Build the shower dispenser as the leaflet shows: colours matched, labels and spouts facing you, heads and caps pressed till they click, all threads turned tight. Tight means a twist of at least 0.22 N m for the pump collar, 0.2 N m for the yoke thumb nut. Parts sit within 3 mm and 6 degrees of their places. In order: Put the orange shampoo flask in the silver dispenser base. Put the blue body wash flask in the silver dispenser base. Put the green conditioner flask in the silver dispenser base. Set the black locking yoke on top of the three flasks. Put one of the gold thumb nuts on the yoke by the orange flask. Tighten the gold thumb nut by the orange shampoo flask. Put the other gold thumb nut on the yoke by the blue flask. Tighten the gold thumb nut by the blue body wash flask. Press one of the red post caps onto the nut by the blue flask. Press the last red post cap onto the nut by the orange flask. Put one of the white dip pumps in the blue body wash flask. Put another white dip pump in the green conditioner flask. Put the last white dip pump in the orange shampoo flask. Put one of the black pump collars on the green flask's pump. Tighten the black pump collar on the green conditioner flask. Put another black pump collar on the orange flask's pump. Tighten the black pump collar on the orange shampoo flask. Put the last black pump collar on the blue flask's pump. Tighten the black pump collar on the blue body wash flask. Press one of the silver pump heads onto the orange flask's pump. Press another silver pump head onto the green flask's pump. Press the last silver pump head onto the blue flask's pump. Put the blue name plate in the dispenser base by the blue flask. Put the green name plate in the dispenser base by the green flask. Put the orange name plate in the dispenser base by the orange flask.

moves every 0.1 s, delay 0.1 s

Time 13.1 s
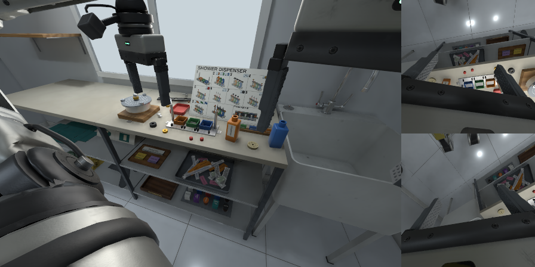C536 R528528282500600500425500566110e580487235 L464537338500600500425500566110e402499306 E541536

hold
B500500502
B500500509
B500500518
B500500527
L499500500 B500500536
B500500544
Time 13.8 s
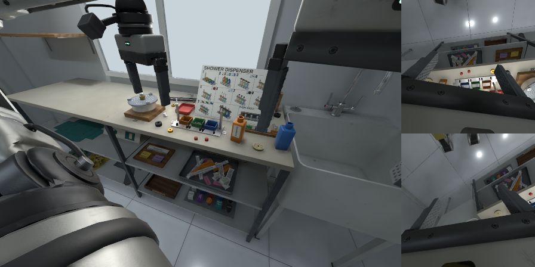C536 R528528282500600500425500566110e580487235 L464537338500600500425500566110e402499306 E541536

R499500500 B500500551
L499500500 B500500558
B500500564
B500500570
B500500574
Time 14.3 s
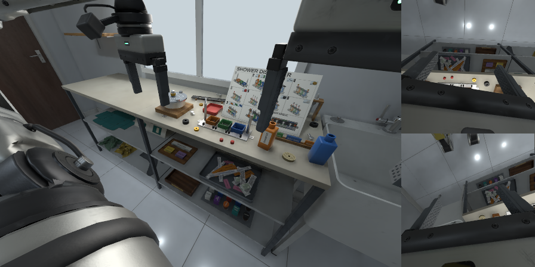C536 R527528282500600500425500566110e580487235 L464537338500600500425500566110e402499306 E541536

B500500578
B500500580
B500500582
B500500582
B500500582
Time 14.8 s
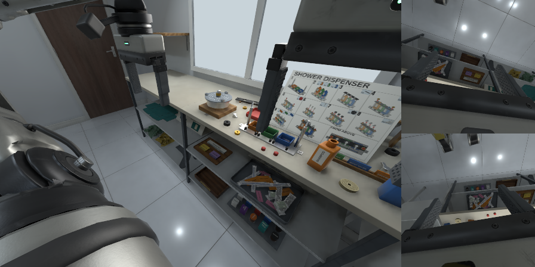C536 R527528282500600500425500566110e580487237 L464537338500600500425500566110e399499303 E541536

B500500581
B500500578
B500500575
R500500500 B500500571
B500500565
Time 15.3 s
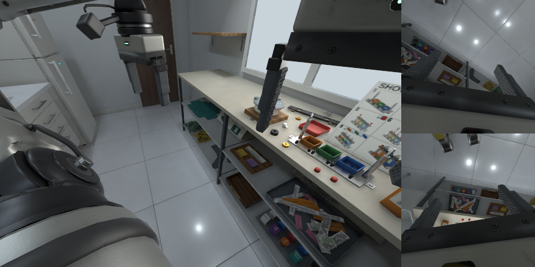C536 R528528282500600500425500566110e580487235 L464537338500600500425500566110e402499306 E541536

B500500559
B500500553
B500500545
B500500537
B500500529
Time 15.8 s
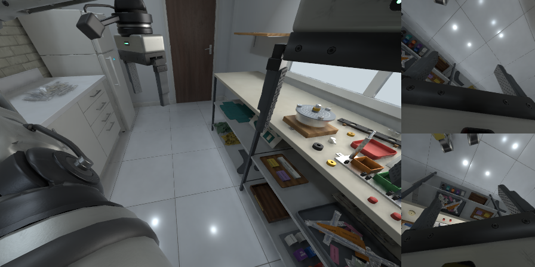C536 R527528282500600500425500566110e580487235 L464537338500600500425500566110e402499306 E541536

R501500500 L501500500 B500500520
B500500511
L501500500 B502500504
L501500500 B508500500
B518500499
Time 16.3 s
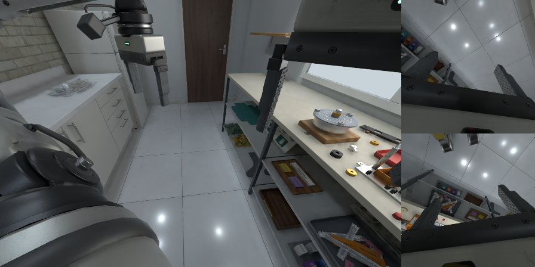C536 R528528282500600500425500566110e580487235 L464537338500600500425500566110e402499306 E541536

B529500500
B538500501
B546500501
B553500500
B560500500
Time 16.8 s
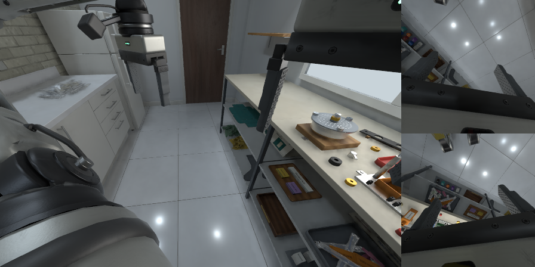C536 R528528282500600500425500566110e580487235 L464537338500600500425500566110e402499307 E541536

B564500500
B567500500
B569500501
B569500501
B567500500
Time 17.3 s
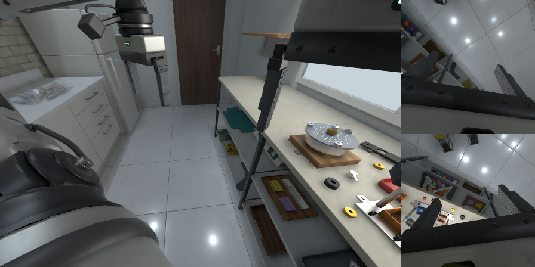C536 R528528282500600500425500566110e580487235 L464537338500600500425500566110e402499306 E541536

B564500500
B559500500
B553500501
B546500500
B539500500
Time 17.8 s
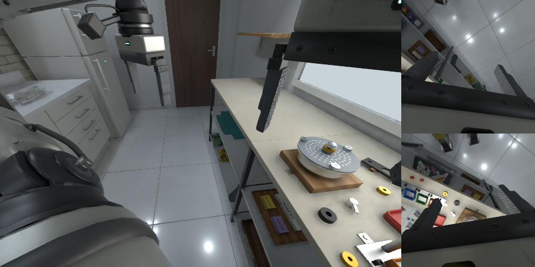C536 R528528282500600500425500566110e580487234 L464537338500600500425500566110e402499306 E541536

B530500500
B520500500
B509500500
B502500497
B499500489
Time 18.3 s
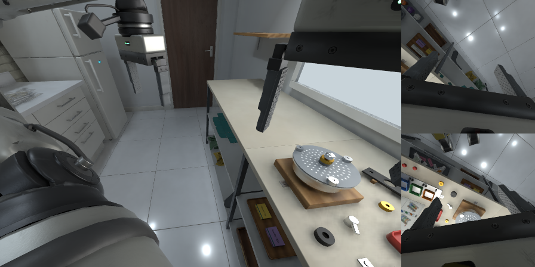C536 R528529282500600500425500566110e580487234 L464537338500600500425500566110e402499306 E541536

B499500478
R501500500 B500500467
L501500500 B501500458
L501500500 B501500449
R501500500 B500500441
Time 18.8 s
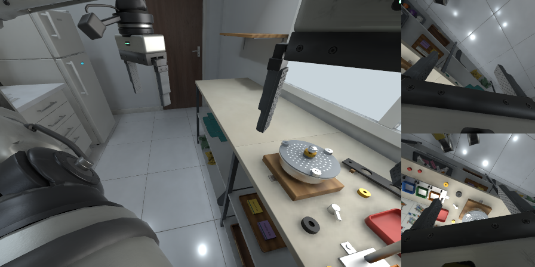C536 R528528282500600500425500566110e580487235 L464537338500600500425500566110e402499306 E541536

L501500500 B500500434
B500500428
B500500424
B500500422
R500500499 B500500420
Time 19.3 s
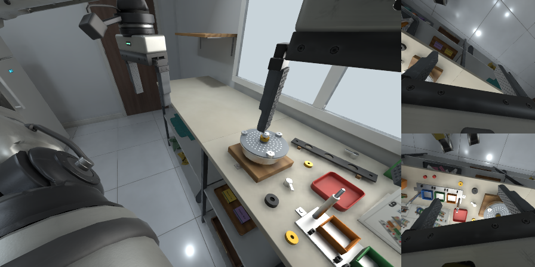C536 R528528282500600500425500566110e580487234 L465537338500600500425500566110e402499306 E541536

B500500420
B500500421
B500500424
B500500429
B500500435
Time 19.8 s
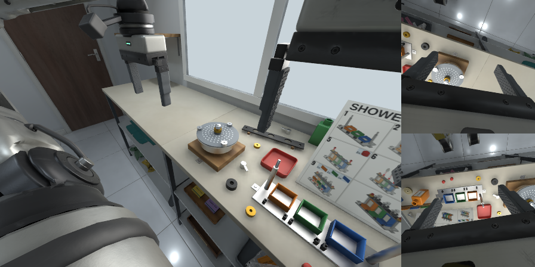C536 R528528282500600500425500566110e580487234 L465537338500600500425500566110e402499306 E541536

B500500441
B500500449
B500500458
B500500467
L499500500 B500500477
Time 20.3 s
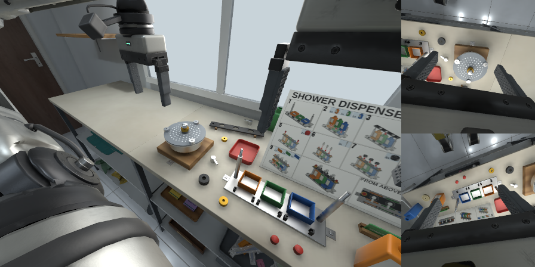C536 R528528282500600500425500566110e580487234 L465537338500600500425500566110e402499306 E541536

R499500501 B500500488
L499500500
L499500500
hold
hold
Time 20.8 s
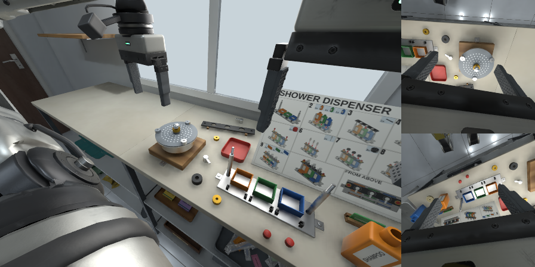C536 R528528282500600500425500566110e580487235 L464537338500600500425500566110e402499306 E541536

hold
hold
L501500503501500499500
L503501507502499497500
L504501511504498495500
L506501516506497493500
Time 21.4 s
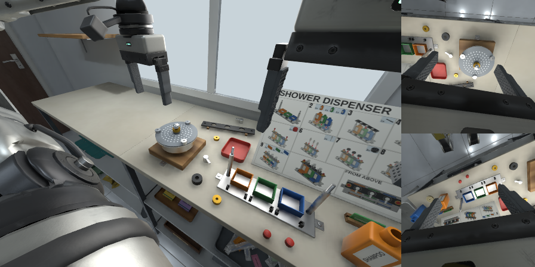C536 R528528282500600500425500566110e580487235 L465537340503600502424501565110e402500307 E541536

L508500521508497491500e496507501
L509499526510497490500e495509501
L510498531512496488500e496512503
L512496536513495486500e495515504
L512493541515495485500e495517505
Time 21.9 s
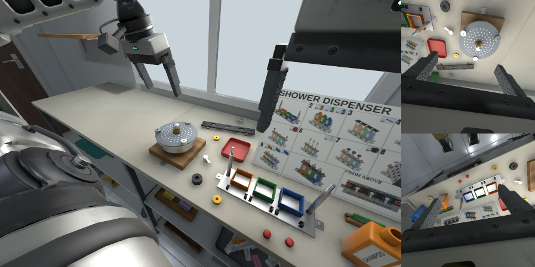C536 R528528282500600500425500566110e580487235 L470536354521596520420505560110e399505308 E541536

L512489545517495484500e495519506
L513485547519495482500e495522507
L513481549521496481500e496524508
L513476549522497481500
L513471548524497482500
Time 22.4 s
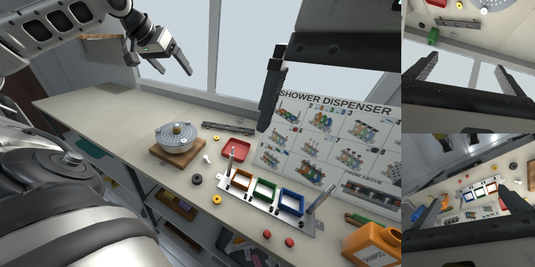C536 R528529282500600500425500566110e580487235 L477529379545572552418511556110e397515311 E541536

L514467546526498482500e503524512
L515462542527500481500e505527514
L517458536528501482500e508525515
L519454527530503483500e510521515
L523452518532505484500e513521516
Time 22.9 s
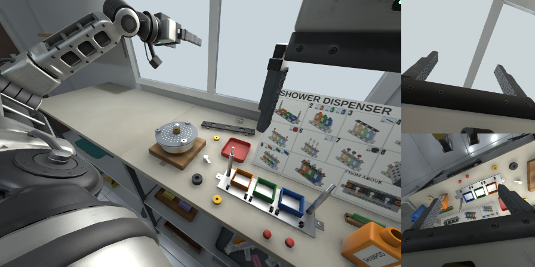C536 R528528282500600500425500566110e580487235 L485509401562523576421510561110e400528318 E541536

L526450508533507485500e517521519
Re501499500 L529452499534508488500e520516519
L527457495534507493500e521512519
L528463491535506498500e524510519
L532472487535505501500
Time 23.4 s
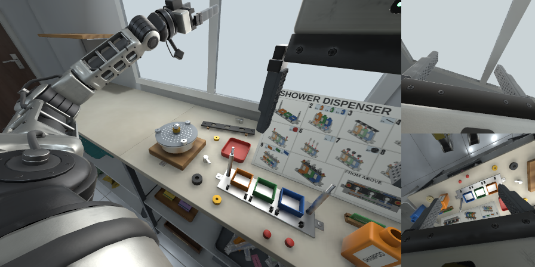C536 R528529282500600500425500566110e580487235 L498485403570465562430484570110e409538328 E541536

L539479479535506504500e528503518
L545486470535508507500e529500517
L551494463535510511500e530497516
L554504459535511514500e531494515
L556513455535512517500e530489513
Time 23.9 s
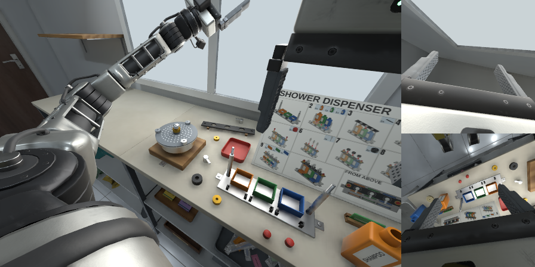C536 R528529282500600500425500566110e580487235 L522477388583447520445434552110e424539337 E541536

L554522455534512520500e531487510
L551531457533511523500e530484509
L546540462532511525500e529481507
L538545469531510527500e528481505
L530548477530509528500e525479502
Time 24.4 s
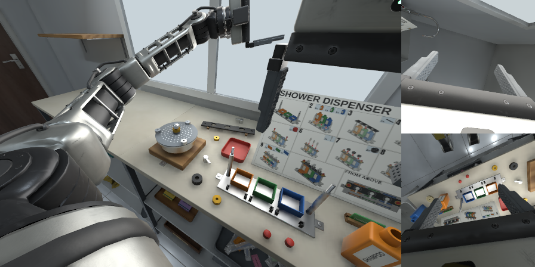C536 R528529282500600500425500566110e580487235 L549493366596487477488401506110e440532343 E541536

L521548486529507529500e523477500
L513546495527505530500e523476498
L505542504525502530500e522477497
L497536511524500529500
L490529516522499528500
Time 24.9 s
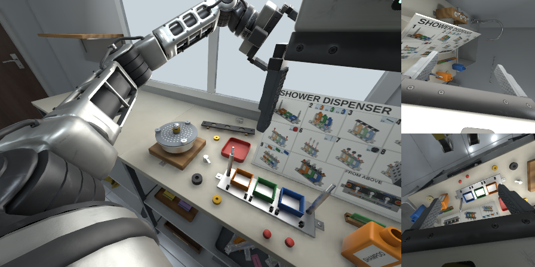C536 R528528282500600500425500566110e580487235 L557517362583550477538418457110e453520343 E541536

L485521519520497527500
L482513521519495525500
L479507522517494523500
L478502521515493521500e512485493
L478497519514493518500e510488494
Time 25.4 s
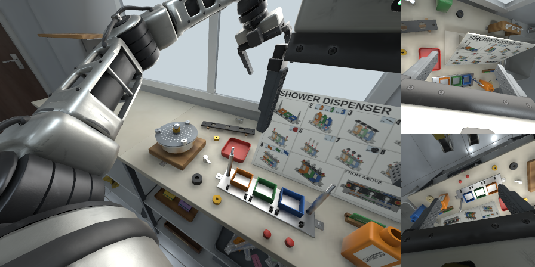C536 R528529282500600500425500566110e580487235 L548525373551586507571463440110e461508339 E541536

L479494517512493516500
L481492514510493513500
L484492511508494511500
L487492509506495508500
L490494506505497506500
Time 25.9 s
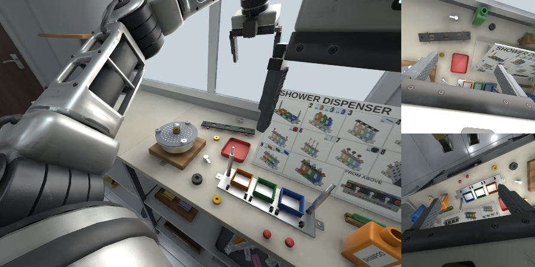C536 R528528282500600500425500566110e580487235 L538522381525592529584494446110e465502336 E541536

L494496503503498504500
hold
hold
hold
R518509499502514502462
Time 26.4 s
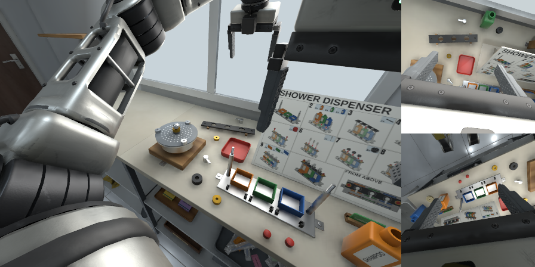C536 R528528282500600500425500566110e580487235 L536520382520592533585500448110e466500334 E541536

R537519498504529505500
R546525497504534507500
R544526497503534507500e532515466
R542527498502533508500e527515466
R541528498502532508500
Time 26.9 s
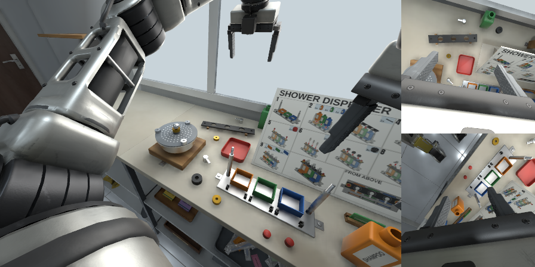C536 R547539281492599508468490594072e594492222 L536520382520592533585500448110e466500334 E541536

R541530497501531508500 L500500500
R540531497500531508500
R539532498500530509500
R538533498500529509500
R537534498499528509500
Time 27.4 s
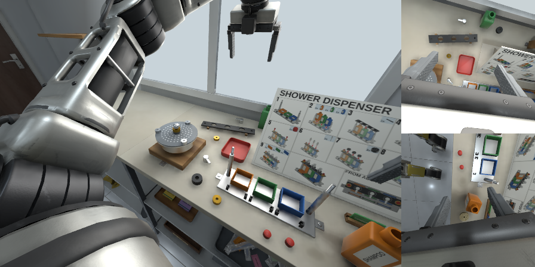C536 R569556280483597517527489596072e606504206 L536520382520592533585500448110e466500334 E541536

R536535498499527509500e509520479
R536535498498526509500e507519481
R533533498498524509500e506519485
R520521499499515506500e503511491
R507507500e501503497
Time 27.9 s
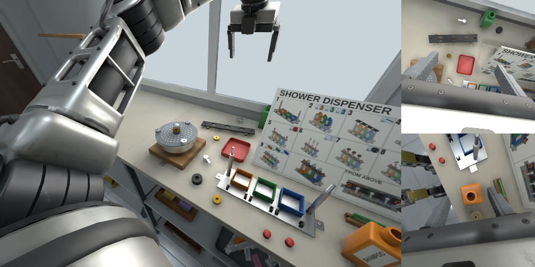C536 R587574279475594523569500572072e611516195 L536520382520592533585500448110e466500334 E541536

hold
hold
R500500500
hold
E492501
E468504
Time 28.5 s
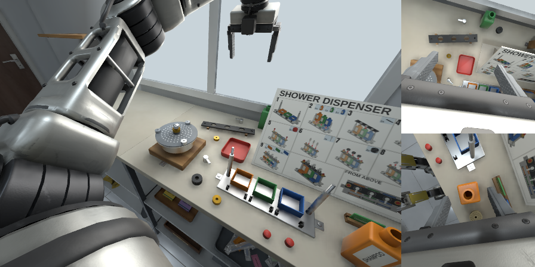C536 R587575279475594524570500571072e611517194 L536521382520592533585500448110e466500335 E541536

E435508
E403512
E383514
E381515
E398513
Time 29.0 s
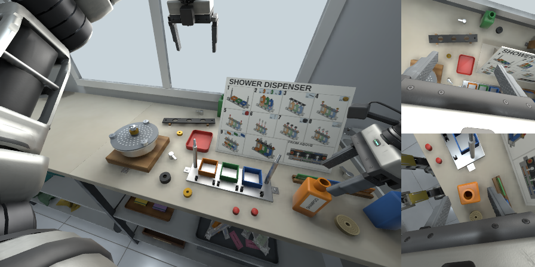C538 R566574307469594514541500591072e617516236 L482520387508592538598500480110e432499318 E521539

E431509
hold
hold
hold
hold
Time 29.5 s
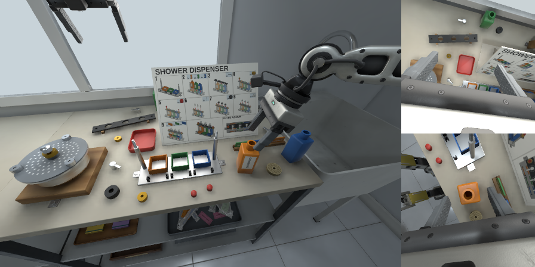C541 R533573328466594502505500600072e607515280 L427519372494592538599500517110e405499290 E500541

hold
hold
R499513500
R499525499500501500500
R499531499
R500529499
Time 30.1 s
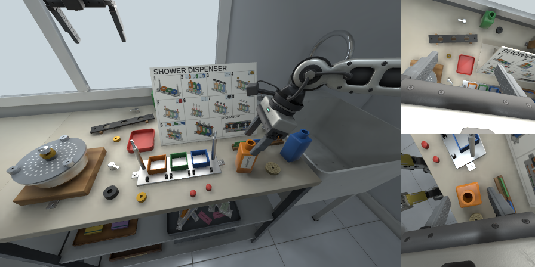C541 R533580328466594502506500600072e607517281 L426519371493592538599500517110e405498290 E500541

R500522499
R500513500
R500506500
hold
hold
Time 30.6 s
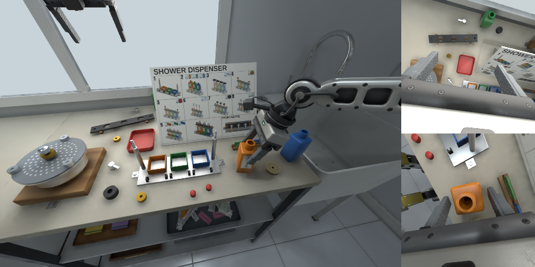C541 R533589328466594502506500600072e606521283 L426519371493592538598500517110e405499290 E500541

R500500500500501500474
hold
R500500500500500500500
hold
hold
R500499500500500500496
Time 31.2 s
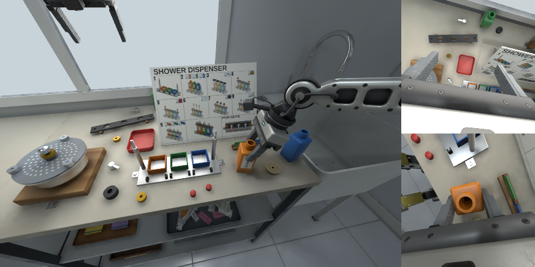C541 R533589328466594502506500600050e606521283 L426519371493592538598500517110e405498290 E500541

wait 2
R500500500
R500498500
R500487500
R497475499
R481474492500498500500e491483504
R463480485500496500500
R453485484500496500500
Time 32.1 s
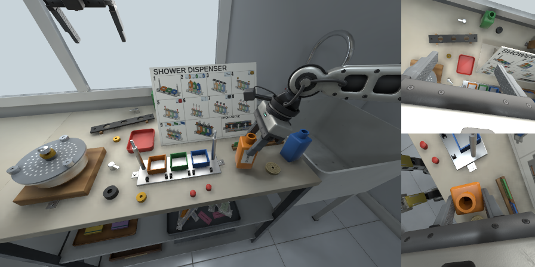C541 R529580327465594502505500600050e605517283 L426519371493592538598500517110e405498290 E500541

R450486486500496500500
R450488489500495500500
R449490492500495500500
R449493496500496500500e458490521
R449495499500496501500e455494520
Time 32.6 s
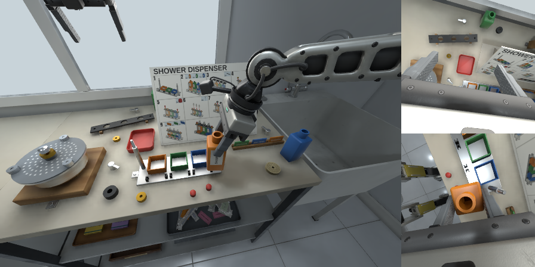C541 R503573320466594499497500600050e588510295 L426519371493592538598500517110e405498290 E500541

R448497503500495501500e453498518
R448500506500495501500e451502516
R449502510500495500500
R450504513500496500500
R452507516501496501500
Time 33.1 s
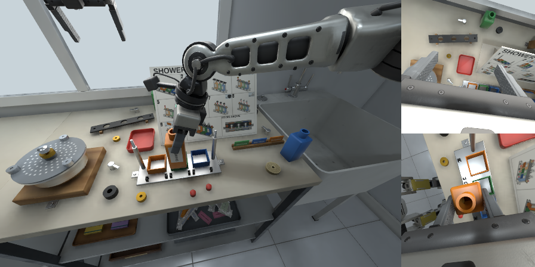C541 R475572322467594495488501599050e562509304 L426518371493592538598500517110e405498290 E500541

R456508517501496501500
R473505512
R491502505
hold
hold
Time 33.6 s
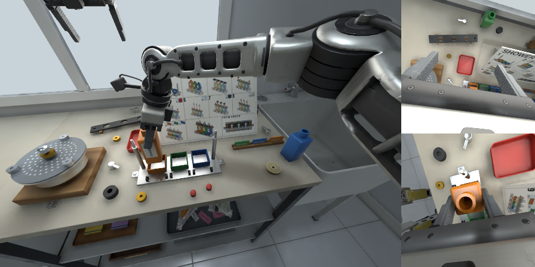C541 R457575328467594494483500599050e543515306 L426518371493592538599500517110e405498290 E500541

hold
hold
R500506500500499500500
R500512500
R500512500
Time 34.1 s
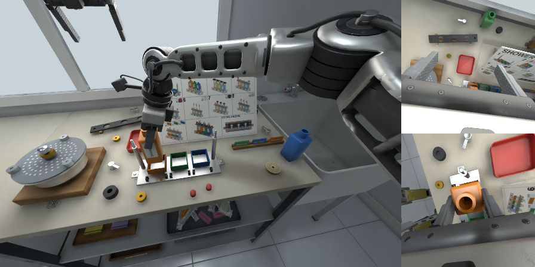C541 R458576328466594494482500598050e543516306 L426518371493592538599500517110e405498290 E500541

R500509500
R500512500
R500516500
R500515500
R500512500
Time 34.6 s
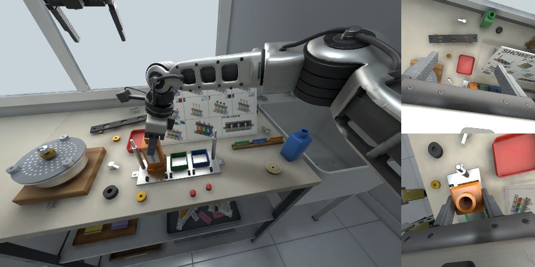C541 R458583328466594494482500598050e543519307 L426518371493592538598500517110e405498290 E500541

R500507500
hold
hold
R500500500500500500510
R500500500500500500507
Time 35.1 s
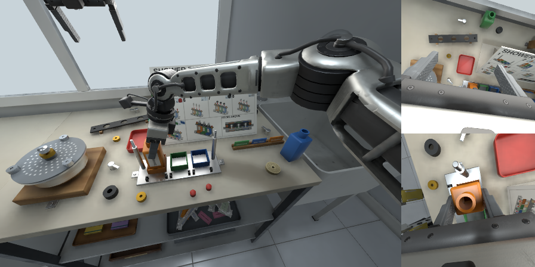C541 R458586328466594494482500598050e543521307 L426518371493592538598500517110e405498290 E500541

hold
hold
R500491500
R500474500
R500462500
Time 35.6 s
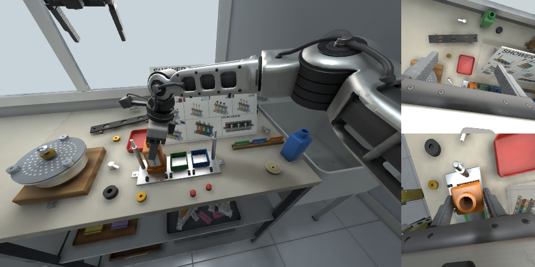C541 R458585328466594494482500598057e543520307 L426518371493592538598500517110e405498290 E500541

R500458500e502477494
R512466501499504499516
R532480503497510497500
R548491505495514495500
R553494506495515495500
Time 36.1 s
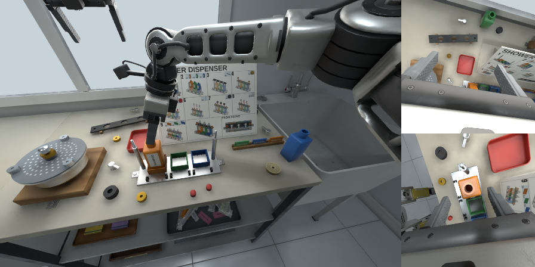C541 R464568328468595495489502599073e549510305 L426519371494592538598500517110e405498290 E500541

R553495506496516495500
R552496506496516495500
R552497506496516495500e535490488
R553498506496516494500
R553499505497516494500
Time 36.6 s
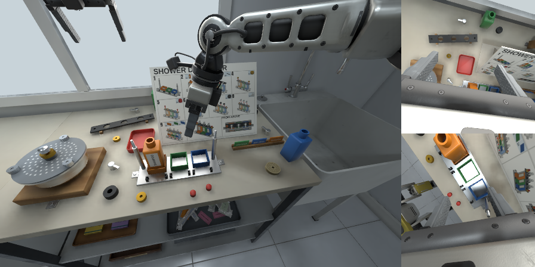C541 R492565332475597496519509598073e570505301 L426519371494592538599500517110e405498290 E500541

R552500505497516495500
R552501506497517495500
R553502506497517495500
R553502506498516495500e526498483
R553503506498516495500
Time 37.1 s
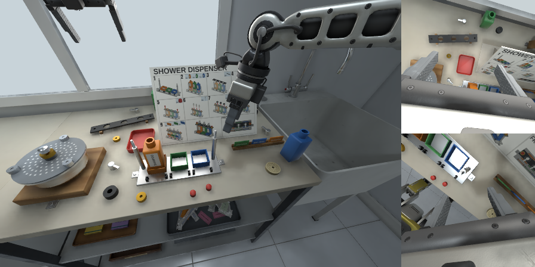C541 R521565335483598497549511586073e587504293 L426519371494592538599500517110e405498290 E500541

R552504506499516495500
R552506506499516495500
R552506506499517495500
R552506506499517495500e517503484
R552507505499516495500e516503484
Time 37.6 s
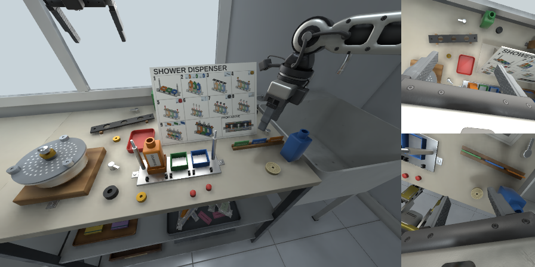C541 R549568338490600499574508567073e600506283 L426519371493592538599500517110e405498290 E500541

R552507506500516495500e517510486
R551509506500517495500e517516488
R550512506500517496500e514513489
R539511504500512497500e509508492
R519506502
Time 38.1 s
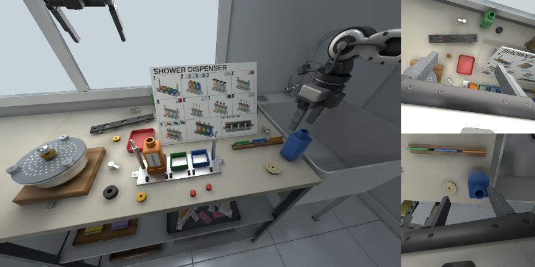C541 R577572341498600500591502541073e609511276 L426519371493592538599500517110e405498290 E500541

R504502500500501499500
hold
hold
R496499498500503500500
R494501497500506500500
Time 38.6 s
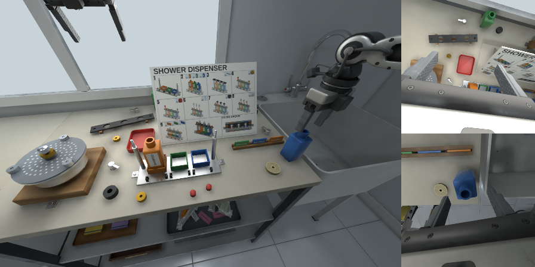C541 R582574341500600500593500536073e610512275 L426518371493592538599500517110e405498290 E500541

R495512498
R498525499500502500500e504515502
R500530499
R500529500
R500521500
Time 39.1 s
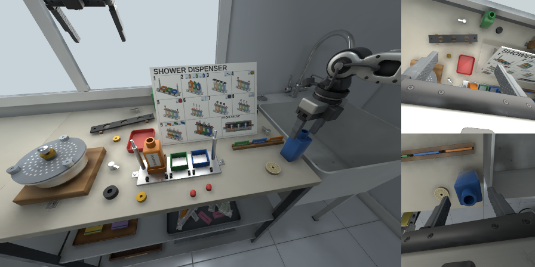C541 R580582340500600500595500530073e611516276 L426519371493592538599500517110e405498290 E500541

R500514500
R500506500
R500502500
R500500500
R500500500500500500473
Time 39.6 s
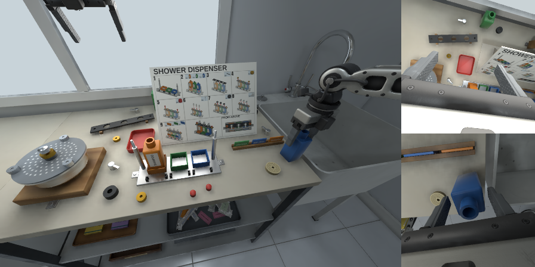C541 R580589340500600500595500530073e611519277 L426519371493592538598500517110e405498290 E500541

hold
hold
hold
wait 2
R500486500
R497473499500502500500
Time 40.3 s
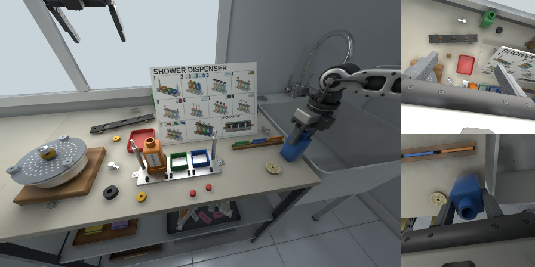C541 R580589340500600500595500530050e611519277 L426519371493592538598500517110e405498290 E500541

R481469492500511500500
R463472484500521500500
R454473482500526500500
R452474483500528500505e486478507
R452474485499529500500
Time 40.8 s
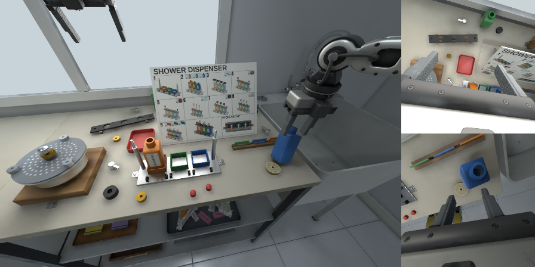C541 R564573334500600501600500500046e609512277 L426519371493592538598500517110e405498290 E500541

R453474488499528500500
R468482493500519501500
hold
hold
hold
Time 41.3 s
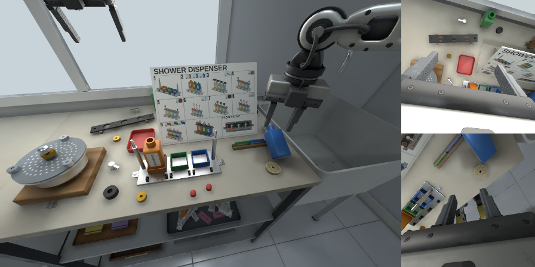C541 R548564330500600501595500467045e601503281 L426519371493592538599500517110e405498290 E500541

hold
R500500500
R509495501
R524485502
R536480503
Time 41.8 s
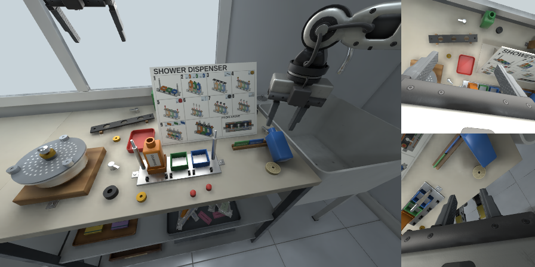C541 R551563330500600501595500467045e602504280 L426519371494592538599500517110e405498290 E500541

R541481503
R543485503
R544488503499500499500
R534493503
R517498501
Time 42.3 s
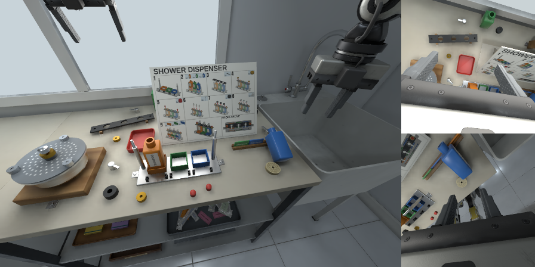C541 R573554332500600500595500467045e610507271 L426519371494592538599500517110e405498290 E500541

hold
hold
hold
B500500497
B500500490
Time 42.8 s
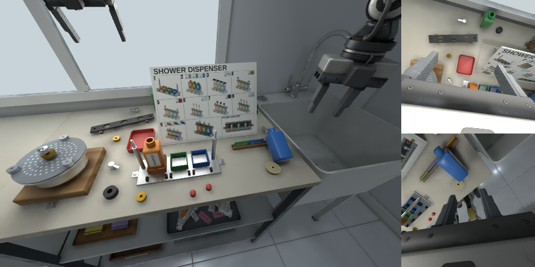C541 R576554332500600500595500467045e611507270 L426519371493592538598500517110e405498290 E500541

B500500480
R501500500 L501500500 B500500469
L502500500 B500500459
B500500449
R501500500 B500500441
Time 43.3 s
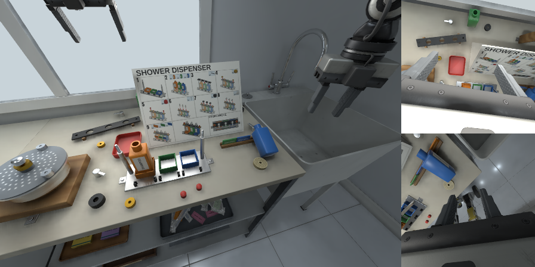C541 R576554332500600500595500467045e610507272 L426519371494592538598500517110e404498288 E500541

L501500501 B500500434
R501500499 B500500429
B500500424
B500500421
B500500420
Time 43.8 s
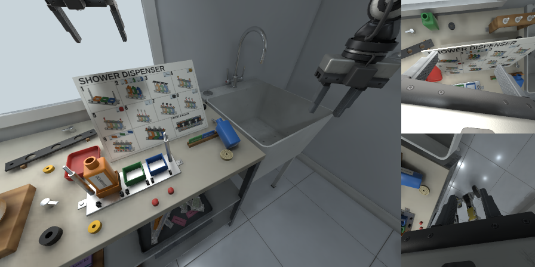C541 R576554332500600500595500467045e610508273 L426519372493592538599500517110e404498287 E500541

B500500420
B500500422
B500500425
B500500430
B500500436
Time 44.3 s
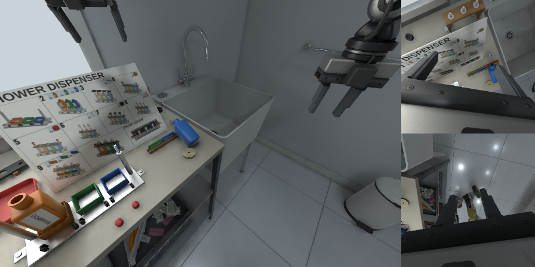C541 R576554332500600500595500467045e610508273 L426519372493592538598500517110e404498287 E500541

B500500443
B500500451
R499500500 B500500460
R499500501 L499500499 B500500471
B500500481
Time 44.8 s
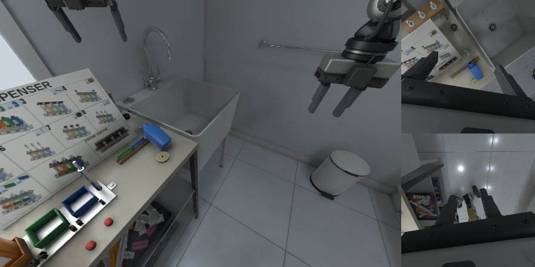C541 R576554332500600500595500467045e611508271 L426519372493592538598500517110e405498289 E500541

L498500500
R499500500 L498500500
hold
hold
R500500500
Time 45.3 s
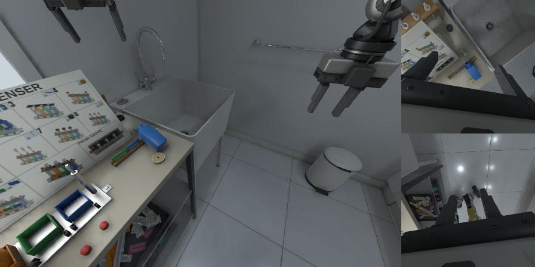C541 R576554332500600500595500467045e611507270 L426519371493592538599500517110e405498290 E500541

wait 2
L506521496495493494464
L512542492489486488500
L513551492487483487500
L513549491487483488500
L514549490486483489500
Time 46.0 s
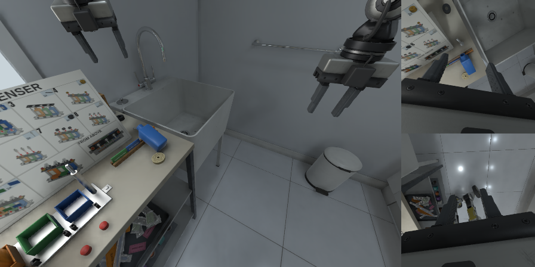C541 R576554332500600500595500467045e611507270 L430533369501597526594490534074e404504292 E500541

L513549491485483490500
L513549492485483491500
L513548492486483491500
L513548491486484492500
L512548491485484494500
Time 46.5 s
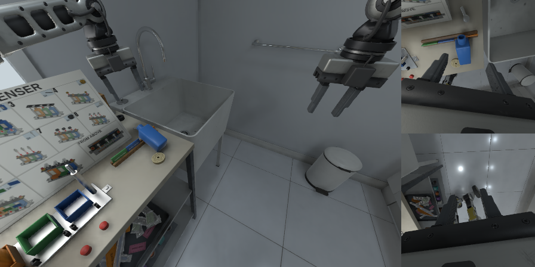C541 R576554332500600500595500467045e611507270 L437559364515599502575487565074e403516297 E500541

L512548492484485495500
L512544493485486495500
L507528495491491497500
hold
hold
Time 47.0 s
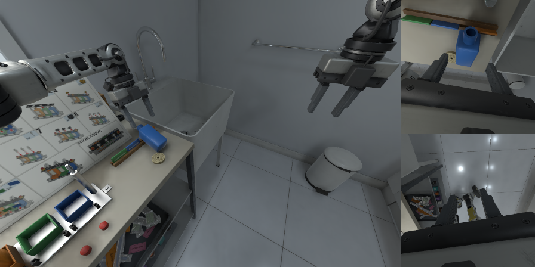C541 R576554332500600500595500467045e611507270 L443582360526595482556500583074e407529301 E500541

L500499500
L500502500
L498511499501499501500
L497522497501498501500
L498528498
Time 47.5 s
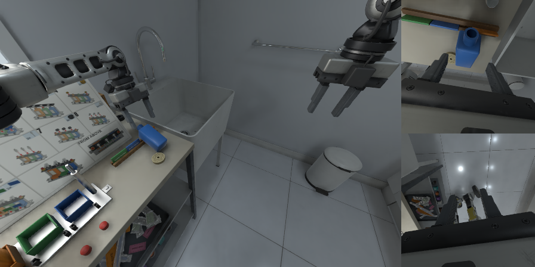C541 R576554332500600500595500467045e611507270 L442584360525595483555500584074e406529301 E500541

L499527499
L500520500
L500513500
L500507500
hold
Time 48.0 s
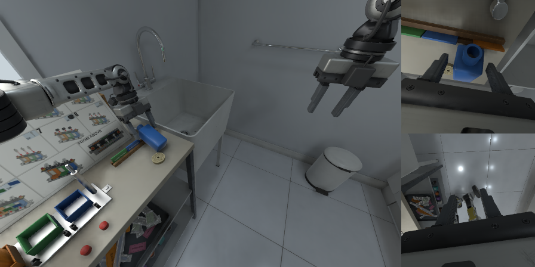C541 R576554332500600500595500467045e611507270 L442596359525595484554500584074e405535300 E500541

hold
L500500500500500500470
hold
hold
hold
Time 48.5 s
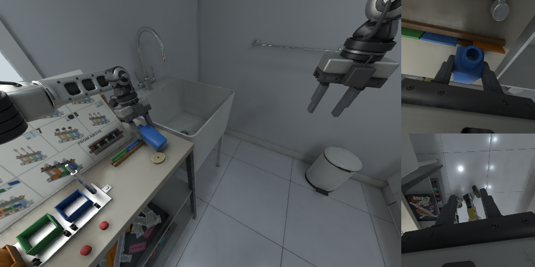C541 R576554332500600500595500467045e611507270 L442596359525595484554500584049e405535300 E500541

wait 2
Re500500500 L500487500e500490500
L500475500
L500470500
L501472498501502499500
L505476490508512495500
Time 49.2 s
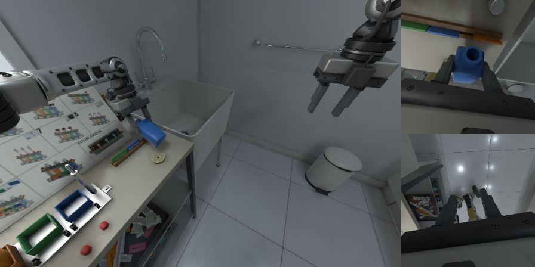C541 R576554332500600500595500467045e611507270 L442588359525595484554500584050e405530300 E500541

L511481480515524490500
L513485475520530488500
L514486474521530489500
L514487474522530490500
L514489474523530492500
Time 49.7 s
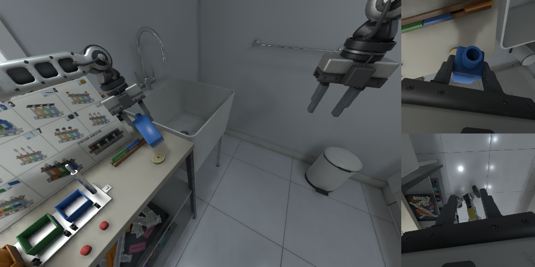C541 R576554332500600500595500467045e611507270 L447578350536593498580470552050e390528289 E500541

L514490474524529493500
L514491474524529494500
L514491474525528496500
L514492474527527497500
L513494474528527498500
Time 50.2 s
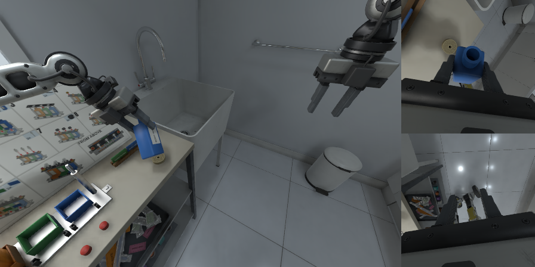C541 R576554332500600500595500467045e611507270 L455572334551584518585452479050e376532272 E500541

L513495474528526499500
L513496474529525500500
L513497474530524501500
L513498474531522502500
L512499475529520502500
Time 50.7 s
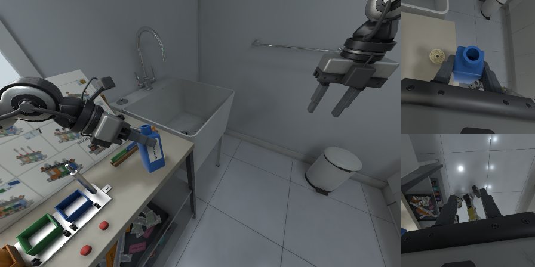C541 R576554332500600500595500467045e611507270 L462570322562571532565476428050e370535260 E500541

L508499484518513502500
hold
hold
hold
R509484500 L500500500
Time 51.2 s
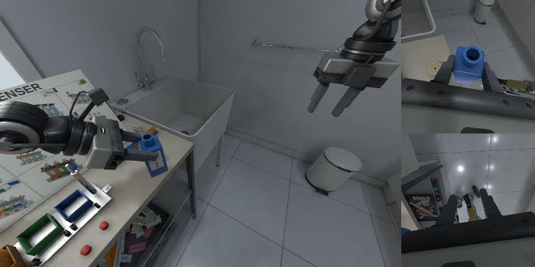C541 R576554332500600500595500467045e611507270 L465570315567563539550501413050e368536253 E500541

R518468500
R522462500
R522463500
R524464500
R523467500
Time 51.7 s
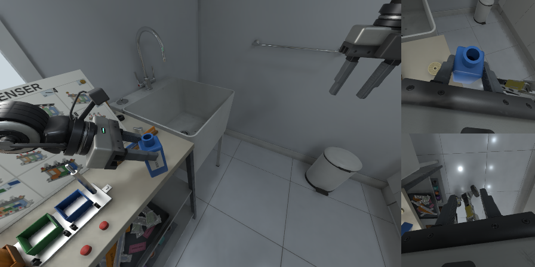C541 R584539332500600500595500467045e611504268 L465570315567563539550500413050e368536254 E500541

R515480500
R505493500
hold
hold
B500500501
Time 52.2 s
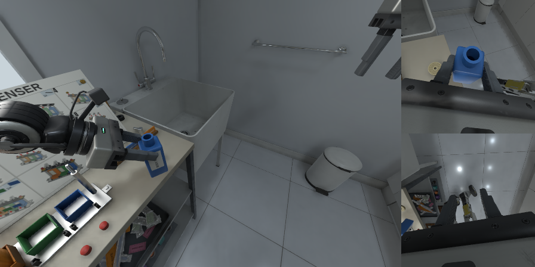C541 R591530332500600500595500467045e610502268 L465570315567563539550500413050e368536253 E500541

B500500508
B500500520
R499500501 B500500535
L499500500 B500500549
B500500560
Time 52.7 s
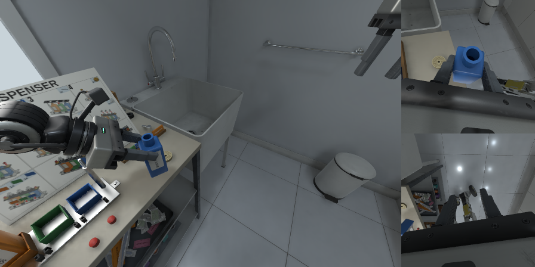C541 R590530332500600500595500467045e610502266 L465570315567563539550500413050e369536256 E500541

R499500500 L499500499 B500500567
B500500571
B500500573
B500500571
R500500500 B500500566
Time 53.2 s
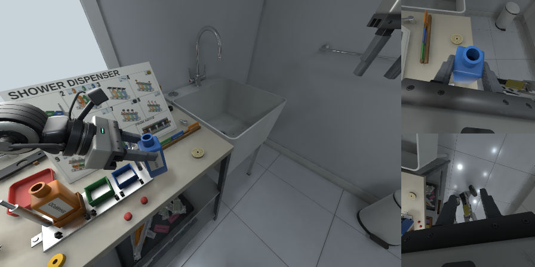C541 R590530332500600499595500467045e611502265 L465570315567563539550500413050e369536256 E500541

L500500500 B500500557
B500500546
B500500533
R501500500 L501500500 B500500519
R502500499
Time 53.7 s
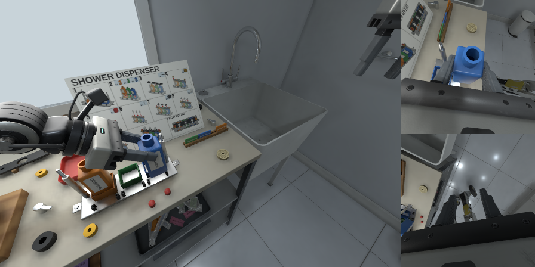C541 R590530332500600499595500467045e610502268 L465570315567563539550500413050e368536254 E500541

hold
L501500500
hold
hold
hold
L496478507
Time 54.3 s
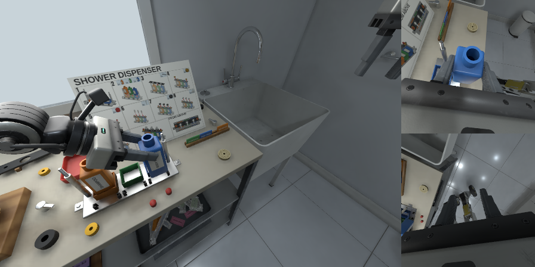C541 R591530332500600500595500467045e610502268 L465570315567563539550500413050e368536253 E500541

L492457514
L488454519500499500500
L487468521
L488502519
L490536515
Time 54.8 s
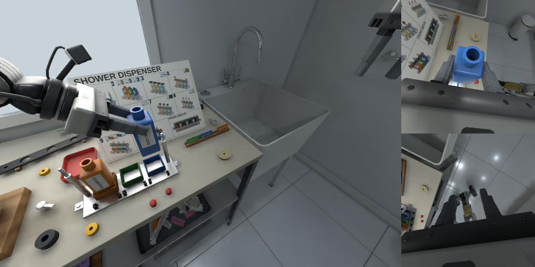C541 R591530332500600500595500467045e610502268 L461553322567563539551500414050e369533256 E500541

L492554511500499500500
L494553507
L497533503
L499511500
hold
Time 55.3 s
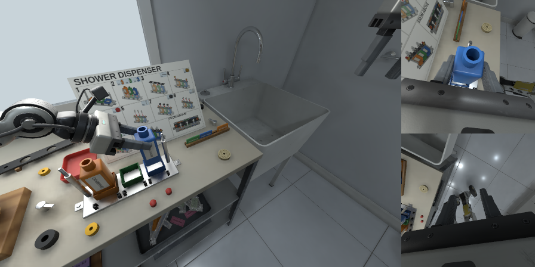C541 R591530332500600500595500467045e610502268 L457574327567563540551500414050e369538255 E500541

hold
L500500500
hold
L500504501
L499510501
L499513501
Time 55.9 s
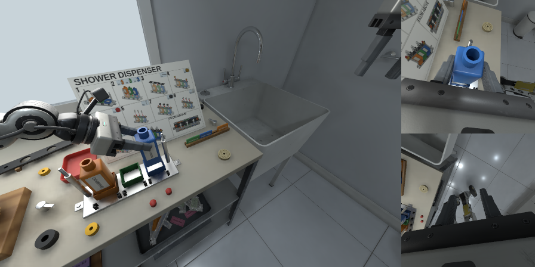C541 R591530332500600500595500467045e610502268 L457575327566563540551500414050e369538255 E500541

L500511501
L500510500
L500514499
L500516500
L500515500
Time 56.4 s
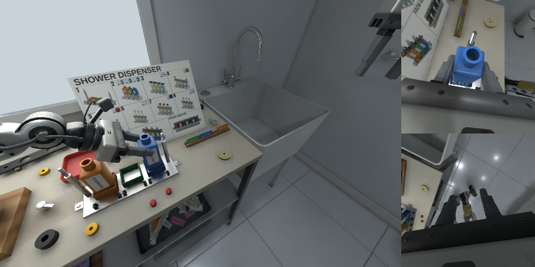C541 R591530332500600500595500467045e610502268 L457582328566563540551500414050e369540255 E500541

L500509500
L500504500
hold
hold
L500503500499500501510
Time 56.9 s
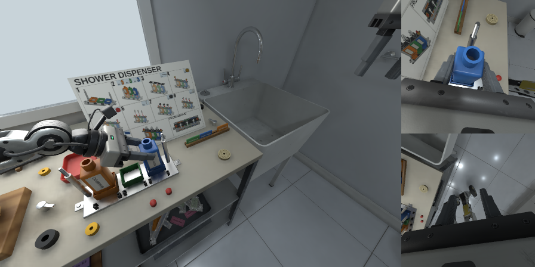C541 R591530332500600500595500467045e610502268 L457586328567563540551501414050e369541256 E500541

L500503500499500501506
L500501500499500500500
hold
L500489500
L500472501e499491499
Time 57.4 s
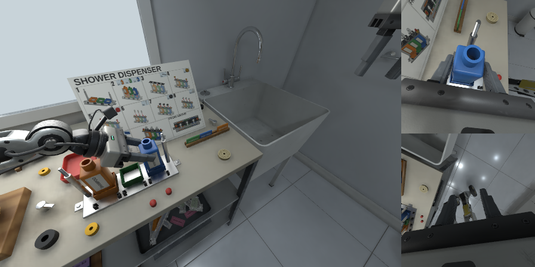C541 R591530332500600500595500467045e610502268 L457586327566564539551500414056e369541256 E500541

L500460501e499486500
L500457500e499488499
L492460507499497501488
L476466519497492502500
L465470528495489503500
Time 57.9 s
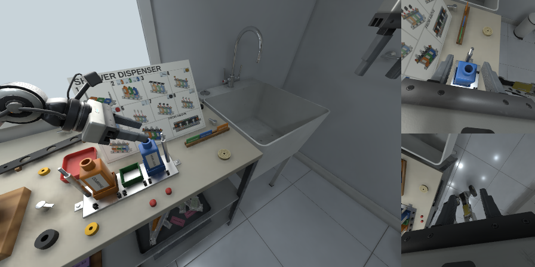C541 R591530332500600500595500467045e609502268 L454565330564565541554500416056e369535255 E500541

L461472531495488503500
L461472531496487504500
L460472531497486504500
L460471531497486503500
L461471531497486503500
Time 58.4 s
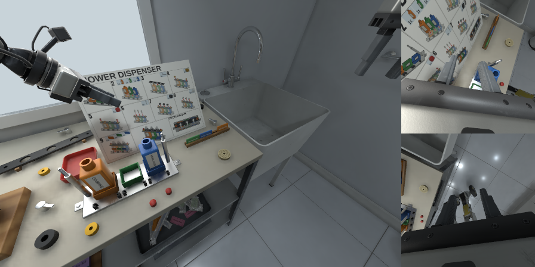C541 R591530332500600500595500467045e609502268 L433550346550572549572497431044e370532259 E500541

L461471531498486503500
L461472531499486502500
L459476532499485502500
L457483533499484502500e510488516
L455492535500484502500e510489515
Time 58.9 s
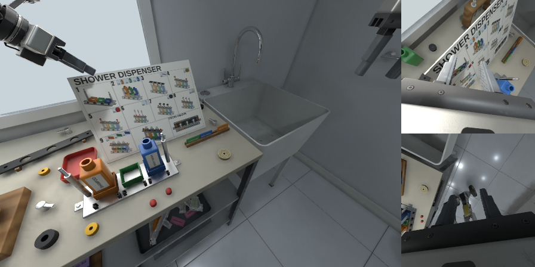C541 R591530332500600500595500467045e610502268 L411536363533575557588497452044e374526269 E500541

L453498536501483502500
L455508535502484502500
L458520533502485501500
L460530531503485501500
L461532530503486501500
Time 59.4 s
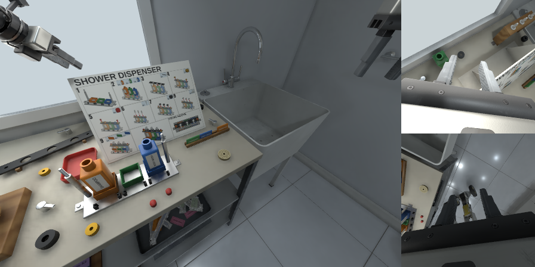C541 R591530332500600500595500467045e610502268 L388540381514575565598499480044e380524277 E500541

L462534529504487501500
L465537527504488501500
L473543520503490500500
L484551512502494500500
L493543505
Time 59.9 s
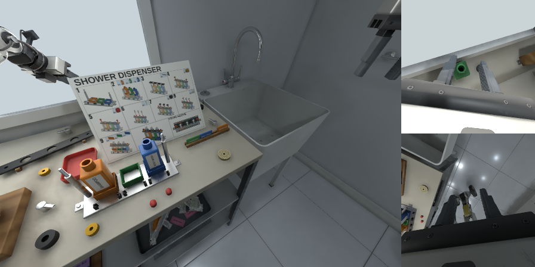C541 R591530332500600500595500467045e610502268 L370560394500572570600500501044e386530286 E500541

L498522501
hold
L500500500
hold
hold
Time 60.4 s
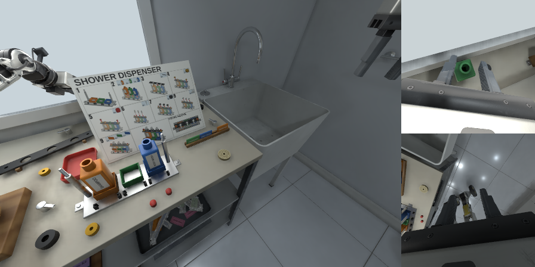C541 R591530332500600500595500467045e610502268 L369568395499571570600500502044e386535286 E500541

hold
L501515500500501500500
L501530500500502500500
L500532499
L500522499
L500511499
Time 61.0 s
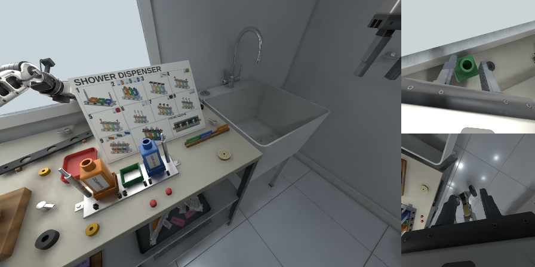C541 R591530332500600500595500467045e610502268 L370579394500571570600500500044e386540285 E500541

hold
hold
L500500500500501500478
hold
L500500500500500500500
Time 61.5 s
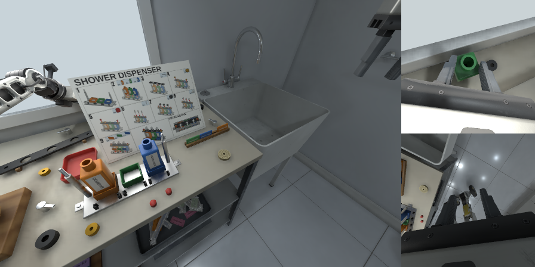C541 R591530332500600500595500467045e610502268 L370581394500571570600500499032e386541286 E500541

hold
hold
L500500500500500500495
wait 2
L500487500
L501473498500501500500
L503462484497505502500
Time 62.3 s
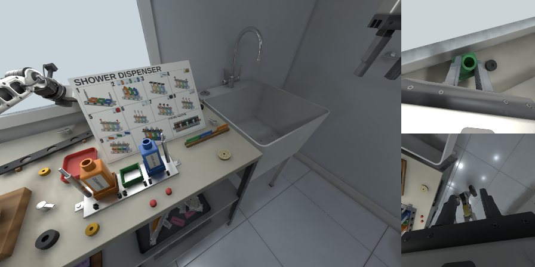C541 R591530332500600500595500467045e610502268 L370579394501571570600500499026e386540285 E500541

L506460469495510503500
L508458462494513503500
L510458462493515502500
L512457463493515502500
L513456464494515502500
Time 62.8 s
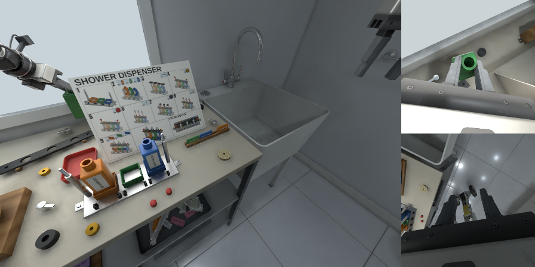C541 R591530332500600500595500467045e610502268 L373558380509577563598504482026e378531275 E500541

L514456464495516502500
L516457465495516501500
L520462464495517500500
L523471461495519500500e496489489
L529488457496523500500
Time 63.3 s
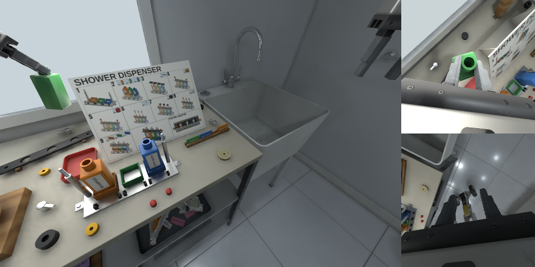C541 R591530332500600500595500467045e610502268 L381535361523583551589504454026e375524269 E500541

L535503454496526499500
L540511455496527497500
L544512458497527496500
L547512462499527495500
L550511465500527494500
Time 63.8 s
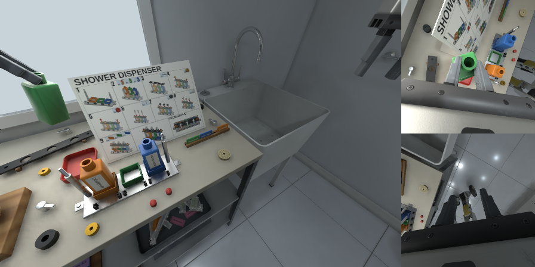C541 R591530332500600500595500467045e610502268 L400535338543585531560499420026e370526259 E500541

L552510468501526492500
L554510472502524491500
L554512476503522491500
L551517480504520491500
L540530486503515492500e500506498
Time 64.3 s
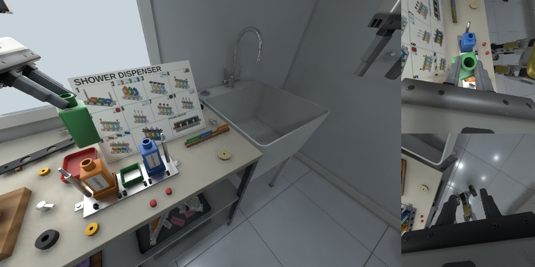C541 R591530332500600500595500467045e610502268 L427541322563577510519497402026e369530256 E500541

L527544492502510495500e498507495
L515553496501506497500
L508552497500503498500
L503533498
L501511499
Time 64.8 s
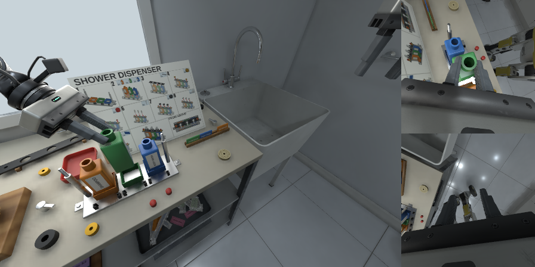C541 R591530332500600500595500467045e610502268 L440564317570571500501499400026e368535254 E500541

hold
hold
L500500501
hold
L500500500500505500500
L500500499500512500500
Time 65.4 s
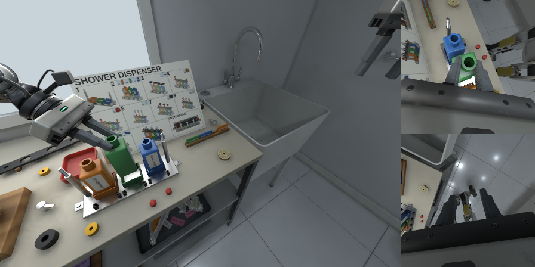C541 R591530332500600500595500467045e610502268 L440567317570571500501499400026e368535254 E500541

L501500499500519500500
L501500499500525500500
L501500499500529500500
L501500499500531500500e518500537
L500500499500532500500
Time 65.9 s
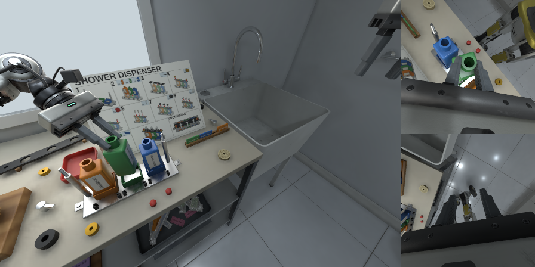C541 R591530332500600500595500467045e610502268 L441567317565571475465499406026e373537266 E500541

L500499499500533500500
L500499498500533500500
L500500498500532500500e524493530
Re500500500 L500500499500532500500e524484526
L500500499500531500500e525469523
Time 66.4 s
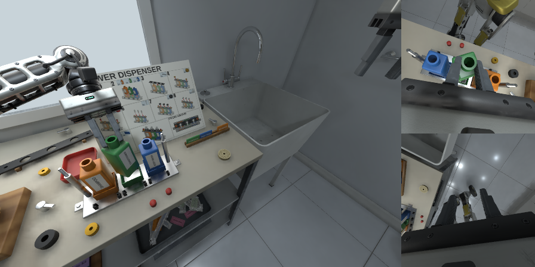C541 R591530332500600500595500467045e610502268 L441567316539571442418499443026e385536284 E500541

L500500499500530500500e526461519
L499499500500528500500e527463516
L498499500500524500500e524469511
L498500500500519500500e520477508
L499500500500512500500
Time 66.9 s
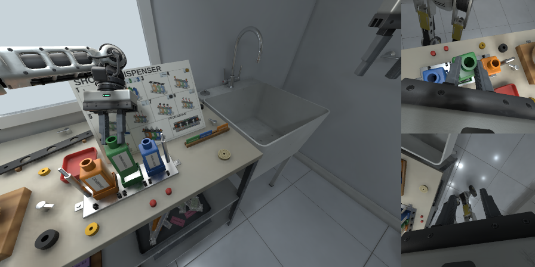C541 R591530332500600500595500467045e610502268 L440566316504571430400499493026e399519294 E500541

L500500500500506500500
hold
hold
hold
hold
L499507502500497500500e501500501
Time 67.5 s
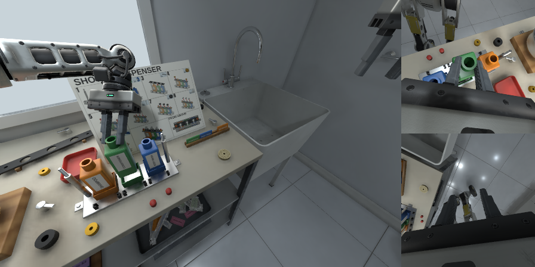C541 R591530332500600500595500467045e610502268 L440566316496571430400499505026e402516296 E500541

L498513504499495500500
L498512503
L499510501
L500512500
L500515499
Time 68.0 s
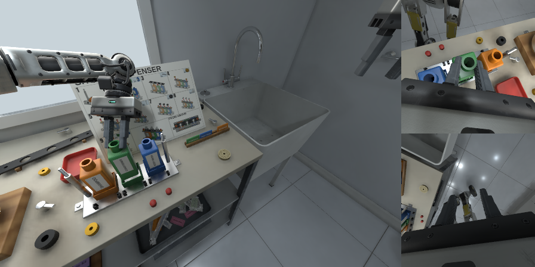C541 R591530332500600500595500467045e610502268 L440572317499570429400499500026e402518296 E500541

L500515500
L500512500
L500507500
hold
L500500500
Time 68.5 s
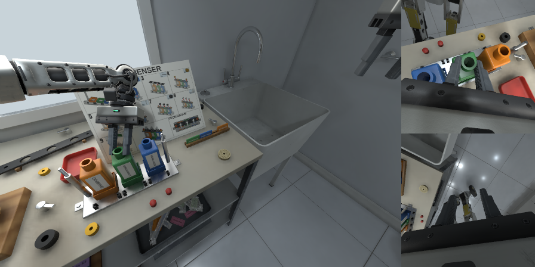C541 R591530332500600500595500467045e610502268 L440578317499570429400499501026e402521297 E500541

hold
L500500500500500500512
hold
hold
hold
L500497500
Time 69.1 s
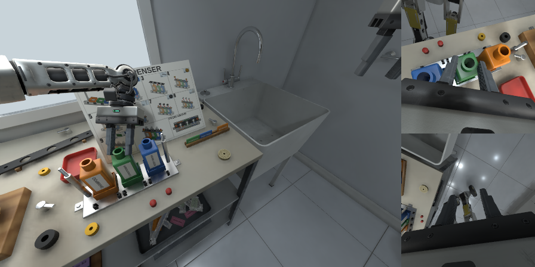C541 R591530332500600500595500467045e610502268 L440578317499570429400499501038e402521297 E500541

L500484500
L500471500
L500464500e502478495
L500466500e507471495
L501478500e506480497
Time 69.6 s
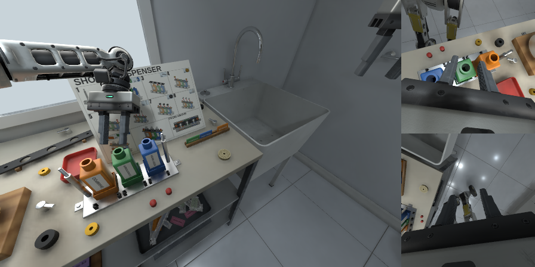C541 R591530332500600500595500467045e610502268 L440566317499571429400499500038e402516296 E500541

Le503492499
hold
hold
L500500500 B500500499
B500500489
B500500471
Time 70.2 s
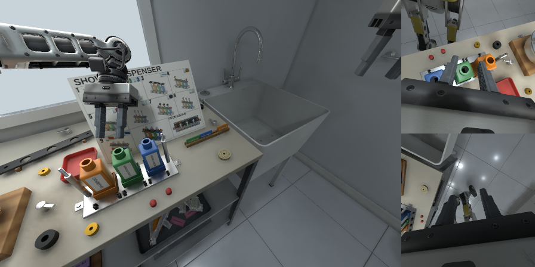C541 R591530332500600500595500467045e610502268 L440562317499570429400499501038e404510295 E500541

R502500499 L501500500 B500500455
B500500449
L501500500 B500500455
B500500469
hold
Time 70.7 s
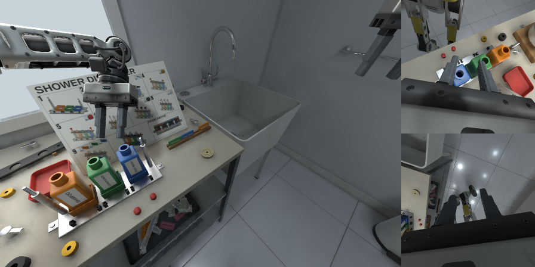C541 R591530332500600500595500467045e610502268 L440562317499570429400499501038e404510295 E500541

R498500501 L498500500
hold
hold
hold
L480499496505490510518
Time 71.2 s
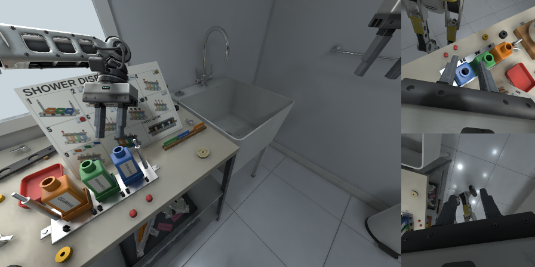C541 R591530332500600500595500467045e610502268 L440562317499570429400499501038e404510295 E500541

L459498492509479519500
L450497491511474522500e467486467
L451497493511474521500e471488467
L452497496511473520500e473492467
L451497497511472519500e476496469
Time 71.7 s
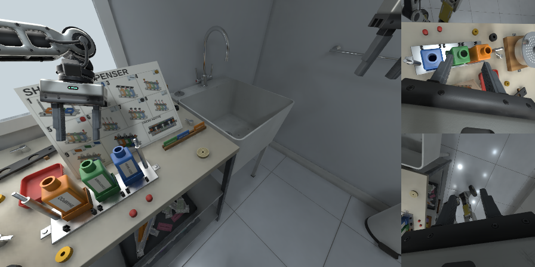C541 R591530332500600500595500467045e610502268 L421561313500580440410473465056e391505282 E500541

L452498499510472518500e478501471
L452497500510471517500e478509473
L452497502511470516500e480511475
L452497504511470515500e483512478
L453497506510469514500e486514481
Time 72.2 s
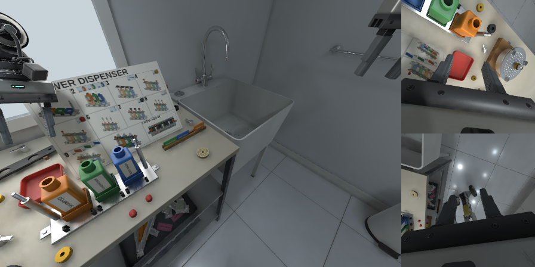C541 R591530332500600500595500467045e610502268 L394560313500590457454462420056e378507266 E500541

L453497507510468513500e490510485
L452498509511468511500e492510488
L452499511511468510500e494510492
L453505512510468508500e496510497
L453510514511468507500e496512500
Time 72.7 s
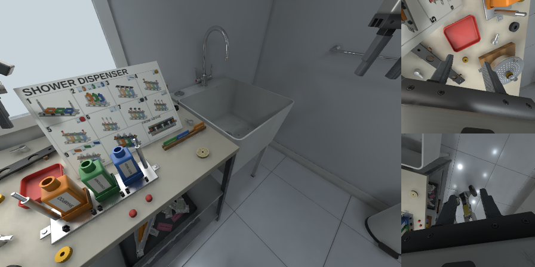C541 R591530332500600500595500467045e610502268 L369558317500597476517476404056e373513259 E500541

L453515516511467506500
L456519516510469505500
L467530514508476503500
L478541511506484502500
L484548508504489501500e498522506
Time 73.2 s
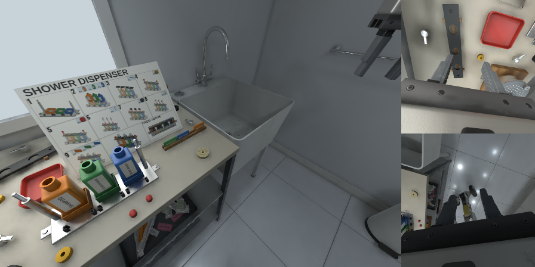C541 R591530332500600500595500467045e610502268 L345568324500600493568495426056e372519261 E500541

L487550507503491501500
L487551506503491501500
L488546506504492500500
L493529504
L498510502501499500500
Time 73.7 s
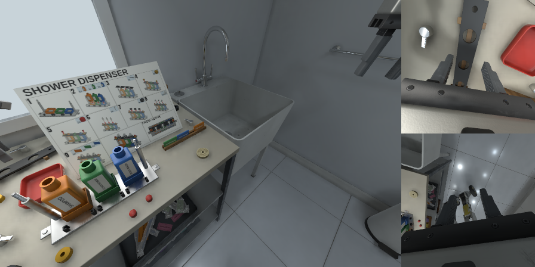C541 R591530332500600500595500467045e610502268 L338594328500600499580500440056e373529266 E500541

hold
hold
L500514499
L501527499
L501527499
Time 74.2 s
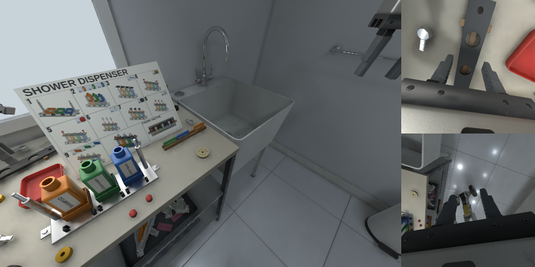C541 R591530332500600500595500467045e610502268 L337599328500600500581500441056e373531267 E500541

L500518500
L500508500
hold
hold
L500500499500499500460
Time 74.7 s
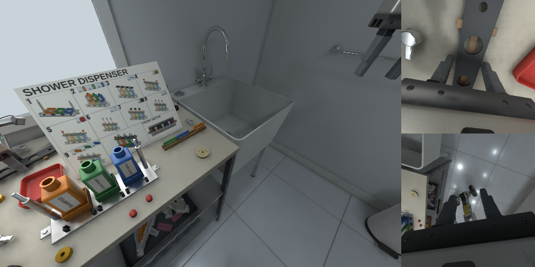C541 R591530332500600500595500467045e610502268 L337607328500600500581500441056e374534268 E500541

L500500499500499500460
L500500500500500500460
L500500500500500500490
L500500500500500500490
L500500500500500500490
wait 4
L500487500
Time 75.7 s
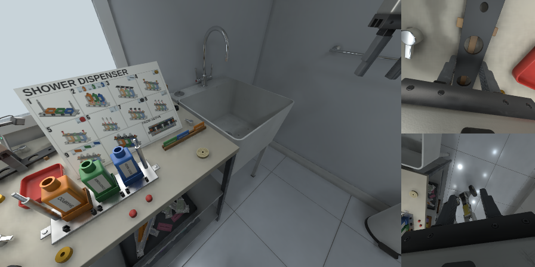C541 R591530332500600500595500467045e610502268 L337607328500600500581500442043e374534268 E500541

L500471500
L503457500
L506449499
L507446499500501500500
L506445499
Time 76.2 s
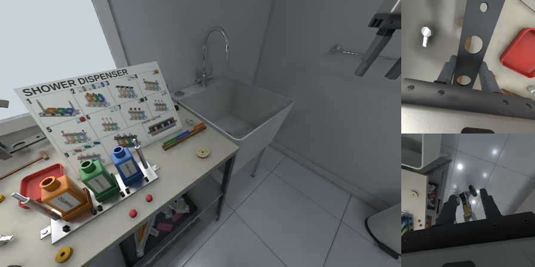C541 R591530332500600500595500467045e610502268 L339587328500600501581500441043e372528264 E500541

L506445499
L507446500e505478502
L507446500e507477505
L507445499499501500500
L507446499
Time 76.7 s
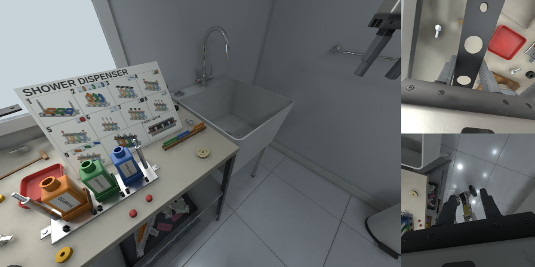C541 R591530332500600500595500467045e610502268 L342558327500600501581500441043e373518263 E500541

L509448499
L523460498500502501500
L538475495500503501500
L547489493500504500500
L552500493500504499500
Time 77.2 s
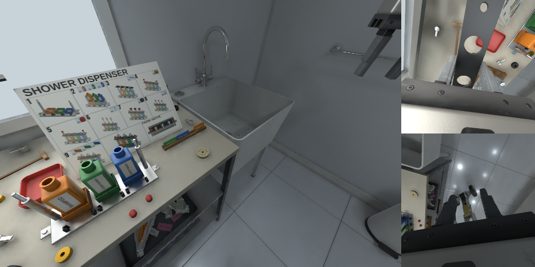C541 R591530332500600500595500467045e610502268 L355537326499600500578501438043e376510263 E500541

L553511494499504499500
L551519493499504499500e493510488
L550525493500504499500e494509490
L550527493500504499500
L550528494500504499500
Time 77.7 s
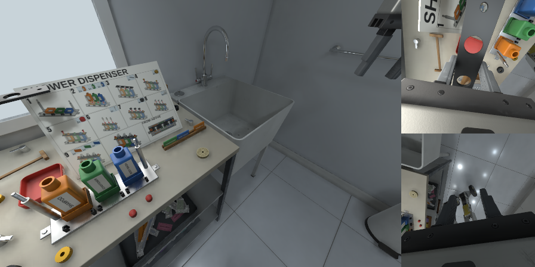C541 R591530332500600500595500467045e610502268 L382544322499600500573501432043e372514256 E500541

L549528494500504499500
L549528494500504499500
L550528493500504499500
L550528493499504499500e505496512
L549527494499504499500e508492516
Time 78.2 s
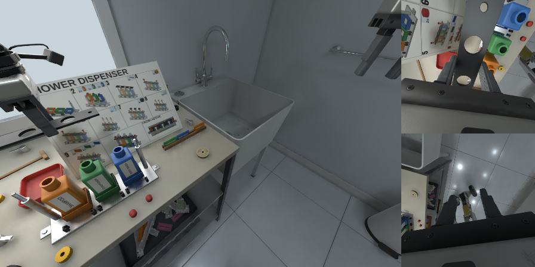C541 R591530332500600500595500467045e610502268 L408559319499600501568501427043e371517257 E500541

L549527494500504499500e510492519
L546526493500503499500
L529516495500502499500
L511506498
hold
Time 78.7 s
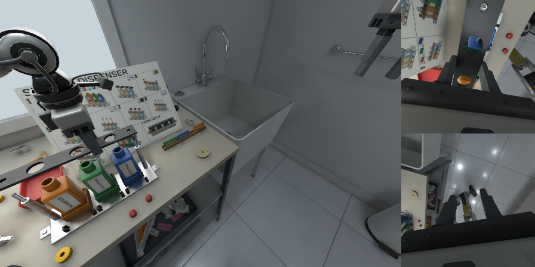C541 R591530332500600500595500467045e609502268 L428570316499600500564501423043e376514266 E500541

hold
L506505493
L512510488
L509510490
L503508497499499499500
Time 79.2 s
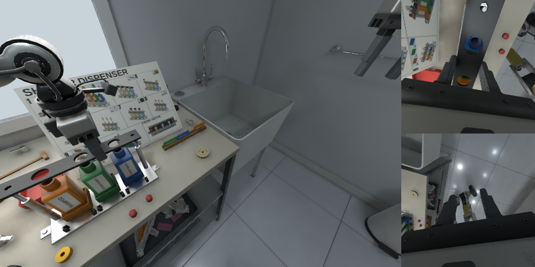C541 R591530332500600500595500467045e610502268 L431573313499600500564501423043e376514267 E500541

L500506500
L500505500500500500500
L500504500
L500504500
hold
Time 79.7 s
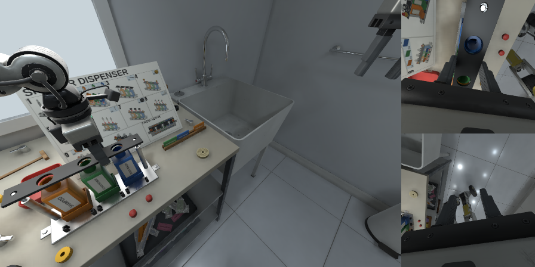C541 R591530332500600500595500467045e610502268 L432576313500600500564500423043e376515267 E500541

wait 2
L500500500
L500501500
L500502499
hold
L501501499
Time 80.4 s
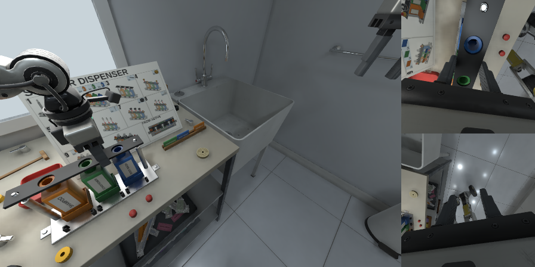C541 R591530332500600500595500467045e610502268 L432577313500600500564500423043e376516267 E500541

L502502500
L501507500
L500511500
L500511500
L500509500
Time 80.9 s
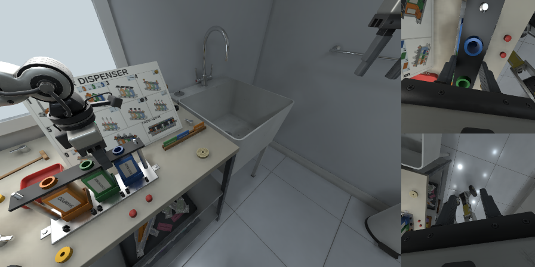C541 R591530332500600500595500467045e610502268 L432580313500600500564500424043e376517268 E500541

L500505500
hold
hold
L500501500500500500510
L500501500500500500509
hold
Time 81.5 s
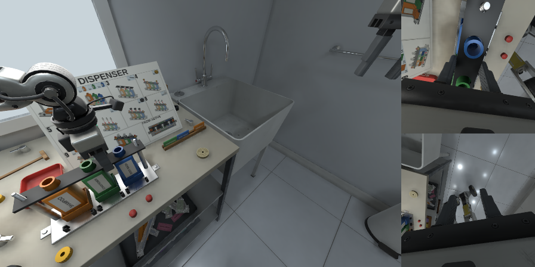C541 R591530332500600500595500467045e610502268 L432582313500600500564500424045e376517268 E500541

hold
L500490500
L500473500
L500460500e502485495
L500457500e503484496
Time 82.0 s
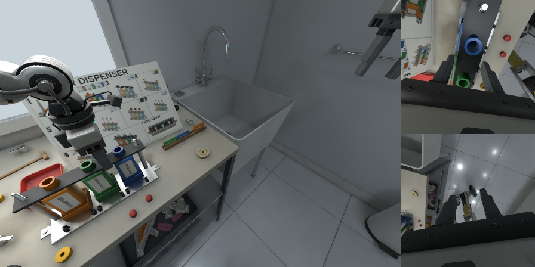C541 R591530332500600500595500467045e610502268 L432577313500600500564500424052e376516267 E500541

L500467500e503488498
L500484500
hold
hold
hold
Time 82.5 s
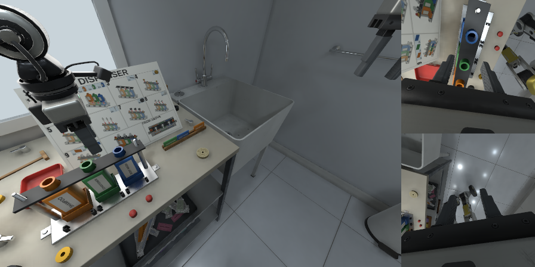C541 R591530332500600500595500467045e610502268 L432563313500600500564500424052e377511266 E500541

B500500504
B500500513
B500500527
R498500501 B500500542
L499500499 B500500554
B500500563
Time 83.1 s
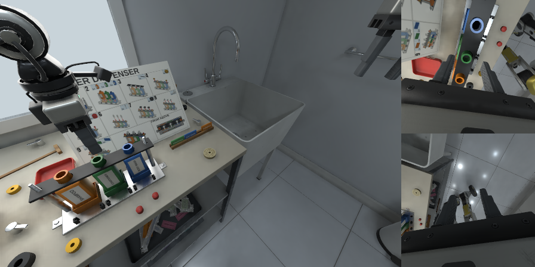C541 R590530332500600500595500467045e608502271 L432564313500600500564500424052e376511263 E500541

L499500500 B500500570
L499500500 B500500573
B500500573
B500500570
R500500500 B500500564
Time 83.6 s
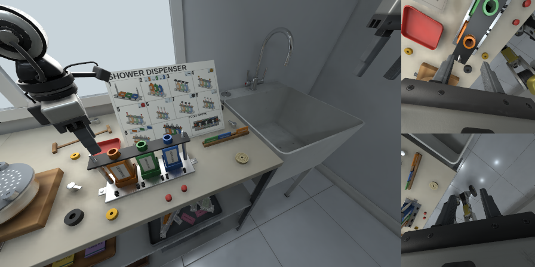C541 R590530332500600499595500467045e609502268 L431564312500600500564500424052e376511266 E500541

B500500555
L501500500 B500500543
B500500530
R501500499 B500500515
R502500499 L501500501
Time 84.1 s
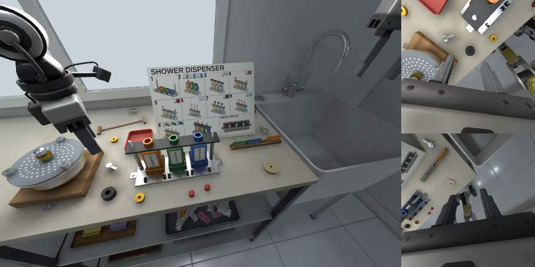C541 R590530332500600499595500467045e610502268 L432564312500600500564500424052e377511266 E500541

hold
hold
hold
L500502497500501500490
L504514483500507500500
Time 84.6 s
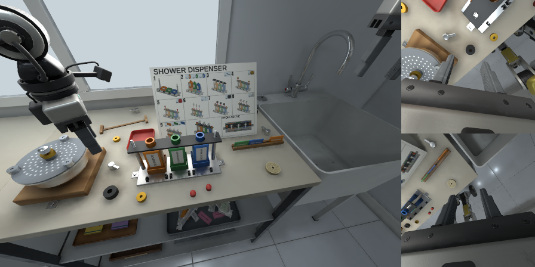C541 R591530332500600500595500467045e610502268 L432564313500600500564500424052e377511266 E500541

L507528469500514500500
L512536467500518500500
L519539474500519500500
L525542484500519500500e510503521
L529543493500518500500e519500533
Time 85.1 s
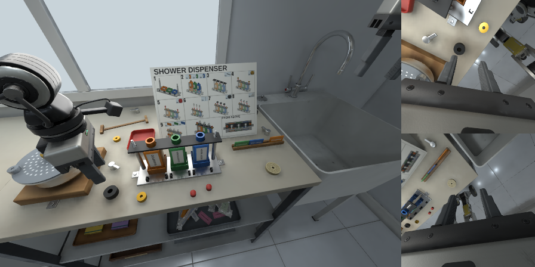C541 R591530332500600500595500467045e610502268 L437578300500600500544500410042e375517265 E500541

L532542502500517500500
L532538507500515500500
L521523506500509499500
hold
L500500501
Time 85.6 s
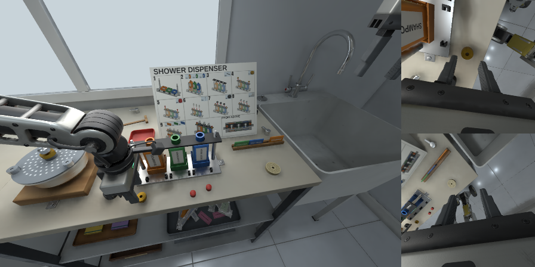C541 R590530332500600500595500467045e609502268 L452598300499600500517500401042e386519283 E500541

hold
hold
hold
L499513500
L499526500
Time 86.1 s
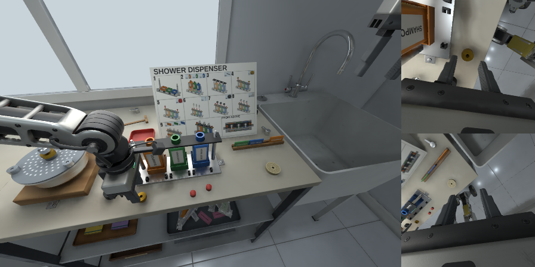C541 R591530332500600500595500467045e610502268 L452598300500600500517500402042e386519283 E500541

L499526500
L499517500
L500508500
hold
hold
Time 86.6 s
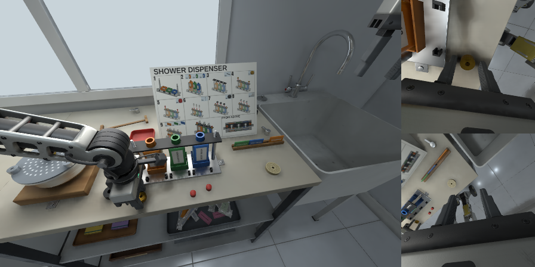C541 R591530332500600500595500467045e610502268 L452608300500600500517500402042e387524286 E500541

L500500500500500500460
L500500500500500500460
L500500500500500500470
hold
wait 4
L500488500e501491498
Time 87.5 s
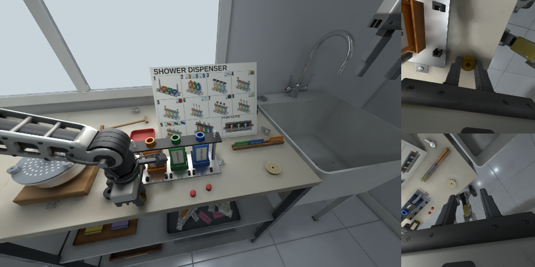C541 R591530332500600500595500467045e610502268 L452608300500600500517500402025e387524286 E500541

L499475501500498501500
L498465506500492500500
L497459512500484500500
L495456517500478500500
L495457519500474500500
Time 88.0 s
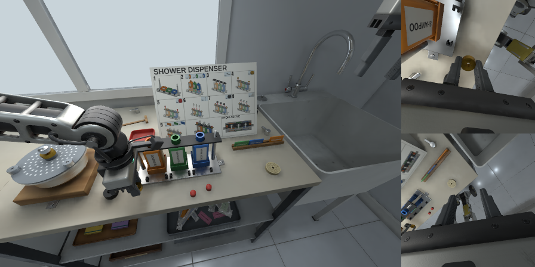C541 R591530332500600500595500467045e610502268 L451594303500600501529501404025e385517282 E500541

L494458520500472500500e502482493
L494459521500472500500e503481494
L494464522500471500500e505484497
L494471523500469501500e506487500
L493484524500468501500e506492503
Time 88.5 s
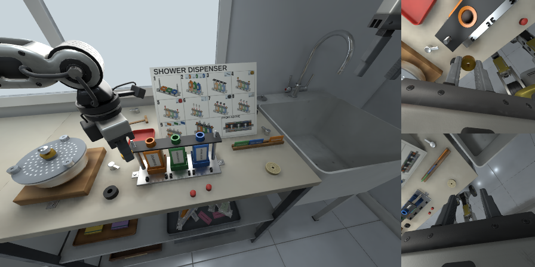C541 R591530332500600500595500467045e610502268 L448572314500600500573500431025e386508278 E500541

L493497522500470500500e505497504
L496503514501481500500
hold
hold
hold
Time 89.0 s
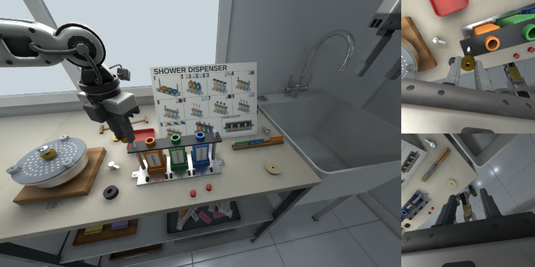C541 R591530332500600500595500467045e610502268 L445569322499600500594501466025e388506280 E500541

L501502506
L502505511
L502506509
L501505503
L500504500
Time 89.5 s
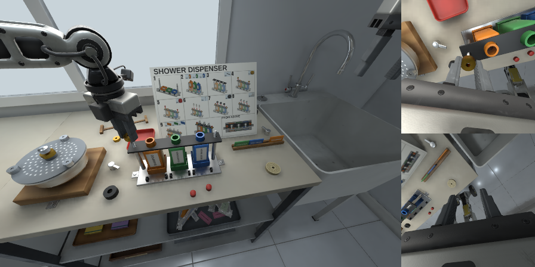C541 R591530332500600500595500467045e610502268 L446570325499600500594501466025e389507282 E500541

L500504500
L500504500
L500504500
L500503500
hold
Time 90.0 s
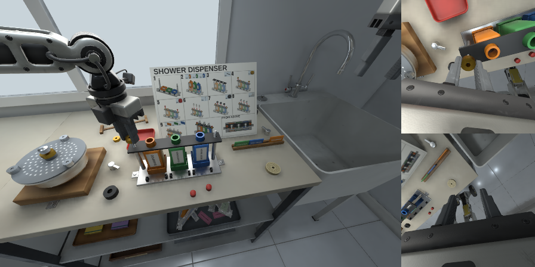C541 R591530332500600500595500467045e610502268 L446572326499600501594501466025e389508282 E500541

hold
hold
L500504500
L500508500
L500509500
L500508500500503500500
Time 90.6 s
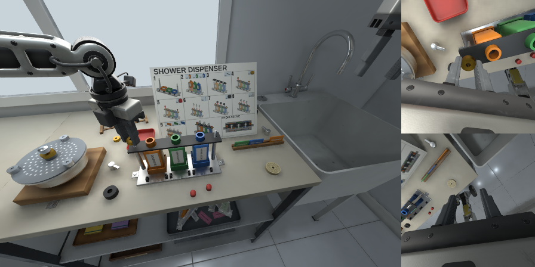C541 R591530332500600500595500467045e610502268 L446575326499600500594501466025e389508283 E500541

L500505500500522500500
L500502500499542500500
L500500500499551500500e499503501
L500500500500553500500
L500500500499553500500
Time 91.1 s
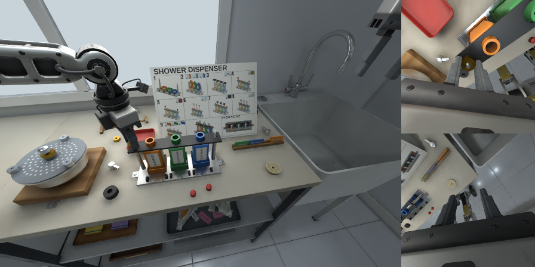C541 R591530332500600500595500467045e610502268 L446577326499600500566501424025e389511283 E500541

L500500500499553500500
L500500500499553500500e499503500
L500500499499554500500
L500500499499554500500
L500500499498553500500
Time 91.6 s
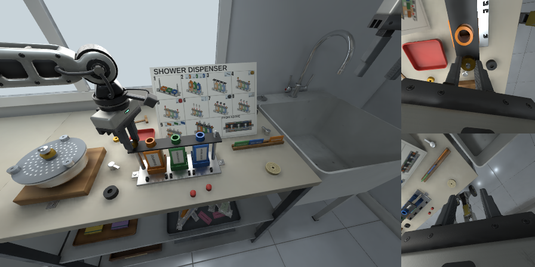C541 R591530332500600500595500467045e610502268 L446577326499600501473501404025e388514283 E500541

L500500499498553500500e500502501
L500500499499554500500
L500500499499554501500
L500500499499553501500
L500500499499553500500e500503501
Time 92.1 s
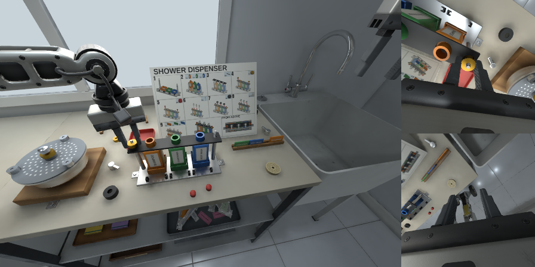C541 R590530332500600500595500467045e610502268 L446577326500600500405500470025e388516284 E500541

L500500499499554500500
L500500499499554501500
L499500499499550500500
L499500499500531500500e499500499
L499500499500512500500
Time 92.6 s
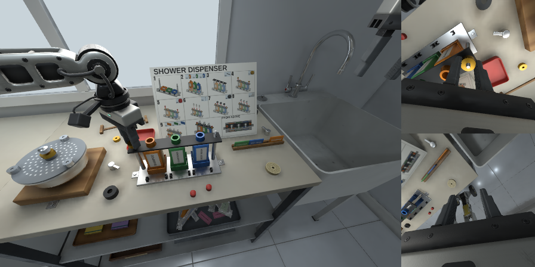C541 R591530332500600500595500467045e610502268 L446577326500600500421500562025e387519284 E500541

hold
hold
L499500499500499501510
L499500499500499501508
L500500500500496500500
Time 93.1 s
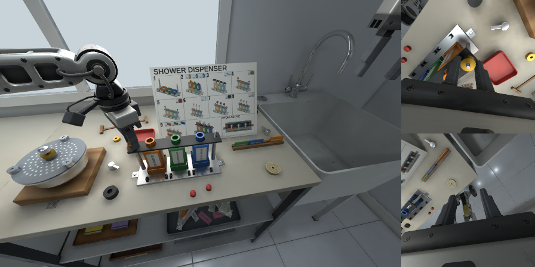C541 R591530332500600500595500467045e610502268 L446577326500600500428500570035e387518284 E500541

L500500500500477500500
L500500500500456500500
L500500500501446500500e501495499
L500500500501444500500
L501499500500444500500
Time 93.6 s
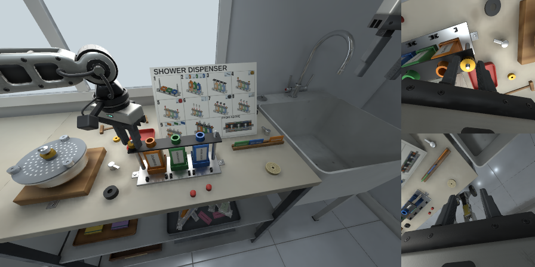C541 R591530332500600500595500467045e610502268 L446577326499600500403499523033e387517284 E500541

L500500500500444500500e501495500
L500500500501444500500
L500500500501444500500
L500500500500444500500e501495499
L500500500500444499500
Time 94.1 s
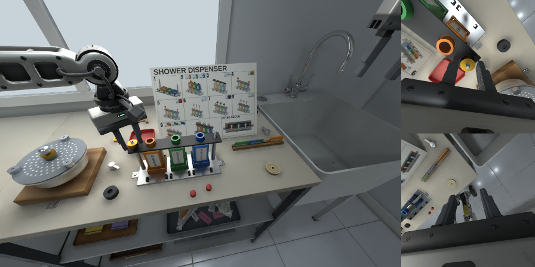C541 R591531332500600500595500467045e610502268 L446577326499600500431500428033e388516284 E500541

L500499500501444500500
L500500500501444500500e502493499
L500500500501444500500
L500500500500444500500
L500500500500444500500
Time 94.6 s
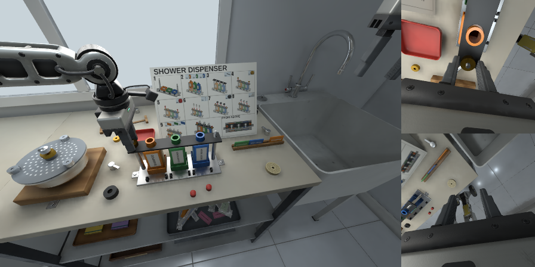C541 R591530332500600500595500467045e610502268 L446577326499600500527501404033e388512283 E500541

L500500500501444500500e502493499
L500500500501444500500
L500500500500444500500
L500500500500444500500e503492499
L500499500501444500500
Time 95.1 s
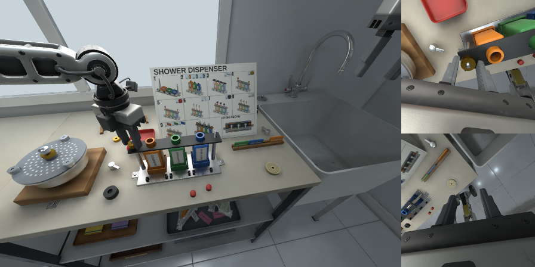C541 R591531332500600500595500467045e610502268 L446577326500600500599500484033e390509283 E500541

L500499500501444500500
L500500500500444500500
L500500500500444500500e504491499
L501500500500444500500
L500500500501444500500
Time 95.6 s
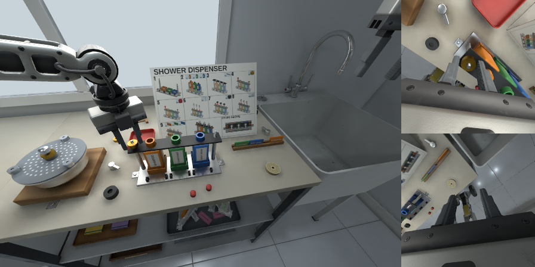C541 R591531332500600500595500467045e610502268 L446577326499600500571500570033e391506282 E500541

L500500500501444500500e504491498
L500500500500444500500
L500500500500448500500
L500500500500467500500
hold
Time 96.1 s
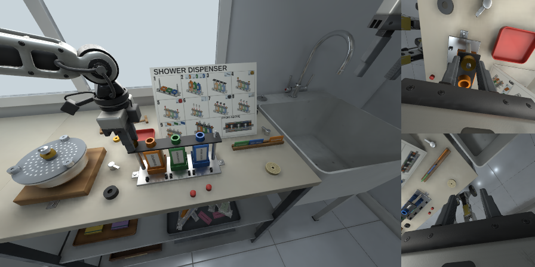C541 R591531332500600500595500467045e610502268 L446577326499600500478500598033e393501282 E500541

hold
L500500500500500500467
hold
hold
hold
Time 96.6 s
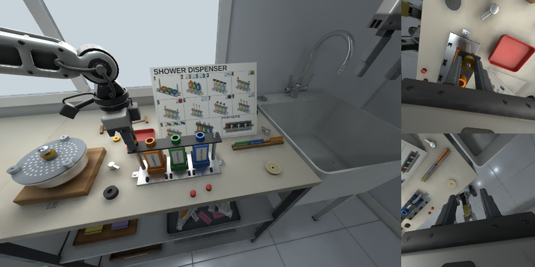C541 R591530332500600500595500467045e610502268 L446577326499600500467500595025e393501282 E500541

hold
hold
L500500500500523500500
L500500500500546500500e497506501
L500500500500555500500
L500500500499555500500
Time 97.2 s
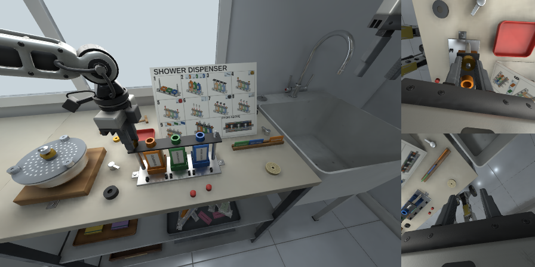C541 R591530332500600500595500467045e610502268 L446577326499600500510500600025e393502282 E500541

L500500500499556500500
L500500499499556500500e497506501
L500500499499556500500
L500500499499556500500
L500500499499555500500
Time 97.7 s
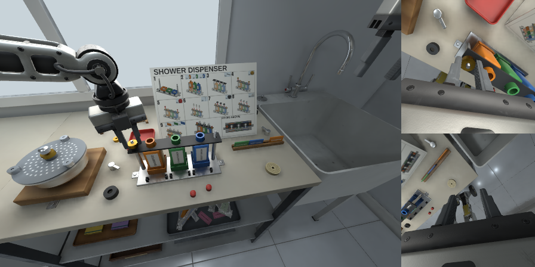C541 R591531332500600500595500467045e610502268 L446577326500600501591500542025e390507282 E500541

L500500499499555500500e499505501
L500500499500556501500
L500500499500556501500
L500500499499556500500
L500500499499556500500e499504501
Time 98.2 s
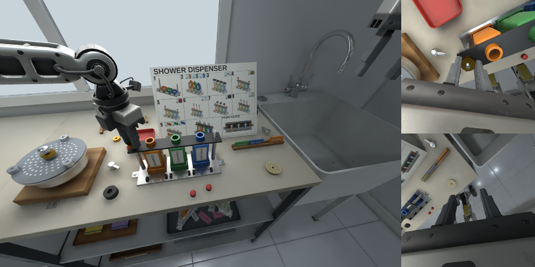C541 R591530332500600500595500467045e610502268 L446577326500600500577500436025e389511283 E500541

L500500500499556500500
L500500500500555501500
L500500500500555500500
L500500500499556500500e499505501
L500500500499556500500
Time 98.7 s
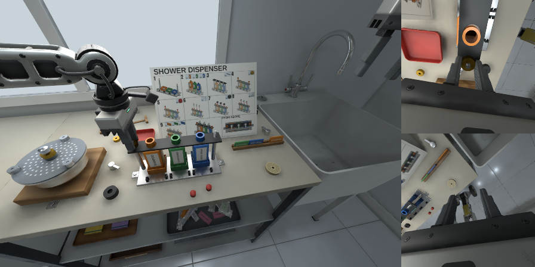C541 R590530332500600500595500467045e610502268 L446577326500600500495500400025e388514284 E500541

L500500500500556500500e499503500
L500500500500556500500
L500500500500555500500
L500500500499555500500e498504500
L500500500499556500500
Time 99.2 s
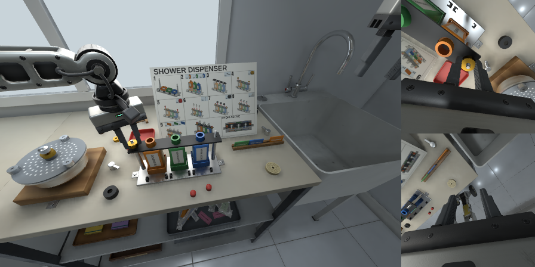C541 R591530332500600500595500467045e610502268 L446577326500600500412500452024e388516284 E500541

L500500500500556500500
L500500500500556501500e500503501
L500500500499556501500
L500500500499552500500
L500500500500533500500
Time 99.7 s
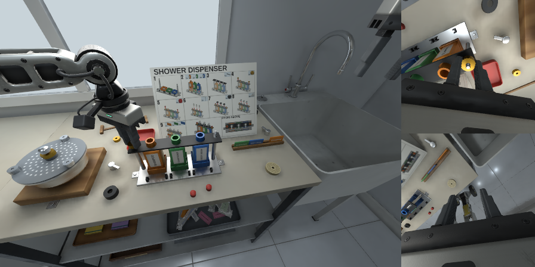C541 R591530332500600500595500467045e610502268 L446577326500600500414500551024e387518284 E500541

hold
hold
hold
L500500500500500500510
L500500500500500500509
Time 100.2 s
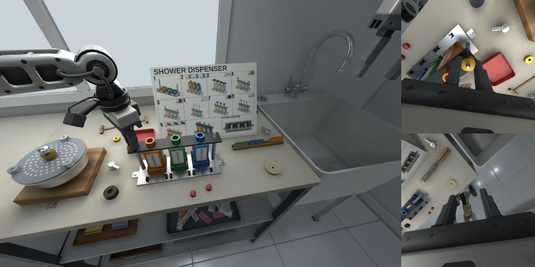C541 R591531332500600500595500467045e610502268 L446577326500600500425500567027e387519284 E500541

hold
hold
L500500500500488500500e501494499
L500500500500466500500
L500500500500450500500
L500500500500445500500
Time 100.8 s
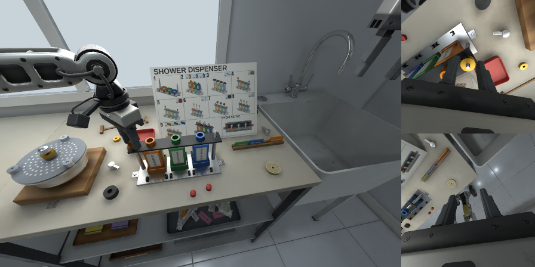C541 R591530332500600500595500467045e610502268 L446577326500600500412500548033e387518284 E500541

L500500500500445500500
L500500500500445500500e501494499
L500500500501444500500
L500500500501444500500
L500500500500445500500
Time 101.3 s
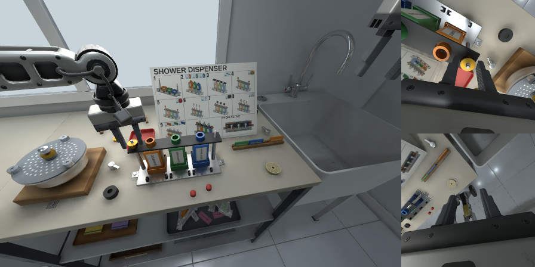C541 R591530332500600500595500467045e610502268 L446577326500600500413500450033e388516284 E500541

L500500500500445500500e503492500
L500500500500444500500
L500500500501444500500
L500500500501444500500
L500500500500445500500e501494499
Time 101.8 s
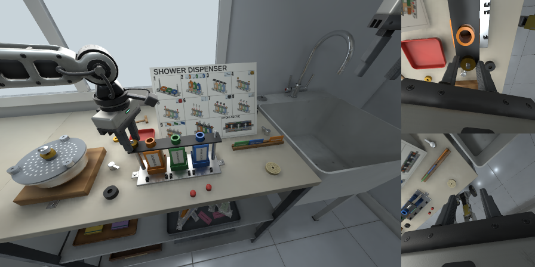C541 R590530332500600500595500467045e610502268 L446577326499600500498500400033e388513284 E500541

L500500500500445500500
L500500500501444500500
L500500500501444500500e501494498
L500499500501445500500
L500500500500445500500
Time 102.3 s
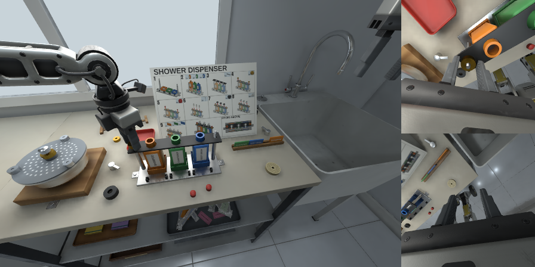C541 R591531332500600500595500467045e610502268 L446577326499600500585501447033e389511283 E500541

L500500500500444500500e502493499
L500500500500444500500
L500500500501445500500
L500500500501445500500e503492498
L500500500500444500500
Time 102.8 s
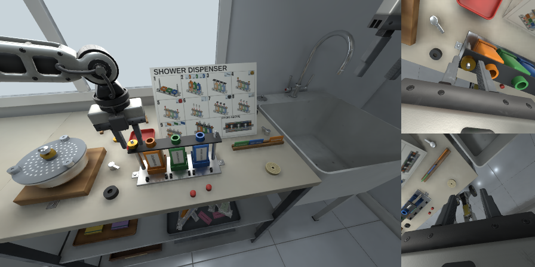C541 R590530332500600500595500467045e610502268 L446577326499600500584500554033e391506283 E500541

L501500500500444500500
L500500500500445500500e503491498
L500499500501445500500
L500500500501444500500
L500500500500457500500
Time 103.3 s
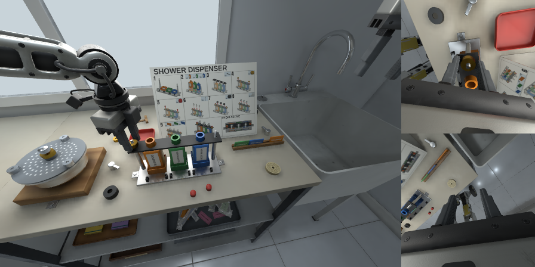C541 R591530332500600500595500467045e610502268 L446577326499600500508500600033e392503282 E500541

L500500500500479500500
L500500500500494500500
hold
L500500500500500500467
hold
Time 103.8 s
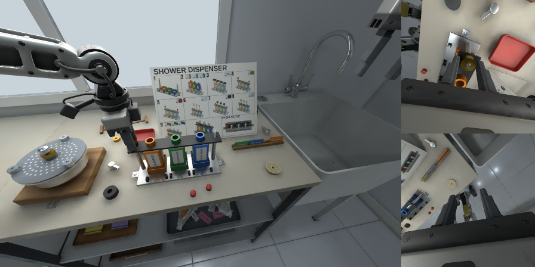C541 R590530332500600500595500467045e610502268 L446577326499600500468500595033e393501282 E500541

hold
hold
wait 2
L500500500500523500500e499501500
L500500500500546500500
L500500500500555500500
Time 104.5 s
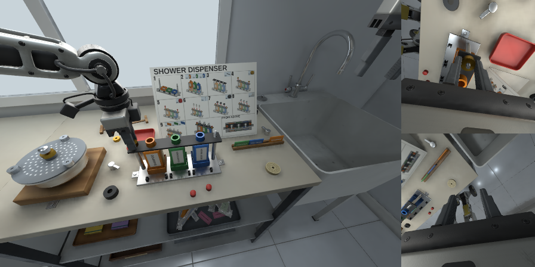C541 R591530332500600500595500467045e610502268 L446577326499600500480500598026e393501282 E500541

L500500500499556500500
L500500500499556500500
L500500500499556500500e498506501
L500500500499556500500
L500500500499555500500
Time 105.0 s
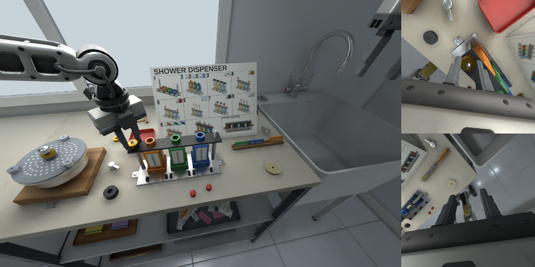C541 R591530332500600500595500467045e610502268 L446577326500600501574500567026e391506282 E500541

L500500500499555501500
L500500500500556501500e499505502
L500500500500556500500
L500500500500556500500
L500500500500555501500e499504501
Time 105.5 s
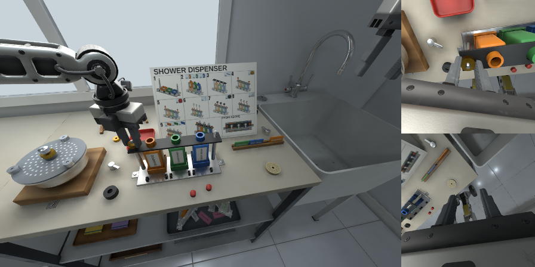C541 R590530332500600500595500467045e610502268 L446577326500600500596500471026e389510283 E500541

L500500500500555501500
L500500500500556501500
L500500500500556500500e499503500
L500500500500556500500
L500500500500556501500
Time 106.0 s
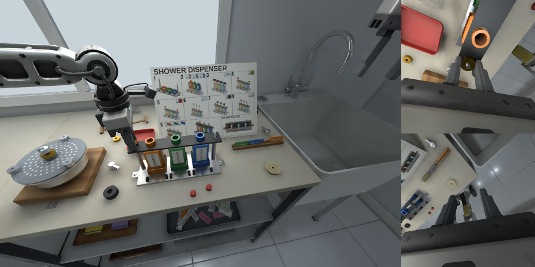C541 R591530332500600500595500467045e610502268 L446577326500600500525500403026e388513283 E500541

L500500500499556501500
L500500500499555500500e499504501
L500500500499555500500
L500500500499556500500
L500500500499556500500e499503500
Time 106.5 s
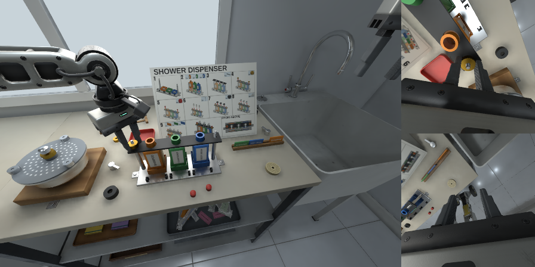C541 R590530332500600500595500467045e610502268 L446578326500600501430500429026e388516284 E500541

L500500500499556501500
L500500500500556501500
L500500500500555500500
L500500500499555501500e500502501
L500500500499552501500
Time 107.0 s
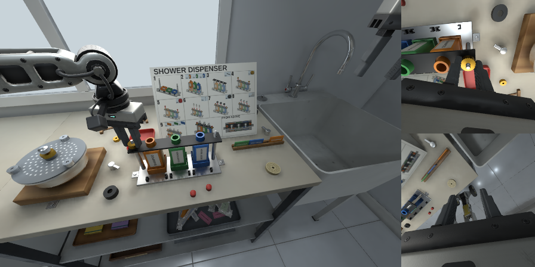C541 R591530332500600500595500467045e610502268 L446577326500600500403500523026e387518284 E500541

L500500500500533501500
L500500500500513500500
hold
hold
L500500500500499500510
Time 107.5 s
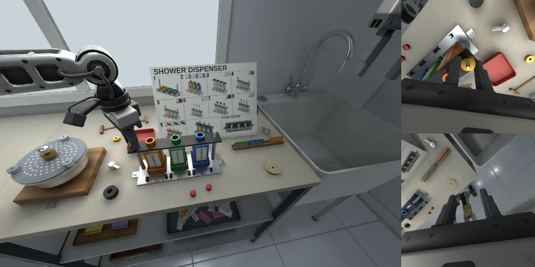C541 R591530332500600500595500467045e610502268 L446577326500600500426500568026e387519284 E500541

L500500500500499500507
L500500500500496500500
L500500500500477500500
L500500500500457500500e500496499
L500500500501447500500
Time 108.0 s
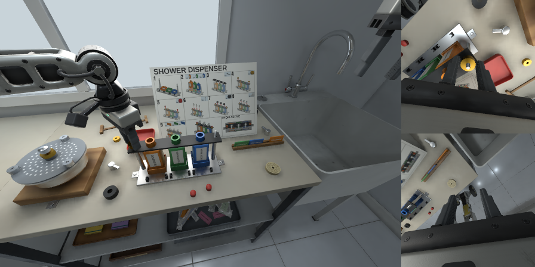C541 R591530332500600500595500467045e610502268 L446577326500600500417500556033e387519284 E500541

L500500500501444500500e501494499
L500500500500444500500
L500500500500445500500
L500500500500444500500e501495499
L500500500501444500500
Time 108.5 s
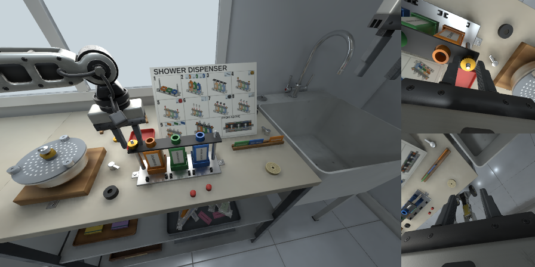C541 R591530332500600500595500467045e610502268 L446578326499600500408500460033e388517284 E500541

L500500500501444500500
L500500500500445500500e500495499
L500500500500445500500
L500500500501444500500
L500500500501444500500e501493498
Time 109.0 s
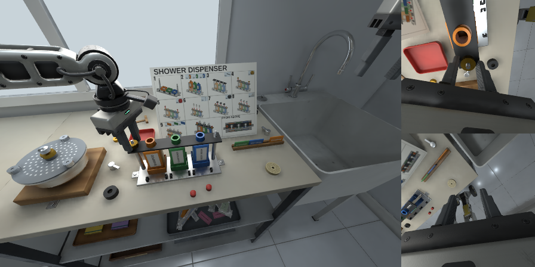C541 R590530332500600500595500467045e610502268 L446578326499600500487500401033e388514284 E500541

L500500500500444500500
L500500500500444500500
L500500500501445500500
L500499500501445500500e501493498
L500500500501444500500
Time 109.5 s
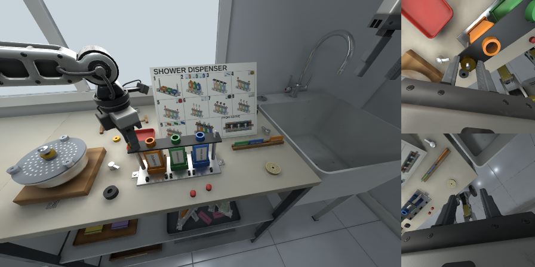C541 R591530332500600500595500467045e610502268 L446578326499600500579501438033e389511283 E500541

L500500500500444500500
L500500500500444500500e502493499
L500500500500444500500
L500500500501445500500
L500500500501445500500e503492498
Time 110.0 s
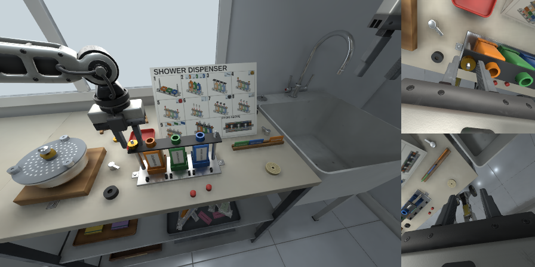C541 R590530332500600500595500467045e610502268 L446578326499600500593501536033e390508283 E500541

L500500500500444500500
L501499500500444500500
L500500500501444500500e503491498
L500500500501445500500
L500500500500449500500
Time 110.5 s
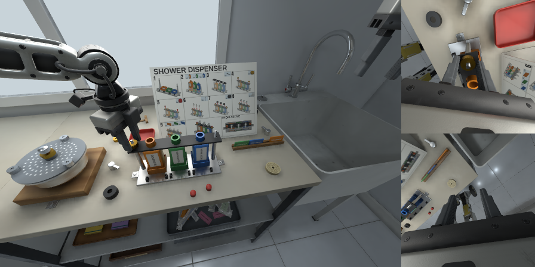C541 R591530332500600500595500467045e610502268 L446577326499600500517500599033e392504282 E500541

L500500500500467500500
hold
L500500499500498500500
L500500500500500500467
hold
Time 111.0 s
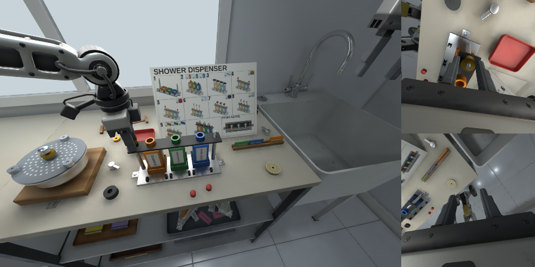C541 R591530332500600500595500467045e610502268 L446578326499600500468499595033e393502282 E500541

hold
hold
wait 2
L500500500499523500500e499501500
L500500500499546500500
L500500500499555500500
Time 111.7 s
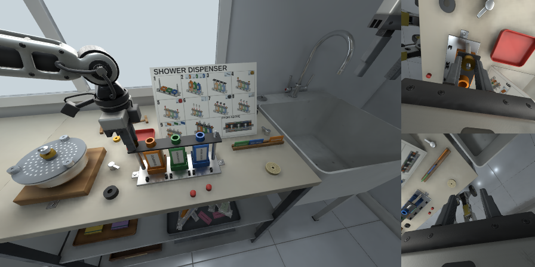C541 R591530332500600500595500467045e610502268 L446578326499600501490499600026e393502282 E500541

L500500500499555500500
L500500500499556500500
L500500500499556500500e498505501
L500500500499556500500
L500500500499556501500
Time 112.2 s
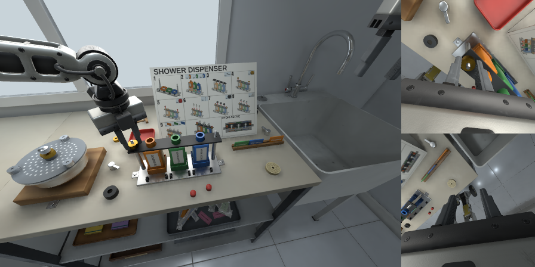C541 R591530332500600500595500467045e610502268 L446578326500600500580500560026e390507282 E500541

L500500500500556501500
L500500500500555501500e498505501
L500500500500555501500
L500500500500556501500
L500500500500556501500e499504501
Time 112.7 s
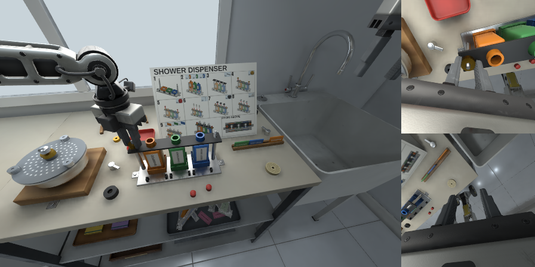C541 R591530332500600500595500467045e610502268 L446578326500600500593500462026e389510283 E500541

L500500500500556501500
L500500500500556500500
L500500500500556500500
L500500500500556500500e499503500
L500500500499556500500
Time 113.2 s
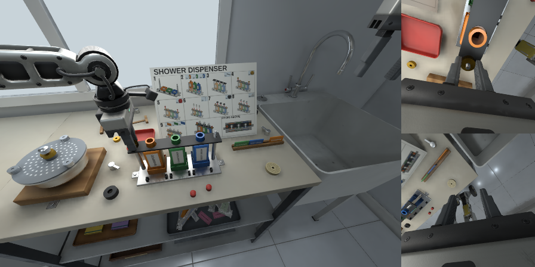C541 R591531332500600500595500467045e610502268 L446578326500600500515500401026e388514284 E500541

L500500500499556500500
L500500500499555500500
L500500500499555501500e500502501
L500500500499556501500
L500500500499556501500
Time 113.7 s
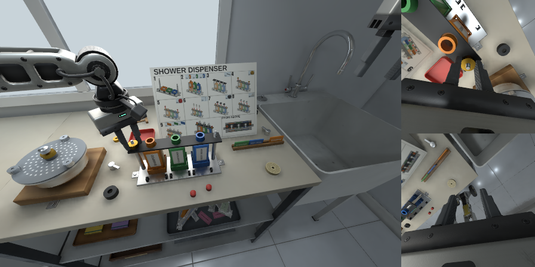C541 R591530332500600500595500467045e610502268 L446578326500600501423500436026e388516284 E500541

L500500500499556501500e500503501
L500500500500556501500
L500500500500556501500
L500500500500556501500e500502501
L500500500500552501500
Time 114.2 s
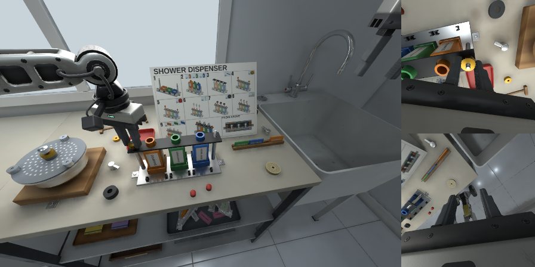C541 R591530332500600500595500467045e610502268 L446578326500600500406500534026e387518284 E500541

L500500500500533501500
hold
L500500500500502500500
hold
hold
L500500500500500500510
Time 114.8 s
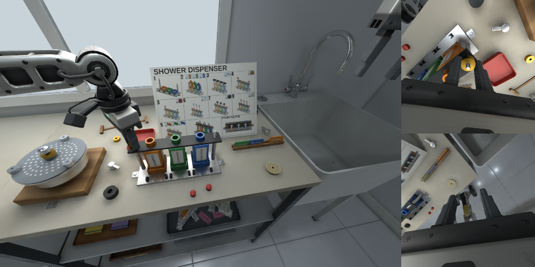C541 R591530332500600500595500467045e610502268 L446578326500600500426500568026e387519284 E500541

L500500500500500500507
L500500500500496500500
L500500500500477500500
L500500500500457500500e500496499
L500500500500447500500
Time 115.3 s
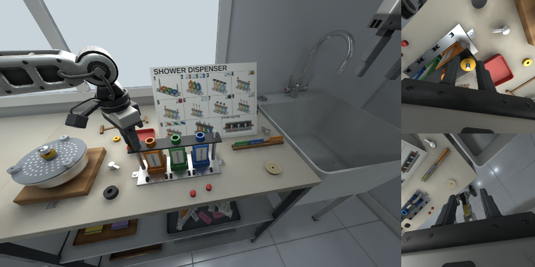C541 R591530332500600500595500467045e610502268 L446578326500600500418500557033e387519284 E500541

L500500500500445500500
L500500500501445500500e501495499
L500500500501445500500
L500500500500445500500
L500500500500445500500e501496500
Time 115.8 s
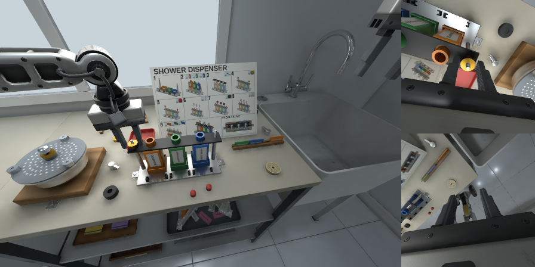C541 R591530332500600500595500467045e610502268 L446578326500600500408500461033e387516284 E500541

L500500500500445500500
L500500500501445500500e502492499
L500500500501445500500
L500500500500445500500
L500500500500445500500
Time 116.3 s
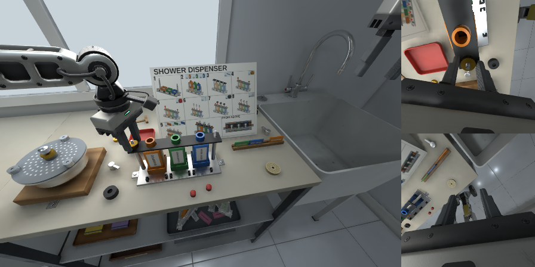C541 R591530332500600500595500467045e610502268 L446578326499600500485500401033e388514284 E500541

L500500500501445500500e501495499
L500500500501445500500
L500500500501445500500
L500500500500445500500e502493499
L500500500500445500500
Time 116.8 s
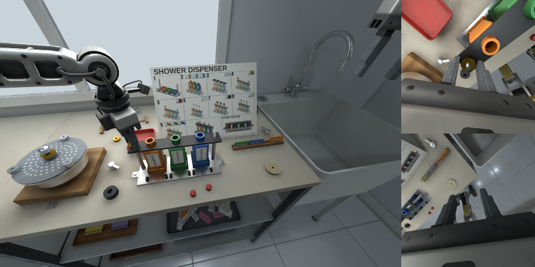C541 R591530332500600500595500467045e610502268 L446578326499600500576501435033e389512284 E500541

L500499500501445500500
L500500500501445500500e502492498
L500500500500445500500
L500500500500445500500
L500500500501445500500
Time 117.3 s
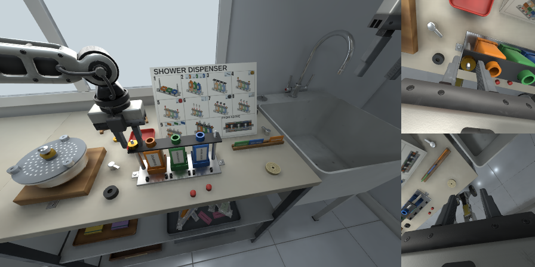C541 R591530332500600500595500467045e610502268 L446578326499600500595501531033e390508283 E500541

L500500500501445500500e502492498
L500500500500445500500
L500500500500445500500
L500500500501445500500e504491498
L500500500501449500500
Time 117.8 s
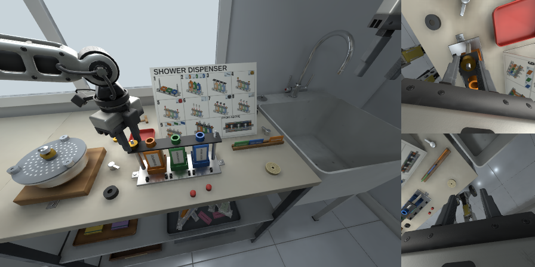C541 R590530332500600500595500467045e610502268 L446578326499600500523500597033e391505283 E500541

L500500500500468500500
L500500500500488499500
hold
L500500499500500500467
hold
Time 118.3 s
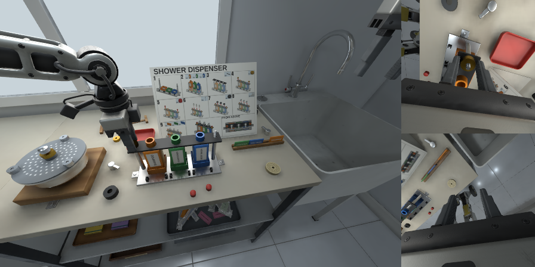C541 R591530332500600500595500467045e610502268 L446578326500600501474499597033e392502282 E500541

hold
hold
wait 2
L500500500499523500500
L500500500499545500500
L500500500499554500500e498506502
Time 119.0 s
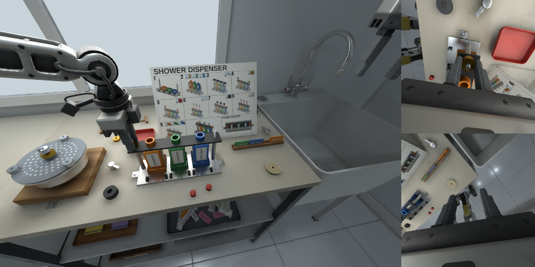C541 R591530332500600500595500467045e610502268 L446578326500600500497500600024e392503282 E500541

L500500500499555500500
L500500499499555501500
L500500499499555501500
L500500499499555501500
L500500499499555500500e499504501
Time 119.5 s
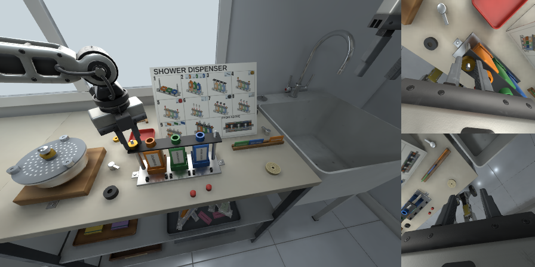C541 R591530332500600500595500467045e610502268 L446578326500600501583500556024e390507283 E500541

L500500499499555501500
L500500499499554501500
L500500499499554501500
L500500499499555501500e499504501
L500500499499555501500
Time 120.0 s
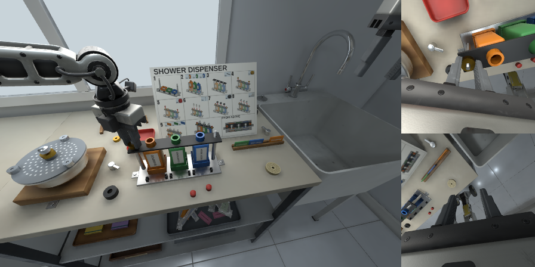C541 R591530332500600500595500467045e610502268 L446578326500600501591500459024e389511283 E500541

L500500499499555501500
L499500499500555500500
L499500499500555500500e499503500
L499500499499555501500
L499500500499555501500
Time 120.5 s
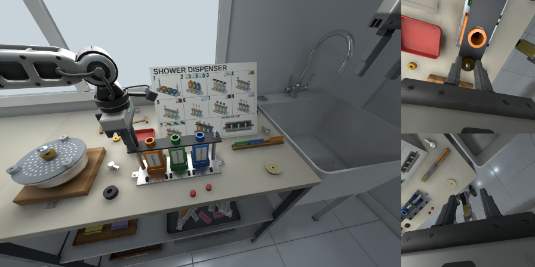C541 R590530332500600500595500467045e610502268 L446578326500600501513501401024e388513283 E500541

L499500500499555500500
L499500500499554500500e500503501
L499500500499554501500
L499500500499555501500
L499500500499555501500
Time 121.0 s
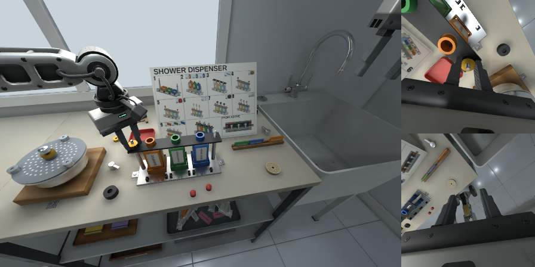C541 R591530332500600500595500467045e610502268 L446578326500600500423500436024e388516284 E500541

L499500500499555501500e500502501
L500500500500556500500
L500500499500554500500
L500500499500535500500
hold
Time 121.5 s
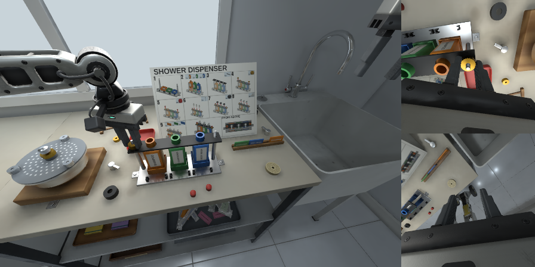C541 R591530332500600500595500467045e610502268 L446578326500600501403500525026e387519284 E500541

hold
hold
L500501500500514501500e502497501
L500501500500526501500
L500501500499521500500
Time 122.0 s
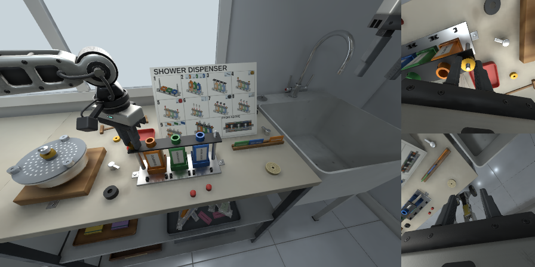C541 R591530332500600500595500467045e610502268 L446578326499600501411499545025e387518284 E500541

hold
L500501500500503500500
hold
L500501500500502500510
L500501500500502500508
hold
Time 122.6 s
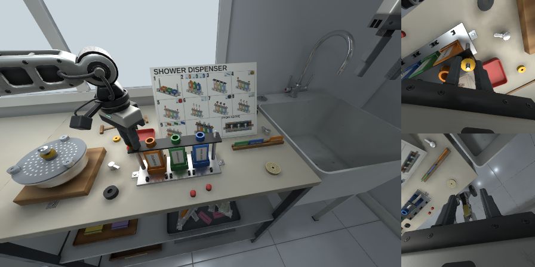C541 R591530332500600500595500467045e610502268 L446578326500600500414500552035e387519284 E500541

hold
L500496500
L500476500
L499459502500498500509
L492468508500485500500
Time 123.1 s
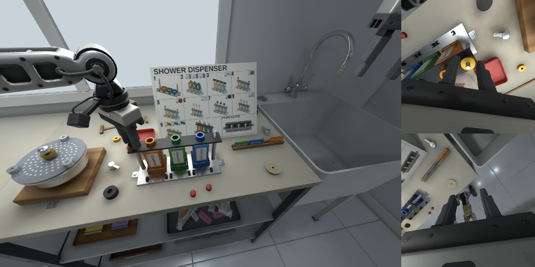C541 R591530332500600500595500467045e610502268 L446572326500600500415500553033e387516284 E500541

L483489515500472500500
L478503519500466500500e498499497
L478509519500465501500e498500498
L479512519501465501500e499503500
L479516519501465500500e499505501
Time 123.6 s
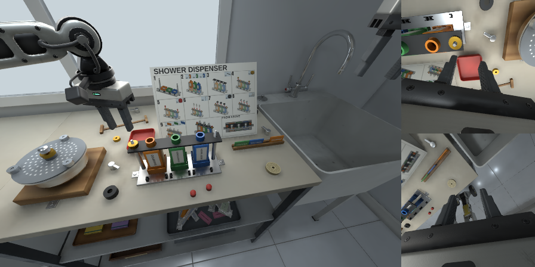C541 R591530332500600500595500467045e610502268 L438568333500600500400500509042e387515282 E500541

L479517519500465500500
L479517519500465500500
L480517519501465500500
L479517519501465500500
L479518519500466500500
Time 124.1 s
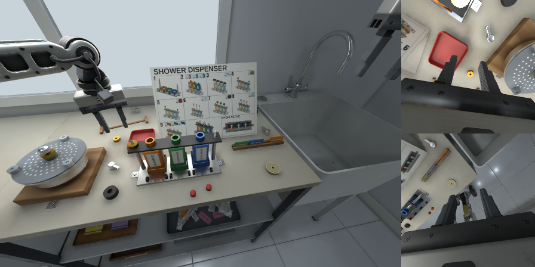C541 R591530332500600500595500467045e610502268 L427577343500600500416500446042e386518284 E500541

L479518519500466500500
L479519520501465500500e506505508
L479520519501465501500
L480520519501465501500
L480521519501465500500
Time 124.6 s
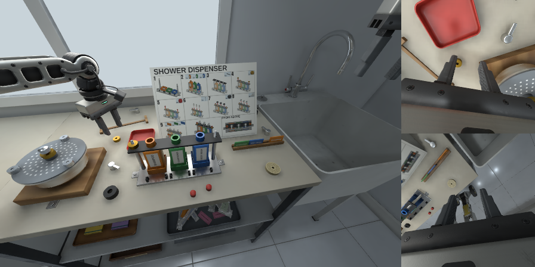C541 R591530332500600500595500467045e610502268 L415587354500600500466500406042e389522287 E500541

L479522519501466500500
L481522518500468500500
L488514511500480500500
L496505504501493500500
hold
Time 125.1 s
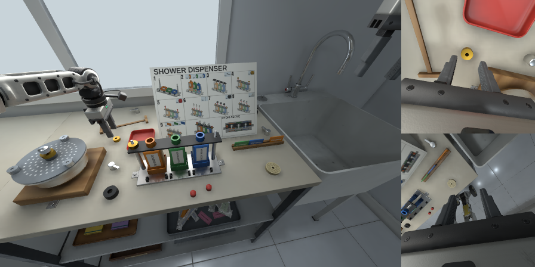C541 R591530332500600500595500467045e610502268 L405597363500600499522500402042e394529293 E500541

hold
hold
hold
L500514500
L500527500
L500527500
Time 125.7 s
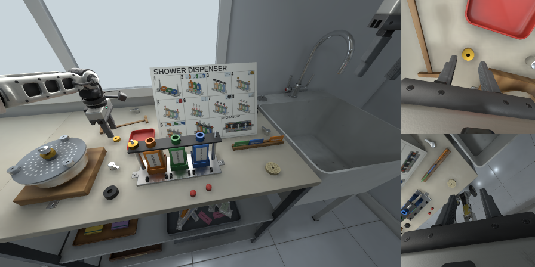C541 R591530332500600500595500467045e610502268 L405599363500600501523501403042e394530293 E500541

L501517501
L501508500
L500503500
hold
L500500500500500500460
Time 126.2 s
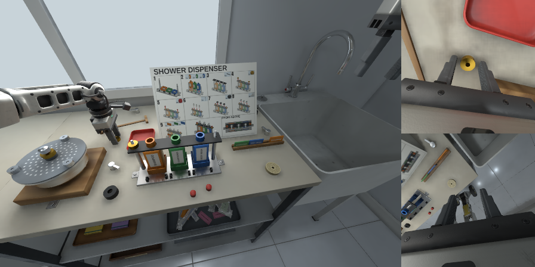C541 R591530332500600500595500467045e610502268 L406608363500600501523501403042e395534294 E500541

L500500500500500500460
L500500500500500500463
hold
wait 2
L500488500
L503476499500499500500
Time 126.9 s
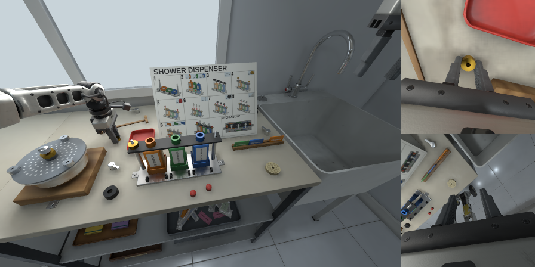C541 R591530332500600500595500467045e610502268 L406608363500600500522500403026e395533294 E500541

L517467495500492500500
L533464490500485500500e498476496
L541463488500483500500e501474497
L541463488499482500500
L541463488499482500500
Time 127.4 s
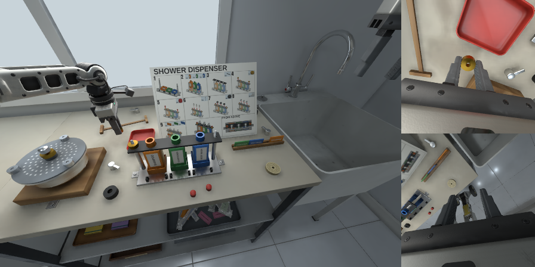C541 R591530332500600500595500467045e610502268 L417591359499600501539501408026e394524292 E500541

L542465488500482500500
L542473488500481500500
L543481488500481500500
L543488487500480500500
L544492487500480500500e518488507
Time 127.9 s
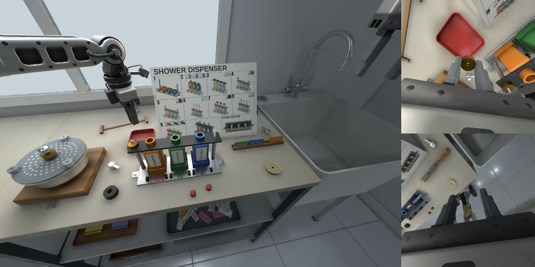C541 R591530332500600500595500467045e610502268 L440575353499600500568501426026e400514294 E500541

L544494487500480499500e521487508
L544494488500481499500
L543493487500481500500
L544493487500480500500
L545493487500480500500
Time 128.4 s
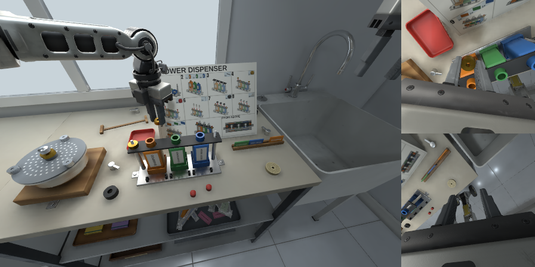C541 R591530332500600500595500467045e610502268 L463572346499600500589501455026e411508298 E500541

L544493488500480500500
L544494488501480500500
L544494487501481500500
L544494487500481499500
L543495487500480499500
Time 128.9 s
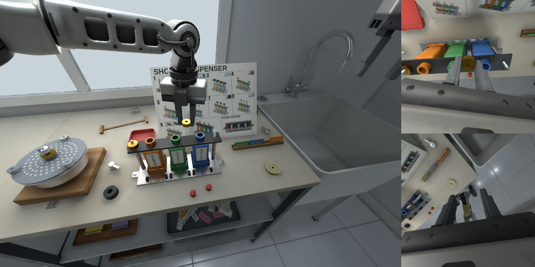C541 R591530332500600500595500467045e610502268 L487568339499600500600501490026e427504301 E500541

L543501487500480500500e538494500
L541505488500482500500
L526504493500489500500
L509502497500496500500
hold
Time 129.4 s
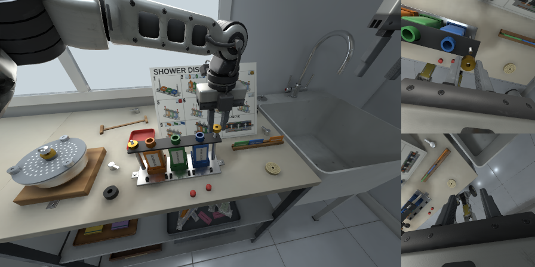C541 R590531332500600500595500467045e609502268 L508569333499600500598501522026e445502301 E500541

hold
L497502507
L496505513
L497506511
L499505504
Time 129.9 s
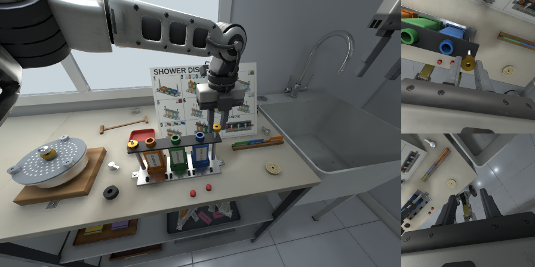C541 R591530332500600500595500467045e610502268 L507570335499600500597501523026e445503302 E500541

L500504500
L500504499
L500505500
L500504500
L500503500
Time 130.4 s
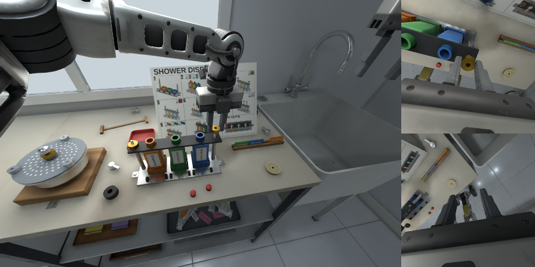C541 R591530332500600500595500467045e610502268 L507572336499600500597501522026e445505303 E500541

hold
hold
hold
L500503500
L500507500
L500510500
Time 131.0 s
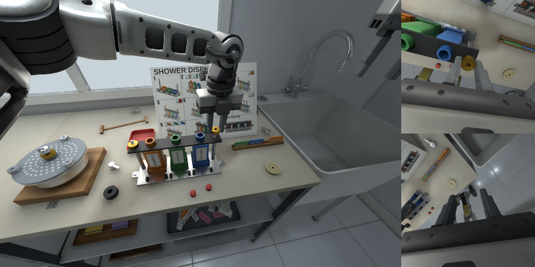C541 R591530332500600500595500467045e610502268 L507574336499600500597501522026e445505303 E500541

L500509500500503500500
L500505500500521500500
L499502500500541500500
L499501501500551500500
L499501500499552500500
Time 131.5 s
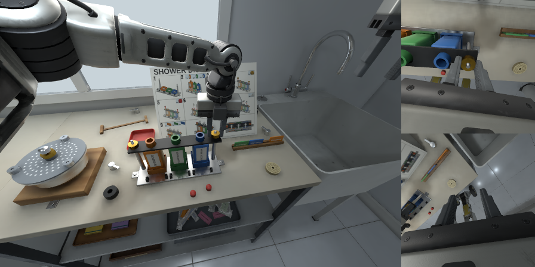C541 R591530332500600500595500467045e610502268 L507577336499600500600501492026e445508304 E500541

L500501500499552500500
L500501500499553500500
L500501500499553500500
L500501500499552500500
L500501500499552500500e499504501
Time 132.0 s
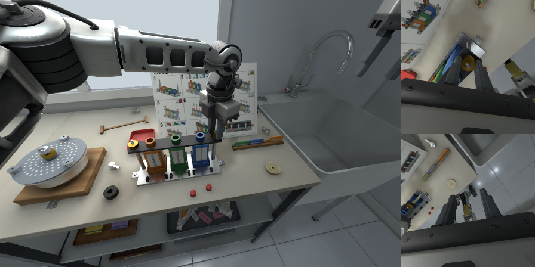C541 R591530332500600500595500467045e610502268 L507577336499600500549501413026e443513306 E500541

L500501500499553500500
L500501500499553500500
L500501500498553500500
L500501500498552501500
L500501500499552501500
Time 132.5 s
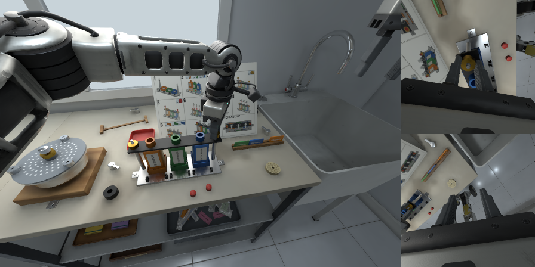C541 R591530332500600500595500467045e610502268 L507577336499600501456500410026e442516307 E500541

L500501500499553500500
L500501500498553500500
L499501500499552501500
L499501500499552501500
L499501500499553501500
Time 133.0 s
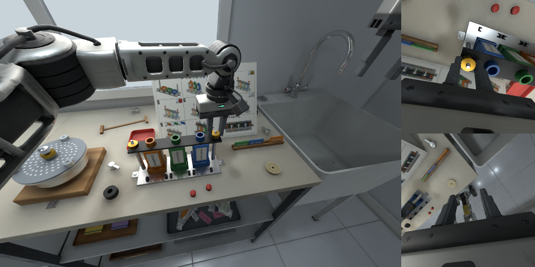C541 R591530332500600500595500467045e610502268 L507577337500600500401500485026e441520307 E500541

L499501500499553501500e501501500
L499501500499553501500
L499501500500549501500
L499501500500531501500
hold
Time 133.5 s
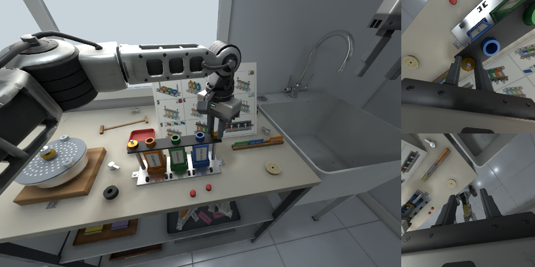C541 R590530332500600500595500467045e610502268 L507577336500600500431500573026e441522308 E500541

hold
hold
L499501500500500501510
L499501500500500501507
hold
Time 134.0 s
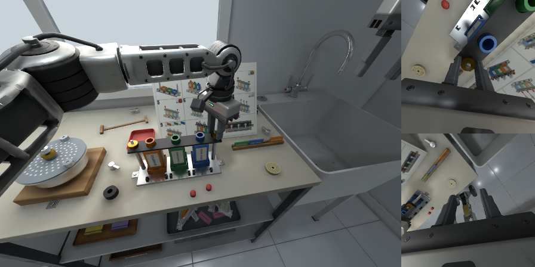C541 R591530332500600500595500467045e610502268 L507577336499600500439500579036e441522308 E500541

hold
L500499500500487500500
L500500500500466500500
L500500500501450500500
L501500500501445500500
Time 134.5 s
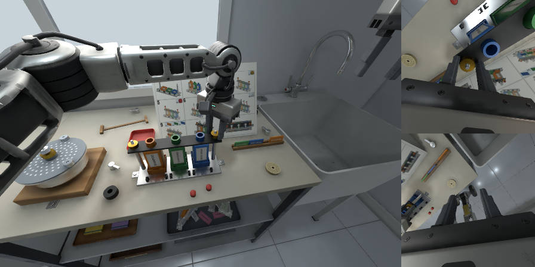C541 R591530332500600500595500467045e610502268 L507578336499600500417499555033e441522308 E500541

L500499500501445500500
L500500500501445500500
L500500500501445500500e500492498
L500500500500445500500
L500499500501444499500
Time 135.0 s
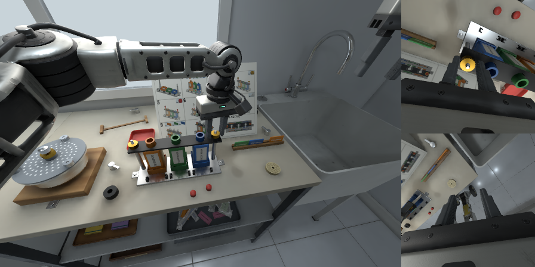C541 R591530332500600500595500467045e610502268 L507577336499600500409499458033e442519307 E500541

L500500500501444500500
L500500500501445500500
L501500500501445500500
L500500500500445500500
L500500500500445499500e502491498
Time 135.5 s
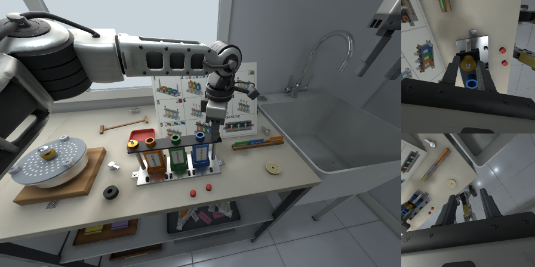C541 R591530332500600500595500467045e610502268 L507577336499600500489500401033e442516307 E500541

L500500500501444500500
L500499500501444500500
L500500500501445500500
L499500500500445500500
L500500500500445500500
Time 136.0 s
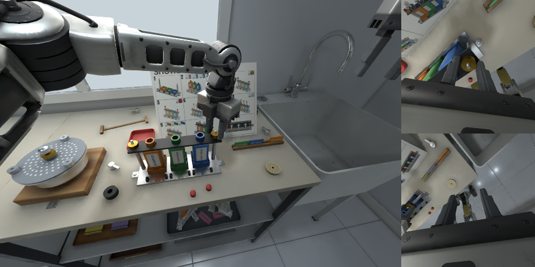C541 R591530332500600500595500467045e610502268 L507577336499600500579501439033e443512305 E500541

L500500500501444500500
L500500500501444500500e504488495
L500500500501445500500
L500499500500445500500
L500500500500445500500
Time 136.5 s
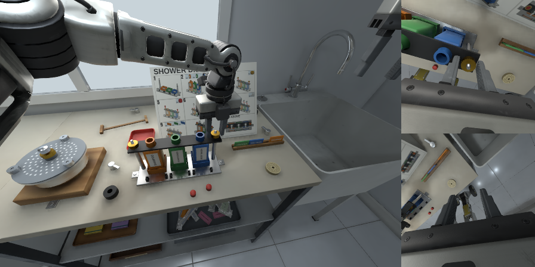C541 R591530332500600500595500467045e610502268 L507577337499600500593501537033e445506303 E500541

L500500500500445500500
L501499500501445500500
L500500500501445500500
L500500500501445500500
L500500500500457500500
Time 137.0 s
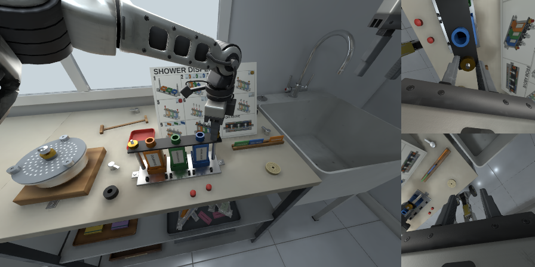C541 R591530332500600500595500467045e610502268 L507577337499600500517500598033e448502301 E500541

L500500500500478500500
hold
hold
L500500500500501500467
hold
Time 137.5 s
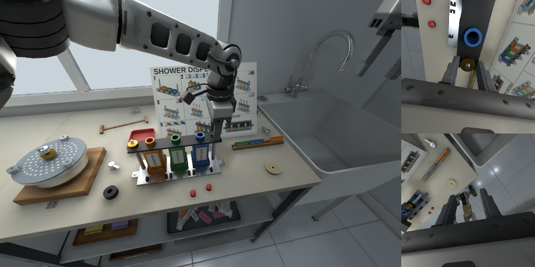C541 R591530332500600500595500467045e610502268 L507577337499600500488500599033e449500300 E500541

hold
hold
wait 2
L500500500500522500500
L500500500500545500500
L500500500499554500500
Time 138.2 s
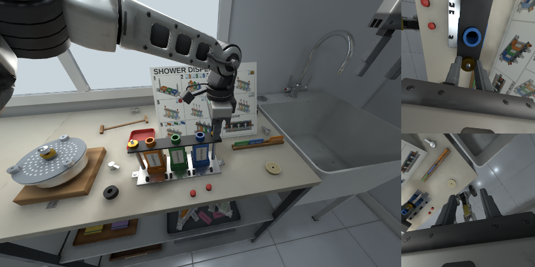C541 R591530332500600500595500467045e610502268 L507577336499600500500500600026e449500300 E500541

L500500500499554500500
L500500500499554500500
L500500500499555500500e496508504
L500500500499555500500
L500500500500555500500
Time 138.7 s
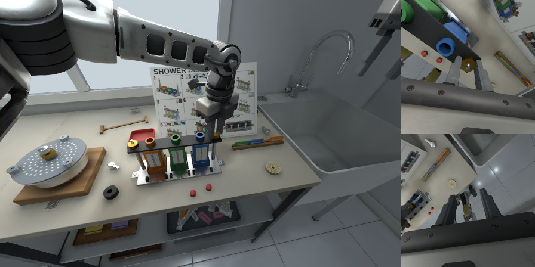C541 R591530332500600500595500467045e610502268 L507577337500600500585500553026e445506303 E500541

L500500500500555500500
L499500500500555501500
L499500500500554501500
L499500500499554501500
L499500500499555501500
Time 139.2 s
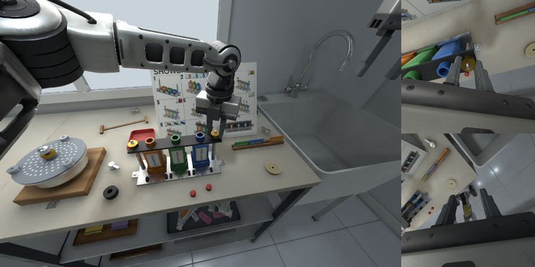C541 R591530332500600500595500467045e610502268 L507577337500600500590500456026e443511305 E500541

L499500500500555500500
L499500500500554500500e498504501
L499500500500554500500
L499500500500555501500
L499500500500555501500
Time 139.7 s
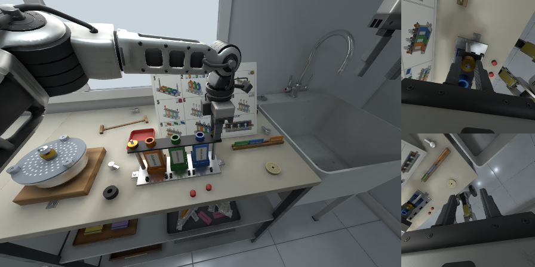C541 R591530332500600500595500467045e609502268 L507577336500600500511500401026e442514306 E500541

L499500501499555501500
L499500501499555500500
L499500501500555500500
L499500501500554501500
L499500501500554501500
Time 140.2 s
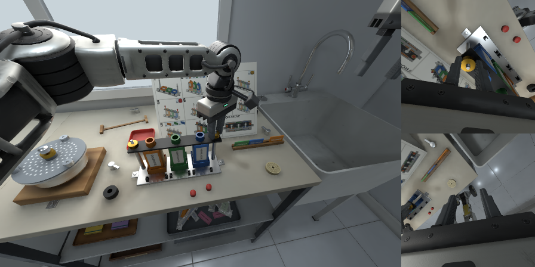C541 R590530332500600500595500467045e610502268 L507577336500600500421500439025e441519307 E500541

L499500501500555500500e500502501
L499500501500555500500
L499500501500555501500
L499500501500555501500
L500500501500551500500
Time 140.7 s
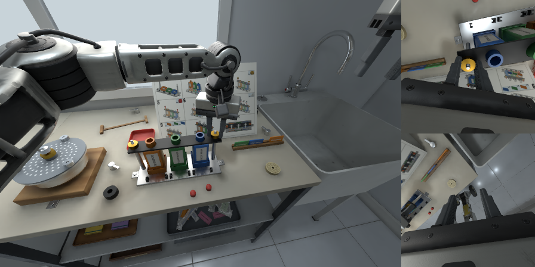C541 R591530332500600500595500467045e610502268 L507578336500600500406500534025e441521308 E500541

L500500501500532500500
hold
hold
hold
L500500501500500500510
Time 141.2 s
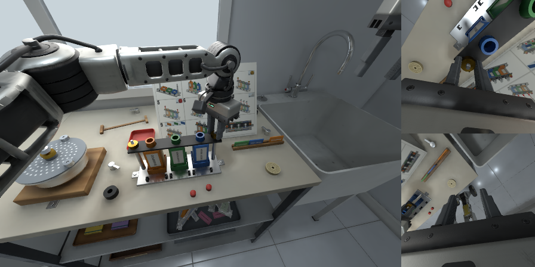C541 R591530332500600500595500467045e610502268 L507578336500600500433500574025e441522308 E500541

L500500501500500500508
hold
hold
L500500499500488500500
L500500500500466500500
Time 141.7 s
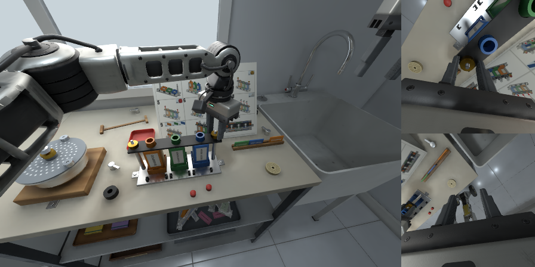C541 R591530332500600500595500467045e610502268 L507578337500600500432500573033e441522308 E500541

L500500500500451500500
L501500500500446500500
L500500500500445500500e502493499
L500500500500445500500
L500500500501446500500
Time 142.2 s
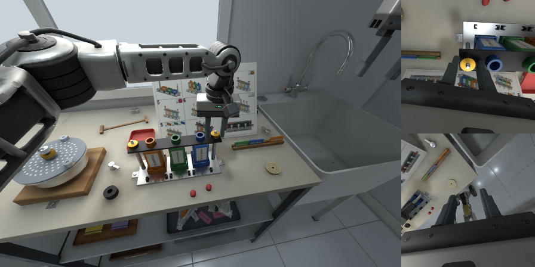C541 R591530332500600500595500467045e610502268 L507578337500600500400500491033e441520308 E500541

L500500500501446500500
L500499500500445500500
L500500500500445500500
L500501500500446500500e501492498
L500500500501446500500
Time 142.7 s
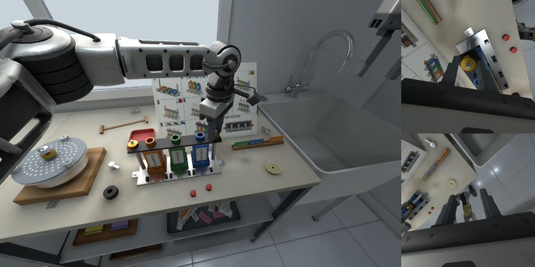C541 R591530332500600500595500467045e610502268 L507578337499600500455500411033e442518307 E500541

L500499500501445500500
L500500499500445500500
L500500500500445500500
L500500500501446500500
L500500500501446500500e502491497
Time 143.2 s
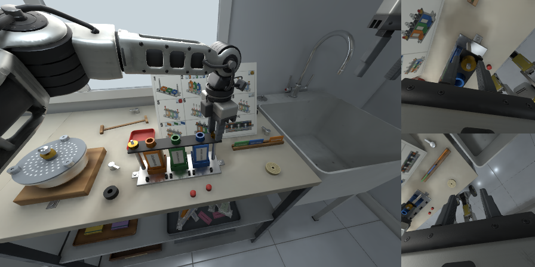C541 R591531332500600500595500467045e610502268 L507578337499600500552501414033e443514306 E500541

L500500500500445499500
L500499500500445500500
L500500500500446500500
L500500500501446500500
L500500500501445500500e505488495
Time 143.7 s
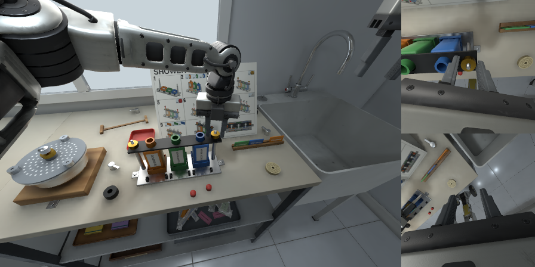C541 R591530332500600500595500467045e610502268 L507578337500600500600500498033e444510305 E500541

L500500500500445500500
L500500500500446500500
L500500500500446500500
L500500500501445500500
L500499500501445500500
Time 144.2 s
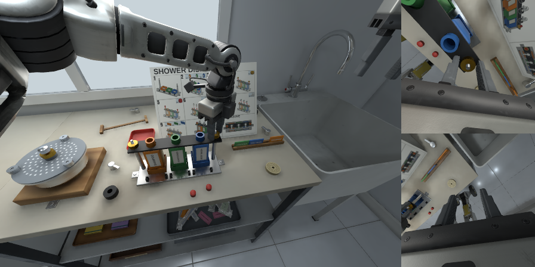C541 R591530332500600500595500467045e610502268 L507577337500600500555500584033e446504302 E500541

L500500499500446500500
L500500500500458500500
L500500501500479500500
L500500500
hold
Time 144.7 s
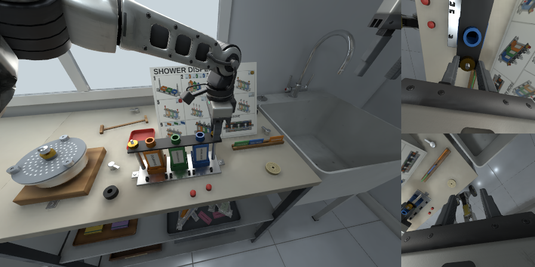C541 R590530332500600500595500467045e610502268 L507577337499600500489500599033e449500300 E500541

L500500499500500500467
hold
hold
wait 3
L500500500500523500500
L500500500500545500500
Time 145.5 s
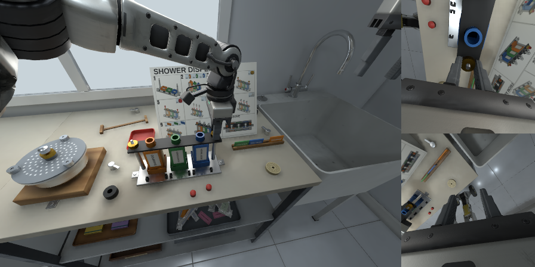C541 R591530332500600500595500467045e610502268 L507577336499600500489500599024e449500300 E500541

L500500500500554500500
L500500500499554500500
L500500500499555500500
L500500500499555500500
L500500500499555500500e497507503
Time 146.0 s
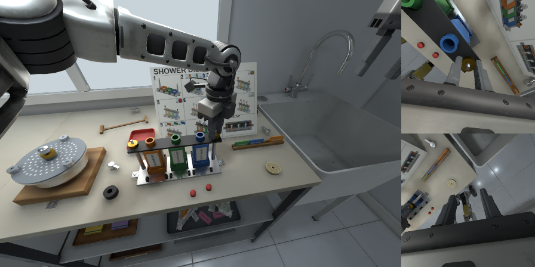C541 R591530332500600500595500467045e610502268 L507577337500600501573500569024e445506303 E500541

L500500500499555500500
L500500500499555501500
L499500500500554501500
L499500500500554500500
L499500500500555501500
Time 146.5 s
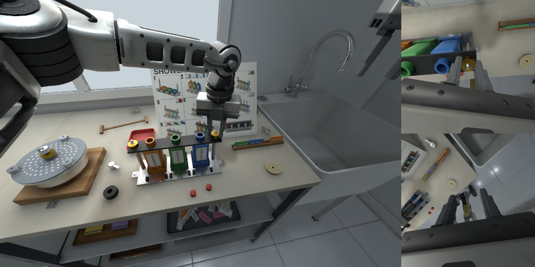C541 R591530332500600500595500467045e610502268 L507577337500600500597500474024e444510305 E500541

L499500500500555501500
L499500500499555500500
L499500500500555501500
L499500500500555501500
L499500500499555501500
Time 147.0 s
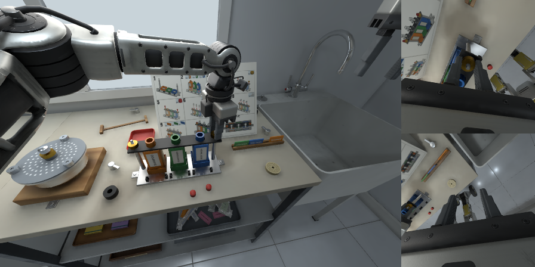C541 R591530332500600500595500467045e610502268 L507578336500600501529501404024e442515306 E500541

L499500500500554501500e499504501
L499500501500554501500
L499500501499555501500
L499500501499555501500
L499500501500555501500
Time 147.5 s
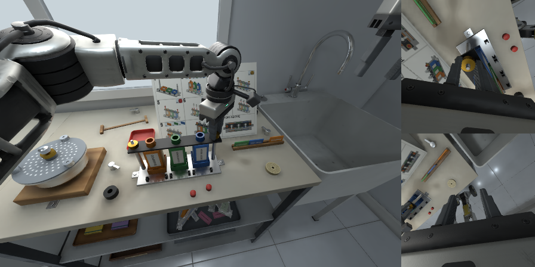C541 R591530332500600500595500467045e610502268 L507578336500600500434500425024e441518307 E500541

L499500501500555501500
L499500501500555501500
L499500501500555501500e500501500
L499500501500554501500
L499500501500554501500
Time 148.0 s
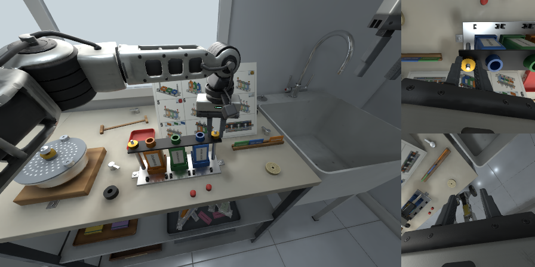C541 R591530332500600500595500467045e610502268 L507578336500600500401500516024e441521308 E500541

L500500501500551501500
L500500501500533501500
hold
hold
hold
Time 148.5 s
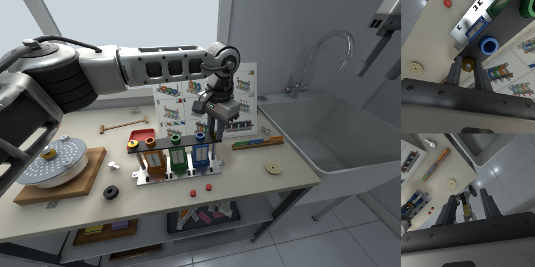C541 R591530332500600500595500467045e610502268 L507578336500600500434500575024e441523308 E500541

L500500501500500501510
L500500501500500501509
hold
hold
L500500500500488500500
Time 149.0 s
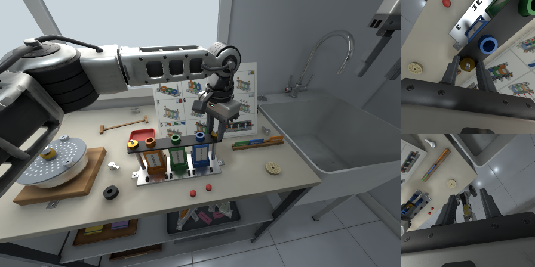C541 R591530332500600500595500467045e610502268 L507578337499600500434499576033e441523308 E500541

L500500500500466500500
L500500500501451500500
L500500500501446500500
L500500500500445499500e500493499
L500500500500445499500
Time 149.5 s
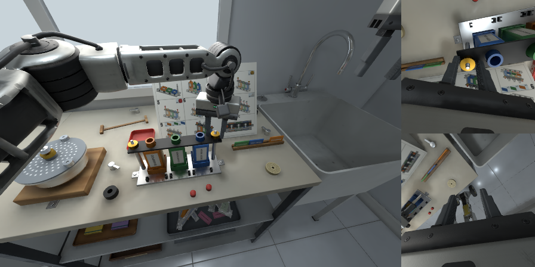C541 R591530332500600500595500467045e610502268 L507578337499600500401499513033e441521308 E500541

L500500500501445500500
L500500499500445500500
L500499500500445500500
L500500500500445500500
L500500500500446500500
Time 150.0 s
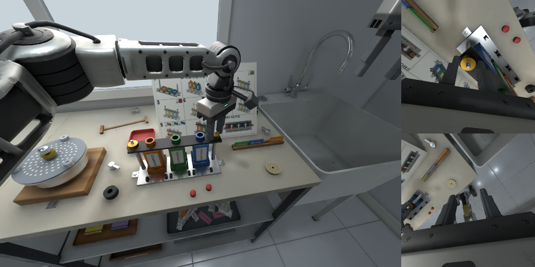C541 R591530332500600500595500467045e610502268 L507578337499600500437500422033e441518307 E500541

L500500500501446500500
L500500500501445500500e502491498
L500500499500445500500
L501500500500445500500
L500500500501446500500
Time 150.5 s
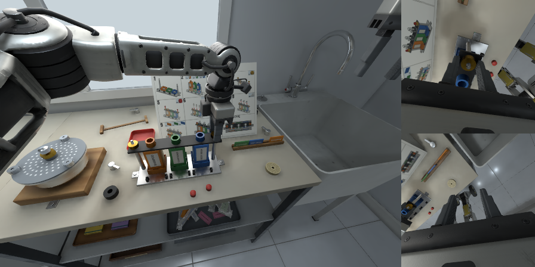C541 R591530332500600500595500467045e610502268 L507578336499600500533500405033e442515306 E500541

L500500500501446500500
L500500500500445500500
L500500500500445500500e502490496
L500500500501445500500
L500499500501445500500
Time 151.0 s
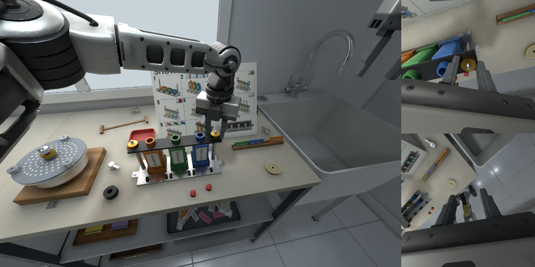C541 R591530332500600500595500467045e610502268 L507578336500600500597500478033e443511305 E500541

L500500500500445500500
L500500500500446500500
L500500500500446500500
L500500500501445500500
L500500500501445500500e506488494
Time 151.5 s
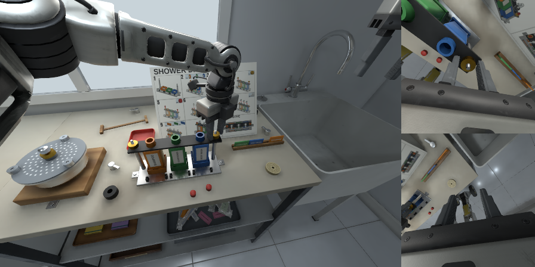C541 R591530332500600500595500467045e610502268 L507578337499600500571500571033e445506303 E500541

L500500500500445500500
L500499500500446500500
L500500500500458500500
L500500500500479500500
hold
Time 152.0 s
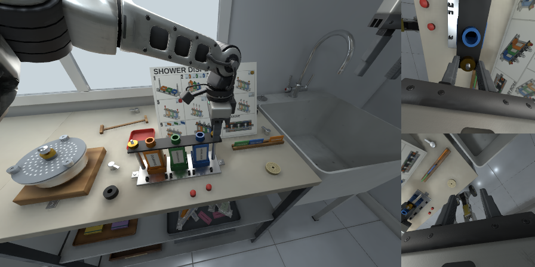C541 R591530332500600500595500467045e610502268 L507578336500600500490500600033e449501301 E500541

hold
L500500500500500500467
hold
hold
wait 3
L500501500500523500500
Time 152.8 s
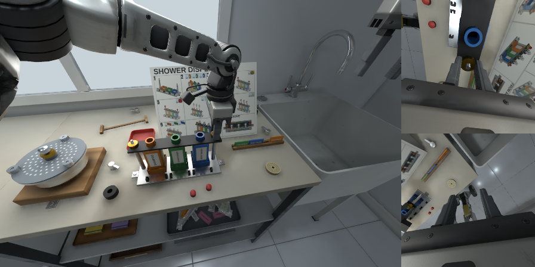C541 R591530332500600500595500467045e610502268 L507577336499600500488500599025e449501300 E500541

L500501500500545500500
L500501500500554500500
L500501500500555500500
L500501500500555500500
L500501500499555500500
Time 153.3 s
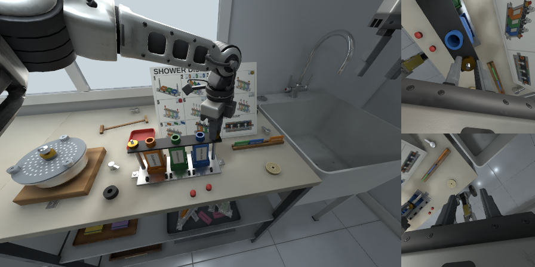C541 R591530332500600500595500467045e610502268 L507577336499600500558500582025e446505303 E500541

L500501500499555500500
L499501500499555500500
L499501500499555500500e497507503
L499501500500554501500
L499501500500554501500
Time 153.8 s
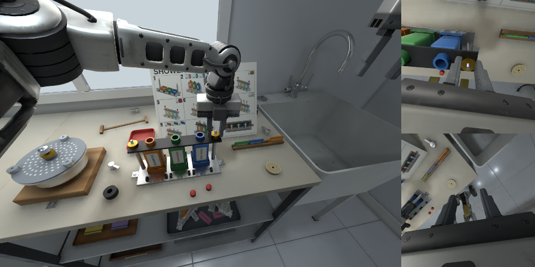C541 R591530332500600500595500467045e610502268 L507578336500600500600500494025e443510305 E500541

L499501500500555501500
L499501500499555501500
L499501500499555501500
L499501500500555500500
L499501500500555500500
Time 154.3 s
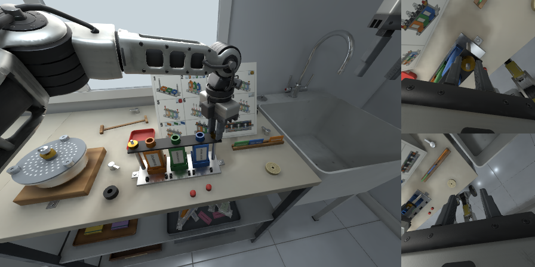C541 R591530332500600500595500467045e610502268 L507578336500600500548500412025e442514306 E500541

L499501500499555500500
L499501500499554501500
L500501500500554500500e500503501
L500501500500555500500
L500501500499555500500
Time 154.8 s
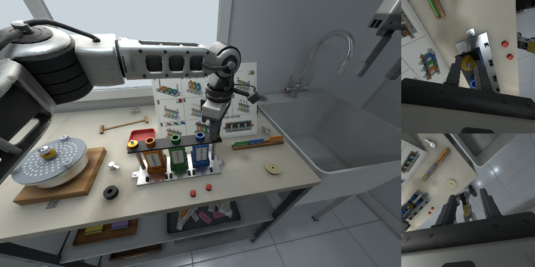C541 R591530332500600500595500467045e610502268 L507578336500600500451500413024e441518307 E500541

L500501500499555500500
L500501500499555501500
L499501500500555501500
L499501500500555501500
L499501500499555501500
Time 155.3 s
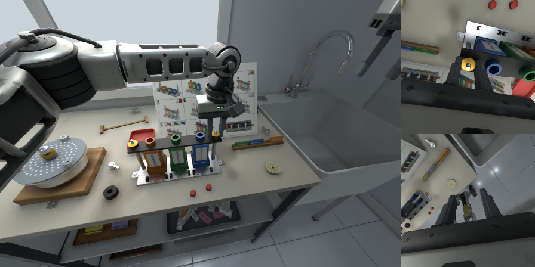C541 R591530332500600500595500467045e610502268 L507578337500600501400500496024e441521308 E500541

L499501500499555501500
L499501500500551501500
L499501500500532501500
L499501500500512501500
hold
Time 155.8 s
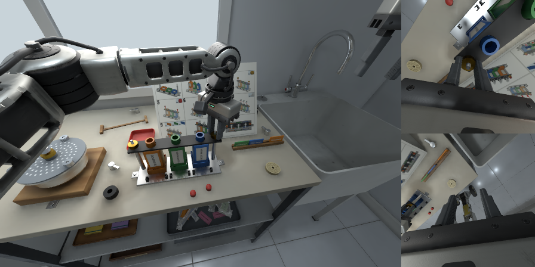C541 R590530332500600500595500467045e610502268 L507578337500600500433500574024e441523308 E500541

hold
L499501500500500501510
L499501500500500501509
hold
L500500500500499500500
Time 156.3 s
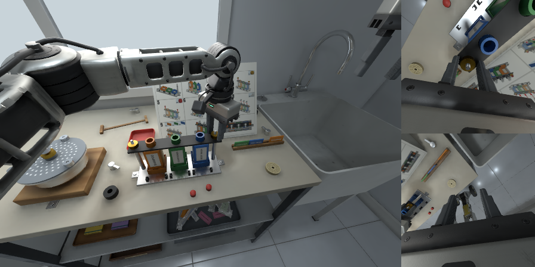C541 R591530332500600500595500467045e610502268 L507578337500600500435500576033e441523308 E500541

L500499500500496500500
L500499500500478500500e500494499
L500500500500458500500
L501500500501448500500
L500500500501446500500
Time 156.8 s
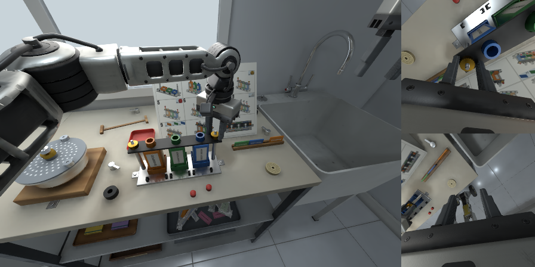C541 R590530332500600500595500467045e610502268 L507578337500600500414500552033e441522308 E500541

L500500500500446500500
L500500500500446499500
L500500500501446500500
L500500500500446500500
L500500500500446500500e501492498
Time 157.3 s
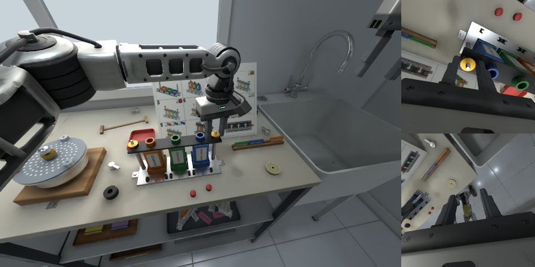C541 R591531332500600500595500467045e610502268 L507578337499600500410500456033e441520307 E500541

L500500500500446500500
L500499500501447500500
L500500500501447500500
L500500500501446500500
L501500500500446499500
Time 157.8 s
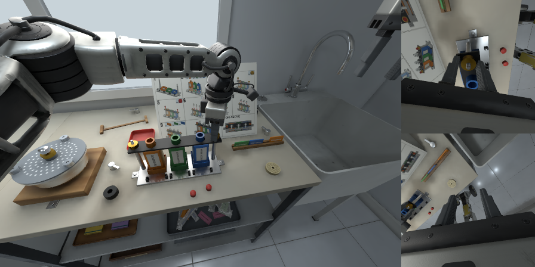C541 R591530332500600500595500467045e610502268 L507578337499600500488500401033e442517307 E500541

L500500500500446499500
L499500500500446500500
L500500500500447500500e504490497
L501500500501447500500
L500499500501446500500
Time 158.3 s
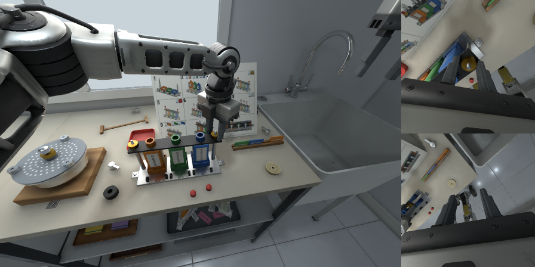C541 R591530332500600500595500467045e610502268 L507578337500600500577500436033e443513306 E500541

L500500500500446500500
L500500500500446500500
L500500500500446500500
L500500499500446500500
L500500500500446500500
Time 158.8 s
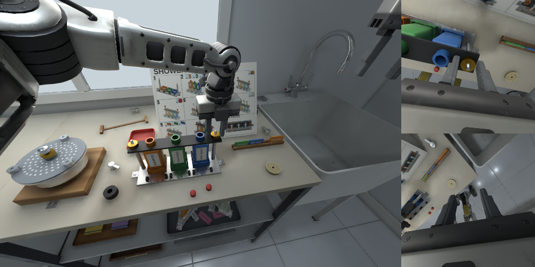C541 R590530332500600500595500467045e610502268 L507578337500600500595500530033e444509304 E500541

L500500500500447500500
L500500500500450500500
L500500500500468500500
Le502494497
hold
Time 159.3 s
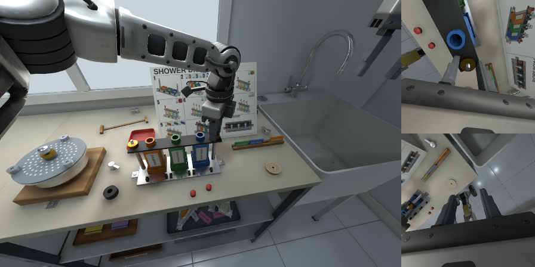C541 R590530332500600500595500467045e610502268 L507578337500600500539500592033e446505303 E500541

L500500500500500500467
L500500500500500500500
L500500500
hold
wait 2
L500500500500523500500
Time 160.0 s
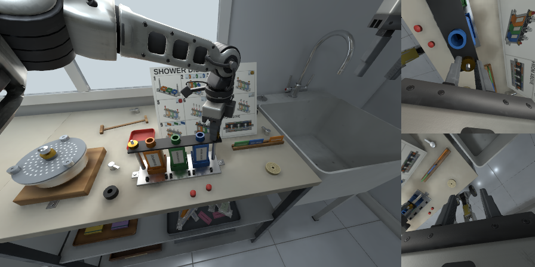C541 R591530332500600500595500467045e610502268 L507578337500600500537500593026e447504302 E500541

L500500500500545500500
L500500500500554500500
L500500500500554500500
L500500500500554500500
L500500499500554500500
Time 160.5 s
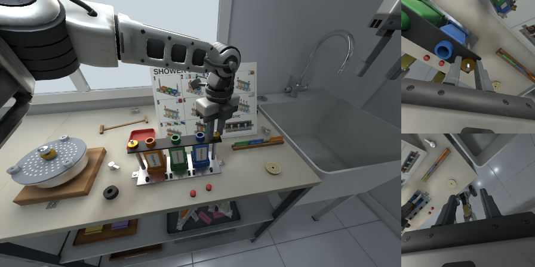C541 R591530332500600500595500467045e610502268 L507578337500600500590500545026e445508304 E500541

L500500499500554500500
L499500499499555501500
L499500499499555501500
L499500499499554501500
L499500500500554501500
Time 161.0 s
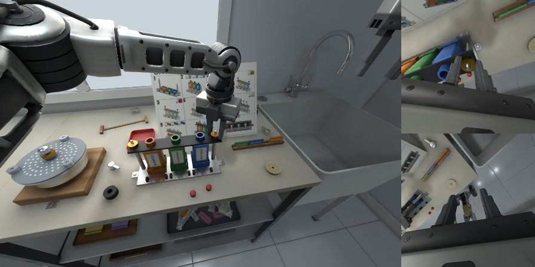C541 R591530332500600500595500467045e610502268 L507578337500600500585500448026e443513306 E500541

L499500500500554500500
L498500500500554500500e500504502
L498500500500555501500
L498500500500555501500
L498500500499554501500
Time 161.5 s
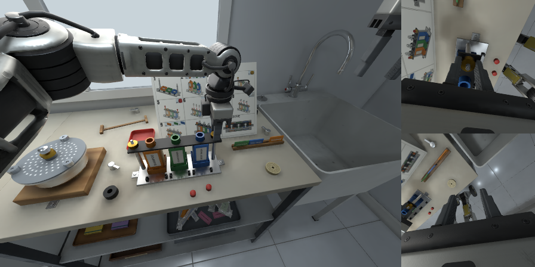C541 R591530332500600500595500467045e610502268 L507578336500600501502501400026e442516307 E500541

L498500501499554501500
L498500501499554501500
L498500501500554501500
L498500501500554501500
L499500501500554501500
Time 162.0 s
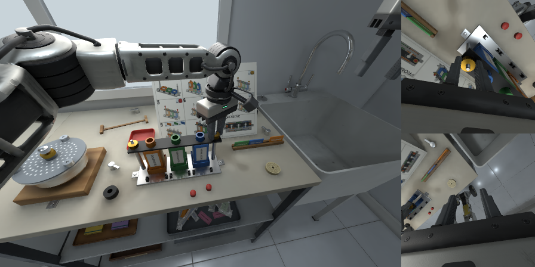C541 R590530332500600500595500467045e610502268 L507578336500600500416500445026e441520307 E500541

L499501501500555501500
L499501501499556501500e501501500
L499501500499552501500
L499501500500532501500
L499501500500513500500
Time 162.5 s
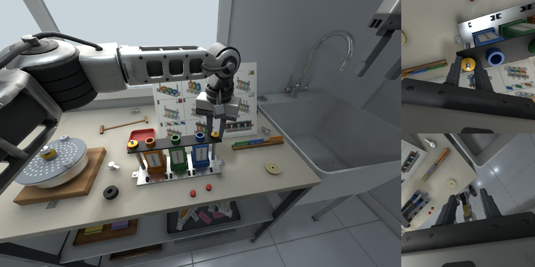C541 R590530332500600500595500467045e610502268 L507578337500600500408500539025e441522308 E500541

hold
hold
L499500500500515501500
L499500500500527501500
L499500500500521500500
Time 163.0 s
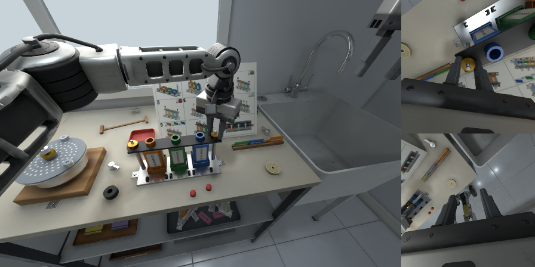C541 R591530332500600500595500467045e610502268 L507578337500600500416500554026e441522308 E500541

L499500500500509500500
hold
hold
L499501500500501500510
L499501500500501500507
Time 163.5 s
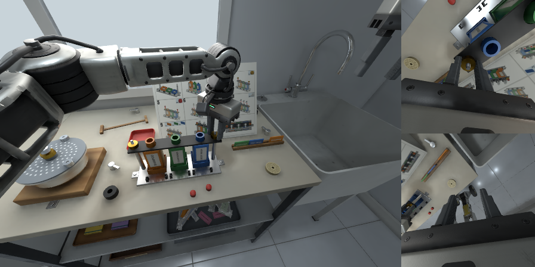C541 R591530332500600500595500467045e610502268 L507578336500600500427500568026e441523308 E500541

hold
hold
L501496500
L501477500
L500460498500499500500
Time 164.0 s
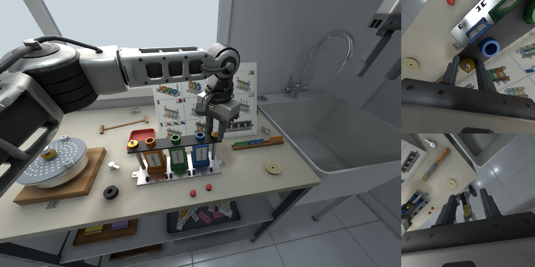C541 R591530332500600500595500467045e610502268 L507578336500600500428500569033e441522308 E500541

L497470486500493500500
L495492474500486500500
L494508468500483500500
L494515467500483500500
L494525469500485501500
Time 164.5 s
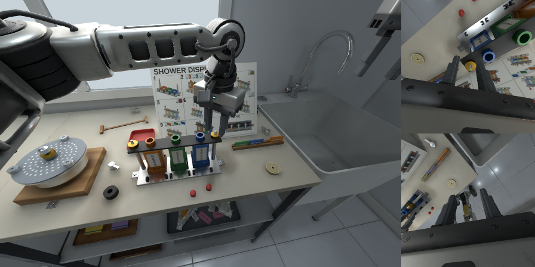C541 R591530332500600500595500467045e610502268 L506568327500600501417500556033e436516307 E500541

L495535473499486500500
L496541476499487500500e493513502
L496543477500488500500
L496543478500489500500
L496540480500490500500
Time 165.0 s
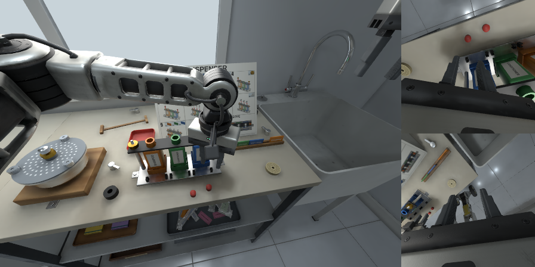C541 R591530332500600500595500467045e610502268 L503587313499600500406499533033e432522307 E500541

L497525487500493500500
L499509495
hold
hold
L500514502
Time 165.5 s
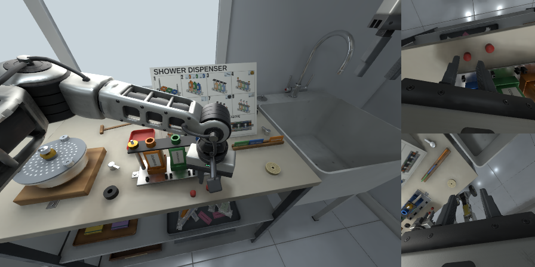C541 R591530332500600500595500467045e610502268 L502598307499600501403499523033e432527308 E500541

L500526503
L500525502
L500517501
L500508500
L500503500
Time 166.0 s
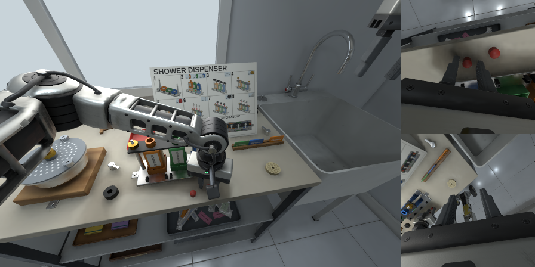C541 R591530332500600500595500467045e610502268 L502608308499600500403499523033e433533308 E500541

hold
L500500500500500500467
hold
hold
hold
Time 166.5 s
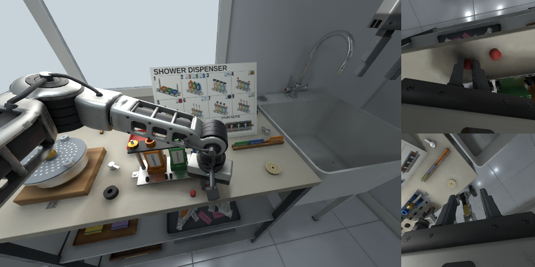C541 R591530332500600500595500467045e610502268 L502608308499600500403499523017e433533308 E500541

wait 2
L501488500
L501475502500499500500
L501465510500490500500
L502460518500481500500
L503456523500477500500
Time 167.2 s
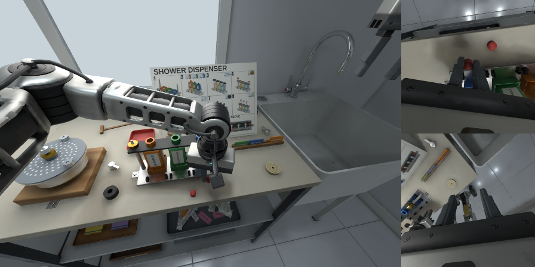C541 R591530332500600500595500467045e610502268 L502597311499600500401499514017e432529308 E500541

L504456523500476500500
L504456523500476500500
L504458523500475500500e508477496
L504462527500472500500e512478496
L505469530500468501500
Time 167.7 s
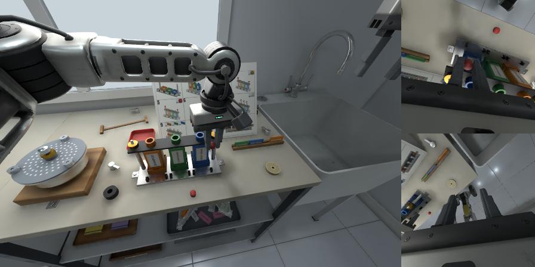C541 R591530332500600500595500467045e610502268 L504574323500600500405500468017e434517307 E500541

L505486532500467501500
L505501530501469500500
L502506519501480500500
hold
L500500501
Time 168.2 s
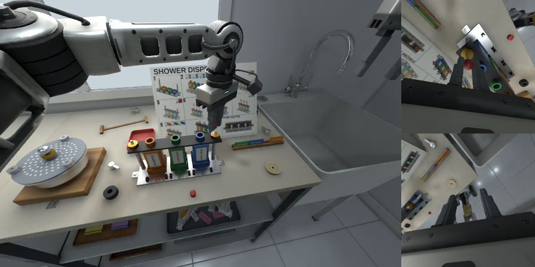C541 R591530332500600500595500467045e610502268 L506569337499600499431499427017e441514306 E500541

hold
hold
L502503498
L504506497
L504507498
L502505499
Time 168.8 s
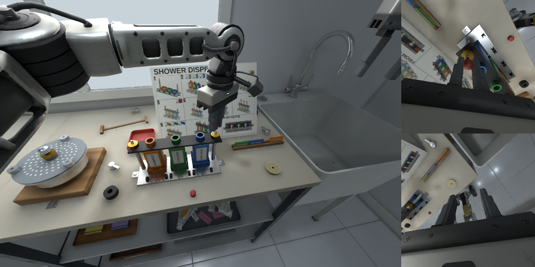C541 R591530332500600500595500467045e610502268 L507570336499600500431499428017e442515306 E500541

L500504500
L499505500
L500506500
L500505500
L500503500
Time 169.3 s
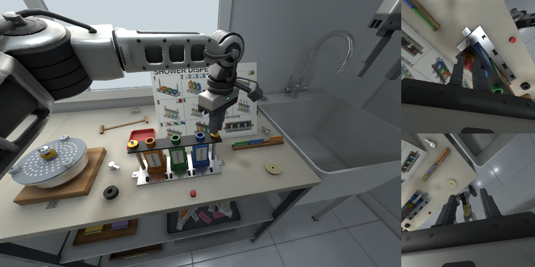C541 R591530332500600500595500467045e610502268 L507573336499600500431499428017e442516307 E500541

hold
hold
hold
L500504500
L500508500
L500509500
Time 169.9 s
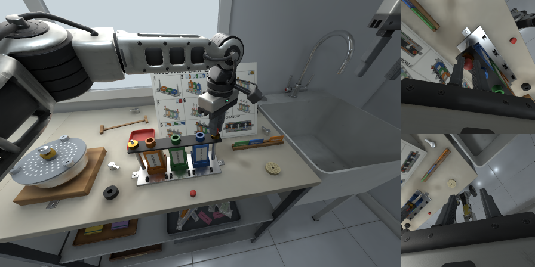C541 R591530332500600500595500467045e610502268 L507574336499600500431499428017e442517307 E500541

L500510500
L500514500
L500517500
hold
L500518499
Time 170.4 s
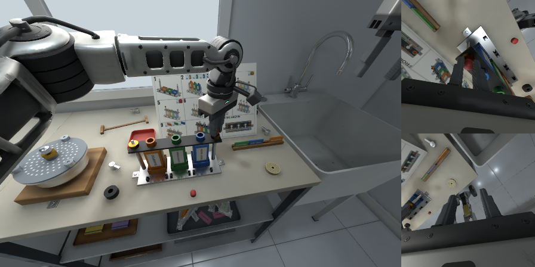C541 R591530332500600500595500467045e610502269 L508575337499600501431500428017e442517308 E500541

hold
hold
L500507499
L500499499
L500497499
hold
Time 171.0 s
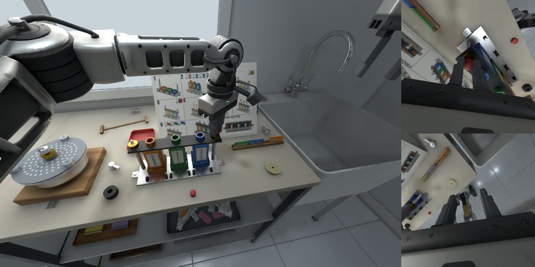C541 R591531332500600500595500467045e610502268 L507575336499600500431499428017e442517307 E500541

hold
hold
L500497499499500500510
L500497499500500500509
hold
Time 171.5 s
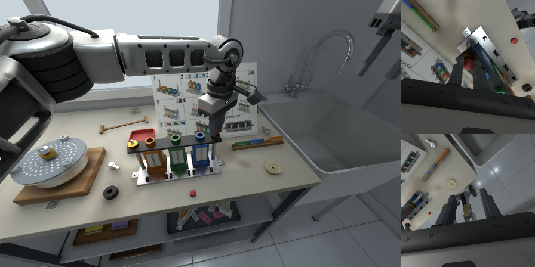C541 R590530332500600500595500467045e610502268 L507574336499600500431499428027e442517307 E500541

hold
L500498501
L500484500
L499471497500499500506
L491477484500493500500
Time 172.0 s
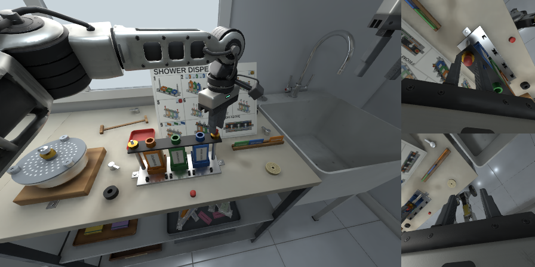C541 R591530332500600500595500467045e610502268 L507569336499600500431500428026e442515306 E500541

L483493469500486500500
L479511463500483500500e469493496
L480523463500483500500e472497496
L482532467499485500500
L484537470499486500500
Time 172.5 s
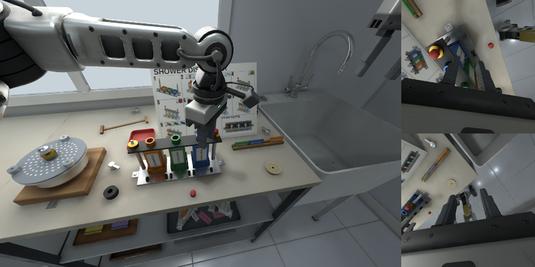C541 R591530332500600500595500467045e610502268 L499572320499600501452500412033e430510304 E500541

L486541473500487500500
L487542474500488500500
L486542475500489500500
L487539477500490500500
L492524485500493499500
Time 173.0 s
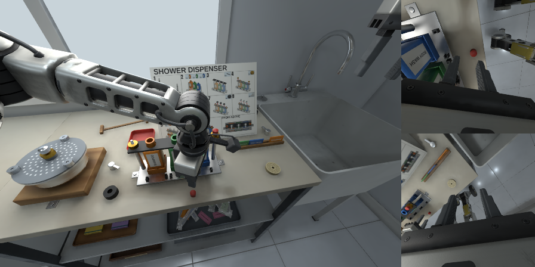C541 R591530332500600500595500467045e610502268 L491594305499600500473500404033e423517305 E500541

L498508495
L500501500
hold
L500502500
L500514500
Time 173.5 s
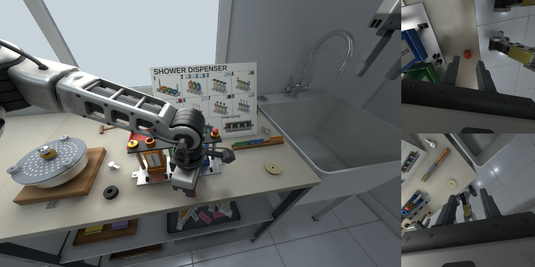C541 R591530332500600500595500467045e610502268 L490598303500600500477500403033e421520305 E500541

L501526501
L501525501
L500517501
L500508500
hold
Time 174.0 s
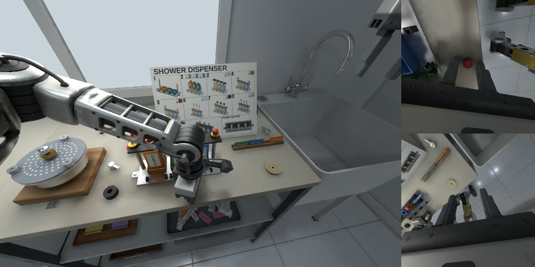C541 R591530332500600500595500467045e610502268 L490608303500600500477500403033e423526306 E500541

L500500500
L500500500500500501467
hold
L500500500500500500500
hold
hold
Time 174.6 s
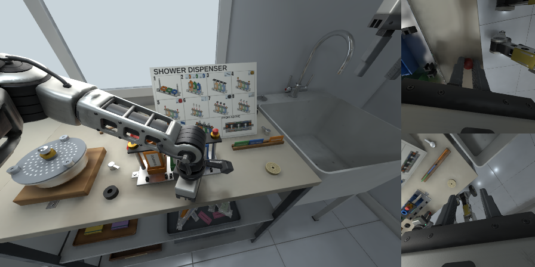C541 R591530332500600500595500467045e610502268 L490608303499600500477500403017e423526306 E500541

hold
L500488500e499490498
L498476501500498500500e495482496
L488470506500486500500
L477469511500472500500
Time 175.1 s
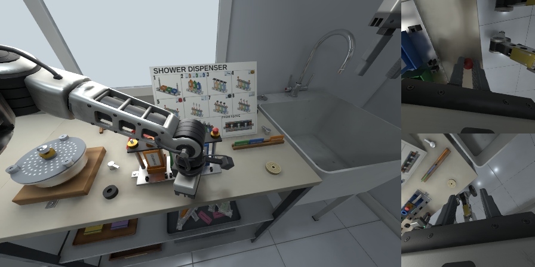C541 R591530332500600500595500467045e609502268 L490603303500600500478500403017e422522306 E500541

L471468513500466500500
L471467513500465500500
L471468514500465500500
L471468514500465501500
L471468514500465501500e478483481
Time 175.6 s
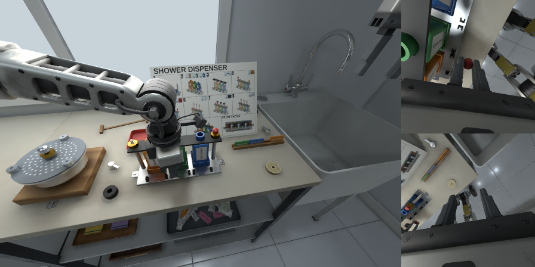C541 R591530332500600500595500467045e609502268 L475586310500600500536500407017e406513297 E500541

L472468513500465500500e479484480
L472472513500466500500e481488481
L471477513500466501500e482492482
L471484514500465501500e484495484
L471490514500465500500e486498486
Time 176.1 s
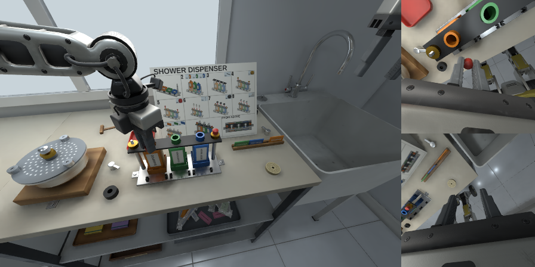C541 R591530332500600500595500467045e610502268 L460570317500600500585500448017e395507287 E500541

L471497514500465500500e487501488
L473502513500468501500e489502490
L483503508500480501500
hold
hold
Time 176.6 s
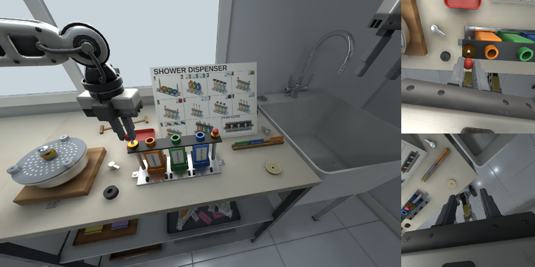C541 R591530332500600500595500467045e610502268 L446568323499600499600501502017e389507281 E500541

hold
hold
L500504504
L500507508
L500507506
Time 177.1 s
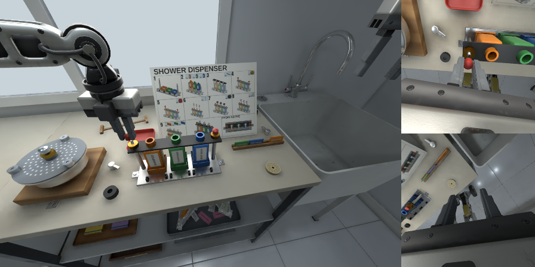C541 R591530332500600500595500467045e610502268 L446570325499600499600501502017e389507281 E500541

L500505502
L500504500
L500504500
L500505500
L500506500
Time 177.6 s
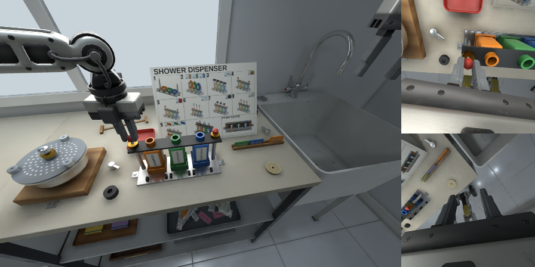C541 R591530332500600500595500467045e610502268 L446572326499600500600501502017e390509283 E500541

hold
hold
hold
L500504500
L500508500
L500509500
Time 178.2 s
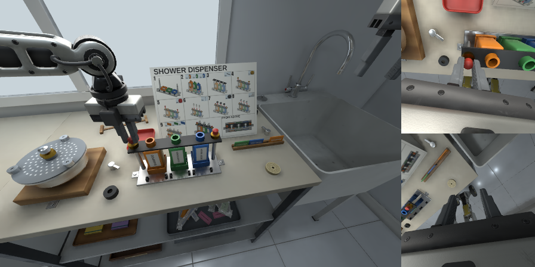C541 R591530332500600500595500467045e610502268 L446574326499600500600501502017e389509283 E500541

L500511500
L500514500
L500517500
L500517500
hold
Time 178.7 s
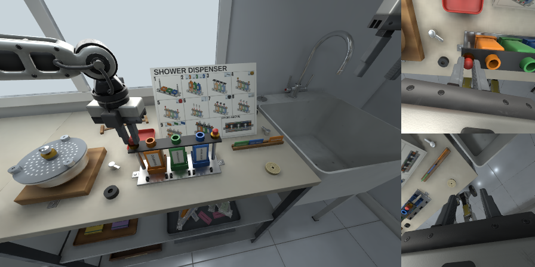C541 R591530332500600500595500467045e610502269 L446575326499600501600501502017e389510284 E500541

hold
L500507499
L500499499
L500497499
hold
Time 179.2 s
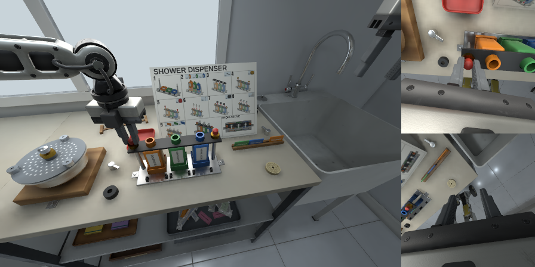C541 R591530332500600500595500467045e610502268 L446575326499600500600501502017e389510283 E500541

hold
hold
L500497500500500500510
L500497500500500500509
L500497499
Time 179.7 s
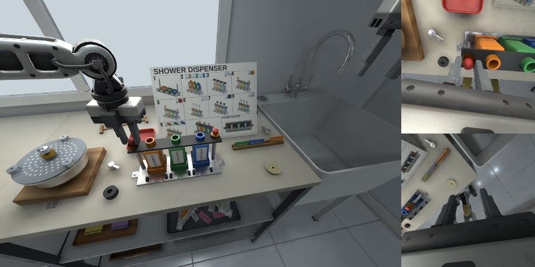C541 R590530332500600500595500467045e610502268 L446574326499600500600501502026e389510283 E500541

hold
L500498500
L500483500
L498468501
L482466504e494489487
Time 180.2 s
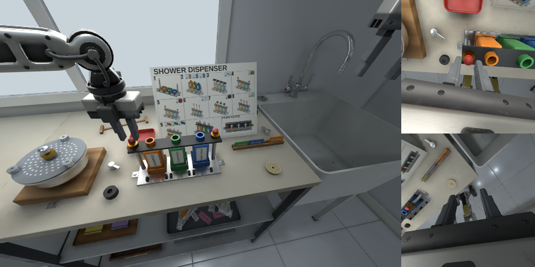C541 R591530332500600500595500467045e610502268 L446569326499600500600501502026e389509282 E500541

L465471507
L455476509
L452480509
L451484510
L454489509
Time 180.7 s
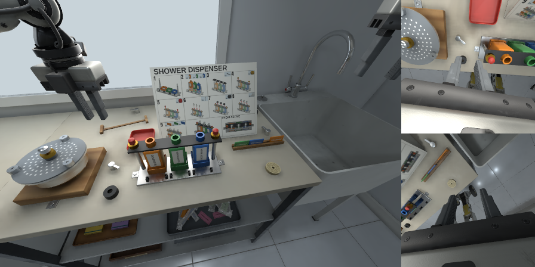C541 R591530332500600500595500467045e610502268 L426555330500600500600500502026e383507274 E500541

L471495506
L490499502
hold
hold
hold
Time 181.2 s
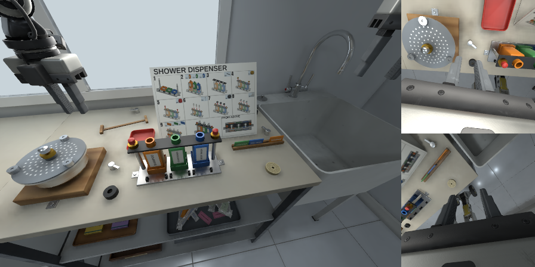C541 R591530332500600500595500467045e610502268 L416553332499600500600501502026e380509270 E500541

L500500500
B500500501
B500500505
B500500512
B500500519
B500500525
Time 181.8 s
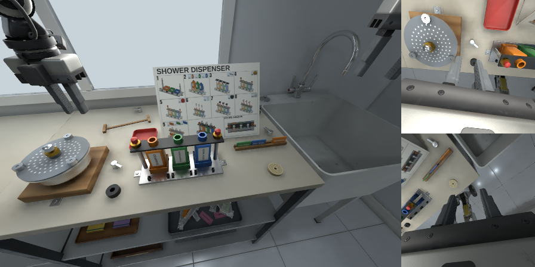C541 R590530332500600500595500467045e610502267 L416553332499600500600501502026e380509271 E500541

B500500531
L499500499 B499500537
R499500501 B499500543
B499500548
B500500554
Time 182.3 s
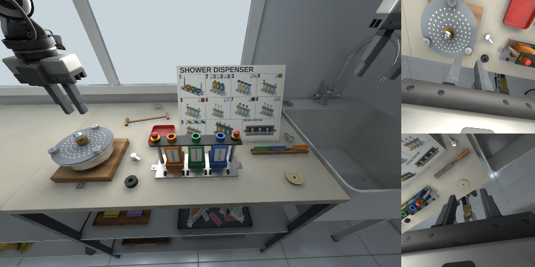C541 R590530332500600500595500467045e610502266 L415553331499600500600501502026e380509272 E500541

B500500559
B500500563
B499500567
R499500500 L499500500500499500500 B499500571
B499500574
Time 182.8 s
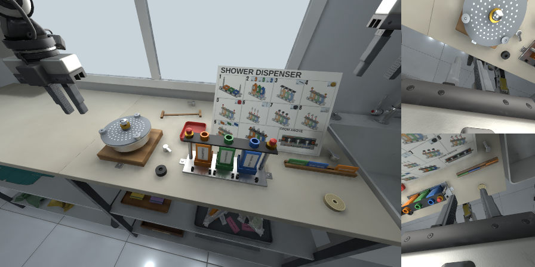C541 R590530332500600499595500467045e611502265 L415553331499600500600501502026e381509273 E500541

B499500577
B499500580
L500500499 B499500582
B500500584
B500500585
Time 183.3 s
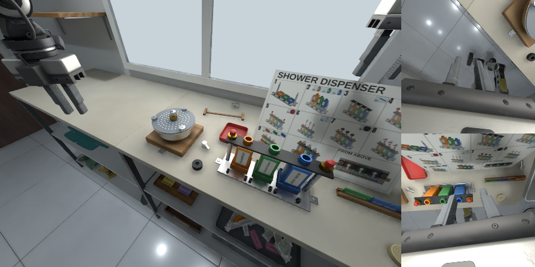C541 R590530332500600499595500467045e611502265 L415553331499600500600501503026e381509274 E500541

B499500586
B499500586
B499500585
B499500584
B499500583
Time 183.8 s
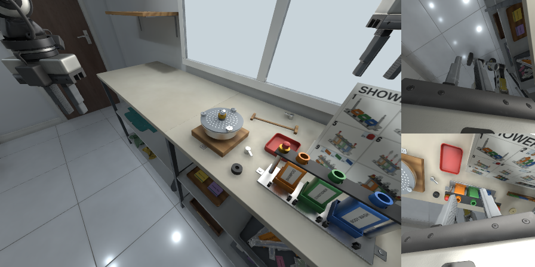C541 R590530332500600499595500467045e611502265 L415553331499600500600501503026e381509273 E500541

B499500582
B499500579
B499500577
B499499574
B500499570
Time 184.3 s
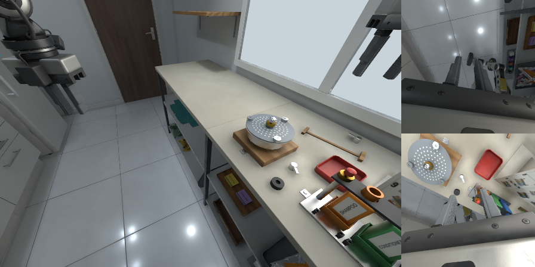C541 R590530332500600499595500467045e611502265 L415553331499600500600501503026e381509273 E500541

B500500565
B500500561
B499500557
L501500500 B499500552
R501500499 B499500547
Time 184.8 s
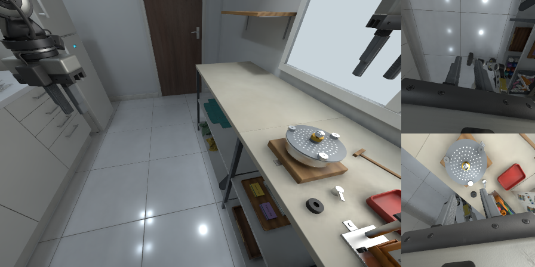C541 R590530332500600499595500467045e610502266 L415553331499600500600501503026e380509272 E500541

B500500541
R501500500 B500500536
B500500529
B500500523
L501500501 B500500517
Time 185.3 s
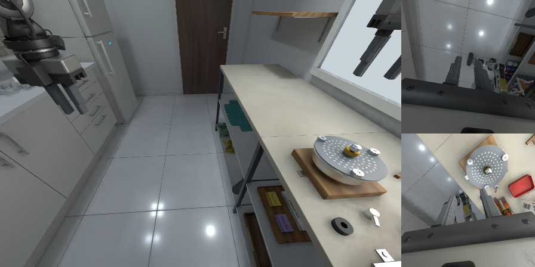C541 R590530332500600500595500467045e610502267 L415553331499600500600501503026e380509271 E500541

R501500499 L501500501500501500500 B500500511
B499500504
B495500501
B487500501
B476500503
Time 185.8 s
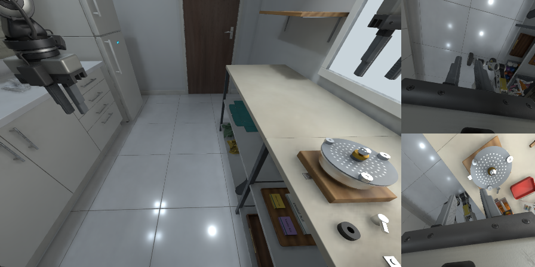C541 R591530332500600499595500467045e610502268 L415553332499600500600501502026e380509271 E500541

B466500505
B458500507
B451500508
B444500508
B438499509
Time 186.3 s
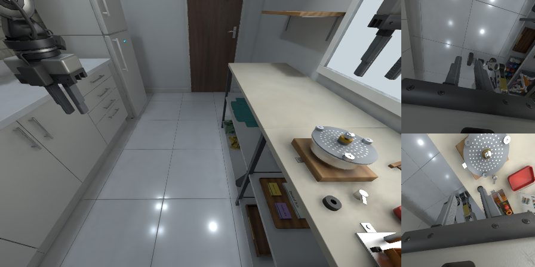C541 R591530332500600499595500467045e610502271 L416553332499600500600501502026e380509273 E500541

B434499509
B432499510
B431500510
B431500510
B433499510
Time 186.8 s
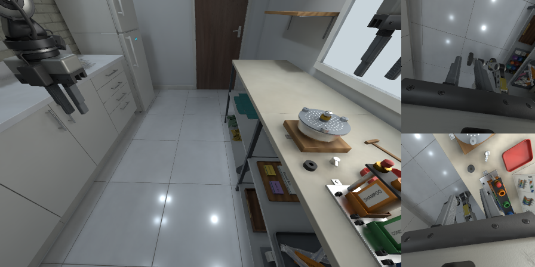C541 R590530332500600500595500467045e610502272 L415553332499600500600501502026e380509274 E500541

B436499510
L501500501 B441499509
B446500508
B453500507
B461500506
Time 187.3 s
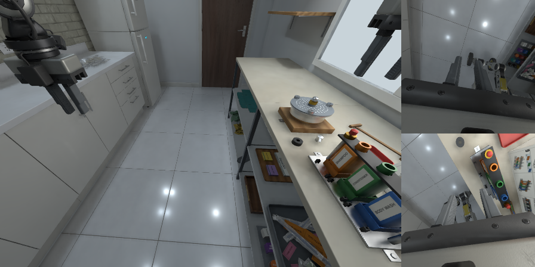C541 R591530332500600500595500467045e610502268 L416553332499600500600501502026e380509271 E500541

B470500504
B479500503
B489500501
B497500498
B501500489
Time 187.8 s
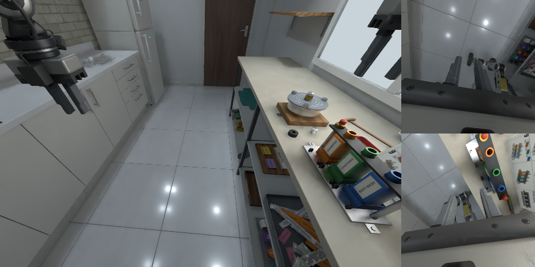C541 R591530332500600500595500467045e610502269 L416553332499600500600501502026e380509271 E500541

B501500478
R501500499 B500500466
L501499500 B499500455
R501500499 B499500445
R501500500 B500500437
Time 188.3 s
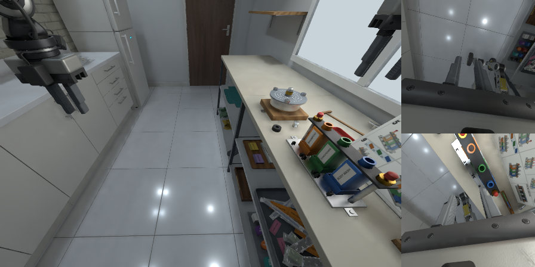C541 R591530332500600500595500467045e609502270 L416553332499600500600501502026e379509268 E500541

R501500500 L501500500 B500500431
B500500426
L501500500 B500500423
R501500499 B500500422
B500500422
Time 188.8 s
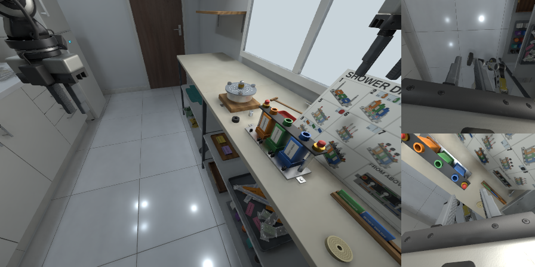C541 R591530332500600500595500467045e608502271 L416553332499600500600501502026e379509267 E500541

B500500425
B500500430
R499500500 B500500436
B500500443
B500500453
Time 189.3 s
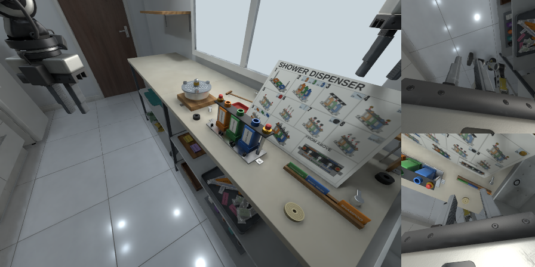C541 R591530332500600500595500467045e609502270 L416553332499600500600501502026e379509268 E500541

R499500501 L499500500 B500500464
B500500475
L498500499 B500500486
R499500501
hold
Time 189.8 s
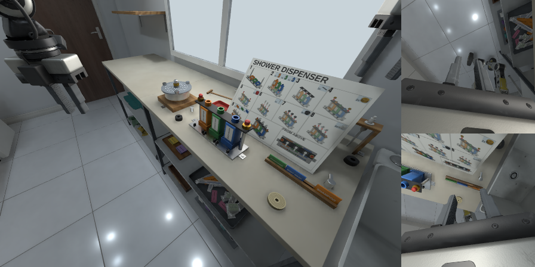C541 R591530332500600500595500467045e610502268 L416553332499600500600501502026e380509270 E500541

hold
R500500500
hold
hold
R513502509506494502483
R526504518511489503500
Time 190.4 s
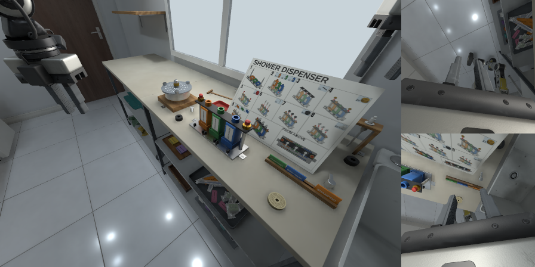C541 R592531334499600503596502471037e611503268 L416553332500600500600500502026e380509270 E500541

R532506521513487504500
R531505521514487503500
R530504521515487502500
R530504521515487502500
R531505522514487501500
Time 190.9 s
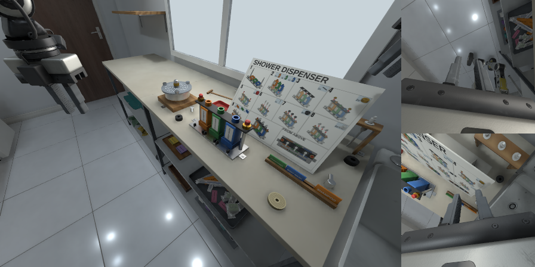C541 R607533344491597524599511494028e615509265 L416553332499600500600501502026e380509270 E500541

R531504522515488500500
R530503521515488500500
R530505520515488499500
R529516520515489499500
R527528519515490499500
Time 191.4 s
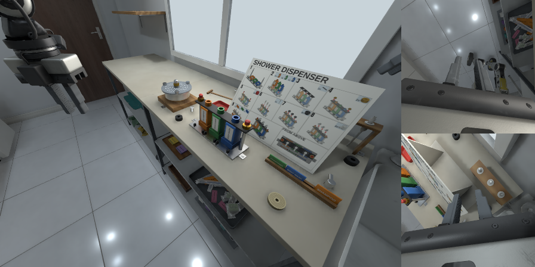C541 R624536355482587546598510520028e616514265 L416553332499600500600501502026e380509270 E500541

R525539517513491498500
R522545515512493498500
R518549512510494498500
R514548508507496498500e503517500
R508530504504498499500e501508499
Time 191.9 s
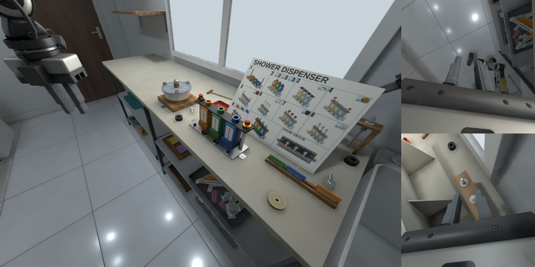C541 R635559363476576561594501535028e619525265 L416553332499600500600501502026e380509270 E500541

R503510501
hold
hold
R499500500
hold
R497502501
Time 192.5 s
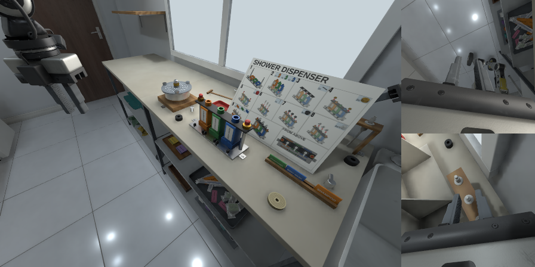C541 R637564364476575562593500535028e619527264 L416553332499600500600501502026e380509270 E500541

R493505504
R493513505
R496523503
R499526500
R501521499
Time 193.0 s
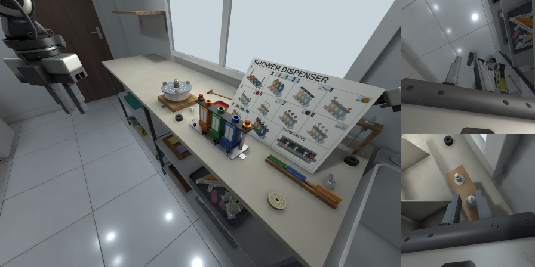C541 R634571365476575562593500535028e619529265 L416553332499600500600501502026e380509270 E500541

R500512500
hold
hold
R500500500500500500472
hold
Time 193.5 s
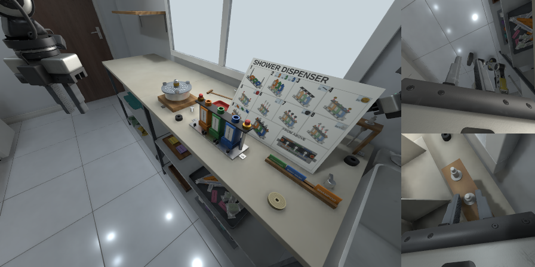C541 R634575365476575562594500535028e619531265 L416553332499600500600501502026e380509270 E500541

hold
hold
hold
hold
R500477500
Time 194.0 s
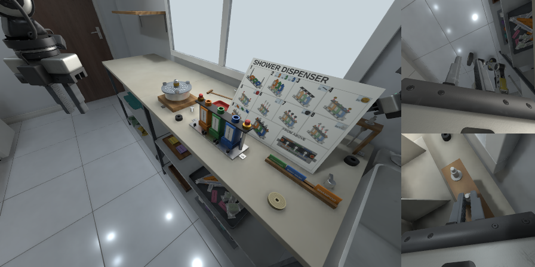C541 R634575365476575562594500535011e619531265 L416553332499600500600501502026e380509270 E500541

R500455500
R499444500
R499445501
R500446501
R498447500500499500500
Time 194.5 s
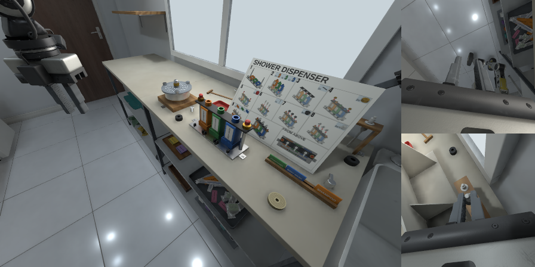C541 R634551365476575562594500535011e618524266 L416553332499600500600501502026e380509270 E500541

R488448499500497499500
R477451499499495499500
R471451499498493499500e484473510
R471452498498493499500
R471451498499493499500
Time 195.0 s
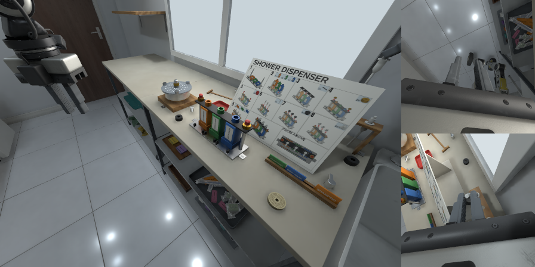C541 R625524365472576559590500543011e612512272 L416553332499600500600501502026e380509270 E500541

R470454498499493499500
R463463498498492499500
R455475498498490499500
R449493497498488499500
R447508497499487500500
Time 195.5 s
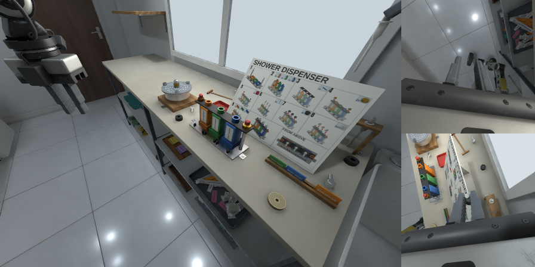C541 R604505364465578552582499557011e601500278 L416553332499600500600501502026e380509270 E500541

R447518496499487501500
R448524496499487501500e511511494
R448526496499488501500
R448526496500488501500
R448526496500487501500
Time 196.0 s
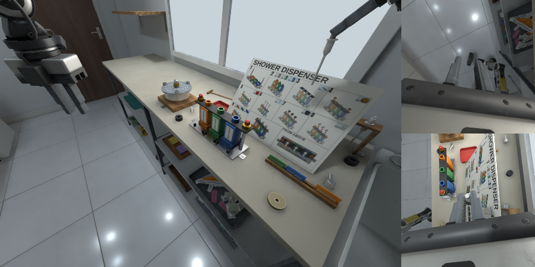C541 R576515361455579541567500574011e607505275 L416553332499600500600501502026e380509270 E500541

R449526496500487501500
R449525497500488502500
R448525497501488502500
R449525496501488502500e492505512
R449525496501488503500e491505512
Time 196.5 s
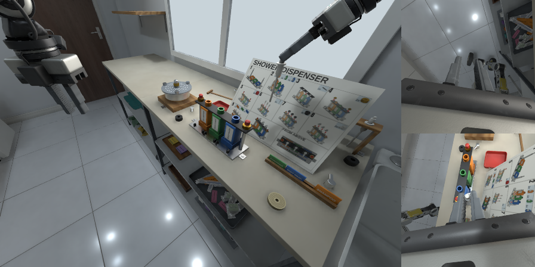C541 R548529359445578530548501588011e605510280 L416553332499600500600501502026e380509270 E500541

R449524496502488503500
R452523497502489503500
R470514498501493502500
R490505499
hold
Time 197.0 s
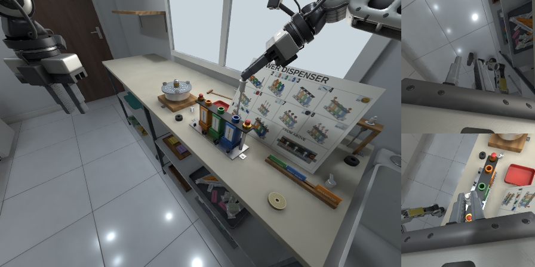C541 R526540358437575521532501595011e600513287 L416553332499600500600501502026e380509270 E500541

hold
R501504500
R501508500
R501509500
R501509500
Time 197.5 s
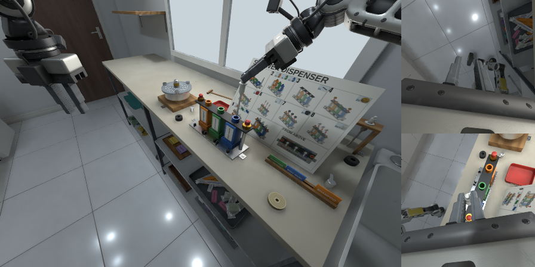C541 R527542358437575521532501595011e600514287 L416553332499600500600501502026e380509270 E500541

R500517500
R500527500
R501532500
R501532500
R500532500
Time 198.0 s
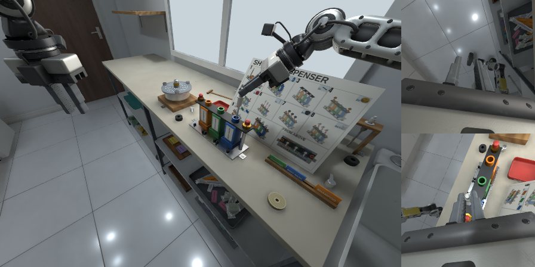C541 R527554358437574521532501595011e602519287 L416553332499600500600501502026e380509270 E500541

R500532500e502509500
R500530500
R500527500
R500522500
R500514500
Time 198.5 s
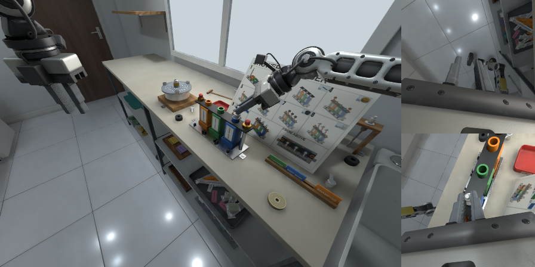C541 R527570358437574521532501595011e603525287 L416553332499600500600501502026e380509270 E500541

R500507500
hold
hold
R501503500499500499510
hold
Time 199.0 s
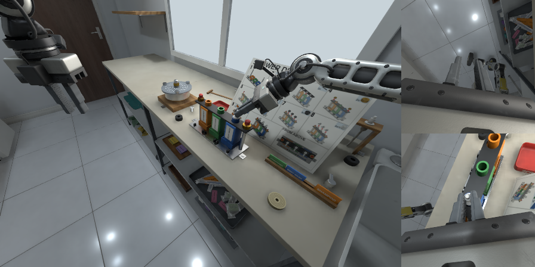C541 R527572358437574522532500595014e603526287 L416553332499600500600501502026e380509270 E500541

R500501500500500500500
hold
R500497500
R499487500
R499476500
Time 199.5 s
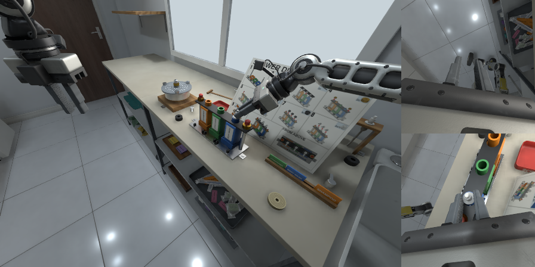C541 R527572358437575521532501595021e603526287 L416553332499600500600501502026e380509270 E500541

R500471500
R504472500499501500507
R521476499497507498500
R541480498494512496500
R551482497493515495500e514486480
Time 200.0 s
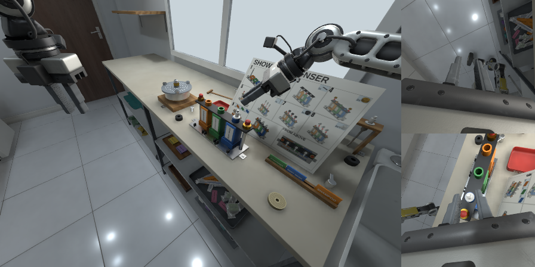C541 R533558357440577523539502592028e604521285 L416553332499600500600501502026e380509270 E500541

R552483498493516495500
R551483498494516495500
R552483498494517495500
R552483497495517495500
R551483497496517495500
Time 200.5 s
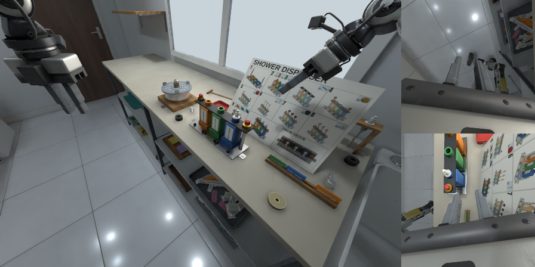C541 R561548356455584530565508575028e611516275 L416553332499600500600501502026e380509270 E500541

R551482498496517496500e506493486
R551482498497517496500e505493487
R552482498498517496500e504494489
R552483497498518497500e503494492
R552485497498518497500
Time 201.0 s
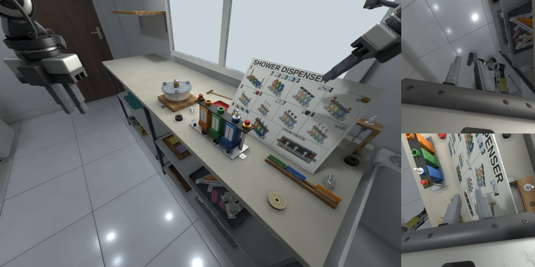C541 R589539355472589537586506551028e615513268 L416553332499600500600501502026e380509270 E500541

R552488497499518497500
R552494498500518497500
R552499498501518498500
R552502498502518498500
R551506498502518498500
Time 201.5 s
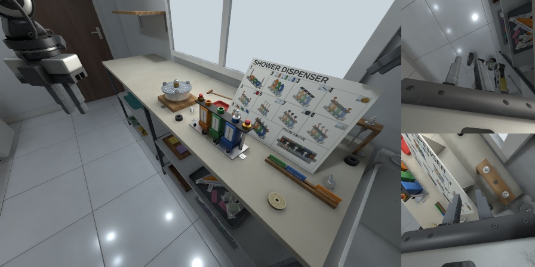C541 R617535353489590543598503519028e617513264 L416553332499600500600501502026e380509270 E500541

R544520498502515498500
R536535498502512498500
R531543498502510499500
R529544499502510499500e507516489
R527545499503510499500e506513489
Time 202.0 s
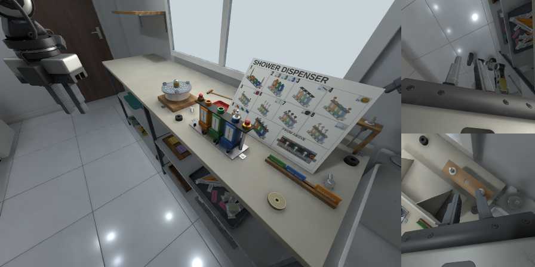C541 R638550352502588547600500494028e620519259 L416553332499600500600501502026e380509270 E500541

R524542499503508499500
R515527498501505500500
R505509499
R500500500
hold
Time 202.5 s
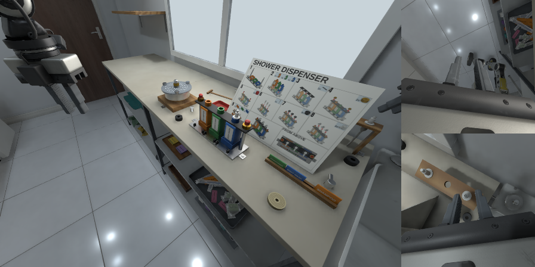C541 R647564352508587549599500484028e622524256 L416553332499600500600501502026e380509270 E500541

R499500501500499500500
R496503504500495500500
R493508506500492500500
R494518504500493500500
R498526502
R500524500
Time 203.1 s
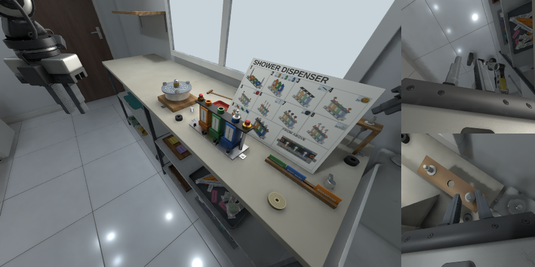C541 R644568353504587549600500493028e622525257 L416553332499600500600501502026e380509270 E500541

R500516499
R500508499
R500503500
hold
R500499500500500500472
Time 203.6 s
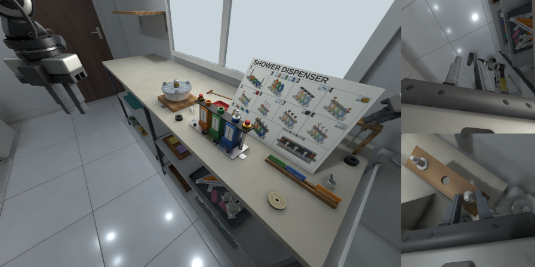C541 R644576353503587549600500493028e622527257 L416553332499600500600501502026e380509270 E500541

R500499500
hold
hold
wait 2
R500478500
R500455500
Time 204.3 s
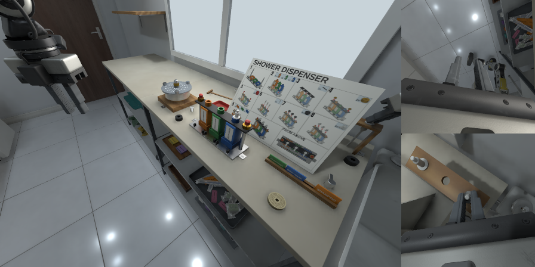C541 R644576353503587549600500493012e622527257 L416553332499600500600501502026e380509270 E500541

R499444500
R499446500
R500446501e492480511
R498447501e490477512
R486449502500497500500e489476511
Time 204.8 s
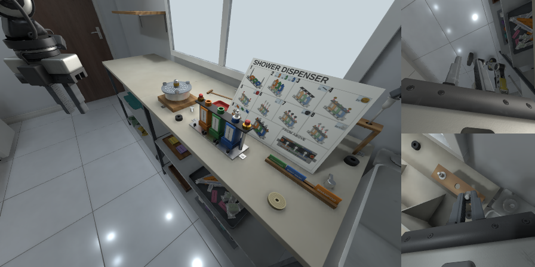C541 R644549354503587549600500493012e620519260 L416553332499600500600501502026e380509270 E500541

R475452503499494499500
R469453504498493499500
R467453504498493500500
R468453504499493500500
R467455504499493500500
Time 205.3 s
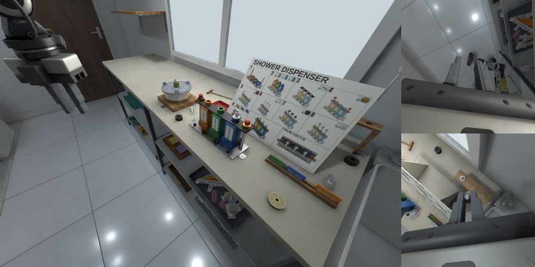C541 R632522355499588548600500503012e612506268 L416553332499600500600501502026e380509270 E500541

R462462505498492500500
R455471506498490499500
R449486506499489499500
R446501506499488500500
R446513506499487501500
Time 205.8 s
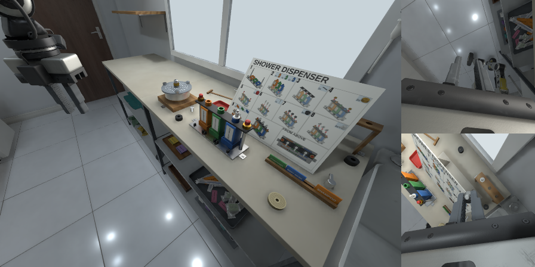C541 R609505358493589545598499519012e602496275 L416553332499600500600501502026e380509270 E500541

R446520506499487501500e504505501
R447523506499488501500
R448524506499488501500
R447524506500488501500
R447523506500488501500
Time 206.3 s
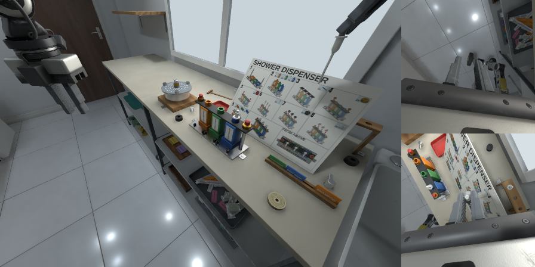C541 R581514361482590540591500541012e602499276 L416553332499600500600501502026e380509270 E500541

R447522506500488501500
R447523506501488501500
R447523506501488501500e488503513
R448522506501488501500e485502515
R448522506501488502500e483504517
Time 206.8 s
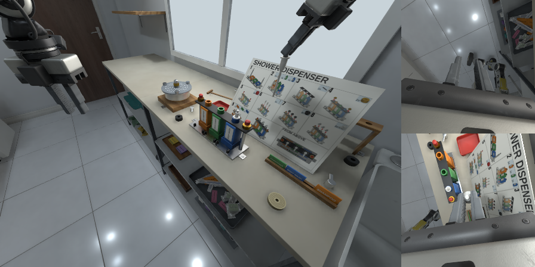C541 R552527364472589536580500561012e597502284 L416553332499600500600501502026e380509270 E500541

R447522506502488502500
R447522506502488502500
R451520505502489501500
R470513503502494501500
R490504501501498501500
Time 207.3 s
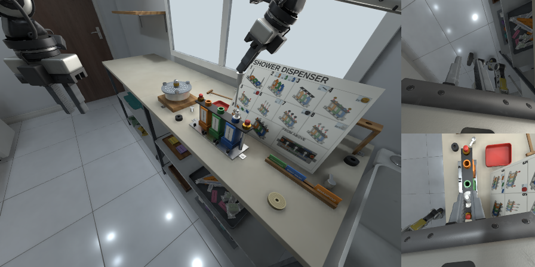C541 R524539367463588531564500577012e587505294 L416553332499600500600501502026e380509270 E500541

hold
hold
R494502506
R488504511
R485505512
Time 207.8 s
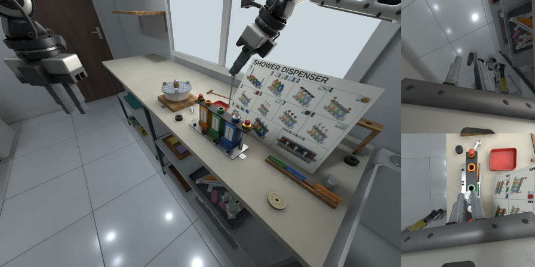C541 R520540368462587531563500578012e584506295 L416553332499600500600501502026e380509270 E500541

R487504511
R493505507
R498508503
R500518500
R500527500
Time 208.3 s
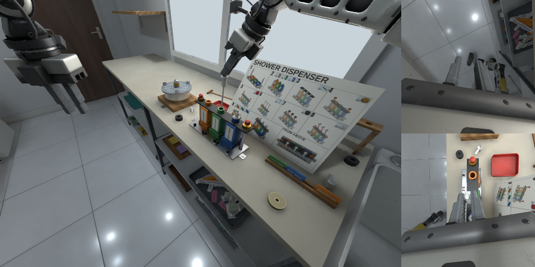C541 R515543373462587531563500578012e579508299 L416553332499600500600501502026e380509270 E500541

R500532500
R501533500
R501532500
R500532500
R500530500e503510501
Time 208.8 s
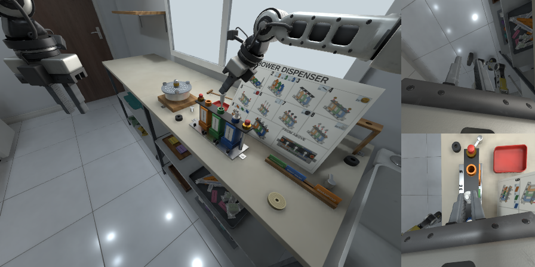C541 R515559373462587531563500578012e582514300 L416553332499600500600501502026e380509270 E500541

R500527499e501508502
R500521499e501506501
R500515500
R500507500
R500502500
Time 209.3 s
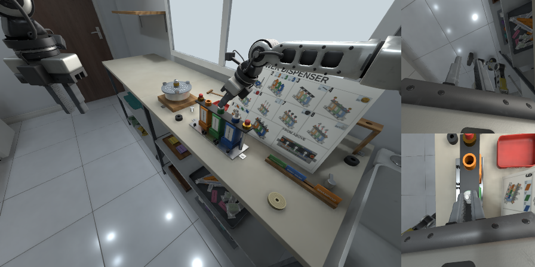C541 R515572373462587531563500578012e583519300 L416553332499600500600501502026e380509270 E500541

hold
hold
R500500500500500500510
hold
hold
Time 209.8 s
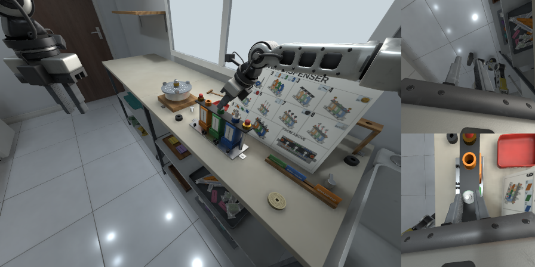C541 R515573373462587531563500578022e583519300 L416553332499600500600501502026e380509270 E500541

hold
R500491500
R500475500
R500463500
R499460500
R500470500
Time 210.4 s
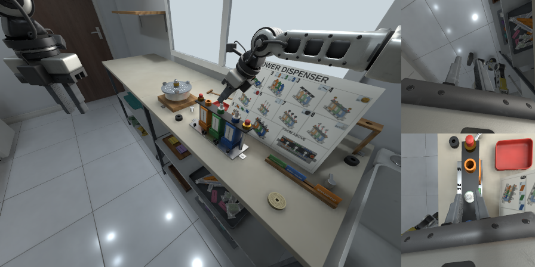C541 R515563373461587531563500578022e582515300 L416553332499600500600501502026e380509270 E500541

R500485500
hold
hold
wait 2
B500500505
B500500520
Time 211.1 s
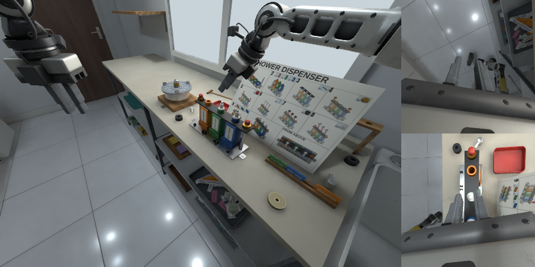C541 R515555373462587531563500578022e581512299 L416553332499600500600501502026e380509270 E500541

R499500500 B500500537
L498500499 B500500548
R498500500 B500500546
B500500535
R501500500 B500500516
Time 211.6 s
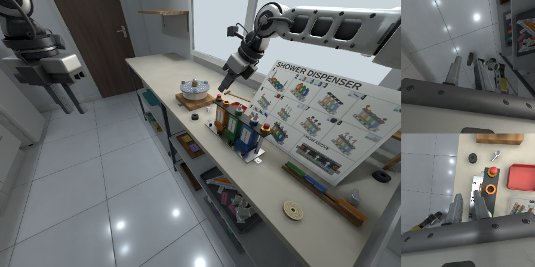C541 R515555373462587531563500578022e581512299 L415553332500600500600500502026e380509270 E500541

R502500500 L502500501
hold
R501500500
hold
hold
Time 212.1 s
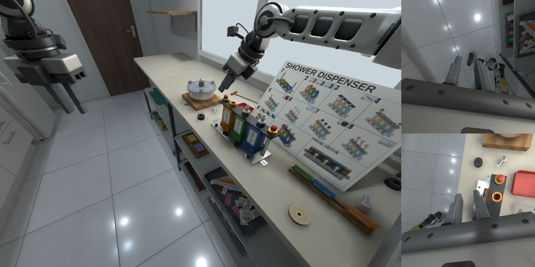C541 R515556373462587531563500578022e581512299 L416553332499600500600501502026e380509270 E500541

hold
R523494502501503500506
R546488504502505501500
R557484505503506502500
R555485503503506501500
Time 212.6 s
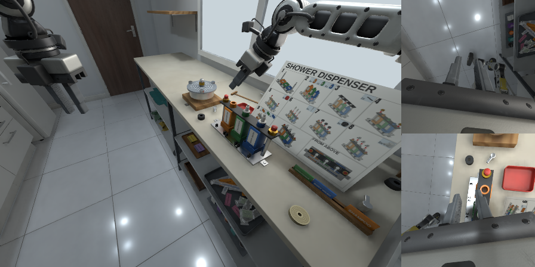C541 R528552374462586535567499575028e587512296 L416553332499600500600501502026e380509270 E500541

R554485502503507501500
R554485501503507501500
R555485500503506501500
R555485499503506501500e520499480
R554485497503506502500
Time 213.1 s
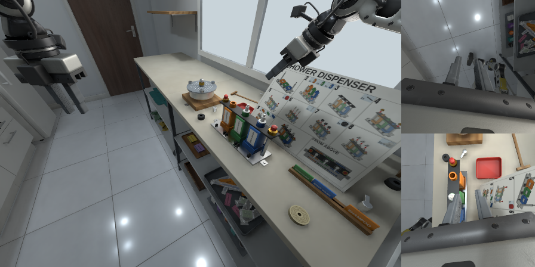C541 R557544374465583544575497566028e601513286 L416553332499600500600501502026e380509270 E500541

R554485496503506502500
R554485495503506502500
R554485494503506502500
R554485492503506502500
R553485491503506502500
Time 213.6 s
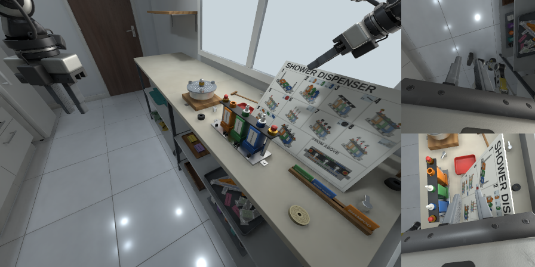C541 R586536372467579552582496557028e611515275 L416553332499600500600501502026e380509270 E500541

R554489490503507502500
R554494489503507502500
R555497487503506502500
R554499485503506503500e508503487
R553503485504506503500e508504488
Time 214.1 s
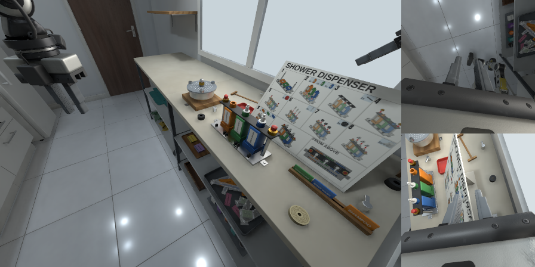C541 R616532365470574560588497547028e616517268 L416553332499600500600501502026e380509270 E500541

R551509484504505503500e507507488
R545523485503505502500
R538535487502504502500
R533542488502504502500
R530545488502504502500
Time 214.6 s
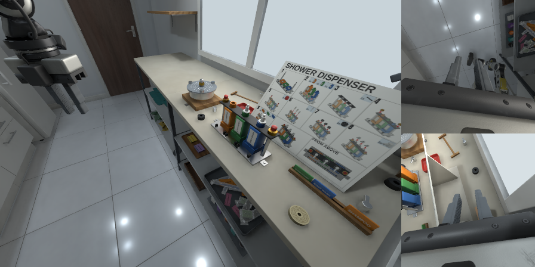C541 R640543358472569567592500539028e620523261 L416553332499600500600501502026e380509270 E500541

R521549491
R511549496501501500500
R504532499
hold
hold
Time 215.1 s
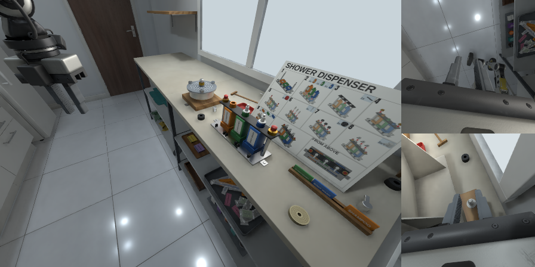C541 R648564354473567569593500536028e622531256 L416553332499600500600501502026e380509270 E500541

R499499500
R499503500
R499515501
R499527502
R499527502
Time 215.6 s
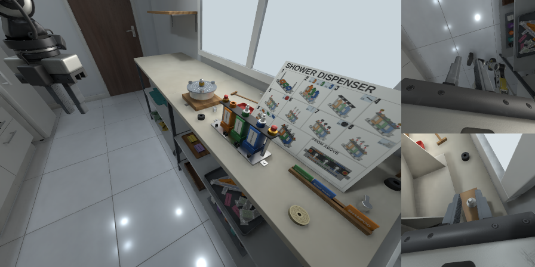C541 R647568355473567569593500536028e623532256 L416553332499600500600501502026e380509270 E500541

R499520501
R500510500
hold
R500500500
R500500500500500500472
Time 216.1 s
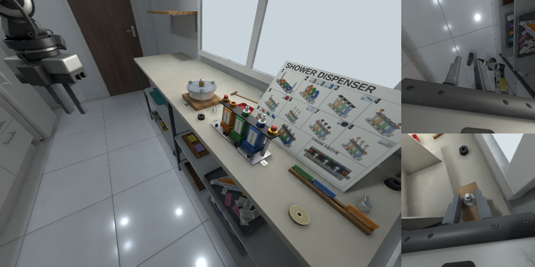C541 R647575355473567569593500536028e622534257 L416553332499600500600501502026e380509270 E500541

hold
hold
hold
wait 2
R499477500
R499455500
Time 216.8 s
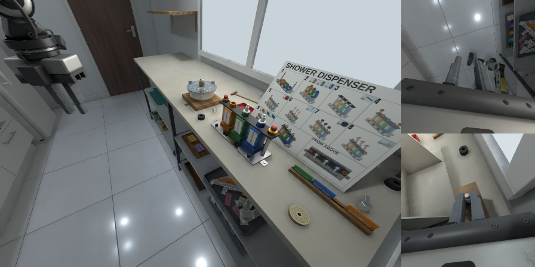C541 R647575355473567569593500536012e622534257 L416553332499600500600501502026e380509270 E500541

R500444500
R500445500
R500446501e494479510
R498447501
R488450503500501500500
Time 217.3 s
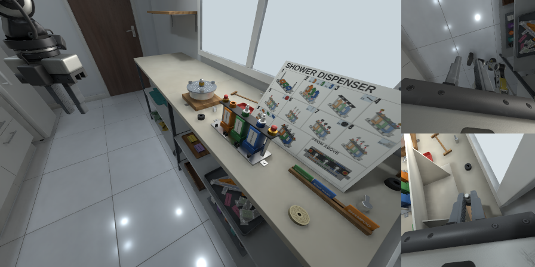C541 R647542355473567569593500536012e620523261 L416553332499600500600501502026e380509270 E500541

R477455506500502500500
R472456508500502500500
R471456508500502500500
R471456508500502500500
R471457507499502500500
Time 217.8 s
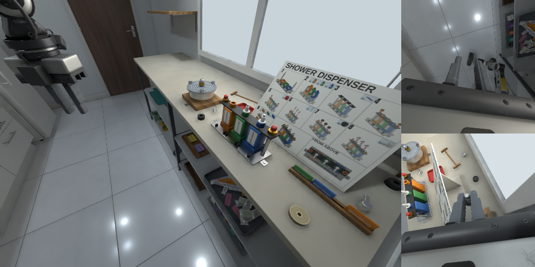C541 R635521358476567570595500532012e618517262 L416553332499600500600501502026e380509270 E500541

R469461508499503500500
R465467509500503500500
R458481511500503500500
R453494512500504500500e498495499
R451507513500504500500e501499497
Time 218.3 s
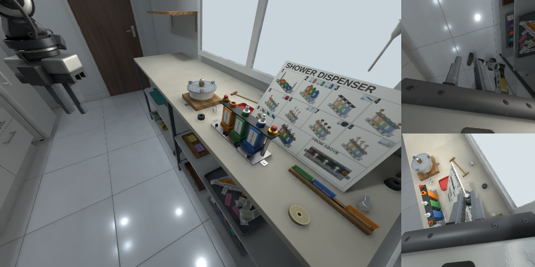C541 R615504363480568571596500527012e613508267 L416553332499600500600501502026e380509270 E500541

R452514512500504501500e501501499
R453520512500504501500
R453521512500504500500
R453521511500503500500
R453520511500503501500
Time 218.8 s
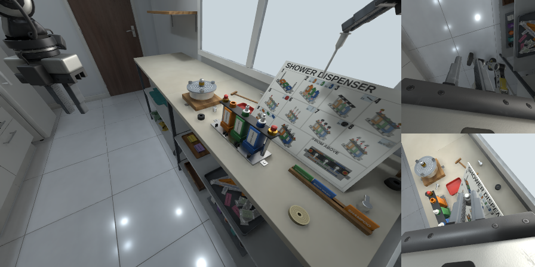C541 R587514370486568572598500519012e612508268 L416553332499600500600501502026e380509270 E500541

R454521512500504501500
R454521512500504500500
R454521511500504500500e483491518
R453520511500504500500
R453520511500504500500
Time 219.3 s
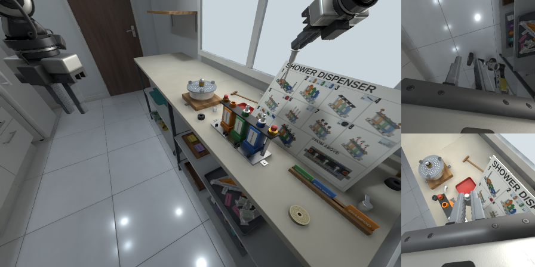C541 R564524376491568573599500512012e607505275 L416553332499600500600501502026e380509270 E500541

R453520512500504500500
R454520512501504500500
R454521512501504500500
R454521511501504501500e466495523
R457519510500504501500
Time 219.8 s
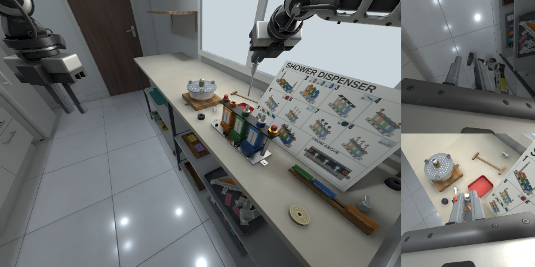C541 R539535382497567574600500505012e592503288 L416552332499600500600501502026e380509270 E500541

R473511506
R491504502
hold
hold
hold
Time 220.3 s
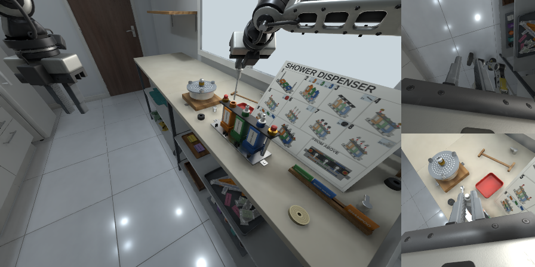C541 R530539385498567574600500502012e582502294 L416553332499600500600501502026e380509270 E500541

hold
R500503501
R500506502
R500508501
R500509500
R500518500
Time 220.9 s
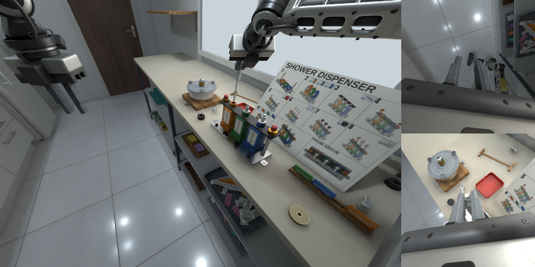C541 R530541385498567574600500502012e583503294 L416553332499600500600501502026e380509270 E500541

R500528500
R500533500
R500533500
R500532500
R500532499
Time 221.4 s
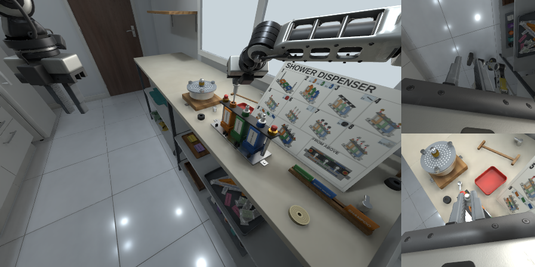C541 R529557385498567574600500502012e584510297 L416553332499600500600501502026e380509270 E500541

R500530500e499510504
R500527500
R500521500
R500515499
R500507500
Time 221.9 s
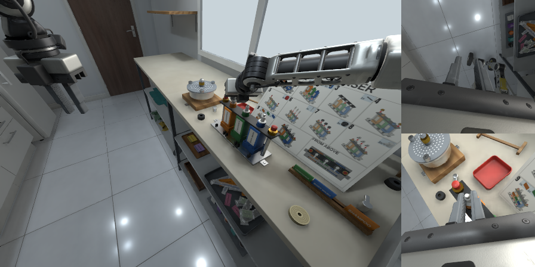C541 R530570385498567574600500502012e583515299 L416553332499600500600501502026e380509270 E500541

hold
R500501500
hold
R500501500500500500510
hold
hold
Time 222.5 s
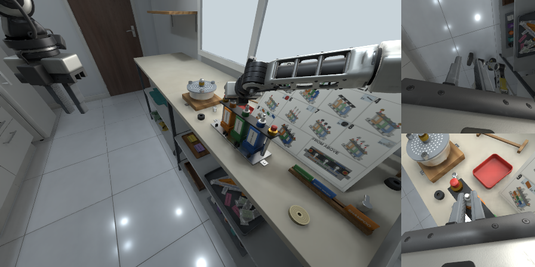C541 R529572385498567574600500502017e583515299 L416553332499600500600501502026e380509270 E500541

hold
R500495500
R500476500
R501458497500500500530
R508466479498501500500e513478485
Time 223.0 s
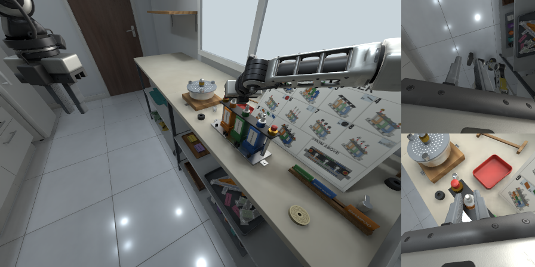C541 R529568385498567574600500502022e584514298 L416553332499600500600501502026e380509270 E500541

R515485459496502500500
R520495450495502501500
R523497450495502501500
R525497451495502501500e532496469
R526496452495502501500
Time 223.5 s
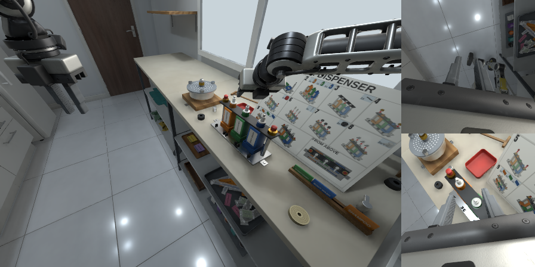C541 R537558365499571570600501499052e597507287 L416553332499600500600501502026e380509270 E500541

R528496453495503501500
R531496454494503501500
R534496456494503500500
R536496458494503500500
R539496461494503501500
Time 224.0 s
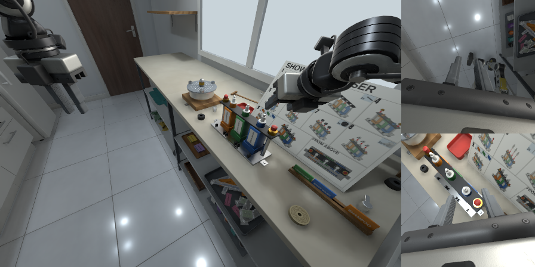C541 R553555341501577563600503495052e614510268 L416553332500600500600500502026e380509270 E500541

R541496463494503501500
R544496466494503500500
R546496470494503500500
R548496473494503500500
R550495476494503500500
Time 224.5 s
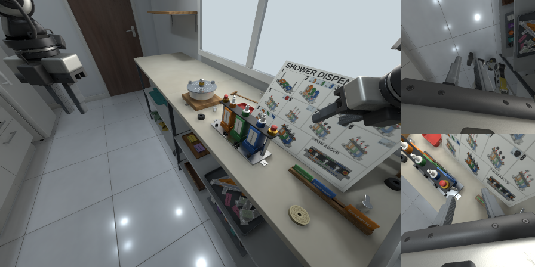C541 R575553322503583555599503489052e625527244 L416553332500600500600500502026e380509270 E500541

R552495480494503500500
R553495483494503500500e499525480
R554495486494503500500e498520488
R554496489495503500500e498514492
R555496493495504500500e499507496
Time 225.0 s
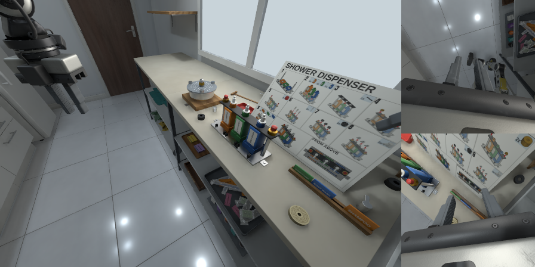C541 R602550311505589546599503485052e625542231 L416553332499600500600501502026e380509270 E500541

R556496496495504500500
R556495498495503499500
R555497500495503499500
R553502503495503499500
R547510504496503499500
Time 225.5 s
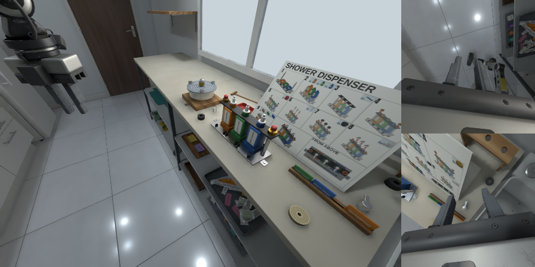C541 R631548309506592538598502479052e625541231 L416553332499600500600501502026e380509270 E500541

R532528503
R516545502499501499500e498516490
R508554501e497521487
R506554501e496519485
R506554500500501500500e496515486
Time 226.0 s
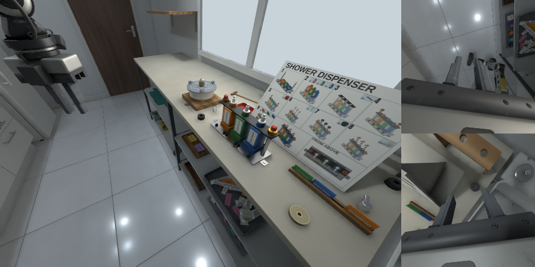C541 R646565310508594534597500477052e625544229 L416553332499600500600501502026e380509270 E500541

R506553500e497510490
R506554500499501500500e497508491
R505550501e499502495
R503531500
hold
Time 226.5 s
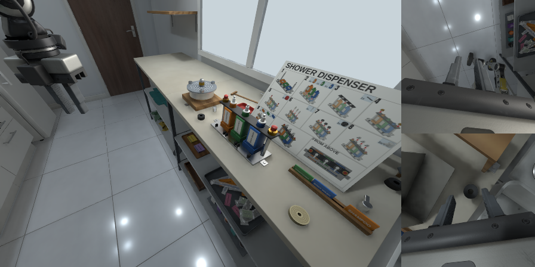C541 R649593311508594533597500476052e624549224 L416553332499600500600501502026e380509270 E500541

R500500500
hold
R501502500
R501514501e501493500
R501526502e502488501
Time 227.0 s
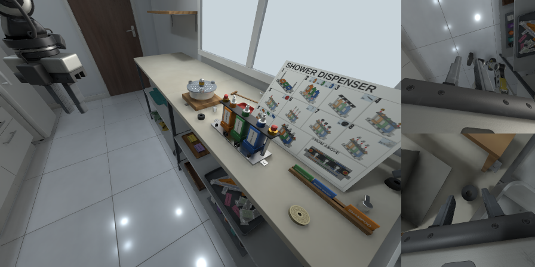C541 R649596311508594533597500476052e624549224 L416552332499600500600501502026e380509270 E500541

R500525502e503486504
R500517501e502491503
R500508501e501496502
R500503500
hold
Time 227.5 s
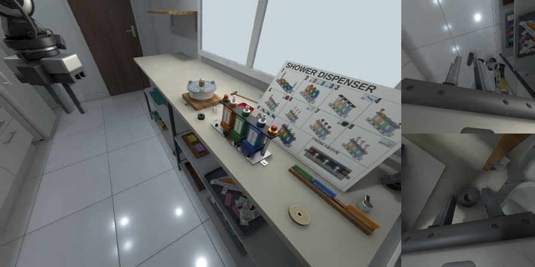C541 R649606311508594533597500476052e625544225 L416553332499600500600501502026e380509270 E500541

R500500500500500500460
R500500500500500500460
R500500500500500500460
hold
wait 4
R500488500
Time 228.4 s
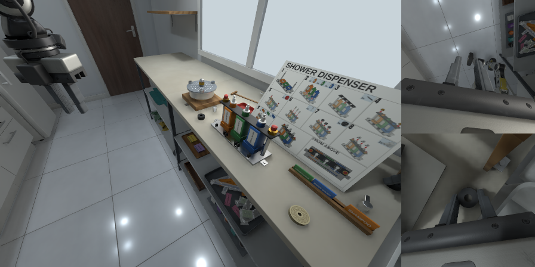C541 R649607311508594533597500476036e625544225 L416552332499600500600501502026e380509270 E500541

R500475500
R499461500
R499451500
R499445500
R496447499e501499507
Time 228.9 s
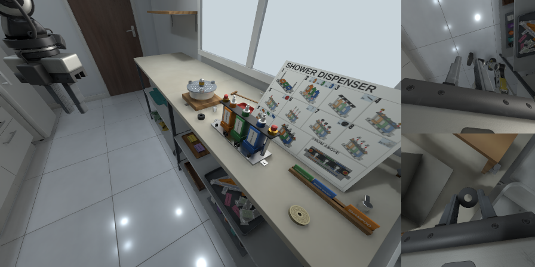C541 R649591311508594533597500476036e625543224 L416553332499600500600501502026e380509270 E500541

R482456494500499500500
R467466489500498500500
R457472486499498500500
R454474488499497500500
R451480490e500502499
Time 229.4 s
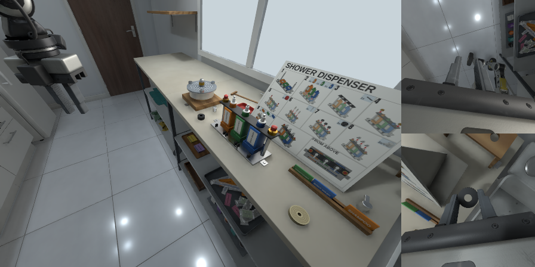C541 R637569307508594533597500478036e624544223 L416553332499600500600501502026e380509270 E500541

R448488491500497501500e499503502
R446494494500496501500e500500504
R444498497499496501500e502493508
R443500501499497501500e504488513
R444499505500497501500e504484520
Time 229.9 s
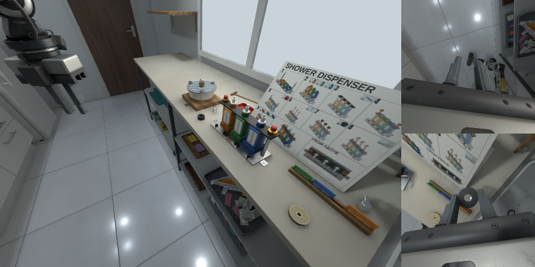C541 R610562303506594533599499483036e624544224 L416553332499600500600501502026e380509270 E500541

R445499510500496501500
R446498515500496501500
R447499520499496501500
R450499524499496501500
R453499529500497501500
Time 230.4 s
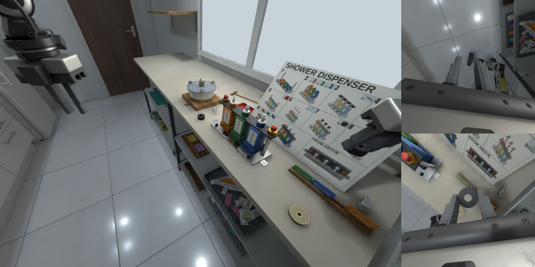C541 R581561309504594533599499489036e626531241 L416553332499600500600501502026e380509270 E500541

R456498534501497501500e482466549
R459498538501497501500
R462498540500497501500
R465498543500496500500
R468498546501496500500
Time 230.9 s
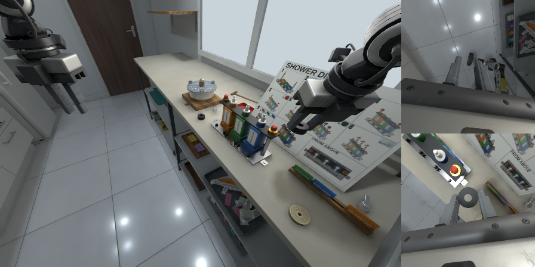C541 R558560327502595533600500495036e615514267 L416553332499600500600501502026e380509270 E500541

R471498548501497501500
R474499549501498501500
R476504550501497500500e466497532
R480509547501497500500e467500529
R489507530
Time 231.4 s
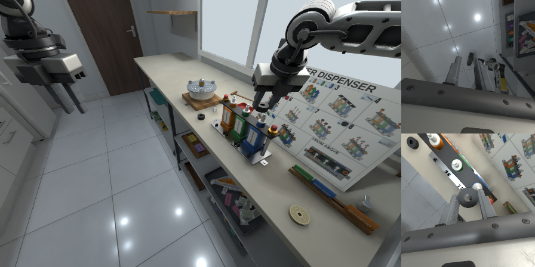C541 R542560352500595533600500501036e597510288 L416553332499600500600501502026e380509270 E500541

R497503512
hold
hold
hold
hold
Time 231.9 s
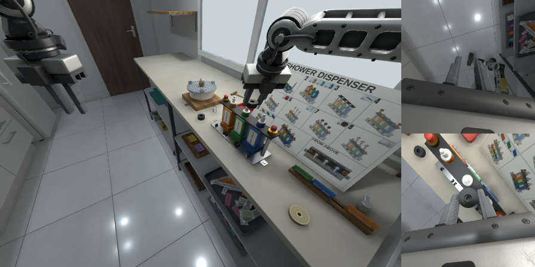C541 R539562360499594533600500502036e592510292 L416553332499600500600501502026e380509270 E500541

R501500500
hold
R501500501
hold
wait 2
R500501507
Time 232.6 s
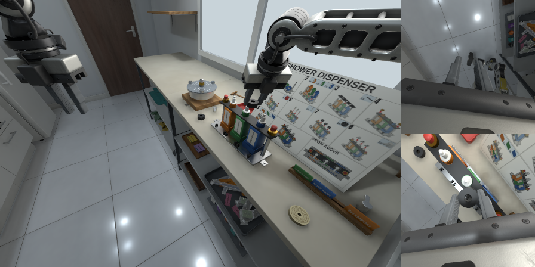C541 R539562360499594533600500502036e592511292 L416553332499600500600501502026e380509270 E500541

R500502515
R499503519
R499504517
R500508510
R500512504
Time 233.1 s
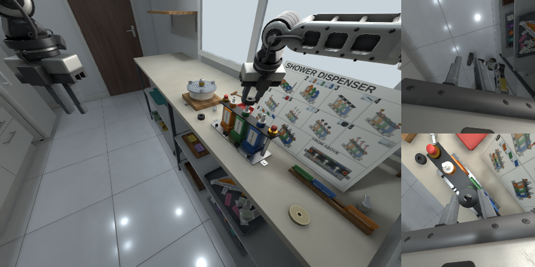C541 R539564367499594533600501502036e588512295 L416553332499600500600501502026e380509270 E500541

R500514501
R500514500
R500510500
R500506499
hold
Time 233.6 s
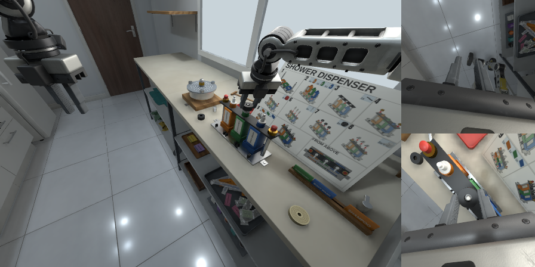C541 R539570368499594533600500502036e588515296 L416553332499600500600501502026e380509270 E500541

hold
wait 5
R499501500
R499502501
R500504501
R501505500
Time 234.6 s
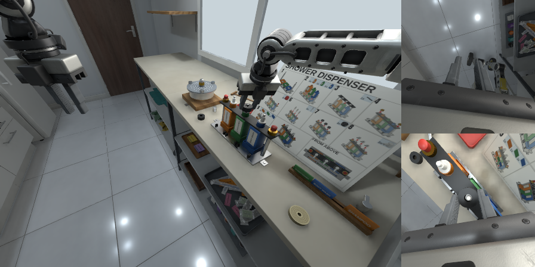C541 R539571368499594533600500502036e588515297 L416553332499600500600501502026e380509270 E500541

hold
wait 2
R501501500
R501499500
R501499500
R500500500
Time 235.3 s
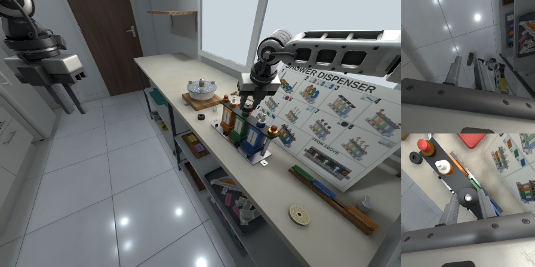C541 R539571368499594533600500502036e588515297 L416553332499600500600501502026e380509270 E500541

R500502500
R500504500
hold
hold
hold
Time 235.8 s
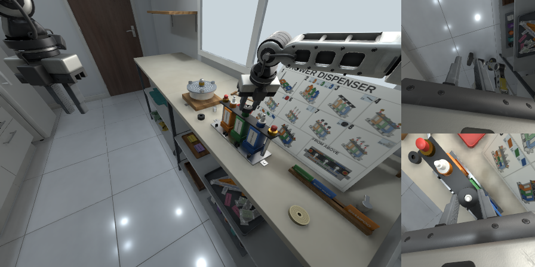C541 R539572368499594533600500502036e588516297 L416553332499600500600501502026e380509270 E500541

R500503500
R500506500
R500505500
hold
hold
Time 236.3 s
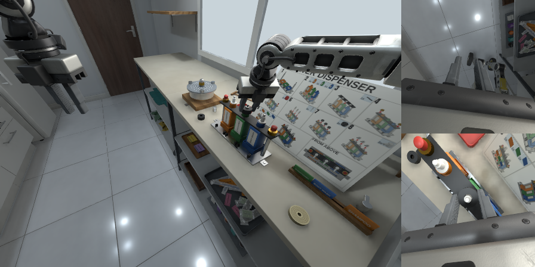C541 R539574368499594533600500502036e588517297 L416553332499600500600501502026e380509270 E500541

R500501500500500500510
R500501500500500500506
hold
hold
R500500500496500500500
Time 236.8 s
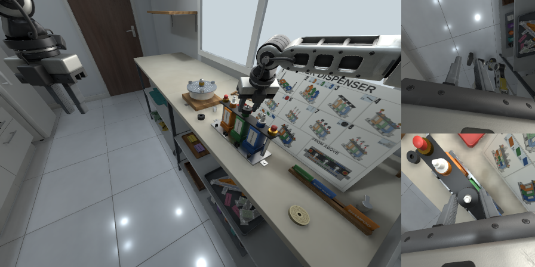C541 R539574368499594533600500502042e588517297 L416553332499600500600501502026e380509270 E500541

R500501500490500500500
R500501500486500500500
R500501500485500499500
R500500499485500499500
R499500499485500500500
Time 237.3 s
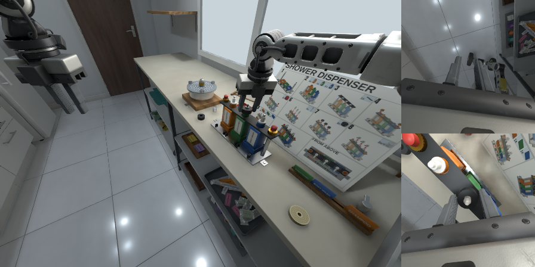C541 R539574368500599513600500502042e582518301 L416553332499600500600501502026e380509270 E500541

R499501499488488499500
R500500500495468499500
R500500500499454500500
R501500500501449500500
R500500500501448500500
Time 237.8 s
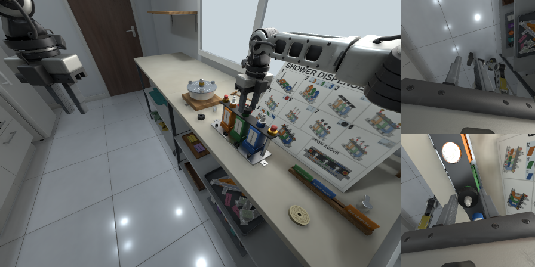C541 R539574367500600499587501549042e573520304 L416553332499600500600501502026e380509270 E500541

R500500500500448500500
R500500500500448500500
R500500500500448500500
R500500500500448500500e499499500
R500500500500448500500
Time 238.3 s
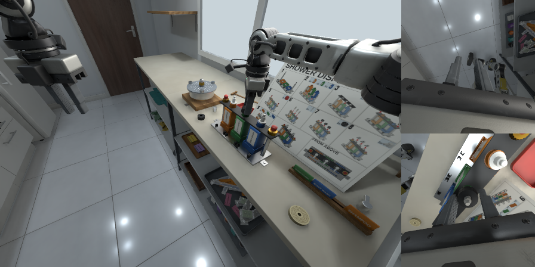C541 R539574367500600499510501600042e574522305 L416553332499600500600501502026e380509270 E500541

R500500500501448500500
R500501500500448500500
R500500500500448500500
R500500500500448500500
R500500500500448500500
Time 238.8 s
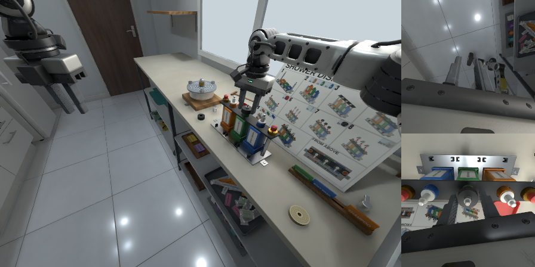C541 R539574367500600500424500565042e574522305 L416553332499600500600501502026e380509270 E500541

R500500500500448500500
R500500500500448500500
R500500500500448500500
R500500500500459500500
R500500500500480500500
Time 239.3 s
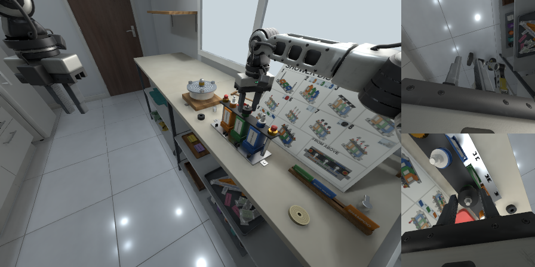C541 R539574367500600500403500476042e574524305 L416553332499600500600501502026e380509270 E500541

hold
hold
R500500500500500500460
R500500500500500500460
R500500500500500500490
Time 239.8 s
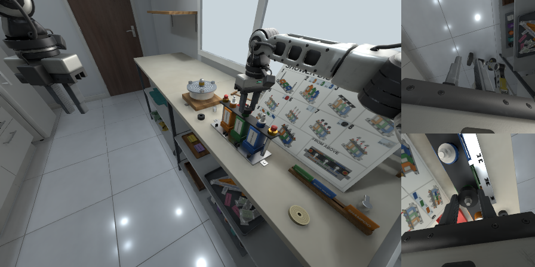C541 R539574367500600500406500466036e574524305 L416553332499600500600501502026e380509270 E500541

R500500500500500500490
R500500500500500500490
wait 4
R500500500500523500500
R500500500500547500500
R500500500500556500500e500495499
R500500500500556500500
R500500500500556500500
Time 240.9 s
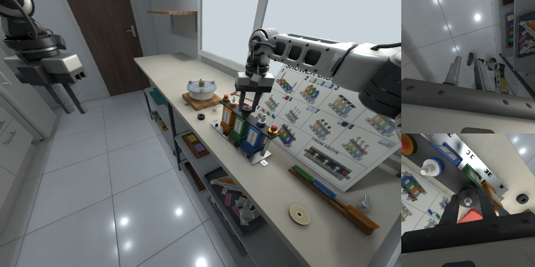C541 R539574367500600500402500519036e574523305 L416553332499600500600501502026e380509270 E500541

R500500500500556500500
R500500500500556500500
R500500500500556500500
R500500500500556500500
R500500500500556500500
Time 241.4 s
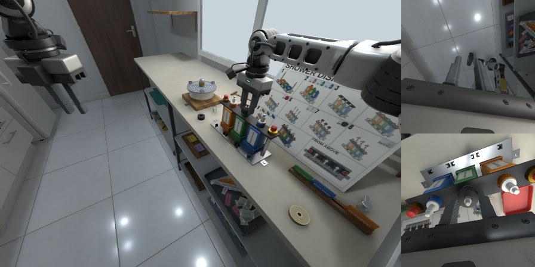C541 R539575367500600500467500594036e574522305 L416553332499600500600501502026e380509270 E500541

R500500500500557500500
R500500500500557500500e499494499
R500500500500556500500
R500500500500556500500
R500500500500556500500
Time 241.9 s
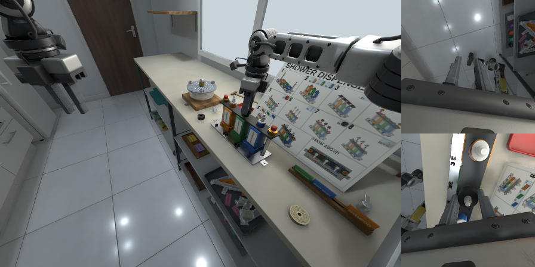C541 R539575367500600500564500576036e574520304 L416553332499600500600501502026e380509270 E500541

R500500500500556500500
R500500500500556500500
R500500500500557500500
R500500500500557500500
R500500500500556500500
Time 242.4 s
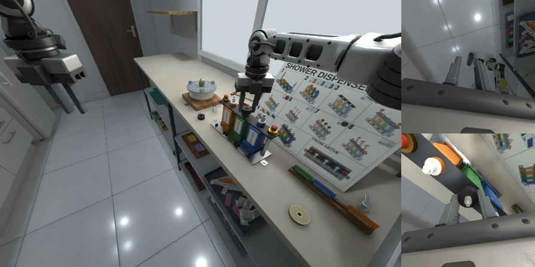C541 R539575367500600500599500483036e573519304 L416553332499600500600501502026e380509270 E500541

R501500500500556500500
R501500500500556500500
R501500500500556500500e498494500
R500500500500557500500
R500500500500557500500
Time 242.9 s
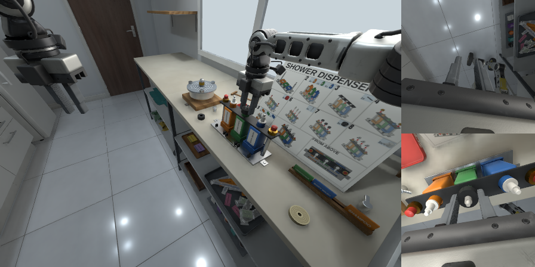C541 R539575367500600500536500407036e573517304 L416553332499600500600501502026e380509270 E500541

R501500500500556500500
R501500500500556500500
R501500500500553500500
R501500500500533500500
R500500500500512500500
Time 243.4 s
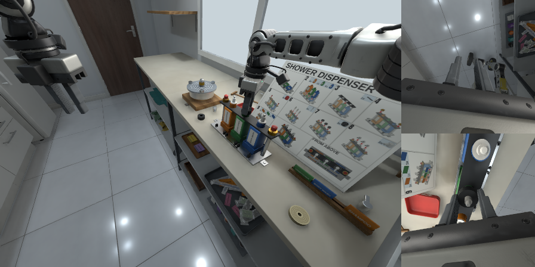C541 R539575367500600500439500421036e572516304 L416553332499600500600501502026e380509270 E500541

hold
hold
R501500500500500500510
R501500500500500500506
hold
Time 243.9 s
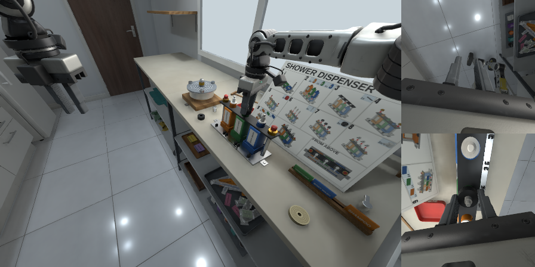C541 R539575367500600500431500428038e572515304 L416553332499600500600501502026e380509270 E500541

hold
R499500500500496500500
R499500500500477500500
R500500500500456500500
R500500500500446500500
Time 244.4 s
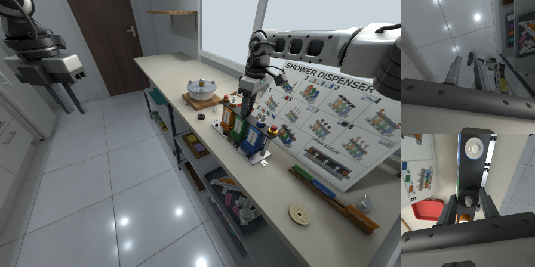C541 R539575367500600500441500419042e572516304 L416553332499600500600501502026e380509270 E500541

R500500500500444500500
R500500500500444500500
R500500500500444500500
R500500500500444500500e501501499
R501500500500444500500
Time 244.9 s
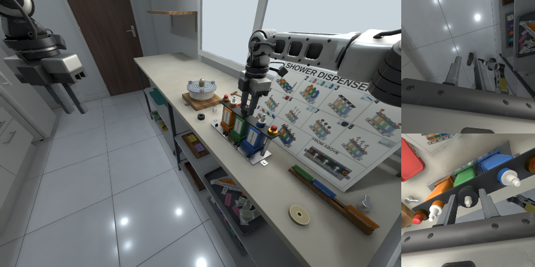C541 R539575367500600499538499408042e573518304 L416553332499600500600501502026e380509270 E500541

R500500500500444501500
R500500500500444501500
R500500500501444500500
R500500500501444500500
R500501500500444500500
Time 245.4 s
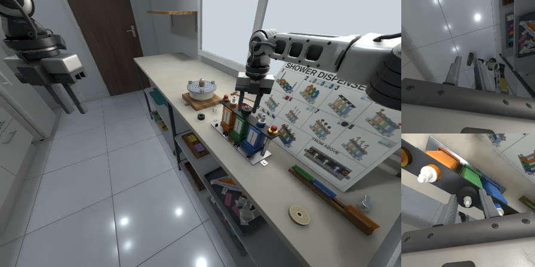C541 R539575367500600500599500486042e574520304 L416553332499600500600501502026e380509270 E500541

R500500501500444500500
R499500500500444500500
R500500500500444500500
R500500500500444500500e500499499
R500500500500444501500
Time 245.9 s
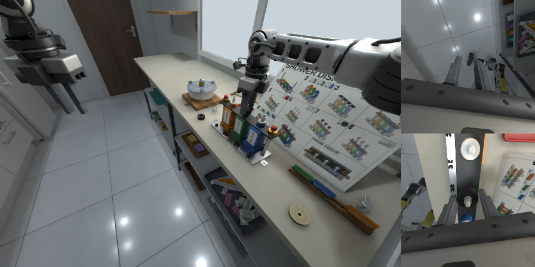C541 R539575367500600499562500578042e574522305 L416553332499600500600501502026e380509270 E500541

R499500500500444501500
R500500500501445500500
R500500500501444500500
R500500500500444500500
R500500500500444500500
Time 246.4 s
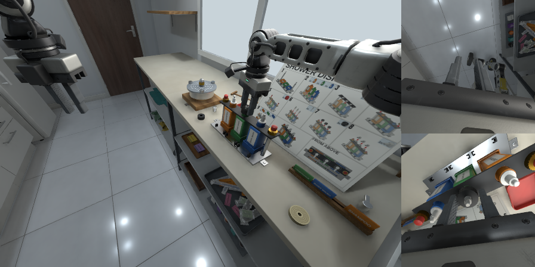C541 R539575367500600500465500594042e574522304 L416553332499600500600501502026e380509270 E500541

R500500500500444500500
R501500500500444500500
R500500500500444500500
R500500500500444500500
R500500500500448500500
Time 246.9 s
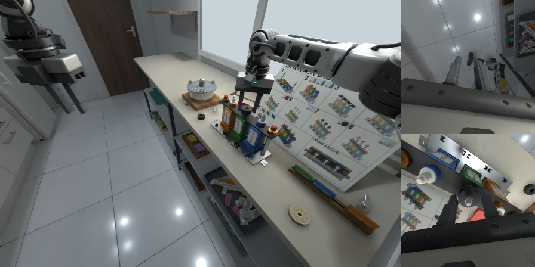C541 R539575367500600500402500517042e574524305 L416553332499600500600501502026e380509270 E500541

R500500500500467500500
hold
R500500500500498500500
R500500500500500500460
R500500500500500500460
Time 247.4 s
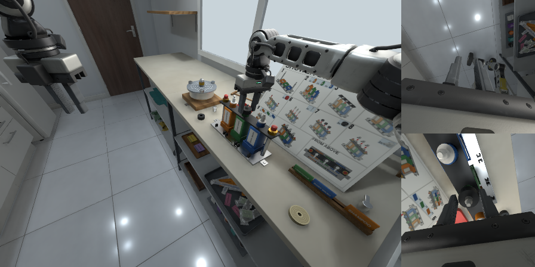C541 R539575367500600499405500468042e574524305 L416553332499600500600501502026e380509270 E500541

R500500500500500500464
hold
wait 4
R500500500500523500500
R500500500500546500500e500494499
R500500500500556500500
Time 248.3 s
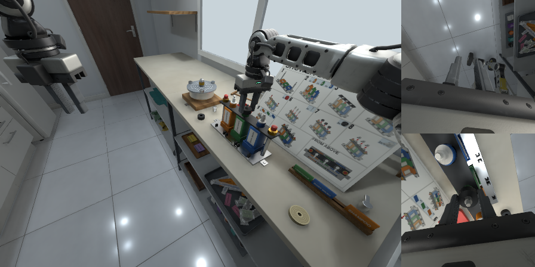C541 R539575367500600500402500480036e574524305 L416553332499600500600501502026e380509270 E500541

R500500500500556500500
R500500500500556500500
R500500500500556500500
R501500500500556500500
R501500500500556500500
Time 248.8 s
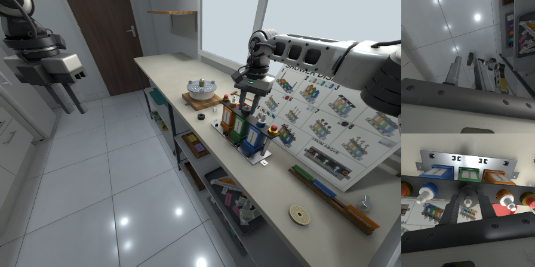C541 R539575367500600500432500574036e574522305 L416553332499600500600501502026e380509270 E500541

R501500500500557500500
R500500500500557500500
R500500500500556500500
R500500500500556500500
R500500500499556500500
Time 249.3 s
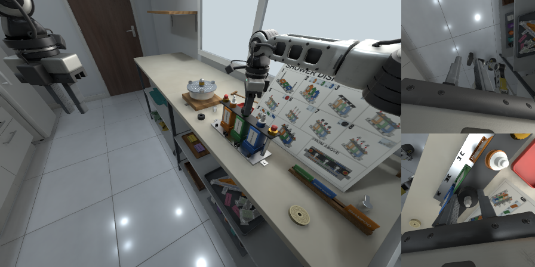C541 R539575367500600500529500596036e574522304 L416553332499600500600501502026e380509270 E500541

R501500500499556500500
R500500500500556500500e500495499
R500500500500556500500
R500500500499556500500
R500500500499556500500
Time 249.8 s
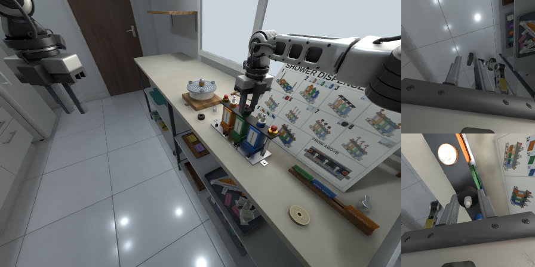C541 R539575367500600500597500524036e574520304 L416553332499600500600501502026e380509270 E500541

R500500500500556500500
R500500500500556500500
R500500500500557500500
R500500500500556500500e498493499
R500500500500556500500
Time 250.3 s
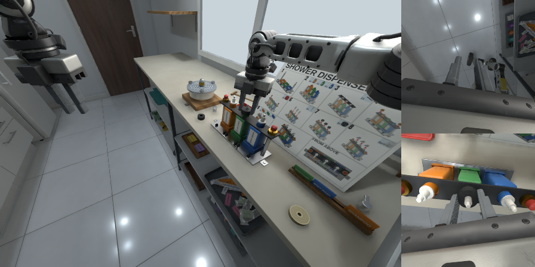C541 R539576367500600500569500428036e573519304 L416553332499600500600501502026e380509270 E500541

R500500500500556500500
R500500500500556500500
R500500500500556500500
R500500500500556500500
R500500500500553500500
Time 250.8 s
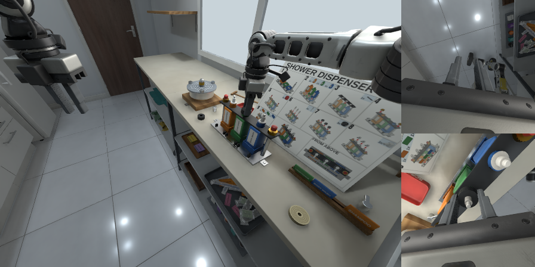C541 R539576367500600500474500403036e572516304 L416553332499600500600501502026e380509270 E500541

R500500500500533500500
R500500500500512500500
hold
hold
R500500500500500500510
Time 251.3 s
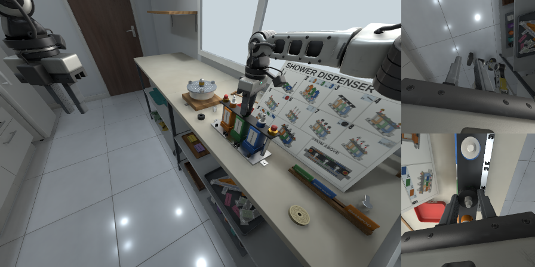C541 R539576367500600500430500428036e572516304 L416553332499600500600501502026e380509270 E500541

R500500500500500500506
hold
hold
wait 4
R500500500500496500500
R500500500500477500500
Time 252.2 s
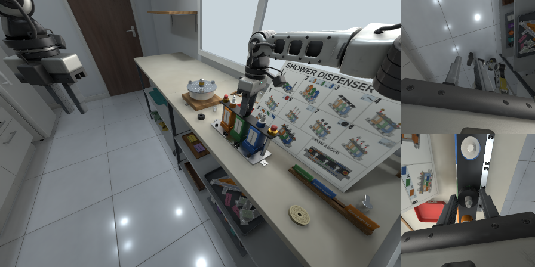C541 R539576367500600500431500428042e572516304 L416553332499600500600501502026e380509270 E500541

R501500500500457500500
R501500500500446500500
R500500500500444500500
R500500500500444500500
R500500500500444500500
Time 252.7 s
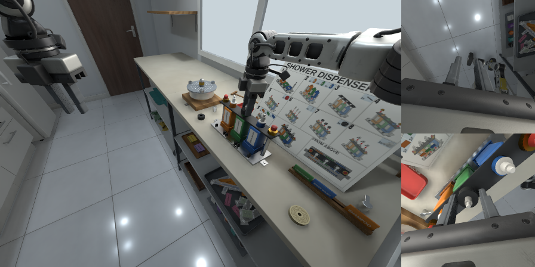C541 R539576367500600500508500400042e573517304 L416553332499600500600501502026e380509270 E500541

R500500500500444500500
R500500500500444500500
R500500501500444501500
R500501500500444500500e500500500
R500500500500444500500
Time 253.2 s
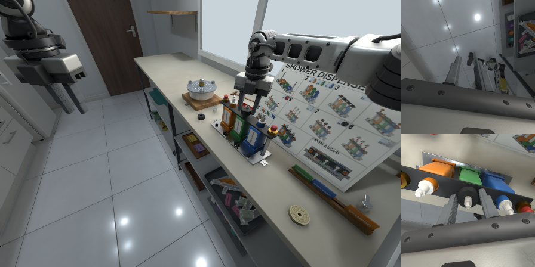C541 R539576367500600499590500456042e573520304 L416553332499600500600501502026e380509270 E500541

R500499500500444500500
R500500500500444501500
R500501500501444501500
R500500500501444500500
R500500500500444500500
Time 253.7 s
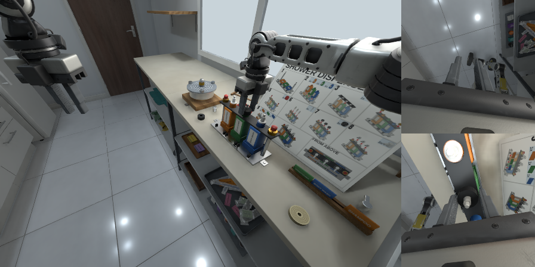C541 R539576367500600500584500555042e574521304 L416553332499600500600501502026e380509270 E500541

R500500500500444500500
R500500500500444500500
R500500500500444500500
R499500500500444500500
R500500500500444500500
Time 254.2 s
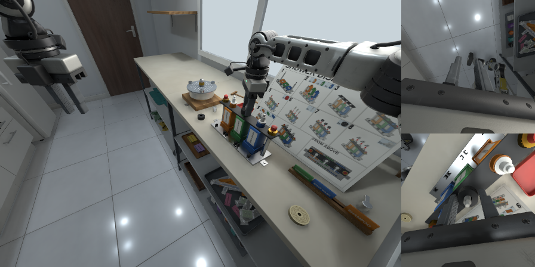C541 R539576367500600499495501600042e574523305 L416553332499600500600501502026e380509270 E500541

R500500500500444500500
R500500500500444500500
R500500500500444501500e501499499
R500500500500444501500
R500500500501444500500
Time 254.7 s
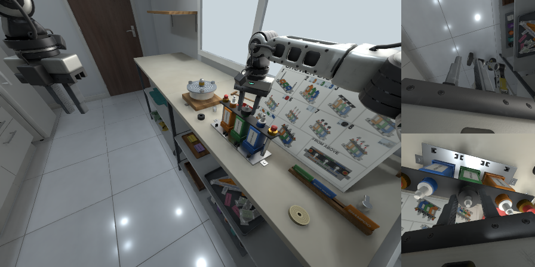C541 R539576367500600499412500547042e574523305 L416553332499600500600501502026e380509270 E500541

R500500500500444500500
R500500500500448500500
R500500500500467500500
hold
R500500500500498500500
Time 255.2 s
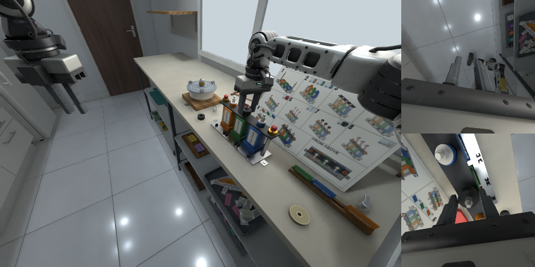C541 R539576367500600499405500468042e574524305 L416553332499600500600501502026e380509270 E500541

R500500500500500500460
R500500500500500500460
R500500500500500500463
hold
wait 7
R500500500500523500500
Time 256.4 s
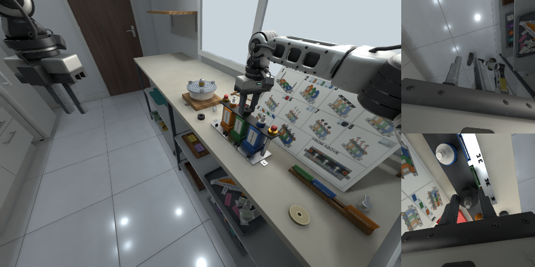C541 R539576367500600499405500468036e574524305 L416553332499600500600501502026e380509270 E500541

R500500500500546500500
R500500500500556500500
R501500500500556500500
R501500500500556500500
R501500500500556500500e500496500
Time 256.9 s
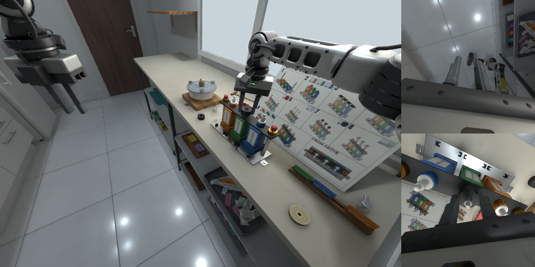C541 R539576367500600500413500549036e574524305 L416553332499600500600501502026e380509270 E500541

R501500500499556500500
R501500500499556499500
R501500500500557499500
R501500500500557500500
R501500500499556500500
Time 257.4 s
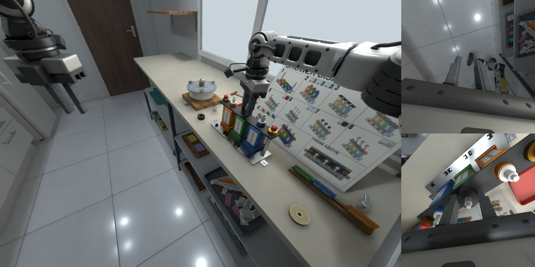C541 R539576367500600500499500600036e574523304 L416553332499600500600501502026e380509270 E500541

R501500500499556500500
R501500500499556500500e498494500
R501500500499556500500
R500500500499556500500
R500500500499556500500
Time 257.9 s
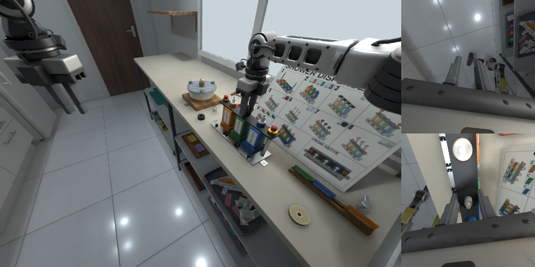C541 R539576367500600500585500552036e574521304 L416553332499600500600501502026e380509270 E500541

R500500500499556500500
R500500500499556500500
R500500500500557500500
R500500500500557500500
R500500500500556500500
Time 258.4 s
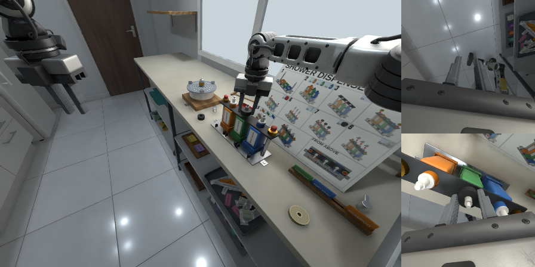C541 R539576367500600500588500453036e573520304 L416553332499600500600501502026e380509270 E500541

R500500500500556500500
R500500500500556500500
R500500500500556500500e498494499
R500500500500556500500
R500500500500556500500
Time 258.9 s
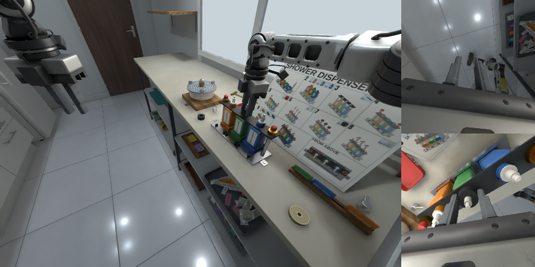C541 R539576367500600499504499400036e573518304 L416553332499600500600501502026e380509270 E500541

R500500500500556500500
R500500500500552500500
R500500500500533500500
R500500500500513500500
hold
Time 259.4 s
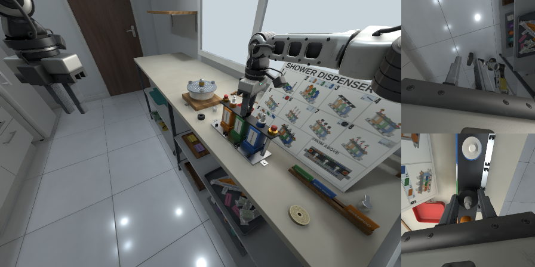C541 R539576367500600499431500428036e572516304 L416553332499600500600501502026e380509270 E500541

hold
R500500500500499500510
R500500500500499500506
hold
hold
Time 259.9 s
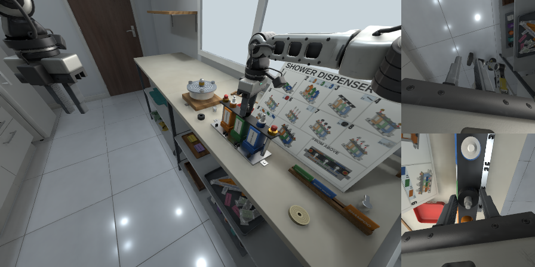C541 R539576367500600499431500428042e572516304 L416553332499600500600501502026e380509270 E500541

R500500500500497500500
R500500500500478500500
R500500500500458500500
R500500500501449500500
R500500500501447500500
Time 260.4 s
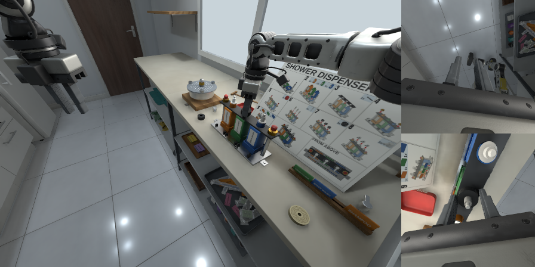C541 R539576367500600499465500406042e572517304 L416553332499600500600501502026e380509270 E500541

R500500500500446500500
R500501500500446500500
R500500500500447500500
R501500500500447500500
R500500500500446500500
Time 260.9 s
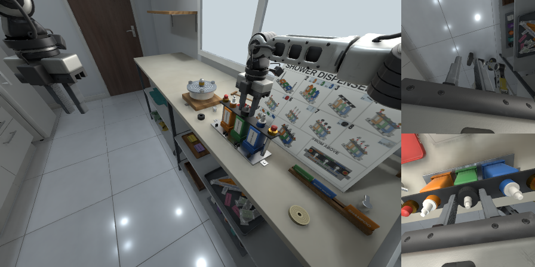C541 R539576367500600500559500419042e573519304 L416553332499600500600501502026e380509270 E500541

R500500500500446500500
R500500500500447500500e500498499
R500500500500451500500
R500499500500468500500
R500500500
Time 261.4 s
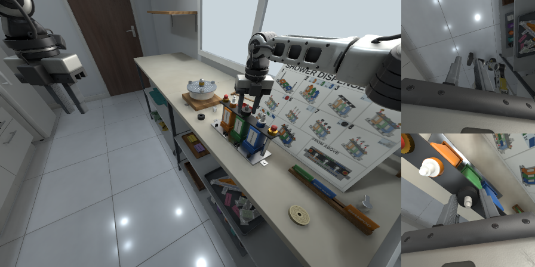C541 R539576367500600500600500499042e573520304 L416553332499600500600501502026e380509270 E500541

hold
R500500500500500500460
R500500500500500500460
R500500500500500500464
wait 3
R500500500500523500500
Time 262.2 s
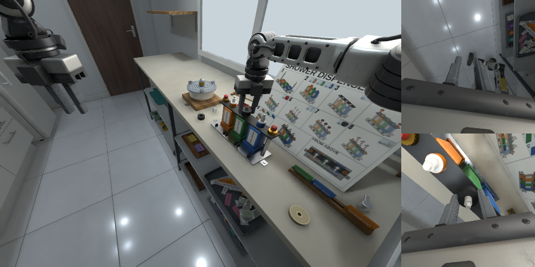C541 R539576367500600500600500504036e573520304 L416553332499600500600501502026e380509270 E500541

R500500500500545500500
R500500500500553500500
R500500500500553500500
R500500500500554500500
R500500501500554500500
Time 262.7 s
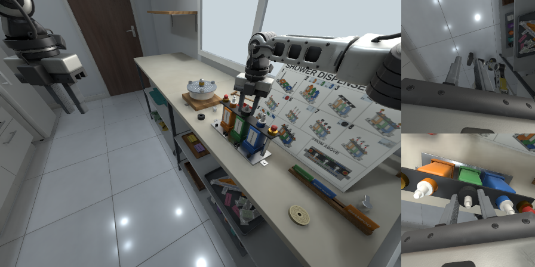C541 R539576367500600499578500438036e573519304 L416553332499600500600501502026e380509270 E500541

R500500501500554500500
R500500500500554500500
R501500500500554500500
R501501500500554500500
R501501500500556500500
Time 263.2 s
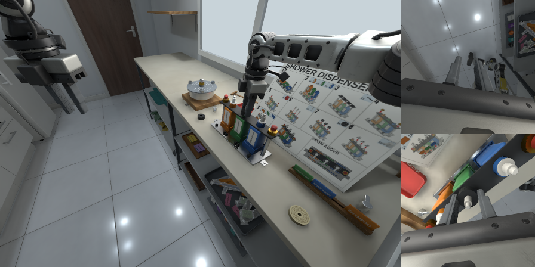C541 R539577367500600500492500400036e573518304 L416553332499600500600501502026e380509270 E500541

R500501500500553500500
R500500501500534500500
hold
hold
hold
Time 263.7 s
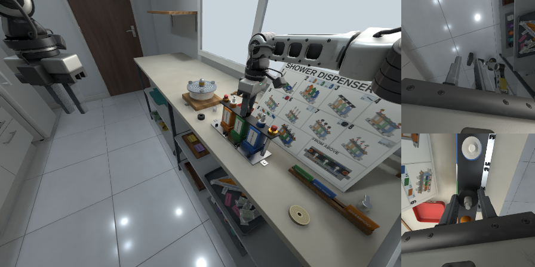C541 R539577367500600500432500427036e573517304 L416553332499600500600501502026e380509270 E500541

R500500500500503500510
R500500500500503500506
hold
hold
hold
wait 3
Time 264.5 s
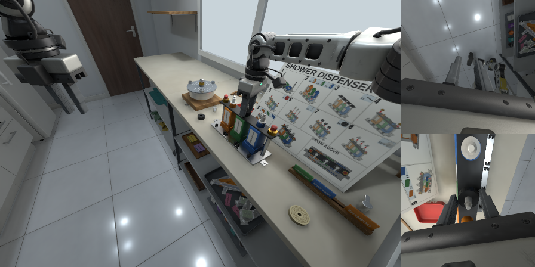C541 R539577367500600500430500428042e573517304 L416553332499600500600501502026e380509270 E500541

R500491500
R500476500
R500464500
R500460500
R499460500
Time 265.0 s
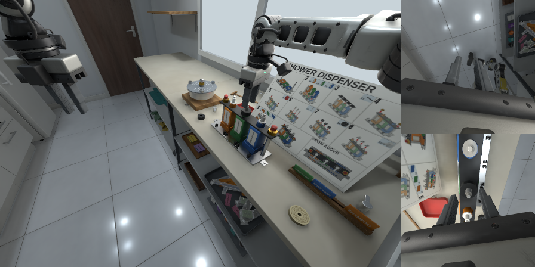C541 R539566367500600500430500429042e572513303 L416553332499600500600501502026e380509270 E500541

R499461500
R500470500
R500486500
hold
hold
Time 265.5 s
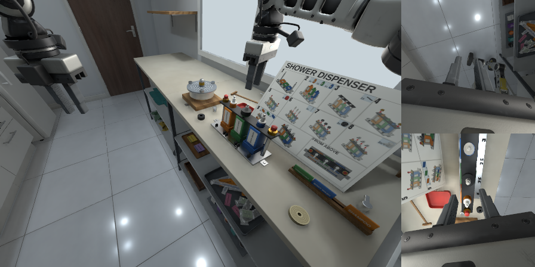C541 R539551367500600500430500429042e567507302 L416553332499600500600501502026e380509270 E500541

hold
R500500500
hold
B500500507
B500500519
R499500500 B500500534
R498500500 L498500499 B500500546
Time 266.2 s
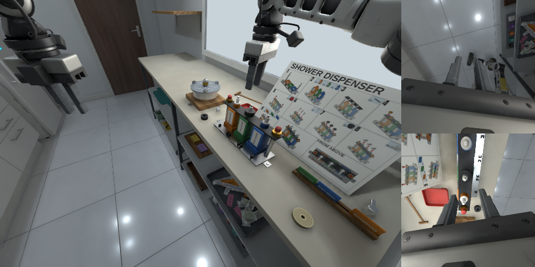C541 R539551367500600500430500429042e568507301 L416553332499600500600501502026e380509272 E500541

B500500557
R499500500 B500500565
R499500500 B500500571
B500500574
B500500575
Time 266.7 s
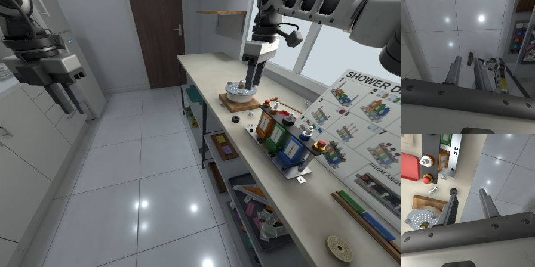C541 R538551367500600500430500429042e569507300 L415553331499600500600501502026e381509273 E500541

B500500573
B500500569
L500500500 B500500561
B500500552
B500500540
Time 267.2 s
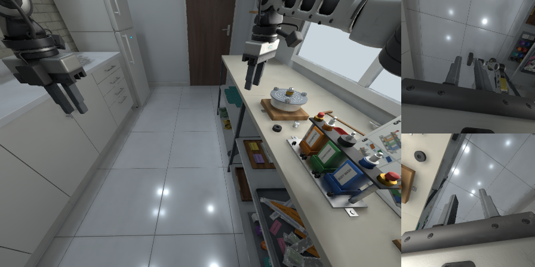C541 R538551367500600500430500429042e569507301 L415553332500600500600500502026e381509272 E500541

R501500500 L501500500 B500500527
R502500500 B500500513
L502500501 B503500503
B509500498
B517500497
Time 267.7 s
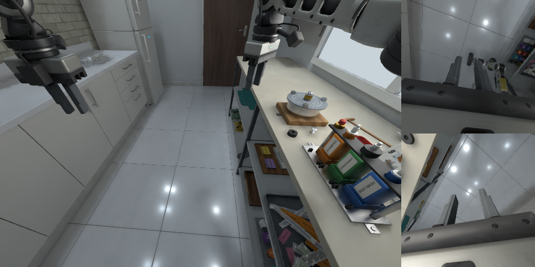C541 R539551368500600500430500429042e567507302 L416553332499600500600501502026e380509270 E500541

R500501501 B525500497
B534500497
B541500496
B547500495
B553500494
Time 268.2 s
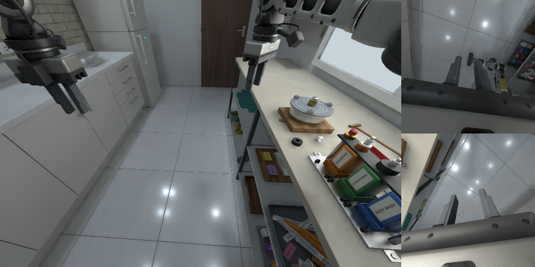C541 R539551367500600500430500429042e567507300 L416553332499600500600501502026e380509268 E500541

B559499493
B563499493
B566500493
B569500492
B571499492
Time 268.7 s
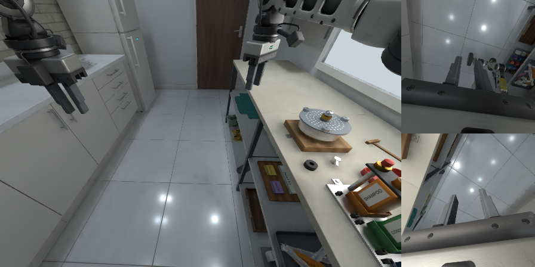C541 R539551367500600500430500429042e567507299 L416553332499600500600501502026e380509266 E500541

B572499492
B571500492
B570500492
B568499493
B565499493
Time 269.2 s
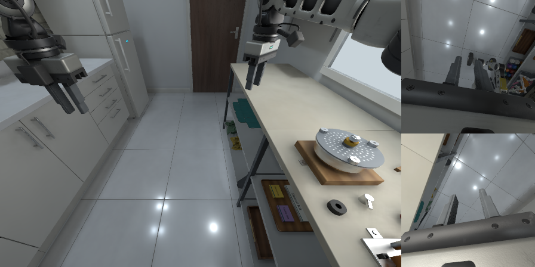C541 R539551367500600500430500429042e567507298 L416553332499600500600501502026e380509266 E500541

B561500493
B556500493
B551500494
B544500495
B537500496
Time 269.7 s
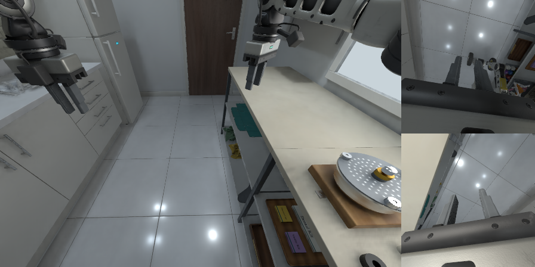C541 R539551367500600500430500429042e567507299 L416553332499600500600501502026e380509267 E500541

B530500497
R500499499 B522500498
B514500499
B506500499
B501500497
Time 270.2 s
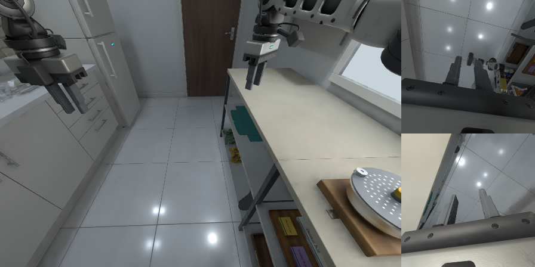C541 R539551367500600500430500429042e567507301 L416553332499600500600501502026e380509270 E500541

B500500491
B500500484
B501500476
R501500500 B501500470
L501500500 B501500463
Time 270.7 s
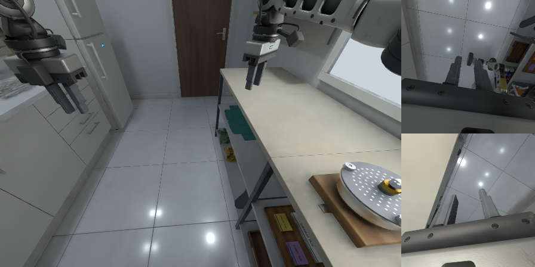C541 R539551367500600500430500429042e567507303 L416553332499600500600501502026e379509269 E500541

R501500500 L501500501 B501500457
B501500451
R501500500 B501500446
B501500441
B501500436
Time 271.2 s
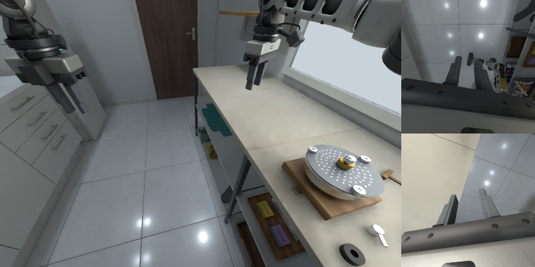C541 R539551367500600500430500429042e566507303 L416553332499600500600501502026e379509268 E500541

R501500500500501500500 L501500500 B501500431
B501499427
B501499423
B501500420
B502500418
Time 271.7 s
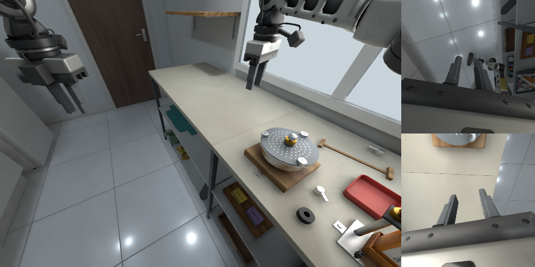C541 R539551367500600500429500430042e565507304 L416553332499600500600501502026e379509267 E500541

B502500417
B501500416
B501500415
B501500415
B502500416
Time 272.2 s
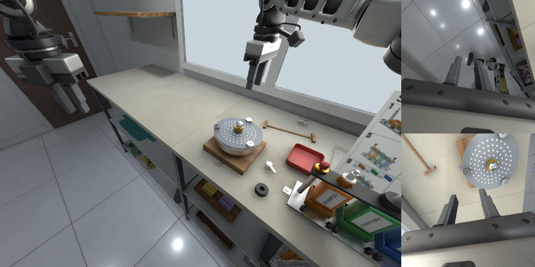C541 R539551367500600500429500430042e565507304 L416553332499600500600501502026e379509267 E500541

B502500417
B501500419
B501500421
B501500424
B501500427
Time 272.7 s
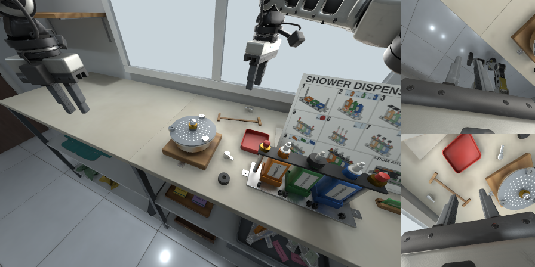C541 R539551367500600500429500430042e566507304 L416553332499600500600501502026e379509267 E500541

B501500431
B501500436
B501500441
B501500446
R499500500 B501500452
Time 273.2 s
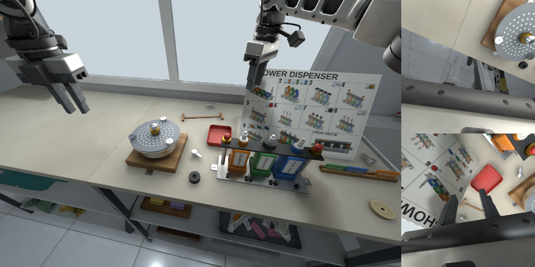C541 R539551367500600500429500430042e566507303 L416553332499600500600501502026e379509268 E500541

L499500500 B501500458
B501500464
B500500470
B500500477
R499500500 L499500499 B500500485
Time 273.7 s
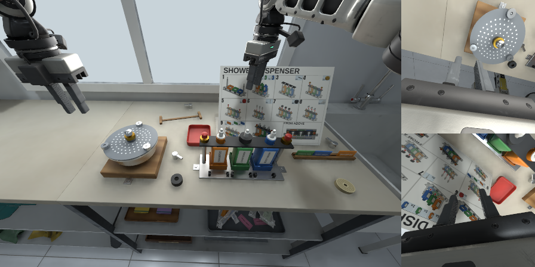C541 R539551367500600500429500430042e567507303 L416553332499600500600501502026e380509270 E500541

R498500500500499500500 L499500499 B500500492
hold
hold
hold
hold
R488503490500484500510
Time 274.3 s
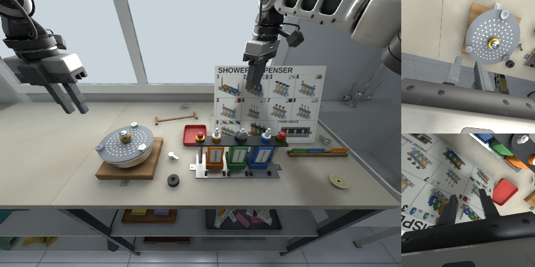C541 R539551367500600500430500429042e568507302 L416553332499600500600501502026e380509270 E500541

R475506479500468500500
R470507474500462500500
R470507475500462500500
R470507475500462500500
R470508475500462500500
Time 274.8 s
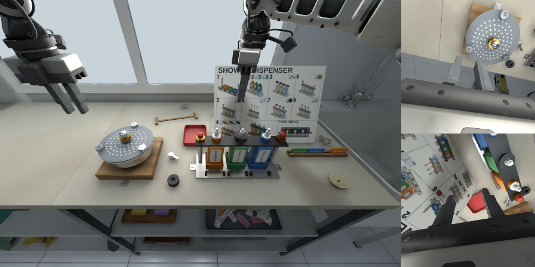C541 R527554358500600500474500403052e571506301 L416553332499600500600501502026e380509270 E500541

R470508475500462500500
R470507475500461501500
R470507475500461501500
R470507475500462500500
R470508475500462500500
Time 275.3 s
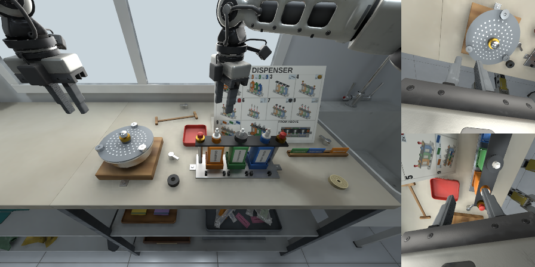C541 R511558344499600500544501410052e570507302 L416553332499600500600501502026e380509270 E500541

R471508475500462500500
R471509475500462500500
R470510476500462500500
R469513475500462500500
R470517475500462500500
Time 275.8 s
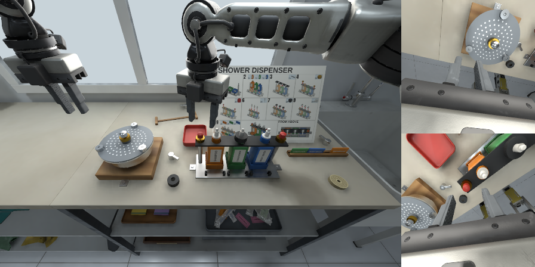C541 R495563331500600500592500462052e562510304 L416553332499600500600501502026e380509270 E500541

R471524476500463500500
R473533477500464500500
R477543480500470500500e481518505
R482549485500477500500e483523505
R484551487500480500500e485526504
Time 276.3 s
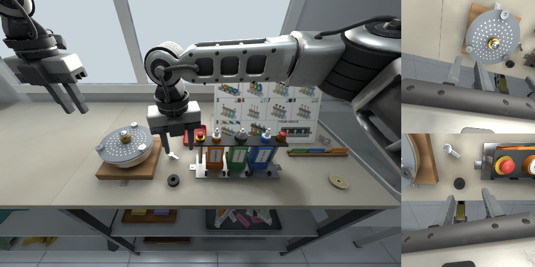C541 R480578318500600500596500526052e551518307 L416553332499600500600501502026e380509270 E500541

R485549488500481501500
R491530492500488501500
R497510497
R500500500500500500500
hold
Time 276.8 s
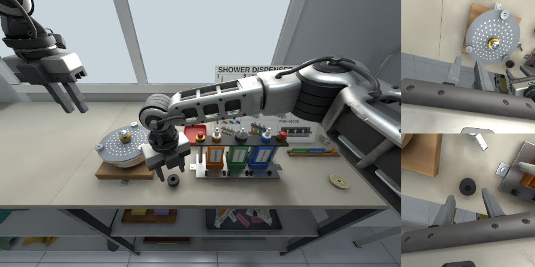C541 R474597313500600500586500551052e545527309 L416552332499600500600501502026e380509270 E500541

R500502501
R499514502
R498526502
R499525501
R499518501
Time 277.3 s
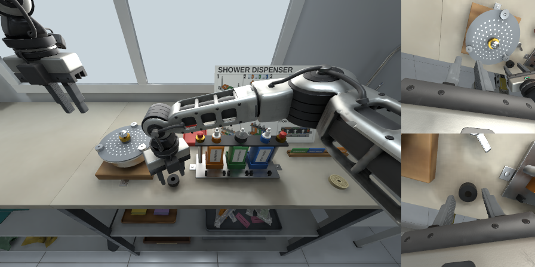C541 R474604314500600500586500550052e544531309 L416552332499600500600501502026e380509270 E500541

R500509501
hold
hold
R500500500500500500460
R500500500500500500460
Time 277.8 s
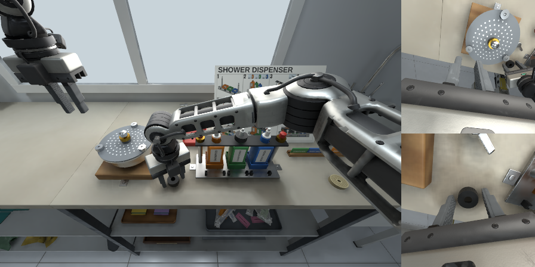C541 R474607314500600500586500550052e543533309 L416552332499600500600501502026e380509270 E500541

R500500500500500500460
hold
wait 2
R500488500
R501475500
R509465503500497500500
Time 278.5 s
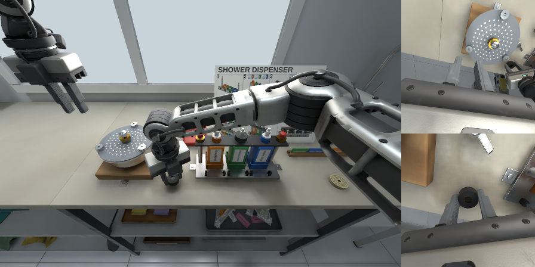C541 R474604314500600500586500550036e543532309 L416552332499600500600501502026e380509270 E500541

R516459506500493500500
R520456509500492500500
R521456509500492500500
R521457508500492499500
R522457509500491499500
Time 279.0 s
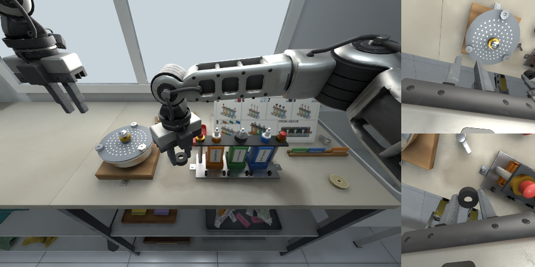C541 R483581318499600500580500561036e553521308 L416552332499600500600501502026e380509270 E500541

R526461510499490500500
R531465512499488500500
R536471515500486500500
R539478517500485500500
R541492517500484500500
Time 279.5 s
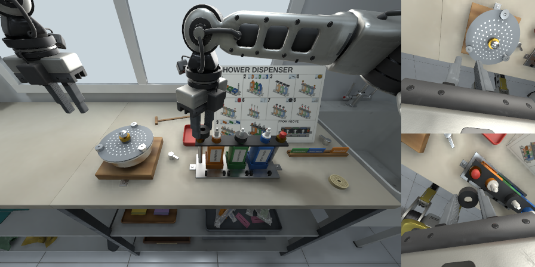C541 R499562324499600500564501577036e567513305 L416552332499600500600501502026e380509270 E500541

R540503516500484499500
R525506510500490499500
R509503504
hold
hold
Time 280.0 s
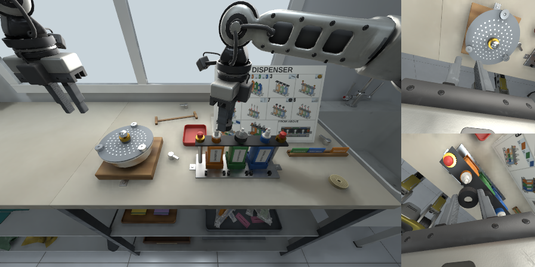C541 R512563330500600500550500587036e578516302 L416552332499600500600501502026e380509270 E500541

R490502505
R483505510
R486509508
R495513503
R500515501
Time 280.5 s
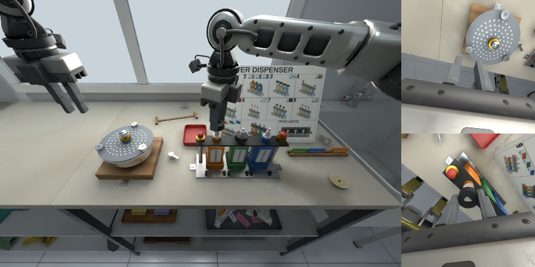C541 R507565332500600499550500587036e573516304 L416552332499600500600501502026e380509270 E500541

R501514500
R500510500
R500505500e501500500
R500502500e499497500
hold
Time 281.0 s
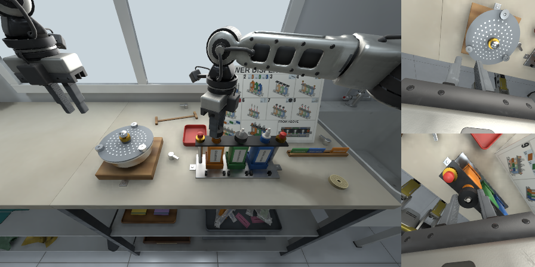C541 R507571333500600500550500587036e573519304 L416553332499600500600501502026e380509270 E500541

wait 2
R500500500
R500501500
R500504500
R500505500
hold
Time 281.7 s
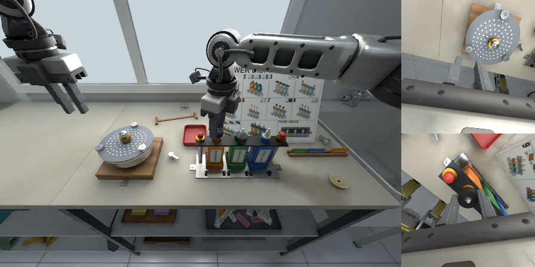C541 R507572333500600500550500587036e574519304 L416553332499600500600501502026e380509270 E500541

hold
hold
R500503500
R500506500500503500500
R500505499500521500500
R500501500500541500500
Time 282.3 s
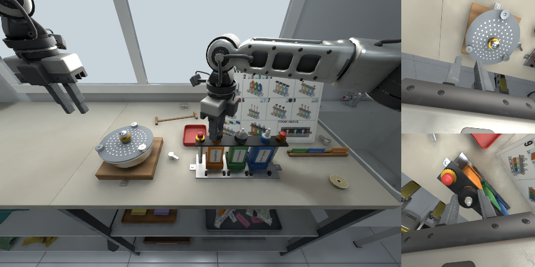C541 R507574332500600499554500584036e574520304 L416553332499600500600501502026e380509270 E500541

R500500500500551500500
R500500500500553500500
R500500500500553500500
R500500500500553500500
R499500500500553500500e498492499
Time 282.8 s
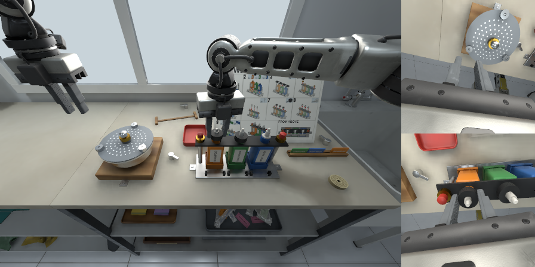C541 R508574332500600500600500506036e574518304 L416553332499600500600501502026e380509270 E500541

R499500500500553500500
R499500500500553500500
R499500500500553500500
R499500500499553500500
R499500500499553500500
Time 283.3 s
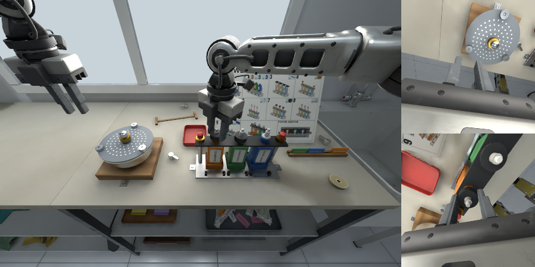C541 R508575332500600500560500420036e573515303 L416553332499600500600501502026e380509270 E500541

R498500500500553500500
R498500500500549500500e497491498
R498500501499531501500
hold
R498500501500502501500
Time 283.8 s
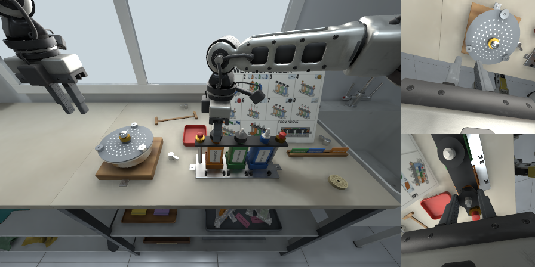C541 R508575332500600500489500401036e572512302 L416553332499600500600501502026e380509271 E500541

hold
hold
R498500501500499501510
R498500501500499501506
hold
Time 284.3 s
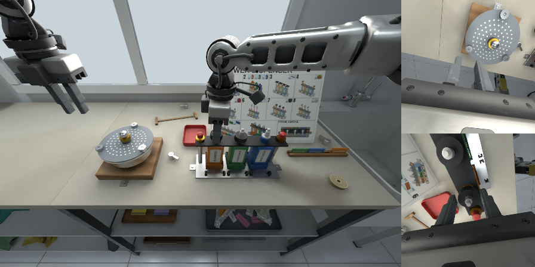C541 R507575332500600500488500401045e573511302 L416553332499600500600501502026e380509270 E500541

R500500500499500500500
R501500500500496500500
R500500500500477500500
R500500500500456500500
R500500500500446500500
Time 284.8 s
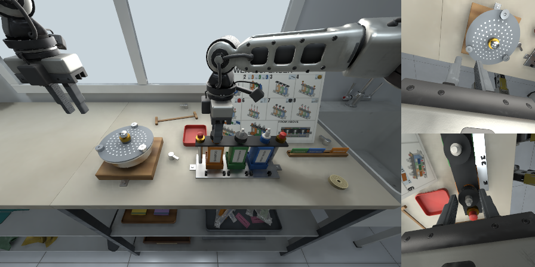C541 R507575332500600500511500401042e573512303 L416553332499600500600501502026e380509270 E500541

R500500500500444500500
R500500500500444500500
R500500500500444501500
R501500500501444501500
R500500500501444500500e501502500
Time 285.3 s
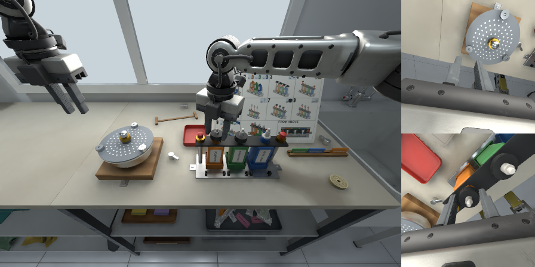C541 R507575332500600499591500459042e573517304 L416553332499600500600501502026e380509270 E500541

R500500500501444500500
R500499500500444500500
R500500500500444500500
R500500500500444500500
R500501500500444500500
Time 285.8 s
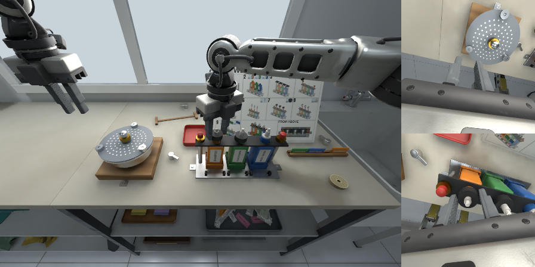C541 R507574332500600500582500557042e574519304 L416553332499600500600501502026e380509270 E500541

R500500500500444500500
R500500500500444500500
R500500500500444501500
R500500500500444501500e501502500
R500500500501444500500
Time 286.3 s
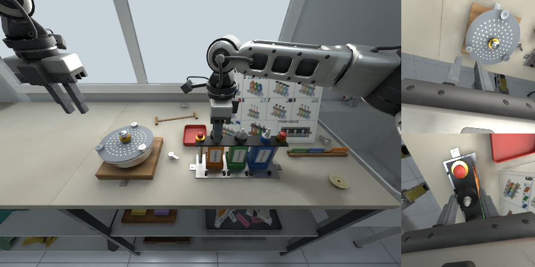C541 R508574333500600499492501600042e574523305 L416553332499600500600501502026e380509270 E500541

R500500499501444500500
R500500499500444500500
R500500500500444500500
R500499501500444500500
R500500500500444500500
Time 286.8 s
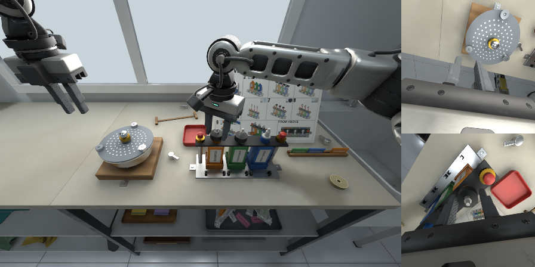C541 R507574332500600500410500544042e574524305 L416553332499600500600501502026e380509270 E500541

R500500500500444500500
R500500500500443500500
R500500500500444500500e500500500
R500500500500444500500
R500500500501448500500
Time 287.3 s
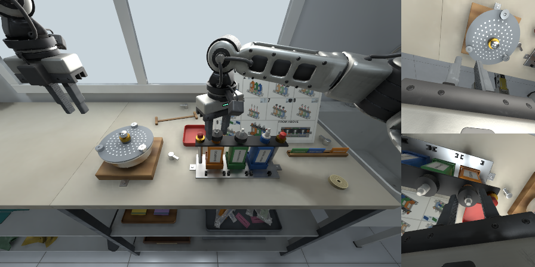C541 R508574332500600500417500445042e574526305 L416553332499600500600501502026e380509270 E500541

R500500500500467500500
R500500500500487500500
R500500500
R500500500500500500460
R500500500500501500460
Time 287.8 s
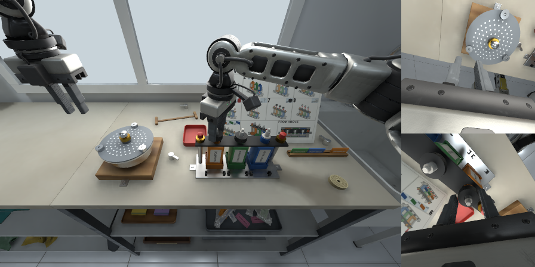C541 R508574332500600500445500416042e574527305 L416553332499600500600501502026e380509270 E500541

R500500500500501500463
hold
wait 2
R500500500500523500500
R500500500500546500500
R500500500499555500500
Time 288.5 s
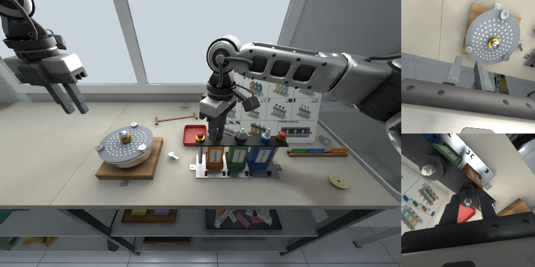C541 R508574332500600500435500424036e574527305 L416553332499600500600501502026e380509270 E500541

R500500500499556500500
R500500500500556500500e501495499
R500500500500556501500
R500500500500556501500
R499500500500556500500
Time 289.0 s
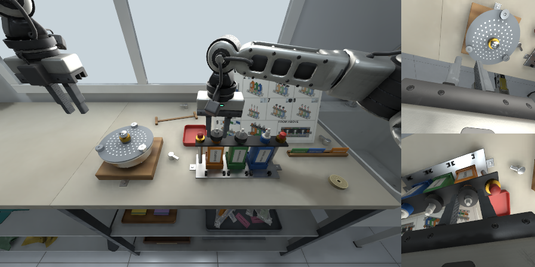C541 R508574332500600500401500517036e574525305 L416553332499600500600501502026e380509270 E500541

R499500500500556500500
R499500500500556501500
R499500500500556501500e500493499
R499500500500556500500
R499500500500556500500
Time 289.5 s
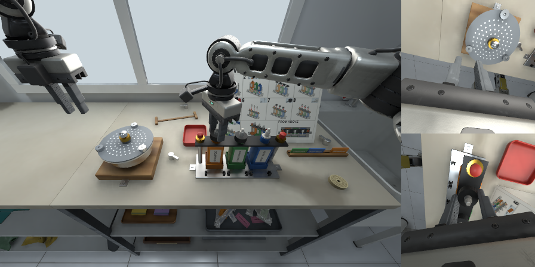C541 R508575332500600500464500593036e574523305 L416553332499600500600501502026e380509270 E500541

R499500501500556501500
R499500501500556500500
R499500501500556500500
R499500501500556500500
R499500501500556500500
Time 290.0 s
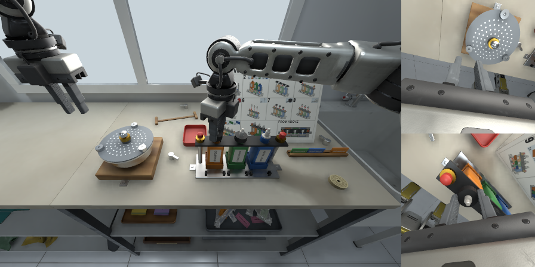C541 R508575332500600500562500578036e574521304 L416553332499600500600501502026e380509271 E500541

R499500501500556500500
R500501501500556500500e500492498
R500501501500556500500
R500500501500556500500
R500501501500556500500
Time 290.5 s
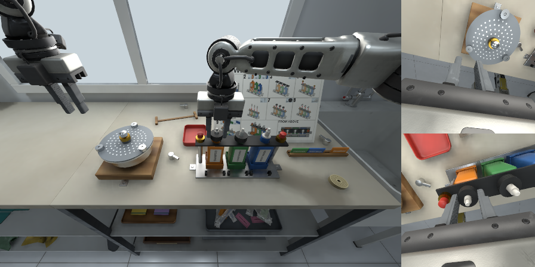C541 R508575332500600500599500487036e574517304 L416552332499600500600501502026e380509271 E500541

R500501501500556500500
R500501501500556500500
R500501501500556500500
R500501501500556500500
R500501501500552500500
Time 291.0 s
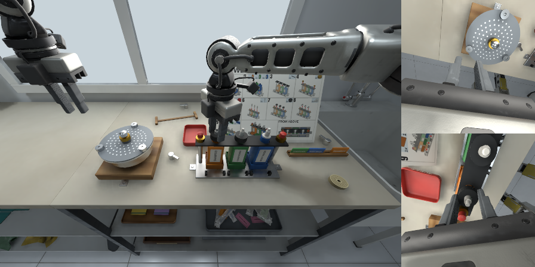C541 R508575332500600500539500408036e573514303 L416552332499600500600501502026e380509270 E500541

R500500501500533500500e500493498
R500500500500513501500
hold
hold
R500500501500499500510
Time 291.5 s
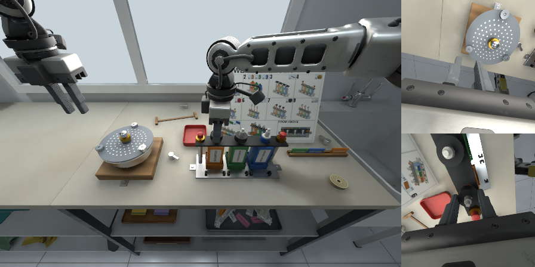C541 R508575332500600500490500401036e573512302 L416553332499600500600501502026e380509270 E500541

R500500501500499500506
hold
hold
R500500499500497500500
R500500499500477500500
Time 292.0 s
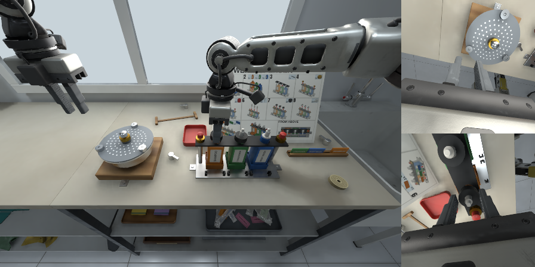C541 R508575332500600500491500400042e573512302 L416553332499600500600501502026e380509270 E500541

R500500500500456500500
R500501500500446500500
R500500500500445500500
R500500500500444500500
R500500500500444500500
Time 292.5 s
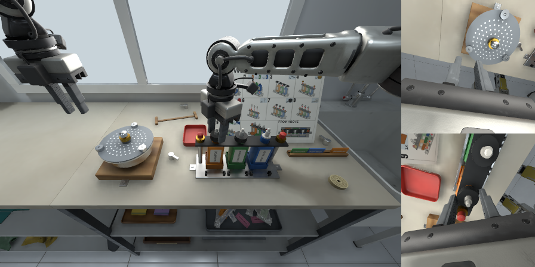C541 R508575332500600500560500420042e573515303 L416553332499600500600501502026e380509270 E500541

R500500500500444500500
R500500500500444501500e502503500
R500500500500444501500
R500500500501444500500
R500500500501444500500
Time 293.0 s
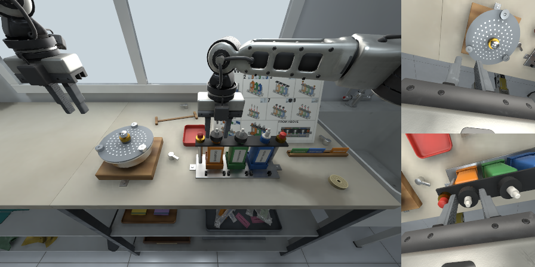C541 R508575332500600499599500511042e574518304 L416553332499600500600501502026e380509270 E500541

R500500500500444500500
R500500500500444500500
R500500500500444500500
R500501500500444500500
R500500500500444501500
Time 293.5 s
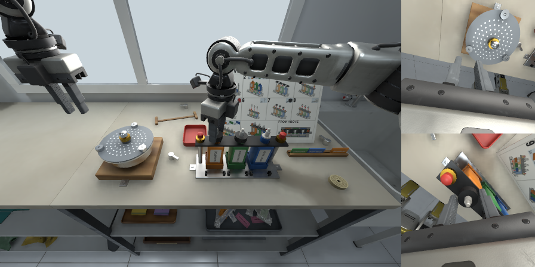C541 R508575332500600500541500591042e574522304 L416553332499600500600501502026e380509270 E500541

R500500500500444501500e501502500
R500500500501444500500
R500500500501444500500
R500500500500444500500
R500500500500444500500
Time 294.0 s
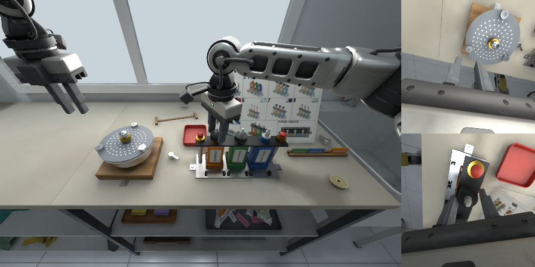C541 R508575332500600500442500582042e574524305 L416553332499600500600501502026e380509270 E500541

R500500500500444500500
R500500500500444500500
R500500500500444500500
R500500500500444500500
R500500500501444500500e500500500
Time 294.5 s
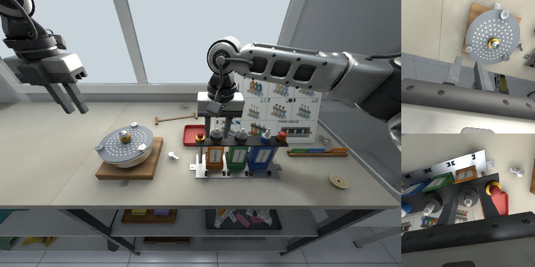C541 R508575332500600500400500492042e574526305 L416553332499600500600501502026e380509270 E500541

R500500500501445500500
R500500500500448500500
R500500500500467500500
R500500500500488500500
R500500500
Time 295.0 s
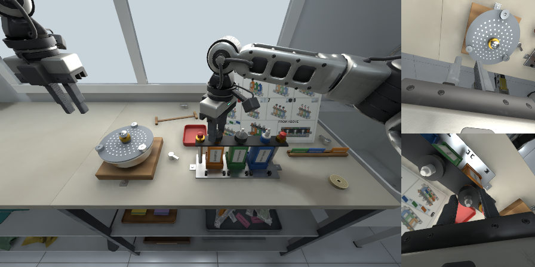C541 R508575332500600500444500417042e574527305 L416553332499600500600501502026e380509270 E500541

R500500500500500500460
R500500500500500500460
R500500500500500500465
hold
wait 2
R500500500499523500500
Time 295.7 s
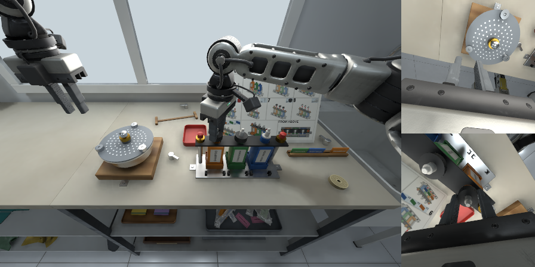C541 R508575332500600500446500416035e574527305 L416553332499600500600501502026e380509270 E500541

R500500500499546500500
R500500500499556500500
R500501500500556500500
R500501500500556500500e501494499
R500501500499556501500
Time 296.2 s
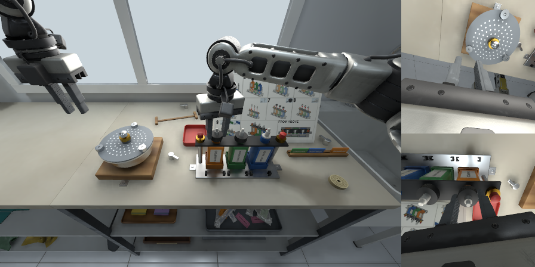C541 R508575332500600500401500485035e574526305 L416553332499600500600501502026e380509270 E500541

R500501500499556501500
R499501500500556500500
R499501500500556500500
R499501500500556501500
R500501500500556501500
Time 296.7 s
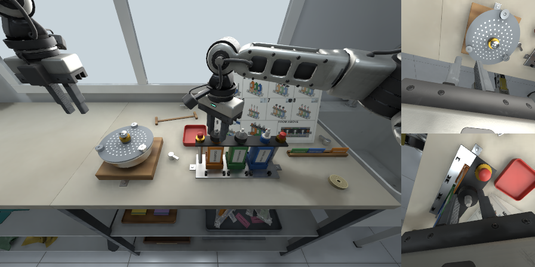C541 R508575332500600500437500578035e574524305 L416553332499600500600501502026e380509270 E500541

R499501500500556500500
R499501501500556500500e500494499
R499501501500556500500
R499501501500556500500
R499501501500556500500
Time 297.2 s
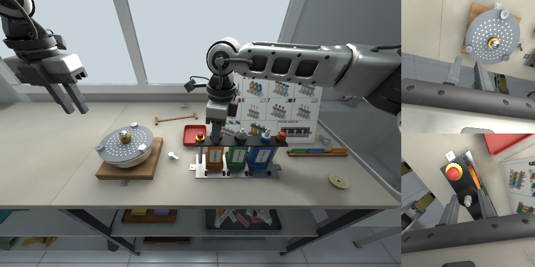C541 R508575332500600500534500594035e574522305 L416553332499600500600501502026e380509271 E500541

R499501501500556501500
R499501501500556500500
R499501501500556500500e501493498
R500501501500556500500
R500501501500556500500
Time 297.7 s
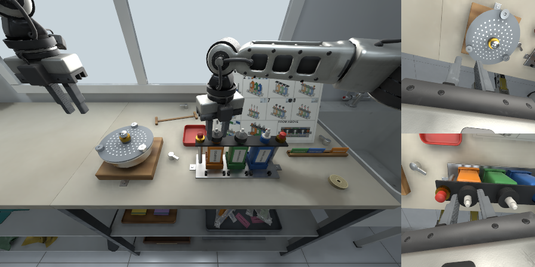C541 R508575332500600500598500518035e574520304 L416553332499600500600501502026e380509271 E500541

R500501501500557500500
R500501501500557500500
R500501501500556500500
R500501501500556500500
R500501501500556500500e499491498
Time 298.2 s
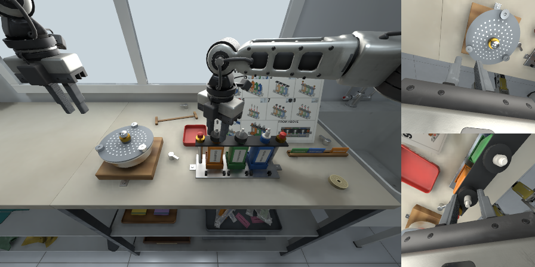C541 R508575332500600500566500425035e574517304 L416553332499600500600501502026e380509270 E500541

R500501501500556500500
R500501501500552500500
R500501501500533500500
R500501500500513500500
hold
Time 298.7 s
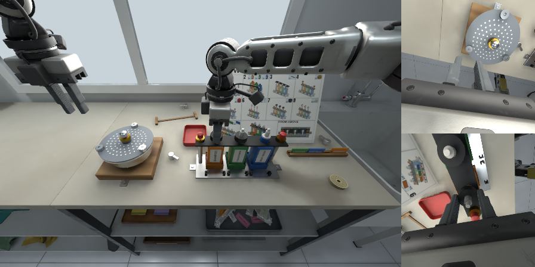C541 R508576332500600500491500400035e573513303 L416553332499600500600501502026e380509271 E500541

hold
R500501501500499501510
R500501501500499501507
R500500500500500500500
hold
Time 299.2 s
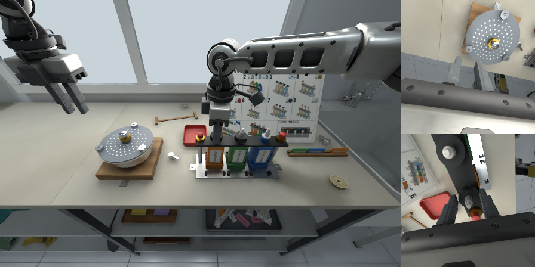C541 R508576332500600500490500400042e573513303 L416553332499600500600501502026e380509270 E500541

R500500499500496500500
R500500500500478500500
R500500500500459500500
R500500500500449500500
R500500500500447500500
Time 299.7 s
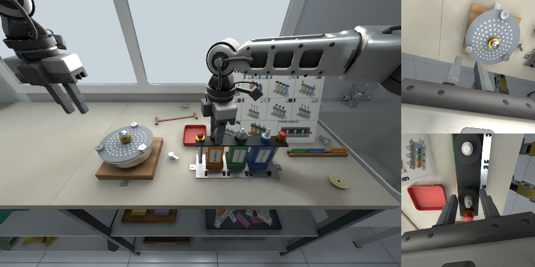C541 R507576332500600500530500405042e573515303 L416553332499600500600501502026e380509270 E500541

R500500500500447500500
R500500500501448501500
R500500500501448501500
R500500500500447500500
R500500500500447500500e499503501
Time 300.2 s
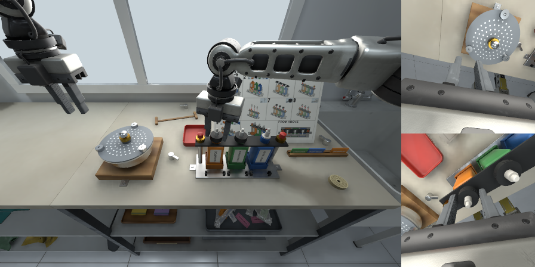C541 R508576332499600500596501472042e574518304 L416553332499600500600501502026e380509270 E500541

R500500500500447500500
R500500500501447500500
R500500500501447500500
R500500500500447500500
R500500500500448500500
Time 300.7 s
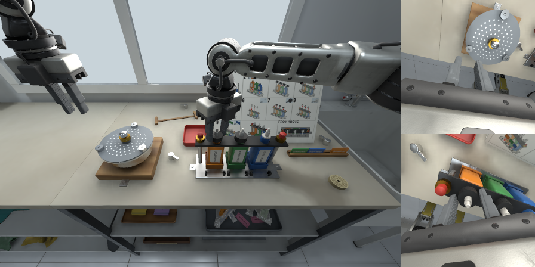C541 R508576332500600500577500564042e574521304 L416553332499600500600501502026e380509270 E500541

R500500500500448500500
R500500500500447500500
R500500500500447500500e500501500
R500500500500447500500
R500500500500447501500
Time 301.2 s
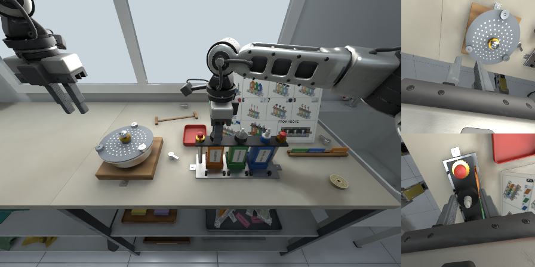C541 R508575332500600500490500599042e574523305 L416553332499600500600501502026e380509270 E500541

R500500500500447501500
R500500500500447500500
R500500500501448500500
R500500500501448500500
R500500500500447500500
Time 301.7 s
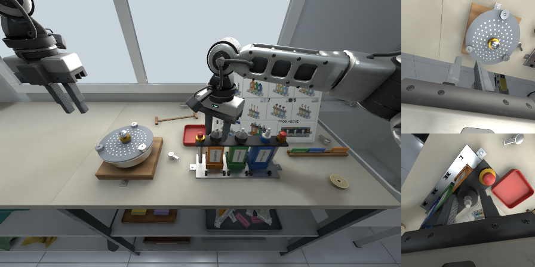C541 R508575332500600500412500548042e574525305 L416552332499600500600501502026e380509270 E500541

R500500500500447500500e500499500
R500500500500447500500
R500500500500447500500
R500501500500451500500
R500500501501469500500
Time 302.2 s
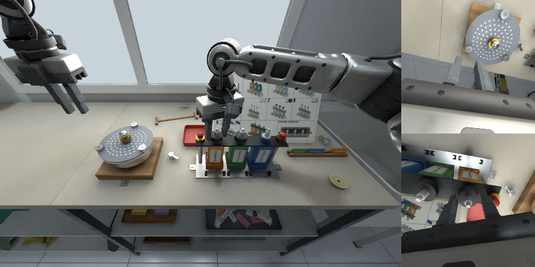C541 R508576332500600499411500454042e574526305 L416553332499600500600501502026e380509270 E500541

hold
R500500500500498500500
R500500500500500500460
R500500500500500500460
R500500500500501500464
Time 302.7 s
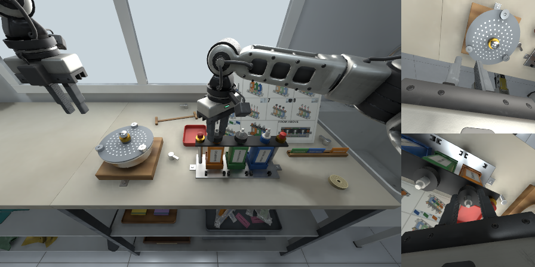C541 R508576332500600500422500438036e574527305 L416553332499600500600501502026e380509270 E500541

hold
hold
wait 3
R500500500499521500500
R500500500499543500500
R500500499500552500500
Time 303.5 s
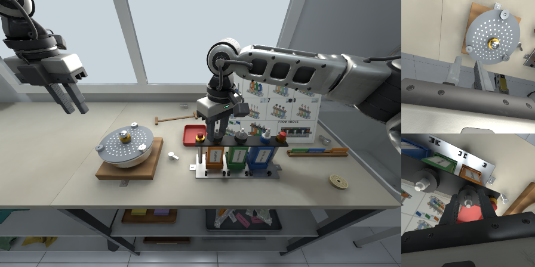C541 R508576333500600500415500448036e574527305 L416553332499600500600501502026e380509270 E500541

R500500499500553500500
R500500500499553501500
R500500500499553501500
R499500500499553500500e500494499
R499500500500553500500
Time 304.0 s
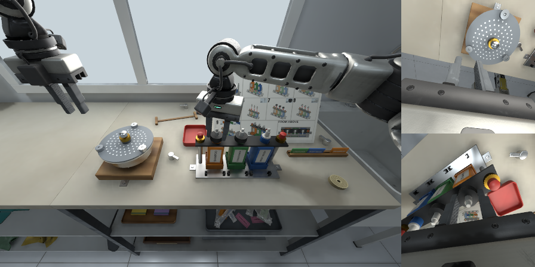C541 R508576332500600500409500541036e574526305 L416553332499600500600501502026e380509270 E500541

R499500500500553501500
R499500500500552501500
R499500500500552500500
R499500500500553500500
R499500500500553501500
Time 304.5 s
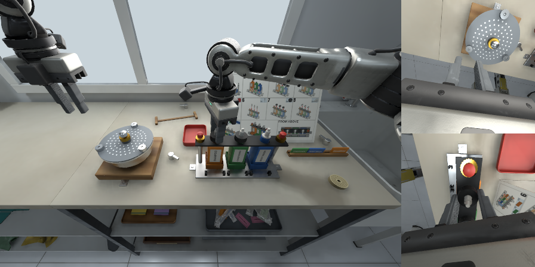C541 R508576332500600500483500599036e574523305 L416552332499600500600501502026e380509270 E500541

R499500501500553500500
R499500501500553500500
R499500501500553500500e500493499
R499500501500553500500
R499500501500553500500
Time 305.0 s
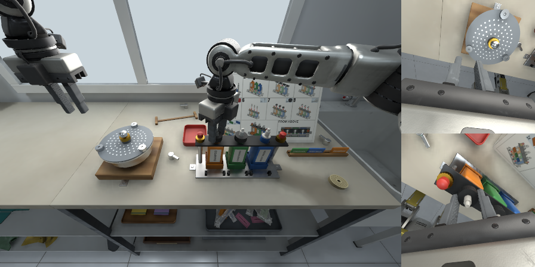C541 R508576332500600500572500569036e574521304 L416553332499600500600501502026e380509270 E500541

R499500501500553500500
R499500501500553500500
R500500501500553500500
R500500501500553500500
R500500501500553500500e500492498
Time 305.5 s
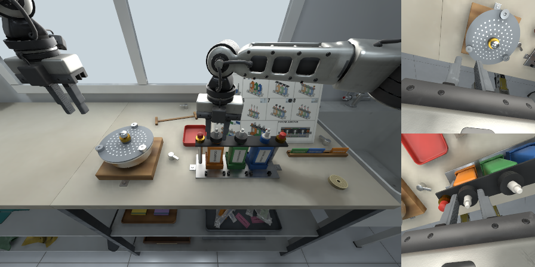C541 R508576332500600500598500479036e574519304 L416553332499600500600501502026e380509270 E500541

R500500501500553500500
R500500501500553500500
R500500501500553500500
R500500501500554500500
R500500501500552500500
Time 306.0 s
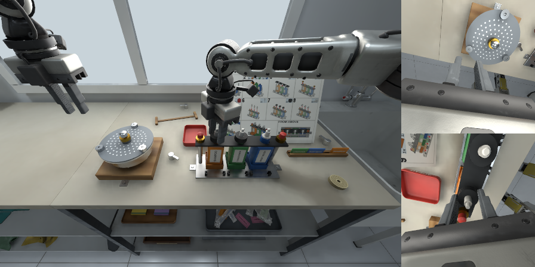C541 R508576332500600500539500408037e573516303 L416553332499600500600501502026e380509270 E500541

R500501501500534500500
hold
hold
hold
R500500501500501500510
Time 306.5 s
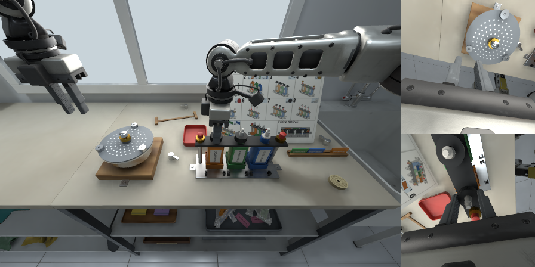C541 R508576332500600500491500400035e573514303 L416553332499600500600501502026e380509271 E500541

R500500501500501500507
hold
hold
R500500499500493500500
R500500499500480500500
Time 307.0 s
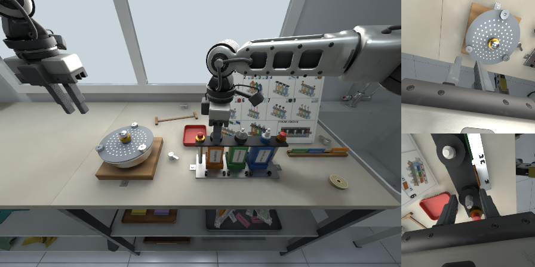C541 R508576333500600500491500400042e573514303 L416553332499600500600501502026e380509270 E500541

R500500500500478500460
R500500500500488500460
R500500501500496500490
R500500501500499500490
R500500501500499500490
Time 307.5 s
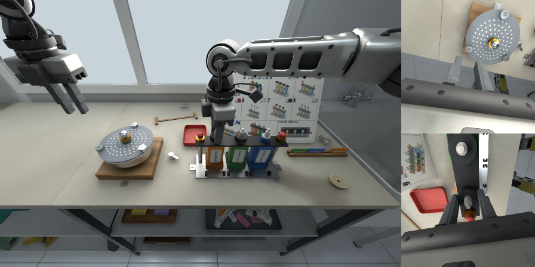C541 R507576332500600500514500401036e573515303 L416553332499600500600501502026e380509270 E500541

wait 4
R500500501500514500500
R500501501500526500500
R500501501500521500500
R500501500500510500500
hold
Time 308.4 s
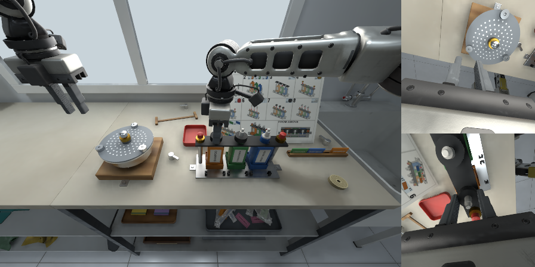C541 R508576332500600500490500401036e573515303 L416553332499600500600501502026e380509271 E500541

hold
R500500501500502500510
R500500501500502500507
R500498500
R500486499
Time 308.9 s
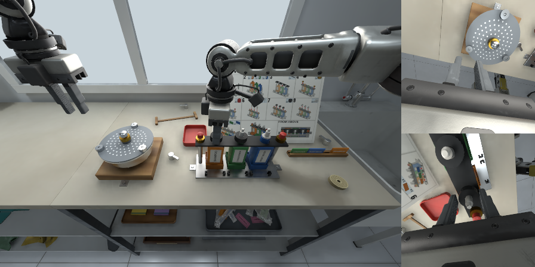C541 R508576332500600500488500401042e573515303 L416553332499600500600501502026e380509270 E500541

R500471500
R500464500
R503466499e501482493
R521472500500498500500
R541478500500497500500
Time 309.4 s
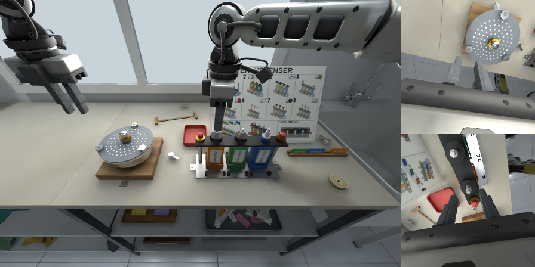C541 R509561332500600500488500401042e573508301 L416553332499600500600501502026e380509270 E500541

R551483499500496500500
R552486499500496500500
R552488500500496500500
R552490500500496500500
R553493499500496500500
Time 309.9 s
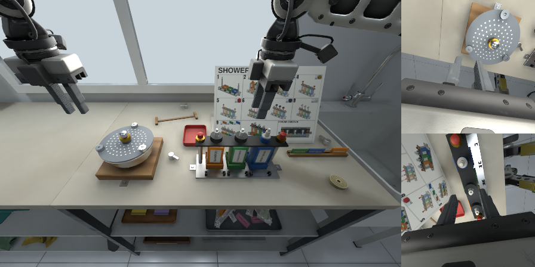C541 R536553332499600500495500400042e592507291 L416553332500600500600500502026e380509270 E500541

R553496499500496500500
R554499500500496499500
R554502500500496499500
R553505500500496499500
R549507499499496500500e518509478
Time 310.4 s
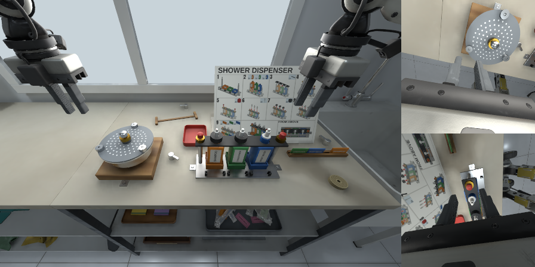C541 R565552332499600500503500400042e608513278 L416553332500600500600500502026e380509270 E500541

R531505499
hold
R500500501
hold
R500500500
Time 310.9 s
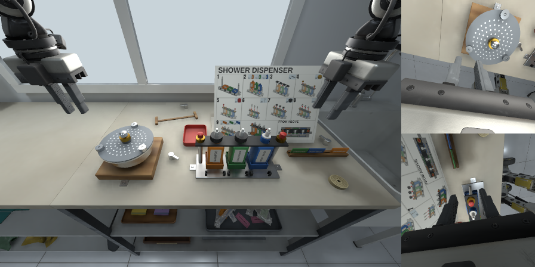C541 R576553332499600499506499400042e613515272 L416553332499600500600501502026e380509270 E500541

B500500495
B500500487
B500500477
L501500500 B500500468
R501500500 B500500459
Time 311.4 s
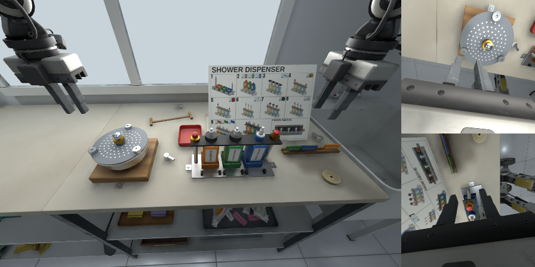C541 R576553332500600499506499400042e612515274 L416553332499600500600501502026e379509269 E500541

R501500499 B500500451
L501500501 B500500444
B500500438
B500500432
B500500427
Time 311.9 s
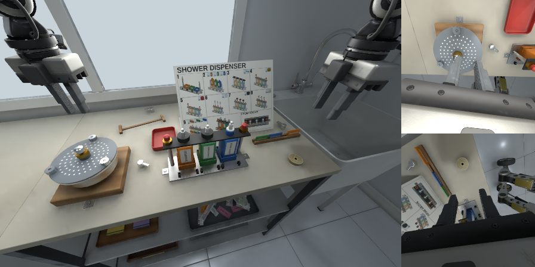C541 R576553331499600500506500400042e612515275 L416553332499600500600501502026e379509268 E500541

R501500500 B500500423
B500500420
B500500418
L501500500 B500500418
B500500418
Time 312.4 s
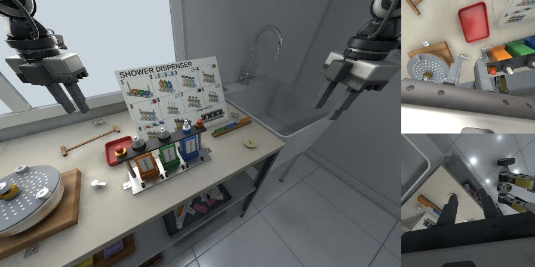C541 R576553331499600500506500400042e611515275 L416553332499600500600501502026e379509267 E500541

B500500420
B500500423
B500500427
B500500432
L499500500 B500500438
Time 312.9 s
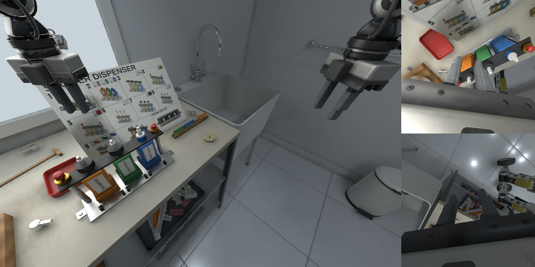C541 R576553331499600500506500400042e612515275 L416553332499600500600501502026e379509268 E500541

B500500445
R499500500 L499500499 B500500452
B500500460
B500500469
L499500500 B500500478
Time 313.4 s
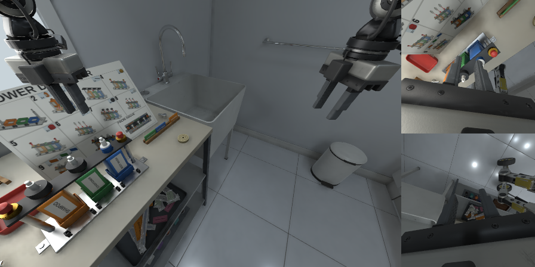C541 R576553331499600500506500400042e612515273 L416553332499600500600501502026e379509269 E500541

R499500501 B500500488
hold
L499500500
hold
hold
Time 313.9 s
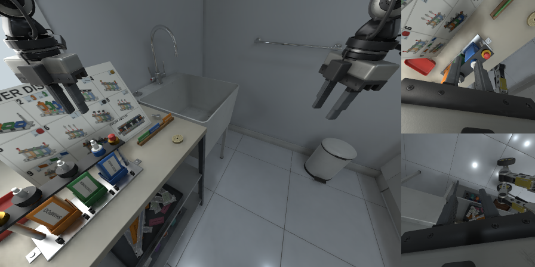C541 R576553332499600500506500400042e613515272 L416553332499600500600501502026e380509271 E500541

hold
L484487510505500500526
L469474520509500500500
L464469527510500500500
L466470531510500501500
L468471535510500501500
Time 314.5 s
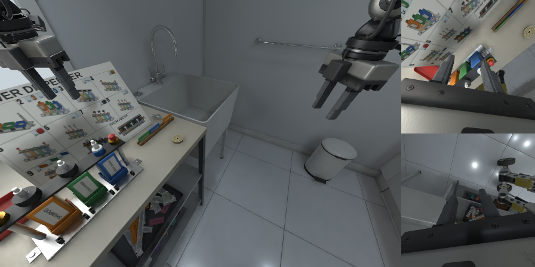C541 R576553332499600500506500400042e613515272 L405544339500599510600500502052e379509269 E500541

L469472536510500501500
L469475537511500501500
L468478538511500500500
L465486539511500500500
L463494540512500501500
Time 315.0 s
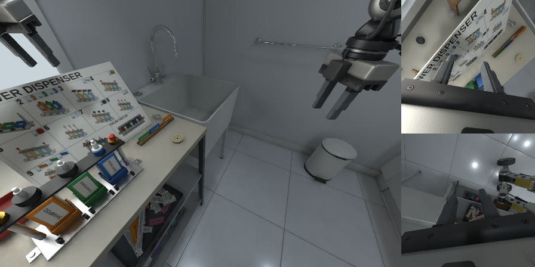C541 R576553332499600500506500400042e613515272 L388530358499596529600500503052e386505276 E500541

L459499537514500501500
L455502531514500501500
L453509519514500501500
L454518508513500501500
L455524496512500501500
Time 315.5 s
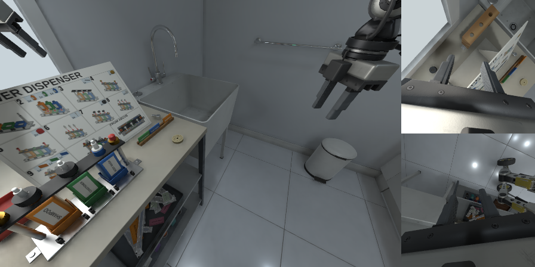C541 R576554332499600499506500400042e613515272 L366529374499587550600500502052e392508285 E500541

L458526488510500501500
L461525479509500500500
L463524473508500500500
L466525470507500500500
L472530470506500500500
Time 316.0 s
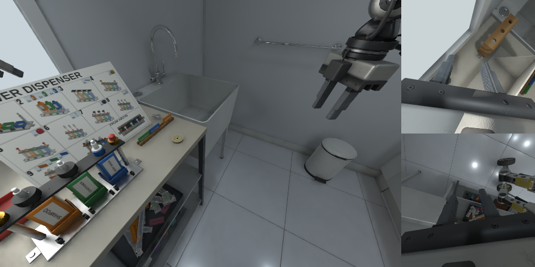C541 R576553332499600499506499400042e613515272 L343543367498576565600501503052e376520269 E500541

L478537475505500500500
L484543480503500500500
L492548489
L497551496
L499553499e500508499
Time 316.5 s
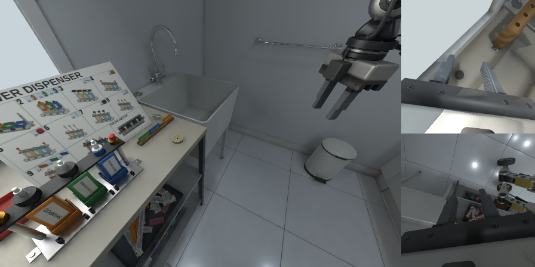C541 R576553332499600499506500400042e613515272 L333563355498571570600501503052e368530253 E500541

L499553499e500508502
L499553499501500500500e501510506
L499550499
L499530499
L500510500
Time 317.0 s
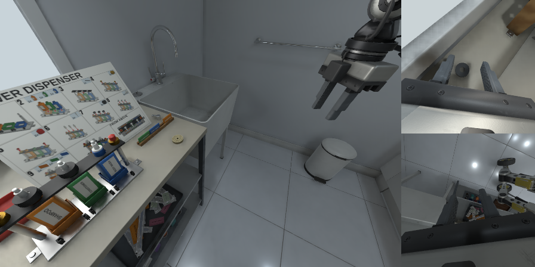C541 R576554332499600499506499400042e613515272 L332592354498571571600501503052e368536254 E500541

hold
hold
L498515500
L497529500
L497529500
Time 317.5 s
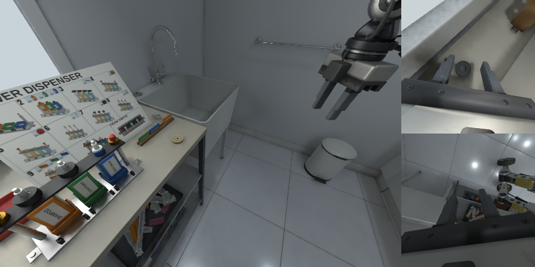C541 R576554332499600500506500400042e613515272 L332597354498571571600501503052e369538256 E500541

L499520500
L499510500
hold
hold
L500500499500500500460
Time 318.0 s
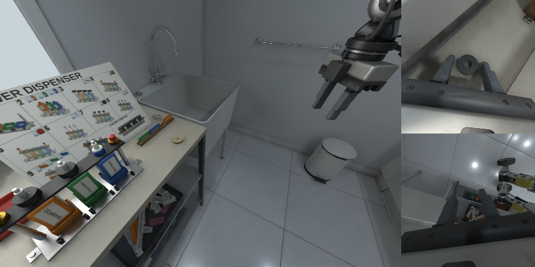C541 R576554332499600499506500400042e613515272 L331606355498571571600501503052e370542260 E500541

L500500499500500500460
L500500500500500500460
L500500500500500500490
L500500500500500500490
L500500500500500500490
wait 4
L500488500
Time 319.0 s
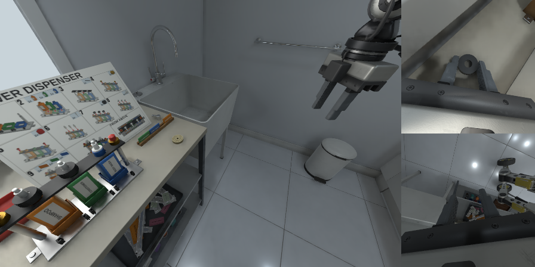C541 R576554332499600499506500400042e613515272 L331606354498571571600501503036e370542259 E500541

L500475500
L500460500
L501450500
L501445500499501500500
L501444500
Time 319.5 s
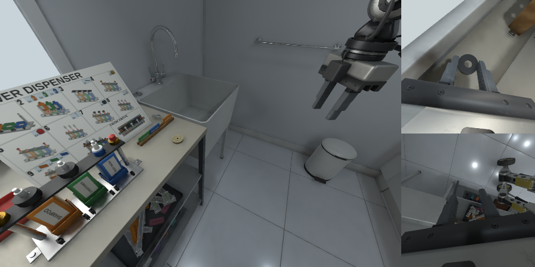C541 R576554332499600499506499400042e613515272 L331587354498571571600501503036e368536255 E500541

L501445500
L501445500
L504446499499502501500
L509447498497504502500e503483506
L519451494494509504500e503481506
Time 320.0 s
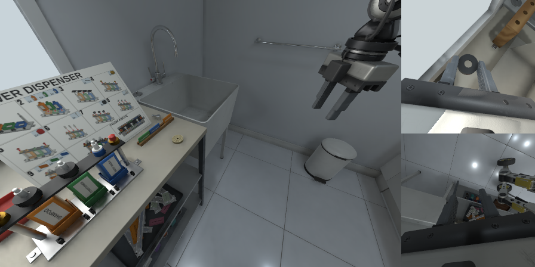C541 R576554332500600499506499400042e613515272 L333558354499572570600502500036e368530253 E500541

L529456490491515506500
L536461487489519507500
L539463486489521506500
L542466485489524505500
L544472484489526505500
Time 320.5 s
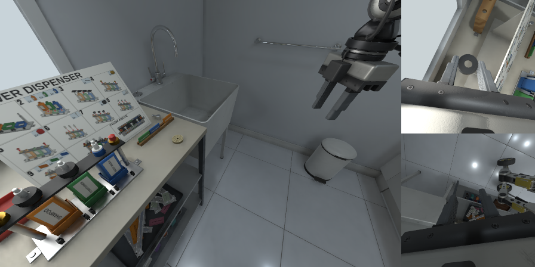C541 R576554332499600499506499400042e613515272 L350535348509583555594510469036e370520257 E500541

L547484483489528504500
L550496482489529502500
L550510481490531500500e501499501
L550520480492532498500e498504498
L550525480493532496500
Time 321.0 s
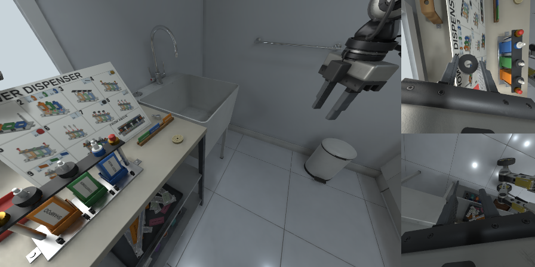C541 R576554332499600499506499400042e613515272 L375532338527592528565505424036e373515260 E500541

L551526480494532495500
L551526480494531493500
L551526480495531491500
L551526481497531488500
L551525481498530486500
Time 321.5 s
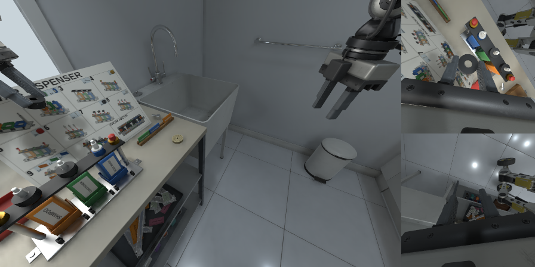C541 R576553332499600499506500400042e613515272 L401544327544590498512492401036e372520260 E500541

L550525481499529485500e501508506
L550525480500528484500e502507508
L549526481501526482500e502510508
L545526483501523482500e503511510
L528517489501514488500
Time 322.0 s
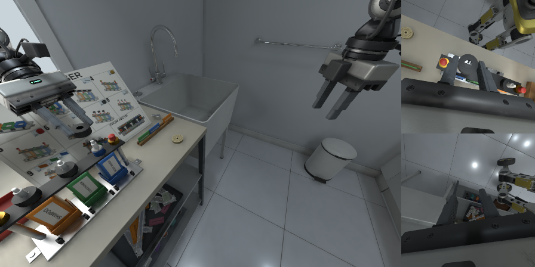C541 R576553332499600499506500400042e613515272 L427558317559575471460496408036e372525264 E500541

hold
hold
L500500500500500500500
L499501501
L493502504
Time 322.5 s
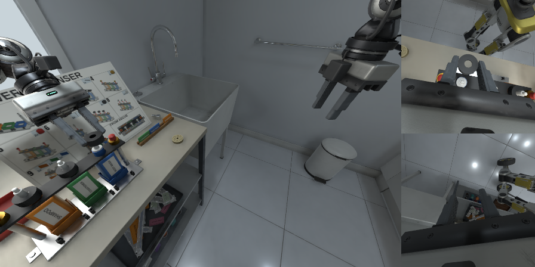C541 R576554332499600499506500400042e613515272 L432561315562571466452500412036e373527266 E500541

L487503508
L484504510
L485505509
L490508506
L496513502
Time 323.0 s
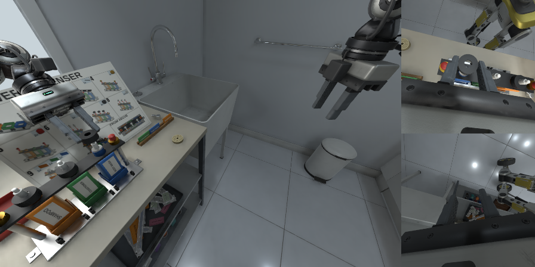C541 R576554332499600499506500400042e613515272 L425563319562571467452500412036e374527267 E500541

L500515500
L501514500
L500510500
L500505500
L500502500
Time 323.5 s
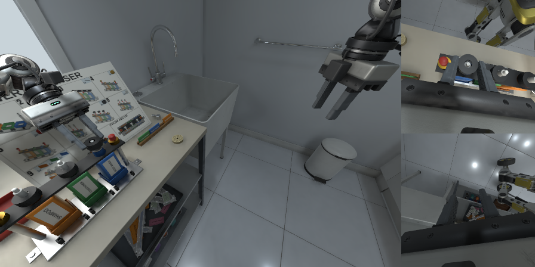C541 R576554332499600499506499400042e613515272 L425569319562571466452500412036e374529268 E500541

hold
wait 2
L500501500
L500502500
L500504500
L500504500
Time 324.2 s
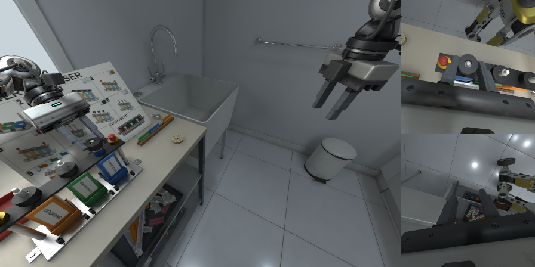C541 R576554332499600499506500400042e613515272 L425570319562571466452500412036e374529268 E500541

L500503500
hold
hold
hold
L500503500
L500505499
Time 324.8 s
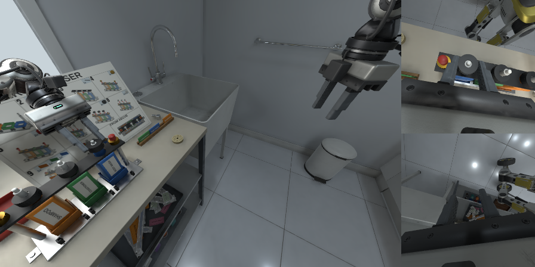C541 R576554332499600499506500400042e613515272 L425571319562571466452500412036e374530268 E500541

L500504499
hold
hold
L500500500500500500510
L500500500500500500506
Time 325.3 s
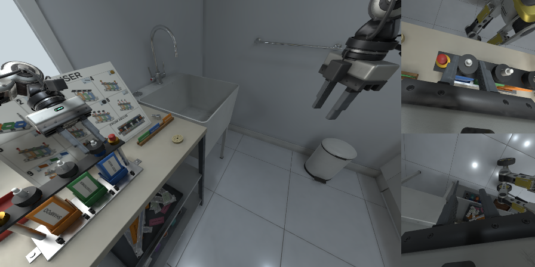C541 R576554332499600499506500400042e613515272 L425573319562571467452500412036e373530267 E500541

hold
hold
L500501500501500503500
L500502500505500510500
L499502500508500514500
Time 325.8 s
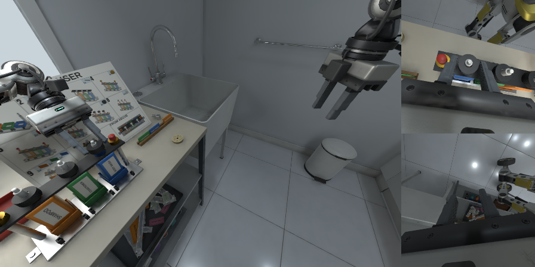C541 R576554332499600499506499400042e613515272 L425573319559574468452500412042e373530267 E500541

L499501501509500515500
L499501501508500516500
L500502501508500516500
L500502500508500515500e501492500
L499501500508500515500
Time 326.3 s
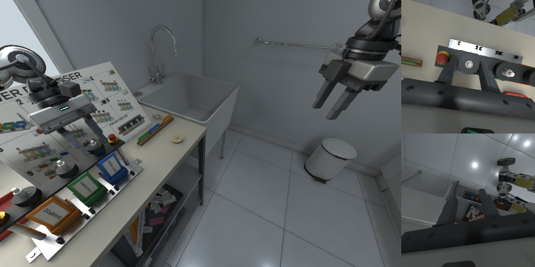C541 R576554332499600499506499400042e613515272 L425574319535592481452500412042e373527265 E500541

L499500501509500515500
L499500501509500515500
L499501500508500516500
L499500500508500516500
L499500500505488512500
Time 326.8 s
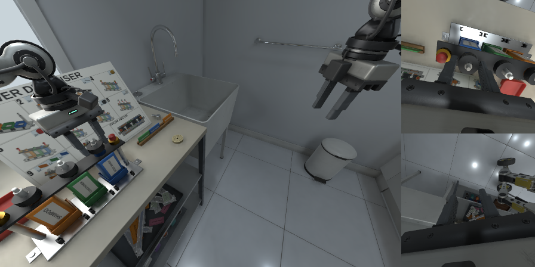C541 R576553332499600499506499400042e613515272 L424574319504600498452500412042e374523267 E500541

L499500500502466506500e502494502
L500500500501450502500
L500500500501445500500
L500500500500444500500
L500500500500444500500e501496500
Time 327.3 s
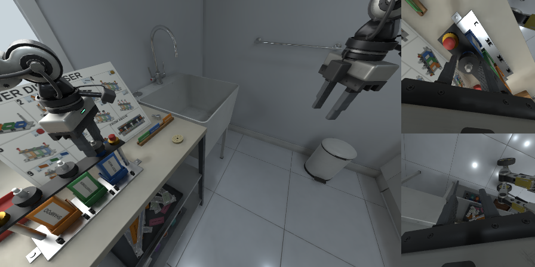C541 R576554332499600499506500400042e613515272 L424574319499600500524500403042e374522267 E500541

L500500500501444500500
L500500500501444500500
L500500500501444500500
L500500500500444500500e501496500
L501500500500444500500
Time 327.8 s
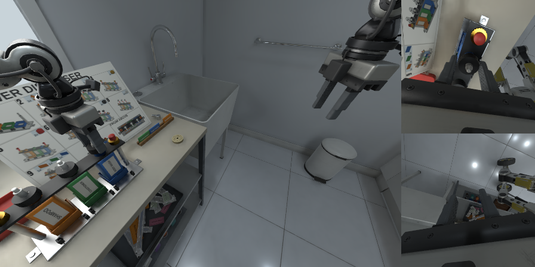C541 R576553332499600499506499400042e613515272 L424574319499600500596501471042e375521267 E500541

L501500500501444500500
L500500500501444500500
L499500500500444500500e500496499
L500500500500444500500
L500500500501444501500
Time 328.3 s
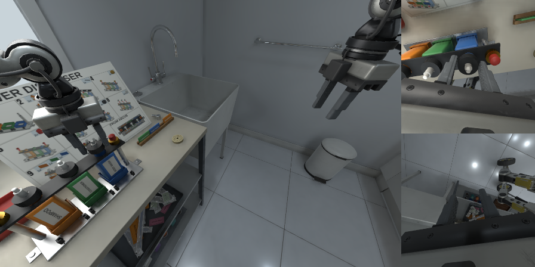C541 R576553332499600500506500400042e613515272 L424574319500600500574501568042e375519267 E500541

L500500500500444501500
L500500500500444500500e501497500
L500500500501444500500
L500500500501444500500
L500500500500456500500
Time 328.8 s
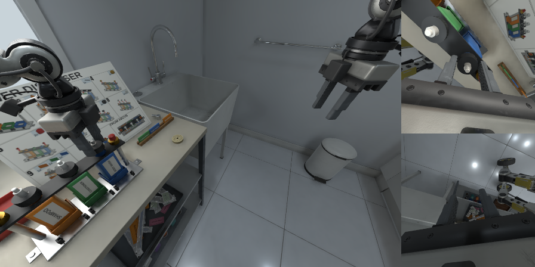C541 R576554332499600499506499400042e613515272 L424574319499600500479500598042e375518267 E500541

L500500500500478500500
L500500500500494500500
hold
L500500500500500500460
L500500500500500500460
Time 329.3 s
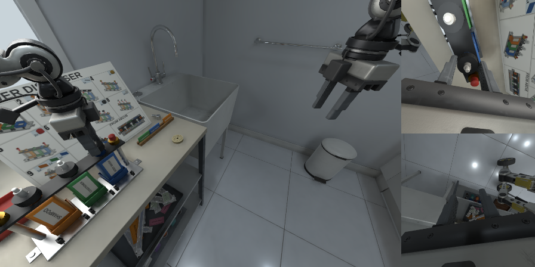C541 R576553332499600499506500400042e613515272 L424574320499600500451500587042e375518267 E500541

L500500500500500500464
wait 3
L500500500500524500500e501497500
L500500500499547500500
L500500500499555500500
L499501500499556500500
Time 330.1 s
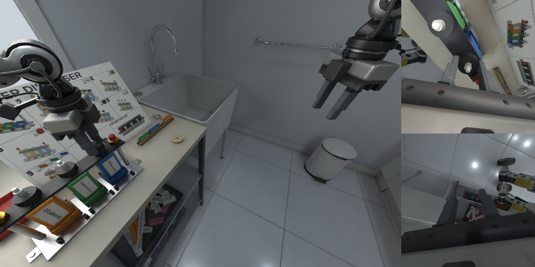C541 R576553332499600499506500400042e613515272 L424574319499600500483500598036e375518267 E500541

L499501500499556500500
L499501500499556500500e500500500
L500501500499556500500
L500501500499557501500
L499501500498557501500
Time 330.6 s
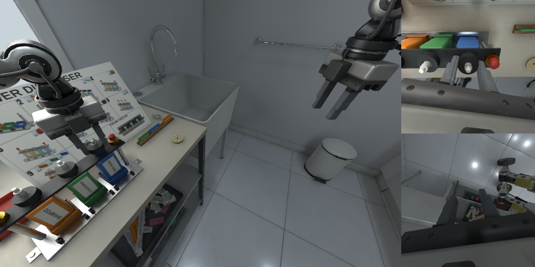C541 R576553332499600500506500400042e613515272 L424574319500600501576500566036e375519267 E500541

L499501500498556501500e501500502
L499501500499556501500
L499501500499556501500
L499501500499556501500
L499501500500556501500e501499501
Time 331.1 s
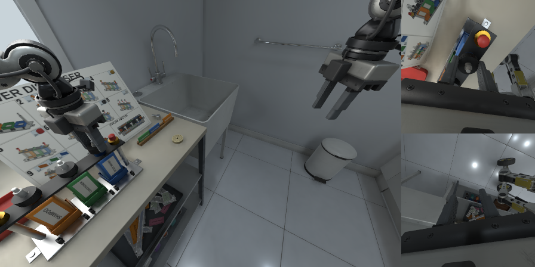C541 R576553332499600499506499400042e613515272 L424574319500600500595500468036e374521267 E500541

L499501500500557501500
L499501501500557501500
L499501501500556501500
L500501501500556500500
L499501501500556500500e500500500
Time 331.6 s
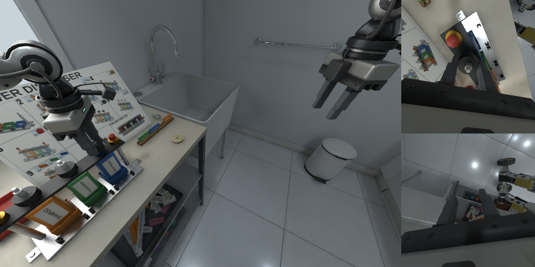C541 R576553332499600500506500400042e613515272 L424574319500600500520500402036e374522267 E500541

L499501500500556500500
L499501500500557500500
L499501501499557500500
L500501501499556500500e501500502
L500501501500556500500
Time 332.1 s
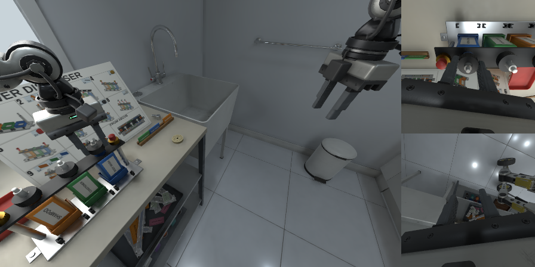C541 R576553332499600500506500400042e613515272 L424575319500600500425500433036e374523268 E500541

L500501500500556500500
L499501500499556500500
L499501501499556500500e501499501
L499501501499553500500
L500501501500534501500
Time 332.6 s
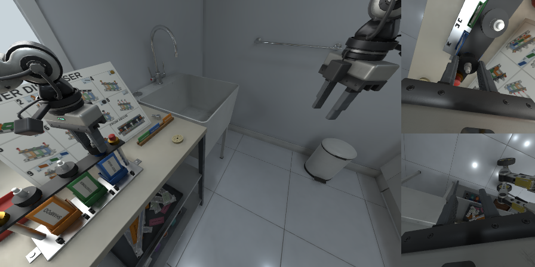C541 R576553332499600499506500400042e613515272 L424575319500600500405500530036e374523268 E500541

hold
hold
hold
L499501501500500500510
L499501501500500500506
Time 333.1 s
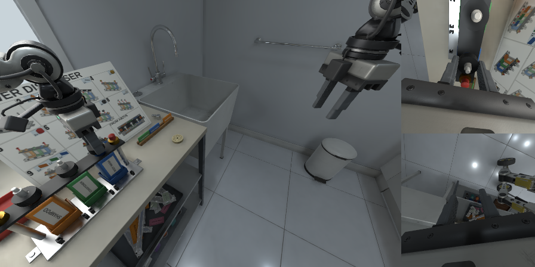C541 R576553332499600500506500400042e613515272 L424575319500600500418500557036e374523268 E500541

hold
hold
L501499499500487501500
L501499500500465501500
L500500500501450500500
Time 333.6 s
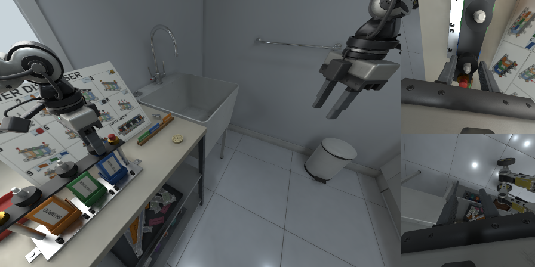C541 R576553332499600499506500400042e613515272 L424575319499600500411499545042e374523268 E500541

L500500500501445500500e499497498
L500500500501444500500
L500500500501443500500
L500501500500443500500e500497499
L500500500500444500500
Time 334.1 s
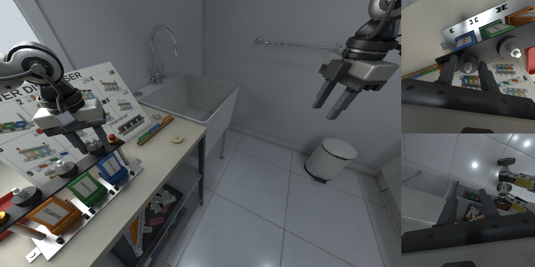C541 R576554332499600499506500400042e613515272 L424575319499600500415499447042e374523267 E500541

L500499500501444500500
L500500500501444500500
L500500500500444500500
L500500500500444500500e501495500
L500500500501444500500
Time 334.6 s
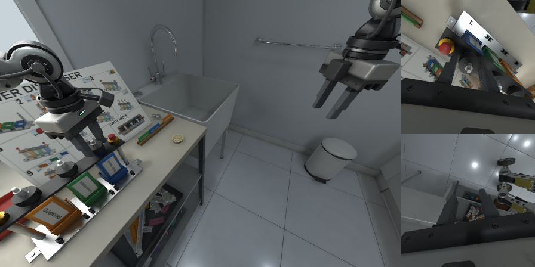C541 R576553332499600499506499400042e613515272 L424575319499600499513499401042e375521267 E500541

L500500500501444501500
L500500500500443500500
L500500500501443500500
L500500500501444500500e500497499
L500500500500444500500
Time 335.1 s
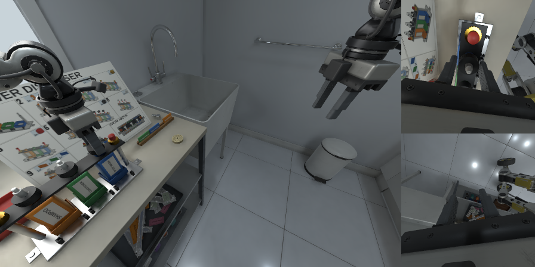C541 R576553332499600499506499400042e613515272 L424575319499600500588501452042e375521267 E500541

L500500500500444500500
L500500500500444501500e501495500
L500500500501444501500
L500499500501444500500
L500500500501444500500
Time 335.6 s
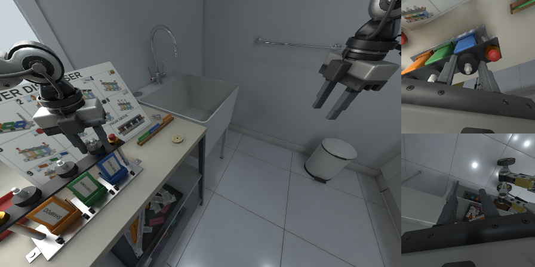C541 R576553332499600499506499400042e613515272 L424575319499600500586501551042e375519267 E500541

L500500500500443500500
L500500500500443500500e501496500
L500500500501444500500
L500500500501444501500
L500500500500444500500
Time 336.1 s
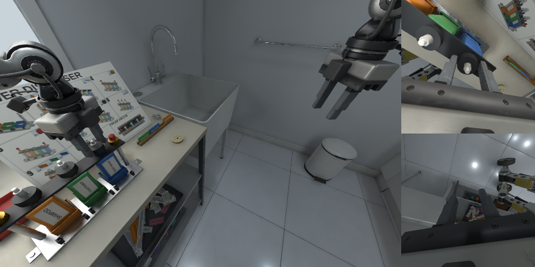C541 R576553332499600499506500400042e613515272 L424575319499600500499500600042e375518267 E500541

L500500500500456500500e501496500
L500500500500478500500
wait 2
L500500500500500500460
L500500500500500500460
L500500500500500500460
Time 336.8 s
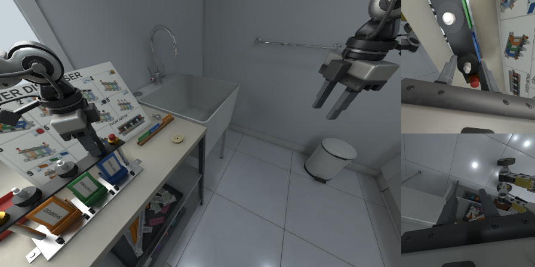C541 R576553332499600499506500400042e613515272 L424575320499600500450500587042e375517267 E500541

hold
hold
L500500500500501500463
hold
L499500500500500500500
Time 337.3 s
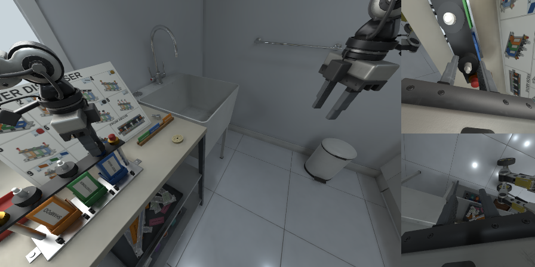C541 R576553332499600499506500400042e613515272 L424575319499600500451500587036e375517267 E500541

hold
hold
L500500501500523500500
L500500501500546500500
L499500500499555500500
L499500500499556500500e500501500
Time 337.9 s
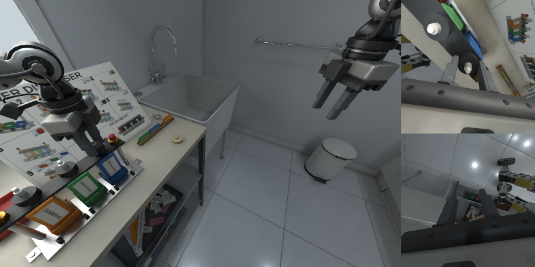C541 R576553332499600499506500400042e613515272 L424575319499600500492500600036e375518267 E500541

L499500500499556500500
L499500501499556500500
L499500501499556500500
L499500501499557500500e501500502
L499500501499557501500
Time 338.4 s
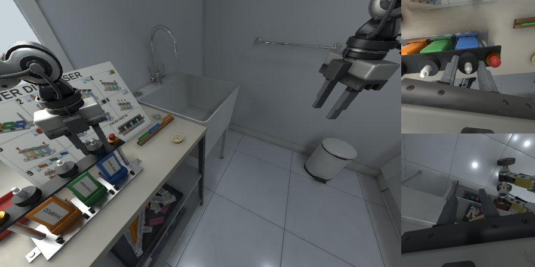C541 R576553332499600500506500400042e613515272 L424575319500600500582500558036e374520267 E500541

L499500501499556501500
L499500501499556501500
L499500501499556501500e501500502
L499501501500556501500
L500501501500556501500
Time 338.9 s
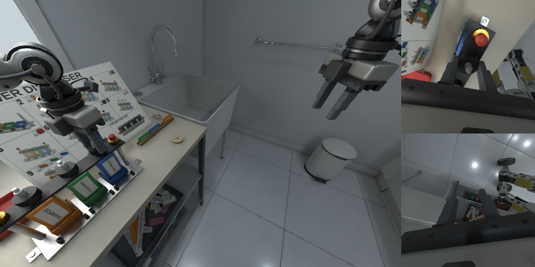C541 R576554332499600499506500400042e613515272 L424575319500600499591500459036e374521267 E500541

L500501501500556501500e500501501
L500501501500557501500
L500501501500557500500
L500501501500556500500e500500500
L500501501500556500500
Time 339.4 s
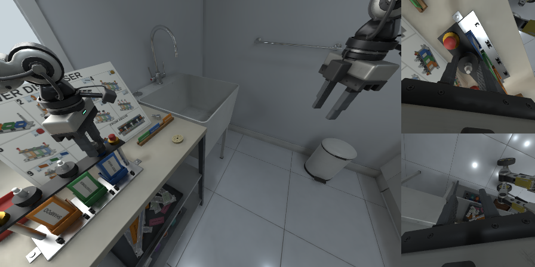C541 R576553332499600500506500400042e613515272 L424575319500600499510500401036e374522268 E500541

L500501501500556500500
L500501500500556500500
L500501500500557500500e500500500
L500501500499557500500
L500501500499556500500
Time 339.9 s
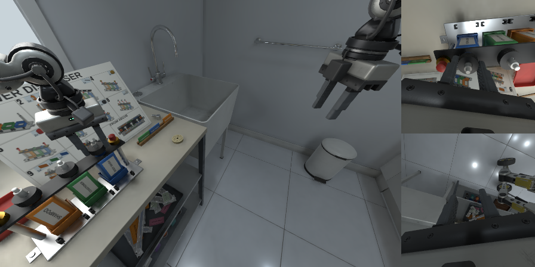C541 R576554332499600500506500400042e613515272 L424575319500600500419500441036e374523267 E500541

L500501500499556500500
L499501500499556500500e500500500
L499501500499556500500
L499501500499552501500
L499501500499533501500
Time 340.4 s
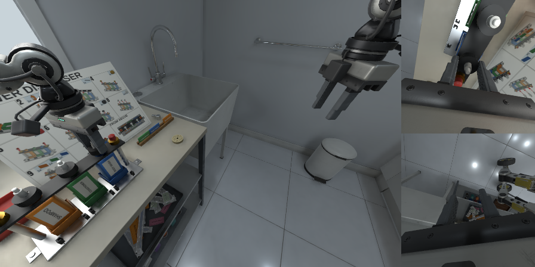C541 R576554332499600499506499400042e613515272 L424576319500600500408500539036e374523267 E500541

L499501500500513501500
hold
hold
L499500501500500500510
L499500501500500501506
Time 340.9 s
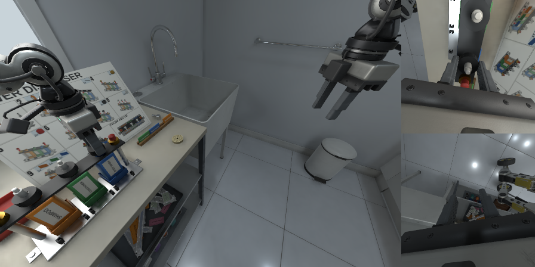C541 R576554332499600499506500400042e613515272 L424576319500600500417500556036e374524268 E500541

L500500500
hold
hold
hold
hold
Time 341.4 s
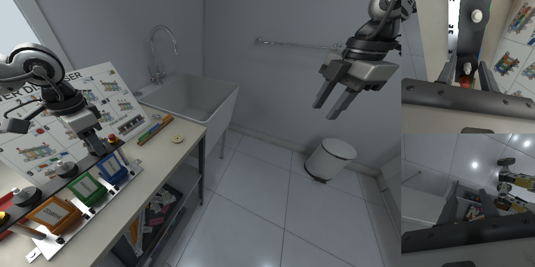C541 R576554332499600499506500400042e613515272 L424576319499600500417499556042e374524268 E500541

hold
L500500500500496499500
L500500500500477500500
L500501500500456500500e501496500
L500500500501446500500
L500499500501444500500
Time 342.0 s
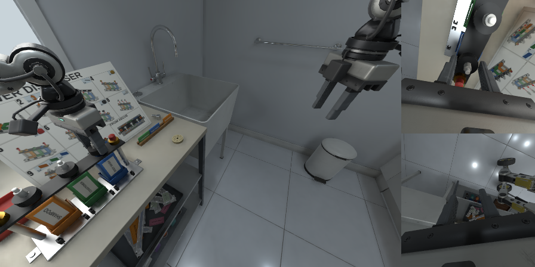C541 R576553332499600499506499400042e613515272 L424576319499600500404499527042e374523268 E500541

L500500500500444500500
L500500500500444500500
L500500500501444500500e501496500
L500500500501443500500
L500500500501443500500
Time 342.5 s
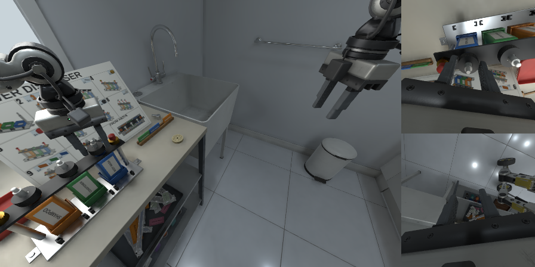C541 R576553332499600499506500400042e613515272 L424575319499600500428499431042e374522267 E500541

L500500500500444500500
L500500500500444500500e501498501
L500500500500444500500
L500500500501444500500
L500500500501444501500e501496500
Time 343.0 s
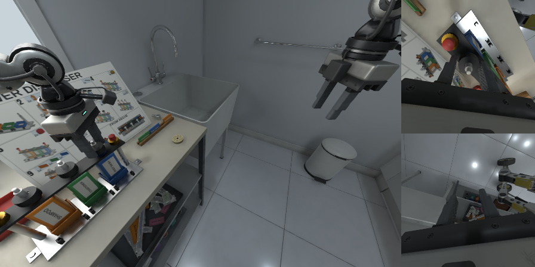C541 R576554332499600499506500400042e613515272 L424576319499600499524500403042e374522267 E500541

L500500500501444501500
L500500500501444500500
L500500500500444500500
L500500500500444500500e501496500
L500500500501444500500
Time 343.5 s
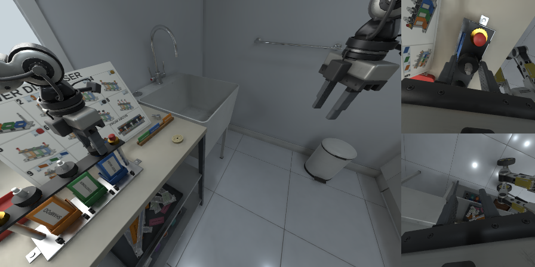C541 R576553332499600499506499400042e613515272 L424575319499600500596501471042e375521267 E500541

L500500500501444500500
L500500500500443500500
L500500500500443500500e501495500
L500500500500444501500
L500500500501444501500
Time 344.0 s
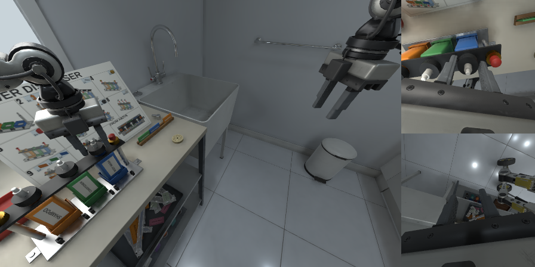C541 R576553332499600499506500400042e613515272 L424575319500600500573501569042e375519267 E500541

L500500500501444500500
L500500500501444500500
L500500500500444500500e501496500
L500500500500448500500
L500499500500467500500
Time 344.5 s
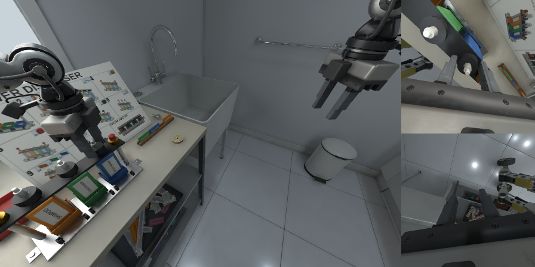C541 R576553332499600499506500400042e613515272 L424576319499600500478500598042e375518267 E500541

L500500500500487500500
hold
L500500500500500500460
L500500500500501500460
L500500501500501500464
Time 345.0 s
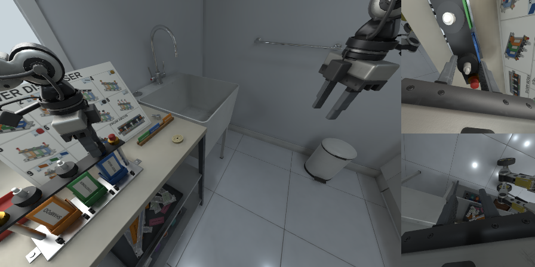C541 R576553332499600499506500400042e613515272 L424575319499600499450500587036e375518267 E500541

L500500501500500500500
hold
hold
L499500500500523500500
L500500500500546500500
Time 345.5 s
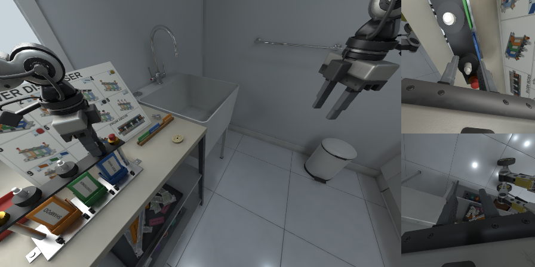C541 R576553332499600500506500400042e613515272 L424575319499600499453500589036e375518267 E500541

L500500500500556500500e500501500
L500500501499556500500
L500500501499556500500
L499500500499556500500
L499500500499557500500e500500500
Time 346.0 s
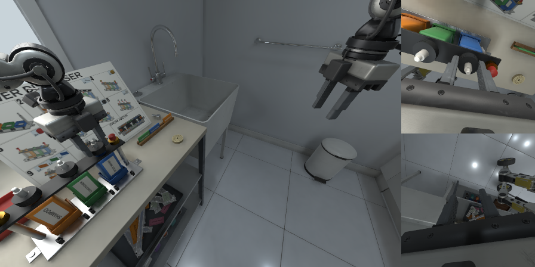C541 R576553332499600499506500400042e613515272 L424575319499600500551500586036e375519267 E500541

L499500500499557500500
L499500500499556500500
L499500500499556501500
L499500500499556501500e501500502
L499500500499556501500
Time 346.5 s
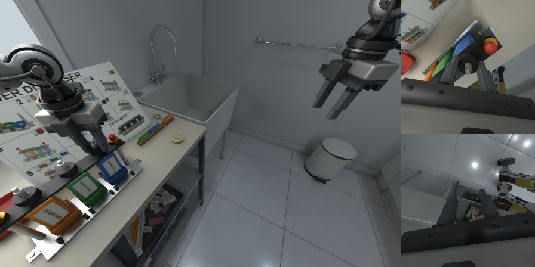C541 R576553332499600499506500400042e613515272 L424576319500600500600500499036e374521267 E500541

L499500500499556501500
L499500500499557501500e501500502
L499500500500557501500
L500500501500556501500
L500500501500556500500
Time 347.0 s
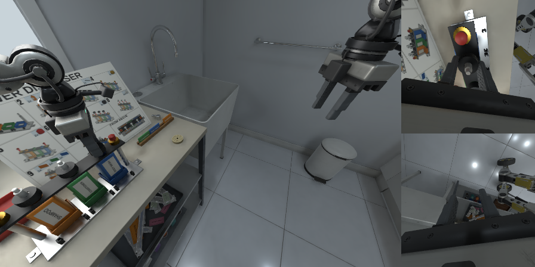C541 R576554332499600499506500400042e613515272 L424576319500600500550500413036e374522267 E500541

L499501501500556500500e500498499
L499501500500556500500
L500501500499557500500
L500501501499557500500
L500501500499556500500
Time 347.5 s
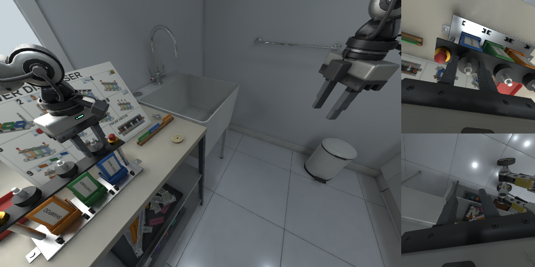C541 R576553332499600499506499400042e613515272 L424576319500600500450500413036e374522267 E500541

L499501500499556500500
L499501500499556500500e500499500
L499501500499556501500
L499501500499557501500
L499501500499557501500
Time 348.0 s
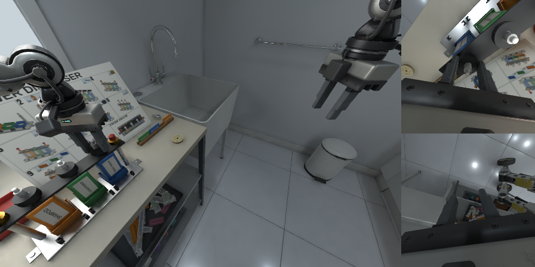C541 R576553332499600500506500400042e613515272 L424576319500600500400500499036e374523267 E500541

L499501500499552501500
L499501500500533501500
hold
L499500501500502501500
hold
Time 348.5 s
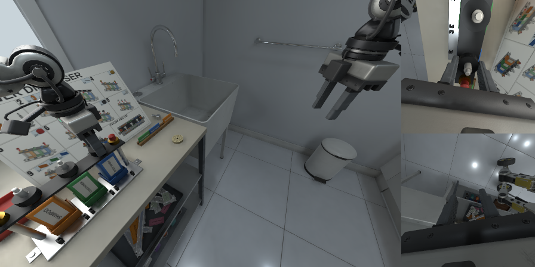C541 R576554332499600499506500400042e613515272 L424576319500600500417500556036e374525268 E500541

hold
L500500501500500501510
L500500501500500501506
hold
L500500500
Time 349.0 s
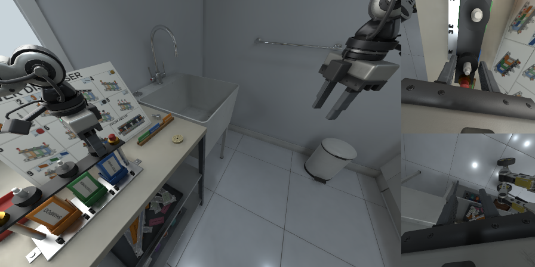C541 R576554332499600499506499400042e613515272 L424576320499600500417500556042e374525268 E500541

L500500499500496500500e501496500
L500500500500478500500e500496499
L500500500501459500500
L500500500501449500500
L500500500500447500500
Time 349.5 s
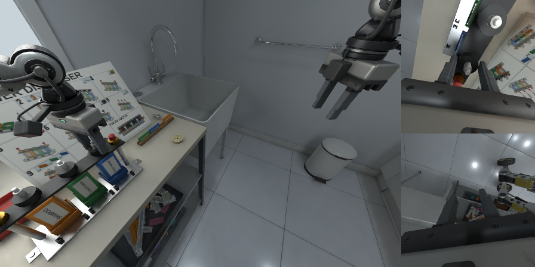C541 R576553332499600499506499400042e613515272 L424576319499600500402499519042e374523268 E500541

L500500500500447500500e500495499
L500500500501447500500
L500499500501447500500
L500500500500447500500
L500500500500447500500
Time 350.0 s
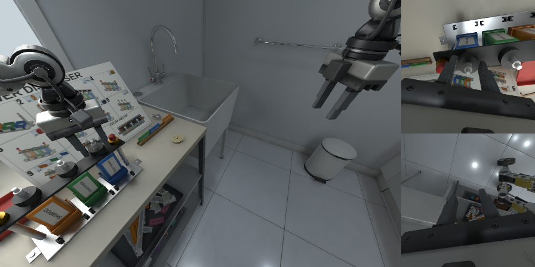C541 R576553332499600500506500400042e613515272 L424576320499600500430500429042e374523267 E500541

L500500500501447500500
L500500500501447500500e500497499
L500500500500451500500
L500500500500469500500
L500500500500488500500
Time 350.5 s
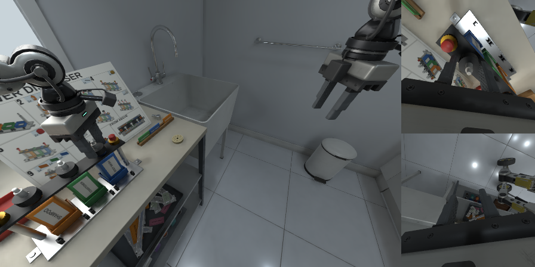C541 R576554332499600499506500400042e613515272 L424576320500600500514500401042e374522267 E500541

L500500500
L500500500500500500460
L500500500500501500460
L500500500500501500464
hold
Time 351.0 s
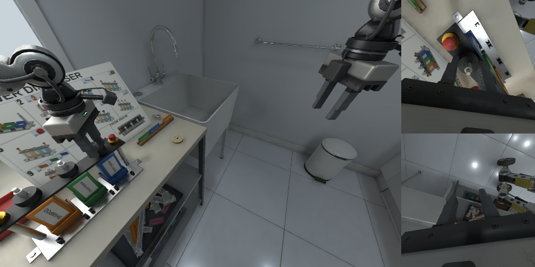C541 R576554332499600499506500400042e613515272 L424576319500600500519500402035e374522267 E500541

hold
hold
L500500501500522500500
L500500501500544500500
L500500500499552500500e500499500
L500500500499552500500
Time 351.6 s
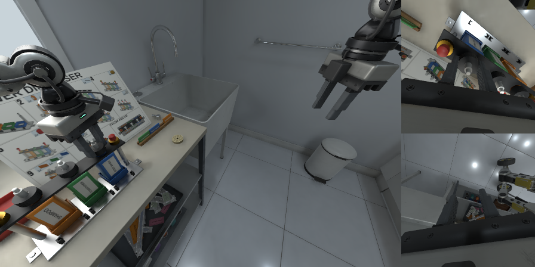C541 R576554332499600499506500400042e613515272 L424576319500600500478500403035e374523267 E500541

L500500500499553500500
L500500500499554500500
L500500500499554500500e501498501
L500500500499553500500
L500501500499553501500
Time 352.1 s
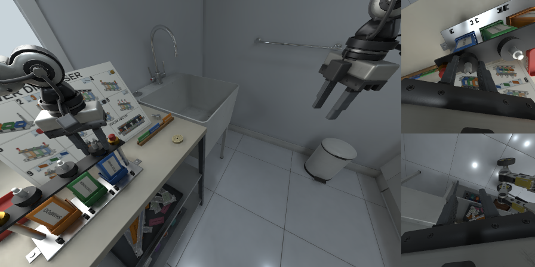C541 R576553332499600499506500400042e613515272 L424576319500600500406500465035e374523267 E500541

L500501500500554501500
L500501500500555500500
L499501499499553501500
L499501499499535501500
hold
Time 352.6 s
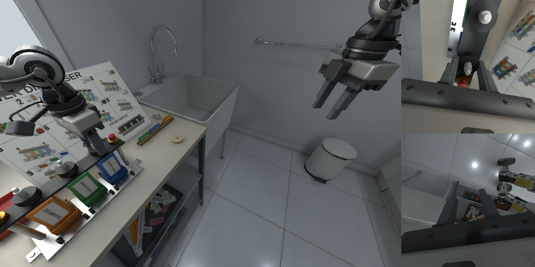C541 R576553332499600500506500400042e613515272 L424576319500600500415500552036e374524268 E500541

hold
L499501501500503501500
hold
L499501501500503501510
L499501501500503501507
hold
L500500500
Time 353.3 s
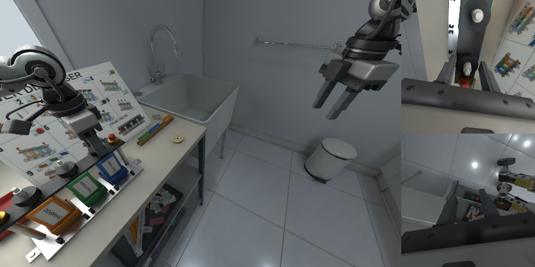C541 R576553332499600499506500400042e613515272 L424576319499600499417500556042e374525268 E500541

L501497499e500495499
L501484500
L500470500
L500464500
L499465501500497500492
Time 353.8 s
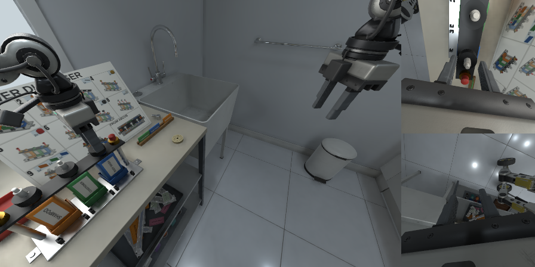C541 R576553332499600499506500400042e613515272 L424570319499600500418499557042e375522268 E500541

L489473502500484501500
L478483503499470502500
L472488504499463503500e498494493
L472490504500462504500
L473489503501462505500
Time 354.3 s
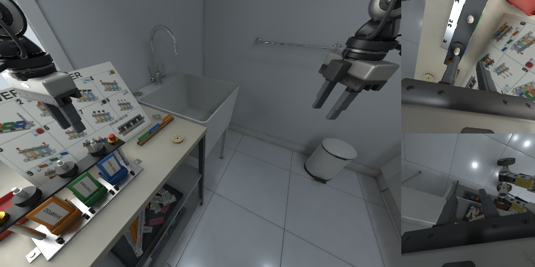C541 R576553332499600499506499400042e613515272 L416557321497600498403497524034e375518266 E500541

L473489503501462505500
L472489503501463505500
L472489502501463505500
L473489501502462505500
L473488501503462505500
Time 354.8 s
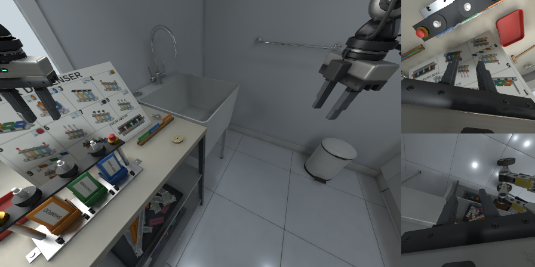C541 R576553332499600499506500400042e613515272 L401551322491599495411489455034e374517264 E500541

L473488501503463505500e500493495
L473488501503463506500e501485492
L474488501504463506500e502485494
L474488500505463507500e501491496
L473489499505463507500e501494497
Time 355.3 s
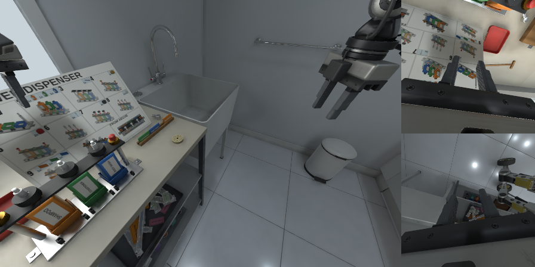C541 R576553332499600500506500400042e613515272 L387545323485599492463487408034e374512261 E500541

L473489499505463507500e502492497
L473489499505463507500e503490498
L473488499506464507500e503490498
L473488498507464507500e502492498
L474489497507464507500e502493499
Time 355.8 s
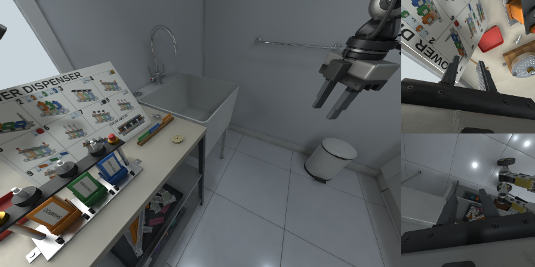C541 R576553332499600499506500400042e613515272 L372538322480597489531496405034e375508260 E500541

L474491497507464508500e503492500
L474493497507464508500
L473495497508464508500
L473497496508464509500
L473497496509464509500
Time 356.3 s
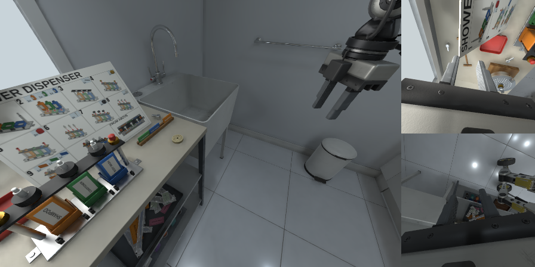C541 R576553332499600499506499400042e613515272 L358534320475596487583515447034e376505260 E500541

L474496495509464509500
L474498495509464509500
L474502495510465509500
L473510494511465510500
L473517493511465510500
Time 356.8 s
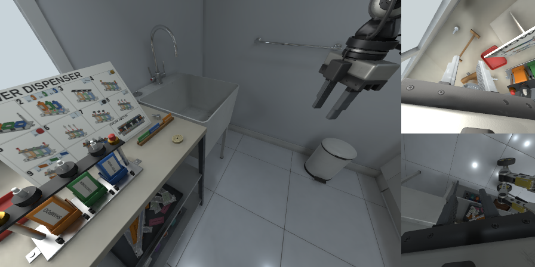C541 R576553332499600499506500400042e613515272 L344533318469594484593533513034e376506261 E500541

L473525493511465510500
L474531494511466510500
L474534493512466510500
L474536492513466510500
L474539492513466511500
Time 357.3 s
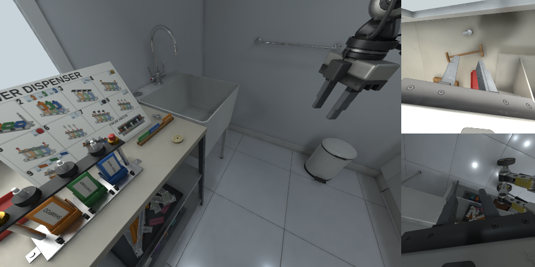C541 R576553332499600499506500400042e613515272 L329547314464591481558538572034e373513258 E500541

L474542492513466511500e494521495
L474545491513467511500e494523498
L474547491513468511500
L475548491514469511500
L476548491514470510500
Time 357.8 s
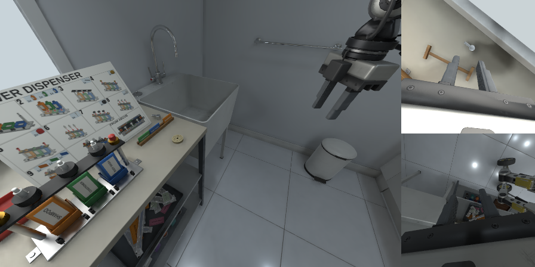C541 R576553332499600500506500400042e613515272 L315570309458588478497523597034e370524257 E500541

L479550491513473509500
L483547494510479508500
L491529497506488505500
L498510499
hold
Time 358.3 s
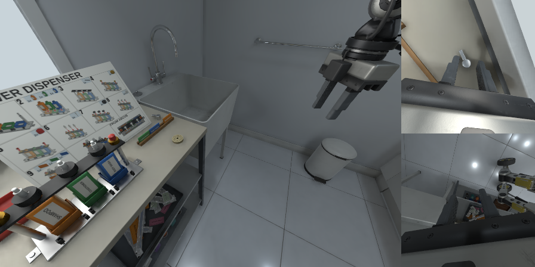C541 R576553332499600499506499400042e613515272 L305594305455586476454500589034e370531260 E500541

L500499500
hold
L500503500
L501516501500501500500
L500530501500502500500
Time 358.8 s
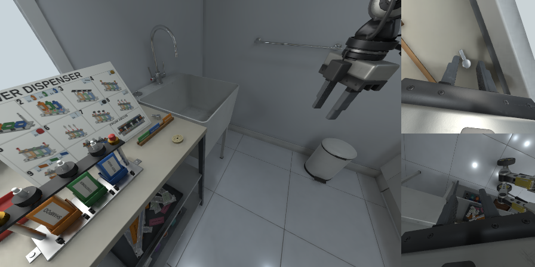C541 R576553332499600499506500400042e613515272 L305595305455586477454500589034e370532260 E500541

L500530501500502500500
L500522501
L501511501500501500500
hold
L500500500
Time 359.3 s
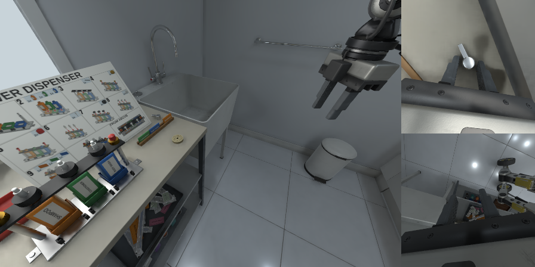C541 R576553332499600499506500400042e613515272 L305607306454586478456500590034e371536263 E500541

L499500499500500500466
L500500500
hold
hold
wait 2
L500483500
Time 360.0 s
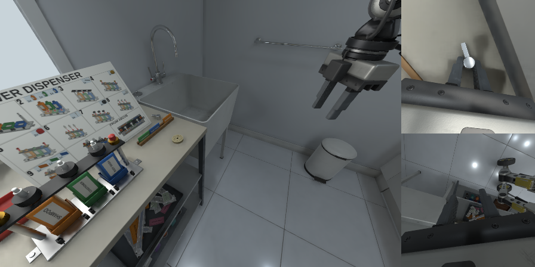C541 R576553332499600499506500400042e613515272 L305607306454586478456500590020e371536263 E500541

L500466500
L500459499
L500460500
L500460500
L501463500
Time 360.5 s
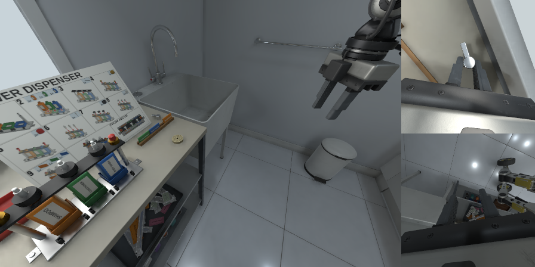C541 R576553332499600499506499400042e613515272 L305591306454586478457500590020e370531258 E500541

L500477499
hold
hold
hold
B500500501
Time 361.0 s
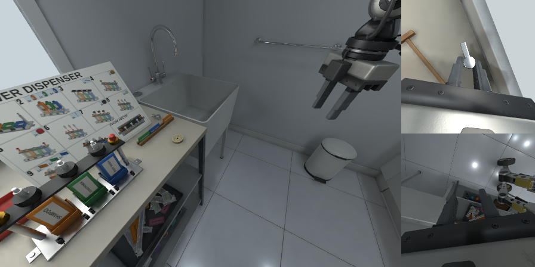C541 R576553332499600499506499400042e613515272 L306581306454586478457500590020e369528257 E500541

B500500506
L500500500 B500500517
B500500530
R499500500 L499500499 B500500542
R499500501 L499500498 B500500551
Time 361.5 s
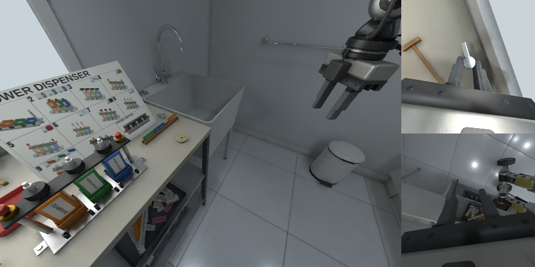C541 R576554332499600499506500400042e613515272 L306580306454586478457500590020e369528257 E500541

R499500501 B500500560
B500500568
R499500500 B500500573
L499500499 B500500576
B500500577
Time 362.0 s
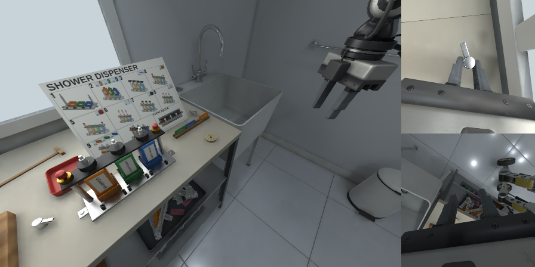C541 R575554332499600499506499400042e613515273 L305580305454586478456500590020e369529257 E500541

L500500500500499500500 B500500577
B500500574
L500500500500500500500 B500500569
L500500500 B500500562
B500500553
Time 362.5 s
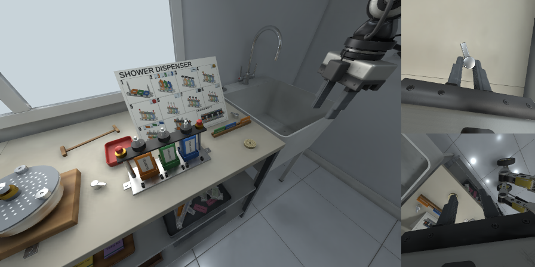C541 R575554332500600499506499400042e613515273 L305581305454586478456500590020e369529257 E500541

L501500501 B500500543
R501500500 B500500532
R501500499 L501500501 B500500520
B500500509
R501500499 L501499502
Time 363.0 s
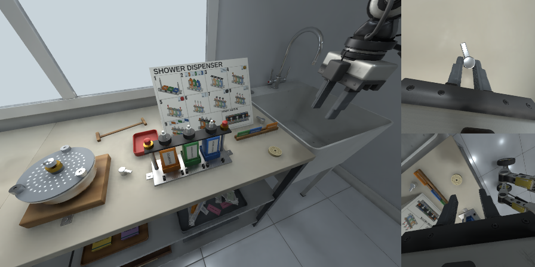C541 R576554332500600499506499400042e613515272 L305581305454586478456500590020e369529257 E500541

R501500500
hold
hold
hold
L516496505492513495500
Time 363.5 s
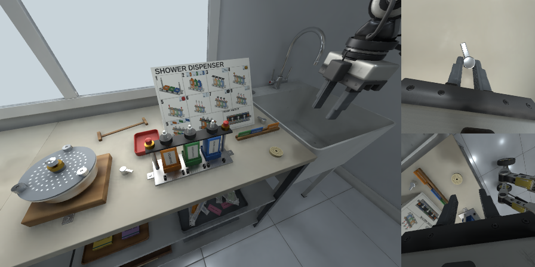C541 R576553332499600500506500400042e613515272 L306580306454586478456500590020e370528257 E500541

L533492511484526491500
L540489513482531489500
L539490512482531488500
L539491511482532487500
L539492511482532487500
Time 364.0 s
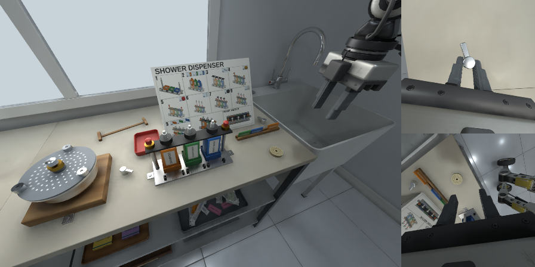C541 R576554332499600499506499400042e613515272 L323576311458587475505530595020e369527257 E500541

L539492510483532487500
L539492510483531487500
L539492510484531486500
L539492510484532486500e506489510
L539493509484532486500e506491509
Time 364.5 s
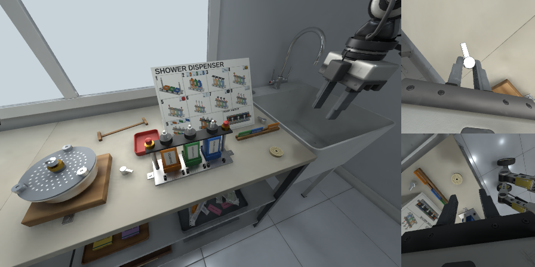C541 R576554332500600499506499400042e613515272 L344572317463588471564547561020e371524260 E500541

L539493508485532486500e506493511
L539494507485532485500
L539494507485532485500
L539494507486532485500
L539495507486532484500
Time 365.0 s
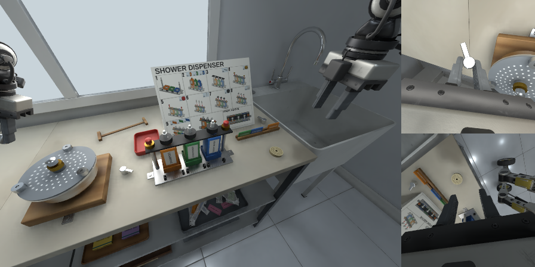C541 R576553332499600499506499400042e613515272 L365568321467589467594534499020e375520267 E500541

L540495506487532484500
L540495506487532484500e512487514
L539495505487532484500e513486515
L539495505488532484500e513490515
L540496504488532483500e514489514
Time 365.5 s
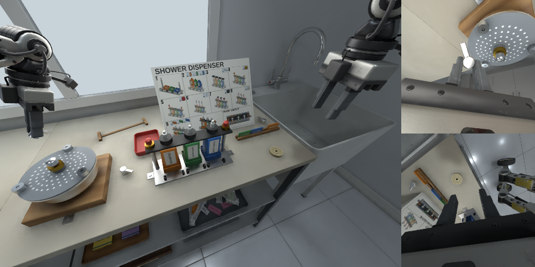C541 R576554332499600500506500400042e613515272 L387565324472589463580500440020e380515275 E500541

L540496504488532483500e516489515
L540496504489532483500
L539497503489532482500e516493514
L539497502489532482500e517492514
L540497502490531482500e517495514
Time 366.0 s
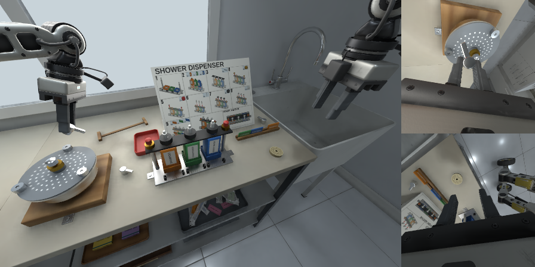C541 R576553332500600499506499400042e613515272 L408563326477589459526465410020e389511283 E500541

L541498502490531481500e518494513
L540498501491532481500e519495514
L540498501491532481500e519497513
L540499500491532481500e521497514
L540499500492532480500e520499513
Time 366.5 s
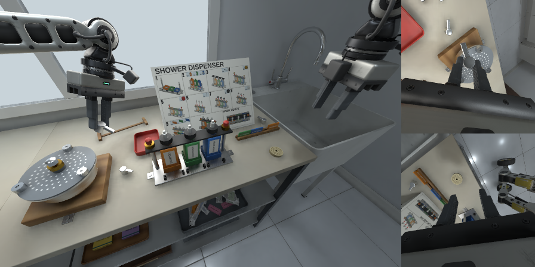C541 R576553332500600499506499400042e613515272 L430562327483588456459453422020e399508290 E500541

L540499500492532480500e521499512
L540499499492531480500e523498512
L540498499493531480500e522501512
L540499498494532479500e521504512
L540499497494532479500e523502510
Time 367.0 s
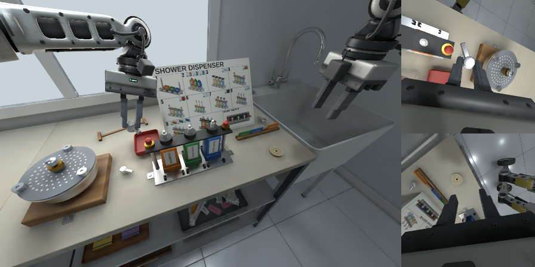C541 R576553332499600500506500400042e613515272 L452561326488587452410470468020e411507297 E500541

L541501497494531479500e524505511
L538504497494529480500e522510511
L523504498497518487500
L508501499499506495500
hold
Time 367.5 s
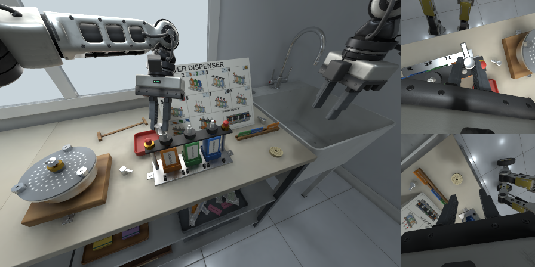C541 R576554332499600499506499400042e613515272 L469562325492586450401499514020e421510302 E500541

L499500500
L500501502
L501502510500501501500
L502504516500502501500
L502505513
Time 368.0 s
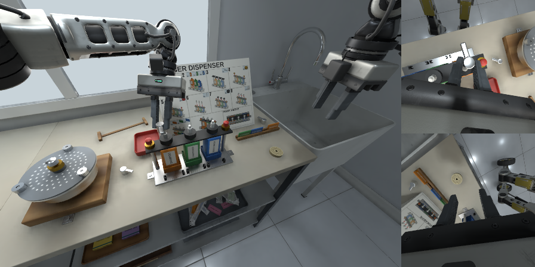C541 R576553332499600500506500400042e613515272 L469563328491586449401499515020e423511303 E500541

L501505505
L500505500
L500505500
L500505500
L500505500
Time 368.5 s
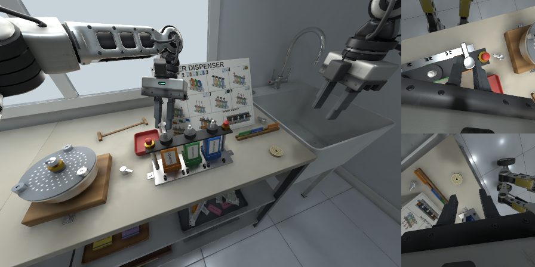C541 R576554332499600499506500400042e613515272 L470566330491586449401499516020e426513305 E500541

hold
hold
L500507500
L500511500
L500513500
L499515500
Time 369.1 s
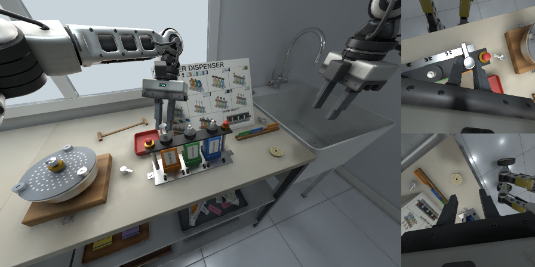C541 R576554332499600500506500400042e613515273 L470566330491586449401499516020e426514305 E500541

L499517500
L499519500
L499516500
L499516500501500500500
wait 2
L500507500
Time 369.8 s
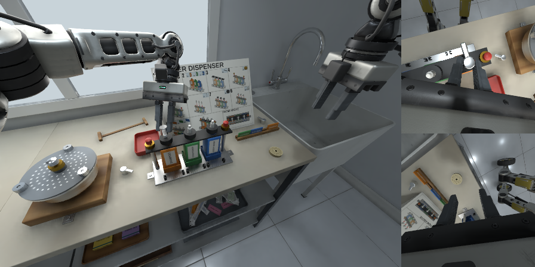C541 R576554332499600500506500400042e613515273 L470568330491586449401499516020e426515306 E500541

L500500500
L499498500
hold
L500498500
hold
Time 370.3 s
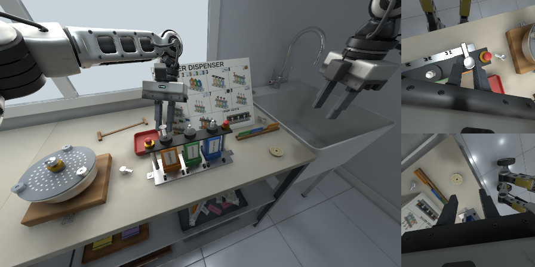C541 R576553332499600499506499400042e613515272 L470567330491586450401499516020e425515305 E500541

L500498500500500500510
L500498500500500500509
hold
hold
L500498500
L500481500e503489497
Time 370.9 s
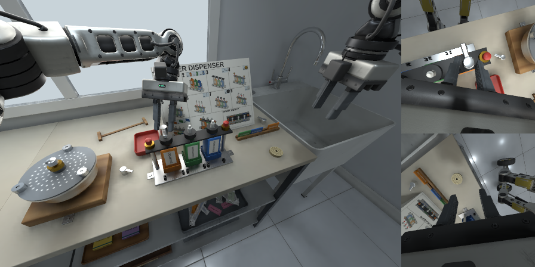C541 R576553332499600499506500400042e613515272 L470567330491586450401499516029e425515305 E500541

L500465500500498501505e505480495
L496471499503487508500e502474491
L492487498506476515500e496476489
L489495498508470518500e492481490
L489497498508468517500e491484490
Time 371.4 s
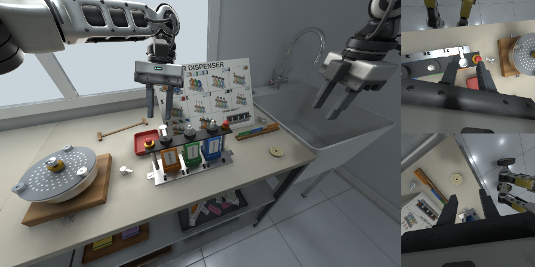C541 R576554332499600499506500400042e613515272 L468556329490587452401487497034e426505301 E500541

L489499498508468517500
L489500498508468517500
L489501498509467516500
L489502498509467515500
L489504498509467515500
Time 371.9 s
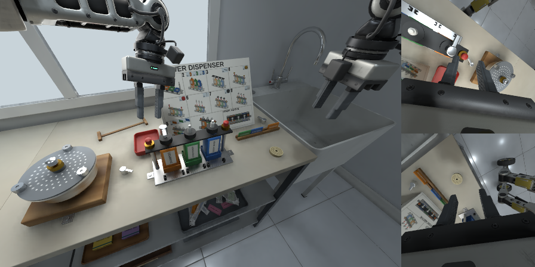C541 R576553332499600499506499400042e613515272 L462555328489591459428464440034e421497296 E500541

L490507498509467515500
L490508498509467514500
L489507498509466513500e488497494
L489507498509466512500e485502496
L489508498509466512500e484505496
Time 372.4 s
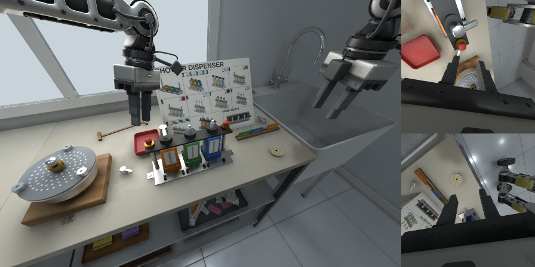C541 R576553332499600499506500400042e613515272 L456559327487594467488466407034e417492292 E500541

L490508498509466511500e485505496
L490507498510466511500e486503495
L489507498510465511500e487502495
L489507498510465510500e487503495
L490507498510465509500e485506496
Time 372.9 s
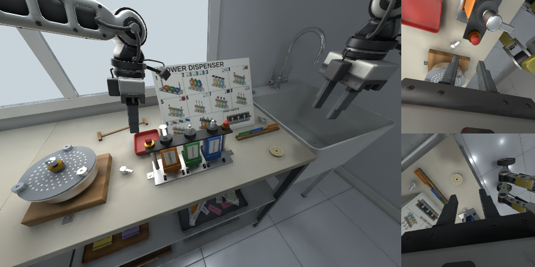C541 R576553332499600499506500400042e613515272 L450563326486596475552486416034e409494289 E500541

L490507498510465508500e487505495
L489509498509465508500e487506495
L489510498510465508500e488505495
L489514498510465507500e486508496
L489517498510465506500e487509496
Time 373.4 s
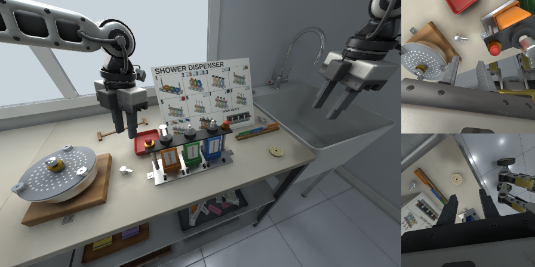C541 R576553332499600499506499400042e613515272 L445567325484597483593509464034e402497286 E500541

L489520498511464505500e486513497
L489522498511464505500e487513497
L489523498511465504500e487515498
L489523498510465504500e488515498
L490522497511464503500e487518498
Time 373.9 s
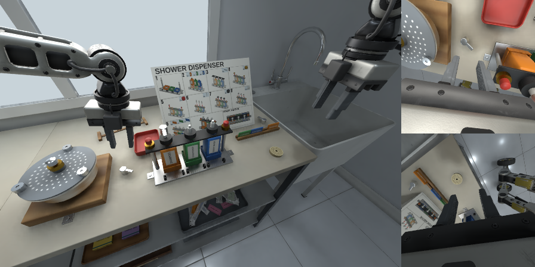C541 R576553332499600499506499400042e613515272 L439578324483598492593519531034e394504285 E500541

L489522497511464503500e489515497
L489522498511464502500e488516496
L489523498511464501500e489517496
L490523498512465501500e489514495
L490521498511467501500e491515496
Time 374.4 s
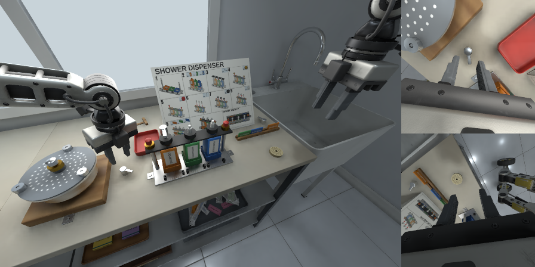C541 R576554332499600499506499400042e613515272 L433590322482598500552510585034e388513283 E500541

L494512499507479500500e494510497
L498504499e498505499
L500500500500499500500
hold
L500502500
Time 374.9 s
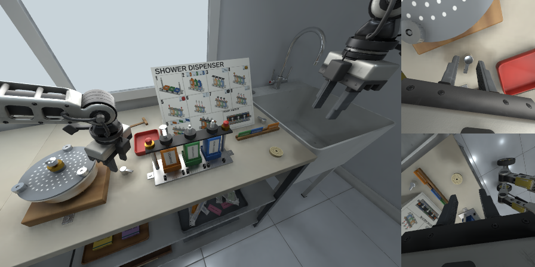C541 R576553332499600499506500400042e613515272 L430596322480598504523501597034e385517282 E500541

L500515501500501500500
L500528501500502500500e502516507
L499528501500502500500e501520506
L499519501e498515502
L500509500
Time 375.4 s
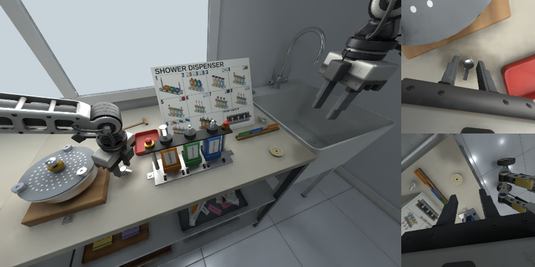C541 R576554332499600499506499400042e613515272 L430605322480598504525501597034e386522284 E500541

hold
hold
L500500500500500500466
hold
hold
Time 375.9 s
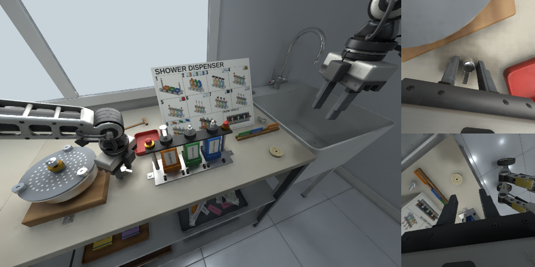C541 R576554332499600499506499400042e613515272 L430608322480598504525501597033e385524284 E500541

hold
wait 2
L500488500
L501475501500501500500
L507461502500503500500
L513452502499506500500
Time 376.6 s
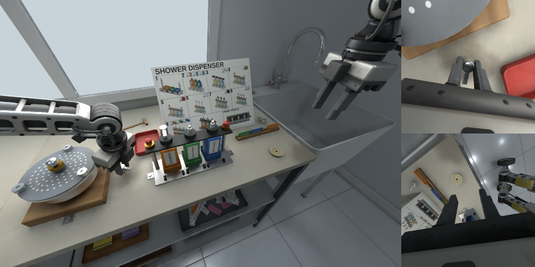C541 R576554332499600499506499400042e613515272 L430602322481598505526500597021e385523283 E500541

L520449503499510499500e509475501
L524450504499512499500e513475504
L527452506499513500500
L530455506499515500500
L536460507500518499500
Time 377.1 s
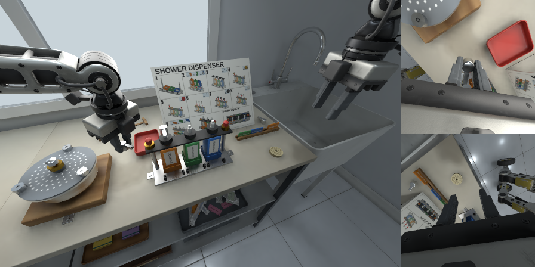C541 R576554332499600499506499400042e613515272 L441576324482598507543501590021e390511284 E500541

L542465508500521499500
L546471509500523499500
L549476509500524500500
L552488509500525500500
L554500510501526500500e540497518
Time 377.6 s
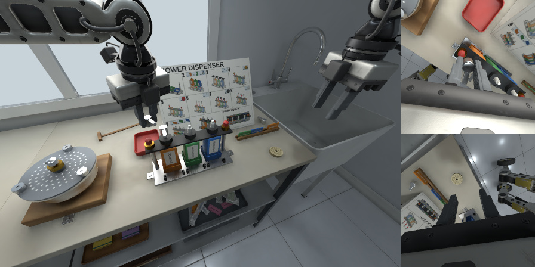C541 R576554332500600499506500400042e613515272 L464558329487598512574501567021e405502292 E500541

L552514510501526500500e540503518
L547520509502524501500
L529516505501515500500
hold
hold
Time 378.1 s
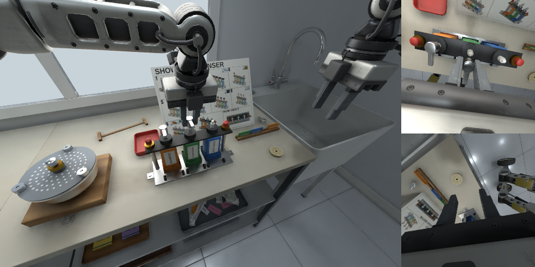C541 R576554332499600499506500400042e613515272 L488563333492598518595502530021e424504301 E500541

hold
L497502507501501500500
L495503513500502500500
L496504510500502500500
L499505504
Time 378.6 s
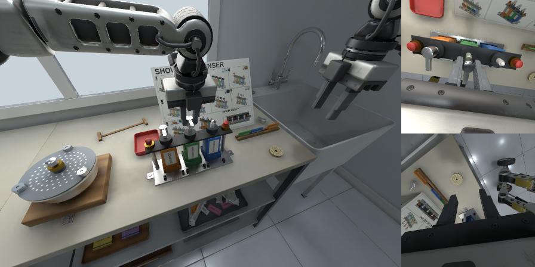C541 R576554332499600499506500400042e613515272 L487564336493598518596502529021e423505301 E500541

L500505500
L500504500
L500505500
L500505500
L499504500
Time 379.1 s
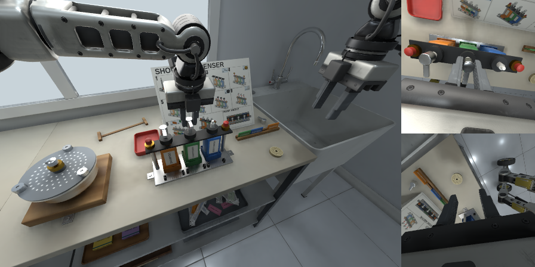C541 R576554332499600499506500400042e613515272 L487566337493598519596501528021e423506301 E500541

L499503500
hold
hold
L499506500
L499510500
L499512500
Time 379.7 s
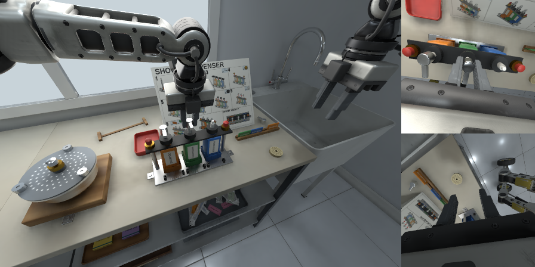C541 R576554332499600500506500400042e613515272 L487567337493598519596501528021e423507302 E500541

L499514500
L499516500
L499515500
L499516500
hold
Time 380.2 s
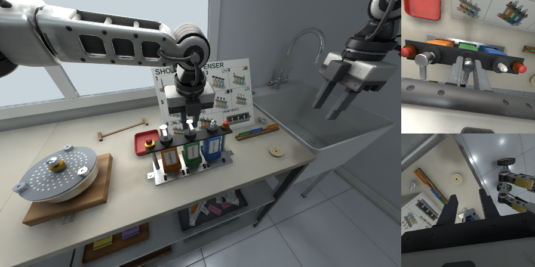C541 R576554332499600500506500400042e613515273 L487569337494598520596500528021e423508303 E500541

hold
L499507500
L499499500
L499498500
hold
hold
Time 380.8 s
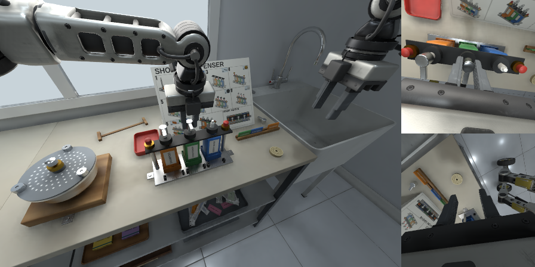C541 R576554332499600499506499400042e613515272 L487568336493598519596501528021e423507302 E500541

hold
L500497500500500500510
L500497500500500500508
L500499499
hold
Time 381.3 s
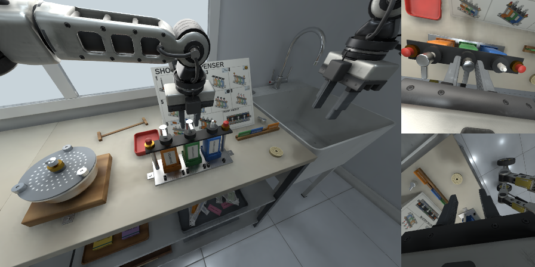C541 R576553332499600500506500400042e613515272 L487568337493598519596501528029e423507302 E500541

R500502503501498500492 L500498500
R500508518505487500500 L500481500
R499515534508475499500 L496466501
R498521542510470498500 L478467502498500500500
R498523544511469497500 L457478504496500499500
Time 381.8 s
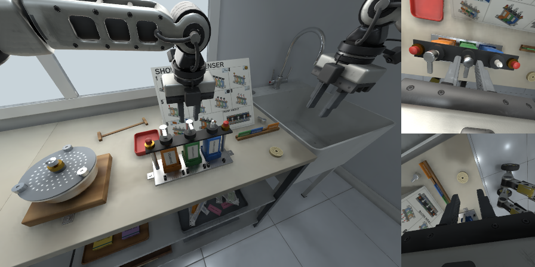C541 R576557339499600506524505403034e611516275 L487560337493598519596501528029e423504300 E500541

R498525544512468496500 L446485504496500499500
R498526544512469495500 L445488504496500499500
R499528543512470493500 L446491504495500499500
R499529542512471492500 L445494504495499499500e467505481
R499530541511471492500 L443497504496499499500
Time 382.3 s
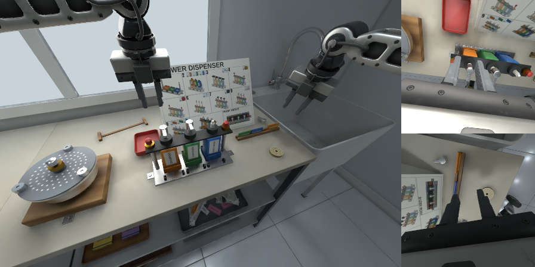C541 R575570362499597525573518434034e606522284 L460551339495599511596501527029e403505292 E500541

R499531540511472491500e486512516 L444500504496500499500
R499532539511474490500 L444503504495500499500
R499532538511475489500 L444506504495500499500
R499533538511475488500 L445509504496500499500
R499531535510477489500 L449511503496500499500
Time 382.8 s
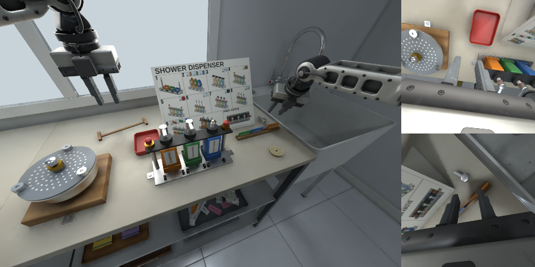C541 R574587383498591542598511482034e598530292 L430551341498600503596501528029e388510282 E500541

R499520521506486493500 L468507502
R500507508 L489502501
hold
hold
hold
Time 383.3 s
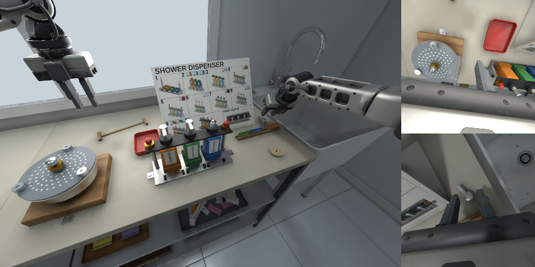C541 R574595393497587549600501504034e592536297 L416554342499600500596501528029e384514279 E500541

hold
hold
L501500501
hold
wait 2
R497505501500495500500
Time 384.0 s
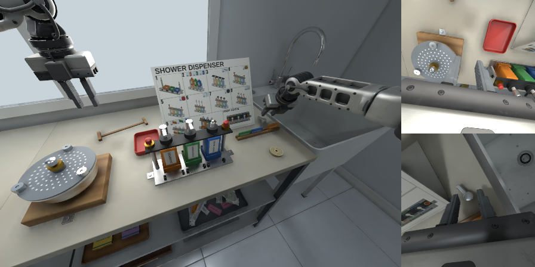C541 R574595393497587549600501504034e592536297 L416554342499600500596501528029e384514279 E500541

R495510502500491500500
R497519502500493500500
R499525501
R499523500
R499514500
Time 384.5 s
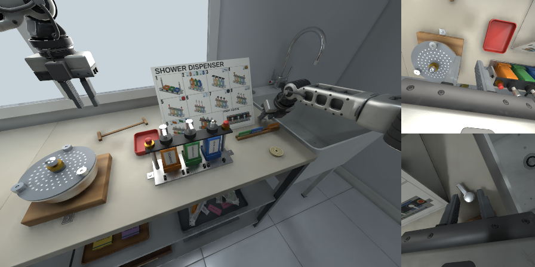C541 R572603394493587549599501513034e591540298 L416554342499600500596501528029e384514279 E500541

R500506500
R501502500
hold
R500500500500500500466
hold
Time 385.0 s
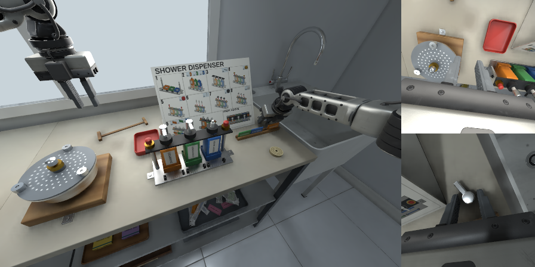C541 R572607394493587549599501513034e590542298 L416554342499600500596501528029e384514279 E500541

hold
hold
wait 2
R500488500
R500476497500498499500
R497465486497491495500
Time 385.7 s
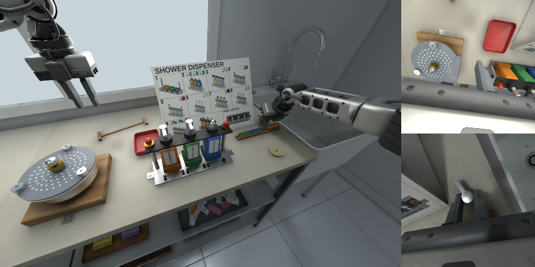C541 R572603393493587549599501513020e590541298 L416554342499600500596501528029e384514279 E500541

R493463473494482491500
R489469464492473488500
R485480458490468486500
R482485457489465486500
R481485459489464488500
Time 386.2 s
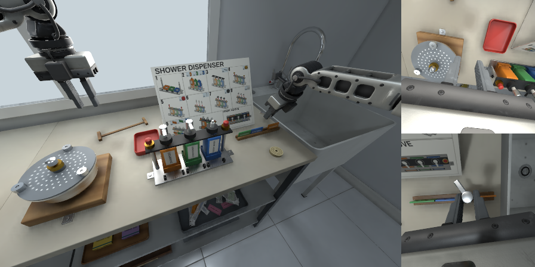C541 R567588377493594535583486553020e598531292 L416554342499600500596501528029e384514279 E500541

R480485462489464490500e501486498
R478485464489463492500e498486500
R475485466488463493500 L500500500
R474485468488463495500
R472484471489463497500
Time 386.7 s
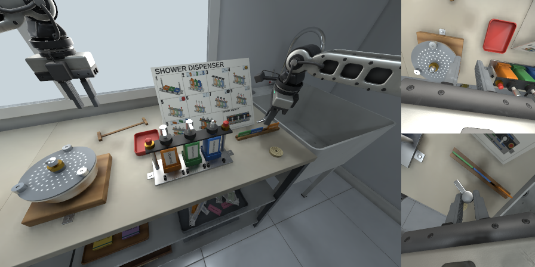C541 R555580357494599511529491595020e599524291 L416554342499600500596501528029e384514279 E500541

R471484473489462499500
R469484476489463501500
R468484479489463503500
R466485480489463504500
R465486482489464506500
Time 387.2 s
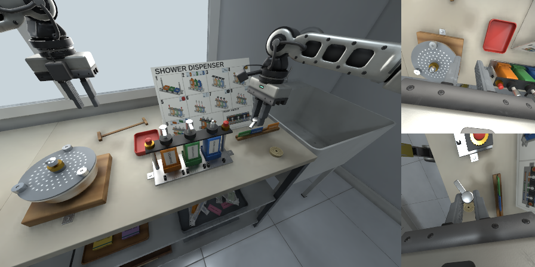C541 R539571344494599486461510591020e591522296 L416554342499600500596501528029e384514279 E500541

R463486485489464508500
R461486488489464509500e463497515
R459486490490465511500e460492513
R458486492490466513500e456491511
R457491494489467515500e450496510
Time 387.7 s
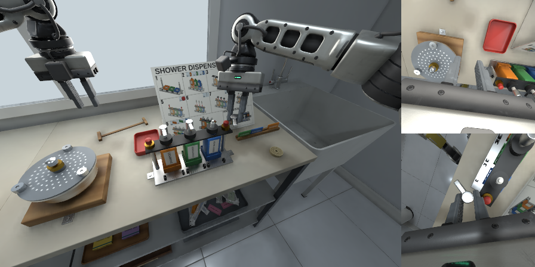C541 R518563337495593463411513544020e573520304 L416554342499600500596501528029e384514279 E500541

R458497497490469515500e447502508
R473500498494480510500e465503504
R491500499
hold
hold
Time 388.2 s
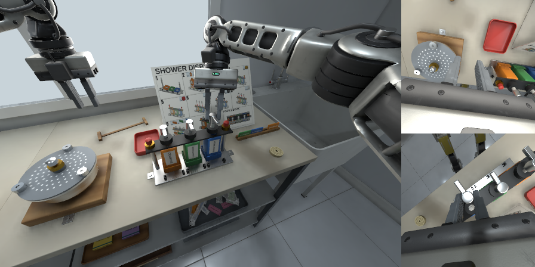C541 R504562336496587450400500509020e553519308 L416554342499600500596501528029e384514279 E500541

hold
hold
R501503513500499500500
R502507523e468504501
R501508517e474502500
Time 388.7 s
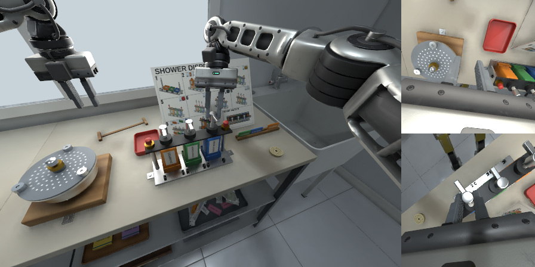C541 R505562339495587450400500508020e550520308 L416554342499600500596501528029e384514279 E500541

R501505506
R501504500
R500504500
R499506500
R500506500
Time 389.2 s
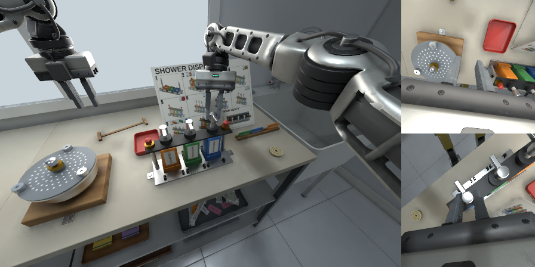C541 R505565342496587450400500508020e545521308 L416554342499600500596501528029e384514279 E500541

hold
hold
hold
R500506500
R500510500 L500500500
R500512501
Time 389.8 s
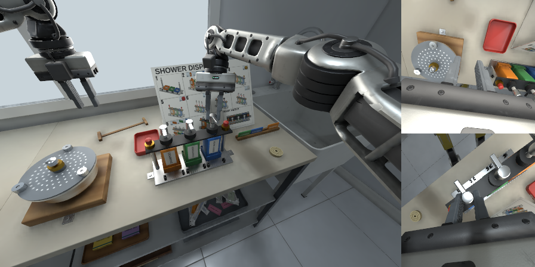C541 R505567342496587450400500508020e545522308 L416554342499600500596501528029e384514279 E500541

R500514501
R500516501
R500518501
R500515501
hold
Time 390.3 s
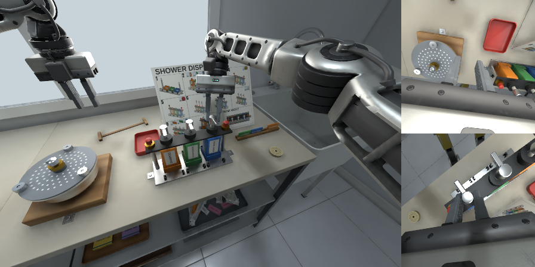C541 R505568342495586450400499508020e545523309 L416554342499600500596501528029e384514280 E500541

hold
R500506501
R500499501
R500497500
hold
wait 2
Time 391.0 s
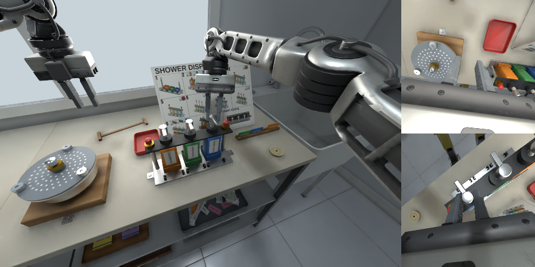C541 R505568342496587450400500508020e545522308 L416554342499600500596501528029e384514279 E500541

R500497500500500500510
R500497500500500500509
hold
hold
R500499500
R500490500
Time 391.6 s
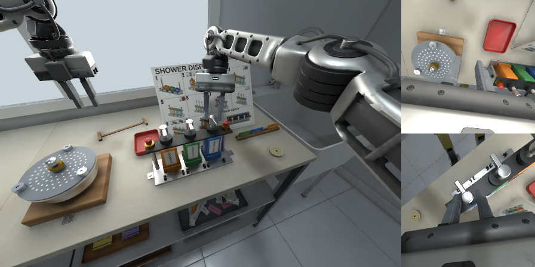C541 R505567342496587450400500508029e545522308 L416554342499600500596501528029e384514279 E500541

R500479500e492486498
R500474500e488476494
R506478503502503498493e490473493
R524493514506513493500e510479495
R540509523510522489500
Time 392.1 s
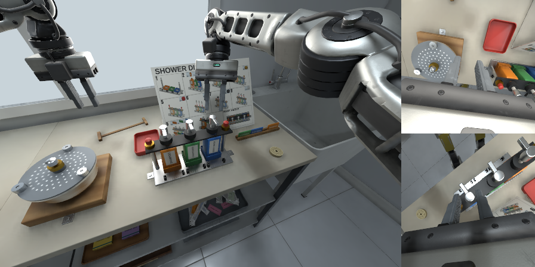C541 R506557342496587451400501510025e542513305 L416554342499600500596501528029e384514279 E500541

R545522525511525488500
R543529524511525489500
R541531523511524490500e533506500
R541531523511524492500e534511500
R540532523511525493500e532515500
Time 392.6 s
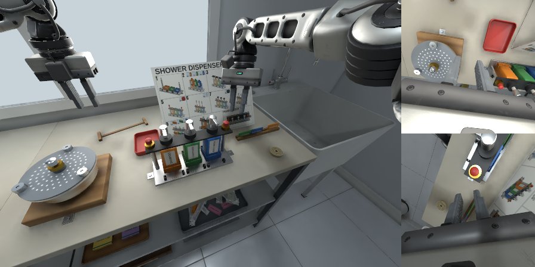C541 R528568355497595470416514552022e558511305 L416554342499600500596501528029e384514279 E500541

R540532523511525494500e528515499
R538533522511524495500e525515498
R538535522510523496500e522519497
R537536521510523498500
R532532519509520499500
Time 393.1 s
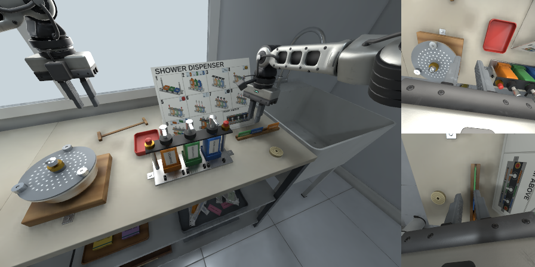C541 R549586367499600491449507586022e572519305 L416554342499600500596501528029e384514279 E500541

R518518510506511499500
R505505503502503499500
hold
hold
R499513500500500500500
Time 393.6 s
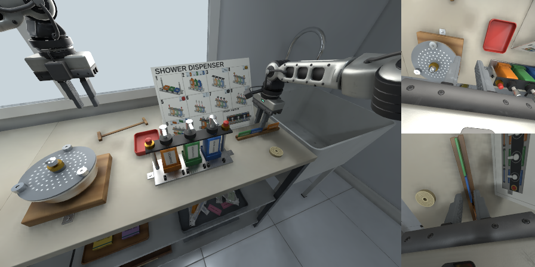C541 R558595372499600499466500594022e576524304 L416554342499600500596501528029e384514279 E500541

R499524501
R499523501
R499514500
R499506500
hold
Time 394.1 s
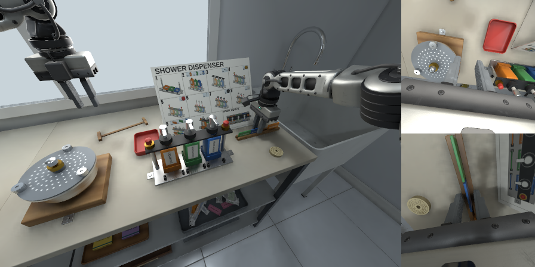C541 R557603372499600499466500594022e575528305 L416554342499600500596501528029e384514279 E500541

hold
R500500500500500500478
hold
hold
hold
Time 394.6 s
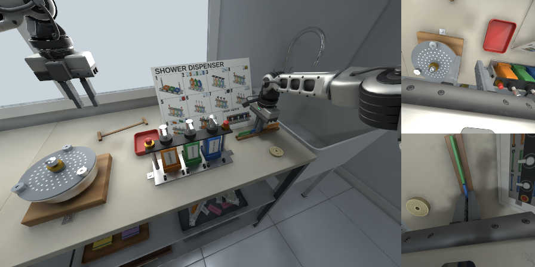C541 R557604372499600499466500594003e575529305 L416554342499600500596501528029e384514279 E500541

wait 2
R504500501
R507499502
R508500503
R508500503
hold
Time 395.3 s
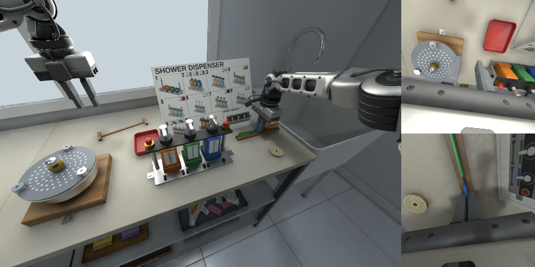C541 R560603373499600499466500594003e575529305 L416554342499600500596501528029e384514279 E500541

hold
R500500500
hold
R500500500500500500519
hold
hold
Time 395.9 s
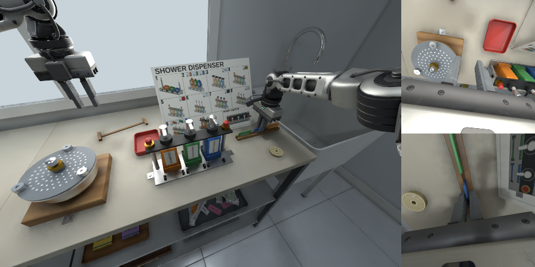C541 R561603373499600499466500594021e575530305 L416554342499600500596501528029e384514279 E500541

hold
R500498500
R500488500
R500478500501502500540
R500479501506512503540
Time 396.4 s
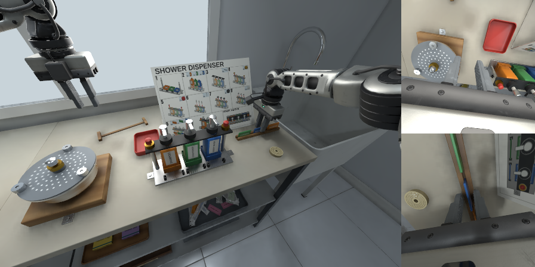C541 R561600373499600500466500594027e575529305 L416554342499600500596501528029e384514279 E500541

R500488500510524506523
R501492500512529508500
R500492501512530509500
R500493501511530511500
R499496500511529513500e526498483
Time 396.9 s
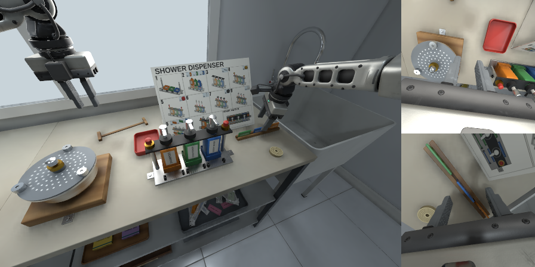C541 R560594374491597521512480597065e588520298 L416554342499600500596501528029e384514279 E500541

R500498500510529514500e527506482
R500498500510529516500
R500498501509528517500
R500497501509526518500e519506484
R500498500508526520500
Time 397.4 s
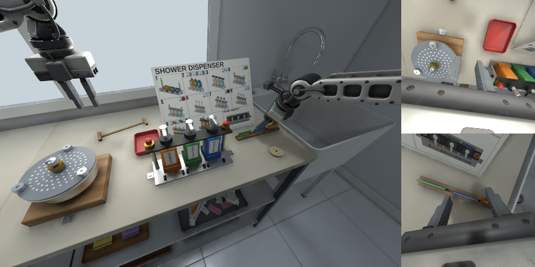C541 R560592374483587545565475572065e600520289 L416554342499600500596501528029e384514279 E500541

R500500500508525522500
R500504500507524523500
R500506499506522522500
R500505499504514514500
hold
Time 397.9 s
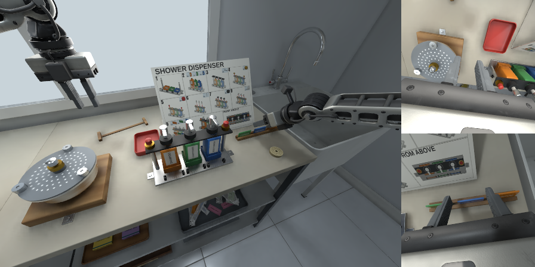C541 R560594373475572565593499536065e608526282 L416555342499600500596501528029e384514279 E500541

hold
hold
R500511502
R500521503
R500520502
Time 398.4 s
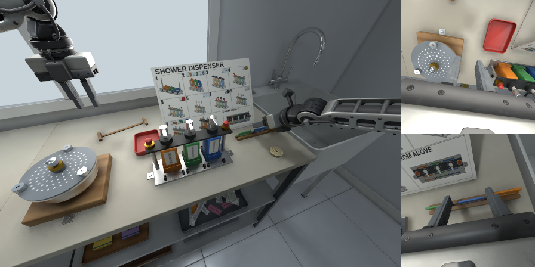C541 R560597374476571566594501534065e609527282 L416555342499600500596501528029e384514279 E500541

R501511500
R501505499
hold
hold
R500500500500500500490
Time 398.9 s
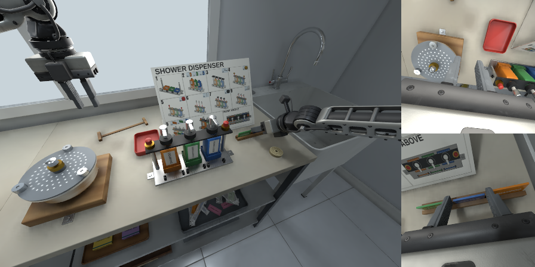C541 R560601374475571566594501534065e608531283 L416555342499600500596501528029e384514279 E500541

hold
hold
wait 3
R500484501
R500471497e504483493
R498472478
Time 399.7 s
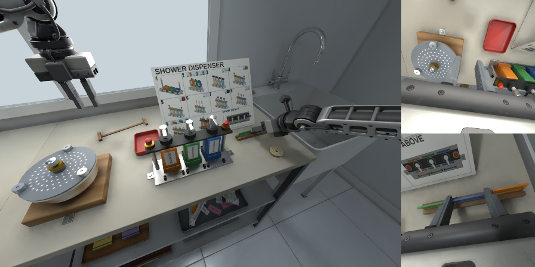C541 R560599374475571566594501534059e608530282 L416555342499600500596501528029e384514279 E500541

R496484458
R493489450
R488491449
R481493451e513503475
R476495453e508502484 Le501497500
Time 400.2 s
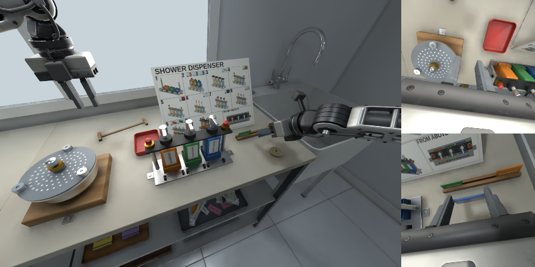C541 R557589354476571567594501534059e618528268 L416554342499600500596501528029e384514279 E500541

R469497457499500501500e502501496
R464499462
R458503468
R453505475
R450507482e469500549
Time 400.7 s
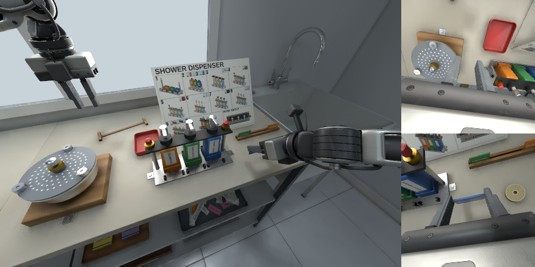C541 R540588333475571566594502534059e617529268 L416554342499600500596501528029e384513279 E500541

R449508487
R448509492
R451509496e453510543
R469506498e469506525
R489502499e490501508
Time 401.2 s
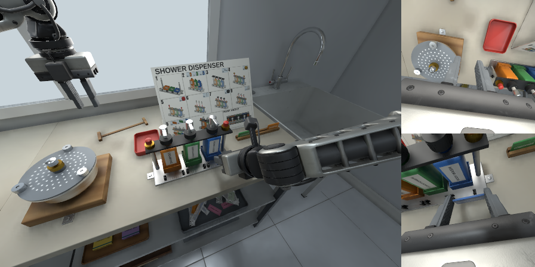C541 R513592326475571566594502534059e596532294 L416554342499600500596501528029e384513279 E500541

hold
hold
hold
hold
R497503510500500499500
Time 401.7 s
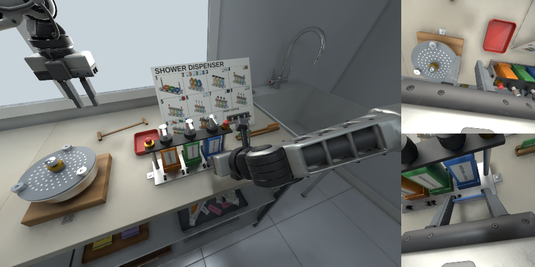C541 R511592326475571566594502534059e593532296 L416554342499600500596501528029e384513279 E500541

R495507518501500499500
R495508514
R498506504
hold
R501501500
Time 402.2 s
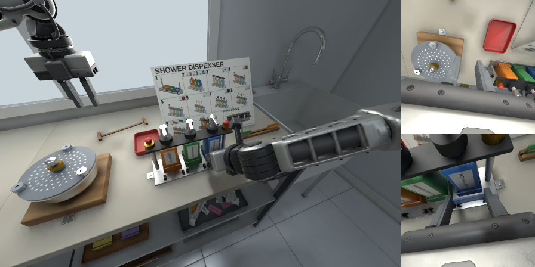C541 R509595331475570567594501534059e591534298 L416554342499600500596501528029e384513279 E500541

hold
hold
R500501500500499500500
R500502500
R500504500
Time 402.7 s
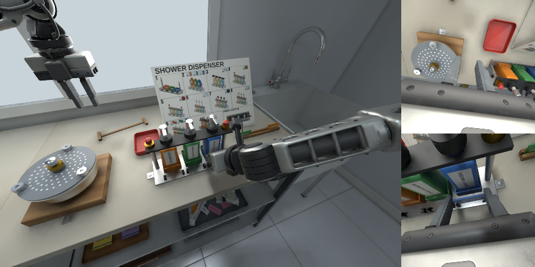C541 R509595331475570566594501535059e591534297 L416554342499600500596501528029e384513279 E500541

R500505500
hold
R500501500
hold
hold
R500506500
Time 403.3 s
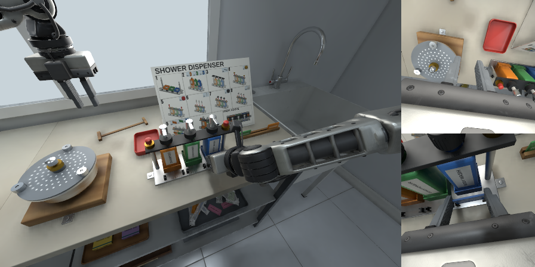C541 R509597331475570566594501535059e591535297 L416554342499600500596501528029e384513279 E500541

R500512500e496503502
R500510500e496502502
Re500502500
hold
hold
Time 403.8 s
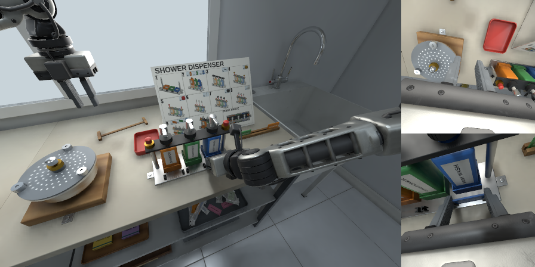C541 R509600331475570567594501535059e591536298 L416554342499600500596501528029e384513279 E500541

R500502500499500500510
R500502500499500499506
hold
R500500500500500500500
R500497500
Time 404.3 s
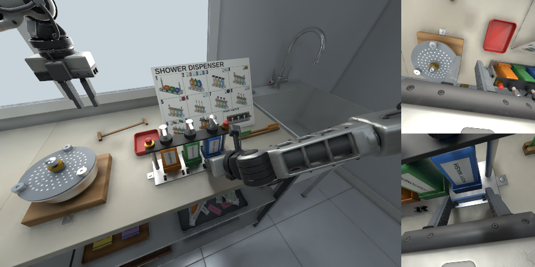C541 R509601331475571566594500535065e590537298 L416554342499600500596501528029e384513279 E500541

R500481500
R500463500
R501451500e507468494
R502446501e505464492
R503445504e507464489
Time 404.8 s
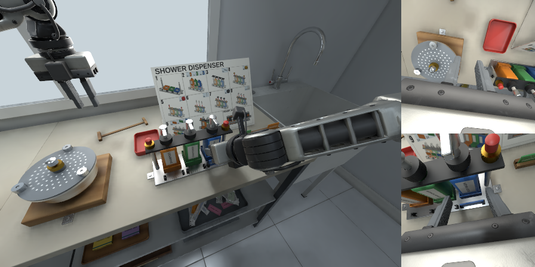C541 R509584331475571566594500535065e592528297 L416554342499600500596501528029e384513279 E500541

R506445507e510467485
R510447511e512472482
R514453515e513480482
R522474525e517495483
R531496535e519508485
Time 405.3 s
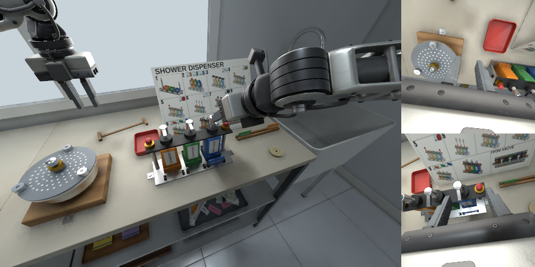C541 R515557337475571566594500535065e598513288 L416554342499600500596501528029e384513279 E500541

R535515539e518517488
R534525537500501500500e514519492
R530534532e511520495
R525540528e506520499
R522545524e505521500
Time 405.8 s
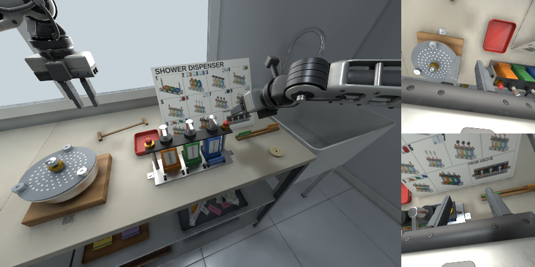C541 R532568356476571566594501534065e606520283 L416554342499600500596501528029e384513279 E500541

R520548522e501522503
R519548520e499521504
R517546518e496520506
R511528512
hold
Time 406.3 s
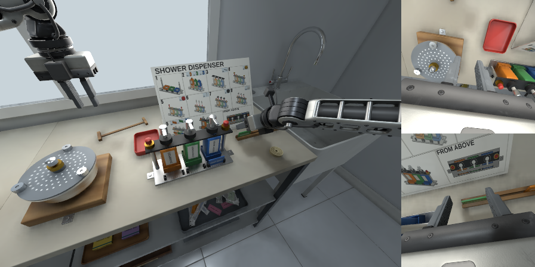C541 R542593367476571566594500534065e606531285 L416554342499600500596501528029e384513279 E500541

R500499500
hold
R500502500
R500511501
R500519502
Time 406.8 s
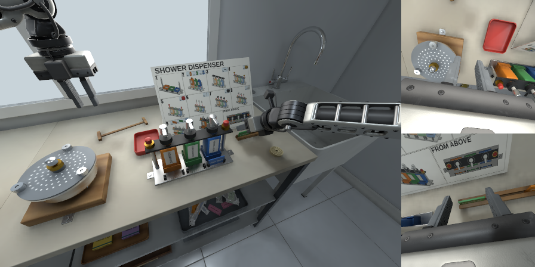C541 R542594367476571566594500534065e606532285 L416554342499600500596501528029e384513279 E500541

R500518501
R500511500500500501500
R500505500
hold
hold
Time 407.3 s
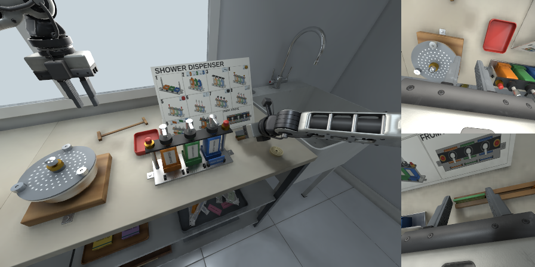C541 R542601368475571566594501534065e605536286 L416554342499600500596501528029e384513279 E500541

R499500500500500500490
hold
hold
hold
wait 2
R500485500
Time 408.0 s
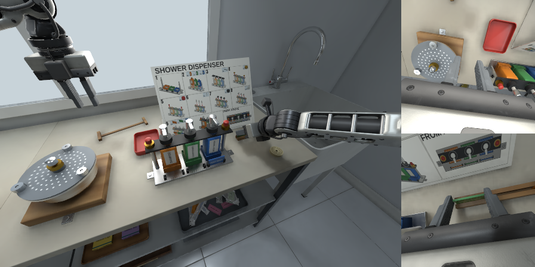C541 R542601368475571566594501534059e605536286 L416554342499600500596501528029e384513279 E500541

R500470496e504483495
R499467479e512482486
R498473460e519489477
R494476451e518493476
R490475452e512492481
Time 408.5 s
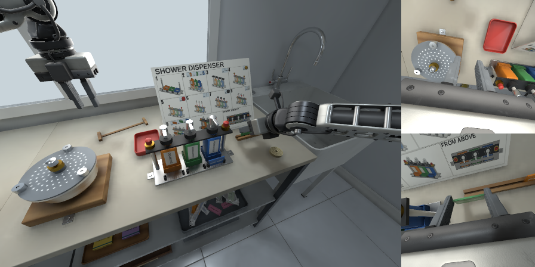C541 R541586354475570566594501534059e612530278 L416555342499600500596501528029e384513279 E500541

R484481453
R478488455
R471500457
R465511461
R459515467e471507537
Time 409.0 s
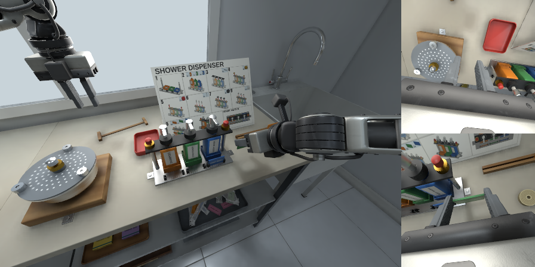C541 R530582332475571566594501534059e613529276 L416554342499600500596501528029e384513279 E500541

R454515473499500501500e460508544
R450515480e449512547
R447514486e442515543
R446513492e439515536
R449512496e443513527
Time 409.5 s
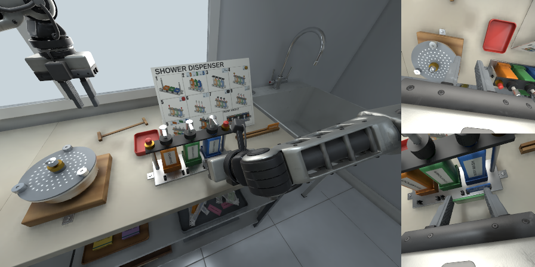C541 R504590320475571566594502534059e590535298 L416554342499600500596501528029e384513279 E500541

R468507498
R489502499
hold
hold
hold
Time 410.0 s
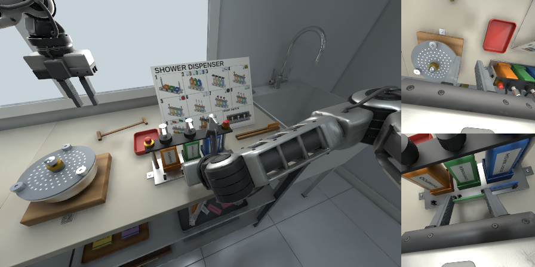C541 R493591320475571566594502534059e574538305 L416553342499600500596501528029e384513279 E500541

hold
R497504509501499500500
R495507517501499499500
R496508513
R498506505
hold
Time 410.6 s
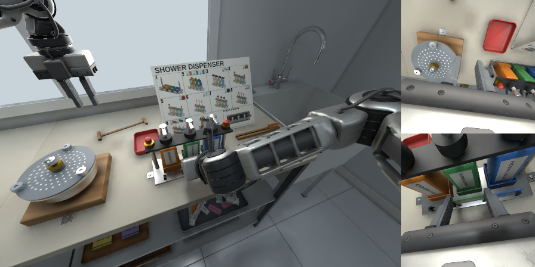C541 R491594324475571566594501535059e573539305 L416554342499600500596501528029e384513279 E500541

hold
hold
R501501500
R501502500
R501504500
R500505500
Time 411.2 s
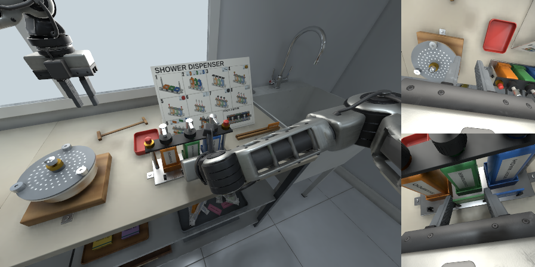C541 R491595325475570566594501535059e573540305 L416554342499600500596501528029e384513279 E500541

R500504500
hold
hold
R500506500
R500511500
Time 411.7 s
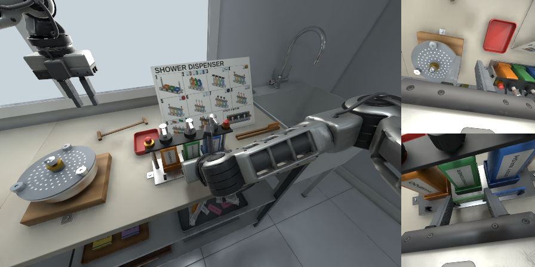C541 R491596325475570566594501535059e573541305 L416554342499600500596501528029e384513279 E500541

R500509500
hold
hold
R500501500500500500510
R500501500500500500506
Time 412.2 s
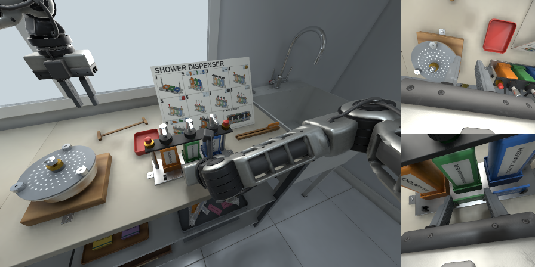C541 R491599325475570567594501535059e573543305 L416554342499600500596501528029e384513279 E500541

R500501500
hold
R500490500
R500473500e501481501
R502458501e504471500
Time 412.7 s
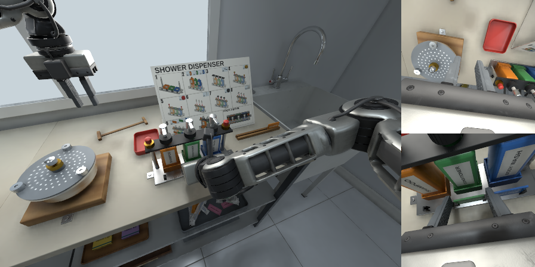C541 R491596325475570566594501535065e573542305 L416554342499600500596501528029e384513279 E500541

R503450502e507467498 Le500497500
R504447503e509466496
R505446504e510467494
R507446505e513470492
R511449508e516472489
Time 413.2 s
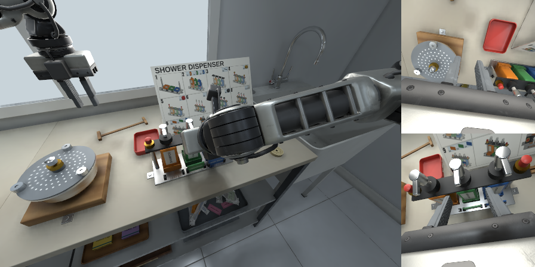C541 R493569326474570566594501535065e577526304 L416554342499600500596501528029e384513279 E500541

R521461514
R534478522
R543491528
R546498530
R544505530
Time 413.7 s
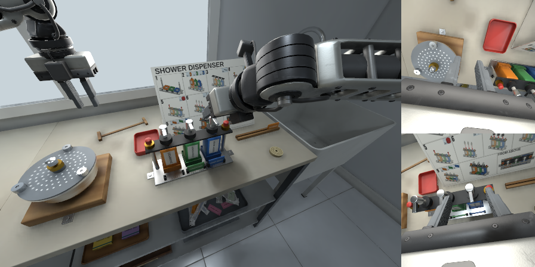C541 R510555337475570566594501535065e593520295 L416554342499600500596501528029e384513279 E500541

R543513529e528513476
R542520527e524513477
R541524526500501500500e521515479
R540526526e516515482
R540527526e514513483
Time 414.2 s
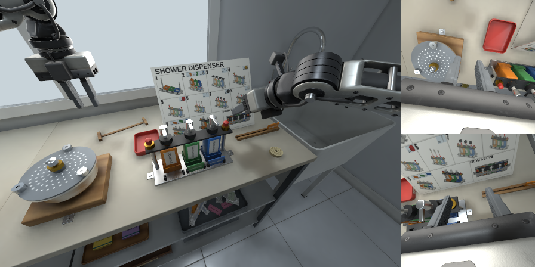C541 R534566353475571566594501534065e610529280 L416554342499600500596501528029e384513279 E500541

R540526526e511512486
R540525526e508510488
R540526526e505508492
R540527526
R540525526
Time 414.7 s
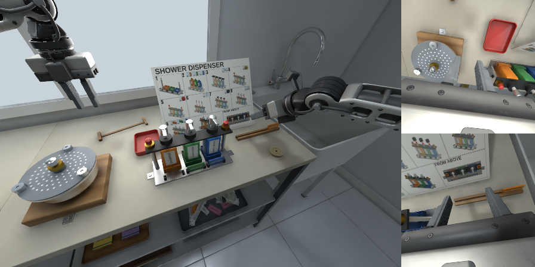C541 R554579366475571566594501534065e614534275 L416555342499600500596501528029e384513279 E500541

R540526526
R540526526
R540526526
R531519520
R515509510
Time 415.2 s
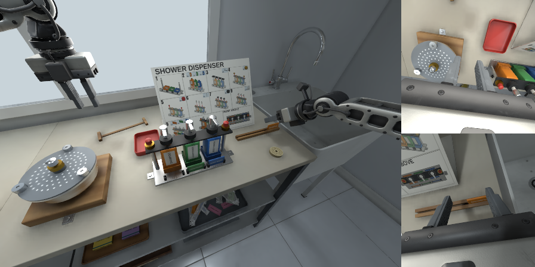C541 R575593380475571566594502534065e613539276 L416555342499600500596501528029e384513279 E500541

hold
hold
hold
R501510501
R501519501
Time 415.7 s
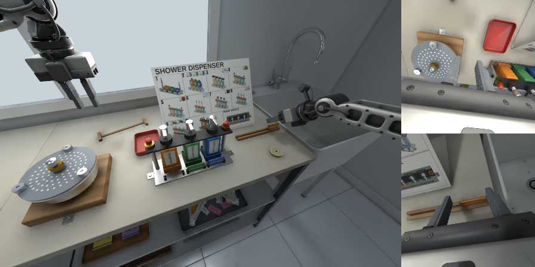C541 R577594381475571566594501534065e612540277 L416555342499600500596501528029e384513279 E500541

R501519501
R501511500
R500505500
hold
R499500500
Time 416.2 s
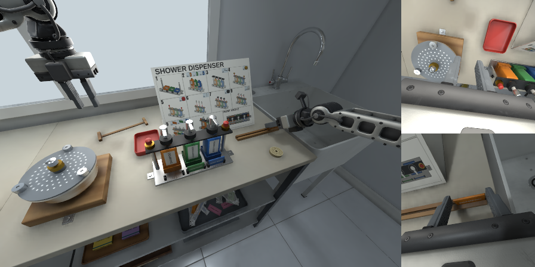C541 R578601381475571566594501534065e611543278 L416555342499600500596501528029e384513279 E500541

R500500500500500500490
hold
hold
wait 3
R500484500
R498471497
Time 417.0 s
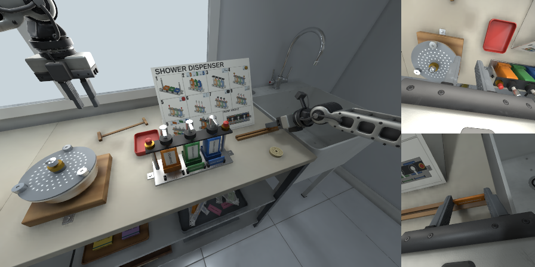C541 R578601381475571566594501534059e611543278 L416555342499600500596501528029e384513279 E500541

R489473480
R479485462e516486477
R473491454
R469492454
R467494455
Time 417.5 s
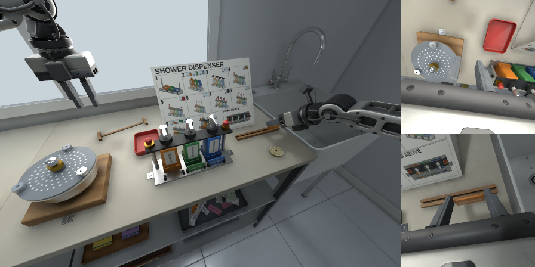C541 R570590368475570567594501534059e617537269 L416554342499600500596501528029e384513279 E500541

R466495457
R463495459
R461496460
R460497462
R458498465
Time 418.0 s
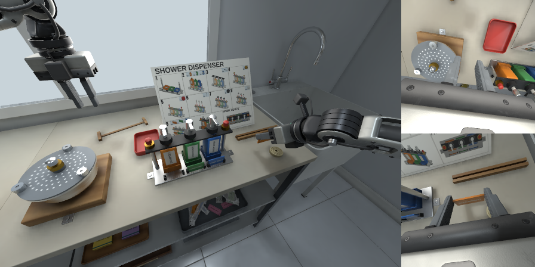C541 R551587345475570567594501534059e620537263 L416554342499600500596501528029e384513279 E500541

R456499468e489503524
R454500469e482504533
R453500472499500500500e474508540
R451502474e467512545
R450503478e457512547
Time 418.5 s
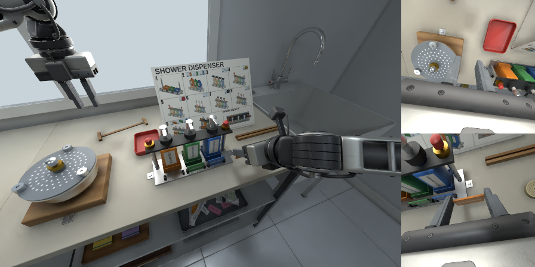C541 R528586328475571566594501534059e612541278 L416554342499600500596501528029e384513279 E500541

R449504480e449512546
R448504482
R447504484
R447504487500499501500
R446505489e438511519
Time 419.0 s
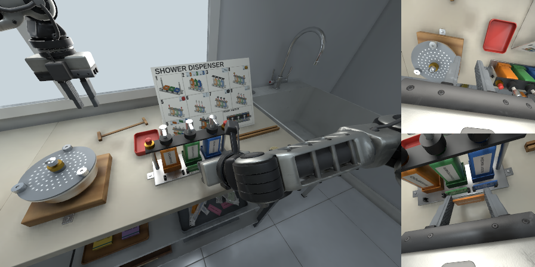C541 R500588317475571566594501534059e583548300 L416554342499600500596501528029e384513279 E500541

R447508492e439508513
R451510494e445503508
R470507496e468499504
R489502498500500500500
R500500500
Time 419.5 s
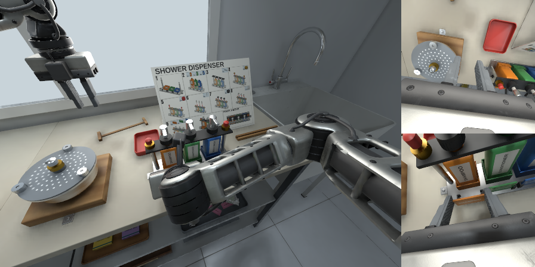C541 R475592313475571566594502534059e555551307 L416554342499600500596501528029e385513279 E500541

hold
hold
R500500500
R498502506503500501500
R496506515510500503500e500500500
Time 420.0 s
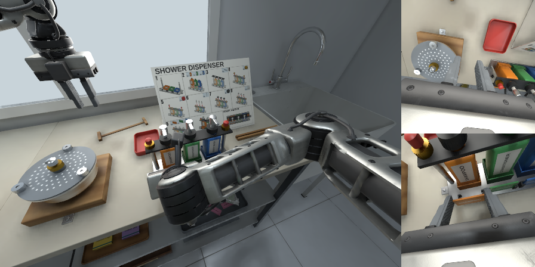C541 R475592314475570566594502534059e555551307 L416554342499600500596501528029e384513279 E500541

R496508516511500504500e498495501
R498506508e498492502
R499504502e500494502
R500502500
hold
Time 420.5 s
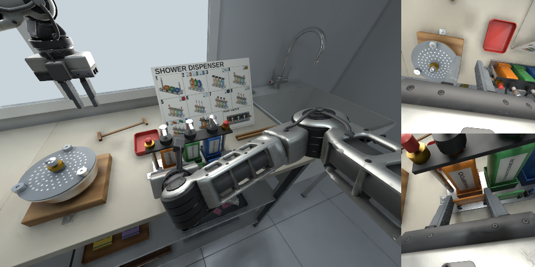C541 R474595319472562574594502534059e554549307 L416554342499600500596501528029e384513279 E500541

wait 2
R500501500500499500500
R500502500
R500503500
R500504500
R500503500
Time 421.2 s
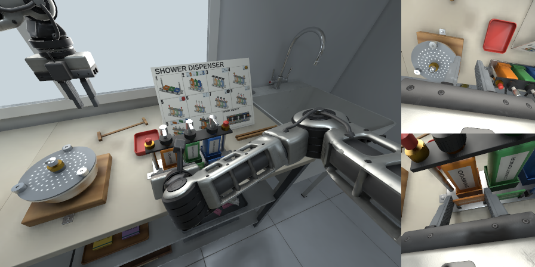C541 R474596319471562573594502535059e554550307 L416554342499600500596501528029e384513279 E500541

hold
hold
R500507500
R500512500e497500500
R500509500e496496501
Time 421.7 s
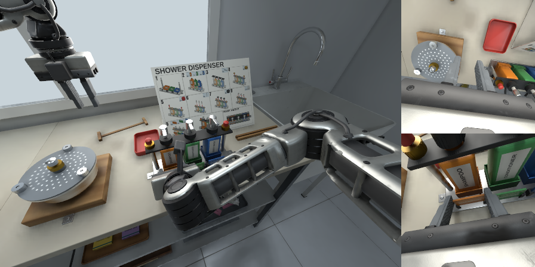C541 R474598319471562573594502535059e554551307 L416554342499600500596501528029e384513279 E500541

hold
hold
hold
R500501500500500500510
R500501500500500500506
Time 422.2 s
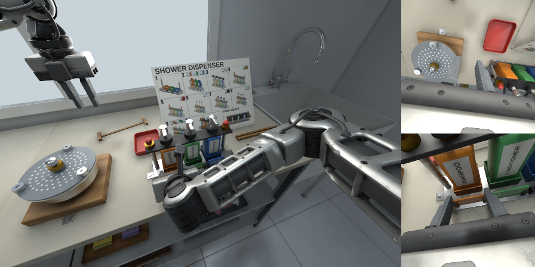C541 R474600319472561574594502535059e553549308 L416554342499600500596501528029e384513279 E500541

R500501500
hold
R500490500
R500472500
R502457500499500500500
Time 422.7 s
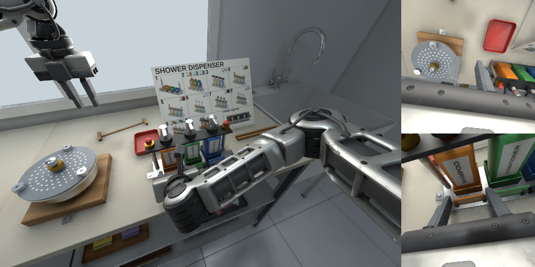C541 R474598319472561574594502535065e553549308 L416554342499600500596501528029e384513279 E500541

R504450500
R505447501499500499500e508468503
R506447501499500499500e507467502
R511450501497500499500e513470499 Le500498500
R519456502495500499500
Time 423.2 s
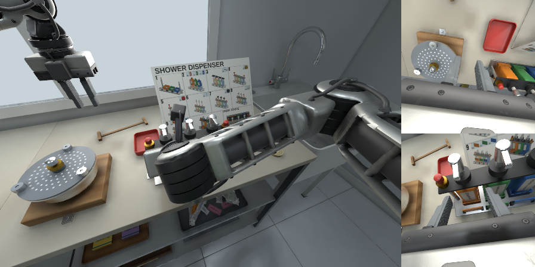C541 R476572319472563573594501535065e557535309 L416554342499600500596501528029e384513279 E500541

R531468504493500497500
R543484505490500496500
R551496505488500495500
R554499505487500495500
R554499504487500495500
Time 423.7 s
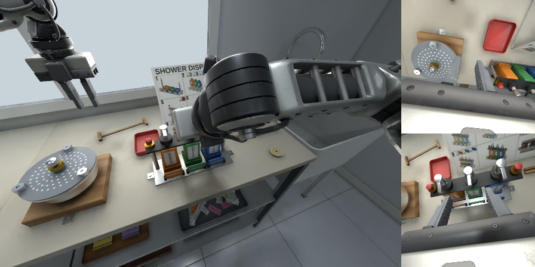C541 R494559321476575562594501535065e577528304 L416555342499600500596501528029e384513279 E500541

R554499504487500495500
R554499504487500495500
R554498504487500495500
R554498504487500495500
R554498505487500495500e525499473
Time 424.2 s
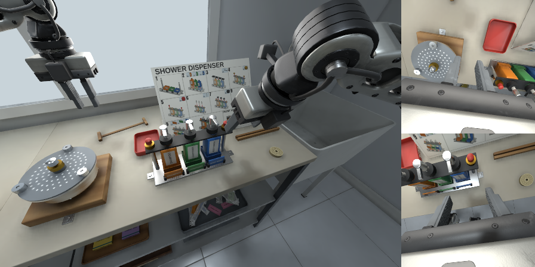C541 R524558323483589542594502535065e601529289 L416555342499600500596501528029e384513279 E500541

R554497505487500494500e522498475
R554497504487500494500e516497479
R554497503487500495500
R554497504487500495500
R555497504487500494500
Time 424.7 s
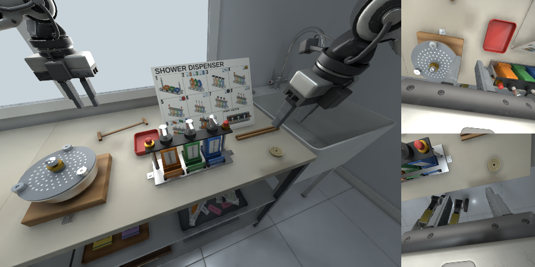C541 R553556325491598519594502535065e613529276 L416554342499600500596501528029e384512279 E500541

R554497504487500494500e506491489
R542497503490500496500e503488493
R521498501e501493497
R504500500499500498500
R499500501500500499500
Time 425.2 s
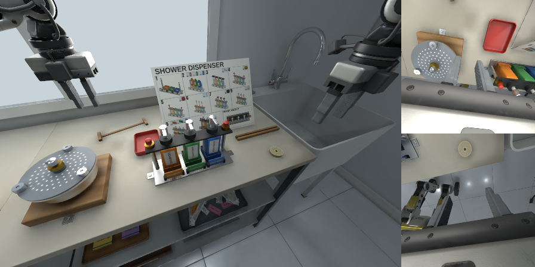C541 R576555326498600499594502535065e615526272 L416554342499600500596501528029e384512279 E500541

hold
hold
hold
hold
hold
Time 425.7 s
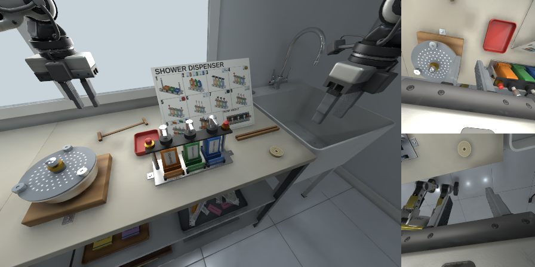C541 R576555327499600499594501535065e615526272 L416555342499600500596501528029e384513279 E500541

hold
hold
hold
hold
hold
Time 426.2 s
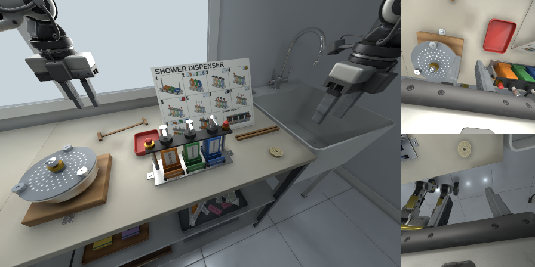C541 R576555327499600499594501535065e615526272 L416555342499600500596501528029e384512279 E500541

done
